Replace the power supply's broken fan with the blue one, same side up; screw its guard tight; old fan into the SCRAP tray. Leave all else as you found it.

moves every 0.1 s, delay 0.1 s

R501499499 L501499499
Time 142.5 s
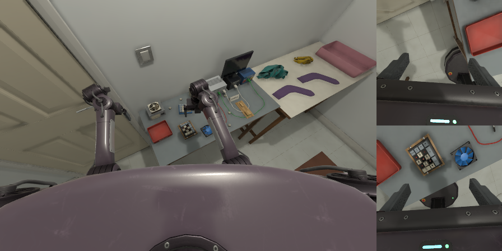C562 R513657348500600500600500504110e546617265 L402657341500600500600500504110e430617258

B500499503
B501496510
B503493519
B504489529
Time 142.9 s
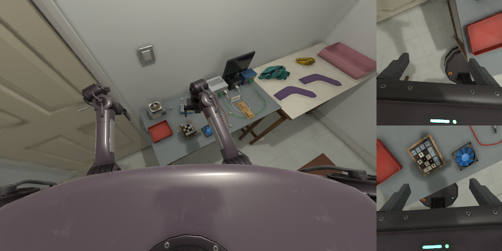C562 R514657348500600500600500504110e546617264 L403657341500600500600500504110e430617259

B505485539
B506482547
B508480554
B509478560
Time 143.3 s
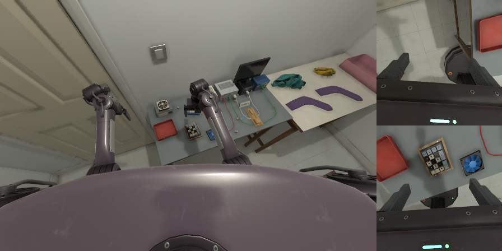C562 R514657348500600500600500504110e546617264 L403657341500600500600500504110e430617259

B509476566
B510474571
B511473574
B511472576
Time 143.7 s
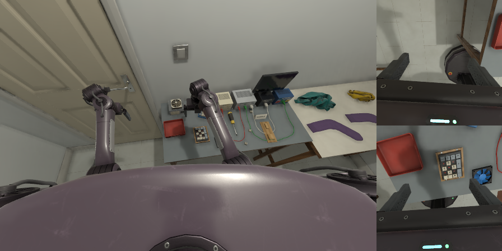C562 R513657348500600500600500504110e546617263 L403657341500600500600500504110e430617260

B511472578
B511472578
B511472577
B511473574
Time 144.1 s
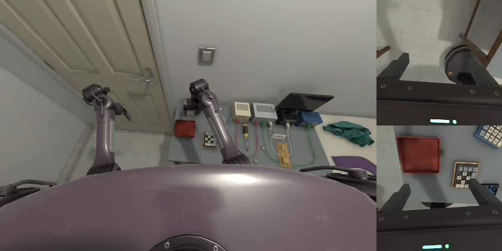C562 R513657348500600500600500504110e545617263 L402657341500600500600500504110e429617260

B510474570
B509476565
B508478559
B508481552
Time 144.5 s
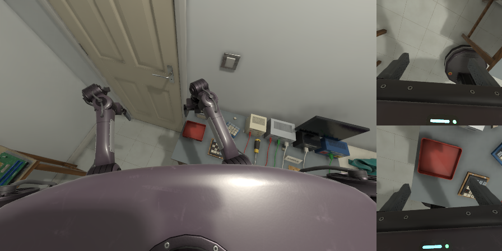C562 R513657348500600500600500504110e545617263 L402657341500600500600500504110e429617259

B506484545
B505487537
B503489528
B502493518
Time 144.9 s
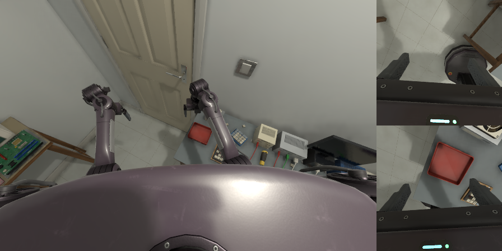C562 R513657348500600500600500504110e545617264 L402657341500600500600500504110e429617258

B501497508
hold
hold
hold
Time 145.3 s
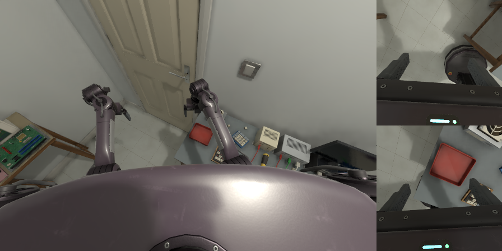C562 R513657348500600500600500504110e546617265 L402657341500600500600500504110e430617258

L499497502501502502500
L497492508502506507500
L495487515504511513500
L495482523506516517500
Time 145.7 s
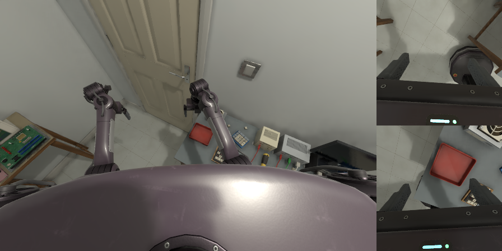C562 R513657348500600500600500504110e546617265 L401655344493600502600507498110e429617258

L499477530508522520500e485496500
L506473536510527523500e481494498
L517472537511532525500e475491498
L527472535510535525500e469486499
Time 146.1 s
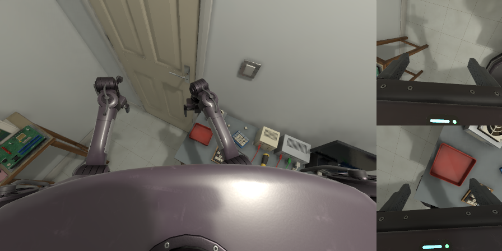C562 R513657348500600500600500504110e546618265 L402645358465591523585541466110e421615257

L535478526508537523500e465482499
L538488514505538521500e463478498
L537502498500536519500e463476497
L532514483495533516500e466474497
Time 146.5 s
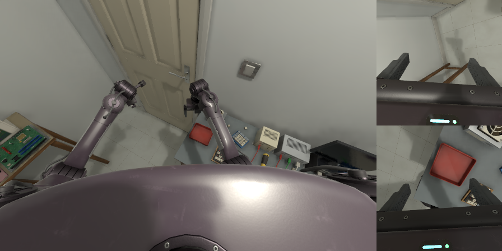C562 R513657348500600500600500504110e546617265 L417638368458573553536567436110e405607256

L525525471491530513500e470474495
L517530462489526510500e474475494
L508532457487521508500e479478494
L502529457487516507500e484481495
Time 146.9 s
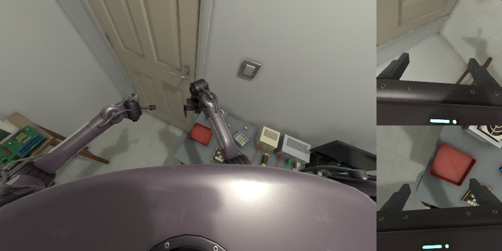C562 R513657348500600500600500504110e546617265 L426650354468574559492560420110e390595254

L498523463489511505500e488485496
L498516473492507503500e493491497
L499508485495504502500e498497499
L500502494
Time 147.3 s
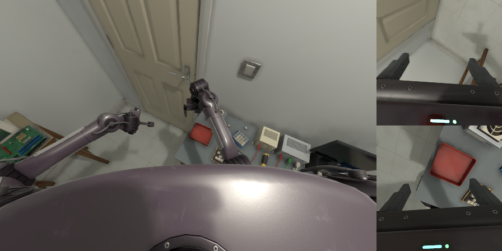C562 R513657348500600500600500504110e546617265 L425659341472580552476547415110e384587251

hold
hold
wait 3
L502498498
hold
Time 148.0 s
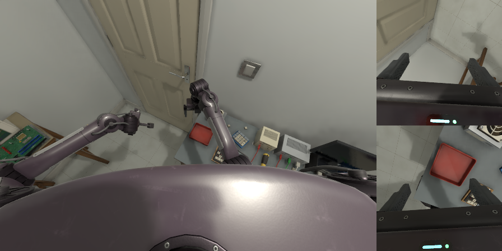C562 R513657348500600500600500504110e546617265 L425660340472581552475546415110e384587251

hold
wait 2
R504500501501501499500
R508501505503501498500
R512502508506502498500
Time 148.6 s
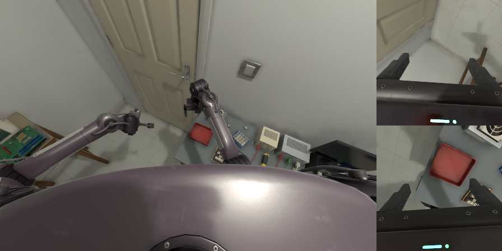C562 R514657349501600500600499504110e546617265 L425659340472581552475546415110e384587251

R515502510508503497500
R518503513509503496500
R522503516510503496500
R524503517512503496500
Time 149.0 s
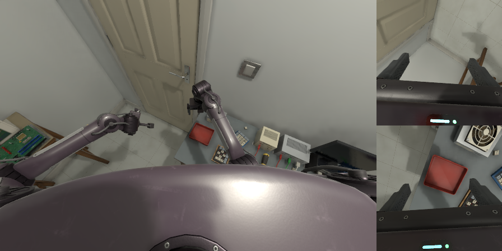C562 R520659354506599511600494500110e553618266 L425659340472581552475546415110e384587251

R526504517513503496500
R528504517514503496500
R529504516514502497500e537494504
R529505513514500497500e540491504
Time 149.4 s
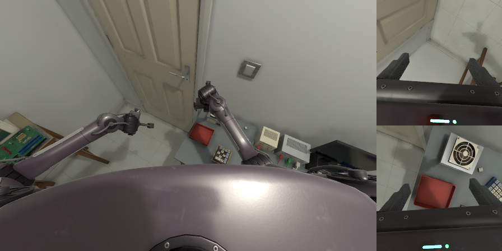C562 R531661362514595530599488493110e566618266 L425659340472581552475546415110e384587251

R530505510513499499500e541489501
R530507506511499500500e541486499
R531509502509498501500e541482499
R532512496507497502500e542479497
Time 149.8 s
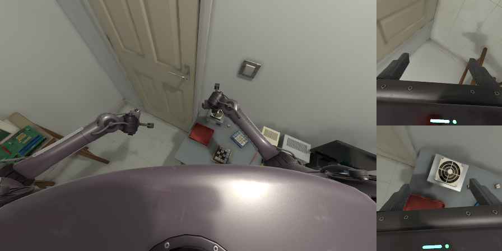C562 R544663367516587547599487491110e585613266 L425659340472581552475546415110e383587251

R533514489505497503500e541477495
R535516483502498504500e540474494
R538518477499498505500e537470493
R541519471496499505500e535468492
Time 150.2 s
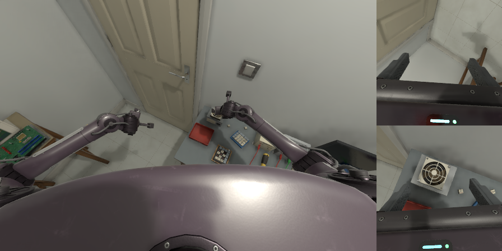C562 R558670363510583555599492494110e604602263 L425659340472581552475546415110e383587251

R543518464494501505500e532466491 L500499499
R545516459492502505500e529465490
R546514454489504505500e525465489
R547511451488506505500e522464489
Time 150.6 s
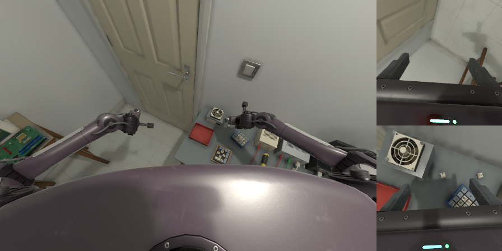C562 R577678348504588547600499493110e619586258 L425659340472581552475546415110e383587251

R547507449488507505500e518465488
R545503447487509504500e515466488
R542500447487510504500e512467489
R539497450488510503500e509470490
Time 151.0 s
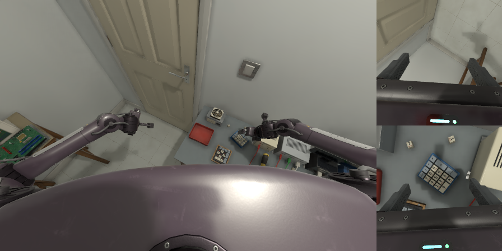C562 R598682325502596529598504482110e628569252 L425659340472581552475546415110e383587251

R535494452488511502500
R531492456489511502500
R527492461491510502500
R521492466492509501500
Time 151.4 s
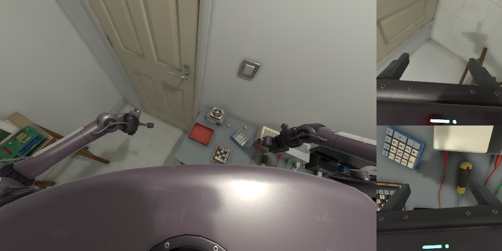C562 R614680304501599511594503465110e632556247 L425659340472581552475546415110e383587251

R516492472494507500500
R512493478495506500500
R508495485496504501500
R504497492
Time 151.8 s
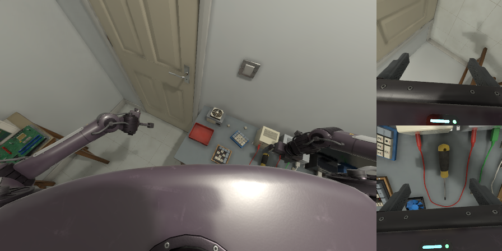C562 R622677292500600501588500453110e632548245 L425659340472581552475546415110e383587251

R501498497500501500500
R499499499
hold
hold
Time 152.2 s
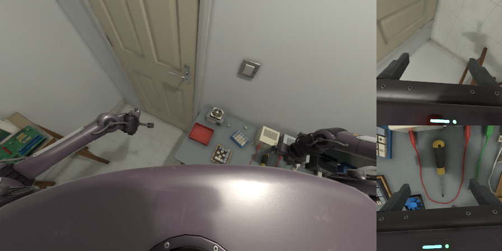C562 R624676290500600500588500452110e632547244 L425659340472581552475546415110e383587251

hold
hold
R499498499
R498498499
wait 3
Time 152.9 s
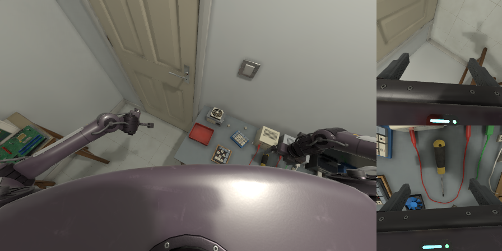C562 R623676290500600500588500452110e632547244 L425659340472581552475546415110e383587251

L501499500500500499500
L506498502500503498500
L515497504500506497500e501498507
L525495507500509496500e502498512
L534492510500513494500e502497515
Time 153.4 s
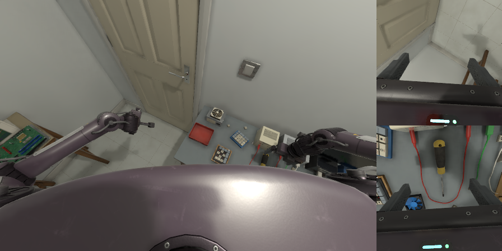C562 R623676290500600500588500452110e632547245 L428659341476582553473546416110e383587253

L542489510500517493500e503497516
L549485508500521492500e503494518
L555483506500524491500e504491522
L557480502500525492500e505490524
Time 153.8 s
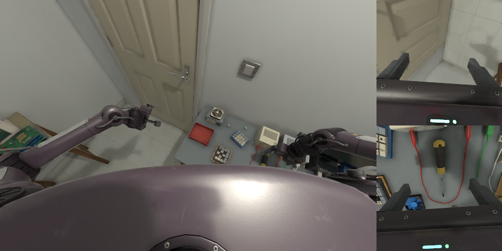C562 R623676290500600500588500452110e632547244 L447654346499583556457550425110e384585260

L557478496500527493500e505487525
L556477489499529493500e505483525
L551477483498530494500e506481525
L545478478498530496500e506479524
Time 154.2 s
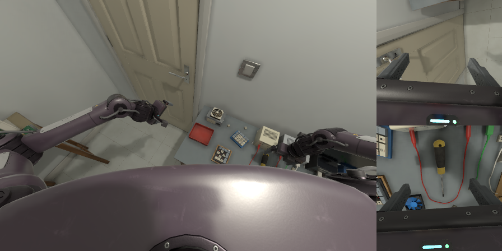C562 R623676290500600500588500452110e632547244 L473645345530582549435555447110e386579270

L538480474498529497500e506477523
L530481471497528498500e506475521
L522483469496526499500e506474519
L514485470496524500500e505474516
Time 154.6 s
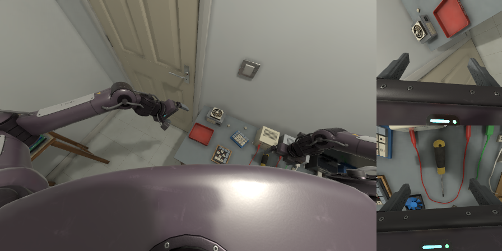C562 R623676290500600500588500452110e632547244 L491636334551581527421557478110e389569280

L507488472496521501500e506476514
L502489475496518502500e505477511
L499491478496515502500e505480509
L498493482496512501500e505486507
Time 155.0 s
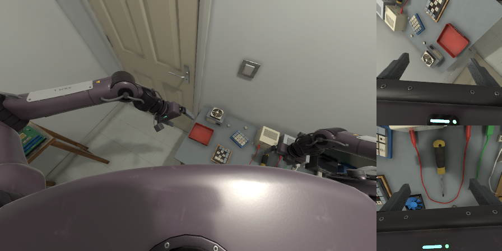C562 R623676290500600500588500452110e632547244 L495630322555583504417555502110e391558286

L497495486497509501500e503489504
L497496491498506501500e504491505
L498497495e503495504
L498499498500501500500
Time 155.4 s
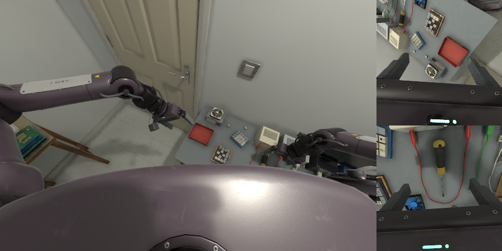C562 R623676290500600500588500452110e632547244 L494628316553584492417554512110e392552288

hold
hold
L499499499
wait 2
L498500499
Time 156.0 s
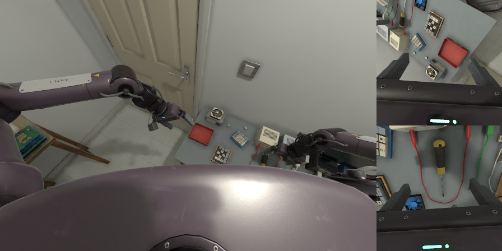C562 R623676290500600500588500452110e632547244 L494628316553584492417554512110e392552288

hold
hold
hold
R501510501500500500460
R502520502500500500460
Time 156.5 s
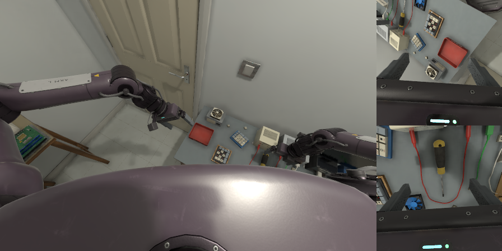C562 R623676290500600500588500452110e632547244 L494628316553584492417554512110e392552288

R502525503500500499460 L499499499
R504527504
R503528503
R503528503500500500460
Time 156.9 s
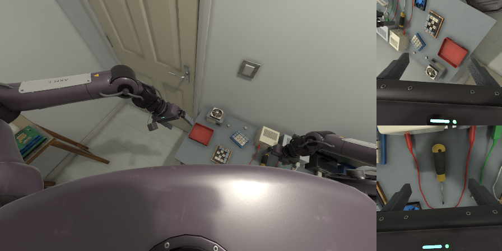C562 R625687292500600500588500452099e631557247 L494628316553584492417554512110e392552288

R503527503500500500472e494524511
R503527503e493523511
R502524504
R501522500
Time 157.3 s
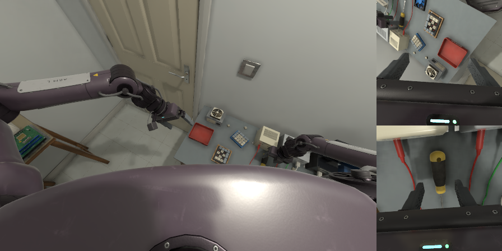C562 R627699294500600500588500452057e629568251 L494627316553584492417554512110e391552288

R500519500
R499518499
R499517499
R500514499
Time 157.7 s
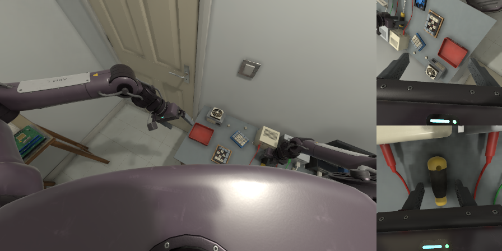C562 R627709294500600500588500452057e625576253 L494627315553584492417554512110e391552287

R500507499
hold
R499499499
R499499499500500500460
R499499499500500500460
R499499499500500500460
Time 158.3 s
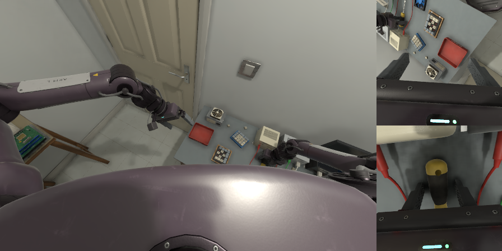C562 R627713294500600500588500452057e624580254 L494627315553584492417554512110e391552287

hold
R499499499500499499460
hold
R499499499501500500500
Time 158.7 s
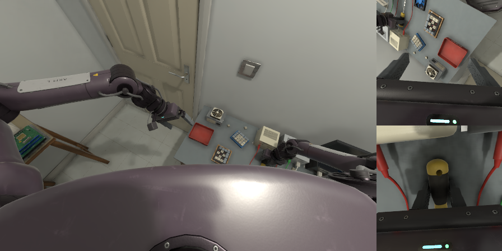C562 R627713294500600499588499452033e623580254 L494627315553584492417554512110e391552287

hold
hold
hold
hold
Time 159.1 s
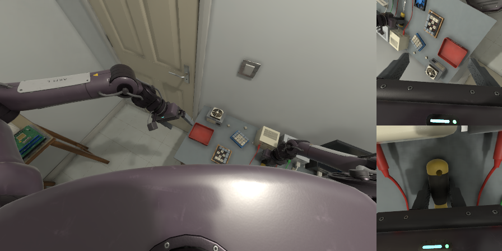C562 R627713294500600500588500452033e624579254 L494627316553584492417554512110e391552288

R499487499
R499473499
R500461499
R496454499500499501500 L499500498500500500460
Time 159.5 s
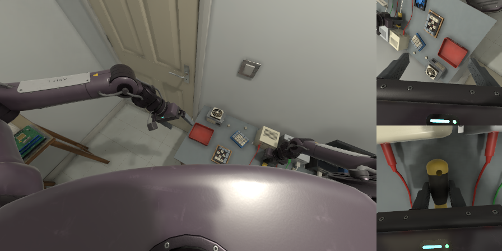C562 R627706294500600500588500452033e626575252 L494627315553584492417554512110e391552287

R486453501500493503500 L502501498500500500460
R474459504501486507500 L505503498500500500460
R461470506503479510500 L508505498
R452480507504475512500 L511506498
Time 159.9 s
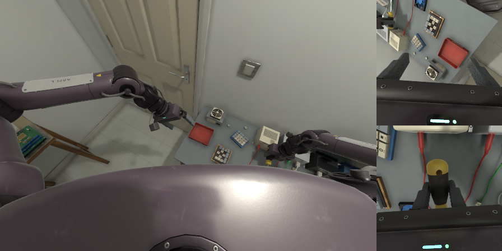C562 R619687296493600501594507466033e631559248 L495629315553584492416554512110e393552289

R449485508506473512500 L512507497500500499500
R449485508507472513500 L512507497
R448485507509473513500 L511507497
R448485507510474512500 L512506497501500500460
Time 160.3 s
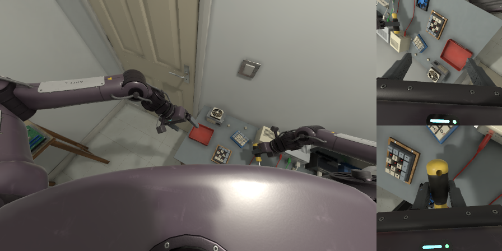C562 R596680299473596504596527509033e631557248 L501632314554584491417554512093e396555292

R448484507512474512500 L512506497501500499466
R448484508513475512500 L512506497
R448484507514475511500 L511507497
R449484508515476511500 L511507497
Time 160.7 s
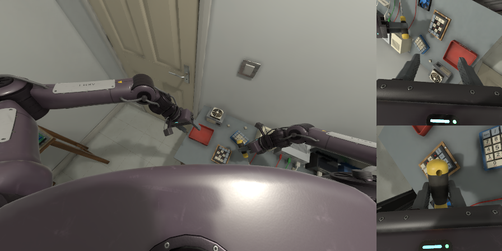C562 R573673303454589507578537551033e631559249 L507635314554584492417555513065e400557295

R449484508517477511500 L512506497
R449484507518477511500e496511509 L512506497
R449484507519478511500 L511507497
R450484508520480510500 L511507497
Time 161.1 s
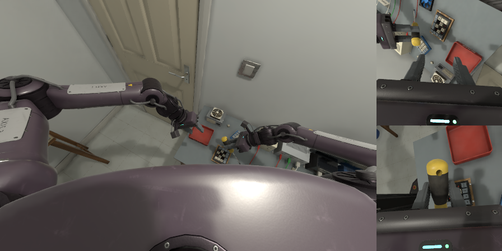C562 R551667307437577509547529583033e629565252 L513639313554584492417555513052e405560297

R452484506520481510500 L511506498500499499500
R456485506520483509500 L510505498
R466488504516488507500 L508504497
R476491502510492505500 L505503498
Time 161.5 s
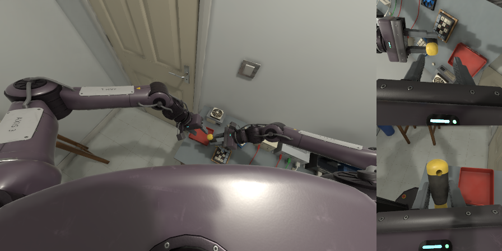C562 R531661310424564511519506598033e626572256 L518642312555583492418556512052e410563299

R488496501505496502500
hold
R500499499
L499499498
hold
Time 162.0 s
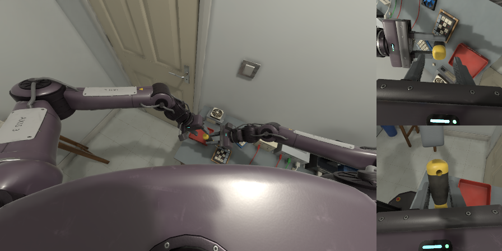C562 R527659311421561511514500599033e625574257 L519642312555583492418556512052e411563300

hold
R499500498
hold
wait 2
L504508498
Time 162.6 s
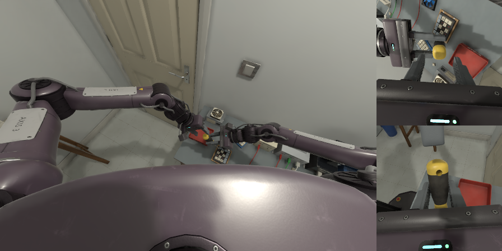C562 R527659311421561511514500599033e625574257 L519642312555583492418556512052e411563300

L510518497
L514522496500500499500e517511505
L515523496
L514523497
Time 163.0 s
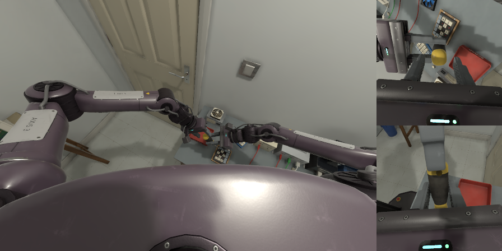C562 R527659311421561511514500599033e625574257 L523649312555583492418556512052e416567301

L514522497
L511518496
L508513497
L504507498
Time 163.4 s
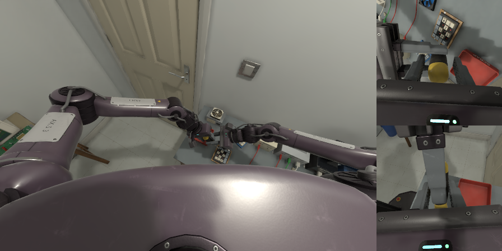C562 R526659311421561511514500599033e625574257 L530659310556583492418556512052e423573302

hold
hold
L499499499500500500460
L499499500500500500460
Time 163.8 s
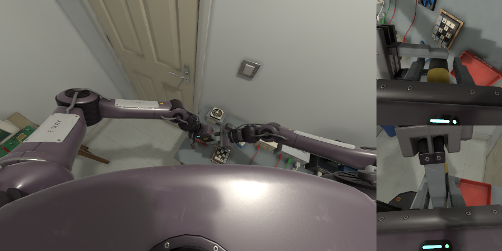C562 R526659311421561511514500599033e625574257 L531661310556583492418556512052e424574302

L499499500500500500460
L499499499
hold
L499499498500500500463
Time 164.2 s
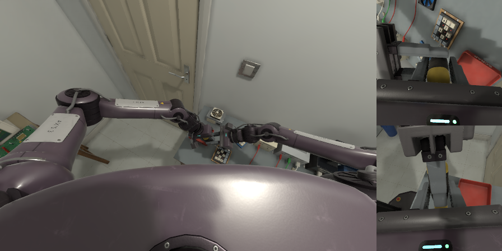C562 R526659311421561511514500599033e625574257 L531661310556583492418556512030e424574302

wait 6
R500499499500500500523
hold
hold
R499499499
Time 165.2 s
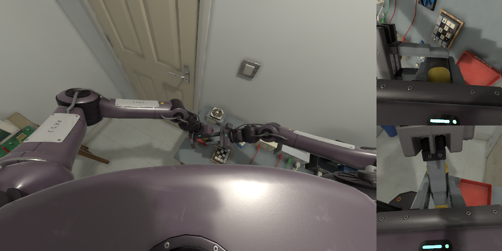C562 R526659311421560511514500599038e625574257 L531661310555583492418556512029e424574302

hold
hold
R504495498
R514488496
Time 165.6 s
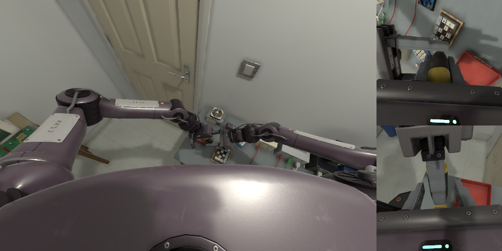C562 R526659311421561511514500599056e625574257 L531661310555583492418556512029e424574302

R524481495501501500500
R530476496500502500500 L498498499501501500500
R527483504500508500540 L493495500505508501500
R517498517500518499540 L485490501512517504500
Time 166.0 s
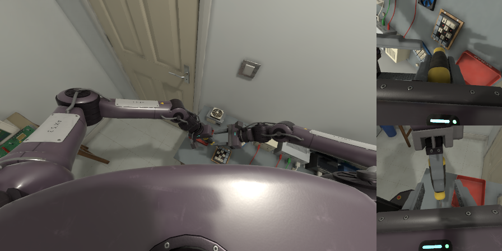C562 R537652310421561513516500599056e629564252 L531661310555583492418556512029e424574302

R507509527499525498540 L480487502516524506500
R503514531499528498540 L478486503516527506500
R502517532500529499540 L478486503515527506500
R502517531500529499536 L478486502514527507500
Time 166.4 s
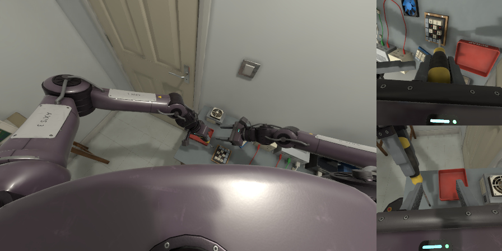C562 R542654321432563537548500588068e630563250 L523656312546588493425543550029e423564305

R503517530499529498500 L479486502513528507500
R504517530499530498500 L479486502512529507500e506469504
R504517529499530499500e484533511 L478486502511529507500e507468503
R503517528499529499500 L479486502511529507500
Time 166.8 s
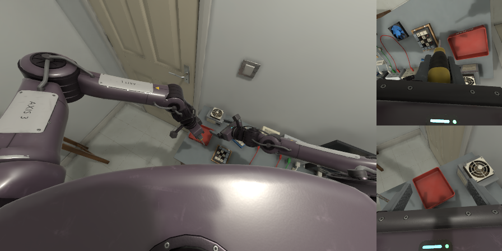C562 R544662335456564562582500558104e625576252 L514650313534594495452522585029e424550307

R503516529499529499500 L479486502510529508500
R504516527498529499500 L478486502508529508500
R504517526498528499500 L478485502507530508500
R504517526498529499500 L478485502506530508500
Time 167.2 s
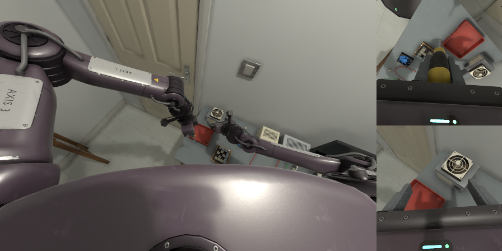C562 R546670348487566574599500517104e615592257 L505644315521598497493505600029e427538307

R504516526498529500500 L479485502505530508500
R503516525499528500500 L478486502504530508500
R502514522499526500500e456520524 L480487502504528507500
R501511517499522500500 L483489502502523506500
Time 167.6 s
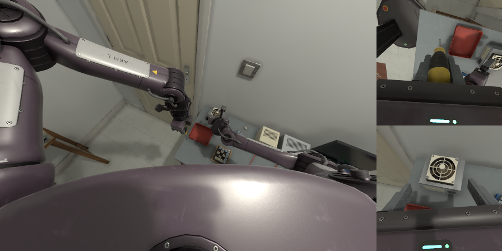C562 R549678360519568570596500473104e597606264 L495637316507600499539499592029e429527305

R501507511499515500500 L489492500501516505500
R500503504
R500499499500501500500
hold
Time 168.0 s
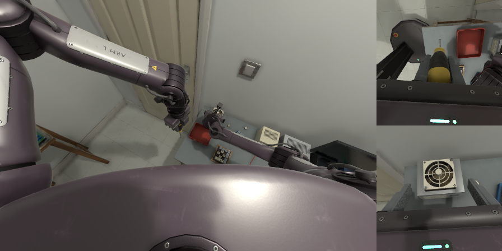C563 R550682365535570563587500451104e587610270 L491634317500600500560500580029e432521303

L500499499
hold
R499499500
R499499501
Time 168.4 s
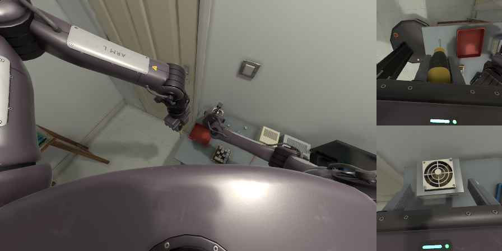C562 R549682365535569563587500451104e586610270 L491634317500600500560500580029e431521303

L499499499
hold
hold
R503506505
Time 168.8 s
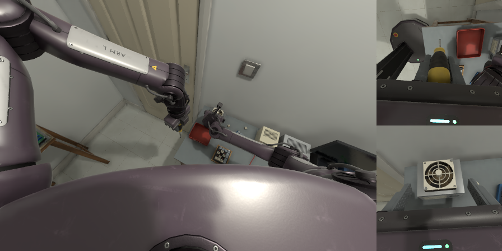C562 R549682366535569563587500452104e586610270 L491634317500600500560500580029e431521303

R507513513
R508517517
R508518518500499500500
R507517513
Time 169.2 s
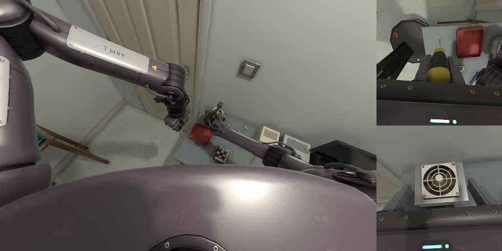C562 R552688372535569563588500452104e582611272 L491634317500600500560500580029e431521303

R505514507
R502511503
R502509502
R500505501
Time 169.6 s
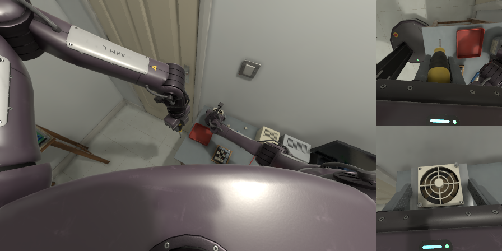C562 R554695376534569563588500452104e576611274 L491634317500600500560500580029e431521303

hold
hold
R500498498500500500460
R500499498500500500460
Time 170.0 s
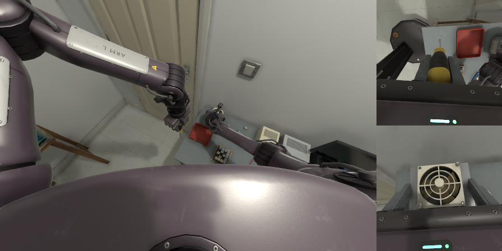C562 R555696376534569563588500452104e575612275 L491634317500600500560500580029e431521303

R500499499500500500460
hold
hold
R499499499501500500460
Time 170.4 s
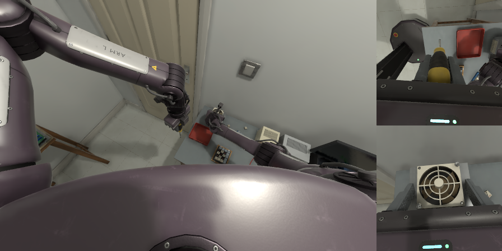C562 R555696376534570563588500452086e575612275 L491634317500600500560500580029e431521303

R499499499501500500460
R499499499500500500490
R499499499500500500490
R499499499500500500490
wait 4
R499488499
R499478499
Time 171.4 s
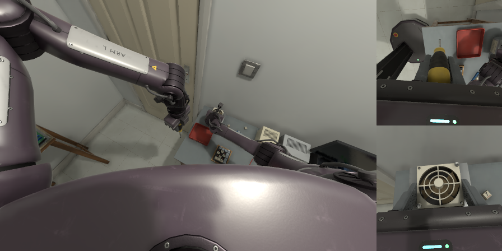C562 R555696376535569563588500452079e575612275 L491634317500600500560500580029e431521303

R500469501e516494501
R498466497502499500500
R492471491502494500500 L499499497
R486480484502488499500
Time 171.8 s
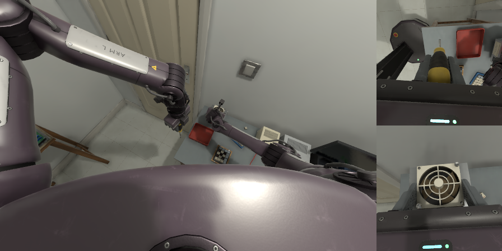C563 R554686375534571562588500453079e582610272 L491634316500600500560500580029e431521302

R480489476502483499500
R475493472501481500500
R473496468501479500500
R473496468501479500500
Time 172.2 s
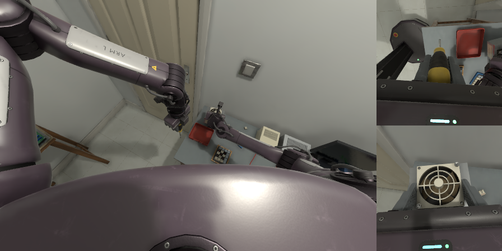C563 R546682365517570569597500476079e593608266 L491634317500600500560500580029e431521303

R474496468501479499500e517490494
R473496468501479499500e515490497
R473496468501478500500e514491496
R473496467501478500500e512492496
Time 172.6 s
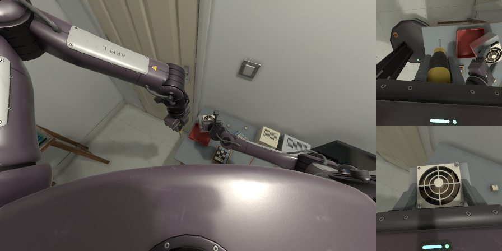C562 R534682352494570571600500509079e601604262 L491634317500600500560500580029e431521303

R474496467501479500500e510492498
R474497466501479500500e508493499
R474496466501479500500e507494500
R474496466501479500500e505495501
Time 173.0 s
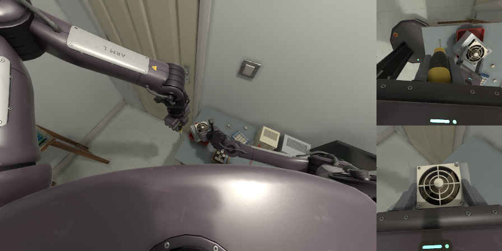C563 R523682337470570565591500542079e607600260 L491634317500600500560500580029e431521303

R474496466501478501500e504495502
R475497465501479501500e502496503
R475497464501479500500
R475497464501479500500 L499500498
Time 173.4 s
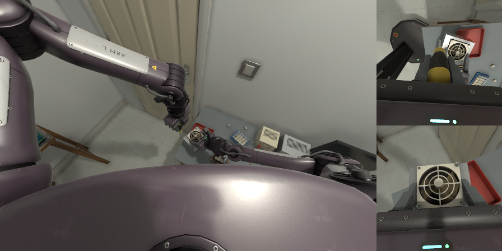C562 R512682322450570552572500569079e609597260 L491634317500600500560500580029e431521303

R479501470501482500500 L501505496500502500500
R483508476500486500500 L503511494500505500500
R490515486500492501500 L505518492500507500500
R497520494 L507523490500509499500
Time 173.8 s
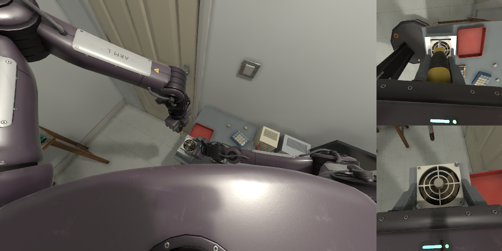C562 R502684309438570536550500587079e608598262 L492637316500600500563500578029e433523304

R501519498 L507523490500509499500
R501515498 L505518491501507500500
R500509499 L503509494501504500500
R500505499 L500502497
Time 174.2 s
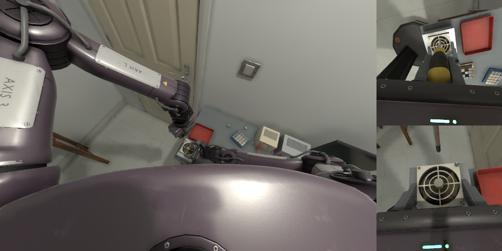C563 R501694308437570534548500588079e604602262 L495647312500600500572500569029e438529306

R499501498
hold
hold
hold
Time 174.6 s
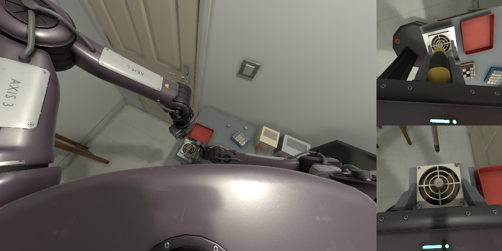C562 R501696308437570535548500588079e603603262 L495648312500600500573500568029e438529307

L504501491499510500500
R500499499 L509503483499520500500e517497500
L511504480500523500500
L512504480500524500500
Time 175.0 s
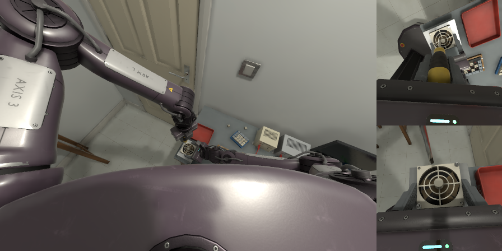C562 R502696308437569535548500588079e603603262 L498649308500600499585500553029e442528307

L512504479499525500500
L511505480499525500500
L510507482500522500500
L508509485500518500500
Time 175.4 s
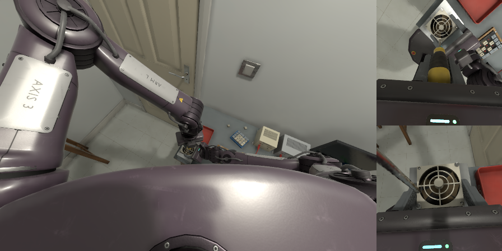C562 R501696309437569535548500588079e603603262 L503652299499600499598501518029e451528307

L504511491500510500500
L501512497500503500500
L499512499
L499511499500496500500
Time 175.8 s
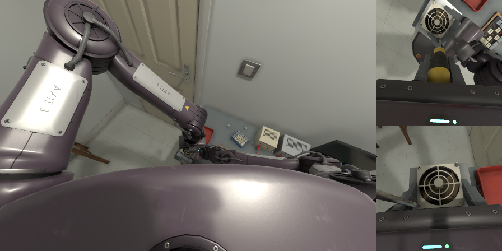C562 R501696309437569535548500588079e603603262 L505657297499600498600501504029e457531307

L499506498500477500500
L499504498500457500500
L499504499500448499500
L499504499499446499500
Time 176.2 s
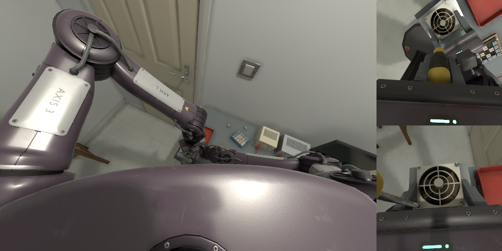C562 R501696309437569535548500588079e603603263 L505658297499600499589501547029e454536308

L499504499499446499500
L499503499500446499500
L499502498500446500500
L499502498500446500500
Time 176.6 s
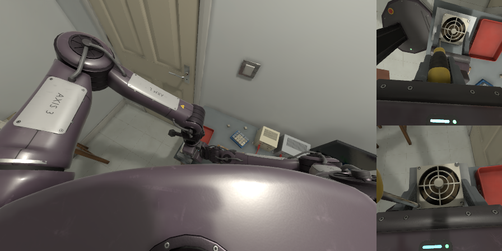C562 R502696309437569535548500588079e603603262 L505659297501600499526501597029e447545310

L499502499500446499500
L499502499499446499500e488516499
L500502499499446499500
L500502499500446500500
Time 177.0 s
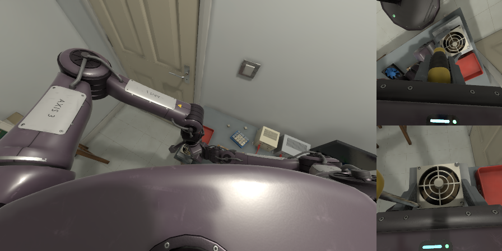C562 R502696309437569535548500588079e603603262 L505659297502600500447501585029e442552310

L500502499500446499500
L499502499500446499500
L500502499500446499500
L500502499500446499500e496513497
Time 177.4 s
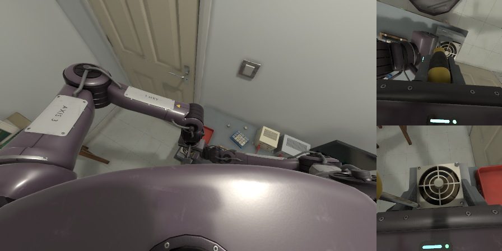C562 R502696309437569534548500588079e603603262 L505659297501600501402501519029e439560308

L500502499500446499500e500504499
L500502499500446499500e502497501
L499502499500446499500e501499500
L499502499500446499500e502498500
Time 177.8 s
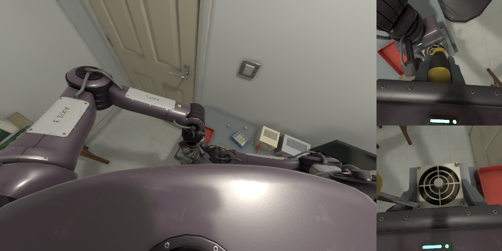C562 R502696309437569534548500588079e603603262 L505658297500600501419500441029e439562308

L500502499500446499500e503499500
L500502499501446500500e503498501
L499502499501446500500e501501500
L499502500500446499500e500499500
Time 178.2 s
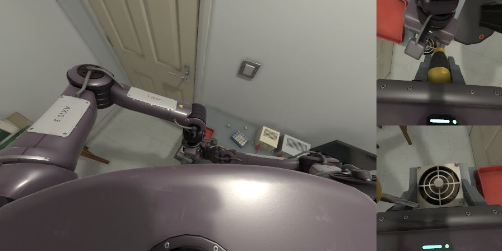C562 R502696309437569534548500588079e603603262 L505659297498600501488501401029e440561309

L499502500500446499500e498500500
L499502499501450500500e501500500
L499502499501469500500
L499502499500489500500
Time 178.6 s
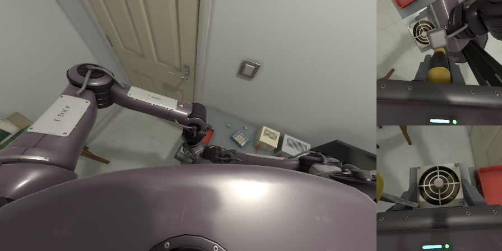C562 R502696309437569534548500588079e603603262 L505659297498600500559501419029e441560309

hold
hold
L499498499
L499495499500504500500
L499494499500524500500e502488502
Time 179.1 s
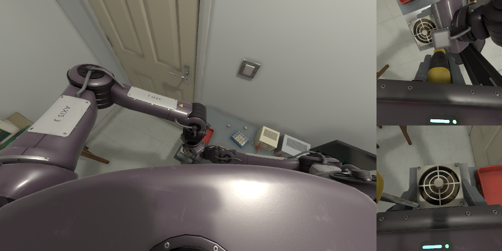C562 R501696309437569534548500588079e603603262 L505658297498600500562501422029e440561308

L499497499501545499500e504481503
L499499499501555499500
L499499499500556500500
L499499499500556501500e509482501
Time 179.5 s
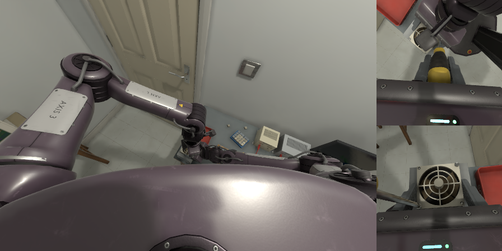C562 R501695308437569534548500588079e603603262 L505657297499600501509501400029e442554309

L500499499500557500500
L500499499500557500500
L499499499501557500500e509480500
L499499499500557499500
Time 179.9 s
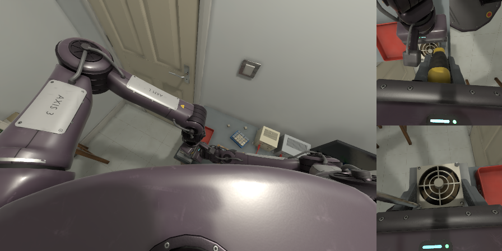C562 R501695309437569534548500588079e603603262 L505657297500600501429501429029e446546310

L499499499500556499500e509479498
L499499498500556500500
L500499499500557500500
L500499499500557500500e505493498
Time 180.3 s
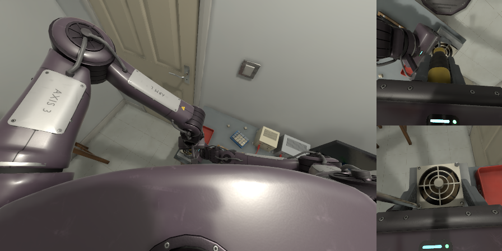C562 R502696309437569534548500588079e603603262 L505658297501600501400501509029e451538309

L499499499500556499500e500499499
L499499499500556499500e501497499
L499499499501557500500e507493498
L499500498501557500500e505496499
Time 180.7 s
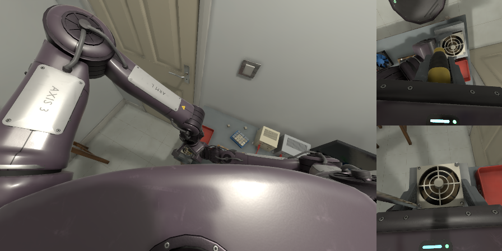C562 R501696308437569534548500588079e603603262 L505657297502600499443502582029e453534308

L499499498500557500500e500501500
L499499499499557500500e500501500
L499499499500557500500e501500500
L499500498500556500500e502500500
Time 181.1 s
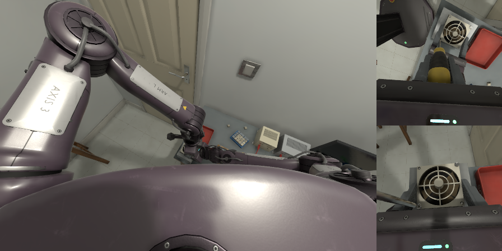C562 R501696309437569534548500588079e603603262 L505657297501600498527502596029e454533308

L499500498500552500500e499506501
L499503499500532500500
L499506499500507500500e497510502
L499505499500478500500e491515503
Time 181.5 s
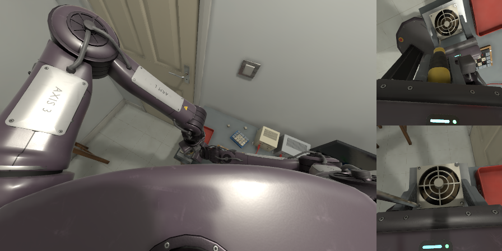C562 R501696309437569534548500588079e603603262 L505658297500600498583501556029e454535308

L499502498500454500500
L499502499500444499500
L499502499500442499500
L499502499499442500500
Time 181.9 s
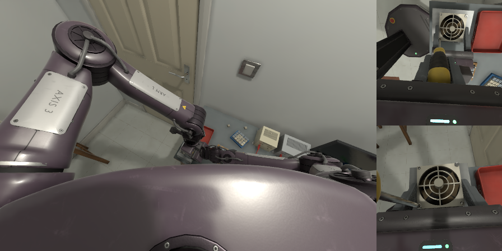C562 R501695309437569534548500588079e603603262 L505658297500600499541501591029e449541309

L499502499499442500500
L499502498500442499500
L499502498500443500500
L499502499500442500500e492519498
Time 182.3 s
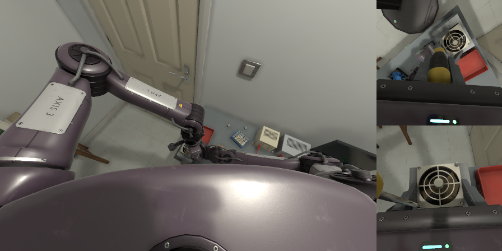C562 R502695308437569534548500588079e603603262 L505658297501600500456501590029e443551309

L499502499500442499500e492514498
L499502499500442499500e494512498
L500502499500442499500
L500502499500442500500
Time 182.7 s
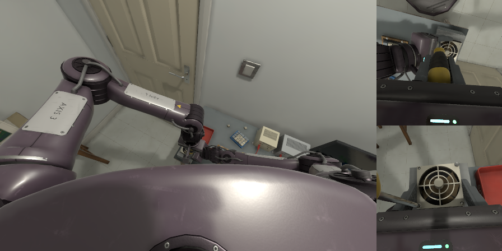C562 R502696309437569534548500588079e603603262 L505659297501600501403501524029e440557309

L500502499500442499500e495512498
L499502499500442499500e499504499
L499502499500442499500e502499500
L499502499500442500500e502501500
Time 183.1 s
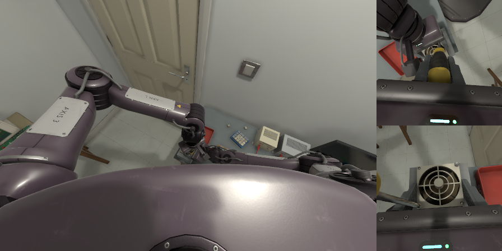C562 R502696309437569534548500588079e603603262 L505659297500600502419501441029e439562308

L500502499500442500500e503497501
L499502499500442500500e502500500
L499502499501442500500e501501500
L499501499501442500500e501500500
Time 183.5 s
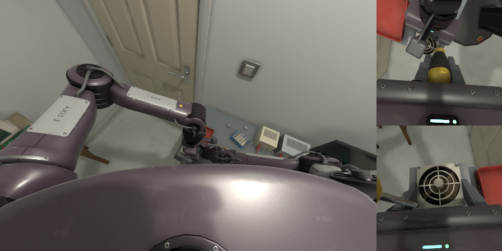C562 R502696309437569534548500588079e603603262 L505659297498600500494500400029e440561308

L499501499500446500500e502499500
L499501499500466500500
hold
hold
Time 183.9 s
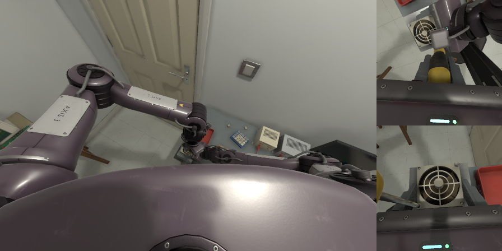C562 R501696309437569534548500588079e603603262 L505658297498600499561501421029e440561308

hold
L499498499
L499494499501503500500
L499494499501523500500e503488502
L499497498500545500500e504482503
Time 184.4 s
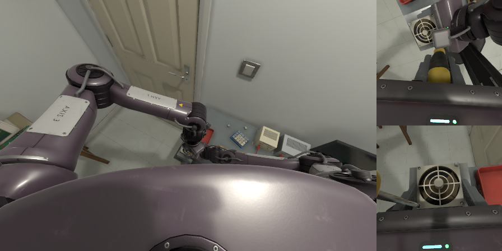C562 R501696308437569534548500588079e603603262 L505657297498600500560501420029e440560308

L499499498500555500500
L500500499500557500500
L500500499500557500500e507480502
L499499499500557499500
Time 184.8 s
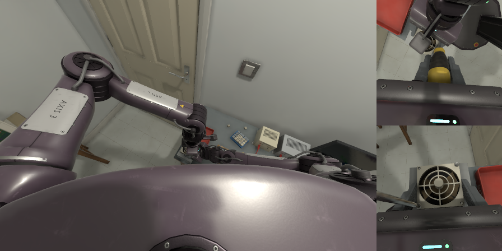C562 R501696309437569534548500588079e603603262 L505657297498600501487501401029e443553309

L499499499500556500500
L499499499500556500500e509481500
L500499499500556500500
L500499499500557499500
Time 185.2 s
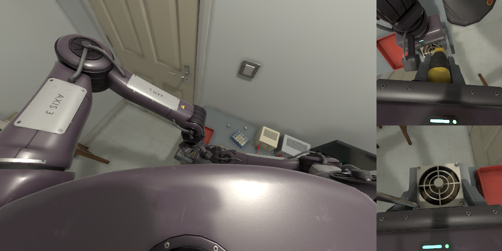C562 R502696309437569534548500588079e603603262 L505658297500600501416501446029e447545309

L499499498500557499500e510481497
L499499499501557500500
L499499499500556500500e506491498
L500499499500556500500e499500500
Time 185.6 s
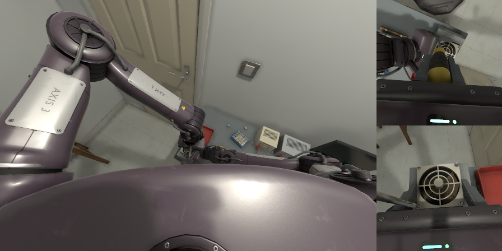C562 R502696308437569534548500588079e603603262 L505657297501600501405501531029e452536308

L499499499500557499500e501498499
L499499499500557499500
L499499498500557500500e506494498
L499499498500556500500e501501500
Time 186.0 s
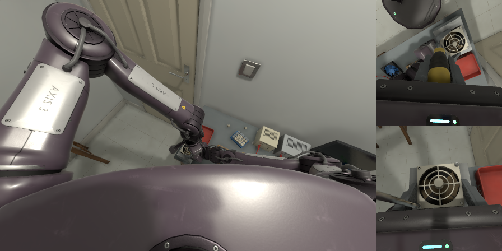C562 R502696308437569534548500588079e603603262 L505657297502600499463502593029e454533307

L499500499500556500500e501500500
L498500499500557500500e501500500
L499499498500557500500e499504501
L499500498500553500500e500504501
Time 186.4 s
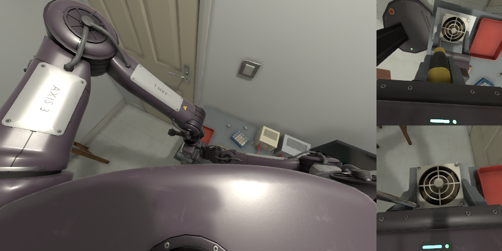C562 R501696308437569534548500588079e603603262 L505657296501600498547501588029e454533307

L499503499500532500500e500506501
L499506499500507500500e497512502
L500504499500478500500e489517504
L499502498500454500500e485520504
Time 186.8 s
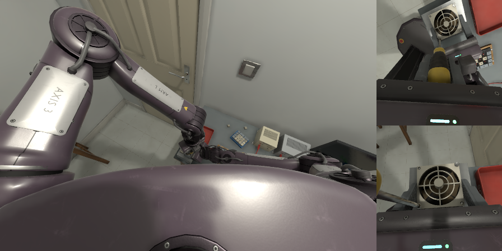C562 R501696309437569534548500588079e603603262 L505658297500600498583501556029e454536308

L499502499499444500500
L499502499499442499500
L499502498500442499500
L499502498500442500500
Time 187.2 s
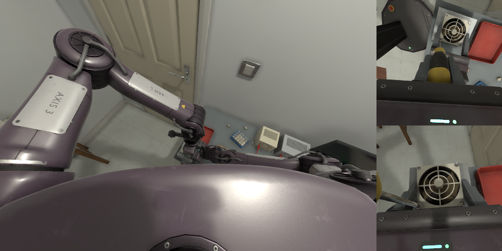C562 R502696309437569534548500588079e603603262 L505658297501600498520501598029e447544309

L499502499499442500500
L499502499499442499500
L499502498500442500500e491519498
L499502498500442500500e495515498
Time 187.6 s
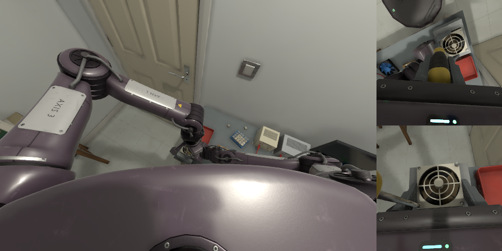C562 R502696309437569534548500588079e603603262 L505658297501600500438501578029e441553309

L499502498500442500500e495510499
L499502499500442499500
L499502499500442500500
L499502499500442500500e498511498
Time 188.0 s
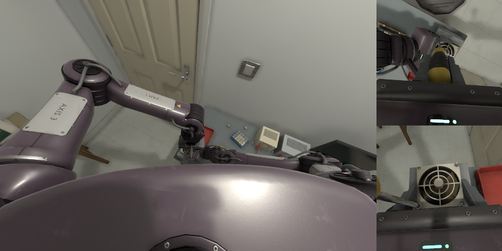C562 R501696309437569534548500588079e603603262 L505658297501600501400501502029e439559309

L499502499500443499500e499504499
L499502499500442500500e502497501
L499502499500442500500e504500500
L499502499500442500500e502500500
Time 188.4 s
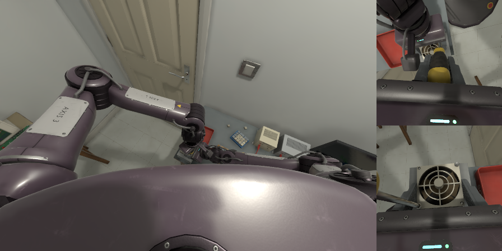C562 R502696309437569534548500588079e603603262 L505658297499600501434501425029e439561308

L499501498500442500500e501497501
L499501498500442500500e502500500
L499501498501442500500e503499500
L499501499500446500500e500499500
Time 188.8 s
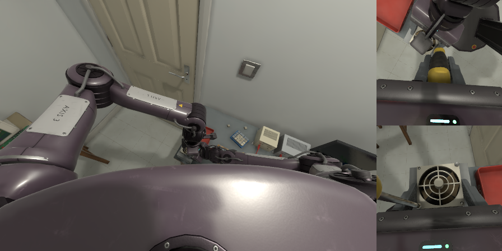C562 R502696309437569534548500588079e603603262 L505658297498600500516501401029e440560308

L499501499500467500500
L499501499500488500500
hold
hold
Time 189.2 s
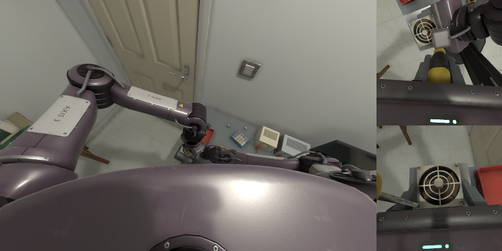C562 R502696309437569534548500588079e603603262 L505658297498600500562501421029e440561308

L499498499
L499494499500503500500
L499494499500524500500
L499497498500546499500e505485502
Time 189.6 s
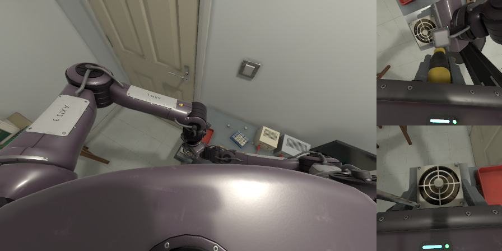C562 R502696308437569534548500588079e603603262 L505657297498600500556501417029e440560308

L499499498500555499500
L500499500501556500500
L500499499501556500500e510482501
L499500499500556500500
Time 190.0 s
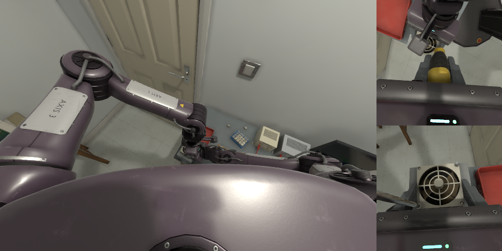C562 R502696309437569534548500588079e603603262 L505657297499600501477501403029e443553309

L499499499500557500500e507480501
L499499499500557499500
L500500498500557499500
L499500498500556500500e511481498
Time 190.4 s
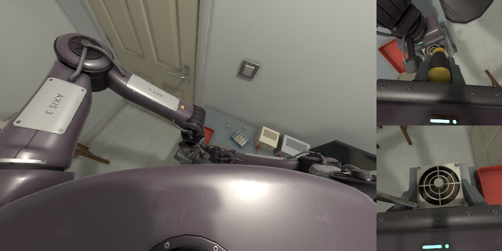C562 R501696309437569534548500588079e603603262 L505658297501600501410501456029e446545310

L499498499500556500500
L500498499500557500500
L500499499500557500500e507488498
L499500499500557499500e502495499
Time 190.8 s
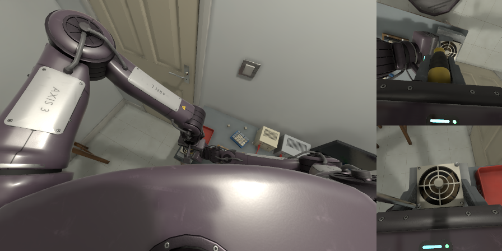C562 R501696308437569534548500588079e603603262 L505657297501600500409501541029e451536308

L499499499500557499500e499498500
L498499499501556500500
L499500498500556500500e507494498
L500499498500557500500e503497499
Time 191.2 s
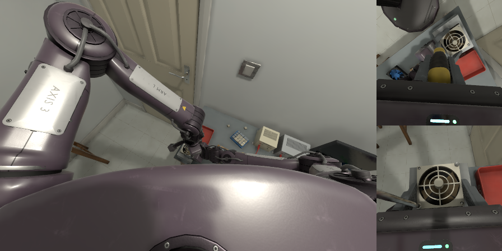C562 R502696308437569534548500588079e603603262 L505657297501600499473501596029e454534308

L499499498500557500500e500500500
L498499499500556500500e498503501
L499499499499556500500e498503501
L499500499499553500500e504499499
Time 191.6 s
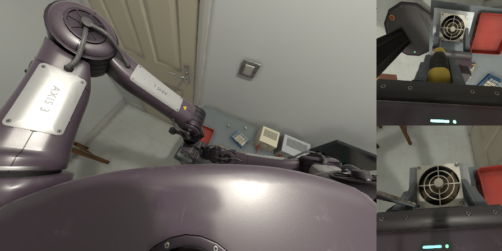C562 R501696308437569534548500588079e603603262 L505657296500600498556501583029e454533307

L499504498500533500500e503502500
L499506498500507500500e495512503
L499504499500477500500e486521505
L499502498500454500500
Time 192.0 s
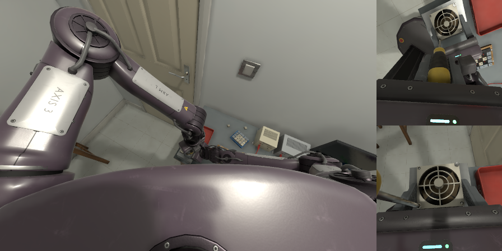C562 R501696309437569534548500588079e603603262 L505658297500600498580502560029e454535308

L499502499500444500500
L499502499499442500500
L498502499499442499500
L498502498500442500500
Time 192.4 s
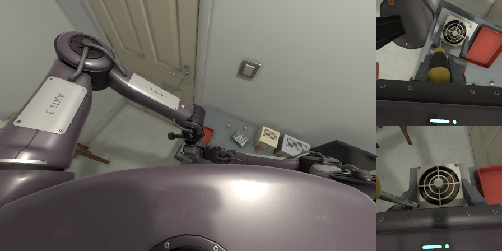C562 R502696309437569534548500588079e603603262 L505658297501600499509501600029e447545309

L499502498500442500500
L499502498499442500500
L499502499499442500500
L499502498500443500500e494512499
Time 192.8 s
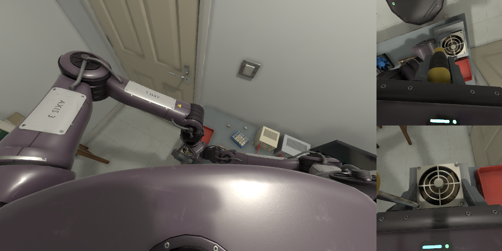C562 R502696309437569534548500588079e603603262 L505658297501600500429501571029e441554309

L499502498500442500500
L499502499500442500500e494514498
L499502499500442499500
L499502499500442499500e496510498
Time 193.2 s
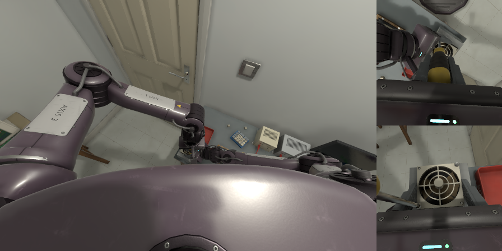C562 R501696309437569534548500588079e603603262 L505658297500600502400501491029e439559309

L499502499500442499500e500504499
L499502499500442500500e502498501
L500502499500442500500e503501500
L500501499500442500500e503500500
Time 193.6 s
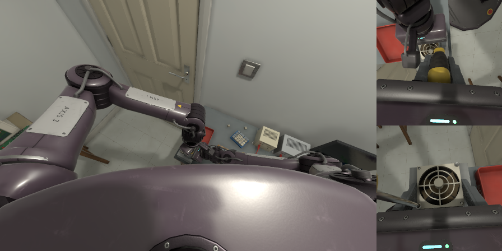C562 R502696309437569534548500588079e603603262 L505658297499600502443501418029e439561308

L499501498500442500500e504495501
L499501498500442499500e500499500
L499501498500442499500e500499500
L499501499500446500500e499501500
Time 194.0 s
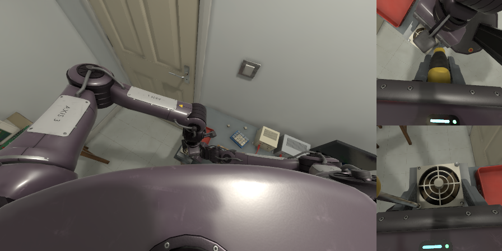C562 R502696309437569534548500588079e603603262 L505658297498600500526501404029e440560308

L499501499500466500500
hold
hold
hold
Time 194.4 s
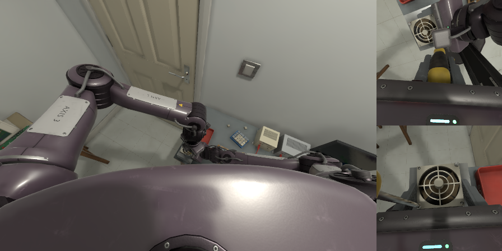C562 R502696309437569534548500588079e603603262 L505658297498600499562501422029e440561308

L499498499
L499495499500503500500
L499494499500523500500
L499497498500545500500e504483503
L500499499501555499500
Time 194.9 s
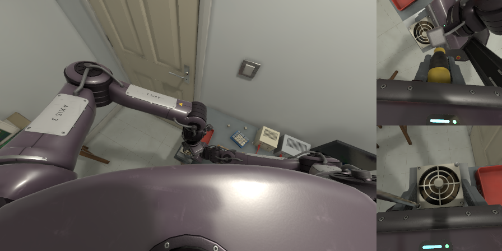C562 R502696308437569534548500588079e603603262 L505657297498600500540501409029e440559309

L500499499501557500500
L499499499500557500500e508482501
L499499499500556500500
L499499499500556500500e508480501
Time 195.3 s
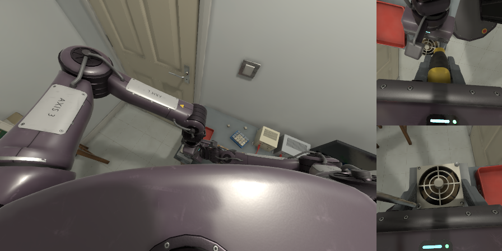C562 R501696309437569534548500588079e603603262 L505657297499600502456501410029e443551309

L499500499500557500500
L500499499500556499500
L500499498500556499500e509481498
L499499499500557500500
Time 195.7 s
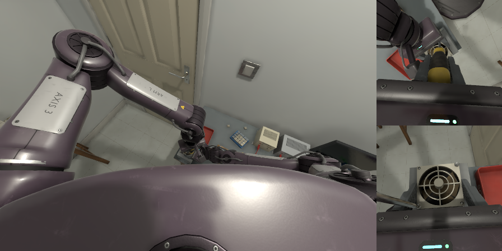C562 R501696309437569534548500588079e603603262 L505657297501600501403501476029e447544309

L499499499500557500500
L499499498500557500500e507489498
L499499498500557500500
L499499498500556500500e500497500
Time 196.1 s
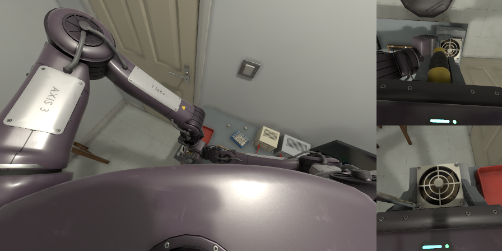C562 R501696309437569534548500588079e603603262 L505657297502600500420501560029e452536308

L499500499500556500500
L498500499499557500500e503497499
L499499499500557500500e502497499
L499499498500557500500e503497499
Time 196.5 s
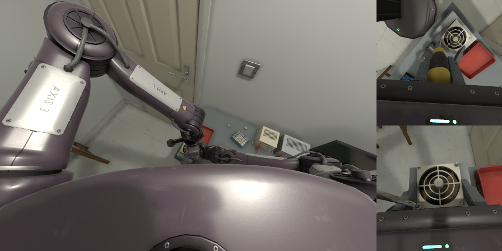C562 R501696308437569534548500588079e603603262 L505657297501600499494501600029e454534308

L499499498500557500500e501501500
L499499498500556500500e501502500
L499500499499552500500e502501500
L498503499499533500500e500505501
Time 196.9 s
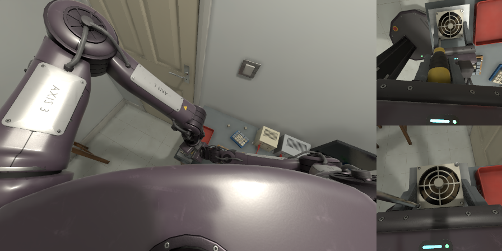C562 R501696308437569534548500588079e603603262 L505657296500600498572501569029e455533307

L499506499500507500500e495513503
L499505498500477500500e485521505
L499502498500454500500
L499502499499445500500
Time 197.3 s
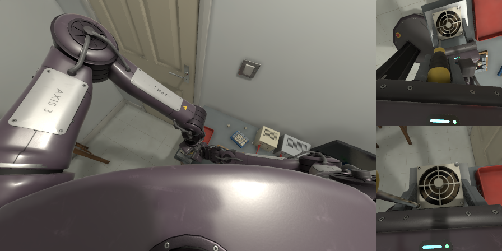C562 R501696309437569534548500588079e603603262 L505658296500600498568501574029e452538309

L499502499499443500500
L499502498500442500500
L499502498500442500500
L499502499499442500500
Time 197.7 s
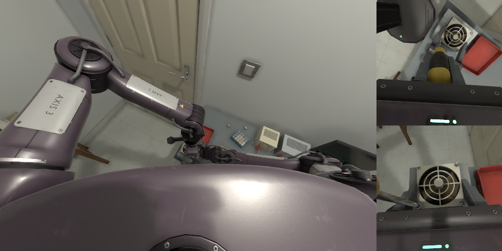C562 R502696309437569534548500588079e603603262 L506658297501600499488501599029e445547310

L498502499499442500500
L498502498500442500500
L499502498500442500500e495514498
L499502498500442500500e496509499
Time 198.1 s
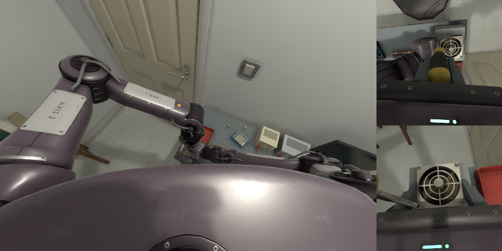C562 R502696309437569534548500588079e603603262 L505658297501600501416501554029e440556309

L499502498499442500500
L499502499499442500500
L499502498500442500500e498507499
L499502498500442499500e500500500
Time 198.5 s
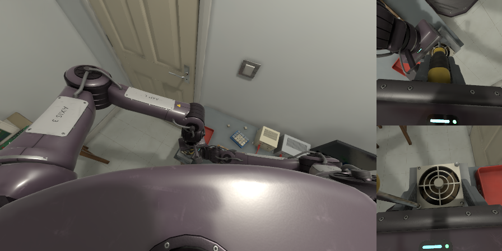C562 R502696309437569534548500588079e603603262 L505658297500600501405500470029e439561308

L499502498500443500500e501498501
L499502499500442500500e502498501
L499502499500442500500e501501500
L499502499500442500500e503499500
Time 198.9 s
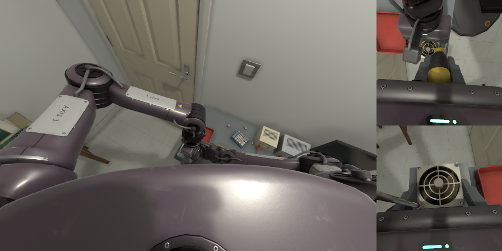C562 R501696309437569534548500588079e603603262 L505658297499600501462501407029e440560309

L499501498500442500500e501500500
L499501498500442500500e502499500
L499501499500446500500e499501500
L499501499500466500500
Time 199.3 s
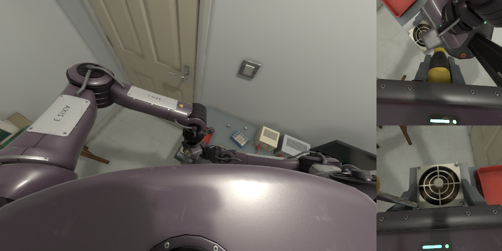C562 R502696309437569534548500588079e603603262 L505658297498600500546501411029e441560308

hold
hold
hold
L499498499e500495501
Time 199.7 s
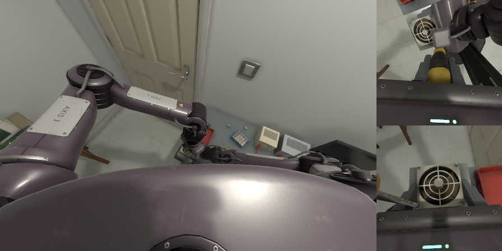C562 R502696309437569534548500588079e603603262 L505658297498600500562501422029e440561308

L499495499500503500500e501489502
L499494499500524500500e504486502
L499497498500546500500e506484502
L499499499500554499500
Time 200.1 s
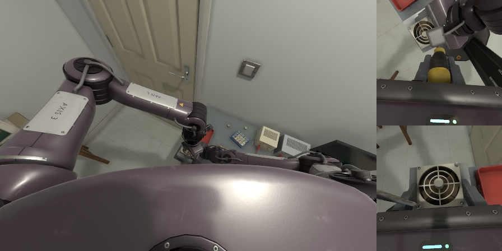C562 R502696308437569534548500588079e603603262 L505657297498600500540501408029e441557309

L499499499500556499500e506483501
L499499499500557500500
L500499499501557500500e509480501
L500499499500556499500
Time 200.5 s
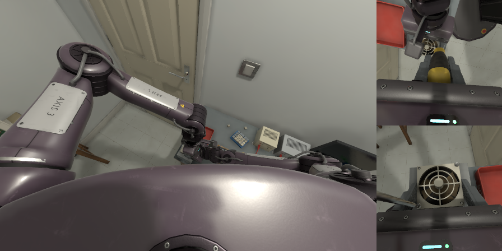C562 R502696308437569534548500588079e603603262 L505657296499600501456501410029e444550309

L499499499500556500500
L499500499500557500500e512481498
L499499499500557499500
L499499498500557499500
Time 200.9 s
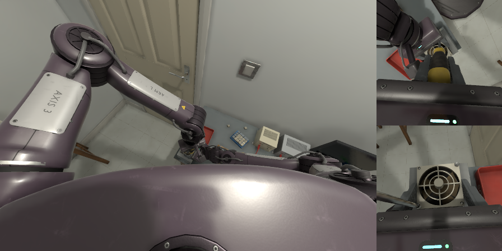C562 R502696308437569534548500588079e603603262 L505657297501600501403501476029e449541309

L499499498500556500500
L499499498500556500500e506493498
L499499498500557500500e499499500
L499499498500557500500e500500500
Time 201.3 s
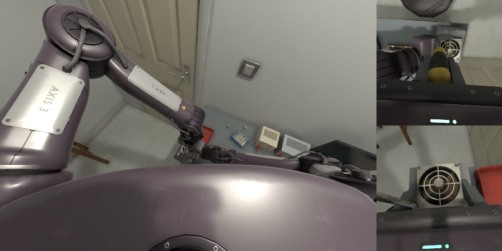C562 R501696309437569534548500588079e603603262 L505657297502600500420501559029e452535308

L499500499500557500500
L498500499500556500500e506494498
L499499498500556500500e503498499
L499499498500557500500e501500500
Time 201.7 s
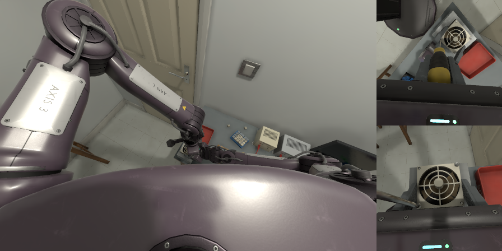C562 R501696309437569534548500588079e603603262 L505657296502600499494501600029e454533307

L498499499500557500500e500501500
L498499499499557500500e498504501
L499500499499552501500e503500500
L499503498500532500500e504503500
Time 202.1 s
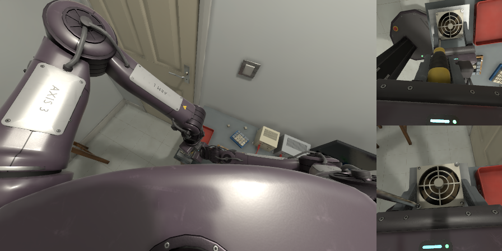C562 R501696308437569534548500588079e603603262 L505657296500600498572501569029e454533307

L499506498500507500500e495513503
L499504499500479500500e485521505
L499502499500456500500
L499502499499446500500
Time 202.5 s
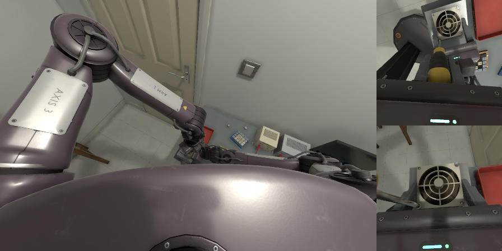C562 R501696309437569534548500588079e603603262 L505658296500600498569501573029e452538309

L499502499499444500500
L499502498500444500500
L498502498500444500500
L498502499499444500500
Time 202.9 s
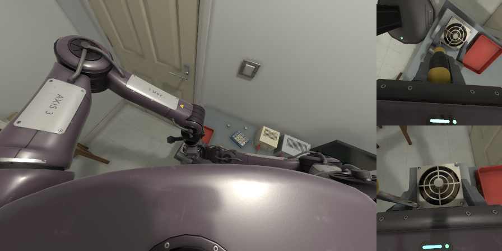C562 R502696309437569534548500588079e603603262 L505658297501600499492501600029e445546310

L499502499499444500500
L499502498500444500500
L499502498500445500500e494512499
L499502498499445500500
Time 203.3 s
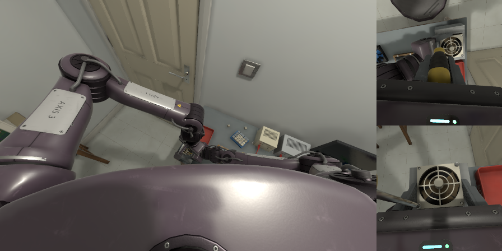C562 R502696309437569534548500588079e603603262 L505658297501600501420501560029e441555309

L499502499499444500500e494513498
L499502499500444500500
L499502498500444500500e496512498
L499502498500444500500e499503500
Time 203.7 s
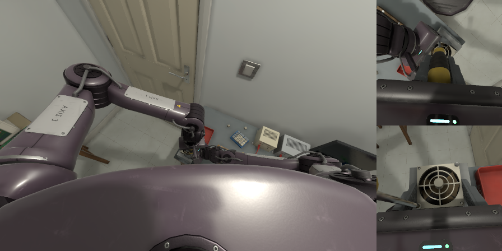C562 R502696309437569534548500588079e603603262 L505658297500600502402501480029e439560308

L499502499500444500500e500502500
L499502499500444500500e501501500
L499501499500444500500e502497501
L499501499500444500500e501498501
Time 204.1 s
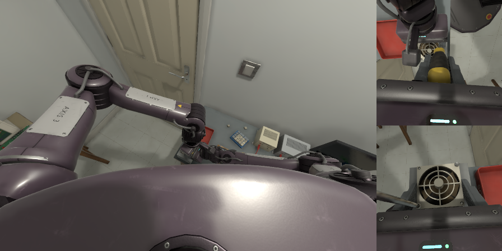C562 R502696309437569534548500588079e603603262 L505658297499600501450501414029e439561308

L499501498500444500500e501497501
L499501498500445500500e501499500
L499501498500444500500e501499500
L499501499500444500500e500504499
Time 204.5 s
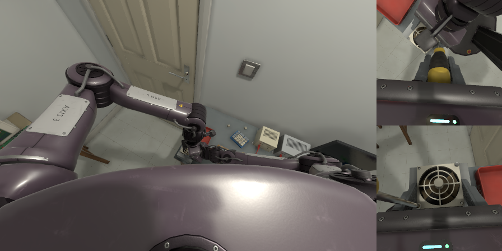C562 R501696309437569534548500588079e603603262 L505658297498600500531501405029e440560309

L499501499500448500500
L499501499500468500500
L498501499500489500500
hold
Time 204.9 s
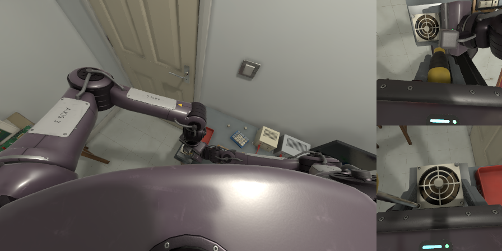C562 R502696309437569534548500588079e603603262 L505658296498600499579501438029e439563308

L499501499
hold
L499497499e501492502
L499493499500503500500e504484503
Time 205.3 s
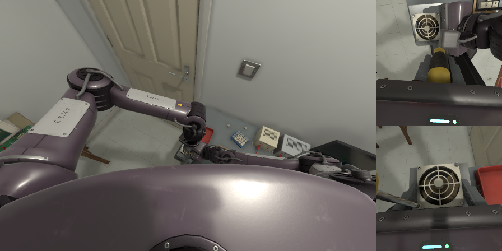C562 R501696309437569534548500588079e603603262 L505658297498600499579501439029e439563308

L499489499500523500500e505475504
L500488499500544500500e506474503
L499492501500553500500e505479502
L498496502500555500500e502486501
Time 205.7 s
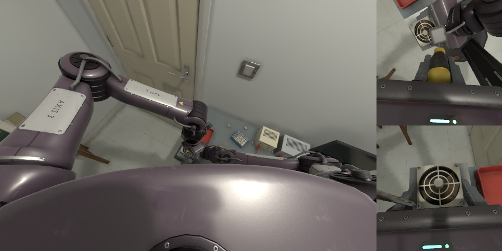C562 R501696309437569534548500588079e603603262 L505654297498600500544501410029e441554309

L497498505500554499500
L497498508501554499500
L496499510501554500500
L496499512500555500500e504480499
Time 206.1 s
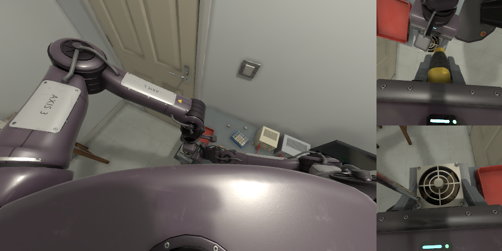C562 R502696308437569534548500588079e603603262 L504653300499600501463501407029e442547309

Re498501504 L496498513500555500500e503478499
L495498514500555500500e504479498
L495498515500555499500
L495498515500554499500
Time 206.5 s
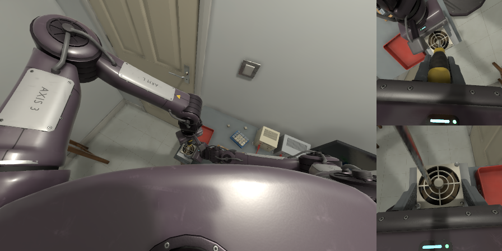C562 R501696308437569534548500588079e603603263 L502653306500600501406501467029e444538309

L494498516501554499500
L494499515501555500500e510481496
L495498514500555500500e514481495
L496498514500555500500e512484495
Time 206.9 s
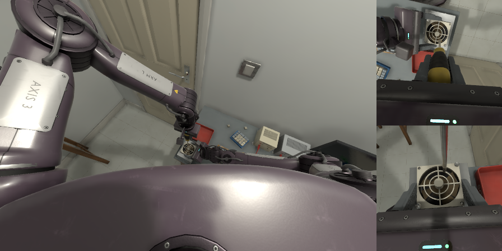C562 R502696308437569534548500588079e603603263 L500653313502600501412501548029e447530307

L496498512500555500500e503497499
L495498510500555500500e491508503
L496499508500554499500e483516505
L496499505500554499500e486516504
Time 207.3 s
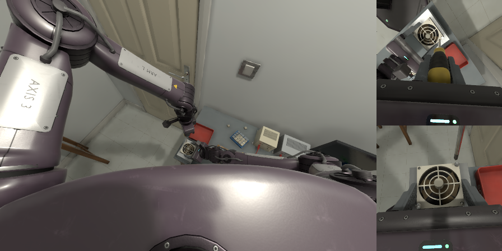C562 R501696308437569534548500588079e603603263 L499652319501600499478501597029e448528307

L497498503500555500500e497506501
L499498500501555500500e503501500
L500498499501555500500e503500500
L499498499500551500500
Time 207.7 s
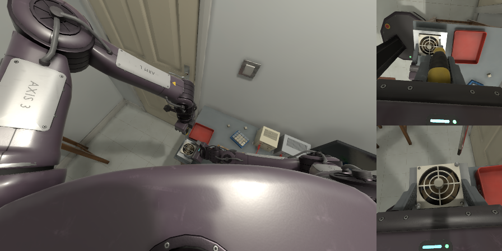C562 R502696308437569534548500588079e603603263 L498652321501600498558501581029e445531307

L499499499500531500500
L499499499500511500500
hold
hold
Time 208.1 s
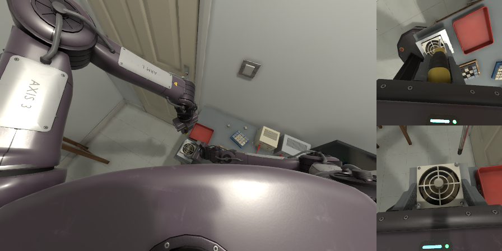C562 R501696308437569534548500588079e603603263 L498652321500600498585501553029e447529307

L499507498
L500514498
L500514498
L499510499
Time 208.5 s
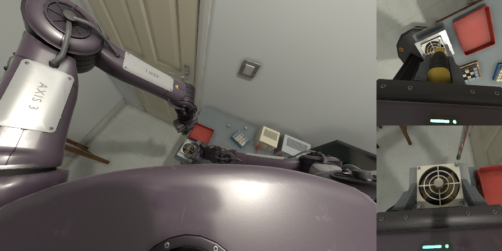C562 R502696308437569534548500588079e603603263 L498656321500600498585501553029e448531307

L499508499500500499500
L499507498500496499500
L500505498501477500500e487519504
L499505499501457500500e478529504
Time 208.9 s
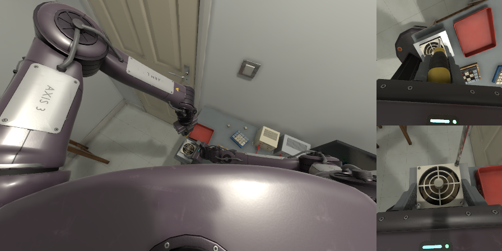C562 R502696309437569534548500588079e603603263 L498659321500600498580501559029e449534308

L498505500500448499500e478528503
L498503499500446499500
L499503499500446499500
L499503498500446499500
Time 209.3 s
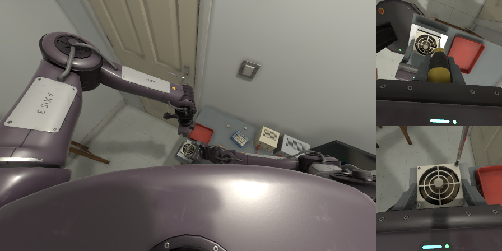C562 R502697309437569534548500588079e603603263 L499660321501600499515501599029e440545309

L499503498500447499500
L499503499500447499500
R499500499 L499503499500446499500
L499503499500446499500
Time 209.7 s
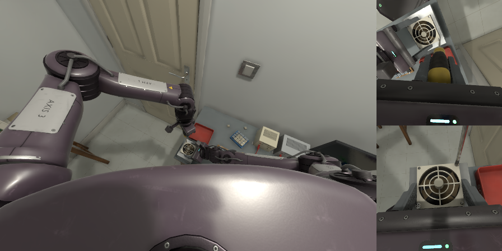C562 R502696309437569535548500588079e603603263 L498659321501600501439500579029e435553309

L500503499500446499500e496515498
L499503499500446499500e499510499
L500503499500446499500
L499503499500446499500
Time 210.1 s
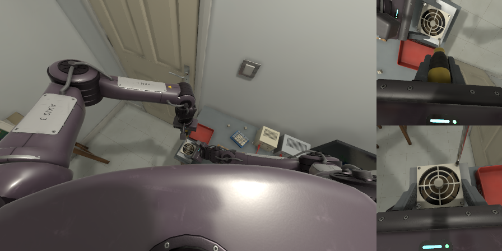C562 R502696309437569535548500588079e603603263 L498659321500600501400500509029e433558308

L499503499500446499500
L499503499500446499500e498512497
L500503498501446499500e501500500
L500503498501446499500e501501500
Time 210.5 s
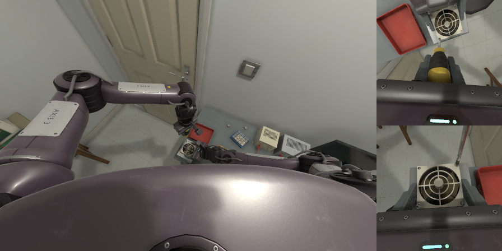C562 R502696309437569535548500588079e603603263 L498659321499600501426500433029e432564307

L500503499500447499500e504499501
L500503499500446499500
L500503499500446499500e501502500
L499503499501446499500
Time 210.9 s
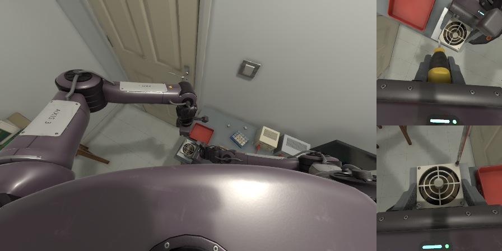C562 R502696309437569535548500588079e603603263 L498659321498600501499501400029e432563307

L499503499500446500500e501501500
L499503499500446500500e500499500
L499502499501447500500e500499500
L499502498501450500500
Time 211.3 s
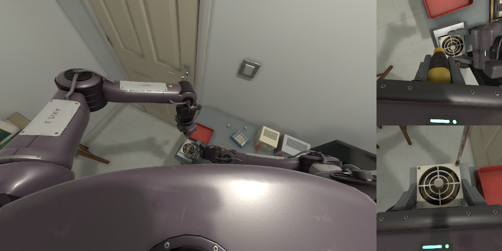C562 R501696309437569535548500588079e603603263 L498659321498600499572501431029e433563307

L499502499500469500500
L499503499500489499500
Le499499500
hold
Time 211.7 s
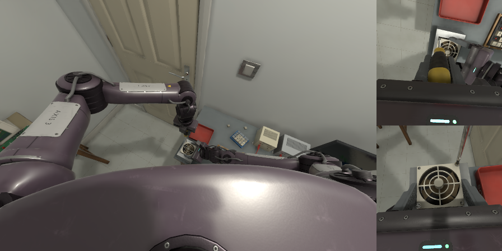C562 R502696309437569535548500588079e603603263 L498659321499600499593500463029e432565307

hold
L499498499
L499495499500504500500
L500494499500524500500
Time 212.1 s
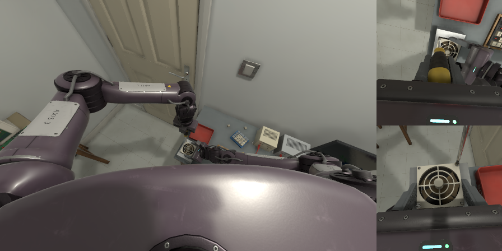C562 R501696308437569535548500588079e603603263 L498658321499600499593500462029e432564307

L500496499500546500500
L499498499500555500500e507483504
L499499499501557500500
L499499499501557500500
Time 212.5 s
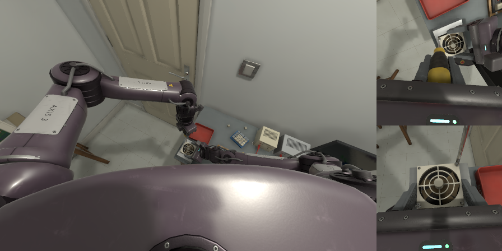C562 R502696308437569535548500588079e603603263 L498657321498600500548501412029e433558308

L499499499500557500500e507483502
L500499499500556500500
L500500499500556500500
L499500499500556500500e509482501
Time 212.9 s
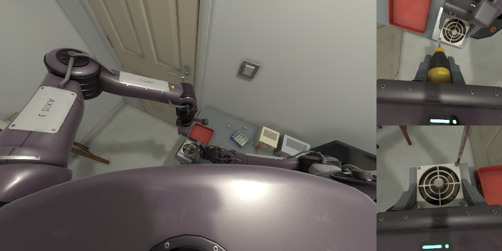C562 R502696308437569535548500588079e603603263 L498658321499600501463501407029e436552309

L499499499500557499500
L499498499500557499500
L499499499500556500500
L500499499501557500500e514481499
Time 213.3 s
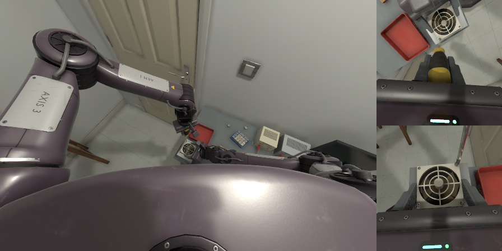C562 R502696308437569535548500588079e603603263 L498657321501600502405501469029e439543309

L500499499501557500500
L499499499500556500500e507491499
L499499499500556500500e499501500
L498500499500557500500e499501500
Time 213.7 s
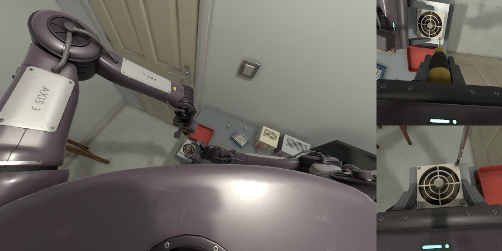C562 R501696308437569535548500588079e603603263 L498657321501600501415501553029e444537309

L498500498500557500500e501500500
L499499498500556500500e502500500
L500499498500556500500e499504501
L499499499500557500500e501502500
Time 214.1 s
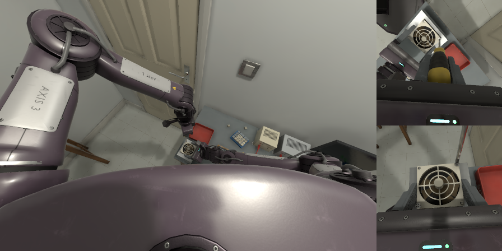C562 R502696308437569535548500588079e603603263 L498657321501600500486501599029e444536309

L498500499500553500500e502501500
L499503499500532500500
L499506499500507500500
L499505498500478500500
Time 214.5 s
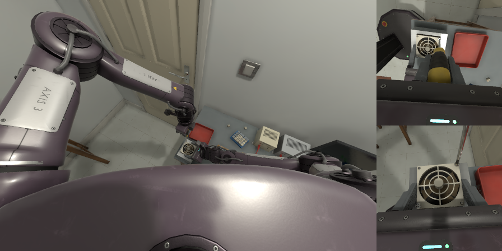C562 R502696308437569535548500588079e603603263 L498659321501600499545501589029e444537309

L499502499500454499500
L499502499500444499500
L499502499499442499500
L499502499500442499500
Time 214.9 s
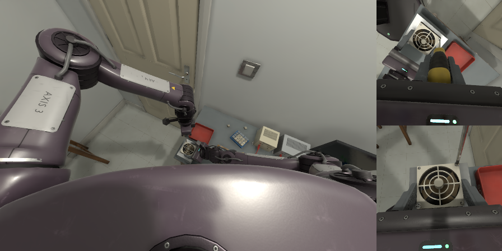C562 R502696309437569535548500588079e603603263 L498659321501600500480500598029e440543309

L499502499500442499500e489518499
L499502499500442499500
L500502499500442499500
L500502499500442499500
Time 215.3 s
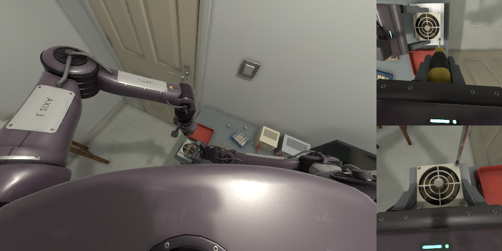C562 R502696309437569535548500588079e603603263 L498659321501600501412500547029e435551309

L499502499500442499500
L499502499500442499500e497512498
L499502499500442499500
L500502499500442499500
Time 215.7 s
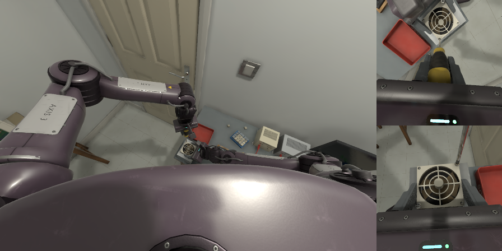C562 R502696309437569535548500588079e603603263 L498659321500600502407500463029e433558308

L500502499500442499500e498516497
L499502499500442499500e500506499
L499502499500442499500e501502500
L500502498500442500500e501500500
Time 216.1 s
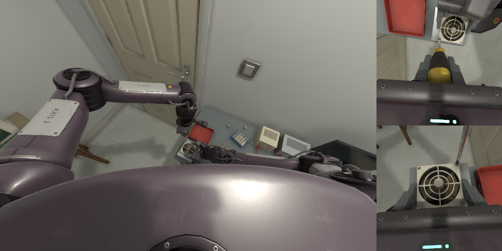C562 R502696309437569535548500588079e603603263 L498659321499600501469500405029e432562307

L500502498501442500500e502502500
L500502498501442500500e501501500
L499501499500442499500e500501500
L499501499500442499500e498503499
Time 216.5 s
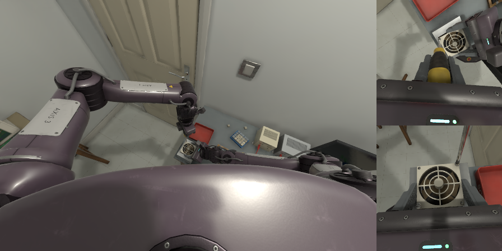C562 R502696309437569535548500588079e603603263 L498658321498600500554501416029e433562308

L499501499500446499500
L499501499500467500500
L499502499500488500500
hold
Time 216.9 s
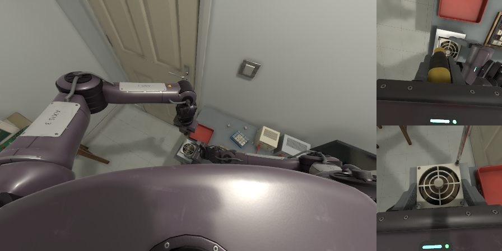C562 R502696308437569535548500588079e603603263 L498658321499600498592501462029e432565307

hold
L499498499e500495501
L499495499500504500500e502486503
L499494499500524500500e506479505
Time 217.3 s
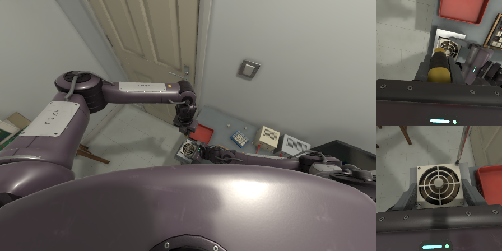C562 R502696308437569535548500588079e603603263 L498658321499600498593501462029e432564307

L500497498500545500500e506480504
L500498499500554500500
L499499500501557500500
L499499499500557499500
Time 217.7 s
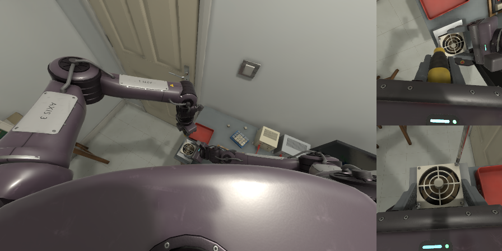C562 R502696308437569535548500588079e603603263 L498657321498600500548501412029e434556308

L499499499500557499500
L499499499500557500500
L499499499501556500500
L500499499501556500500e508482501
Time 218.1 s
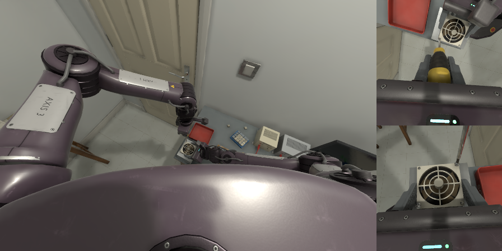C562 R502696308437569535548500588079e603603263 L498657321499600501463500407029e437550309

L499499499500557500500
L499499499500557500500
L500499499500557500500e512481499
L499499499500556500500
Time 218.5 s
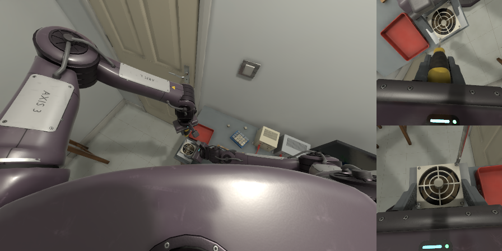C562 R502696308437569535548500588079e603603263 L498657321500600502405501469029e440542309

L499499499500556500500
L499499498500557499500e503496500
L499499498500557499500e497501500
L499500499500556500500e499503500
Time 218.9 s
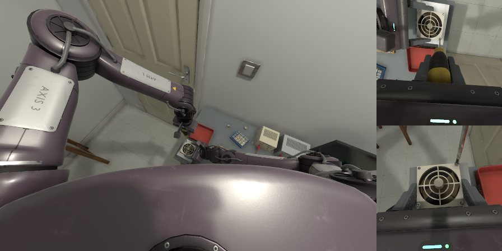C562 R501696308437569535548500588079e603603263 L498657321502600501415501553029e444536309

L499500499500556500500e502501500
L500499499500557500500e499502501
L499499498500557500500e498505501
L498500498500556500500e502501500
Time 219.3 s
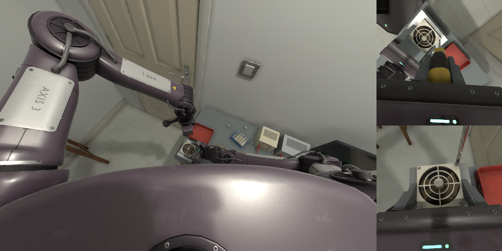C562 R501696308437569535548500588079e603603263 L498658321501600499487501599029e444537309

L499500499500553499500e502500500
L499502499500533499500
L499506499500507500500
L499505499500477500500
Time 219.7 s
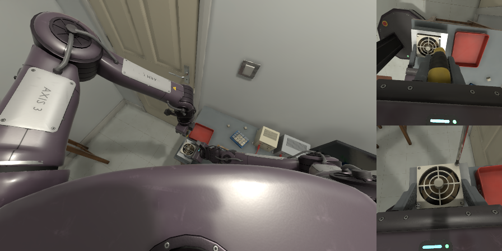C562 R502696308437569535548500588079e603603263 L498659321501600499545501589029e444537309

L499502499500454500500
L499502499500445499500
L499502499500442499500
L499502499500442499500
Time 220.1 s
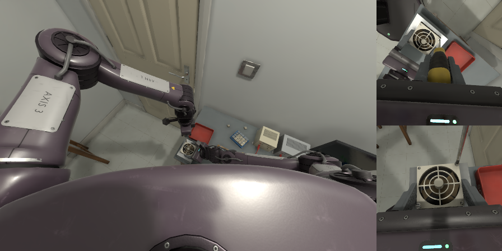C562 R502696309437569535548500588079e603603263 L498659321501600500480500598029e440543309

L499502499499442499500
L499502499499442499500e493519499
L499502498500442500500
L499502498500442500500
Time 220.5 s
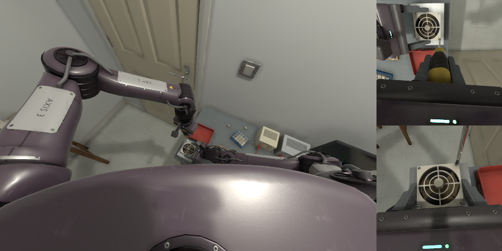C562 R502696308437569535548500588079e603603263 L498659321501600501412500548029e435551309

L499502499500442499500
L499502499500442499500e497513498
L499502499500442499500
L499502499500442499500
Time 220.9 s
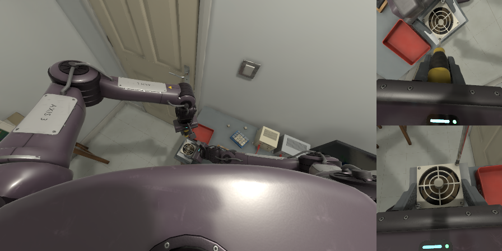C562 R502696309437569535548500588079e603603263 L498659321500600502407500463029e433558308

L499502499500442499500e497515497
L499502499500442499500e500506499
L500502498500442499500e502502500
L500502498500443500500e502501500
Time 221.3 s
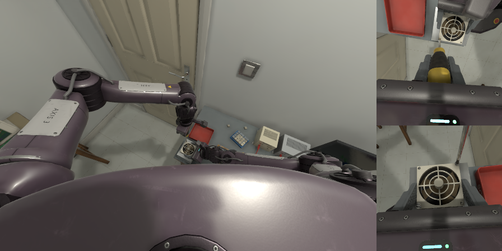C562 R502696309437569535548500588079e603603263 L498659321499600501470500405029e432562307

L500502499500442500500e502502500
L499502499500442499500e501502500
L499502498501442499500e500500500
L499501498501442500500e498503499
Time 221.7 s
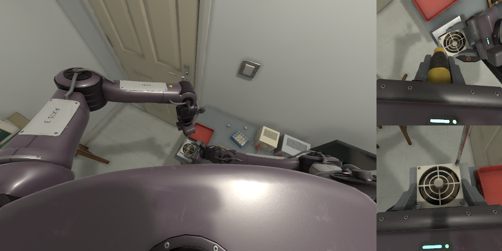C562 R502696309437569535548500588079e603603263 L498658321498600499554501416029e433562307

L500501499500446500500
L499501499500466499500
hold
hold
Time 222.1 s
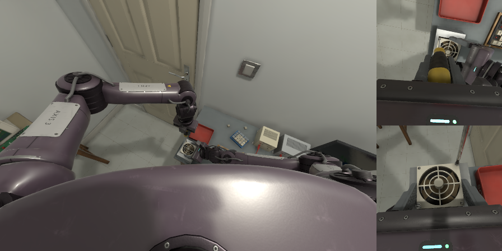C562 R501696308437569535548500588079e603603263 L498658321499600499593501462029e432565307

L500502499500499500500
hold
hold
L499498499e501492502
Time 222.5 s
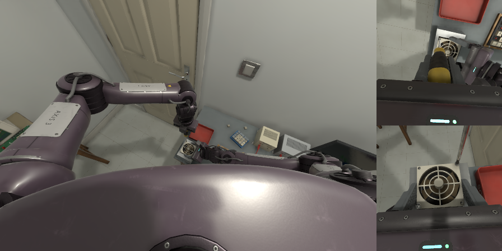C562 R502696309437569535548500588079e603603263 L498658321498600499593501463029e432565307

L499495499500504499500e501486503
L499494499500524500500e504481504
L500497498500545500500e507482504
L500499499501554500500
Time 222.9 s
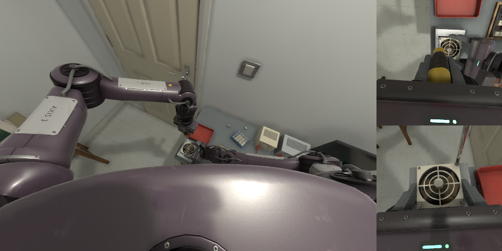C562 R502696308437569535548500588079e603603263 L498657321499600499580500440029e433560308

L499499499501556500500
L499499499500557500500
L499499499500557500500
L499499500500557500500
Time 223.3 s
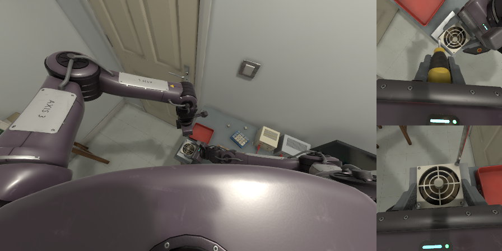C562 R502696308437569535548500588079e603603263 L498657321498600500506501400029e435553309

L499499499500557500500e507482502
L499499499500556500500
L499499499500556500500
L500499499500557499500e510481500
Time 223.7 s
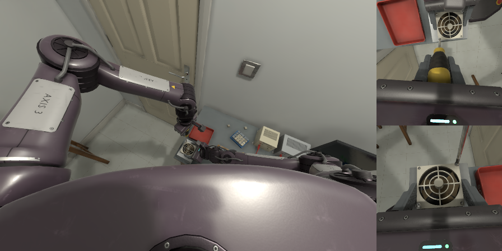C562 R502696308437569535548500588079e603603263 L498657321499600501427500431029e438546309

L500499499501557499500
L499499499501557500500
L499499498500556500500
L499499499500556500500e503495499
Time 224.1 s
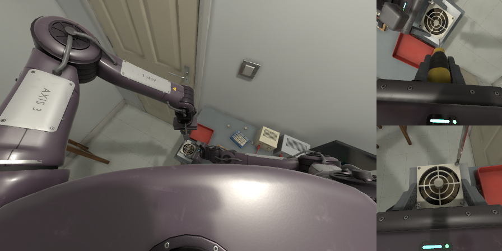C562 R502696308437569535548500588079e603603263 L498658321501600502401501512029e443539309

L499499499500557500500e498502500
L499499498500557500500e499502500
L499499499500557500500e500500500
L499500499500557500500e501501500
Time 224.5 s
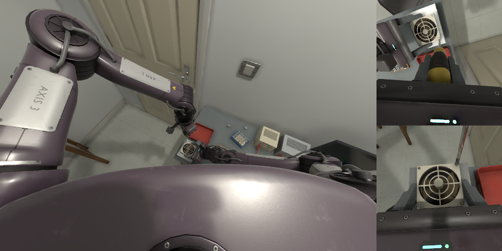C562 R502696308437569535548500588079e603603263 L498657321502600500446501584029e444536309

L499499499500556500500e502500500
L499499498500556500500e500502501
L499500499500553500500e500503501
L498504499500533500500
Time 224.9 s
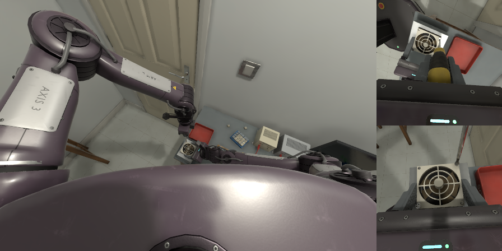C562 R501696308437569535548500588079e603603263 L498658321501600499529501596029e444537309

L499506499500507500500
L499504499500477500500
L499502499500454499500
L499502499500444499500
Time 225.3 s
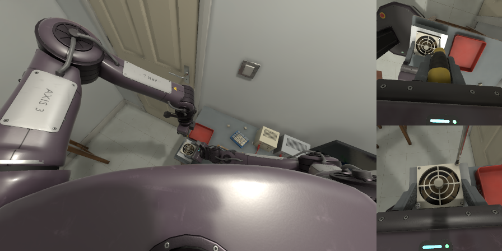C562 R501696309437569535548500588079e602603263 L498659321501600499523501597029e443539309

L499502499500442499500
L499502499500442499500
L499502499500442499500e489519499
L499502499500442499500
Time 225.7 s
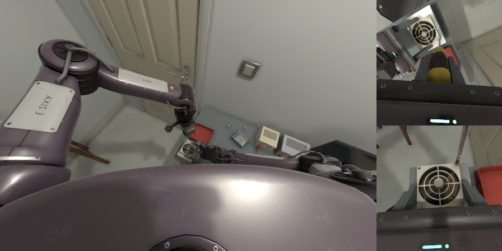C562 R502696309437569535548500588079e603603263 L498659321501600501440500580029e437548309

L499502499500442499500
L499502499500442499500
L499502499500442499500e497516498
L499502499500442499500e498512498
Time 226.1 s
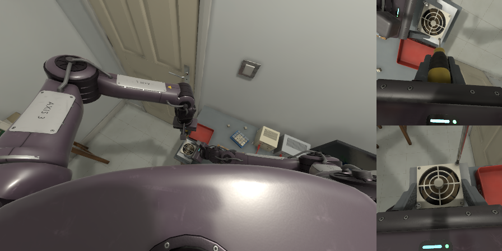C562 R502696309437569535548500588079e603603263 L498658321500600502400500505029e433555308

L499502499500442499500
L500502499500442499500
L500502499500442499500e498516497
L499502499500442499500e502504500
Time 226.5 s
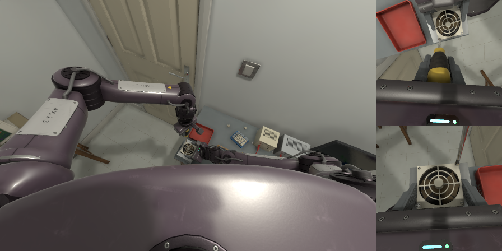C562 R502696309437569535548500588079e603603263 L498659321499600502432501427029e432561307

L499502499500442499500e501502500
L500502498500443500500e502501500
L500502499500442500500e502502500
L499502499500442499500e501501500
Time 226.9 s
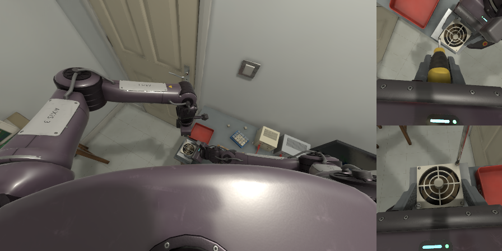C562 R502696309437569535548500588079e603603263 L498658321498600500512501401029e433562307

L499502498501442499500e500500500
L499502498501442500500e499503499
L499502499500446500500
L499502499500466499500
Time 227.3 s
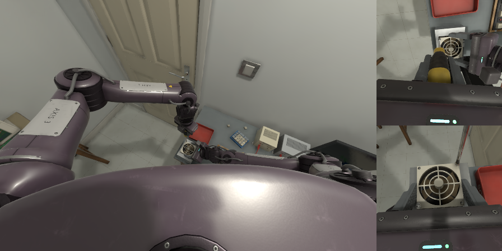C562 R502696309437569535548500588079e603603263 L498658321498600499584501445029e433562307

L499502499500488500500
hold
hold
L499498499e499494501
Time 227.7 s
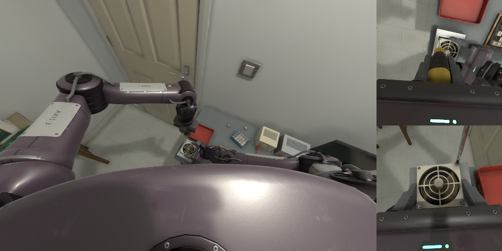C562 R502696309437569535548500588079e603603263 L498658321498600499593501463029e432565307

L499495499500503499500e500486503
L499494499500524500500e506479505
L500496498500546500500e507482504
L500498499500555500500e507484503
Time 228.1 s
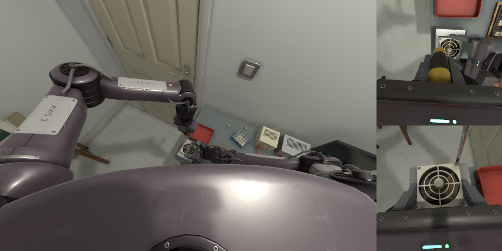C562 R502696308437569535548500588079e603603263 L498657321498600499580501440029e433559308

L499500499501556500500
L499499499500556500500
L499499499500557500500
L499499500500556499500
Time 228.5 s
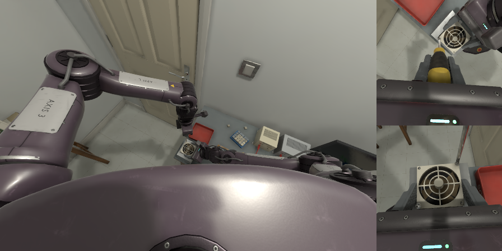C562 R502696308437569535548500588079e603603263 L498657321498600500506500400029e436552309

L499499499500556499500
L500499499500557500500
L500499499501557500500e511481501
L499499499501557500500
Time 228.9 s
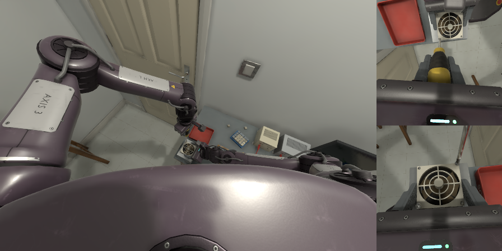C562 R502696308437569535548500588079e603603263 L498657321499600501427500432029e438546309

L499499499500557500500
L499500498500556500500e513482498
L499499499500556499500e510485498
L499499499500557500500e503495499
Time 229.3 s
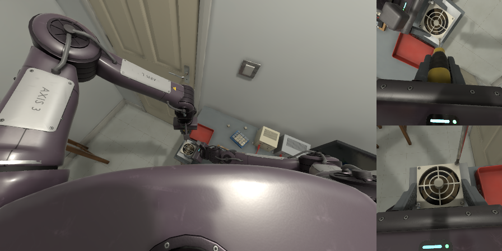C562 R502696308437569535548500588079e603602263 L498657321501600502401501512029e443537309

L499499499500557500500e500501500
L499499499500556500500e496505501
L499499499500556499500e500500500
L498500498500557500500e501500500
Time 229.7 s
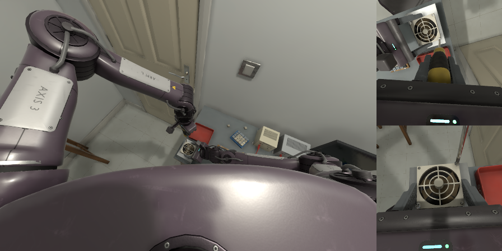C562 R502696308437569535548500588079e603603263 L498657321502600500445501584029e443537309

L499499498500557500500e502501500
L500499499500556500500e500502501
L499500499500553500500e502501500
L498504499500533500500
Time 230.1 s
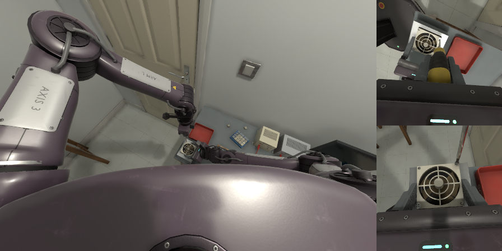C562 R502696308437569535548500588079e603603263 L498657321501600499529501596029e444537309

L499506498500507500500
L499504499500477500500
L499502499500454500500
L499502499500445499500
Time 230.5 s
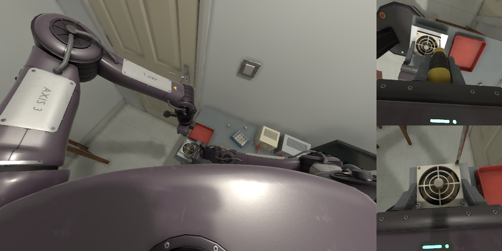C562 R501695309437569535548500588079e603603263 L498658321501600499522501597029e444538309

L499502499500443499500
L499502499500442499500
L499502499500442499500
L499502499500442499500
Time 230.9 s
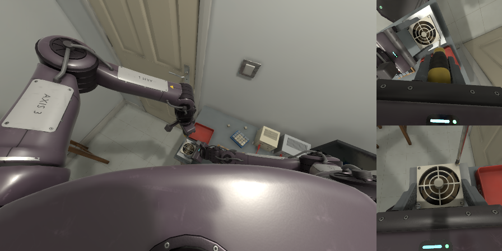C562 R502695308437569535548500588079e603602263 L498658321501600501441500580029e437546309

L499502499500442499500
L499502499500442499500e495518498
L499502499500442499500
L499502499500442499500e497513498
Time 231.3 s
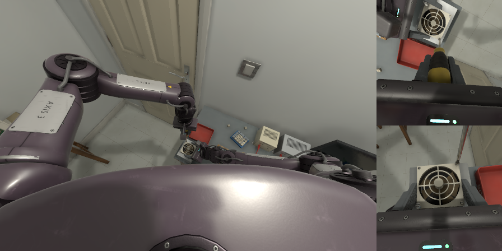C562 R502696309437569535548500588079e603603263 L498658321500600502400500506029e434555309

L499502499500442499500
L499502499500442499500
L499502499500442499500e498516497
L499502499500442499500e501506499
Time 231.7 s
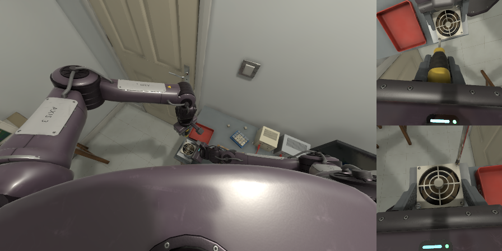C562 R502696309437569535548500588079e603603263 L498658321499600502432501427029e432561308

L499502499500442500500e502502500
L500502498500442500500e502501500
L499502498500442500500e502502500
L499502498500442499500e501501500
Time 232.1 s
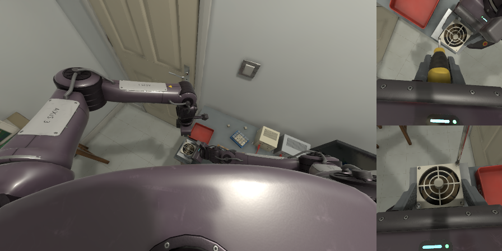C562 R502696309437569535548500588079e603603263 L498658321498600501512501401029e433562307

L499502498500442499500e500500500
L499502499500442500500e499504499
L500502499500446500500
L499502499500467500500
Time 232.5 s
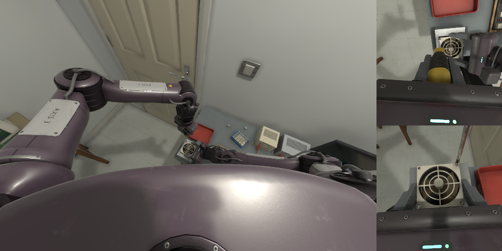C562 R502696309437569535548500588079e603603263 L498658321498600499584501445029e433562307

L499502499500488499500
hold
hold
L499498498e502493502
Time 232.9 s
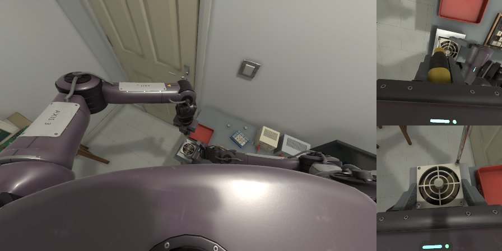C562 R502696309437569535548500588079e603603263 L498658321499600498593501462029e432565307

L499495498500503500500e502486503
L500494499500523500500e505482504
L500497499500545500500e506479504
L499499499501555500500
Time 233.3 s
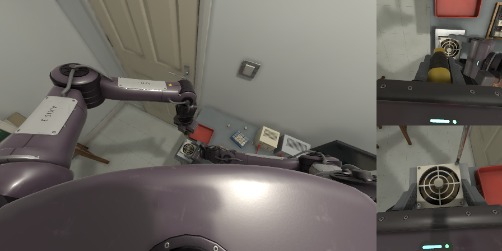C562 R502696308437569535548500588079e603603263 L498657321499600499580500441029e433560308

L499499499501557500500
L499499498500557500500
L499499499500556500500
L499499500500556500500
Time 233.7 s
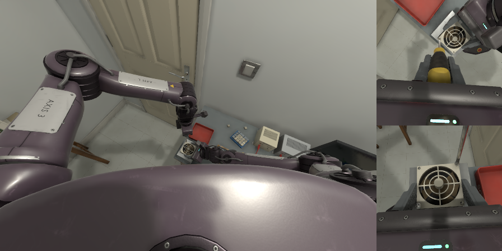C562 R502696308437569535548500588079e603603263 L498657321499600501506501400029e435553309

L499499499500557500500
L500499499500557500500
L499499499500557500500e511480500
L499499499500556500500
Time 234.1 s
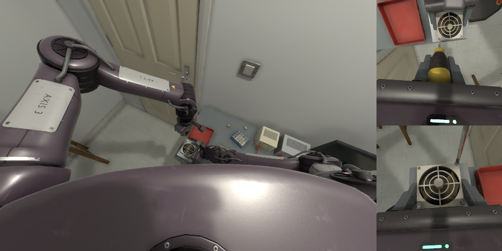C562 R502696308437569535548500588079e603603263 L498657321499600501427500431029e438546309

L500499499500556499500
L499499499500556499500
L499499499501557500500
L499499499501557500500e505494500
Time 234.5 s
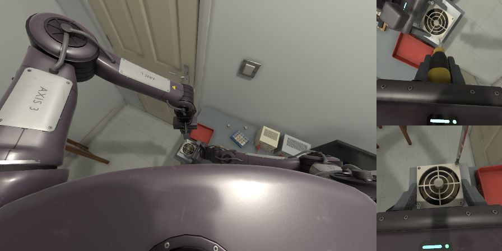C562 R502695308437569535548500588079e603602263 L498656321501600501401501512029e442537309

L499499498500557500500e499501501
L499500499500556500500e498502500
L499500498500556500500e499503500
L499499499500557500500e500501500
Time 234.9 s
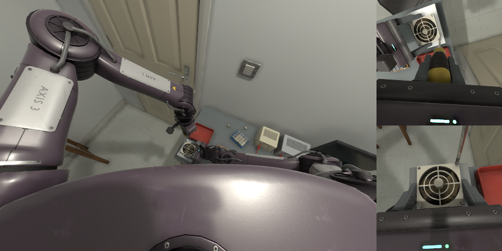C562 R502695308437569535548500588079e603602263 L498657321502600501445500584029e444536309

L499499499500557500500e502499500
L499499498500557500500e502501500
L499499499500553500500e502501500
L499503499500532500500
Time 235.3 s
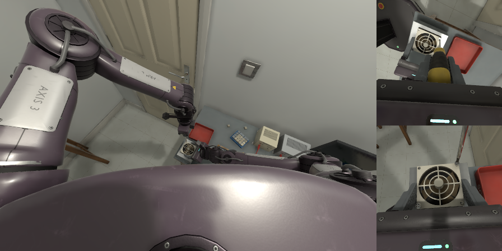C562 R502696308437569535548500588079e603603263 L498657321501600499529501596029e444536309

L499506499500507500500
L499504499500478500500
L499502499500456500500
L498502499500447499500
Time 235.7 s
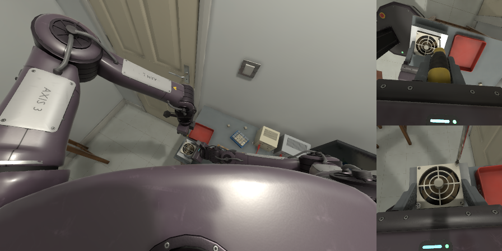C562 R501695309437569535548500588079e603603263 L498658321501600499523501597029e444538309

L498502499500445499500
L499502499500444499500
L499502499500444500500
L499502499500444500500
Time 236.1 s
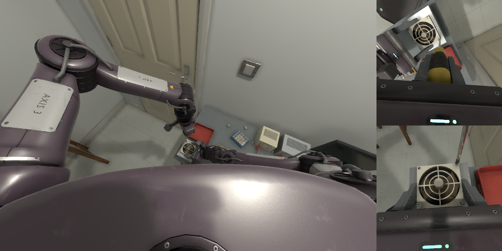C562 R502695309437569535548500588079e603603263 L498658321501600501444500583029e437546309

L499502499500444499500
L499502499500444499500e493517498
L499502498500444499500
L499502498500445500500e497513498
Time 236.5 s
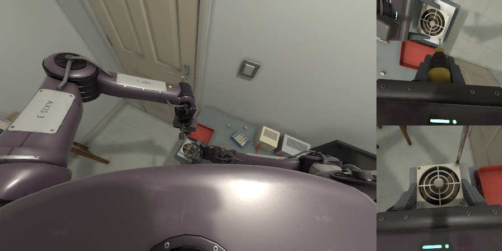C562 R502696309437569535548500588079e603603263 L498658321501600502401500513029e434554309

L499502499500445499500
L499502499500444499500e496515497
L499502499500444499500
L499502498500444500500e499511498
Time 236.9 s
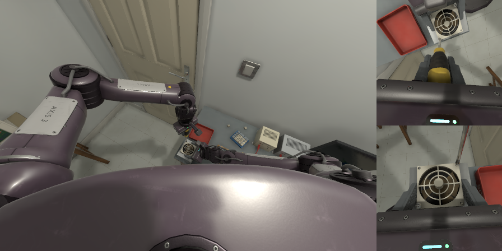C562 R502696309437569535548500588079e603603263 L498658321499600502425501434029e432560308

L499502498500444499500e502503500
L499502499500445499500e501501500
L499501499500445500500e502503500
L499501498500444500500e501501500
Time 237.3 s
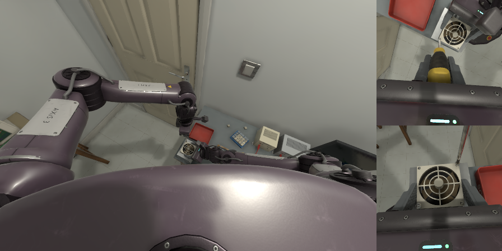C562 R502696309437569535548500588079e603603263 L498658321498600501498501400029e432562307

L499501498500444500500e501501500
L499501499500445500500e503497501
L499501498500444500500
L499501498500444500500e497512497
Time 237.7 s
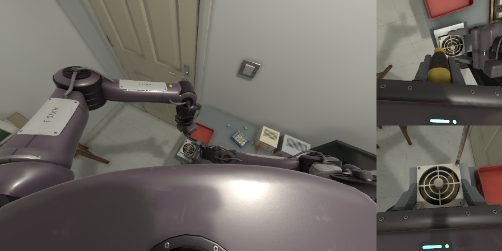C562 R502696309437569535548500588079e603603263 L498658321498600499574501433029e433561307

L499501498500449500500
L499501499500469500500
L499501499500489500500
hold
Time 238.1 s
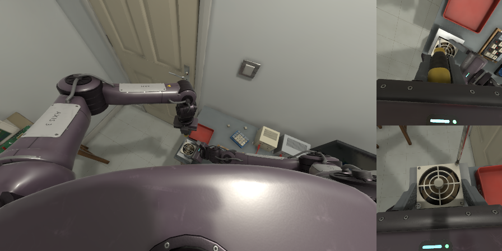C562 R502696308437569535548500588079e603603263 L498658321499600498599501486029e432566306

hold
R500499499 L499495499
L498488499e500487503
R499498499 L497480498e496476504
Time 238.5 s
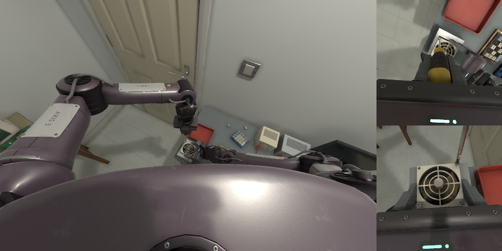C562 R502696308437569535548500588079e603603263 L498657321499600498599501486029e431566306

L493476496e492472503
R499497499 L478480491500501500500e480474499
L463487486500502500500e464483492
R499498499 L454491484500502499500e457492486
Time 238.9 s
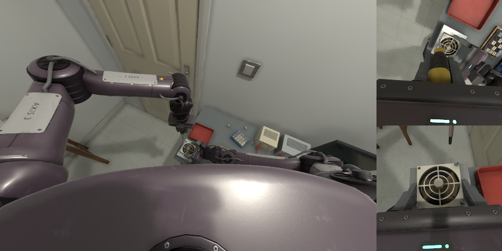C562 R501695308437569535548500588079e603602262 L491648318499600499599501485029e426554307

R499497499 L451493483500502500500e455492482
L452494483500503500500
R500497499 L454493483500503500500
R500497499 L455494483500502500500
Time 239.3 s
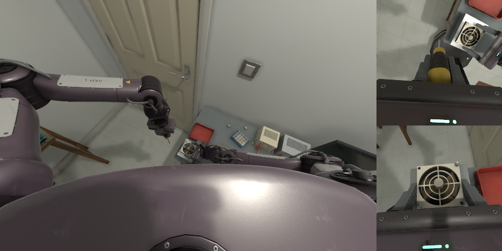C562 R502694308437570535548500588079e604602263 L471645311500600499598500481029e407551299

R500496499 L455494483500502500500
R499494499 L454494483500503500500e463492463
R500491499 L453494484500503500500
R500489499 L454493484500502500500
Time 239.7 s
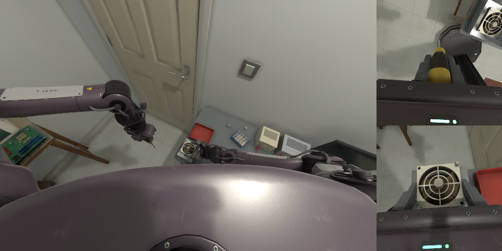C562 R502692308437569535548500588079e605601263 L450643304500600499597499477029e388548283

R500487498 L455493483500502501500
R501485499 L457494484501502501500
R501484499 L461495486500502500500
R501489499 L470496489500502500500
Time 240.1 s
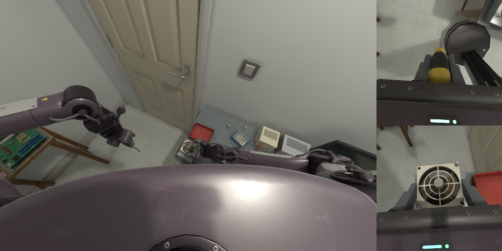C562 R502686309437570535548500588079e608599263 L430640298500600500597500474029e375548260

L481496493
L491497496
hold
hold
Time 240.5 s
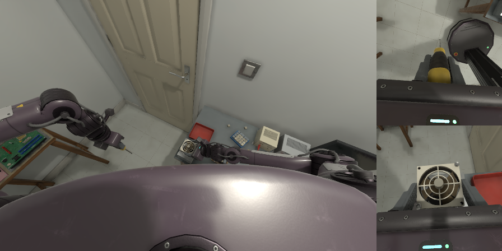C562 R502685309437570535548500588079e609598263 L423639295500600500596500473029e372548248

hold
hold
hold
L501499498
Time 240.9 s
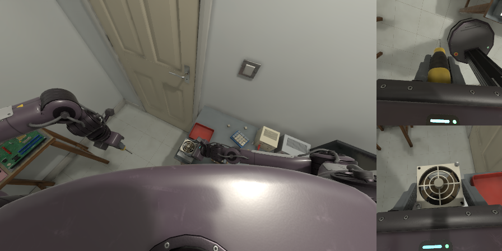C562 R502685309437569535548500588079e609598263 L423639295500600500596500473029e371548248

L502499498
hold
hold
R509494498
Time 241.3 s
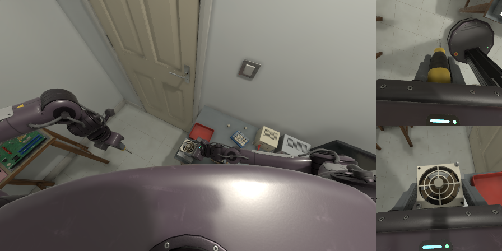C562 R502685309437570535548500588079e609598263 L423639295500600500596500473029e371548248

R520490497
R534494496501501500500 L502499498
R546501494
R552504493500501501500
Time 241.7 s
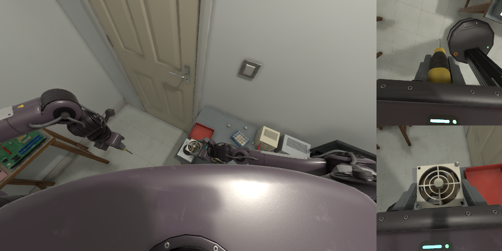C562 R513682307438570536549499587079e615593260 L423639295500600500596500473029e372548248

R552504494500502501500e518475491
R552505494500502500500
R552504494500502500500
R552504493500502500500
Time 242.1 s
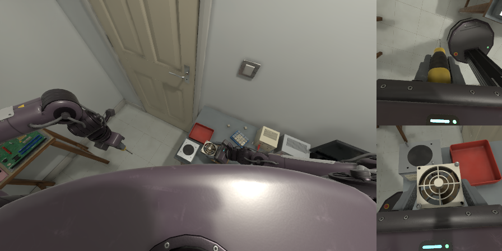C562 R536685305438569537551500586079e623582255 L423639295500600500596500473029e371548248

R552504494
R552505493500501500500
R552504494500502500500
R552504494500502500500
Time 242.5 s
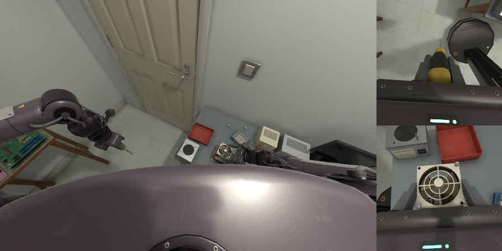C562 R560687302439569538553500585079e628572250 L423639295500600500596500473029e371548248

R552504494501502500500
R551506494
R549510494500502500500
R541522495
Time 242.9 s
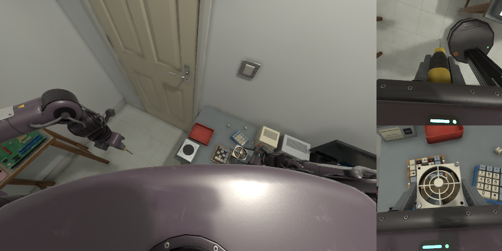C562 R583689300440569540555500583079e629568247 L423639295500600500596500473029e371548248

R529534496
R514538498
R504535499500501499500
R499525499
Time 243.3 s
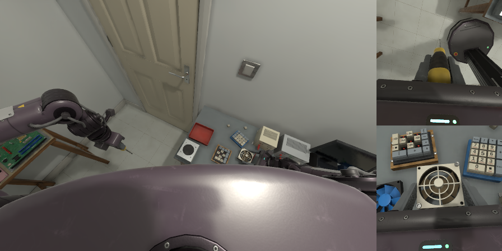C562 R593704299440569541556500583079e625579248 L423639295500600500596500473029e371548248

R499514499
R500509499
R499509499500500500511
R499506500
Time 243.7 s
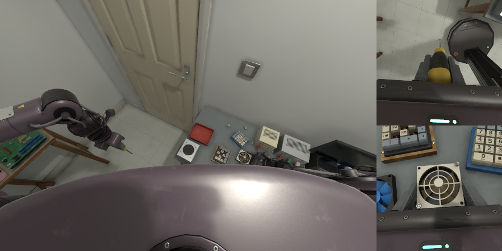C562 R594711299441569541557500582079e621587249 L423639295500600500596500473029e371548248

hold
hold
hold
hold
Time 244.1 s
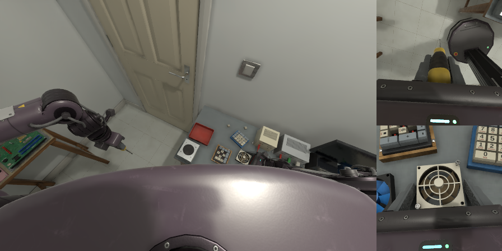C562 R593712299440569541557500582090e620589249 L423639295500600500596500473029e371548249

hold
hold
hold
hold
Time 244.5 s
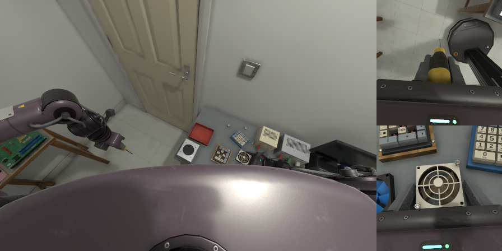C562 R593712299441569541557500582090e620589249 L423639295500600500596500473029e371548248

hold
R500499499
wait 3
R500487499e507487503
R500473499
R501461499
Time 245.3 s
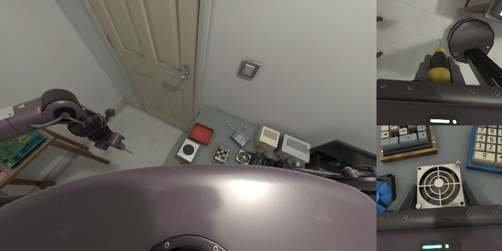C562 R593710299440569541556500583090e621586249 L423639295500600500596500473029e371548248

R498454496500500500508
R494456487498498497500
R488465475495496493500
R481482463493494489500
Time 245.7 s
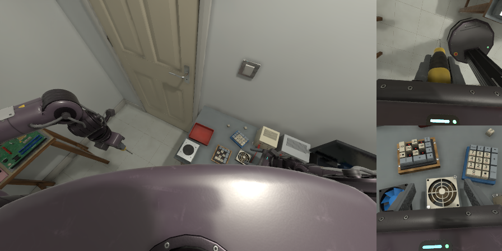C562 R593692297442571539556500583090e630567247 L423639295500600500596500473029e371548248

R477497455492492487500
R478505453492492487500
R481509457493493487500
R487510469495495490500
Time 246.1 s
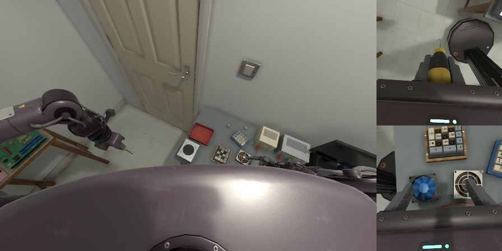C562 R584688279454585525547500588098e632556245 L423639295500600500596500473029e371548249

R492509481497497494500
R496506491
hold
hold
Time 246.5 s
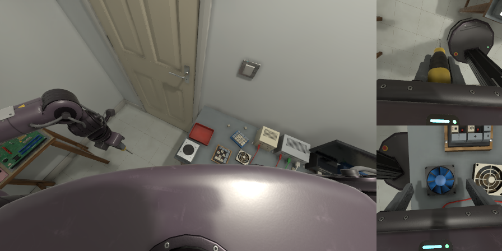C562 R580692269462591518542500591098e632559245 L423639295500600500596500473029e371548249

hold
R498511501
R496522502
R495529502
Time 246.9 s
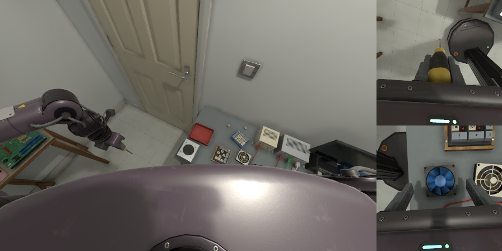C562 R579696270462591518542500591098e631561245 L423639295500600500596500473029e371548249

R496531503
R497526502
R498519500
R499515499
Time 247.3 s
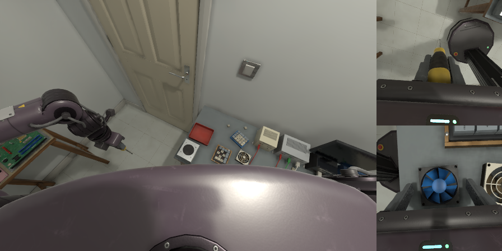C562 R578708271462591518542500591098e628573246 L423639295500600500596500473029e371548248

R500513499
R500507499
hold
hold
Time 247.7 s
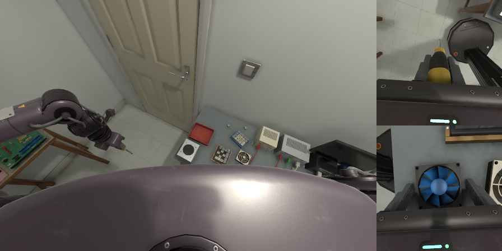C562 R578713271462591518542500591098e626578247 L423639295500600500596500473029e371548249

R500500499500500500460
R500500499500500500460
R500499499500500500460
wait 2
R499500499500500500460
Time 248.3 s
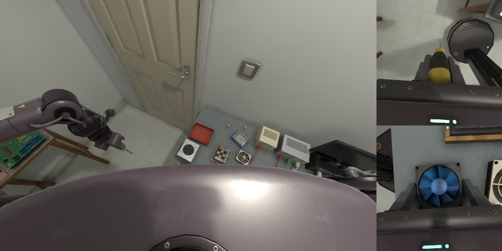C562 R578713271462591518542500591081e626578247 L423639295500600500596500473029e371548249

R499500499500500500490
R500500499500500500490
R500500499500500500490
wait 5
R500488499
R500474499
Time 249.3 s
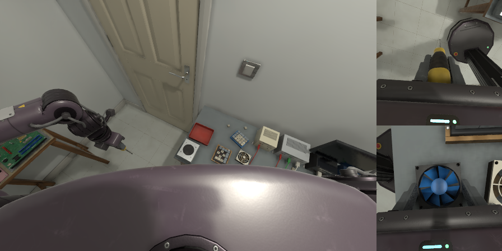C562 R578713271462591518542500591079e626578247 L423639295500600500596500473029e371548249

R500462500
R499454500
R494452502
R486456506
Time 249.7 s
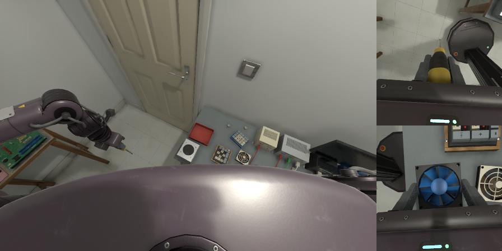C562 R578697271462591518543500591079e631564245 L423639295500600500596500473029e371548249

R473470513500501500500
R462485518
R456495521500501501500
R455499522
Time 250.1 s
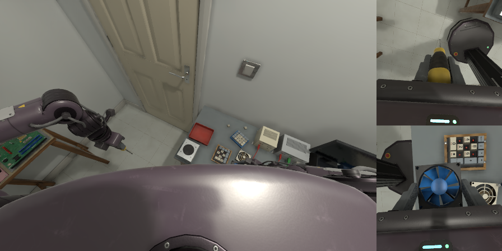C562 R567683277462591518543500590079e632558246 L423639295500600500596500473029e371548249

R455501522501501500500e490533517
R454501521
R455501522500501500500
R455501521
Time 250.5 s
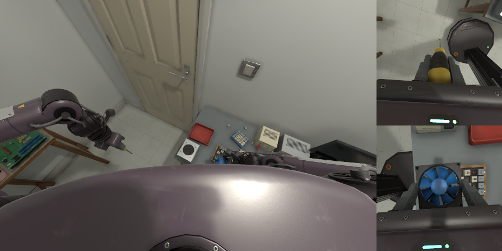C562 R546684287462590519545499590079e628572252 L423639295500600500596500473029e371548248

R455501522500502500500
R455501521
R456500521
R456500521500501500500
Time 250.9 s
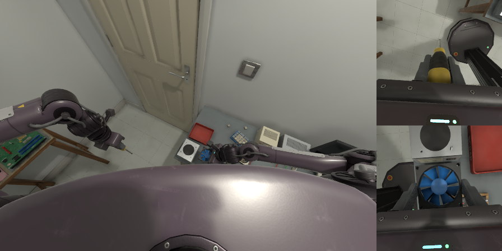C562 R526684297463591520546500589079e618587261 L423639295500600500596500473029e371548248

R458501521
R462501518500501500500e468520521
R471500514e475513517
R481500509
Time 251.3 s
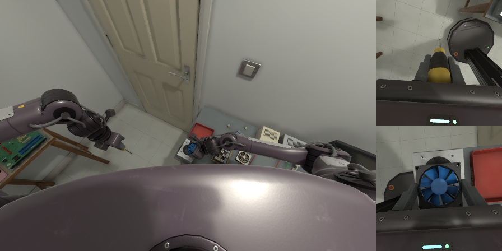C562 R507685306463591520548500588079e604599270 L423639295500600500596500473029e372548248

R491499503
hold
hold
R502500499
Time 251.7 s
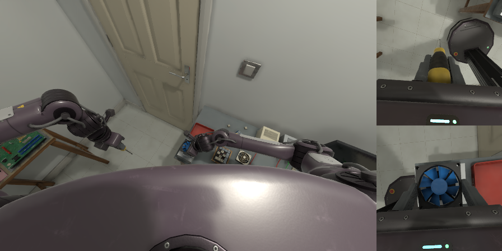C562 R502685309463591520548500588079e600601272 L423639295500600500596500473029e372548248

R501501500
R501507500
R502512499
R502511498
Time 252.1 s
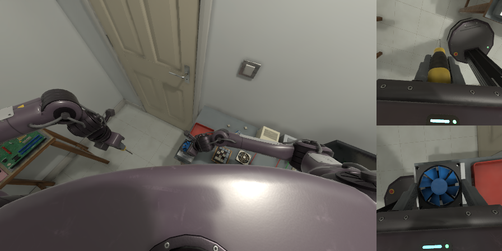C562 R502687309463591520548500588079e599601272 L423639295500600500596500473029e372548248

R501508499
R501505499
R501504499
R501504499
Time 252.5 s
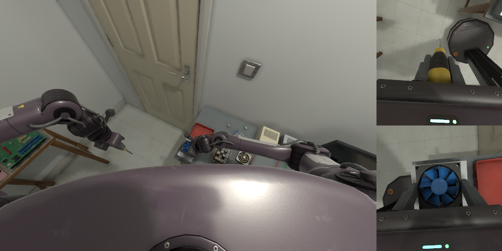C562 R502691309463591520548500588079e598603272 L423639295500600500596500473029e372548248

R501503499
R501503499
R501503499
hold
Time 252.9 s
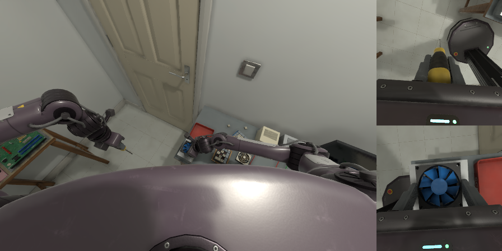C562 R502693309463591520548500588079e598603272 L423639295500600500596500473029e372548248

R501500499
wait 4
R502499499
hold
hold
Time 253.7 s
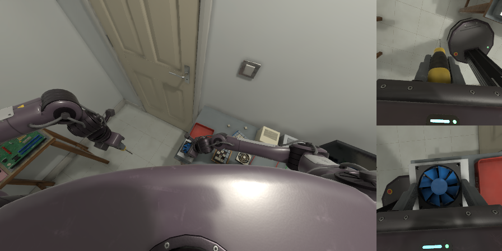C562 R502693309463591520548500588079e598603272 L423639295500600500596500473029e372548248

R502503499
R502506499
R502507499 L501499499
R501507499500500500514
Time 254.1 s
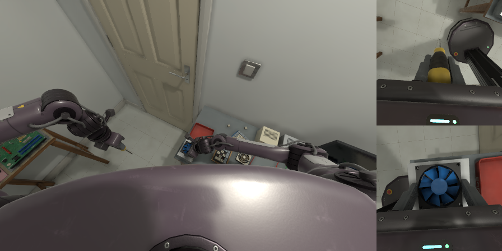C562 R502695309463591520548500588079e597603271 L423639295500600500596500473029e372548248

R501505499
hold
hold
hold
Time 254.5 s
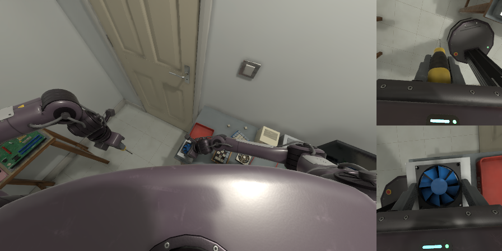C562 R503697309463591520548500588089e597604271 L423639295500600500596500473029e372548248

hold
hold
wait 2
R501487499
R503475499500501500460
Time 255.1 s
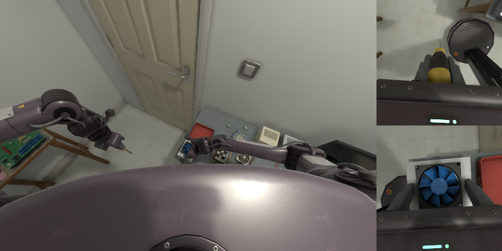C562 R502697309463591520548500588093e596604271 L423639295500600500596500473029e372548248

R512470497500503499460
R522471494499505498460e520485497
R535483491498509497500e524483492
R546497489498512496500e526484485
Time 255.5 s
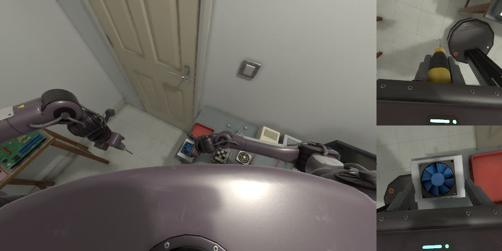C562 R507685308465591521552500586093e603599270 L423639295500600500596500473029e372548248

R550504488497514496460e526483482
R551505488497514496460e524481482
R551504488497513497465e523478483
R551504488496513497500
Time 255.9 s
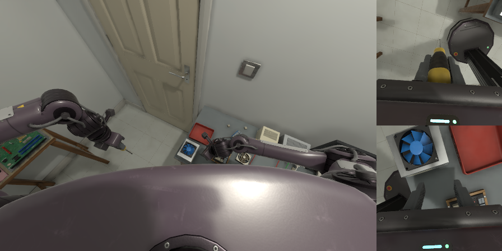C562 R528685303475594523568500573053e615591263 L423639295500600500596500473029e371548248

R550504488496514497500
R549504487496514497500
R550504487496513497500
R550504487496513497500
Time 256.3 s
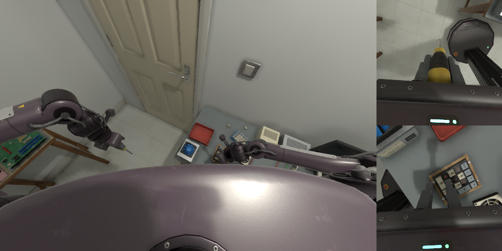C562 R551687298484596522582500557023e623581255 L423639295500600500596500473029e371548248

R551504487496514497500
R550504487496513498500
R549504487495513498500
R548504487495514498500
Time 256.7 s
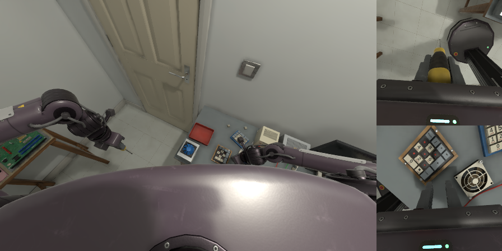C562 R573689292492598518592500539023e629570250 L423639295500600500596500473029e371548248

R546506487496513499500
R541508488496511499500
R527511492497507499500
R512513496
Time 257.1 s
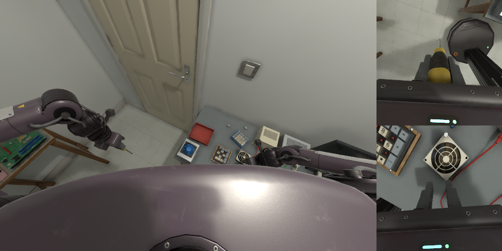C562 R593692287497599512598500520023e631563247 L423639295500600500596500473029e371548248

R503509498500501500500
hold
hold
hold
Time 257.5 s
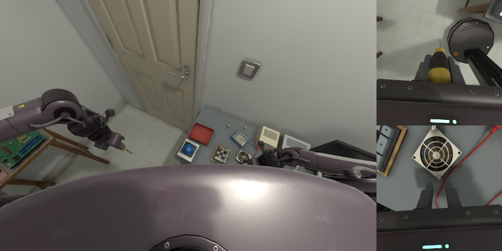C562 R596695286498599511598500518023e630565247 L423639295500600500596500473029e371548248

hold
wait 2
R499499500
hold
hold
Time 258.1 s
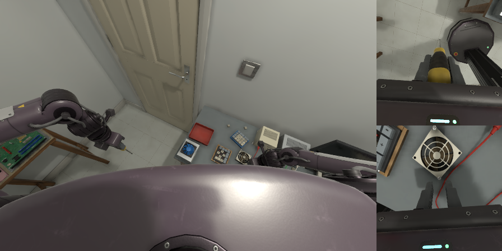C562 R596695287498599511598500518023e630565247 L423639295500600500596500473029e371548248

hold
R499511499
R499522500500499499500
R500524500
R500521500
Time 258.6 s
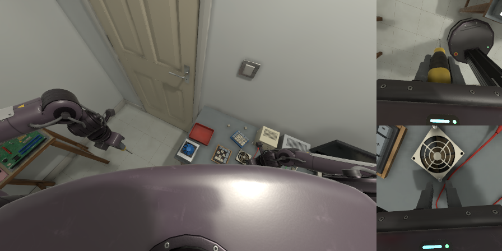C562 R596700287498599511598500518023e629569248 L423639295500600500596500473029e371548248

R499516499e495512506
R500511499500500500500
R500505500
hold
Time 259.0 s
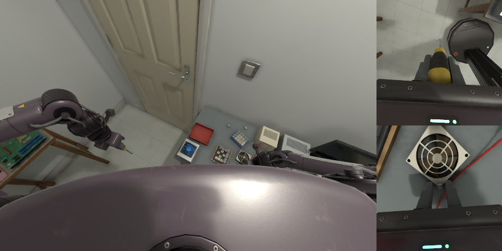C562 R596708287498599511598500519023e627575250 L423639295500600500596500473029e371548248

R500500499
R500500499500500500478
R500499499
hold
hold
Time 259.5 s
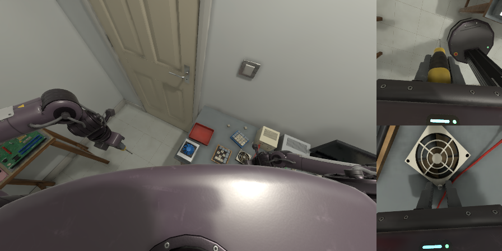C562 R596708287498599510598500519017e627575250 L423639295500600500596500473029e371548248

hold
hold
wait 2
R500496499
R500492499
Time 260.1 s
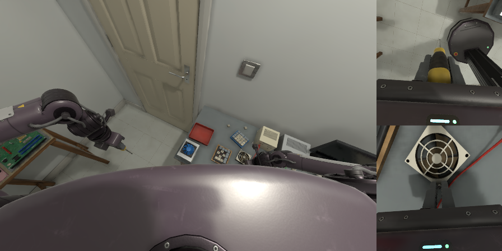C562 R596708287498599510598500519008e627575250 L423639295500600500596500473029e371548248

R500491499
R500492500
R500494500
hold
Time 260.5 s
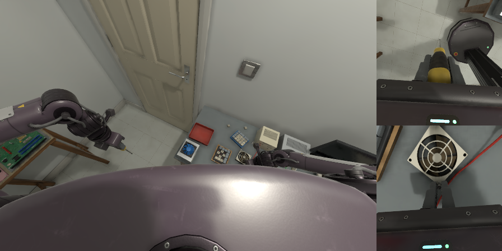C562 R596705287498599510598500519008e628573250 L423639295500600500596500473029e371548248

R499498499
R497499499
R494499499
R490499498
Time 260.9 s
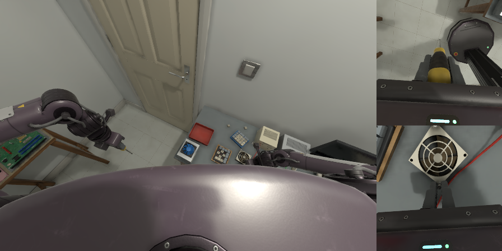C562 R595704287498599510598500519008e628572250 L423639295500600500596500473029e371548248

R489500498
R489500499
R491500499
R494499499
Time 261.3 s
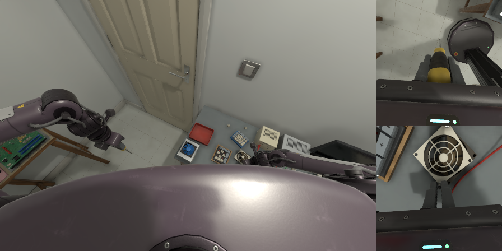C562 R590704287498599510598500519008e627574250 L423639295500600500596500473029e371548248

R497497498
R499495499
R502493499
R505492499
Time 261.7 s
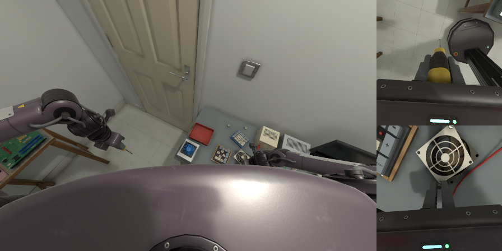C562 R589703287498599510598500519008e627574250 L423639295500600500596500473029e371548248

R508495500
R511498501500500501500
R513499501
R511499500
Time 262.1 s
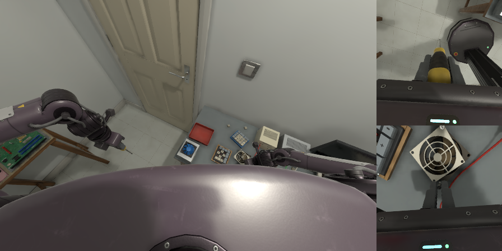C562 R593701287498599510598500519008e629571249 L423639295500600500596500473029e371548248

R507499499
hold
R500500499
hold
hold
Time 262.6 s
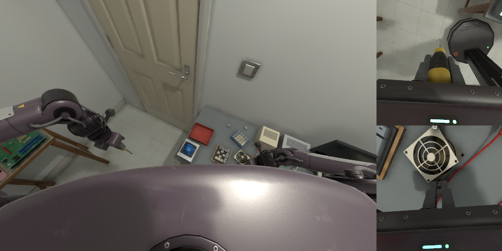C562 R596701287498599510598501519008e629569249 L423639295500600500596500473029e371548248

hold
R500503499500500501500
R500507498500500502500
R500508498500500502500
R500506498500500502500
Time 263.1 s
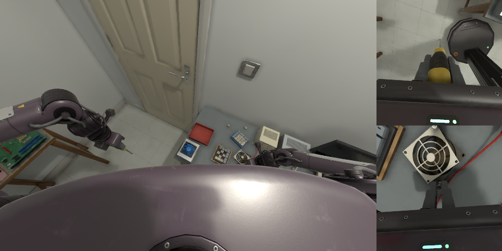C562 R596703287496599510598502519008e629571249 L423639295500600500596500473029e371548248

R500505499
R500504499
hold
hold
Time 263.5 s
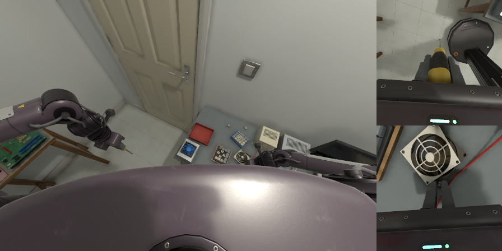C562 R596705287494599510598504519008e628572249 L423639295500600500596500473029e371548248

hold
R500503499
R500505499
R500506499
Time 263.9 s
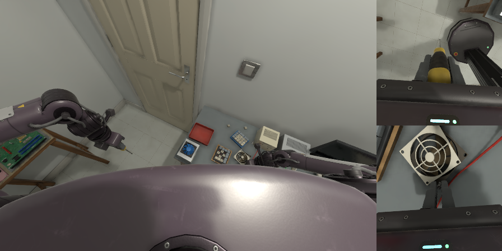C562 R596706287494599510598504519008e628573249 L423639295500600500596500473029e371548248

R500505499500500500514
R500503499
hold
hold
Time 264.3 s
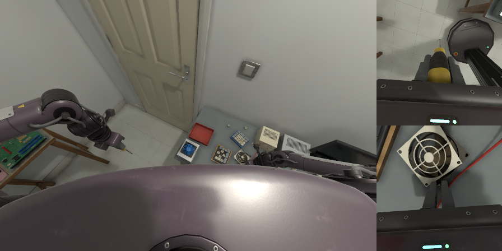C562 R596708287494599510598504518008e627575250 L423639295500600500596500473029e371548248

hold
hold
hold
hold
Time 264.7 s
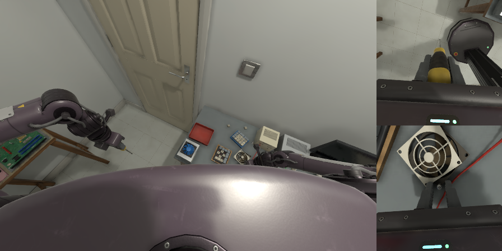C562 R596708287494599510598504518022e627575250 L423639295500600500596500473029e371548248

R499498500
R498492505
R498488512500500499500
R496491524
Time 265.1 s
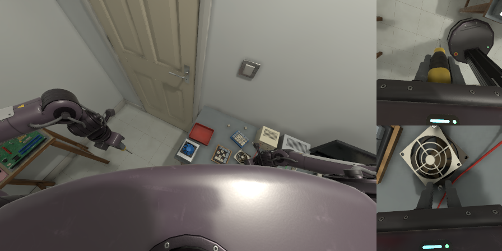C562 R595706289495599510598504519022e627574250 L423639295500600500596500473029e371548248

R493497534500500499500
R492500538500500498500
R492500536500500498500
R494501529
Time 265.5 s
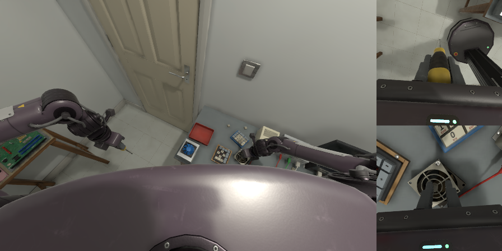C562 R593705304497599510598501519022e625579254 L423639295500600500596500473029e371548248

R495502521500500499500
R497506510
R499508502
R501505499
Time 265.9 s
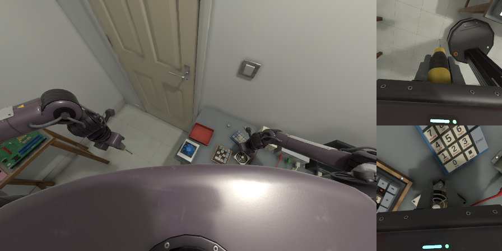C562 R591707312498600510598500519022e621584259 L423639295500600500596500473029e371548248

hold
R500500499
R500500499501500500478
hold
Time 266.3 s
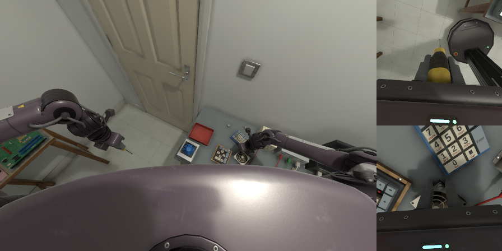C562 R591708312498599510598500519022e620585259 L423639295500600500596500473029e371548248

hold
hold
hold
hold
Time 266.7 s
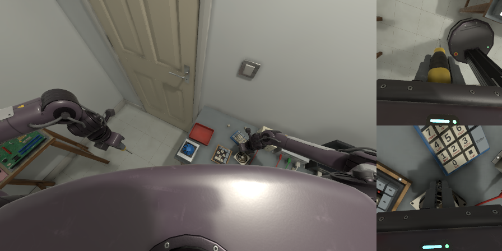C562 R591708312498599510598500519008e620585259 L423639295500600500596500473029e371548248

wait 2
R500492499
R500484499
R500481500
R502481498
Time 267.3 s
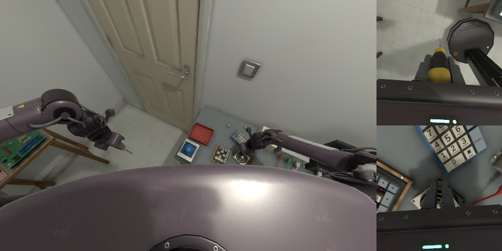C562 R591705311498599510598500519008e621583258 L423639295500600500596500473029e371548248

R510488492
R519496486
R526500482
R528502481500500501500
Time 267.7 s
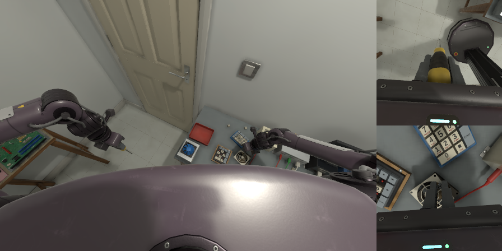C562 R596700309498599510598500519008e625577255 L423639295500600500596500473029e371548248

R522503484
R515501490
R507500495
hold
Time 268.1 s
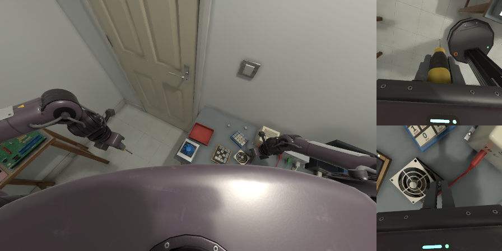C562 R605701302497599510598501519008e627573252 L423639295500600500596500473029e371548248

hold
hold
R500503498500500501500
R500507497501500502500
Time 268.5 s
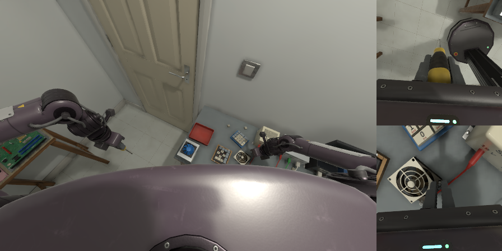C562 R606701302497599510598501519008e627573252 L423639295500600500596500473029e371548248

R500508498501500502500e498503503
R500506499501500502500
R500505499
R500505498
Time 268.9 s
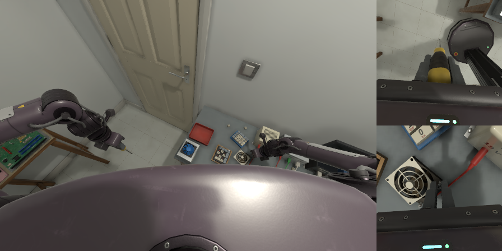C562 R606704302494599511598504519008e627574253 L423639295500600500596500473029e371548248

hold
hold
hold
R500502499
R500505499
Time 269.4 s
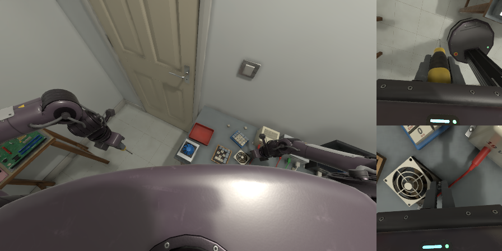C562 R606706302494599511598504519008e626575253 L423639295500600500596500473029e371548248

R499506499
R499505499500500500514
hold
hold
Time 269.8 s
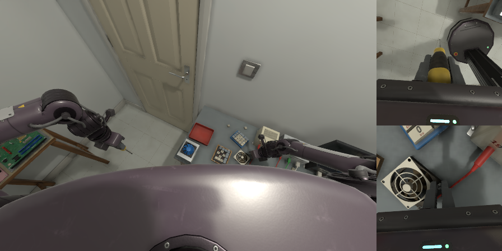C562 R606708301494599511598504519008e625577253 L423639295500600500596500473029e371548248

hold
R499498499501501500510
R494493499502503500500
R486488498504506499500
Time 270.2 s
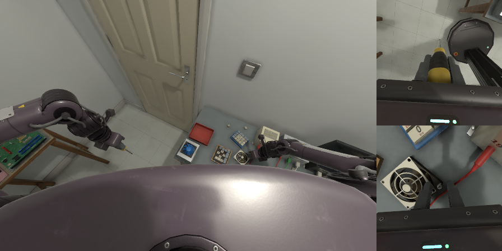C562 R606708301494599512598504518032e625577253 L423639295500600500596500473029e371548248

R474490497506511499500
R467496495508515498500
R471501496508514498500
R481504497505509499500
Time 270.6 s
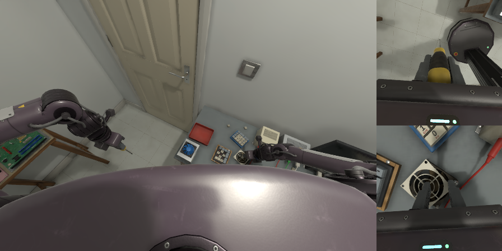C562 R596705301499598521600501502032e626576250 L423639295500600500596500473029e371548248

R491507498503504500500
R498510498501501500468
R500507499
hold
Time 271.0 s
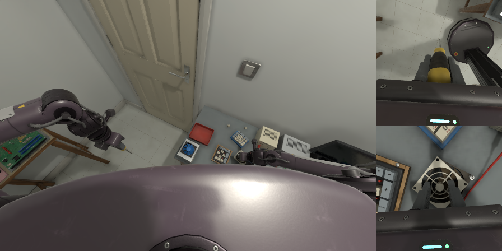C562 R591708300502597526600500494032e625580250 L423639295500600500596500473029e371548248

hold
hold
hold
hold
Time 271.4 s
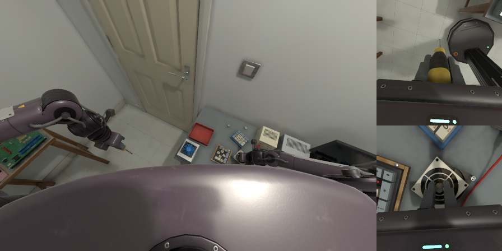C562 R590709300501597526600500494015e625580250 L423639295500600500596500473029e371548248

hold
R501491499
R501481499
R500472499
R498464499
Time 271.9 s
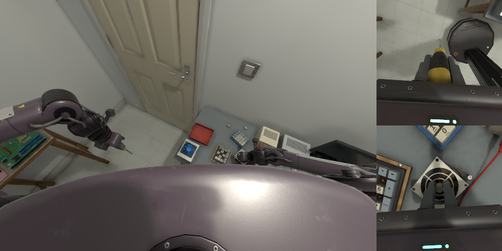C562 R591703300501597526600500494015e626577249 L423639295500600500596500473029e371548248

R491457501500499500500
R482457502500498500500
R467470504500497500500
R453485505500495500500
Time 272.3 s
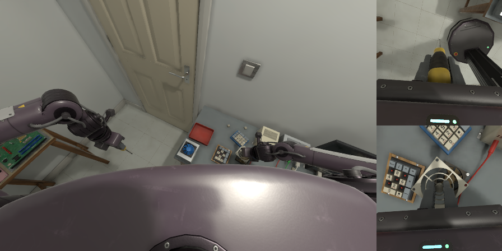C562 R585685301501597526600500496015e630566248 L423639295500600500596500473029e371548248

R446494506500494500500e489529515
R445498506500494500500
R445499507500494500500
R446500506500494500500
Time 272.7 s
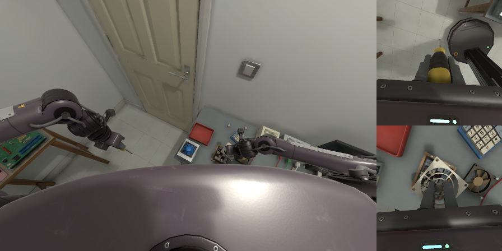C562 R561683304499597526600500505014e626577254 L423639295500600500596500473029e371548248

R447500505500494500500
R446499505500494500500
R447499506500494500500e465533521
R446500506500494500500e462530521
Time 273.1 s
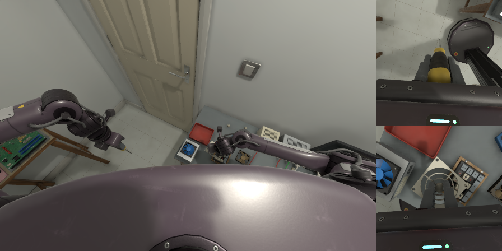C562 R537683307496597525599500515014e614593261 L423639295500600500596500473029e371548248

R446500506500494500500e459527519
R447499506500494501500e457524517
R450499505500494501500e458520516
R457501504500495500500e461514514
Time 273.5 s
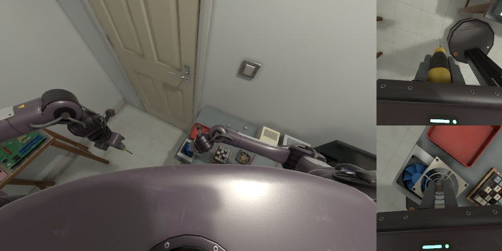C562 R513683310494597525597500524014e596605269 L423639295500600500596500473029e372548248

R471506502500497500500
R486510501
R496507500
hold
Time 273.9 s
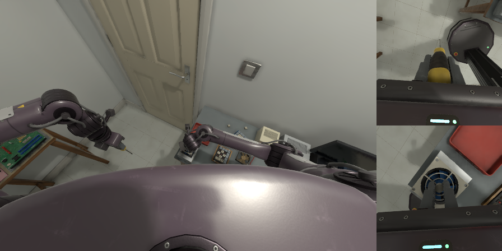C562 R502686311493597524596500527014e584609274 L424639295500600500596500473029e372548248

hold
hold
hold
hold
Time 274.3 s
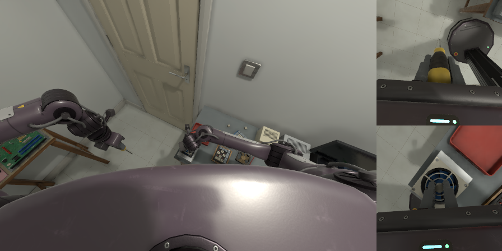C562 R501686311493597524596500528014e584609274 L423639295500600500596500473029e372548248

R501500499
R502500498
hold
hold
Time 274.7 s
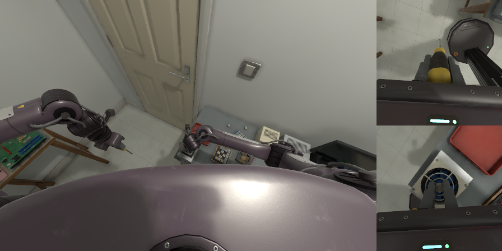C562 R502686311493597524596500528014e584609274 L423639295500600500596500473029e372548248

hold
R501504498500499500500
R502509496
R502510496500499500500
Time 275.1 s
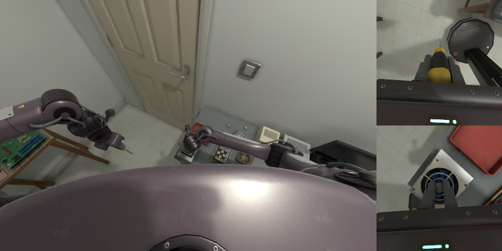C562 R502688311493597524596500528014e584609274 L423639295500600500596500473029e372548248

R502509497
R502507497
R501504498
R501503499
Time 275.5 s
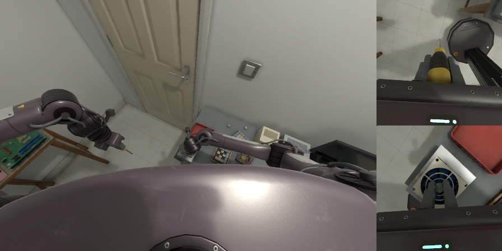C562 R502691309493597524596500529014e585609274 L423639295500600500596500473029e372548248

R501503499
R501502499
hold
hold
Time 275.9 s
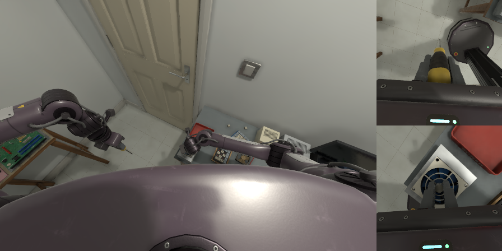C562 R502693310493597524596500529014e584609275 L423639295500600500596500473029e372548248

R501500499500500500510
hold
hold
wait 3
R502493499
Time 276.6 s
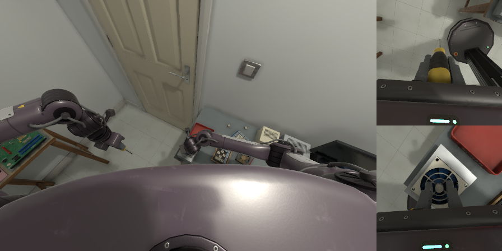C562 R502693310493597524596500529025e584609275 L423639295500600500596500473029e372548248

R503482499
R515481498500500500497
R532490497499501500500e525491495
R545498496498501500500e533485494
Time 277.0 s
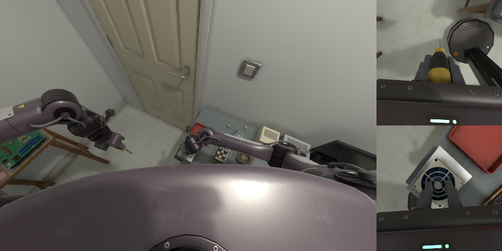C562 R505687309493597524596500529025e588609273 L424639295500600500596500473029e372548248

R552501496498501499500e537481490
R554502495498502499500e537479487
R554502495498502499500e535476487
R553502495498501500500
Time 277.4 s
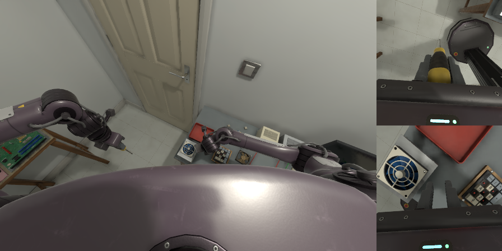C562 R526687308494598521596500527022e603600268 L423639295500600500596500473029e371548248

R553502495498501500500
R554502495498502499500
R554502495498502499500
R553502495498502499500
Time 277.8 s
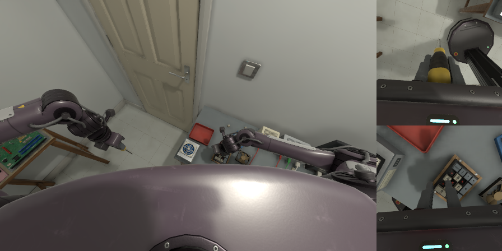C562 R550688306495598518597500525022e617588261 L423639295500600500596500473029e371548248

R553502496498502500500
R553502495498501500500
R554501495498501499500
R553502495497502499500
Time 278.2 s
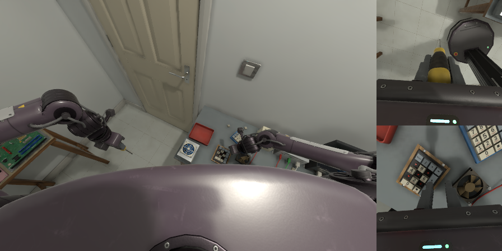C562 R574689304496599515597500522022e626576255 L423639295500600500596500473029e371548248

R553502495
R551505496498501500500
R547511496498502499500
R533516496
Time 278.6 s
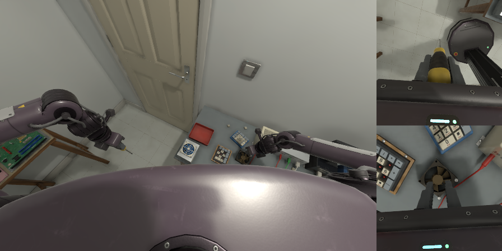C562 R597691303497599512598500520022e629567251 L423639295500600500596500473029e371548248

R515519497
R502515499500500500500
R499506499
hold
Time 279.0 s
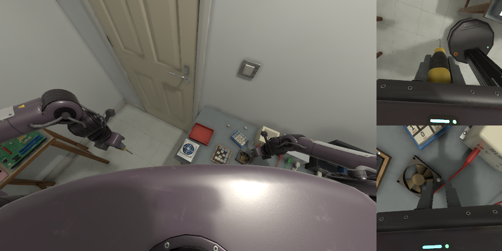C562 R606698302498599510598500519022e628571251 L423639295500600500596500473029e371548248

hold
hold
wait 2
R500500500
hold
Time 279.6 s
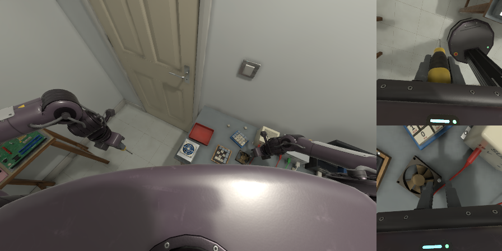C562 R606699302498599510598500519022e628571251 L423639295500600500596500473029e371548248

R499499500
hold
hold
R500508499
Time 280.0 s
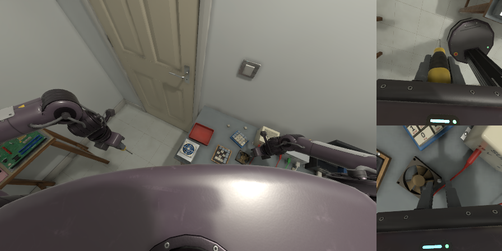C562 R606699302498599510598500519022e628571251 L423639295500600500596500473029e371548248

R500517498e495512507
R499518498
R499514500
R499511498
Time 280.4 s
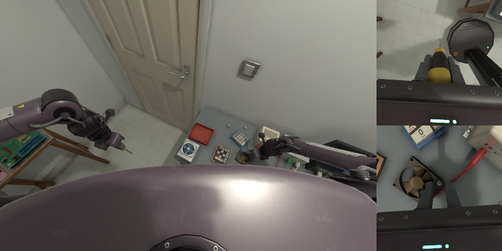C562 R606704302498599511598500519022e626574253 L423639295500600500596500473029e371548248

R500508498
R500505499
R500501499
hold
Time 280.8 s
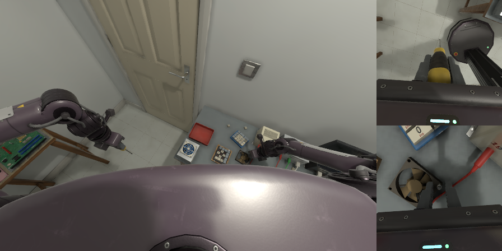C562 R606708302498599510598500519022e625578254 L423639295500600500596500473029e371548248

R500499499500501500479
hold
hold
hold
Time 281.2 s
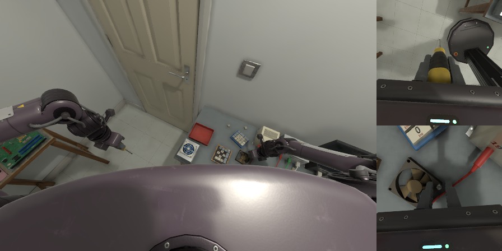C562 R606708302498599510598500518021e625578254 L423639295500600500596500473029e371548248

hold
hold
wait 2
R500490499
R500480499
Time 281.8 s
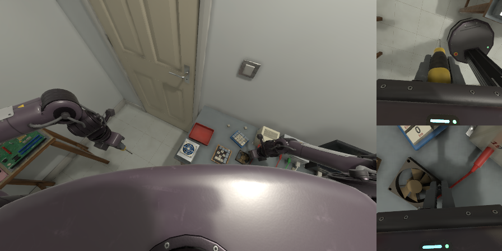C562 R606708302498599510598500518008e625578254 L423639295500600500596500473029e371548248

R500471499
R498464499
R494457501
R486455502500499500500
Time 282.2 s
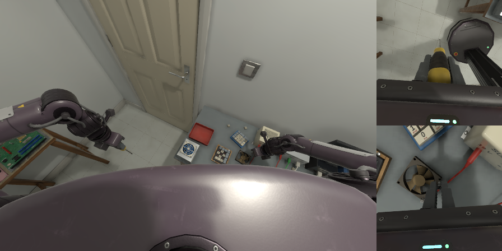C562 R605696302498599511598500518008e629569251 L423639295500600500596500473029e371548248

R470467505
R456482507499499500500
R449493509499498500500
R447498510500498500500
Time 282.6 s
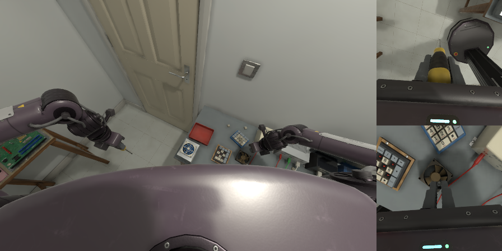C562 R593682304498599510598500519008e630564251 L423639295500600500596500473029e371548249

R447499510
R448499508500499501500e483529522
R448499508500498501500
R448499508500498500500
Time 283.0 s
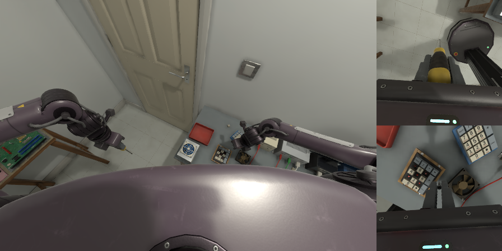C562 R570681308497599510598501522008e624577259 L423639295500600500596500473029e371548248

R448499508
R448499509500499500500
R448499509500498500500
R448500508
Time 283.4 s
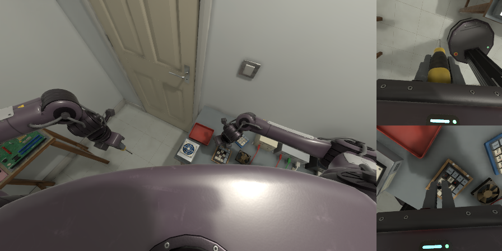C562 R547681313497599510597501524008e612591270 L423639295500600500596500473029e371548248

R448499508500499500500e459518526
R448499508500498500500e457514525
R449499509e456512522
R450499508501499501500e455510520
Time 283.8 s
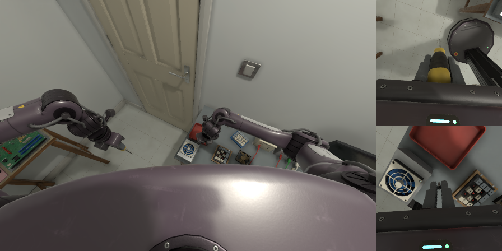C562 R523681317497600509596501526008e593600281 L423639295500600500596500473029e372548248

R453499508501499501500
R459500507500499500500
R474505504500499500500
R488509501
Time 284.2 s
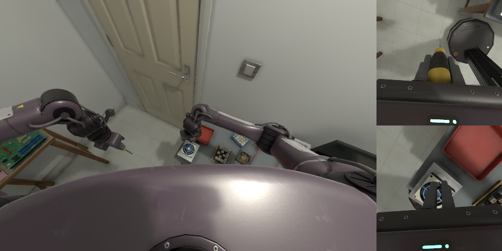C562 R502681321497599510596501528008e574602288 L423639295500600500596500473029e372548248

R497506500
R501501499
hold
hold
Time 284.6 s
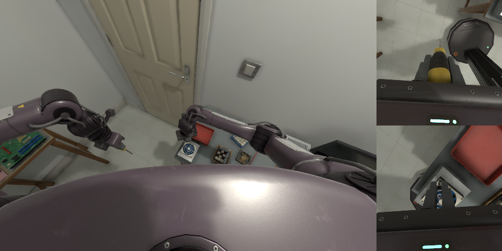C562 R498684322496599510596501528008e571603289 L424639295500600500596500473029e372548248

hold
hold
hold
R502499498
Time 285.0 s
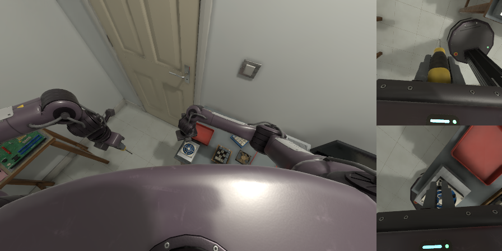C562 R498684322496599510596501528008e571603289 L424639295500600500596500473029e372548248

hold
hold
hold
R501504499
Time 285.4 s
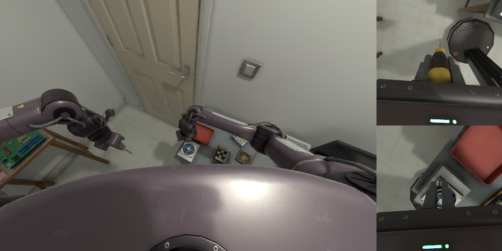C562 R499684321496599510596501528008e571603288 L423639295500600500596500473029e372548248

R501507498501500499500
R501508498
R501507499501500499500
R502505499
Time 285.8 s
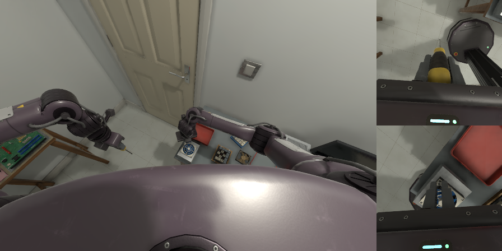C562 R499686321498599511596499528008e571604288 L424639295500600500596500473029e372548248

R501503499
R501502498
hold
hold
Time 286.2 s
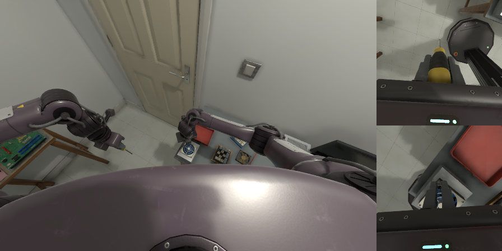C562 R499688321498599511596499528008e571604288 L424639295500600500596500473029e372548248

hold
hold
hold
R501501499
R501503499
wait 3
R501500499
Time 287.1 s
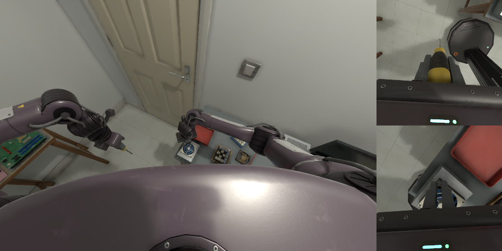C562 R499689321498599511596499528008e570604288 L423639295500600500596500473029e372548248

R501499499
R502498499
hold
hold
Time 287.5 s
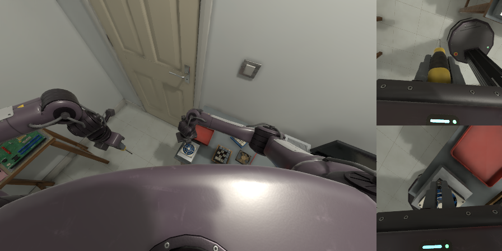C562 R499688321498599511596499528008e571604288 L424639295500600500596500473029e372548248

R501500499
R501502499
R501503499
hold
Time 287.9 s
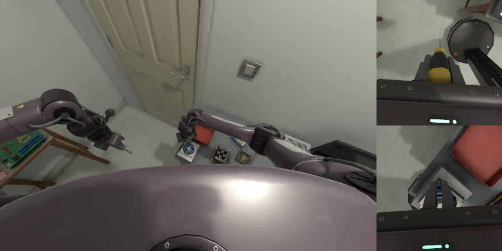C562 R499689321498599511596499528008e571604288 L423639295500600500596500473029e372548248

hold
hold
R501503499
R501506499
R501507499
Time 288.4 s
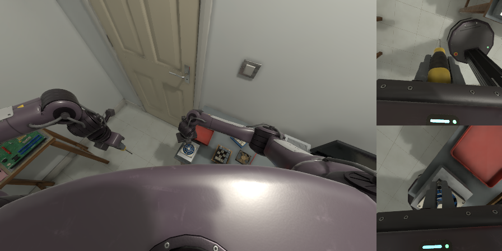C562 R499690321498599511596499528008e571604287 L424639295500600500596500473029e372548248

R500506499500500501514
hold
hold
hold
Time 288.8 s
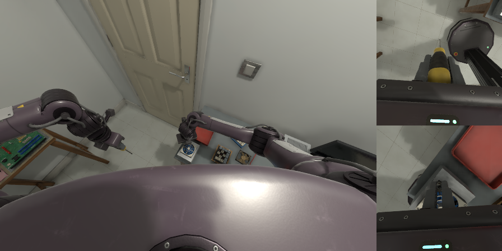C562 R499693321498599511596499528008e570605287 L424639295500600500596500473029e372548248

hold
hold
R502498499
R504489499
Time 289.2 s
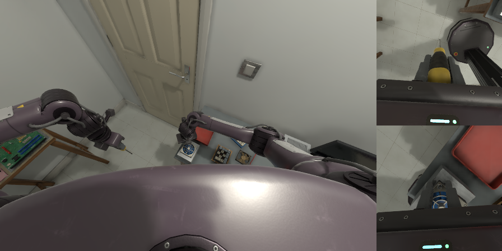C562 R499692321497599511596499528022e570605287 L424639295500600500596500473029e372548248

R508480497
R522485492
R536494486500501500500e533495492
R546499483
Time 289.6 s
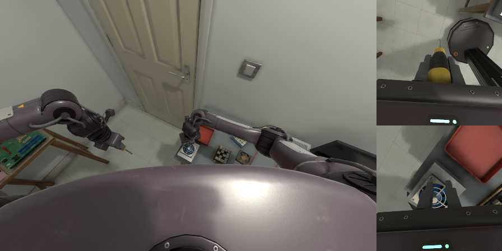C562 R506687319498599511596499528022e576604286 L424639295500600500596500473029e372548248

R550501482500502500500
R551502481
R550502481500501500500
R549502482500502500500
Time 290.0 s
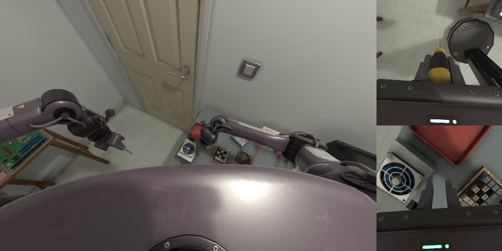C562 R527687311498599511597499526022e595600278 L423639295500600500596500473029e371548248

R550502482e538477479
R550502482499501500500
R550502482499502500500
R550502481
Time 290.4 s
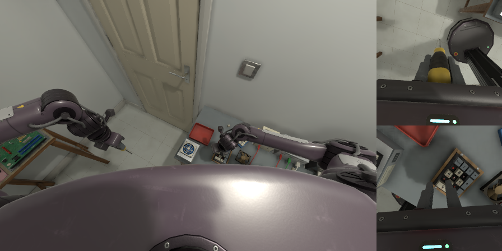C562 R549688303498599510597499523022e613590268 L423639295500600500596500473029e371548248

R551502481500501501500
R550502482500502501500
R549502482
R550502482500501500500
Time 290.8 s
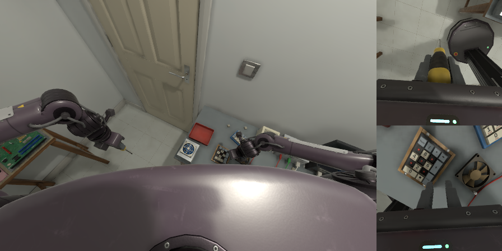C562 R571689296498599510598500521022e625577257 L423639295500600500596500473029e371548248

R550503482500502500500
R545508483
R539514485500501500500
R523518491
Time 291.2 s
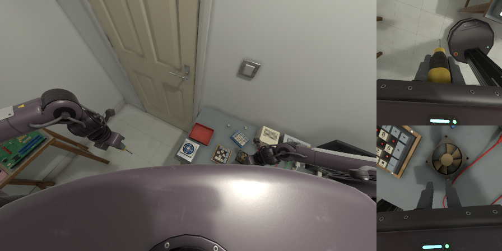C562 R592692288498599510598500519022e630565249 L423639295500600500596500473029e371548248

R507518497
R499511499
R499503499
hold
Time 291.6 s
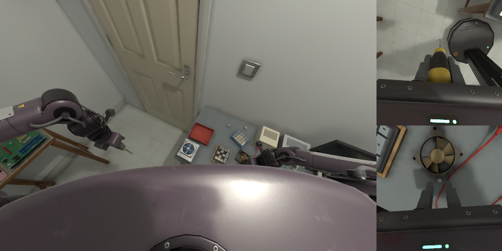C562 R596698287498599510598501519022e629567249 L423639295500600500596500473029e371548248

hold
R500508499
R500517499
R499518499
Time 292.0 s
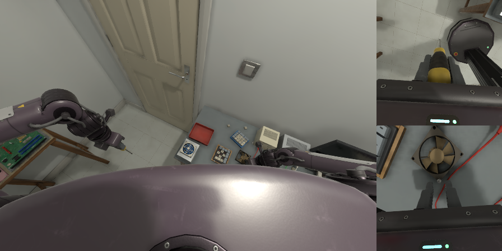C562 R596701287498599510598500519022e629568250 L423639295500600500596500473029e371548248

R500514499
R500511499e496508505
R500509499e497506505
R500504500
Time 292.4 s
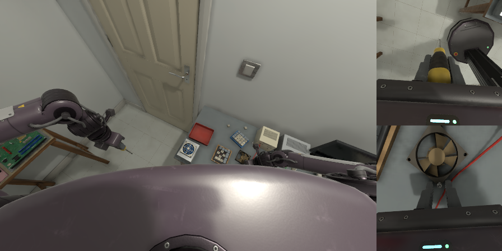C562 R596708287498599510598500519022e627574251 L423639295500600500596500473029e371548248

hold
R499499499501500500478
hold
R500500499
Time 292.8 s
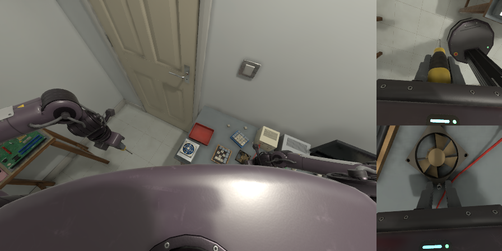C562 R596708287498599510598500519022e627574251 L423639295500600500596500473029e371548248

hold
hold
hold
hold
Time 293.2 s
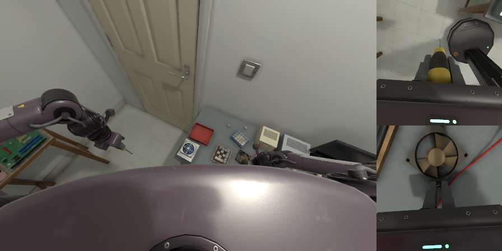C562 R596708287498599511598500519008e627574251 L423639295500600500596500473029e371548248

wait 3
R499499499
hold
hold
R500500500
hold
R500498499
R500491499
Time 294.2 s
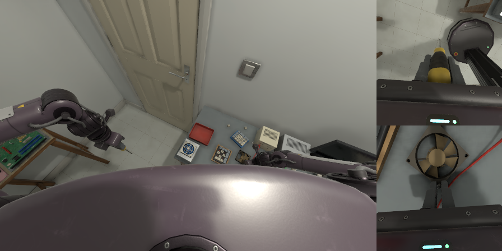C562 R596708287498599511598500519008e627575251 L423639295500600500596500473029e371548248

R500482499
R500474499
R499467499
R496460500
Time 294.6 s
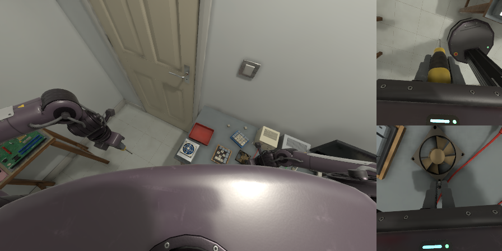C562 R596699287498599511598500519008e629569250 L423639295500600500596500473029e371548248

R490456500
R475465501499499500500
R460478504
R452490505500498500500
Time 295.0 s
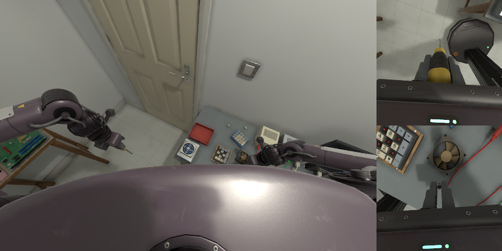C562 R588683288498599510598500519008e631558248 L423639295500600500596500473029e371548249

R450497505
R449499505500499501500
R449499505500498501500e484535521
R450499505e480535524
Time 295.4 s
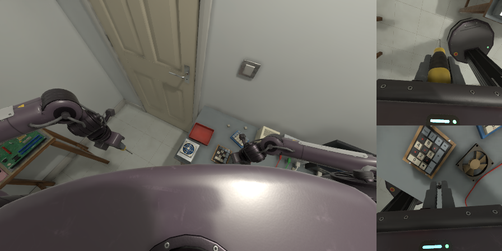C562 R565681290497599510598501521008e628570253 L423639295500600500596500473029e371548248

R450500505500498500500
R450500504
R450499505500499500500
R450499505500498501500
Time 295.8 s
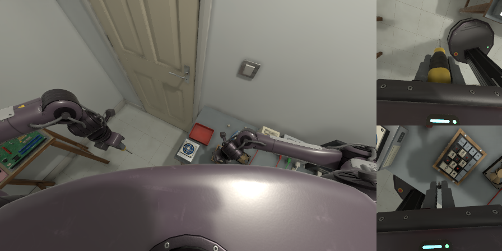C562 R543681293496599510597501524008e618587263 L423639295500600500596500473029e371548248

R450499504
R450499504500499500500e456526524
R451499505500498500500e455521523
R456500504e458517518
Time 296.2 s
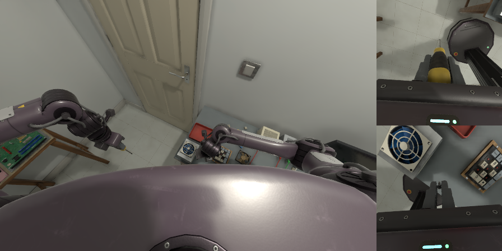C562 R520681296496599510596502527008e600600273 L423639295500600500596500473029e371548248

R463501503500499501500
R476505502
R489508500
R497506499
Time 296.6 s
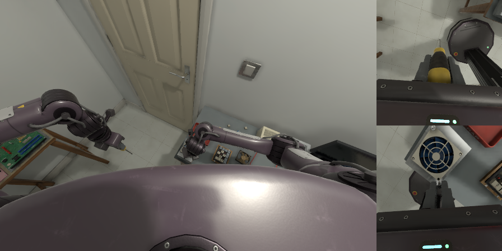C562 R506683297495599510596502528008e585606279 L424639295500600500596500473029e372548248

hold
R501500499500499500500
hold
hold
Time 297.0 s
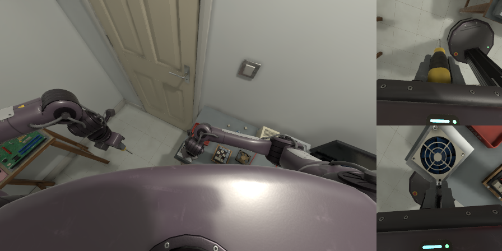C562 R506684297495599510596502529008e584606279 L423639295500600500596500473029e372548248

R501502499501500499500
R501504499502501498500
hold
hold
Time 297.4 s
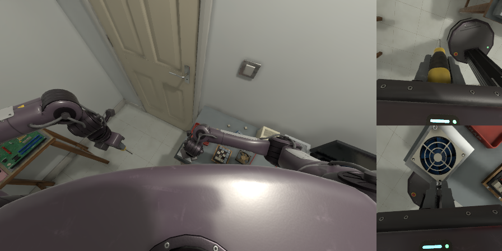C562 R506685297497599511596500528008e583607279 L423639295500600500596500473029e372548248

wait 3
R502500499
hold
R502499498
hold
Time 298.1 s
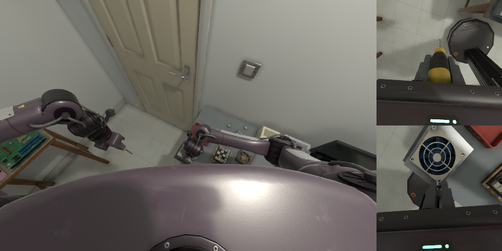C562 R506685297497599511596500528008e583607279 L423639295500600500596500473029e372548248

hold
R501503500500500501500
R501506500500500502500
R501505499
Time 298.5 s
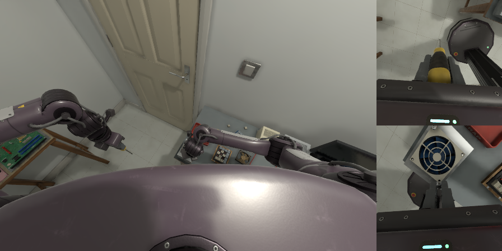C562 R506686297496599511596500528008e584607278 L423639295500600500596500473029e372548248

R501504498
R501504498
R501503499
hold
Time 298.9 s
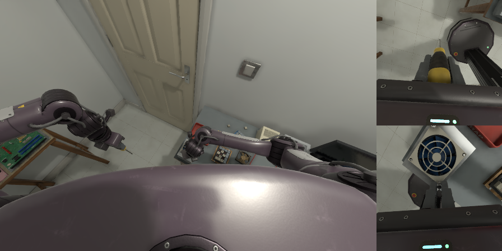C562 R506688297495599511596501528008e585607278 L423639295500600500596500473029e372548248

hold
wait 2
R501500499
R501501499
R501503499
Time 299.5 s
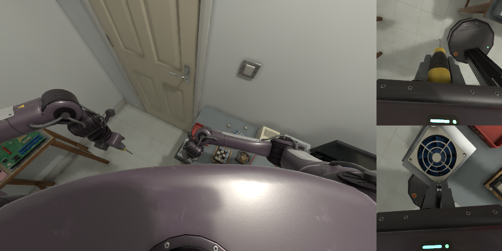C562 R506689297495599511596501528008e585607278 L423639295500600500596500473029e372548248

hold
hold
hold
R501503499
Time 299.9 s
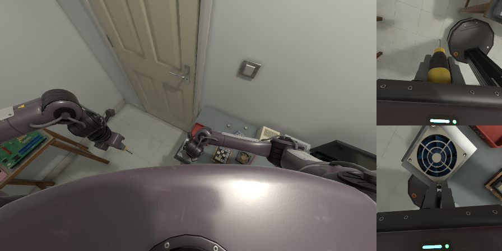C562 R506689297495599511596502528008e585607278 L423639295500600500596500473029e372548248

R501506499
R501507499
R501506499500500500514
R501504499
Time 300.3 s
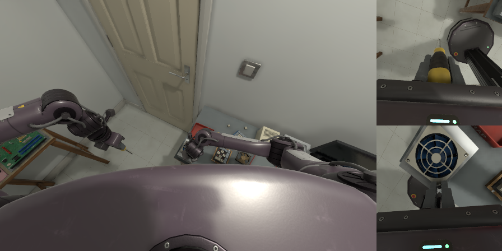C562 R506692297495599511596501528008e585607278 L423639295500600500596500473029e372548248

hold
hold
R501498499501499501540
R501491501502497501540
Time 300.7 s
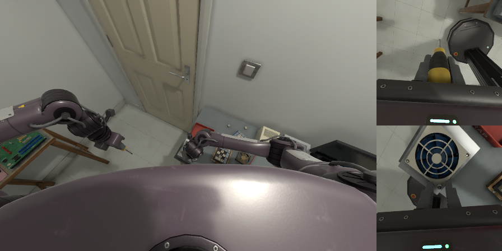C562 R506693297495599511596501528029e584607278 L423639295500600500596500473029e372548248

R501486503505495502540
R500490507510489504540
R499497509514483505540e521478514
R498500510515481507540
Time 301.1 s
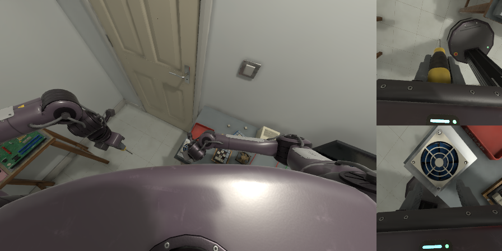C562 R506689300489597521591502541064e590604279 L423639295500600500596500473029e372548248

R498500510515480509532
R498499510514480510500
R498498510513481511500
R497498508513481512500
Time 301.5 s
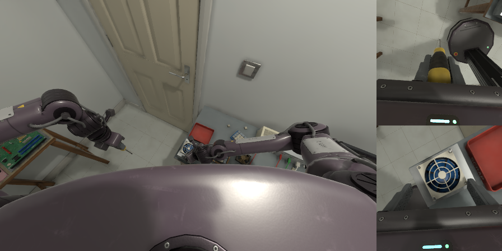C562 R504689304468588535575501566102e597593285 L423639295500600500596500473029e372548248

R497499508512481513500 L503499499500501500500
R498501508511482513500e504494501 L512500501500503500500
R498504506509484512500e500498502 L524502504500504500500
R499508503505490507500 L536504508500506500500e514496545
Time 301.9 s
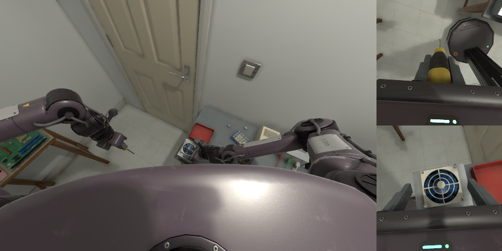C562 R503690308443573536553500585104e601589286 L427640296500600500595500470029e372548251

R500512500501497503500 L544504510500508500500
R500513499 L547504510500509500500
R501511499 L549504509500509500500
R500506498 L549504509501509500500
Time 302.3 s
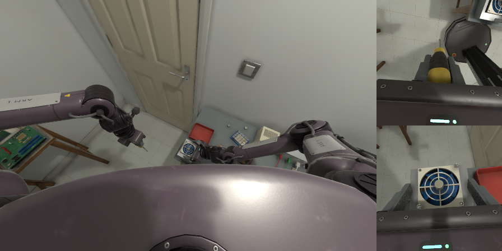C562 R502695308437570535548500588104e599591285 L446642300500600499591500459029e380547272

R500501499501500500500 L548504510501509500500e539501546
L548505510500509499500
L549504510500509499500
L548504510500509500500
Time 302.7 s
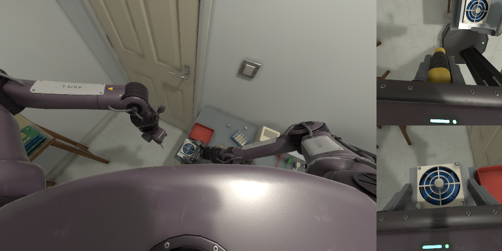C562 R502696308437569535548500588104e598592285 L467644305500600499584500446029e397549292

L547505510500509500500
L545504509501509500500e544502521
R500499498500500500460 L540504508501508500500
R500500498500500500460 L530503506500506500500
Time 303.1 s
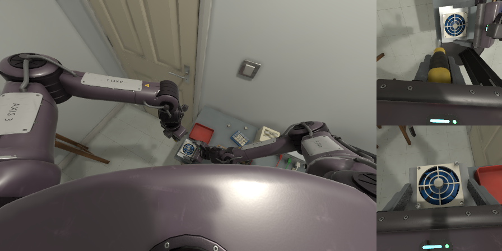C562 R502696308437569535548500588104e597592285 L488647310499600500576500435029e418551304

R499500499500500500460 L520502503500504499500
L509500501
L501499500
R499499499500500500460
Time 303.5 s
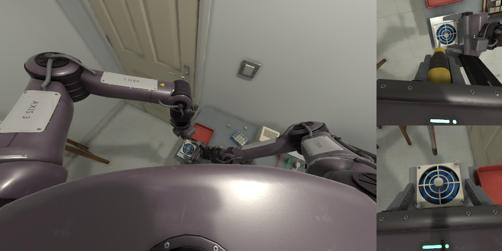C562 R502696308437569535548500588087e597592285 L495648311500600500573500432029e427553307

R500499499500500500460
R500499499500500500490
R500499499500500500490
R499499499500500500490
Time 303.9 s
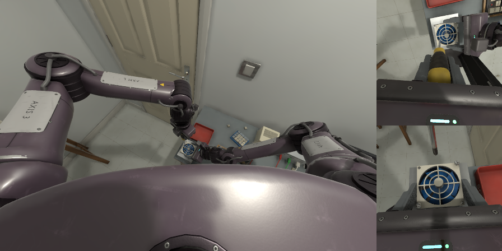C562 R502696308437569535548500588079e597592285 L496648311500600500573500432029e427553307

hold
hold
hold
R500500499
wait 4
R498500498 L498499500
hold
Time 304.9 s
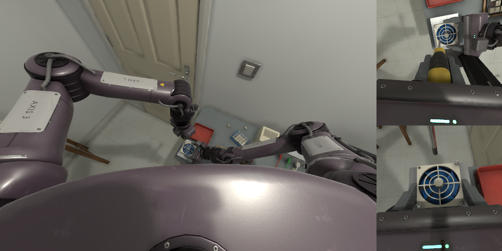C562 R502696308437569535548500588079e597592285 L495648311500600500573500432029e427553307

hold
hold
R499500499 L504502490500503500500
L511505480500506501500e516496504
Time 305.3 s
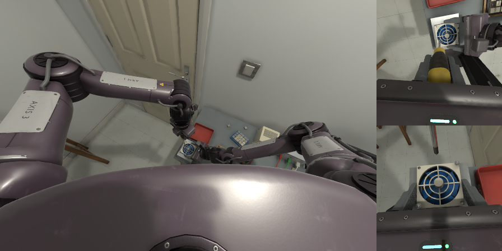C562 R502696308437569535548500588079e597592285 L495648311500600500573500431029e427553307

L516507472500509501500e526493505
L519508469500510501500e528500504
L516510473500508501500e523507502
L510512481500505500500e516508501
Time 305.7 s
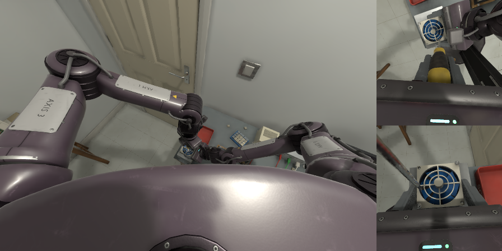C562 R501696308437569535548500588079e597592285 L503652300498600500563501422029e436552309

L504512490500503500500e509508500
L500512496e505510499
L499511499e503508499
L499509499500504500500e501504500
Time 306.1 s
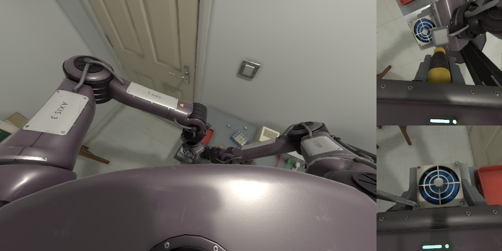C562 R502696308437569535548500588079e597592285 L505658296498600500560501420029e442556309

L498505499500524500500e501501500
L498505499500546500500e503494501
L498505499499555500500e508488501
L499504499499557500500e509485501
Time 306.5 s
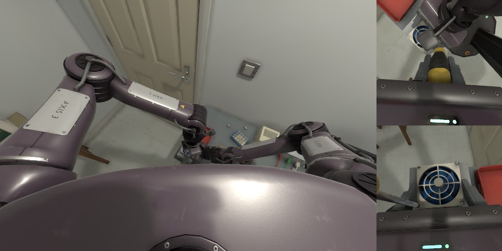C562 R502696309437569535548500588079e597592285 L505658297498600501516501401029e443555310

L499504498500557500500e509484501
L499504498500557500500e510484500
L499504498499557500500e510483500
L498504499499558500500e511483499
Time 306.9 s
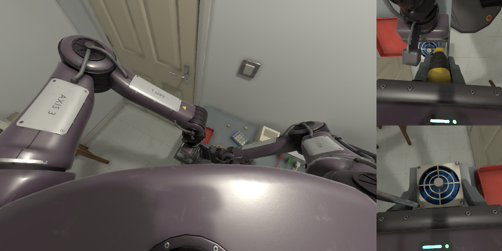C562 R502695309437569535548500588079e597592285 L505658297499600502435501424029e447546310

L498504498499558500500e512483498
L498504498500557500500e509486498
L499503498500557500500e504494499
L499503498499557500500e500500500
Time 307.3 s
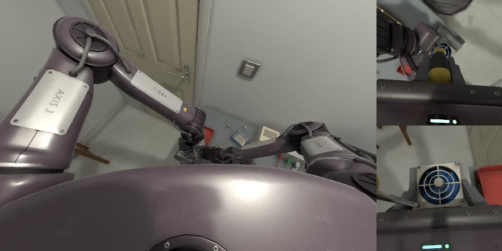C562 R501696309437569535548500588079e597592285 L505659297500600502400500501029e452539309

L498503498499557500500e499503500
L498503498500558500500e496504501
L498503497500558500500e501501500
L498503498499557500500e501501500
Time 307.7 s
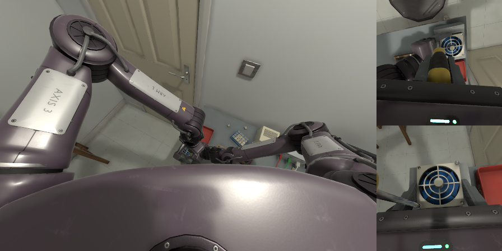C562 R502696309437569535548500588079e597592285 L505658297502600501437500578029e451538309

L498503498499557500500e500503500
L498503498499557500500e501502500
L498503498499557500500e502504500
L498503498499557500500e499505501
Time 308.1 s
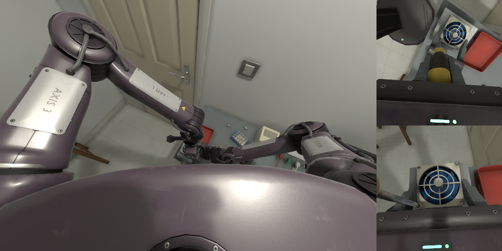C562 R502696309437569535548500588079e597592285 L505658297502600499519500598029e452537309

L498503497500558500500e502503500
L498503497500554500500e502504500
L498503498499533501500
L498503498499511500500
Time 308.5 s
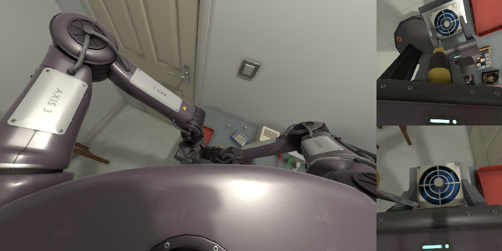C562 R502696309437569535548500588079e597592285 L505658296501600499584500555029e452537309

hold
L498503498
L498502498
L498499498
L499495498500497501500
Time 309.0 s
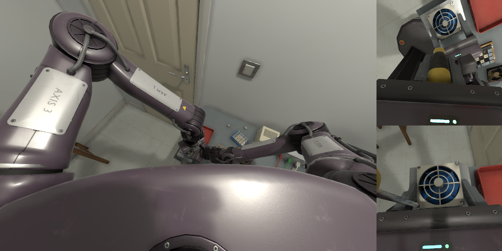C562 R502696309437569535548500588079e597592285 L505658297501600499586500551029e452537309

L499494498499476501500
L500497498500454500500
L499499499500445500500
L499499499500444500500
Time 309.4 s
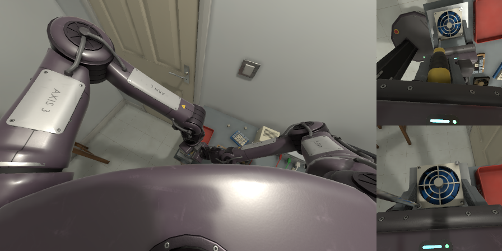C562 R501696308437569535548500588079e597592285 L505657296501600499562501579029e449540309

L499500499500444500500
L499500499500443500500
L499499499500443500500
L499499499500444500500
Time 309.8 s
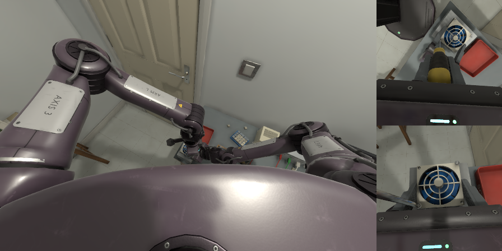C562 R502696308437569535548500588079e597592285 L505657296501600500479501598029e443549309

L499500499500444500500
L499500499500444500500
L499500499500443500500
L499500499500443500500e498511498
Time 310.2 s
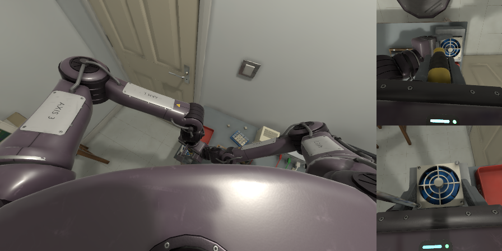C562 R502696308437569535548500588079e597592285 L505657296501600501412501547029e439557309

L498499499500443501500e504500500
L499499499500443500500e505495501
L499499499501444500500e502497501
L499499498501444500500e503496501
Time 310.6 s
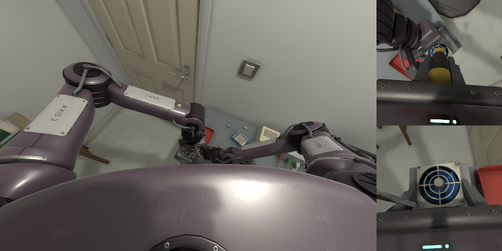C562 R502696308437569535548500588079e597592285 L505657297500600501407500462029e439559308

L499500498500443500500e503500500
L498500499500443500500e503499500
L498499499500443500500e501495501
L499499499500444500500e502499500
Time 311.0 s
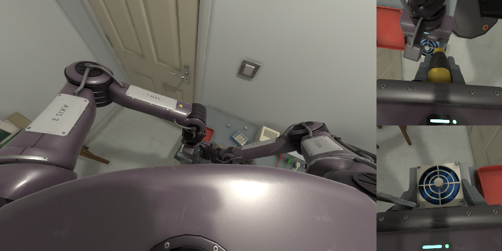C562 R502696308437569535548500588079e597592285 L505657296498600501470501405029e440559309

L500499498500443500500
L499500498500447500500
L498504499500468500500
L499506499500493500500
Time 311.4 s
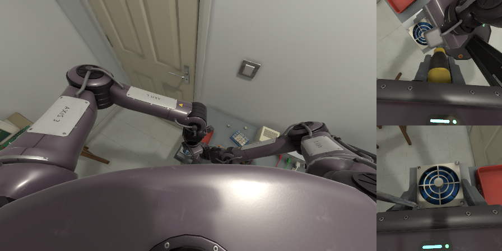C562 R501696308437569535548500588079e597592285 L505657296498600500552501414029e439562308

L499504499500522500500
L499503498500546500500
L499503498500556500500
L499503499500558500500e508483503
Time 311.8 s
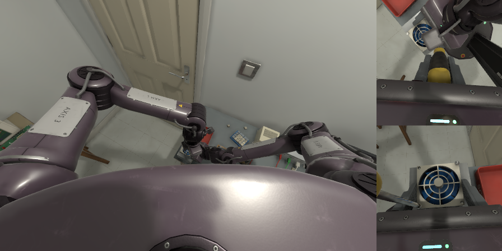C562 R502696309437569535548500588079e597592285 L505659297498600500528501404029e440561308

L499503499499558500500
L499503499500558500500
L499503498500558500500
L499503498500558500500e509482501
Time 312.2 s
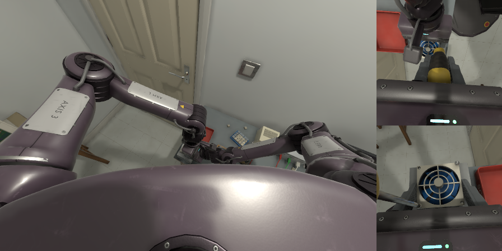C562 R502696309437569535548500588079e597592285 L505658297499600501444500417029e443553310

L499502498500558500500
L499502498499558500500
L499502498499558500500e511482499
L498502498500558500500
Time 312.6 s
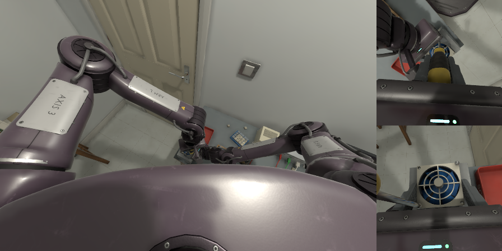C562 R502696309437569535548500588079e597592285 L505659297500600502400500490029e447546310

L498502498500558500500e514481497
L499502498499558500500e508490498
L499502498499558500500e501499500
L498502497500558500500e501500500
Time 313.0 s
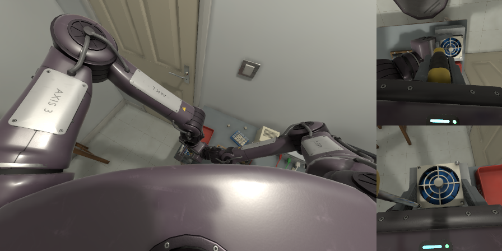C562 R501696309437569535548500588079e597592285 L505658297501600501429500570029e452538309

L498502497500558500500e500502500
L498502498499558500500e500504500
L498502498499558500500e501501500
L498502498499558500500e502500500
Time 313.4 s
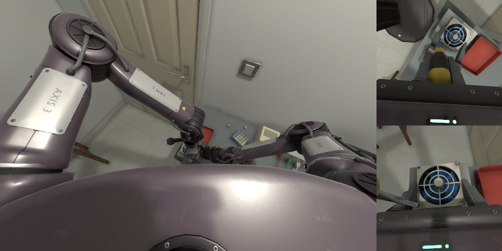C562 R502696308437569535548500588079e597592285 L505658297501600500508500600029e452537309

L498502498499558500500e502501500
L498502498499554500500
L498502498500533501500
L499502497500512501500
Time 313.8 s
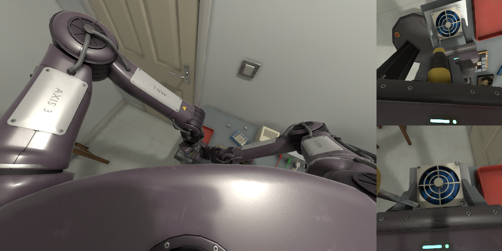C562 R502696308437569535548500588079e597592285 L505659297501600498581500559029e453536308

L498502498
hold
hold
L498498498
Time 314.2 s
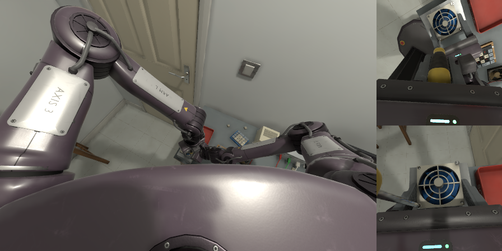C562 R501696308437569535548500588079e597592285 L505659297500600499586501551029e455535308

L498495498500497500500
L499495498499476500500
L500497499500454500500
L499499499500445500500
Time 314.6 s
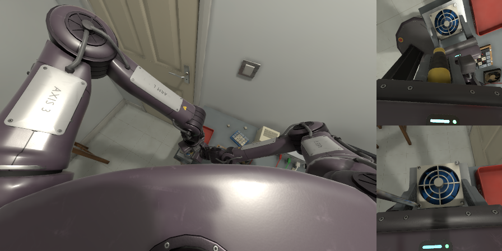C562 R501696308437569535548500588079e597592285 L505657296500600498577501564029e452536308

L499500499500444500500
L499500499500444500500
L499499499500443500500
L499499499500443500500
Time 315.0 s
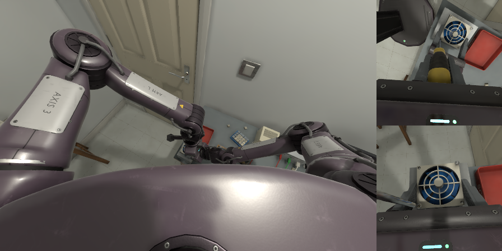C562 R502696308437569535548500588079e597592285 L505657296502600499502501600029e445545309

L499500499500444500500
L499500499500444500500e493515499
L499499499500443500500
L499499499500443501500
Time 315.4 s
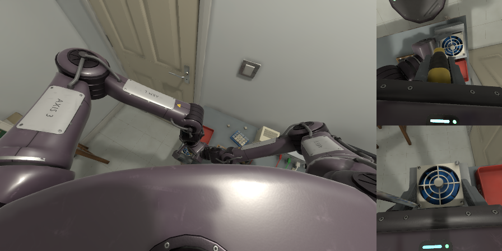C562 R502696308437569535548500588079e597592285 L505657296502600500424501565029e441553309

L499500499501444501500
L499500499501444500500e497514498
L499499499500443500500e500502500
L498499499500443500500e502496501
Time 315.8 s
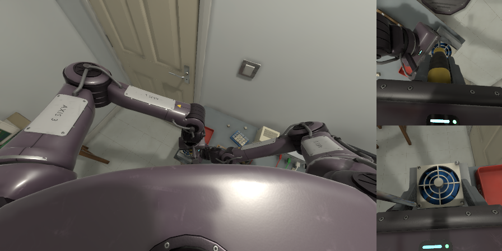C562 R502696308437569535548500588079e597592285 L505657296500600502401500484029e439560308

L499499499500443500500e503499500
L499500498500443500500e503499500
L499500498500444500500e502500500
L499499499500443500500e502496501
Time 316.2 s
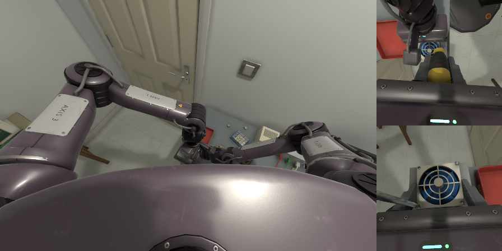C562 R502696308437569535548500588079e597592285 L505658296499600501449500414029e440559309

L499499499500443500500e500500500
L499499499500443500500e500499500
L499500499500447500500
L499503499500468500500e499506499
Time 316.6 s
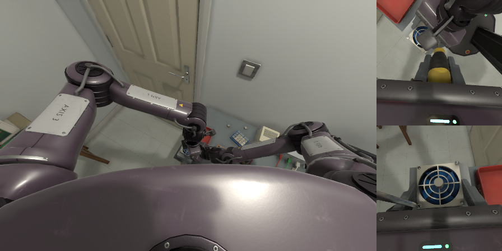C562 R502696308437569535548500588079e597592285 L505657296498600500534500406029e441559309

L498506498500493500500
L499504499500523500500
L498503498500546500500
L498503499500556500500
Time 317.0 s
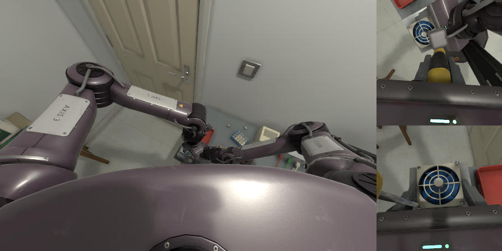C562 R502696308437569535548500588079e597592285 L505659297498600500546501411029e441559309

L499503499500558500500
L499503499500558501500
L499503498500557500500
L499503499500558500500e509482501
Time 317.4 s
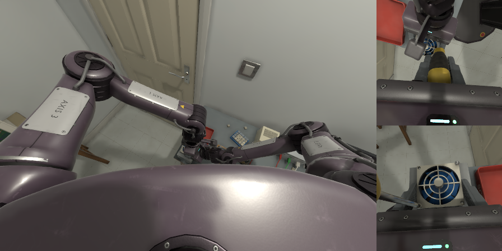C562 R502696309437569535548500588079e597592285 L505659297498600501463500407029e444553310

L499503498500558500500
L499503498500558500500
L499503498500558500500e510482499
L499502498499558500500
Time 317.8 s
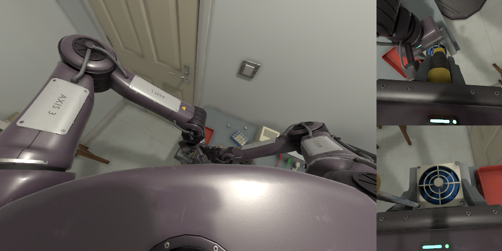C562 R502696309437569535548500588079e597592285 L505659297500600502405500469029e448545310

L499502498499558500500
L499502498500558500500e504492499
L499502498500557500500e499501500
L498502498499558500500e500500500
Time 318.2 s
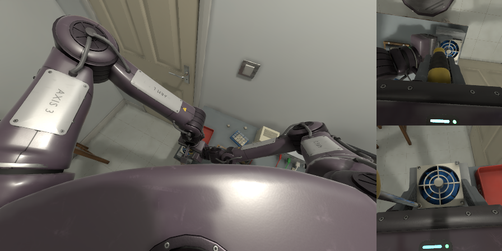C562 R501696309437569535548500588079e597592285 L505659297501600501415500553029e452538309

L498502498499558500500e501499500
L498502498500558500500e498502501
L499502498500558500500e501502500
L499502498499557500500e501504500
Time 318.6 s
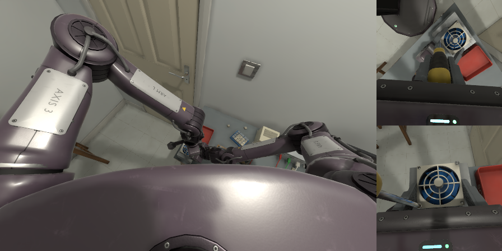C562 R501696308437569535548500588079e597592285 L505659297501600500487500599029e452538309

L498502498499558500500e501504500
L498502498499558500500e502502500
L498502498499554500500e499505501
L498502498500534500500
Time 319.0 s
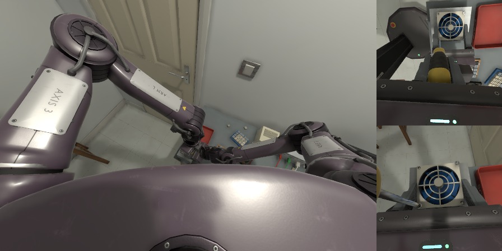C562 R502696308437569535548500588079e597592285 L505659297501600499567501574029e452538309

Le500505500
hold
hold
L498498498
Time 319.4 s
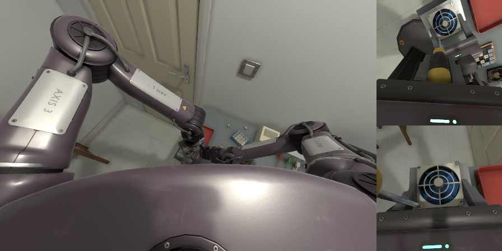C562 R502695308437569535548500588079e597592285 L505658297500600499586500551029e451538309

L499495498500497500500
L499495498499477501500
L499497499500454500500
L499499499500445500500
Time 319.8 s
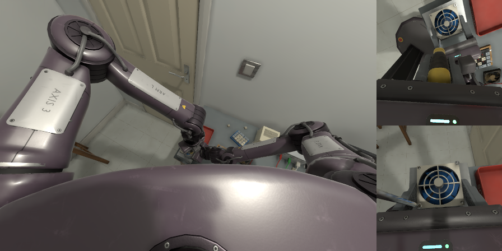C562 R501695308437569535548500588079e597592285 L505657296500600498577501564029e450539309

L499500499500444500500
L499500499500444500500
L500499499500443500500
L500499499500444500500
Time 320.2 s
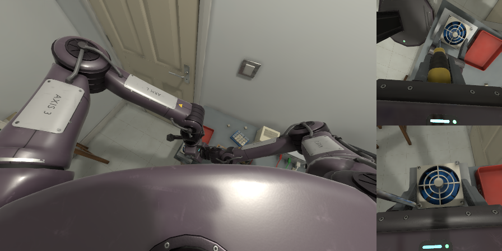C562 R502695308437569535548500588079e597592285 L505657296501600499501501600029e443548309

L499500499500444500500
L499500499501443500500
L499500499501443500500e495514498
L499499499500443500500
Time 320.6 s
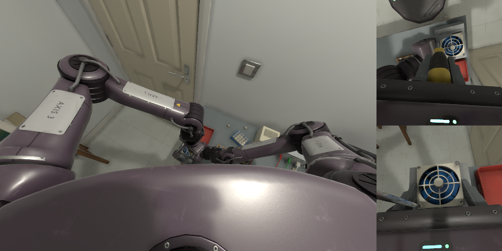C562 R502695308437569535548500588079e597592285 L505657296501600501424501565029e439556309

L499499499500444500500e499506499
L499500499500444500500e501502500
L499499499500443500500e504499500
L499499499500443500500e503500500
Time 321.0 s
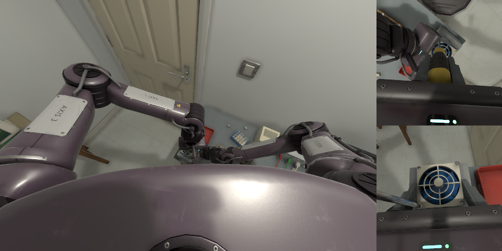C562 R502696308437569535548500588079e597592285 L505657297500600502401501484029e439560308

L499499499500444500500e504495501
L498500498500443500500e504495501
L498499499500443500500e502499500
L499499499500443500500e502499500
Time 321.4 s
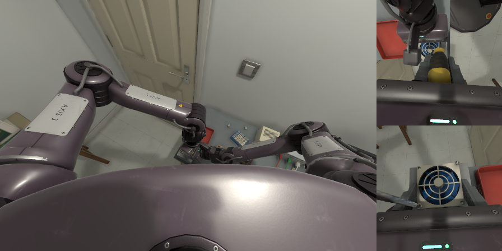C562 R502696308437569535548500588079e597592285 L505657296499600501449500414029e440559309

L499500499500443500500e501500500
L499500498500444500500e496514497
L499500498500447500500
L498503499500467500500
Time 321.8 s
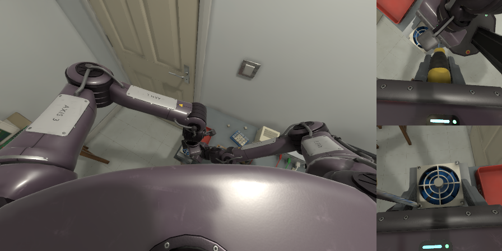C562 R501696308437569535548500588079e597592285 L505658296498600500534500406029e440561308

L499506499500493500500
L499505499500523500500
L499503499500546500500
L499503499500556500500e506484504
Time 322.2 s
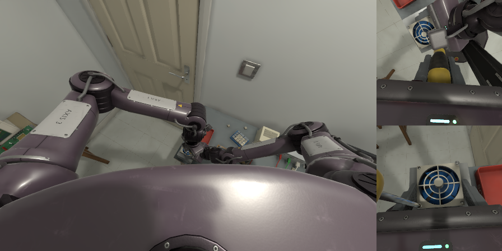C562 R502696309437569535548500588079e597592285 L505659297498600500546501411029e439564308

L499503499500558500500
L499503499500558500500
L499503498500558500500e509483502
L499503498500557500500
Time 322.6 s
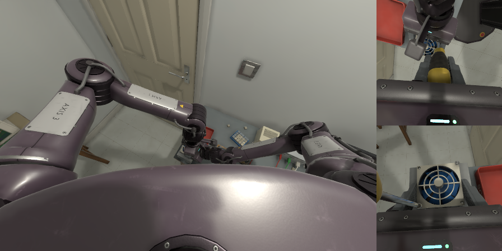C562 R502696309437569535548500588079e597592285 L505659297498600501463500407029e442557309

L499503499500558500500
L499502499500558500500e509482501
L499502498500558499500
L499502498500558499500e511481499
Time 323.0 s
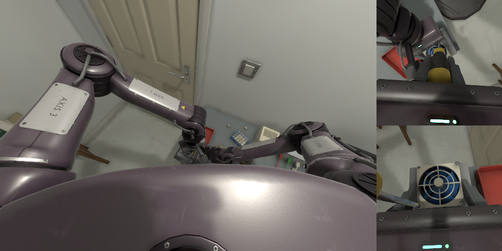C562 R502696309437569535548500588079e597592285 L505659297499600501405500469029e446549310

L499502498500558500500
L499502498500558500500
L499502498500558500500e510488498
L499502498500558500500e505494499
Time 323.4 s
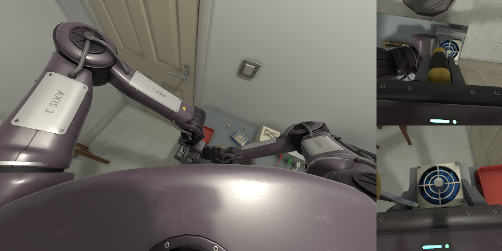C562 R502696309437569535548500588079e597592285 L505659297501600501415500553029e451540309

L499502498499558499500e500500500
L498502498499558499500e499503500
L499502498500558500500e501503500
L499502498500558500500e502502500
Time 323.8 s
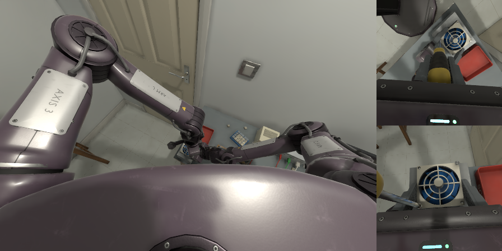C562 R502696308437569535548500588079e597592285 L505659297501600500486501599029e452538309

L498502498499558500500e502500500
L498502498499558500500e502502500
L498502498500554500500
L498502498500533500500
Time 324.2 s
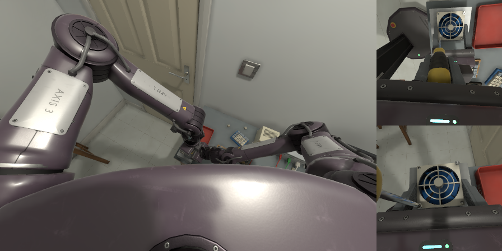C562 R501696308437569535548500588079e597592285 L505659297501600499567501574029e452538309

L499502498499512500500
hold
hold
L498498498500501500500
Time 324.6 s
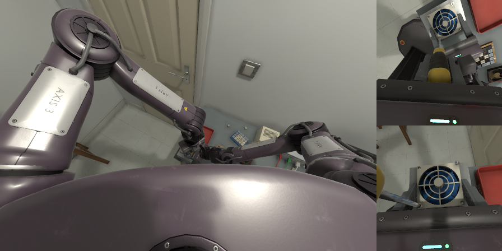C562 R501696308437569535548500588079e597592285 L505659297500600498586501551029e454536308

L498495498500497500500
L499495498500476500500
L500497498500454500500
L499499499500445500500
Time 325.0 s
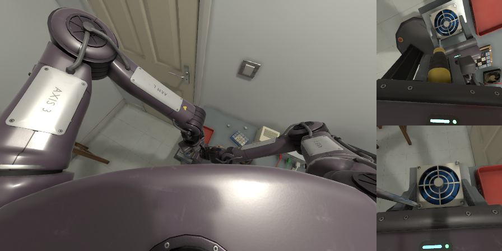C562 R501696308437569535548500588079e597592285 L505658296500600498577501564029e452536308

L499500500500444500500
L499500499500444500500
L499499499500443500500
L499499499501443500500
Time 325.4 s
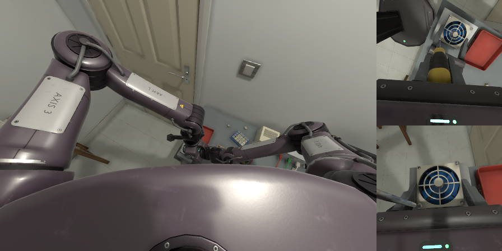C562 R502696308437569535548500588079e597592285 L505658296501600499502501600029e445545309

L499500499501443500500
L499500499500444500500
L499499499500444500500
L499499499500443500500
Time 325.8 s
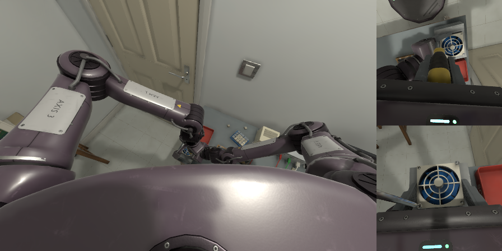C562 R502696308437569535548500588079e597592285 L505658296501600501424501565029e440554309

L499500499501443500500e496514498
L499500499501444500500e502505499
L500499499500444500500e502501500
L499499499500443500500e504496501
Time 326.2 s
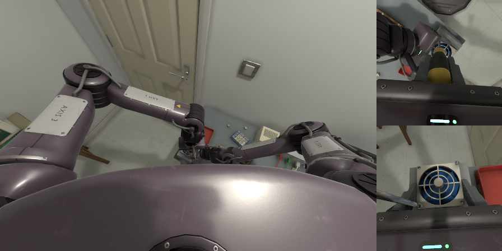C562 R502696308437569535548500588079e597592285 L505658296500600502401500484029e439560308

L499500498500443500500e503497501
L499499499500443500500e503499500
L499499499500443500500e501501500
L498500499500444500500e501500500
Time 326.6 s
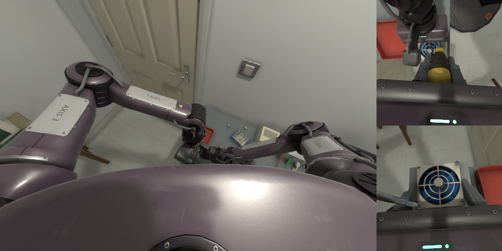C562 R502696308437569535548500588079e597592285 L505658296499600501450500414029e440559308

L498500498500443500500e500496501
L499499499500443500500e500499500
L500499498500447500500
L499503498500468500500e495515497
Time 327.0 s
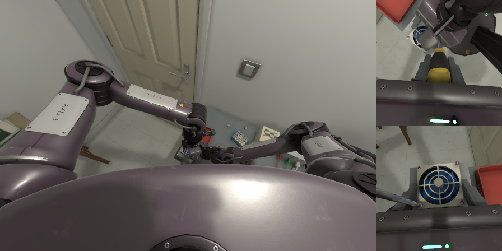C562 R502696308437569535548500588079e597592285 L505658296498600500534501406029e441559309

L498507499500493500500
L499505499500523500500
L499503499500546500500
L499503499500556500500
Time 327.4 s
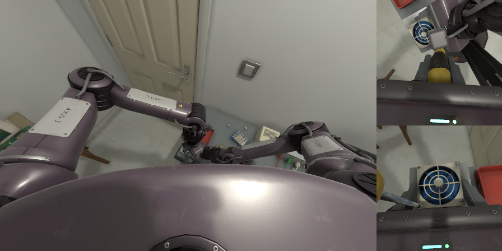C562 R502696308437569535548500588079e597592285 L505659297498600500546501411029e440562308

L499503499500557500500e508482503
L499503499500558500500
L499503499500558500500
L499503499500558500500e510482501
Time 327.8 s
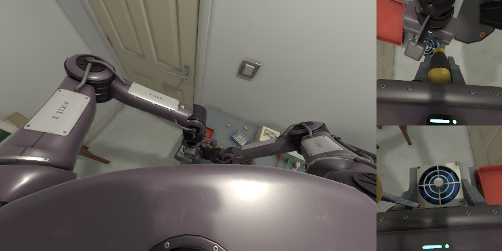C562 R502696309437569535548500588079e597592285 L505659297498600501463500407029e443554310

L499503499500558500500
L499502499500558499500
L499502498500558499500e510482499
L499502498500558500500
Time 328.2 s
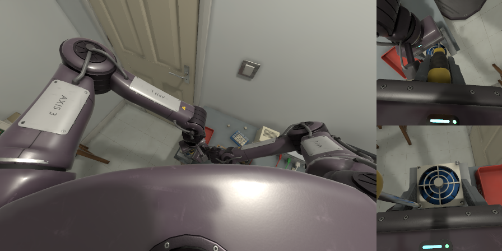C562 R502696309437569535548500588079e597592285 L505659297500600501405500468029e447547310

L499502498500558500500
L499502498500559499500e507491498
L499502498500558499500e503496499
L499502498500558500500e501499500
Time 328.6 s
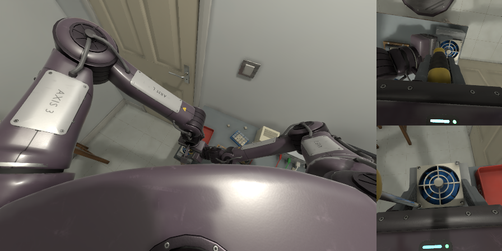C562 R501696309437569535548500588079e597592285 L505659297501600501415500553029e451539309

L499502498500558500500e498504501
L499502498499558500500e497503501
L499502498499558500500e501500500
L498502498499558500500e504498499
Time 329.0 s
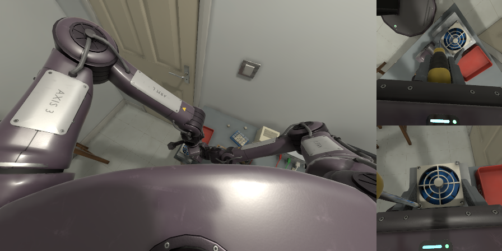C562 R501696308437569535548500588079e597592285 L505659297501600500486500599029e451539309

L498502498499558500500e501501500
L498502498500558500500e498504501
L498502498499554500500
L498502498499534500500
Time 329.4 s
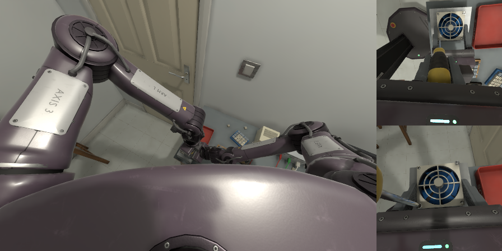C562 R501696308437569535548500588079e597592285 L505659297501600499567500574029e452538309

Le502502500
hold
hold
L498498498
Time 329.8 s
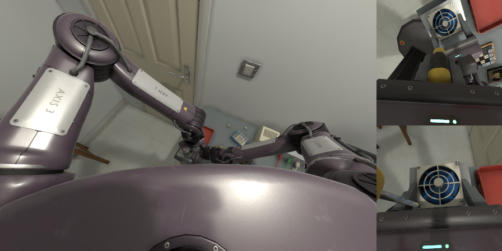C562 R501696308437569535548500588079e597592285 L505659297500600499586501551029e453537308

L499495498499497500500
L499495499499477500500
L499498499500454500500
L499499499501445500500
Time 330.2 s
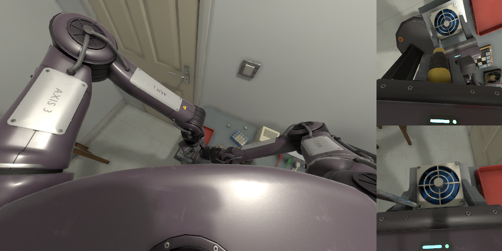C562 R501696308437569535548500588079e597592285 L505658296500600498577501564029e451538309

L499499499501444500500
L499499499500444500500
L500500499500444500500
L500500499500443500500
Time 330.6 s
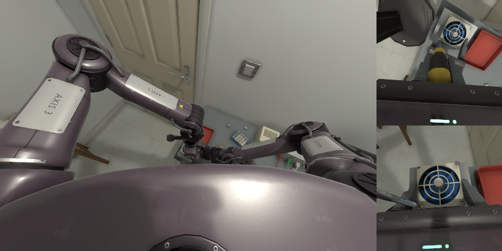C562 R502696308437569535548500588079e597592285 L505658296502600499502501600029e444547309

L499499499500443500500e492515499
L498499500501444500500
L499500499501444500500
L499500499500443500500
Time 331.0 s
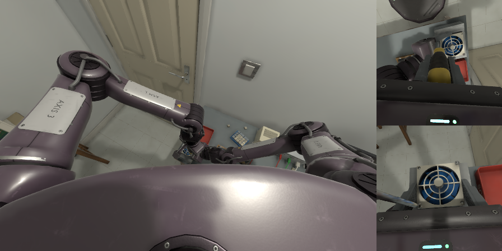C562 R502696308437569535548500588079e597592285 L505658297501600501424500565029e440554309

L499499499500443500500
L499499499500444500500e500506499
L499500499500443500500e503500500
L499500499500443500500e504496501
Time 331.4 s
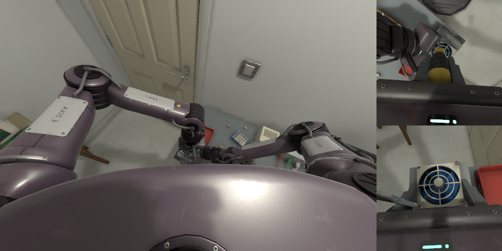C562 R502696308437569535548500588079e597592285 L505658297500600502401500484029e439561308

L499499498500443500500e504496501
L499499498500444500500e503499500
L499499499500444500500e504498500
L498500499500443500500e502499500
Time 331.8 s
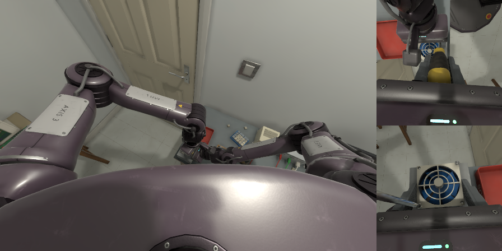C562 R502696308437569535548500588079e597592285 L505658296499600501449500414029e440560308

L499499499500443500500e501496501
L499499499500443500500e500500500
L499500498500447500500e494515497
L499503498500468500500
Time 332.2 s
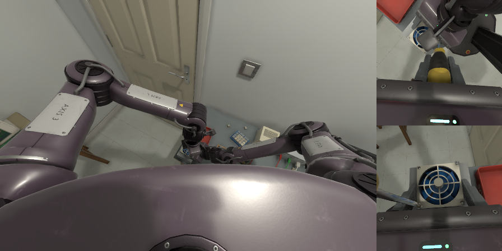C562 R502696308437569535548500588079e597592285 L505658297498600500534501406029e441559309

L499506499500493500500
L499505499500521500500
L499503499500543500500
L498503499500552500500
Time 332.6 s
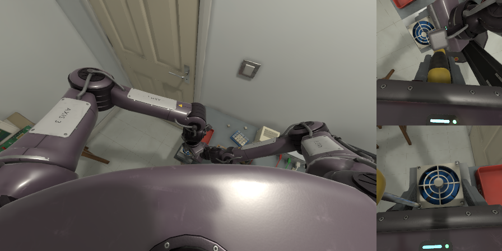C562 R502696308437569535548500588079e597592285 L505659297498600500547500412029e440562308

L499503499500554500500e507484503
L499503499500554500500
L499503499500554500500
L499503499500554500500
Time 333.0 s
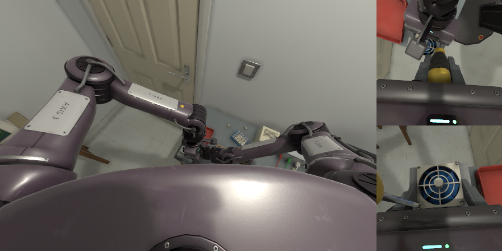C562 R502696309437569535548500588079e597592285 L505659297498600501469500405029e443556309

L499503498501554500500e510483501
L499503498500555500500
L499503499500555500500
L498503499500556499500e510481499
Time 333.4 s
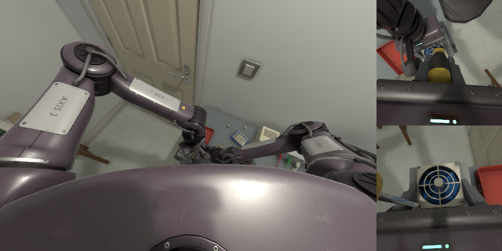C562 R502696309437569535548500588079e597592285 L505659297499600501410500456029e446548310

L498502499500556499500
L499502498500556500500
L499502498501557500500e511489498
L499502498500557499500e505493499
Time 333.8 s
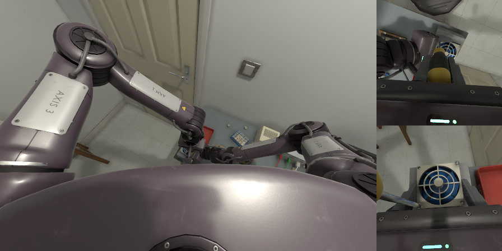C562 R502696309437569535548500588079e597592285 L505659297501600501406500534029e451540309

L499502499500554499500e499501500
L499502498500535500500
L499502498500515500500
hold
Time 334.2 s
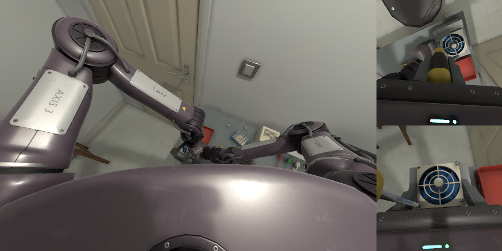C562 R502696309437569535549500587079e597592285 L505659297501600500446500584030e452539309

hold
L499502498500519499500e501501500
L499502498500532499500e496505501
L499502498500524500500
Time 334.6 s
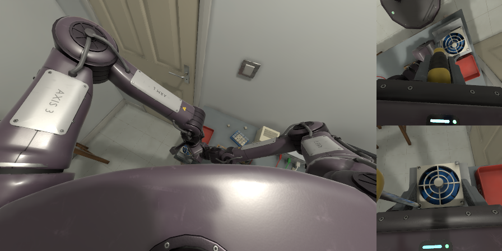C562 R502696309437569535549500587079e597592285 L505659297501600500455501590030e451539309

L498502498500512500500
L499502498
hold
L499502498500503500500
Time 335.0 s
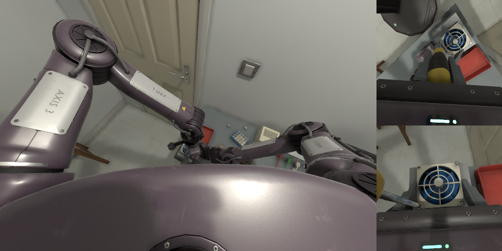C562 R502696309437569535549500587079e597592285 L505659297501600500472500596031e451540309

L499501498500498500500
L499500498500493500500
L498495498499493499500
L498490499499494499500
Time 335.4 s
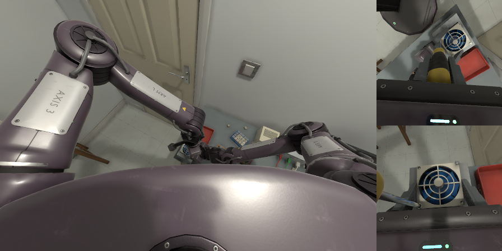C562 R502696308437569535549500587079e597592285 L505659297501600500468500595031e451540309

L499487499500478500500
L499488500501459500500
L498492503500451500500
L497497507500449500500
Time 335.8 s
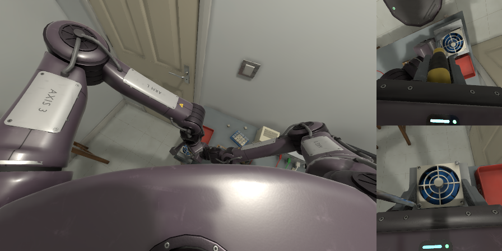C562 R502696308437569535549500587079e597592285 L505655297502600501437501577031e446541309

L496499511500449500500
L494498514500450500500e489512500
L493498518501450501500e489509500
L493499520501449500500e490511499
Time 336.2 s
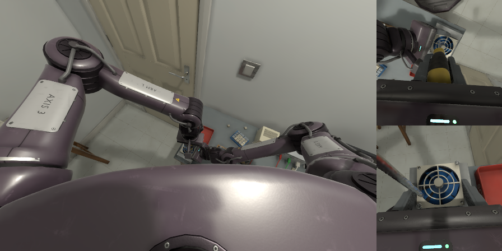C562 R502696308437569535549500587079e597592285 L504654302501600501401501510031e440547309

L493499520500449500500e490510499
L493498521500450500500
L493498520501450500500
L492498518501449500500
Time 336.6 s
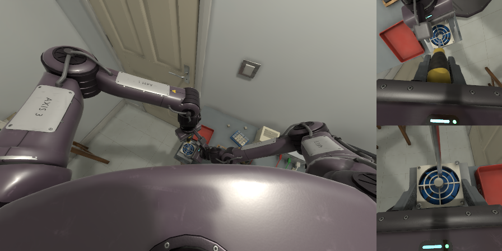C562 R502696308437569535549500587079e597592285 L501653311499600501422500437031e436551309

L493498515500450500500
L495499513500450500500e498504499
L497499509500449500500e500498500
L498498505500449500500e503496501
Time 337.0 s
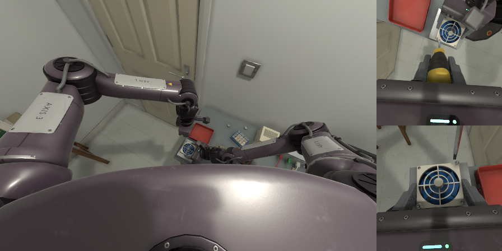C562 R502696308437569535549500587079e597592285 L498653319498600501489501401031e433556308

L498498501501450500500e500500500
L499498499501453500500e500500500
L499499498500471500500
L499499499
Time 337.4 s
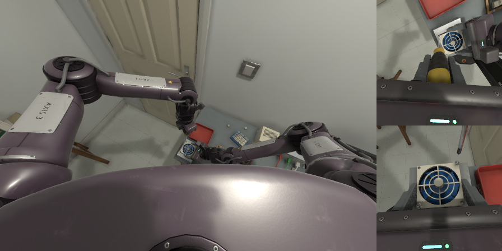C562 R502696308437569535549500587079e597592285 L498653320498600500561501421031e433555308

hold
L499499499500500500500
L499500499
L499505499500500499500
L499511499500499499500
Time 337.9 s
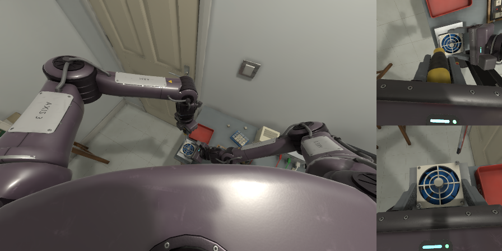C562 R502696308437569535549500587079e597592285 L498652321498600499567501426031e433555308

L499511499
L499509499
L499508499
L499508498500504500500e502502500
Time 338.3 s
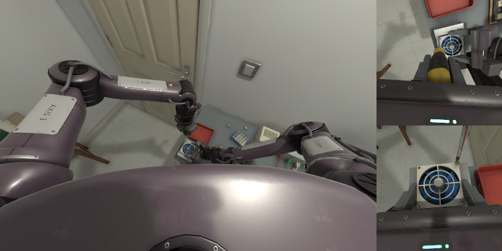C562 R502696308437569535549500587079e597592285 L498657321498600499568500427031e433558308

L499505499500524500500e506492502
L499504499500546500500e509486503
L499504499500556500500
L498504499500557500500
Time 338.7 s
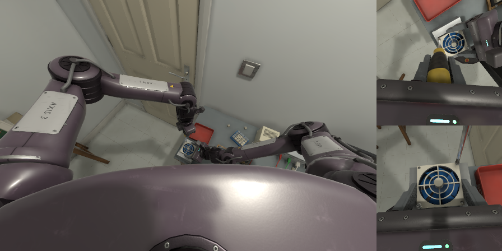C562 R502696309437569535549500587079e597592285 L498658321499600500538500407031e435555309

L498504499500557500500e508486501
L498504498501557500500e511484501
L499504498501558500500e511483501
L499504499500558500500e512483501
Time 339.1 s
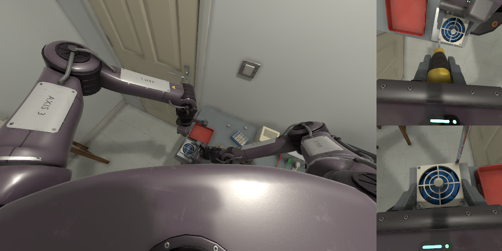C562 R502696309437569535549500587079e597592285 L498659321499600501454500411031e438548310

L499504499500557500500e513484500
L499504499500557499500e512485499
L498504498500558499500e507493499
L499504498501558499500e500502500
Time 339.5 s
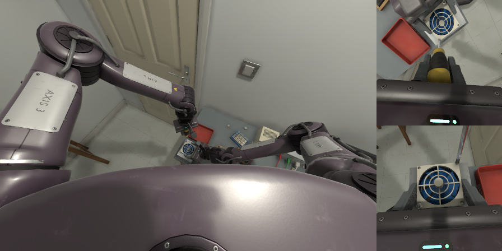C562 R502696309437569535549500587079e597592285 L498659321500600501402500479031e444539309

L499504498501558500500e499504501
L499504498500557500500e502501500
L498504498500557500500e501501500
L498504498500558500500e497507501
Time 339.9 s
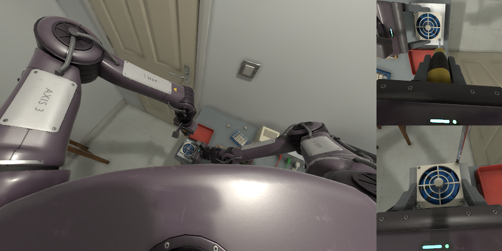C562 R502696309437569535549500587079e597592285 L498658321501600501421500562031e444538309

L498504499499558500500e498506501
L498504499499557500500e504500500
L498504498500557500500e504500500
L499504497500558500500e499506501
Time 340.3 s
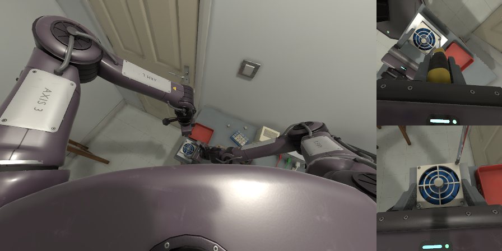C562 R502696309437569535549500587079e597592285 L498658321501600499497501600031e444538309

L498503498500558500500e499505501
L498503498500553499500e503501500
L498503498500533500500
L499503498500512500500
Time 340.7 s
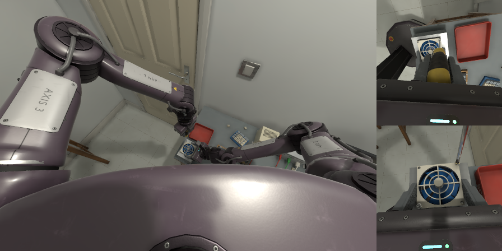C562 R502696309437569535549500587079e597592285 L498659321501600499573500568031e444538309

hold
hold
L499499498
L499496498500496500500
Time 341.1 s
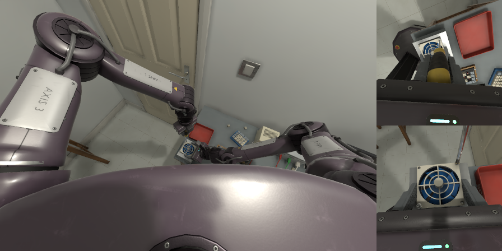C562 R502696308437569535549500587079e597592285 L498658321500600499580501560031e445537309

L499495499500476500500
L499497499500454500500
L499499499500445500500
L499499499500444500500
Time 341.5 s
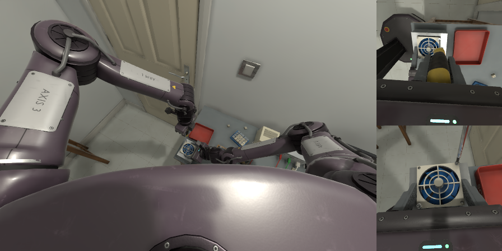C562 R502696308437569535549500587079e597592285 L498657320501600499543501590031e442540309

L499499499500444500500
L499500499501444500500
L499500499501443500500
L499499499500443500500
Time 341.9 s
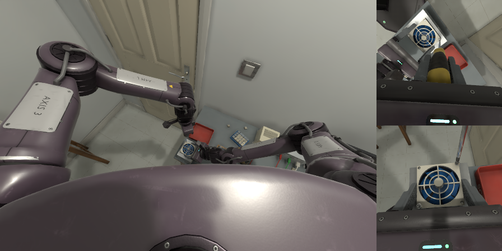C562 R502696308437569535549500587079e597592285 L498657320501600500459500591031e436548309

L499499499500443500500
L499500498500443500500e496515498
L499500499500444500500
L499499499500444500500
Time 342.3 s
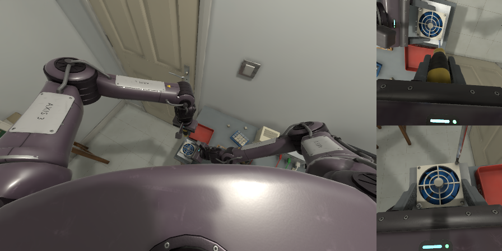C562 R502696308437569535549500587079e597592285 L498657321501600501404500527031e432556308

L499499499500443500500
L499500499500443500500e501507499
L499500498500444500500e502502500
L500499498500444500500e504498501
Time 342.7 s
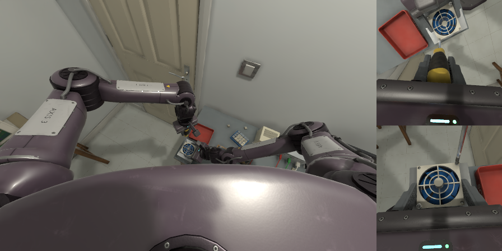C562 R502696308437569535549500587079e597592285 L498657321500600501418500443031e431562307

L499499499500443500500e504499501
L499499499500443500500e503498501
L499499499500444500500e503498501
L499499499500444500500e504499501
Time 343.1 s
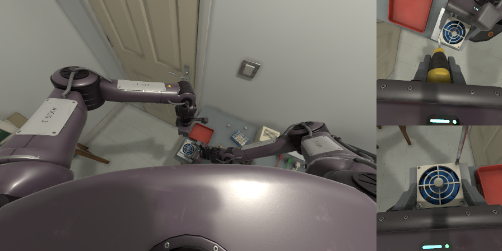C562 R502696308437569535549500587079e597592285 L498657321499600500491500400031e432561307

L499499498500443500500
L499500498500447500500
L499504499500468500500
L499507499500493500500
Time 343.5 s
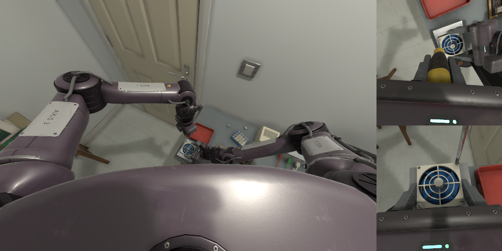C562 R502696308437569535549500587079e597592285 L498658320499600499565500424031e431564306

L499505499500523500500
L498504498500546500500
L498504498500555500500
L499504499500558500500
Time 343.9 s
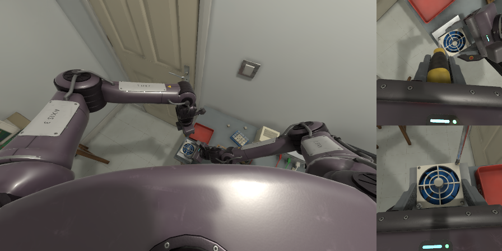C562 R502696309437569535549500587079e597592285 L498659321499600500528501404031e432563307

L499504499500558500500
L499504499500558500500e506486503
L499504498500558500500e507483503
L499504498501558500500e509483503
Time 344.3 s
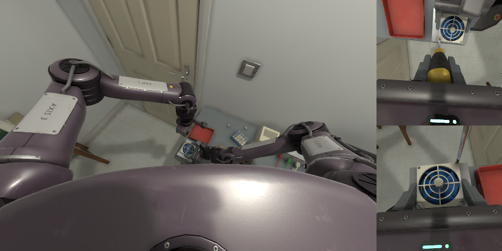C562 R502696309437569535549500587079e597592285 L498659321499600501444500417030e434557309

L499504498501558500500e508485502
L498504499500558500500e508486501
L498504499500558500500e510485501
L499504498500558500500e511483501
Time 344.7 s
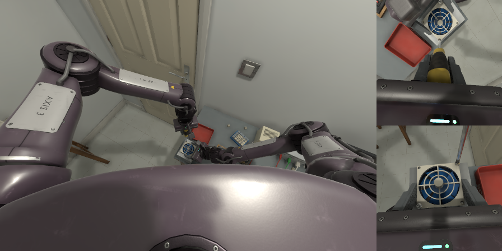C562 R502696309437569535549500587079e597592285 L498658321500600501401500490030e437549309

L499504498500558500500e512483501
L499504498500558500500e513484500
L498504498500559499500e511487499
L498504498500558500500e508493499
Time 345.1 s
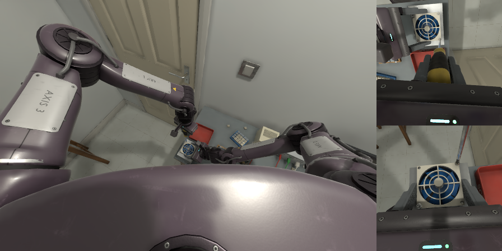C562 R502696309437569535549500587079e597592285 L498659321501600500429500570030e442541309

L498504498500558500500e504501500
L498504498500558500500e501504501
L497504498500558500500e501504501
L497504498500558500500e502502500
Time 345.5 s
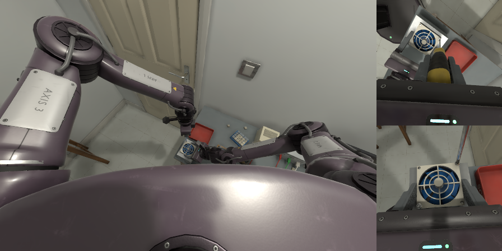C562 R502696309437569535549500587079e597593285 L498659321501600499508501600030e444539309

L498504498500558500500e504500500
L498503498500554500500e511494499
L498503498500533500500
L498503498500513500500
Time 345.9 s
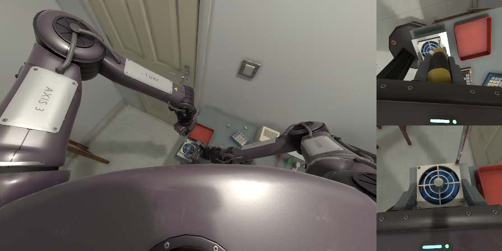C562 R502696309437569535549500587079e597592285 L498659321501600499577500564030e446536309

hold
hold
L498499498
L498496498500496500500
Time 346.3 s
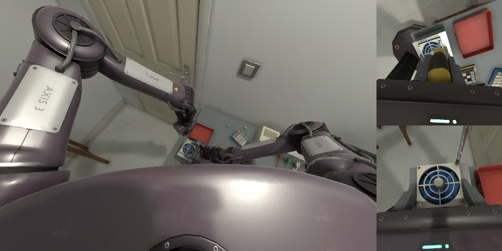C562 R502696308437569535549500587079e597592285 L498658321501600499580500560030e447535309

L499495499500476500500
L500497499500455500500
L499499499500445500500
L499499499500443500500
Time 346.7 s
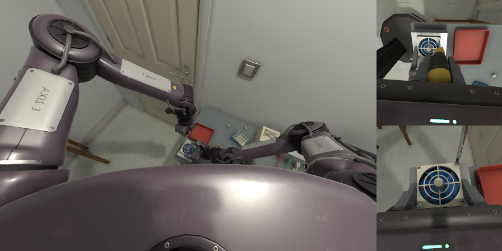C562 R502696308437569535549500587079e597592285 L498657320501600499544501590030e443538309

L499499499500443500500
L499500499500444500500
L499500499500444500500
L499499499500443500500e492516499
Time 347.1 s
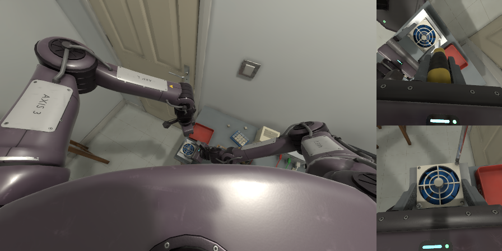C562 R502696308437569535549500587079e597592285 L498657321501600500459501591030e437547309

L499499499500443500500
L499500499500444500500
L499500499500444500500
L499499499500443500500
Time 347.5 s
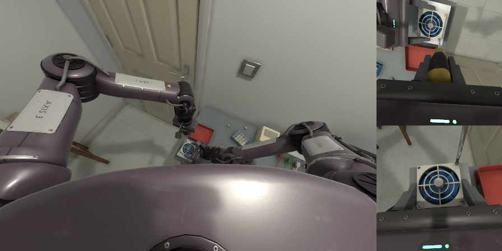C562 R502695308437569535549500587079e597592285 L498657321501600501404501527030e433554308

L500499499500443501500e500513498
L500499498500444501500
L500500498501444500500e501507499
L499500499501443500500e502502500
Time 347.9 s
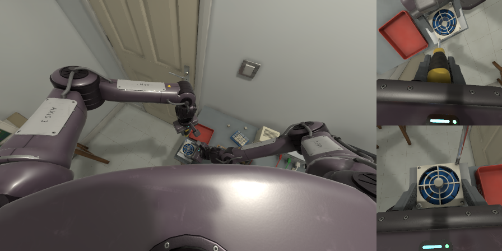C562 R502696308437569535549500587079e597592285 L498657321500600501417500444030e431561307

L498499499500443500500e503497501
L499499499500443500500e501500500
L499499499500444500500e501501500
L499500498500444500500e503498501
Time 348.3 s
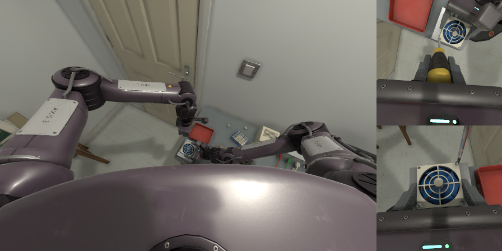C562 R502696308437569535549500587079e597592285 L498658321499600501491501400030e432562307

L499499499500443500500e500500500
L499500499500447500500
L499504499500468500500
L499507498500493499500
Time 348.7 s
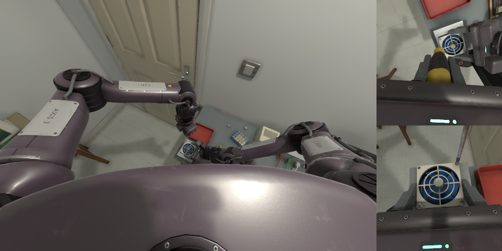C562 R502696308437569535549500587079e597592285 L498658321498600499565501424030e432563307

L499505499500522499500
L499504499500546500500
L499504499500556501500
L498504499501558500500
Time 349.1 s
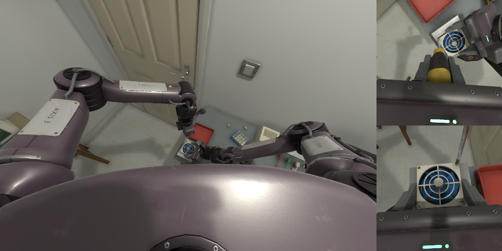C562 R502696309437569535549500587079e597592285 L498659321499600499528500404030e433562308

L498504499501558500500e505485503
L498504499501558500500e507483503
L498504499500558500500e506485502
L498504499500558500500e507486502
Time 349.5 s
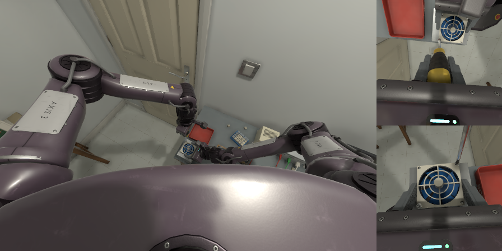C562 R502696309437569535549500587079e597592285 L498659321499600501444500417030e435555309

L499504498500558500500e510485502
L499504498500558500500e510483502
L498504498500558499500e510483501
L498504498500558499500e511484500
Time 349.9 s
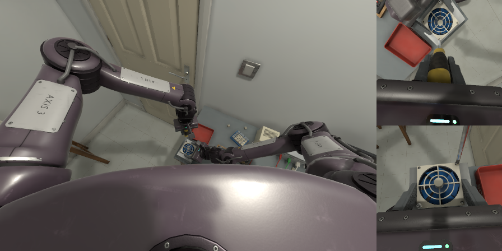C562 R502696309437569535549500587079e597592285 L498659321500600501401500490029e439547310

L499504498500558500500e513484500
L499504498500558500500e513487499
L498504498500558500500e506495500
L498503498500558500500e501501500
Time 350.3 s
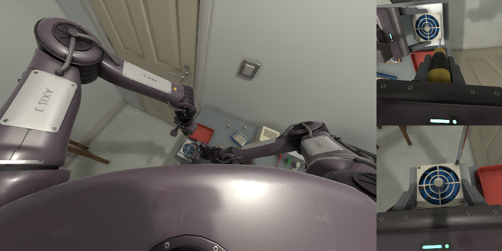C562 R502696309437569535549500587079e597592285 L498659321501600500429501570029e443539309

L498503498500558499500e501503500
L498503498500558499500e503501500
L498503498500558500500e500505501
L498503498500558500500e502504501
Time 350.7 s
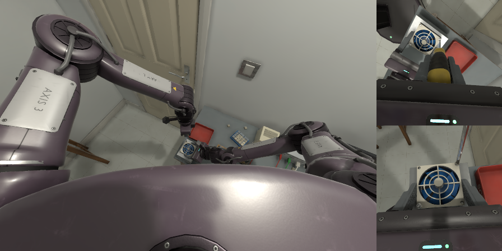C562 R502696309437569535549500587079e597592285 L498659321501600499508501600029e444538309

L498503498500558499500e503501500
L498503498500554500500
L499503498500534500500
hold
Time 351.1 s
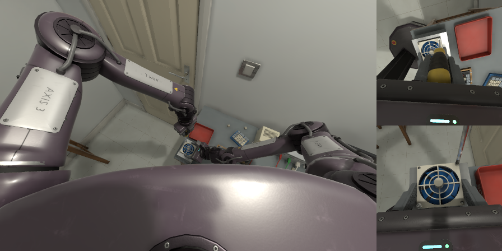C562 R502696308437569535549500587079e597592285 L498659321500600499577501564029e446537309

L498503499500503500500
hold
hold
L498499498
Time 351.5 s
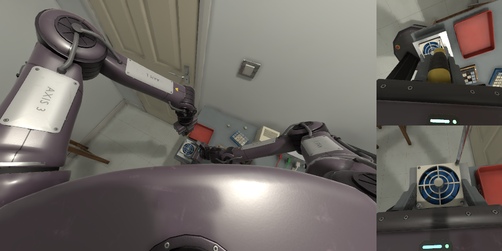C562 R502696308437569535549500587079e597592285 L498659321500600498580501560029e447536309

L498496498501496500500
L499495499500476500500
L499497499500455500500
L499499498500445500500
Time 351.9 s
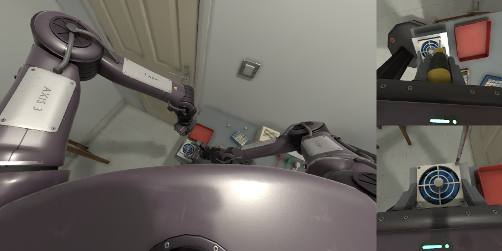C562 R501696308437569535549500587079e597592285 L498658321500600499562501578029e445537309

L499499499500443500500
L499499499501444500500
L499500499501444500500
L500500499500444500500
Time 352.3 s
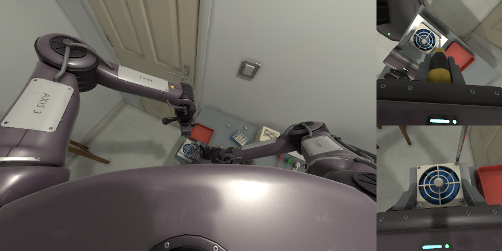C562 R502696308437569535549500587079e597592285 L498658320501600500480500598029e438545309

L499499499500443500500
L499499499500443500500e492516498
L499500499500443500500
L499500499501444500500
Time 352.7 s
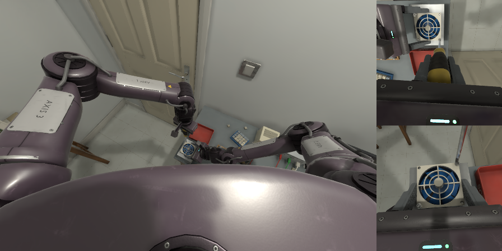C562 R502696308437569535549500587079e597592285 L498658321501600500412501547029e433553308

L499499499501443500500
L499499498500443500500e499513498
L499500498499443500500
L499500499500443500500e501506499
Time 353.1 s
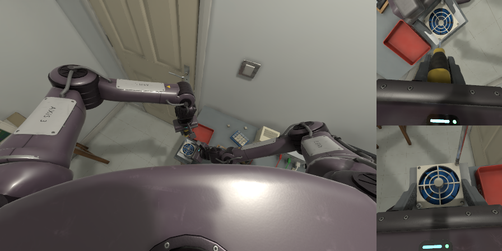C562 R502696308437569535549500587079e597592285 L498658321500600501407500463029e431560307

L499499499500444500500e504498501
L499499499500444500500e504498501
L499499499500443500500e503499501
L499499498500443500500e501501500
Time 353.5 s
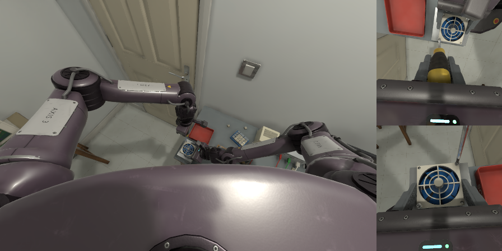C562 R502696308437569535548500587079e597592285 L498658321499600501469500405029e432562307

L499499498500444500500e503498501
L499499499500444500500e502501500
L500500499500447500500
L499504499500467500500
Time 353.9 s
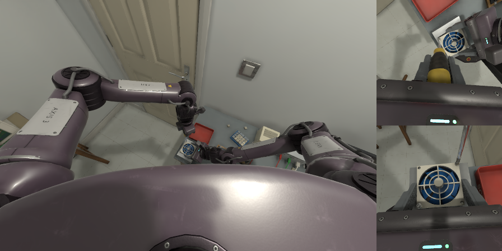C562 R502696308437569535548500587079e597592285 L498658321499600500552500415029e432562307

L499508499500493500500
L499505499500523500500
L499504498500546499500
L499504498500556499500
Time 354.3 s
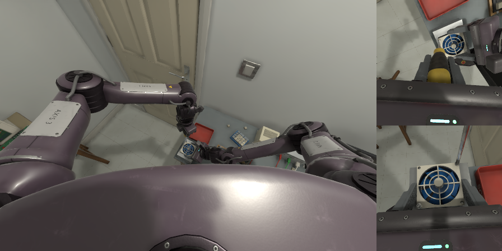C562 R502696309437569535548500587079e597592285 L498659321498600500547501412029e433564307

L499504499500558500500
L499504499500558500500
L498504498500558500500e506485503
L499504498500558499500e507483503
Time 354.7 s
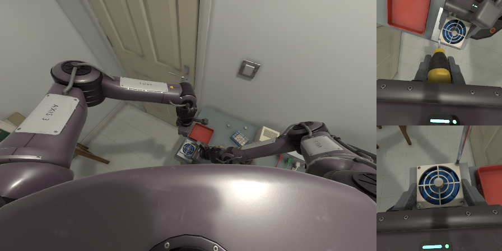C562 R502696309437569535548500587079e597592285 L498659321499600500463500407029e434558308

L499504499500558500500e508483502
L499504498501558500500e508485501
L499504498501558499500e507485502
L499504499500558499500e509483501
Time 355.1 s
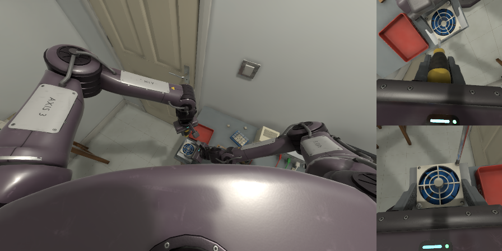C562 R502696309437569535548500587079e597593285 L498660321500600501405500469029e437550309

L499504499500558499500
L499504498501558500500
L499504498501558500500
L499504498500558499500e508492500
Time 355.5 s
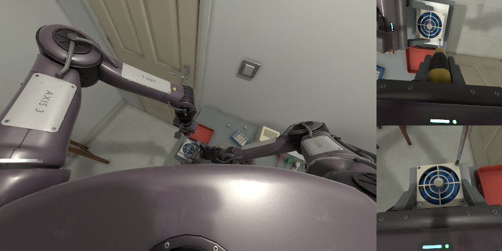C562 R502696309437569535548500587079e597592285 L498659321501600501415500553029e442542310

L499504498500559499500e502501500
L499504498500558499500e501503500
L499504498500558499500e503501500
L499504498500558499500e501503501
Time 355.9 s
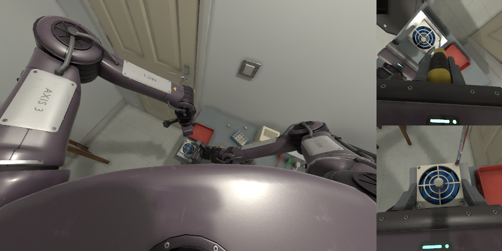C562 R502696309437569535548500587079e597592285 L498659321501600500486501599029e444539309

L499503498500558499500e503502500
L499503498500558499500e502502500
L499503498500555499500
L499503498500534499500
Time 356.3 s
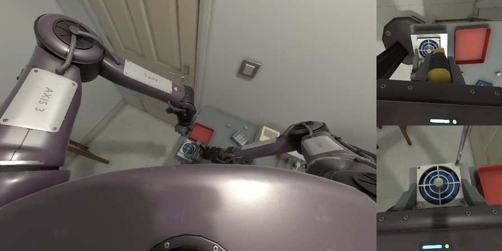C562 R502696308437569535548500587079e597592285 L498659321500600499567501575029e445538309

L499503498500512500500
hold
hold
L498499498
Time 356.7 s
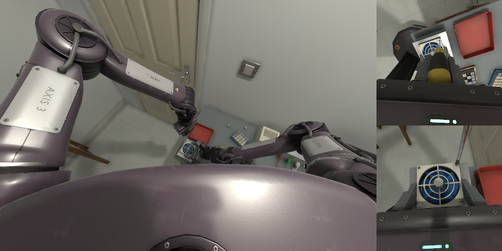C562 R502696308437569535548500587079e597592285 L498659321500600499580501560029e447536309

L498496498500497499500
L499495499500477500500
L499497499500455500500
L499499498500445500500
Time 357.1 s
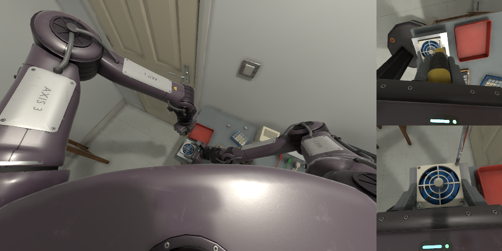C562 R502696308437569535548500587079e597592285 L498658321500600499562501578029e445537309

L499499499500443500500
L500499499500444500500
L500500499500444500500
L499500499501443500500
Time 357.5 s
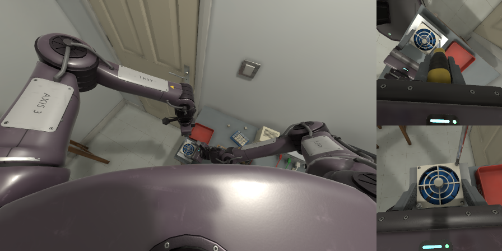C562 R502696308437569535548500587079e597592285 L498658320501600499480501598029e438545309

L499499499501443500500
L499499499500444500500
L499500499500443500500
L499500499500443500500
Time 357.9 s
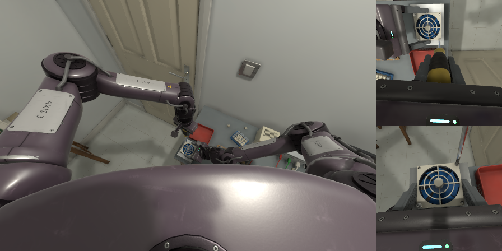C562 R502696308437569535548500587079e597592285 L498658321501600501412500547029e433554308

L499499499500444500500
L499499499500443500500e499512498
L499500499500443500500
L499499499500444500500e503503500
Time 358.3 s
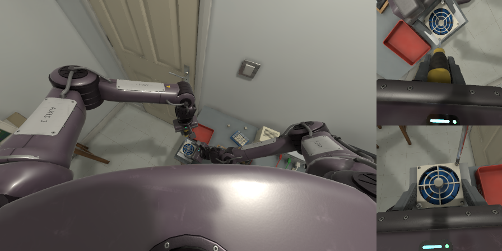C562 R502696308437569535548500587079e597592285 L498658321500600501407501462029e431561307

L499499499500444500500e503497501
L499499499500443500500e502501500
L499500498500443500500e502502500
L499499498500443500500e502502500
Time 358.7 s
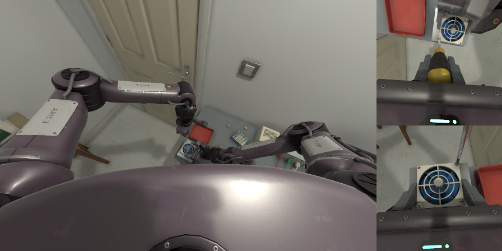C562 R502696308437569535548500587079e597592285 L498658321499600501469500405029e431562307

L499499499500444500500e502497501
L499499499500444500500
L500500499500447500500
L499504498500467500500
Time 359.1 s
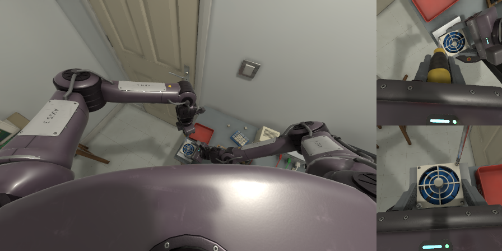C562 R502696308437569535548500587079e597592285 L498658321499600500553501415029e432563307

L499507499500493500500
L499505499500523500500
L499504499500546500500
L499504499500556500500
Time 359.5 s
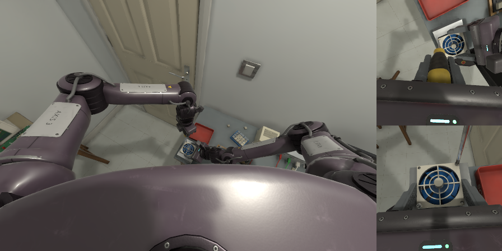C562 R502696309437569535548500587079e597592285 L498659321498600500547501412029e432565307

L499504499500558500500e506484504
L499504498500558499500e506482504
L498504498500558499500
L499504498500558500500
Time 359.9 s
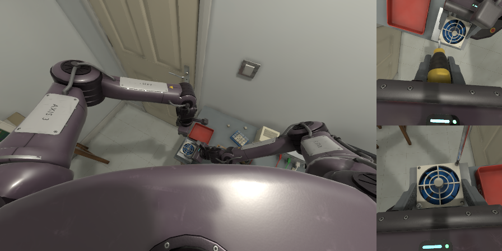C562 R502696309437569535548500587079e597592285 L498659321499600501463500407029e434558308

L499504499500558500500
L499504498500558500500e509484502
L499504498501558499500e509482502
L499504498501558499500
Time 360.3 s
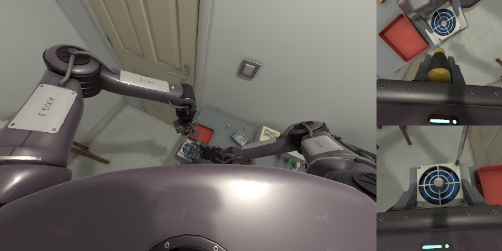C562 R502695309437569535548500587079e597592285 L498659321500600501405500468029e437550309

L499504499500559499500
L499504499500558500500
L499504498501558500500
L499504498501558499500e509491500
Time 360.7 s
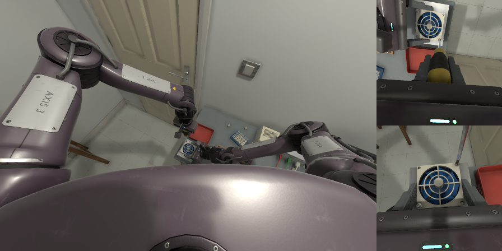C562 R502696309437569535548500587079e597592285 L498659321500600500415500553029e441543310

L499504498500558499500e503499500
L499504498500559499500e502501500
L499504498500558499500e502501500
L499504498500558500500e504500500
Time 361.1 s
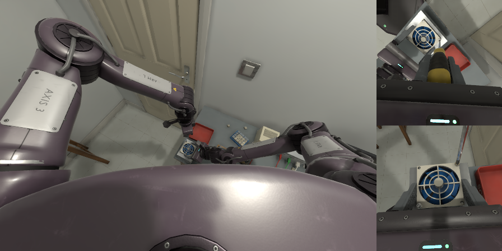C562 R502696309437569535548500587079e597592285 L498659321501600500487500599029e444539309

L499504498500558500500e502503501
L498504498500558499500e499506501
L498504499499554499500e504500500
L499503499499534500500e506498500
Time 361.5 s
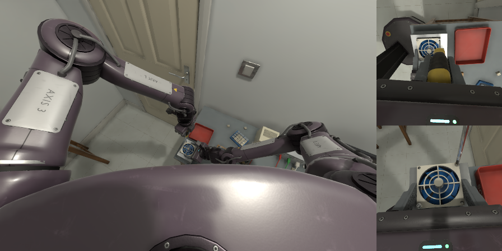C562 R502697309437569535548500587079e597592285 L498660321500600499567500574029e444540309

L499503498500512500500
hold
hold
L498499498
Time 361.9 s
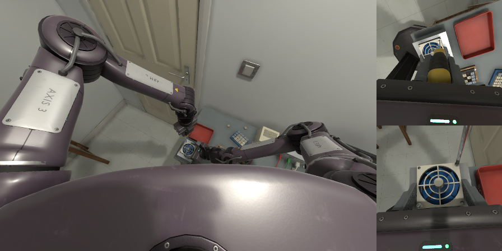C562 R501697308437569535548500587079e597593285 L498660321500600499580501560029e445538309

L499496498500497499500
L499495499500476500500
L499497499500454500500
L499499499500446500500
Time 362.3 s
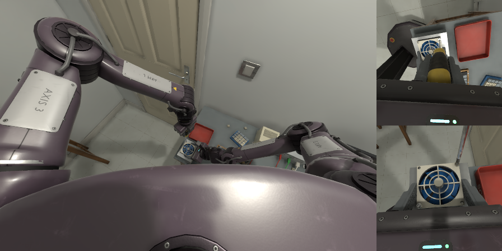C562 R502696308437569535548500587079e597592285 L498659321501600499562501579029e443539309

L499499499500444500500
L499499499500443500500
L499500499500444500500
L499500499501444500500e492517499
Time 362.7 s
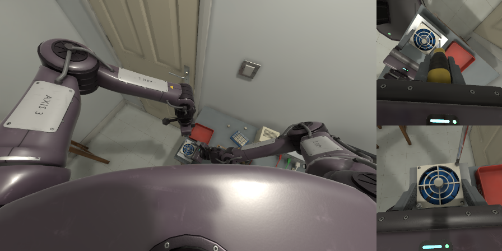C562 R502696308437569535548500587079e597592285 L498659321501600499480501598029e437547309

L500499499501443500500
L500499499500443500500
L499499499500444500500
L499500499500444500500e495516497
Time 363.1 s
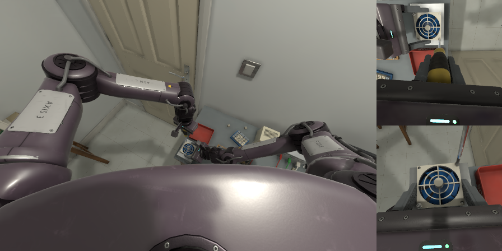C562 R502695308437569535548500587079e597592285 L498658321501600501412500547029e433554308

L499500499500443500500
L499500499500443500500
L499499499500443500500e501506499
L499499499500443500500e504500501
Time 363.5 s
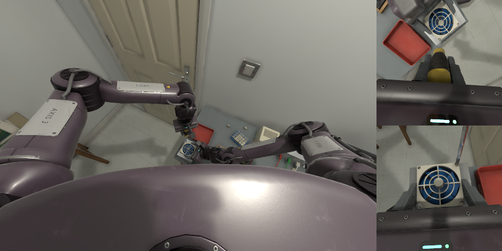C562 R502696308437569535548500587079e597592285 L498658321500600501407500463029e431562307

L500499499500444500500e503498501
L499499498500444500500e502502500
L499499498500443500500e501500500
L499500498500443500500
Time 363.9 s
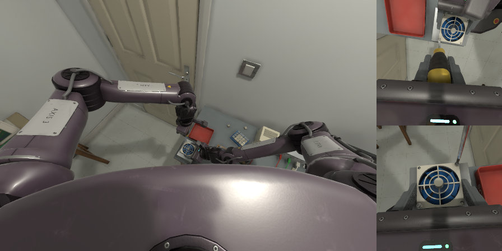C562 R502696308437569535548500587079e597592285 L498658321499600501469500405029e432562307

L499499499500444500500
L499500499500444500500
L499500499500447500500
L499504499500467500500
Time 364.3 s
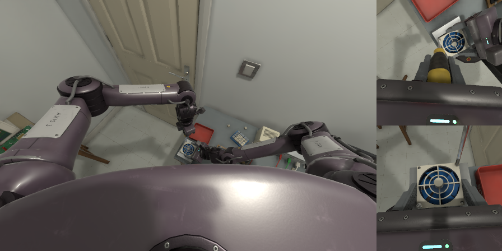C562 R502696308437569535548500587079e597592285 L498658321499600500552500415029e431567306

L499507499500493500500
L499505498500521500500
L499504498500543500500e503489504
L499504499500552500500
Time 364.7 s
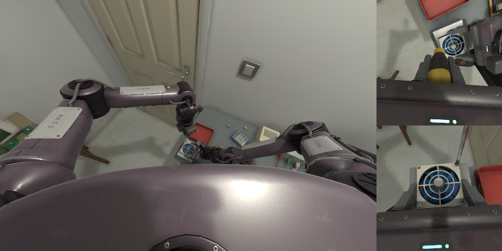C562 R502696309437569535548500587079e597592285 L498659321499600500549501413029e431569305

L499504499500554500500
L499504499500554500500
L499504498500554500500e503487503
L498504498500555499500e503486503
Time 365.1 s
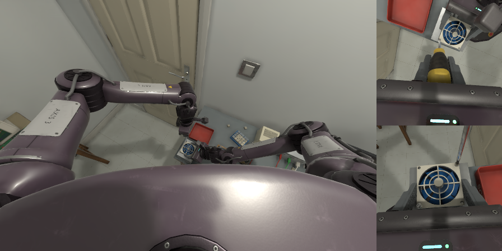C562 R502696309437569535548500587079e597592285 L498659321499600500471500404029e433563307

L498504498500555499500e504485503
L499504498501554500500e506484503
L499503499501554500500
L499503499500554500500
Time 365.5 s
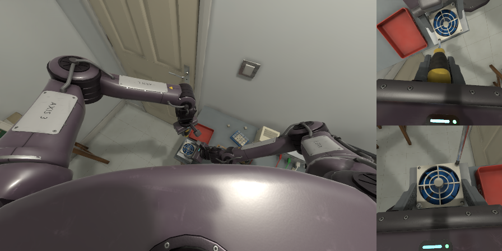C562 R502696309437569535548500587079e597592285 L498659321500600501410500456029e434556309

L499503499500554500500
L499503498501555500500
L499503498501556499500e510483501
L499503498500555499500
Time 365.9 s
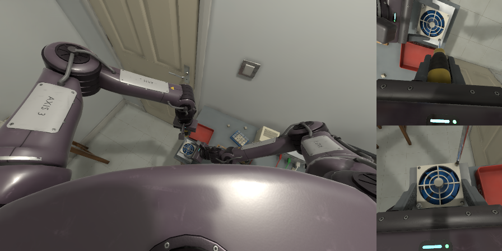C562 R502696309437569535548500587079e597592285 L498660321501600501406500535029e437549309

L499503498500552500500
L499503498501534500500
hold
L499503499500505499500
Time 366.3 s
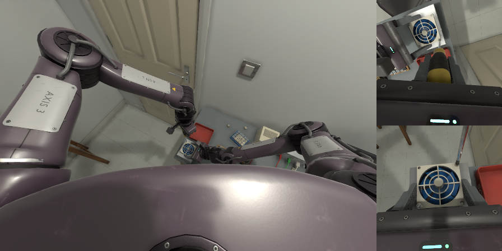C562 R501696309437569535548500587079e597592285 L498660321501600500440500580029e441543309

hold
hold
L499502498501518500500
L499502498501530500500
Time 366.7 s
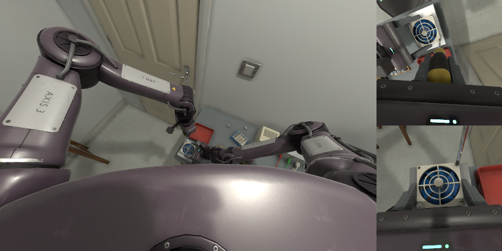C562 R502696308437569535548500587079e597592285 L498660321501600500443501582029e441543309

L499502498500522500500
L499502498500510499500
hold
hold
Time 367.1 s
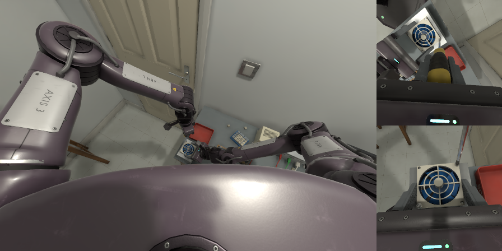C562 R502696308437569535549500587079e597592285 L498660321501600500462501593029e443540309

L499502498500518500500
L499502498500530500500e503500500
L499502498500523500500
hold
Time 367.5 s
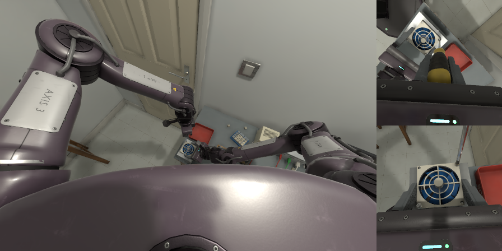C562 R501696308437569535549500587079e597592285 L498659321501600500484501599029e443540309

hold
L499502498500519499500
L499502498500531499500e502500500
L499502498500524500500e499505501
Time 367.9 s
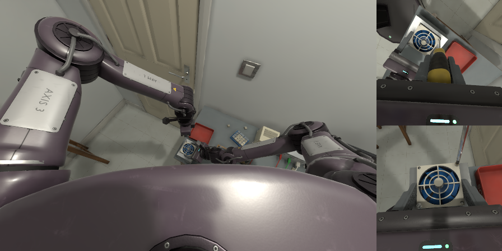C562 R502696308437569535549500587079e597592285 L498659321501600499502501600029e444539309

hold
hold
R499500499
L499502498500507500500
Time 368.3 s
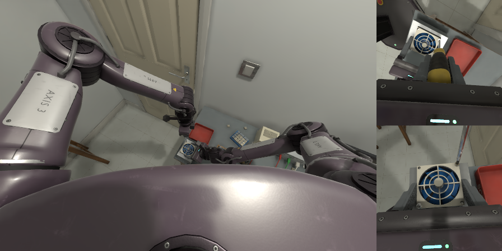C562 R502697308437569535549500587079e597593285 L498660321501600499513501599029e443541309

L499502498500519500500
L499502498500530500500e501502500
L499502498500523500500
hold
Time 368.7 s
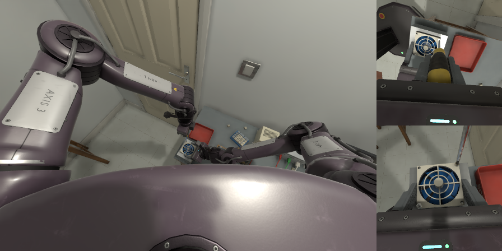C562 R501696308437569535549500587079e597592285 L498659321501600499536501593030e443540309

L498502498
L498502498500506500500
hold
hold
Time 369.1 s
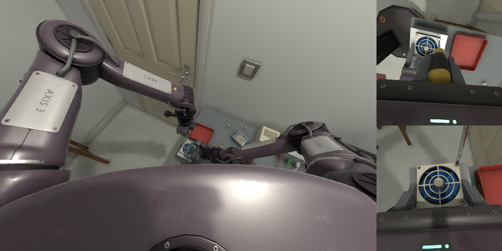C562 R502696308437569535549500587079e597592285 L498659321501600499538501592029e443540309

L498502498500519500500
L498502498500531500500e505498500
L499502498500524500500
L499502498500512500500
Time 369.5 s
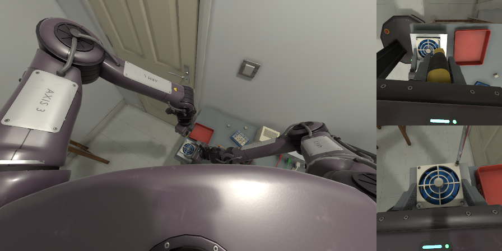C562 R501696308437569535549500587079e597592285 L498660321501600499558500581031e444539309

hold
hold
L498501498500498500500
L498499498500492500500
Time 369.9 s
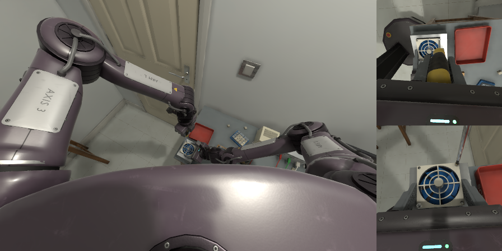C562 R502696308437569535549500587079e597592285 L498660321501600499560500580031e444539309

L498495498500493500500
L499490498500494500500
L499487498500477500500
L499488498500456500500
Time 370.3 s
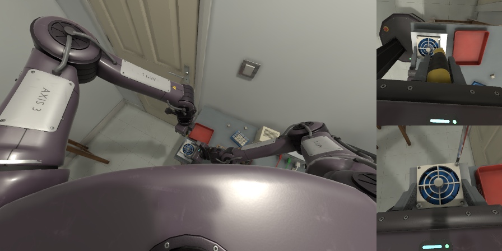C562 R502696308437569535549500587079e597592285 L498657321501600499548500588031e443539309

L500492496500448500500
L501496494500446500500
L502499490500446500500
L503499486500446500500
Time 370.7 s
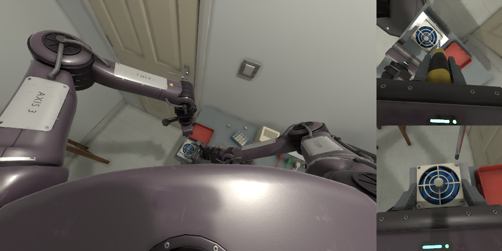C562 R502696308437569535549500587079e597592285 L499654319501600500470501595031e437544309

L504498483500447500500
L504498481500447500500e496516499
L505499479500446500500e499516499
L505499479500446500500e502515499
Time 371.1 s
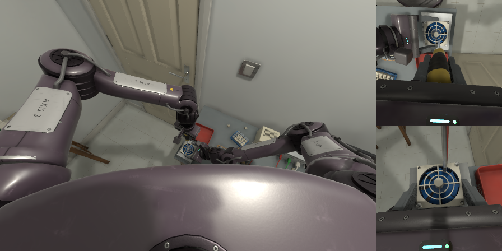C562 R502696308437569535549500587079e597592285 L501654312501600501410501543031e434552309

L505499480500446500500
L505498480500446500500e505509500
L504499480500446500500e510496502
L503498482500446500500e511491502
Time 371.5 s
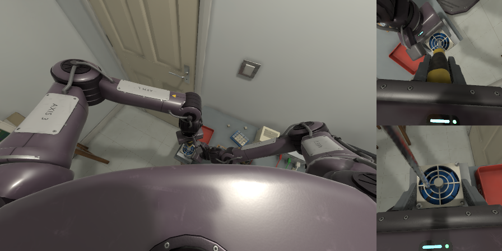C562 R502695308437569535549500587079e597592285 L503653303500600501408501462031e435557308

L503498485500446500500e511495501
L502499487500446500500e509496501
L501499492500446500500e504497501
L500498495499445500500e503499500
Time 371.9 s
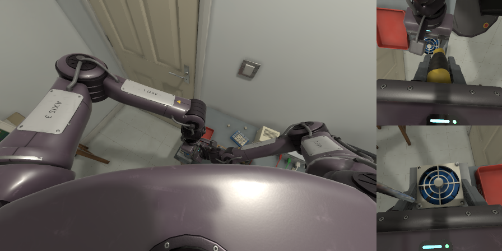C562 R501696308437569535549500587079e597592285 L505653297499600501466501406031e439555309

L499498497499446500500e499500500
L499499498500450500500e499500500
L499499499500469500500
L499499499500489500500
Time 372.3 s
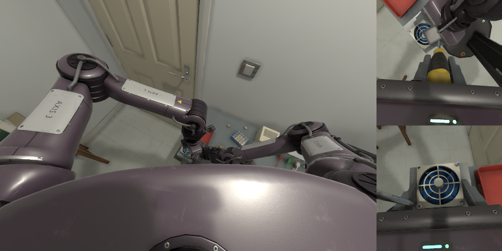C562 R502696308437569535549500587079e597592285 L505653296499600500540500408031e440555309

hold
hold
L500507500
L500514500501500499500
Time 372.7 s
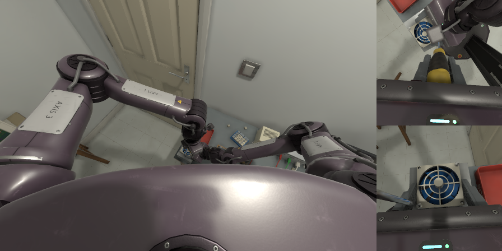C562 R502696308437569535549500587079e597592285 L505653296499600499544500410031e440555309

L499513500e502506499
L499509499e502501500
L499508499e501502500
L499507499500503500500e500503500
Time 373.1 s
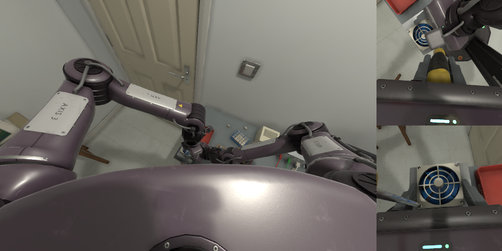C562 R502696308437569535549500587079e597592285 L505659297499600500544501410031e441557309

L499503499500515500500
L499502499501525500500
L499502499501518500500
hold
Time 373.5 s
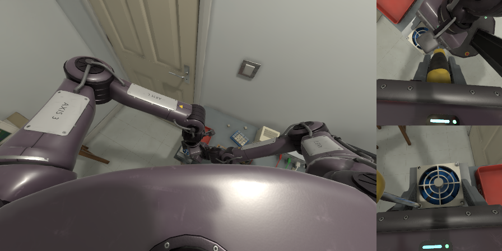C562 R502696309437569535549500587079e597592285 L505660297499600500524500403032e442556309

hold
L498502499500519500500
L498502499500531500500
L498501499501523501500
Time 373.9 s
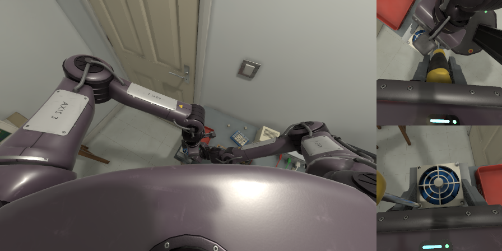C562 R502696309437569535549500587079e597592285 L505660297500600500508500400033e442556309

hold
L498501499
hold
hold
L498500499501497501500e503499500
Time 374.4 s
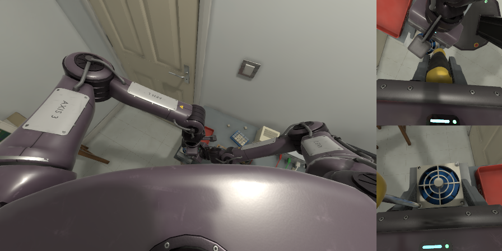C562 R501696309437569535549500587079e597592285 L505660297500600500496500400033e443554309

L498499499500492501500e502499500
L498495500500493501500
L498491499
L499486499
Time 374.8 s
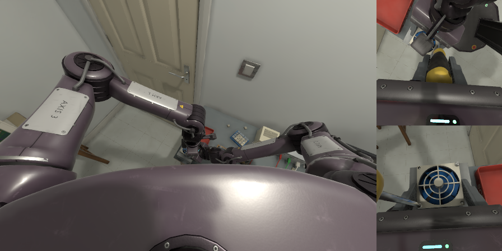C562 R501696308437569535549500587079e597592285 L505659297499600500504500400033e443554309

L498482500
R499495499 L494480506
R499489499 L488479514
R498481500 L483473522
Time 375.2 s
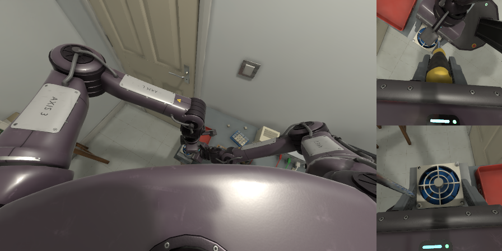C562 R502696308437570534548500588079e597592285 L503651299499600500504501400033e440550309

R497475501 L479468526
R498472499 L478467527
R500474499e508488503 L479468526e478475493
R504480506501504501500 L484475521e486473493
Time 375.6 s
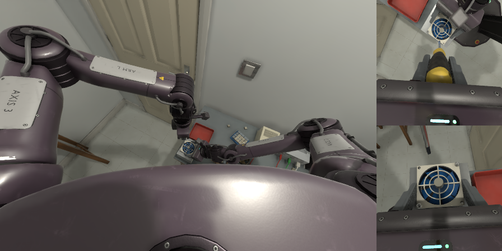C562 R502686308438570534548500588079e602587285 L495637311499600500504500400033e429541307

R509487514501509501500 L489483514e494479495
R516491524501515501500 L495491506e497487497
R522495530501519501500 L498497501
R525497533501521501500
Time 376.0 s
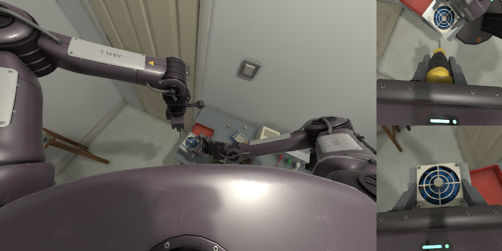C562 R507682316445570545563500578079e605584284 L491631317499600500504500400033e425531305

R524497532501521501500
R523496531501521501500
R524496531500520500500e497502501
R524496532501521500500e496501503
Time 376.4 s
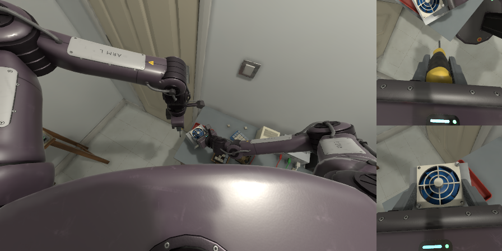C563 R518682331462570561585500553079e606586281 L491631317499600500504500400033e425531304

R524496531501521501500
R524497530501520501500
R525496530501520500500
R524496529501521500500
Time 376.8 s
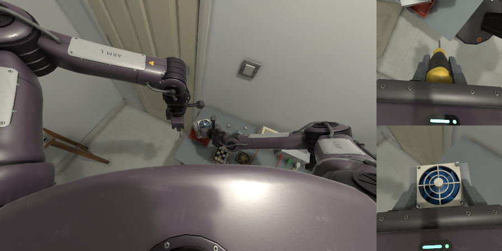C563 R530682346483570570597500523079e604587281 L491631317499600500504500400033e425531304

R524496529501521500500
R524495529501520500500e489507505
R524495529501520500500e487508505
R524495529501521500500e484511504
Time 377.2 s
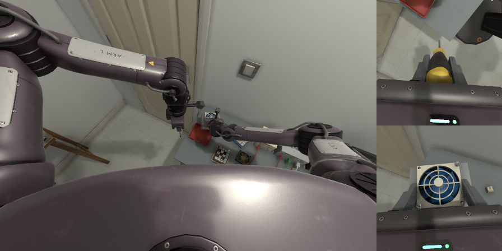C563 R541683360507570571600500491079e601591282 L491631317499600500504500400033e425531304

R524496528501521500500e481512505
R523498526502519500500
R520501523502517500500
R513509513501511500500
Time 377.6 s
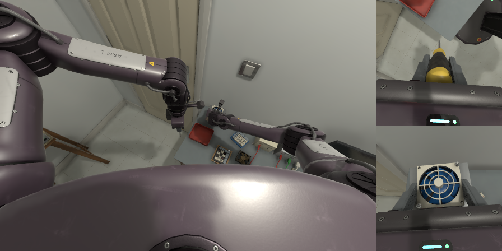C563 R552684373529570566592500460079e593596283 L491631316499600500504500400033e425531304

R504516504501505500500
R500519499
R498517498
R498512497500499499500
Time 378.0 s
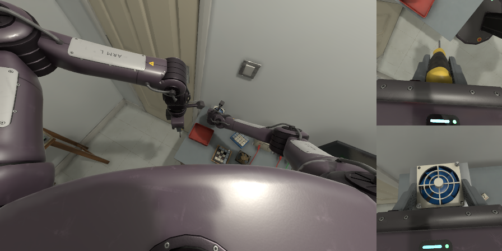C563 R555693376534570563588501453079e585600284 L491631316499600500504500400033e425531304

R498508498500499499525
R499503499
hold
hold
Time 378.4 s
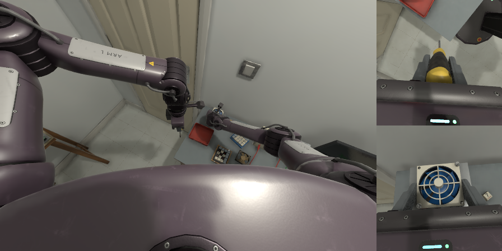C562 R555696377534569564588500453087e581602285 L491631317499600500504500400033e426531305

hold
hold
hold
hold
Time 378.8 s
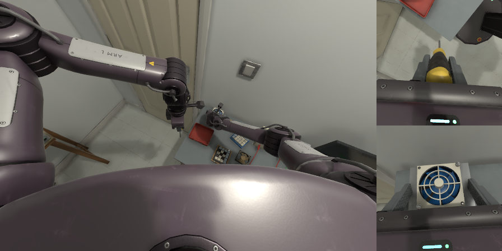C563 R555696376534569564589500453104e581602285 L491631317499600500504500400033e426531304

hold
hold
R499498499
hold
hold
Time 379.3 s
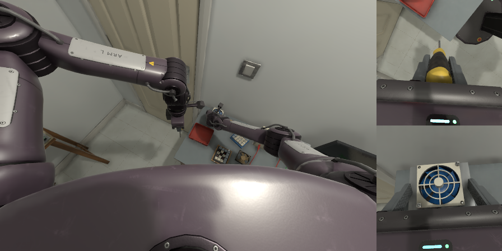C562 R555696376534569564589500454104e581602285 L491631317499600500504500400033e426531305

R500498498
hold
hold
R496489493
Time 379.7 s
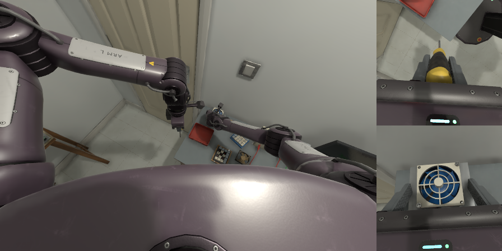C562 R555696376534569564589500454104e581602285 L491631317499600500504500400033e426531305

R493478486e517493499
R490469480e523490497 L500500498500500499500
R489463477500497500460e526489494 L502501498500502498500
R490464475500489500460e533483492 L510505500500511495500
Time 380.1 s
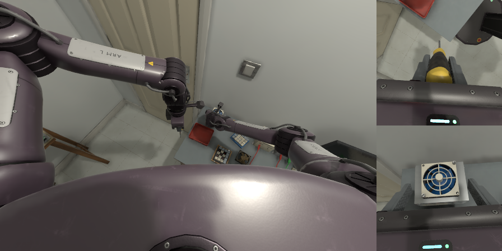C563 R551686369533570564589500454104e589599284 L491632317500600500504500400033e425531304

R493469475499481500460e538477491 L518510502499520491500
R496476477499475500460e537473490 L523513503500525489500
R497480479499473500472e534471489 L525515503501526488500
R497482479498472500500e531471487 L526515503502527487500
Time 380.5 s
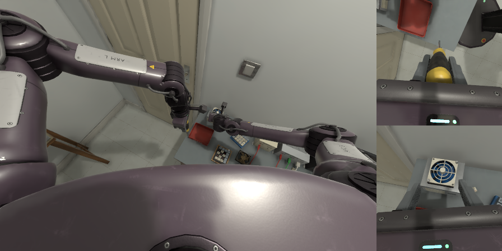C562 R549673359512570570599500483064e605589280 L500637318513599497472501404033e425534305

R497482478498472500500e528472484 L525514503503527486500
R497482477499472500500e524472483 L524513503505526486500
R497482477499472500500 L524514502506526486500
R498482477498473499500 L524514502507526486500
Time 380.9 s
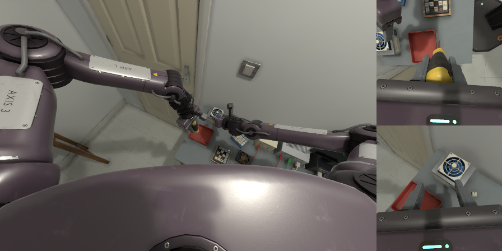C562 R548665350482572567596500526057e618576272 L511644320531595493438515423033e426540306

R498482476498473499500 L524514503508525485500
R498482476499472499500 L525513503509525485500
R498482476499472499500 L524513502511524485500
R499482475498473499500 L524513502512523484500
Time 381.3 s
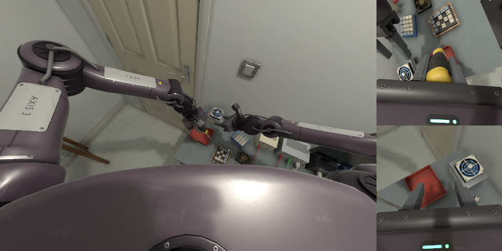C562 R547658339457574552577499564057e626565264 L523650322548587489419539456033e428547308

R499482475499473499500 L524513502513523484500e513518502
R499482475499472499500 L524513503514522484500e517517502
R500482475499473498500 L524512503514520484500e515520500
R501484478499477498500 L520510502513517486500e510525498
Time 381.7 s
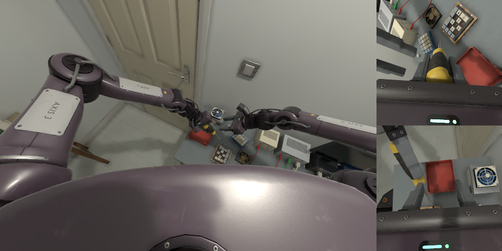C562 R547649328441576529543500590057e629558258 L534656324564576486423564494033e434555308

R500487483499481499500 L515508501511513489500e507523497
R499493490500489500500 L508504500507507494500e505514498
R498498496500497500500 Le504505500
L498499499500500500500
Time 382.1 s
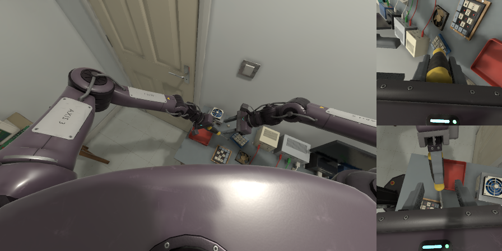C562 R548645322437576514522500598057e629556257 L540660324571569485433573515033e437563307

R499499499
hold
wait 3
R498500499
hold
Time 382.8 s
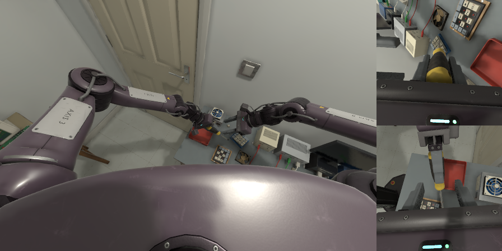C562 R547645323437576514522500598057e629556257 L540660324571569484433573515033e437563307

R499499499
hold
R495502499501499500500
R488508499502498500500
R484513500502498500500
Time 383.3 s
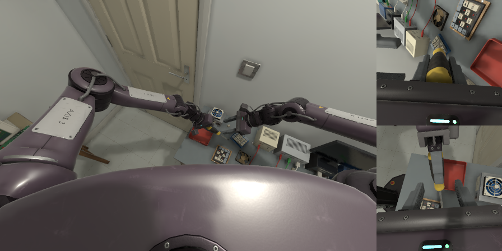C562 R547646323437576514521499598057e629556258 L540660324571569484433573515033e437563307

R482515501
R482516502501499500500
R483516502
R486514501
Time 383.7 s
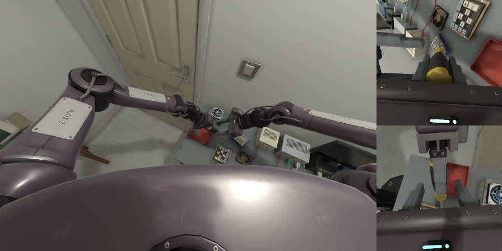C562 R539653324436576514519498598057e626561264 L540660324571569484433573515033e437563307

R489512501
R493508500
R496503499
R499500499
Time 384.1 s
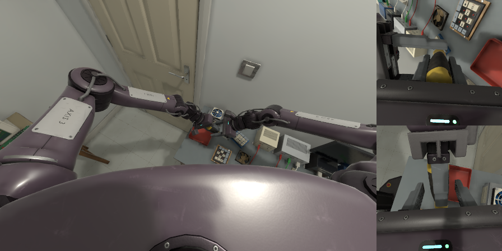C562 R535658324436576514519497598057e624565268 L540660324571569484433573515033e437563307

hold
R499499499500500500460
R499499499500500500460
R499499499500500500460
hold
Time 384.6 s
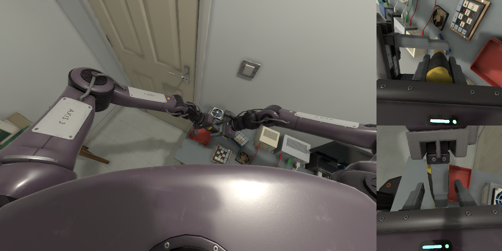C562 R535659325436576514519498598048e624565269 L540660324571569484433573515033e437563307

R499499499501500500460
hold
hold
hold
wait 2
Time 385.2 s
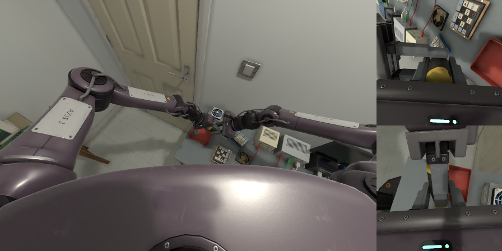C562 R535659325436576515519497598033e624565268 L540660324571569485433573515033e437563307

L499499499500500499517
hold
R499499498500500500500
hold
hold
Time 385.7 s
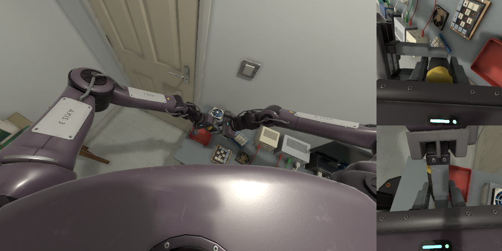C562 R535659324436576514519497598033e624565269 L540660324571568485433573515047e437563307

hold
L496496499
L489489500
L481482502
L474476503
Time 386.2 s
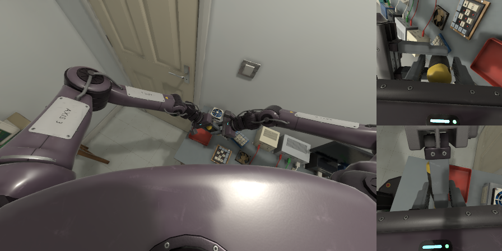C562 R534659324436576515519497598033e624565268 L538658325571568485433573515050e434561307

L472473503
L473474503
L478479502
L484484501
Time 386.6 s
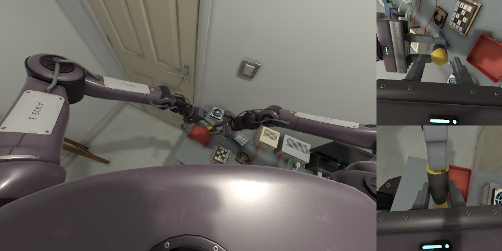C562 R535659324436576515519497598033e624565268 L527647327572568485433573515050e423552306

R507501497497503499500 L491491500
R518506493492509497500 L497496499
R531510489488515496500e505492492
R541513485484520494500
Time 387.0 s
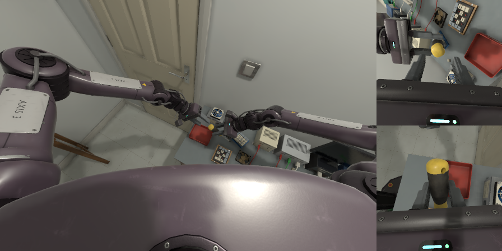C562 R539660323439578514525502597033e625564267 L523643327571568485433573515050e419549305

R547515483482523493500
R548516482483524493500
R549516483484525493500
R549516483484526492500
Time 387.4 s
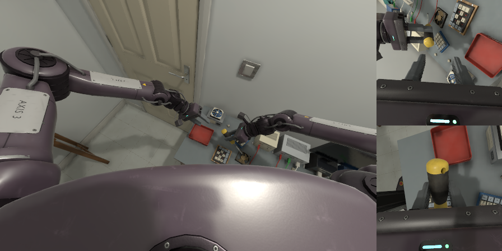C562 R559667317451586512557522579033e628560260 L523643327571568484433573515050e419549305

R549515483485527491500
R548515482487527491500
R549515482488527492500
R549515482489528492500
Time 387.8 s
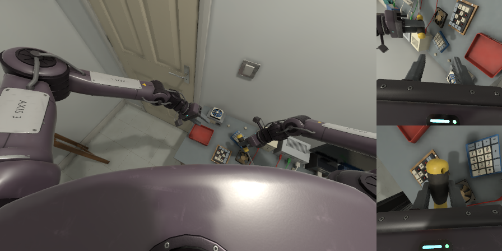C562 R581674309467594508586527543033e630558254 L522643327571568484433573515050e419549305

R549515483490528491500
R549515483491528490500
R549515483493529490500
R548515483494529490500
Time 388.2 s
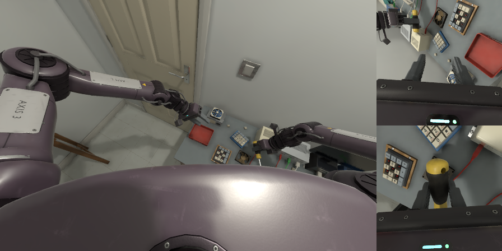C562 R604682302482598504598518498033e630557251 L522643327571568484433573515050e419549305

R544520484495526490500
R537530486497522492500
R525539490498516494500e492523521
R511545495499507497500
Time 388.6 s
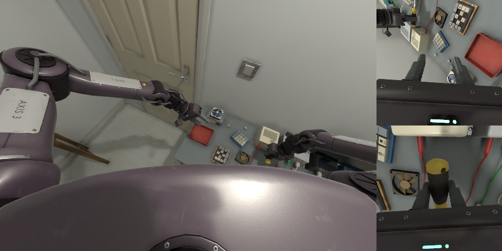C562 R624692295497600501591503458033e630560253 L522643327571568485433573515050e419549305

R503540500
R499530498500500499500
R498519499
R499511498
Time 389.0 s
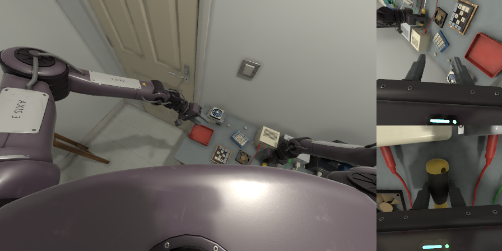C562 R627710294500600500588500452033e624572261 L522642327571568484433573515050e418549304

R499505499500500500524
R499503499
hold
L500500500
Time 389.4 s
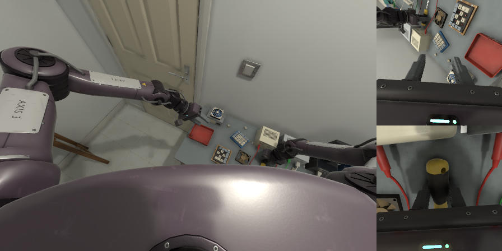C562 R628713295501600500588499452033e624575263 L523642328572568485434573515050e419549305

hold
hold
hold
hold
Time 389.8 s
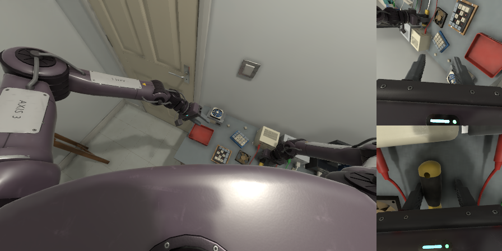C562 R627714294500600500588500452057e622575262 L522642327571568484433573515050e418549305

hold
hold
hold
hold
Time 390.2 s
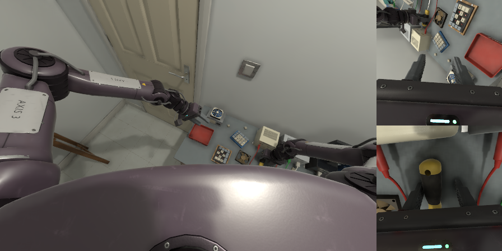C562 R627714294500600500588500452057e623575263 L522642328571568485433573515050e419549305

hold
R499485499
R499470499
R499459499501499500500 L498499499
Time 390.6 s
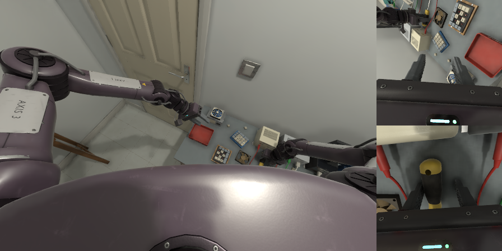C562 R627711294500600500588500452057e624573261 L522642327571568484433573515050e418549305

R497454499501497501540 L497499500
R491459500502489503540 L492499503
R483470500504479505540 L486499506
R479483501505473505540 L483499508
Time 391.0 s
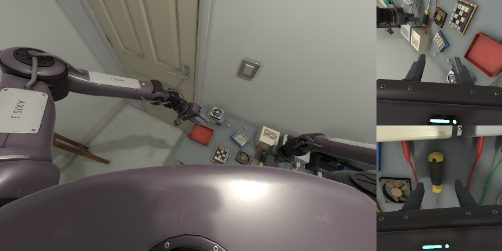C562 R625693295498600502591502459057e630560253 L521642328571568484433573515050e418549305

R477493502506472505540 L482499508
R477499501508471505535 L481500509e493501498
R478500501509471505500 L482499509e492504497
R478500501509471504500 L482499508
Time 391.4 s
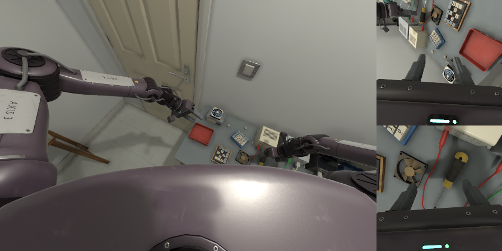C562 R616689295488599509599512502092e631556249 L513642333572568485434573515050e414548303

R477500500510471503500 L482499508
R477500500511472503500 L481499509
R477499501512472503500 L481499508
R477500501513472502500 L482499508
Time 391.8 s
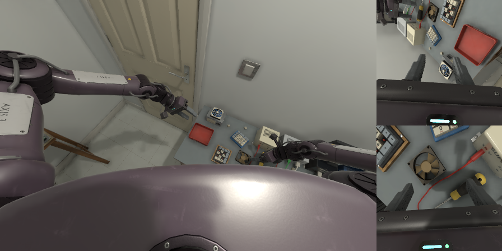C562 R606689296477596516588513546098e631556249 L506642337572568485434573515050e410548301

R479501501513473501500 L483499509
R482504501511478501500 L485499506e496503499
R486506500509484500500 L489499504e496506499
R492504499505492500500 L494500502
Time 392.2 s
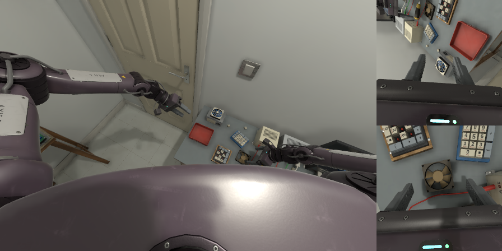C562 R597690297467592522562503578098e631558249 L498642341571568484433573515050e408548300

hold
hold
hold
R498510501e497508510
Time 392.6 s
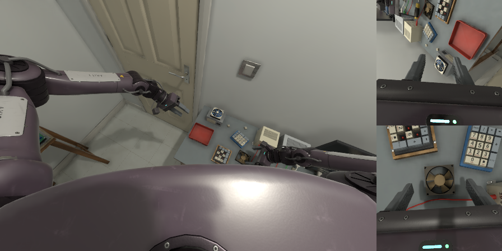C562 R595692297465591524556500583098e631559250 L497642342571568484434573515050e407549300

R495522502e493519519
R493529504 L499499499
R494531502
R496526501
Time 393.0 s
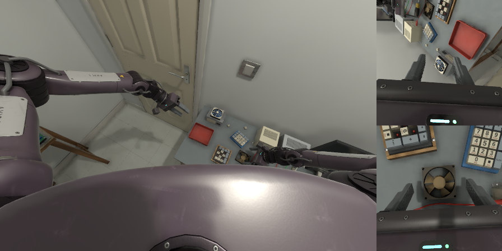C562 R594700298465591524556500583098e628566256 L497642342571568485433573515050e407549300

R498519500
R498515498
R499512498
R499506499
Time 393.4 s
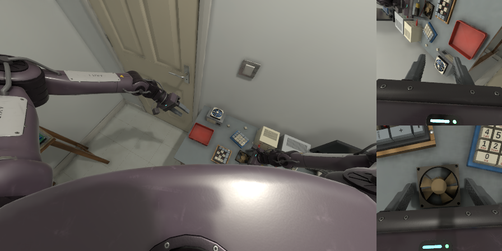C562 R593710299465591524556500583098e624574260 L497642342571568484433573515050e407549299

R499501500
hold
R500499499500501500460
R499499499500501500460
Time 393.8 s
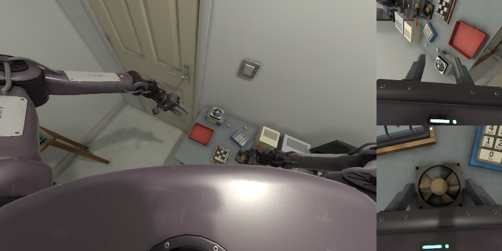C562 R593712299465591524556500583098e623576260 L497642342571568484433573515050e407549299

R499499499500500500460
hold
hold
R500499499500500500460
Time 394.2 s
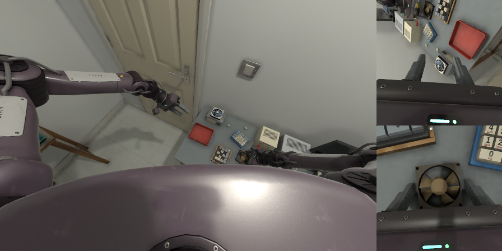C562 R593712299465591524557500582087e623576260 L497642342571568484433573515050e407549300

R500499499500500499490
R499499499500500499490
R499499499500500500490
hold
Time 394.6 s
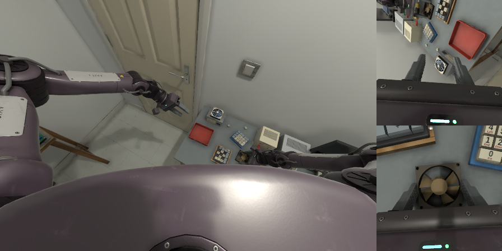C562 R593712299466591524557500582079e623576260 L497642342571568484433573515050e407549300

hold
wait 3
R499487499
R499473499
R500460500
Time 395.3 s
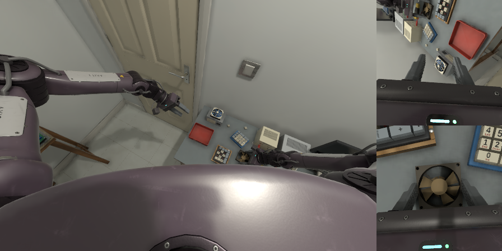C562 R593709298466591524557500582079e624574260 L497642342571568484433573515050e407549299

R498452500
R492450502500504500500
R483455506500509500500
R470470514500516501500
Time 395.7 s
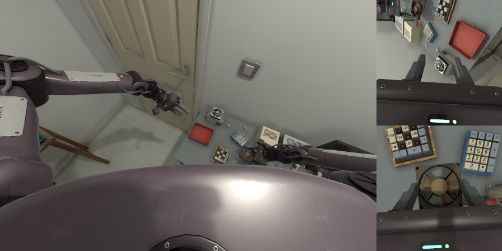C562 R591688300467591525561500579079e630559251 L497642342571568484433573515050e407549300

R460486521501522501500
R455496523500525500500
R454499523500526500500e490523528
R454500523501526500500e486526533
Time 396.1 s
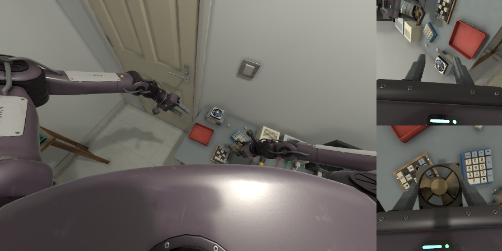C562 R573683309477591535584500555079e630560253 L497642342571568484433573515050e408549300

R455500522500526500500
R455500520500526500500
R456499521500527500500
R456499521500527500500
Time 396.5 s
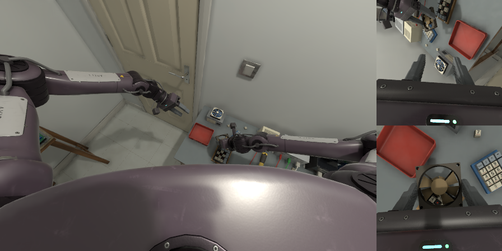C562 R554683319493591541599500517079e622573267 L497642342571568484433573515050e408549299

R455500521500526499500
R455501521500526499500
R456501520500526500500
R459506517500525500500e441539510
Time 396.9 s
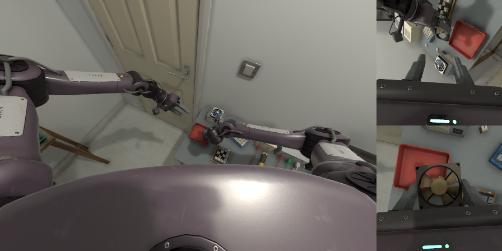C562 R534683329510591541597500477079e604592279 L497642341571568484433573515050e408549299

R465512514500521500500
R479516508501512500500
R493517501
R501509499501500501500
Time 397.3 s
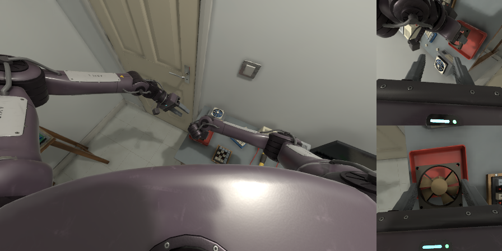C563 R522690334521591537588499453079e583605281 L498642341572568484434573515050e409549299

R502502499
hold
hold
R503506505500499500500
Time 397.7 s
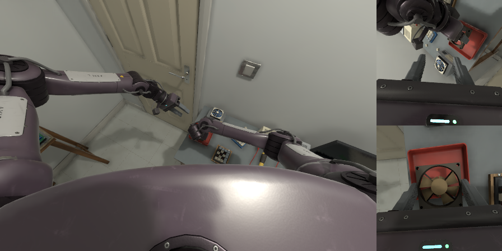C562 R522692335520591537588500453079e582604282 L497642341572568485434573515050e408549299

R506514512
R508520515499498500500
R509523515
R506525509500498501500
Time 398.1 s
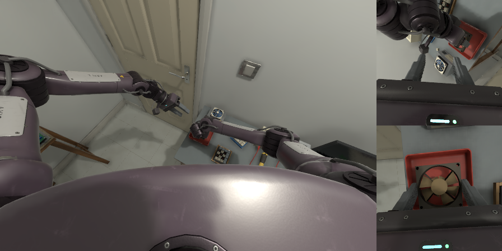C562 R525699340520591537589499455079e581603284 L498642341572568484434573515050e408549299

R502524503e487501506
R500519499e486502505
R500513499
R500510498
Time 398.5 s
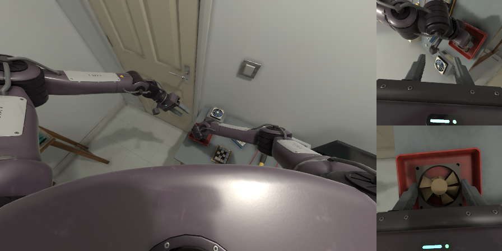C562 R526709342518591537590500456079e576603286 L498642341572568485434573515050e408549299

R501507498500500500513
R501503499
hold
hold
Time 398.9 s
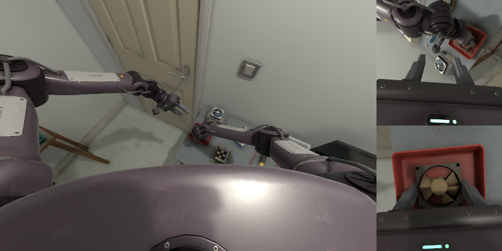C562 R526711342518591537590500456079e574604286 L498642341572568485434573515050e408549299

hold
R500500499
hold
hold
hold
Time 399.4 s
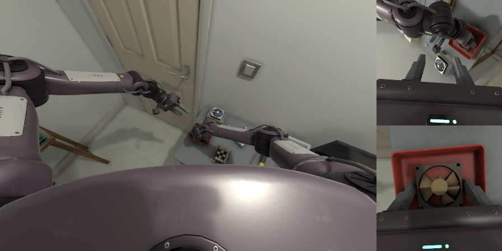C562 R526712342518591537590500456092e574604286 L498642341572568484434573515050e408549299

hold
R501499498
R502499498
hold
hold
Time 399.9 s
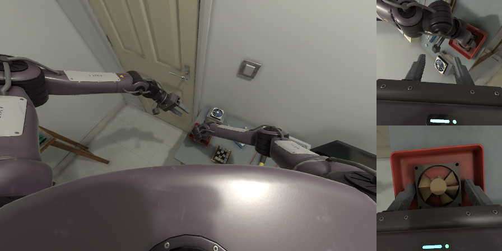C562 R526712342518591537590500456092e574604286 L498642341572568484434573515050e408549299

hold
R500488499
R500476499
R501466500
R501460499500500500518e515493501 L500499499500500501540
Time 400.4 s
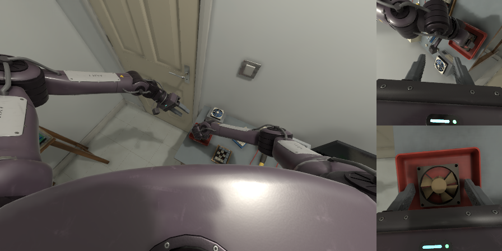C562 R526706342518591537590500456092e578603286 L498642341572568484434573515050e408549299

R501458499e512494500 L500499499500500501540
R500461499e508498498 L500499499500500500540
R500470499 L500500498500500500540
R501480499 L500500499500500500540
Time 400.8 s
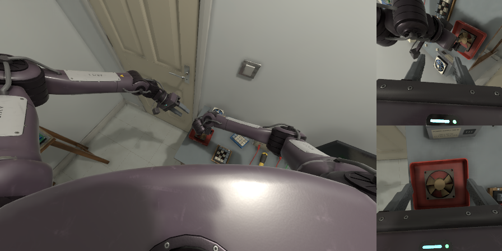C562 R526689342518591537590500456107e584601285 L497642341571569484433573515058e408549299

R501490500 L500499499500500500537
hold
hold
hold
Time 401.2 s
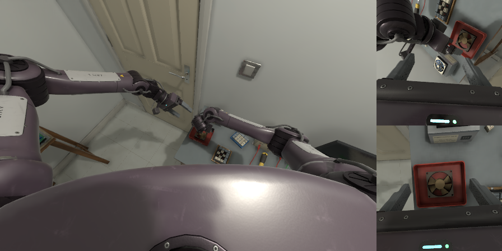C562 R526683342518591537590500456110e585601284 L497642341571568484433573515090e408549299

R500499498
hold
R500499499
hold
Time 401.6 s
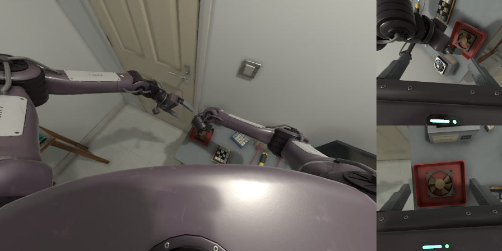C562 R526683342518591537590500456110e585601284 L497642341571569484433573515110e408549299

hold
hold
hold
L501499498
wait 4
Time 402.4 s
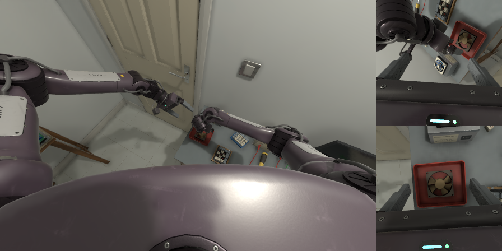C562 R526683342518591537590500456110e585601284 L498642341571569484433573515110e408549299

hold
hold
hold
hold
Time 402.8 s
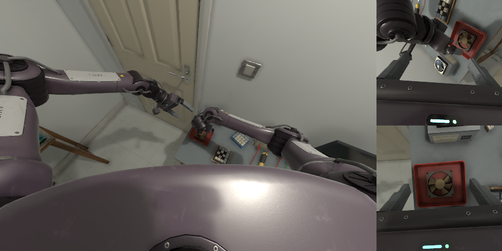C562 R526683342518591537590500456110e585601284 L498642341571569484433573515110e408549299

hold
hold
hold
hold
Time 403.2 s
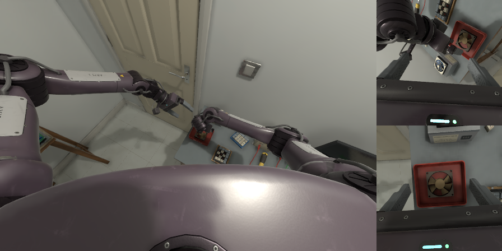C562 R526683342518591537590500456110e585601284 L498642341571569484433573515110e408549299

done
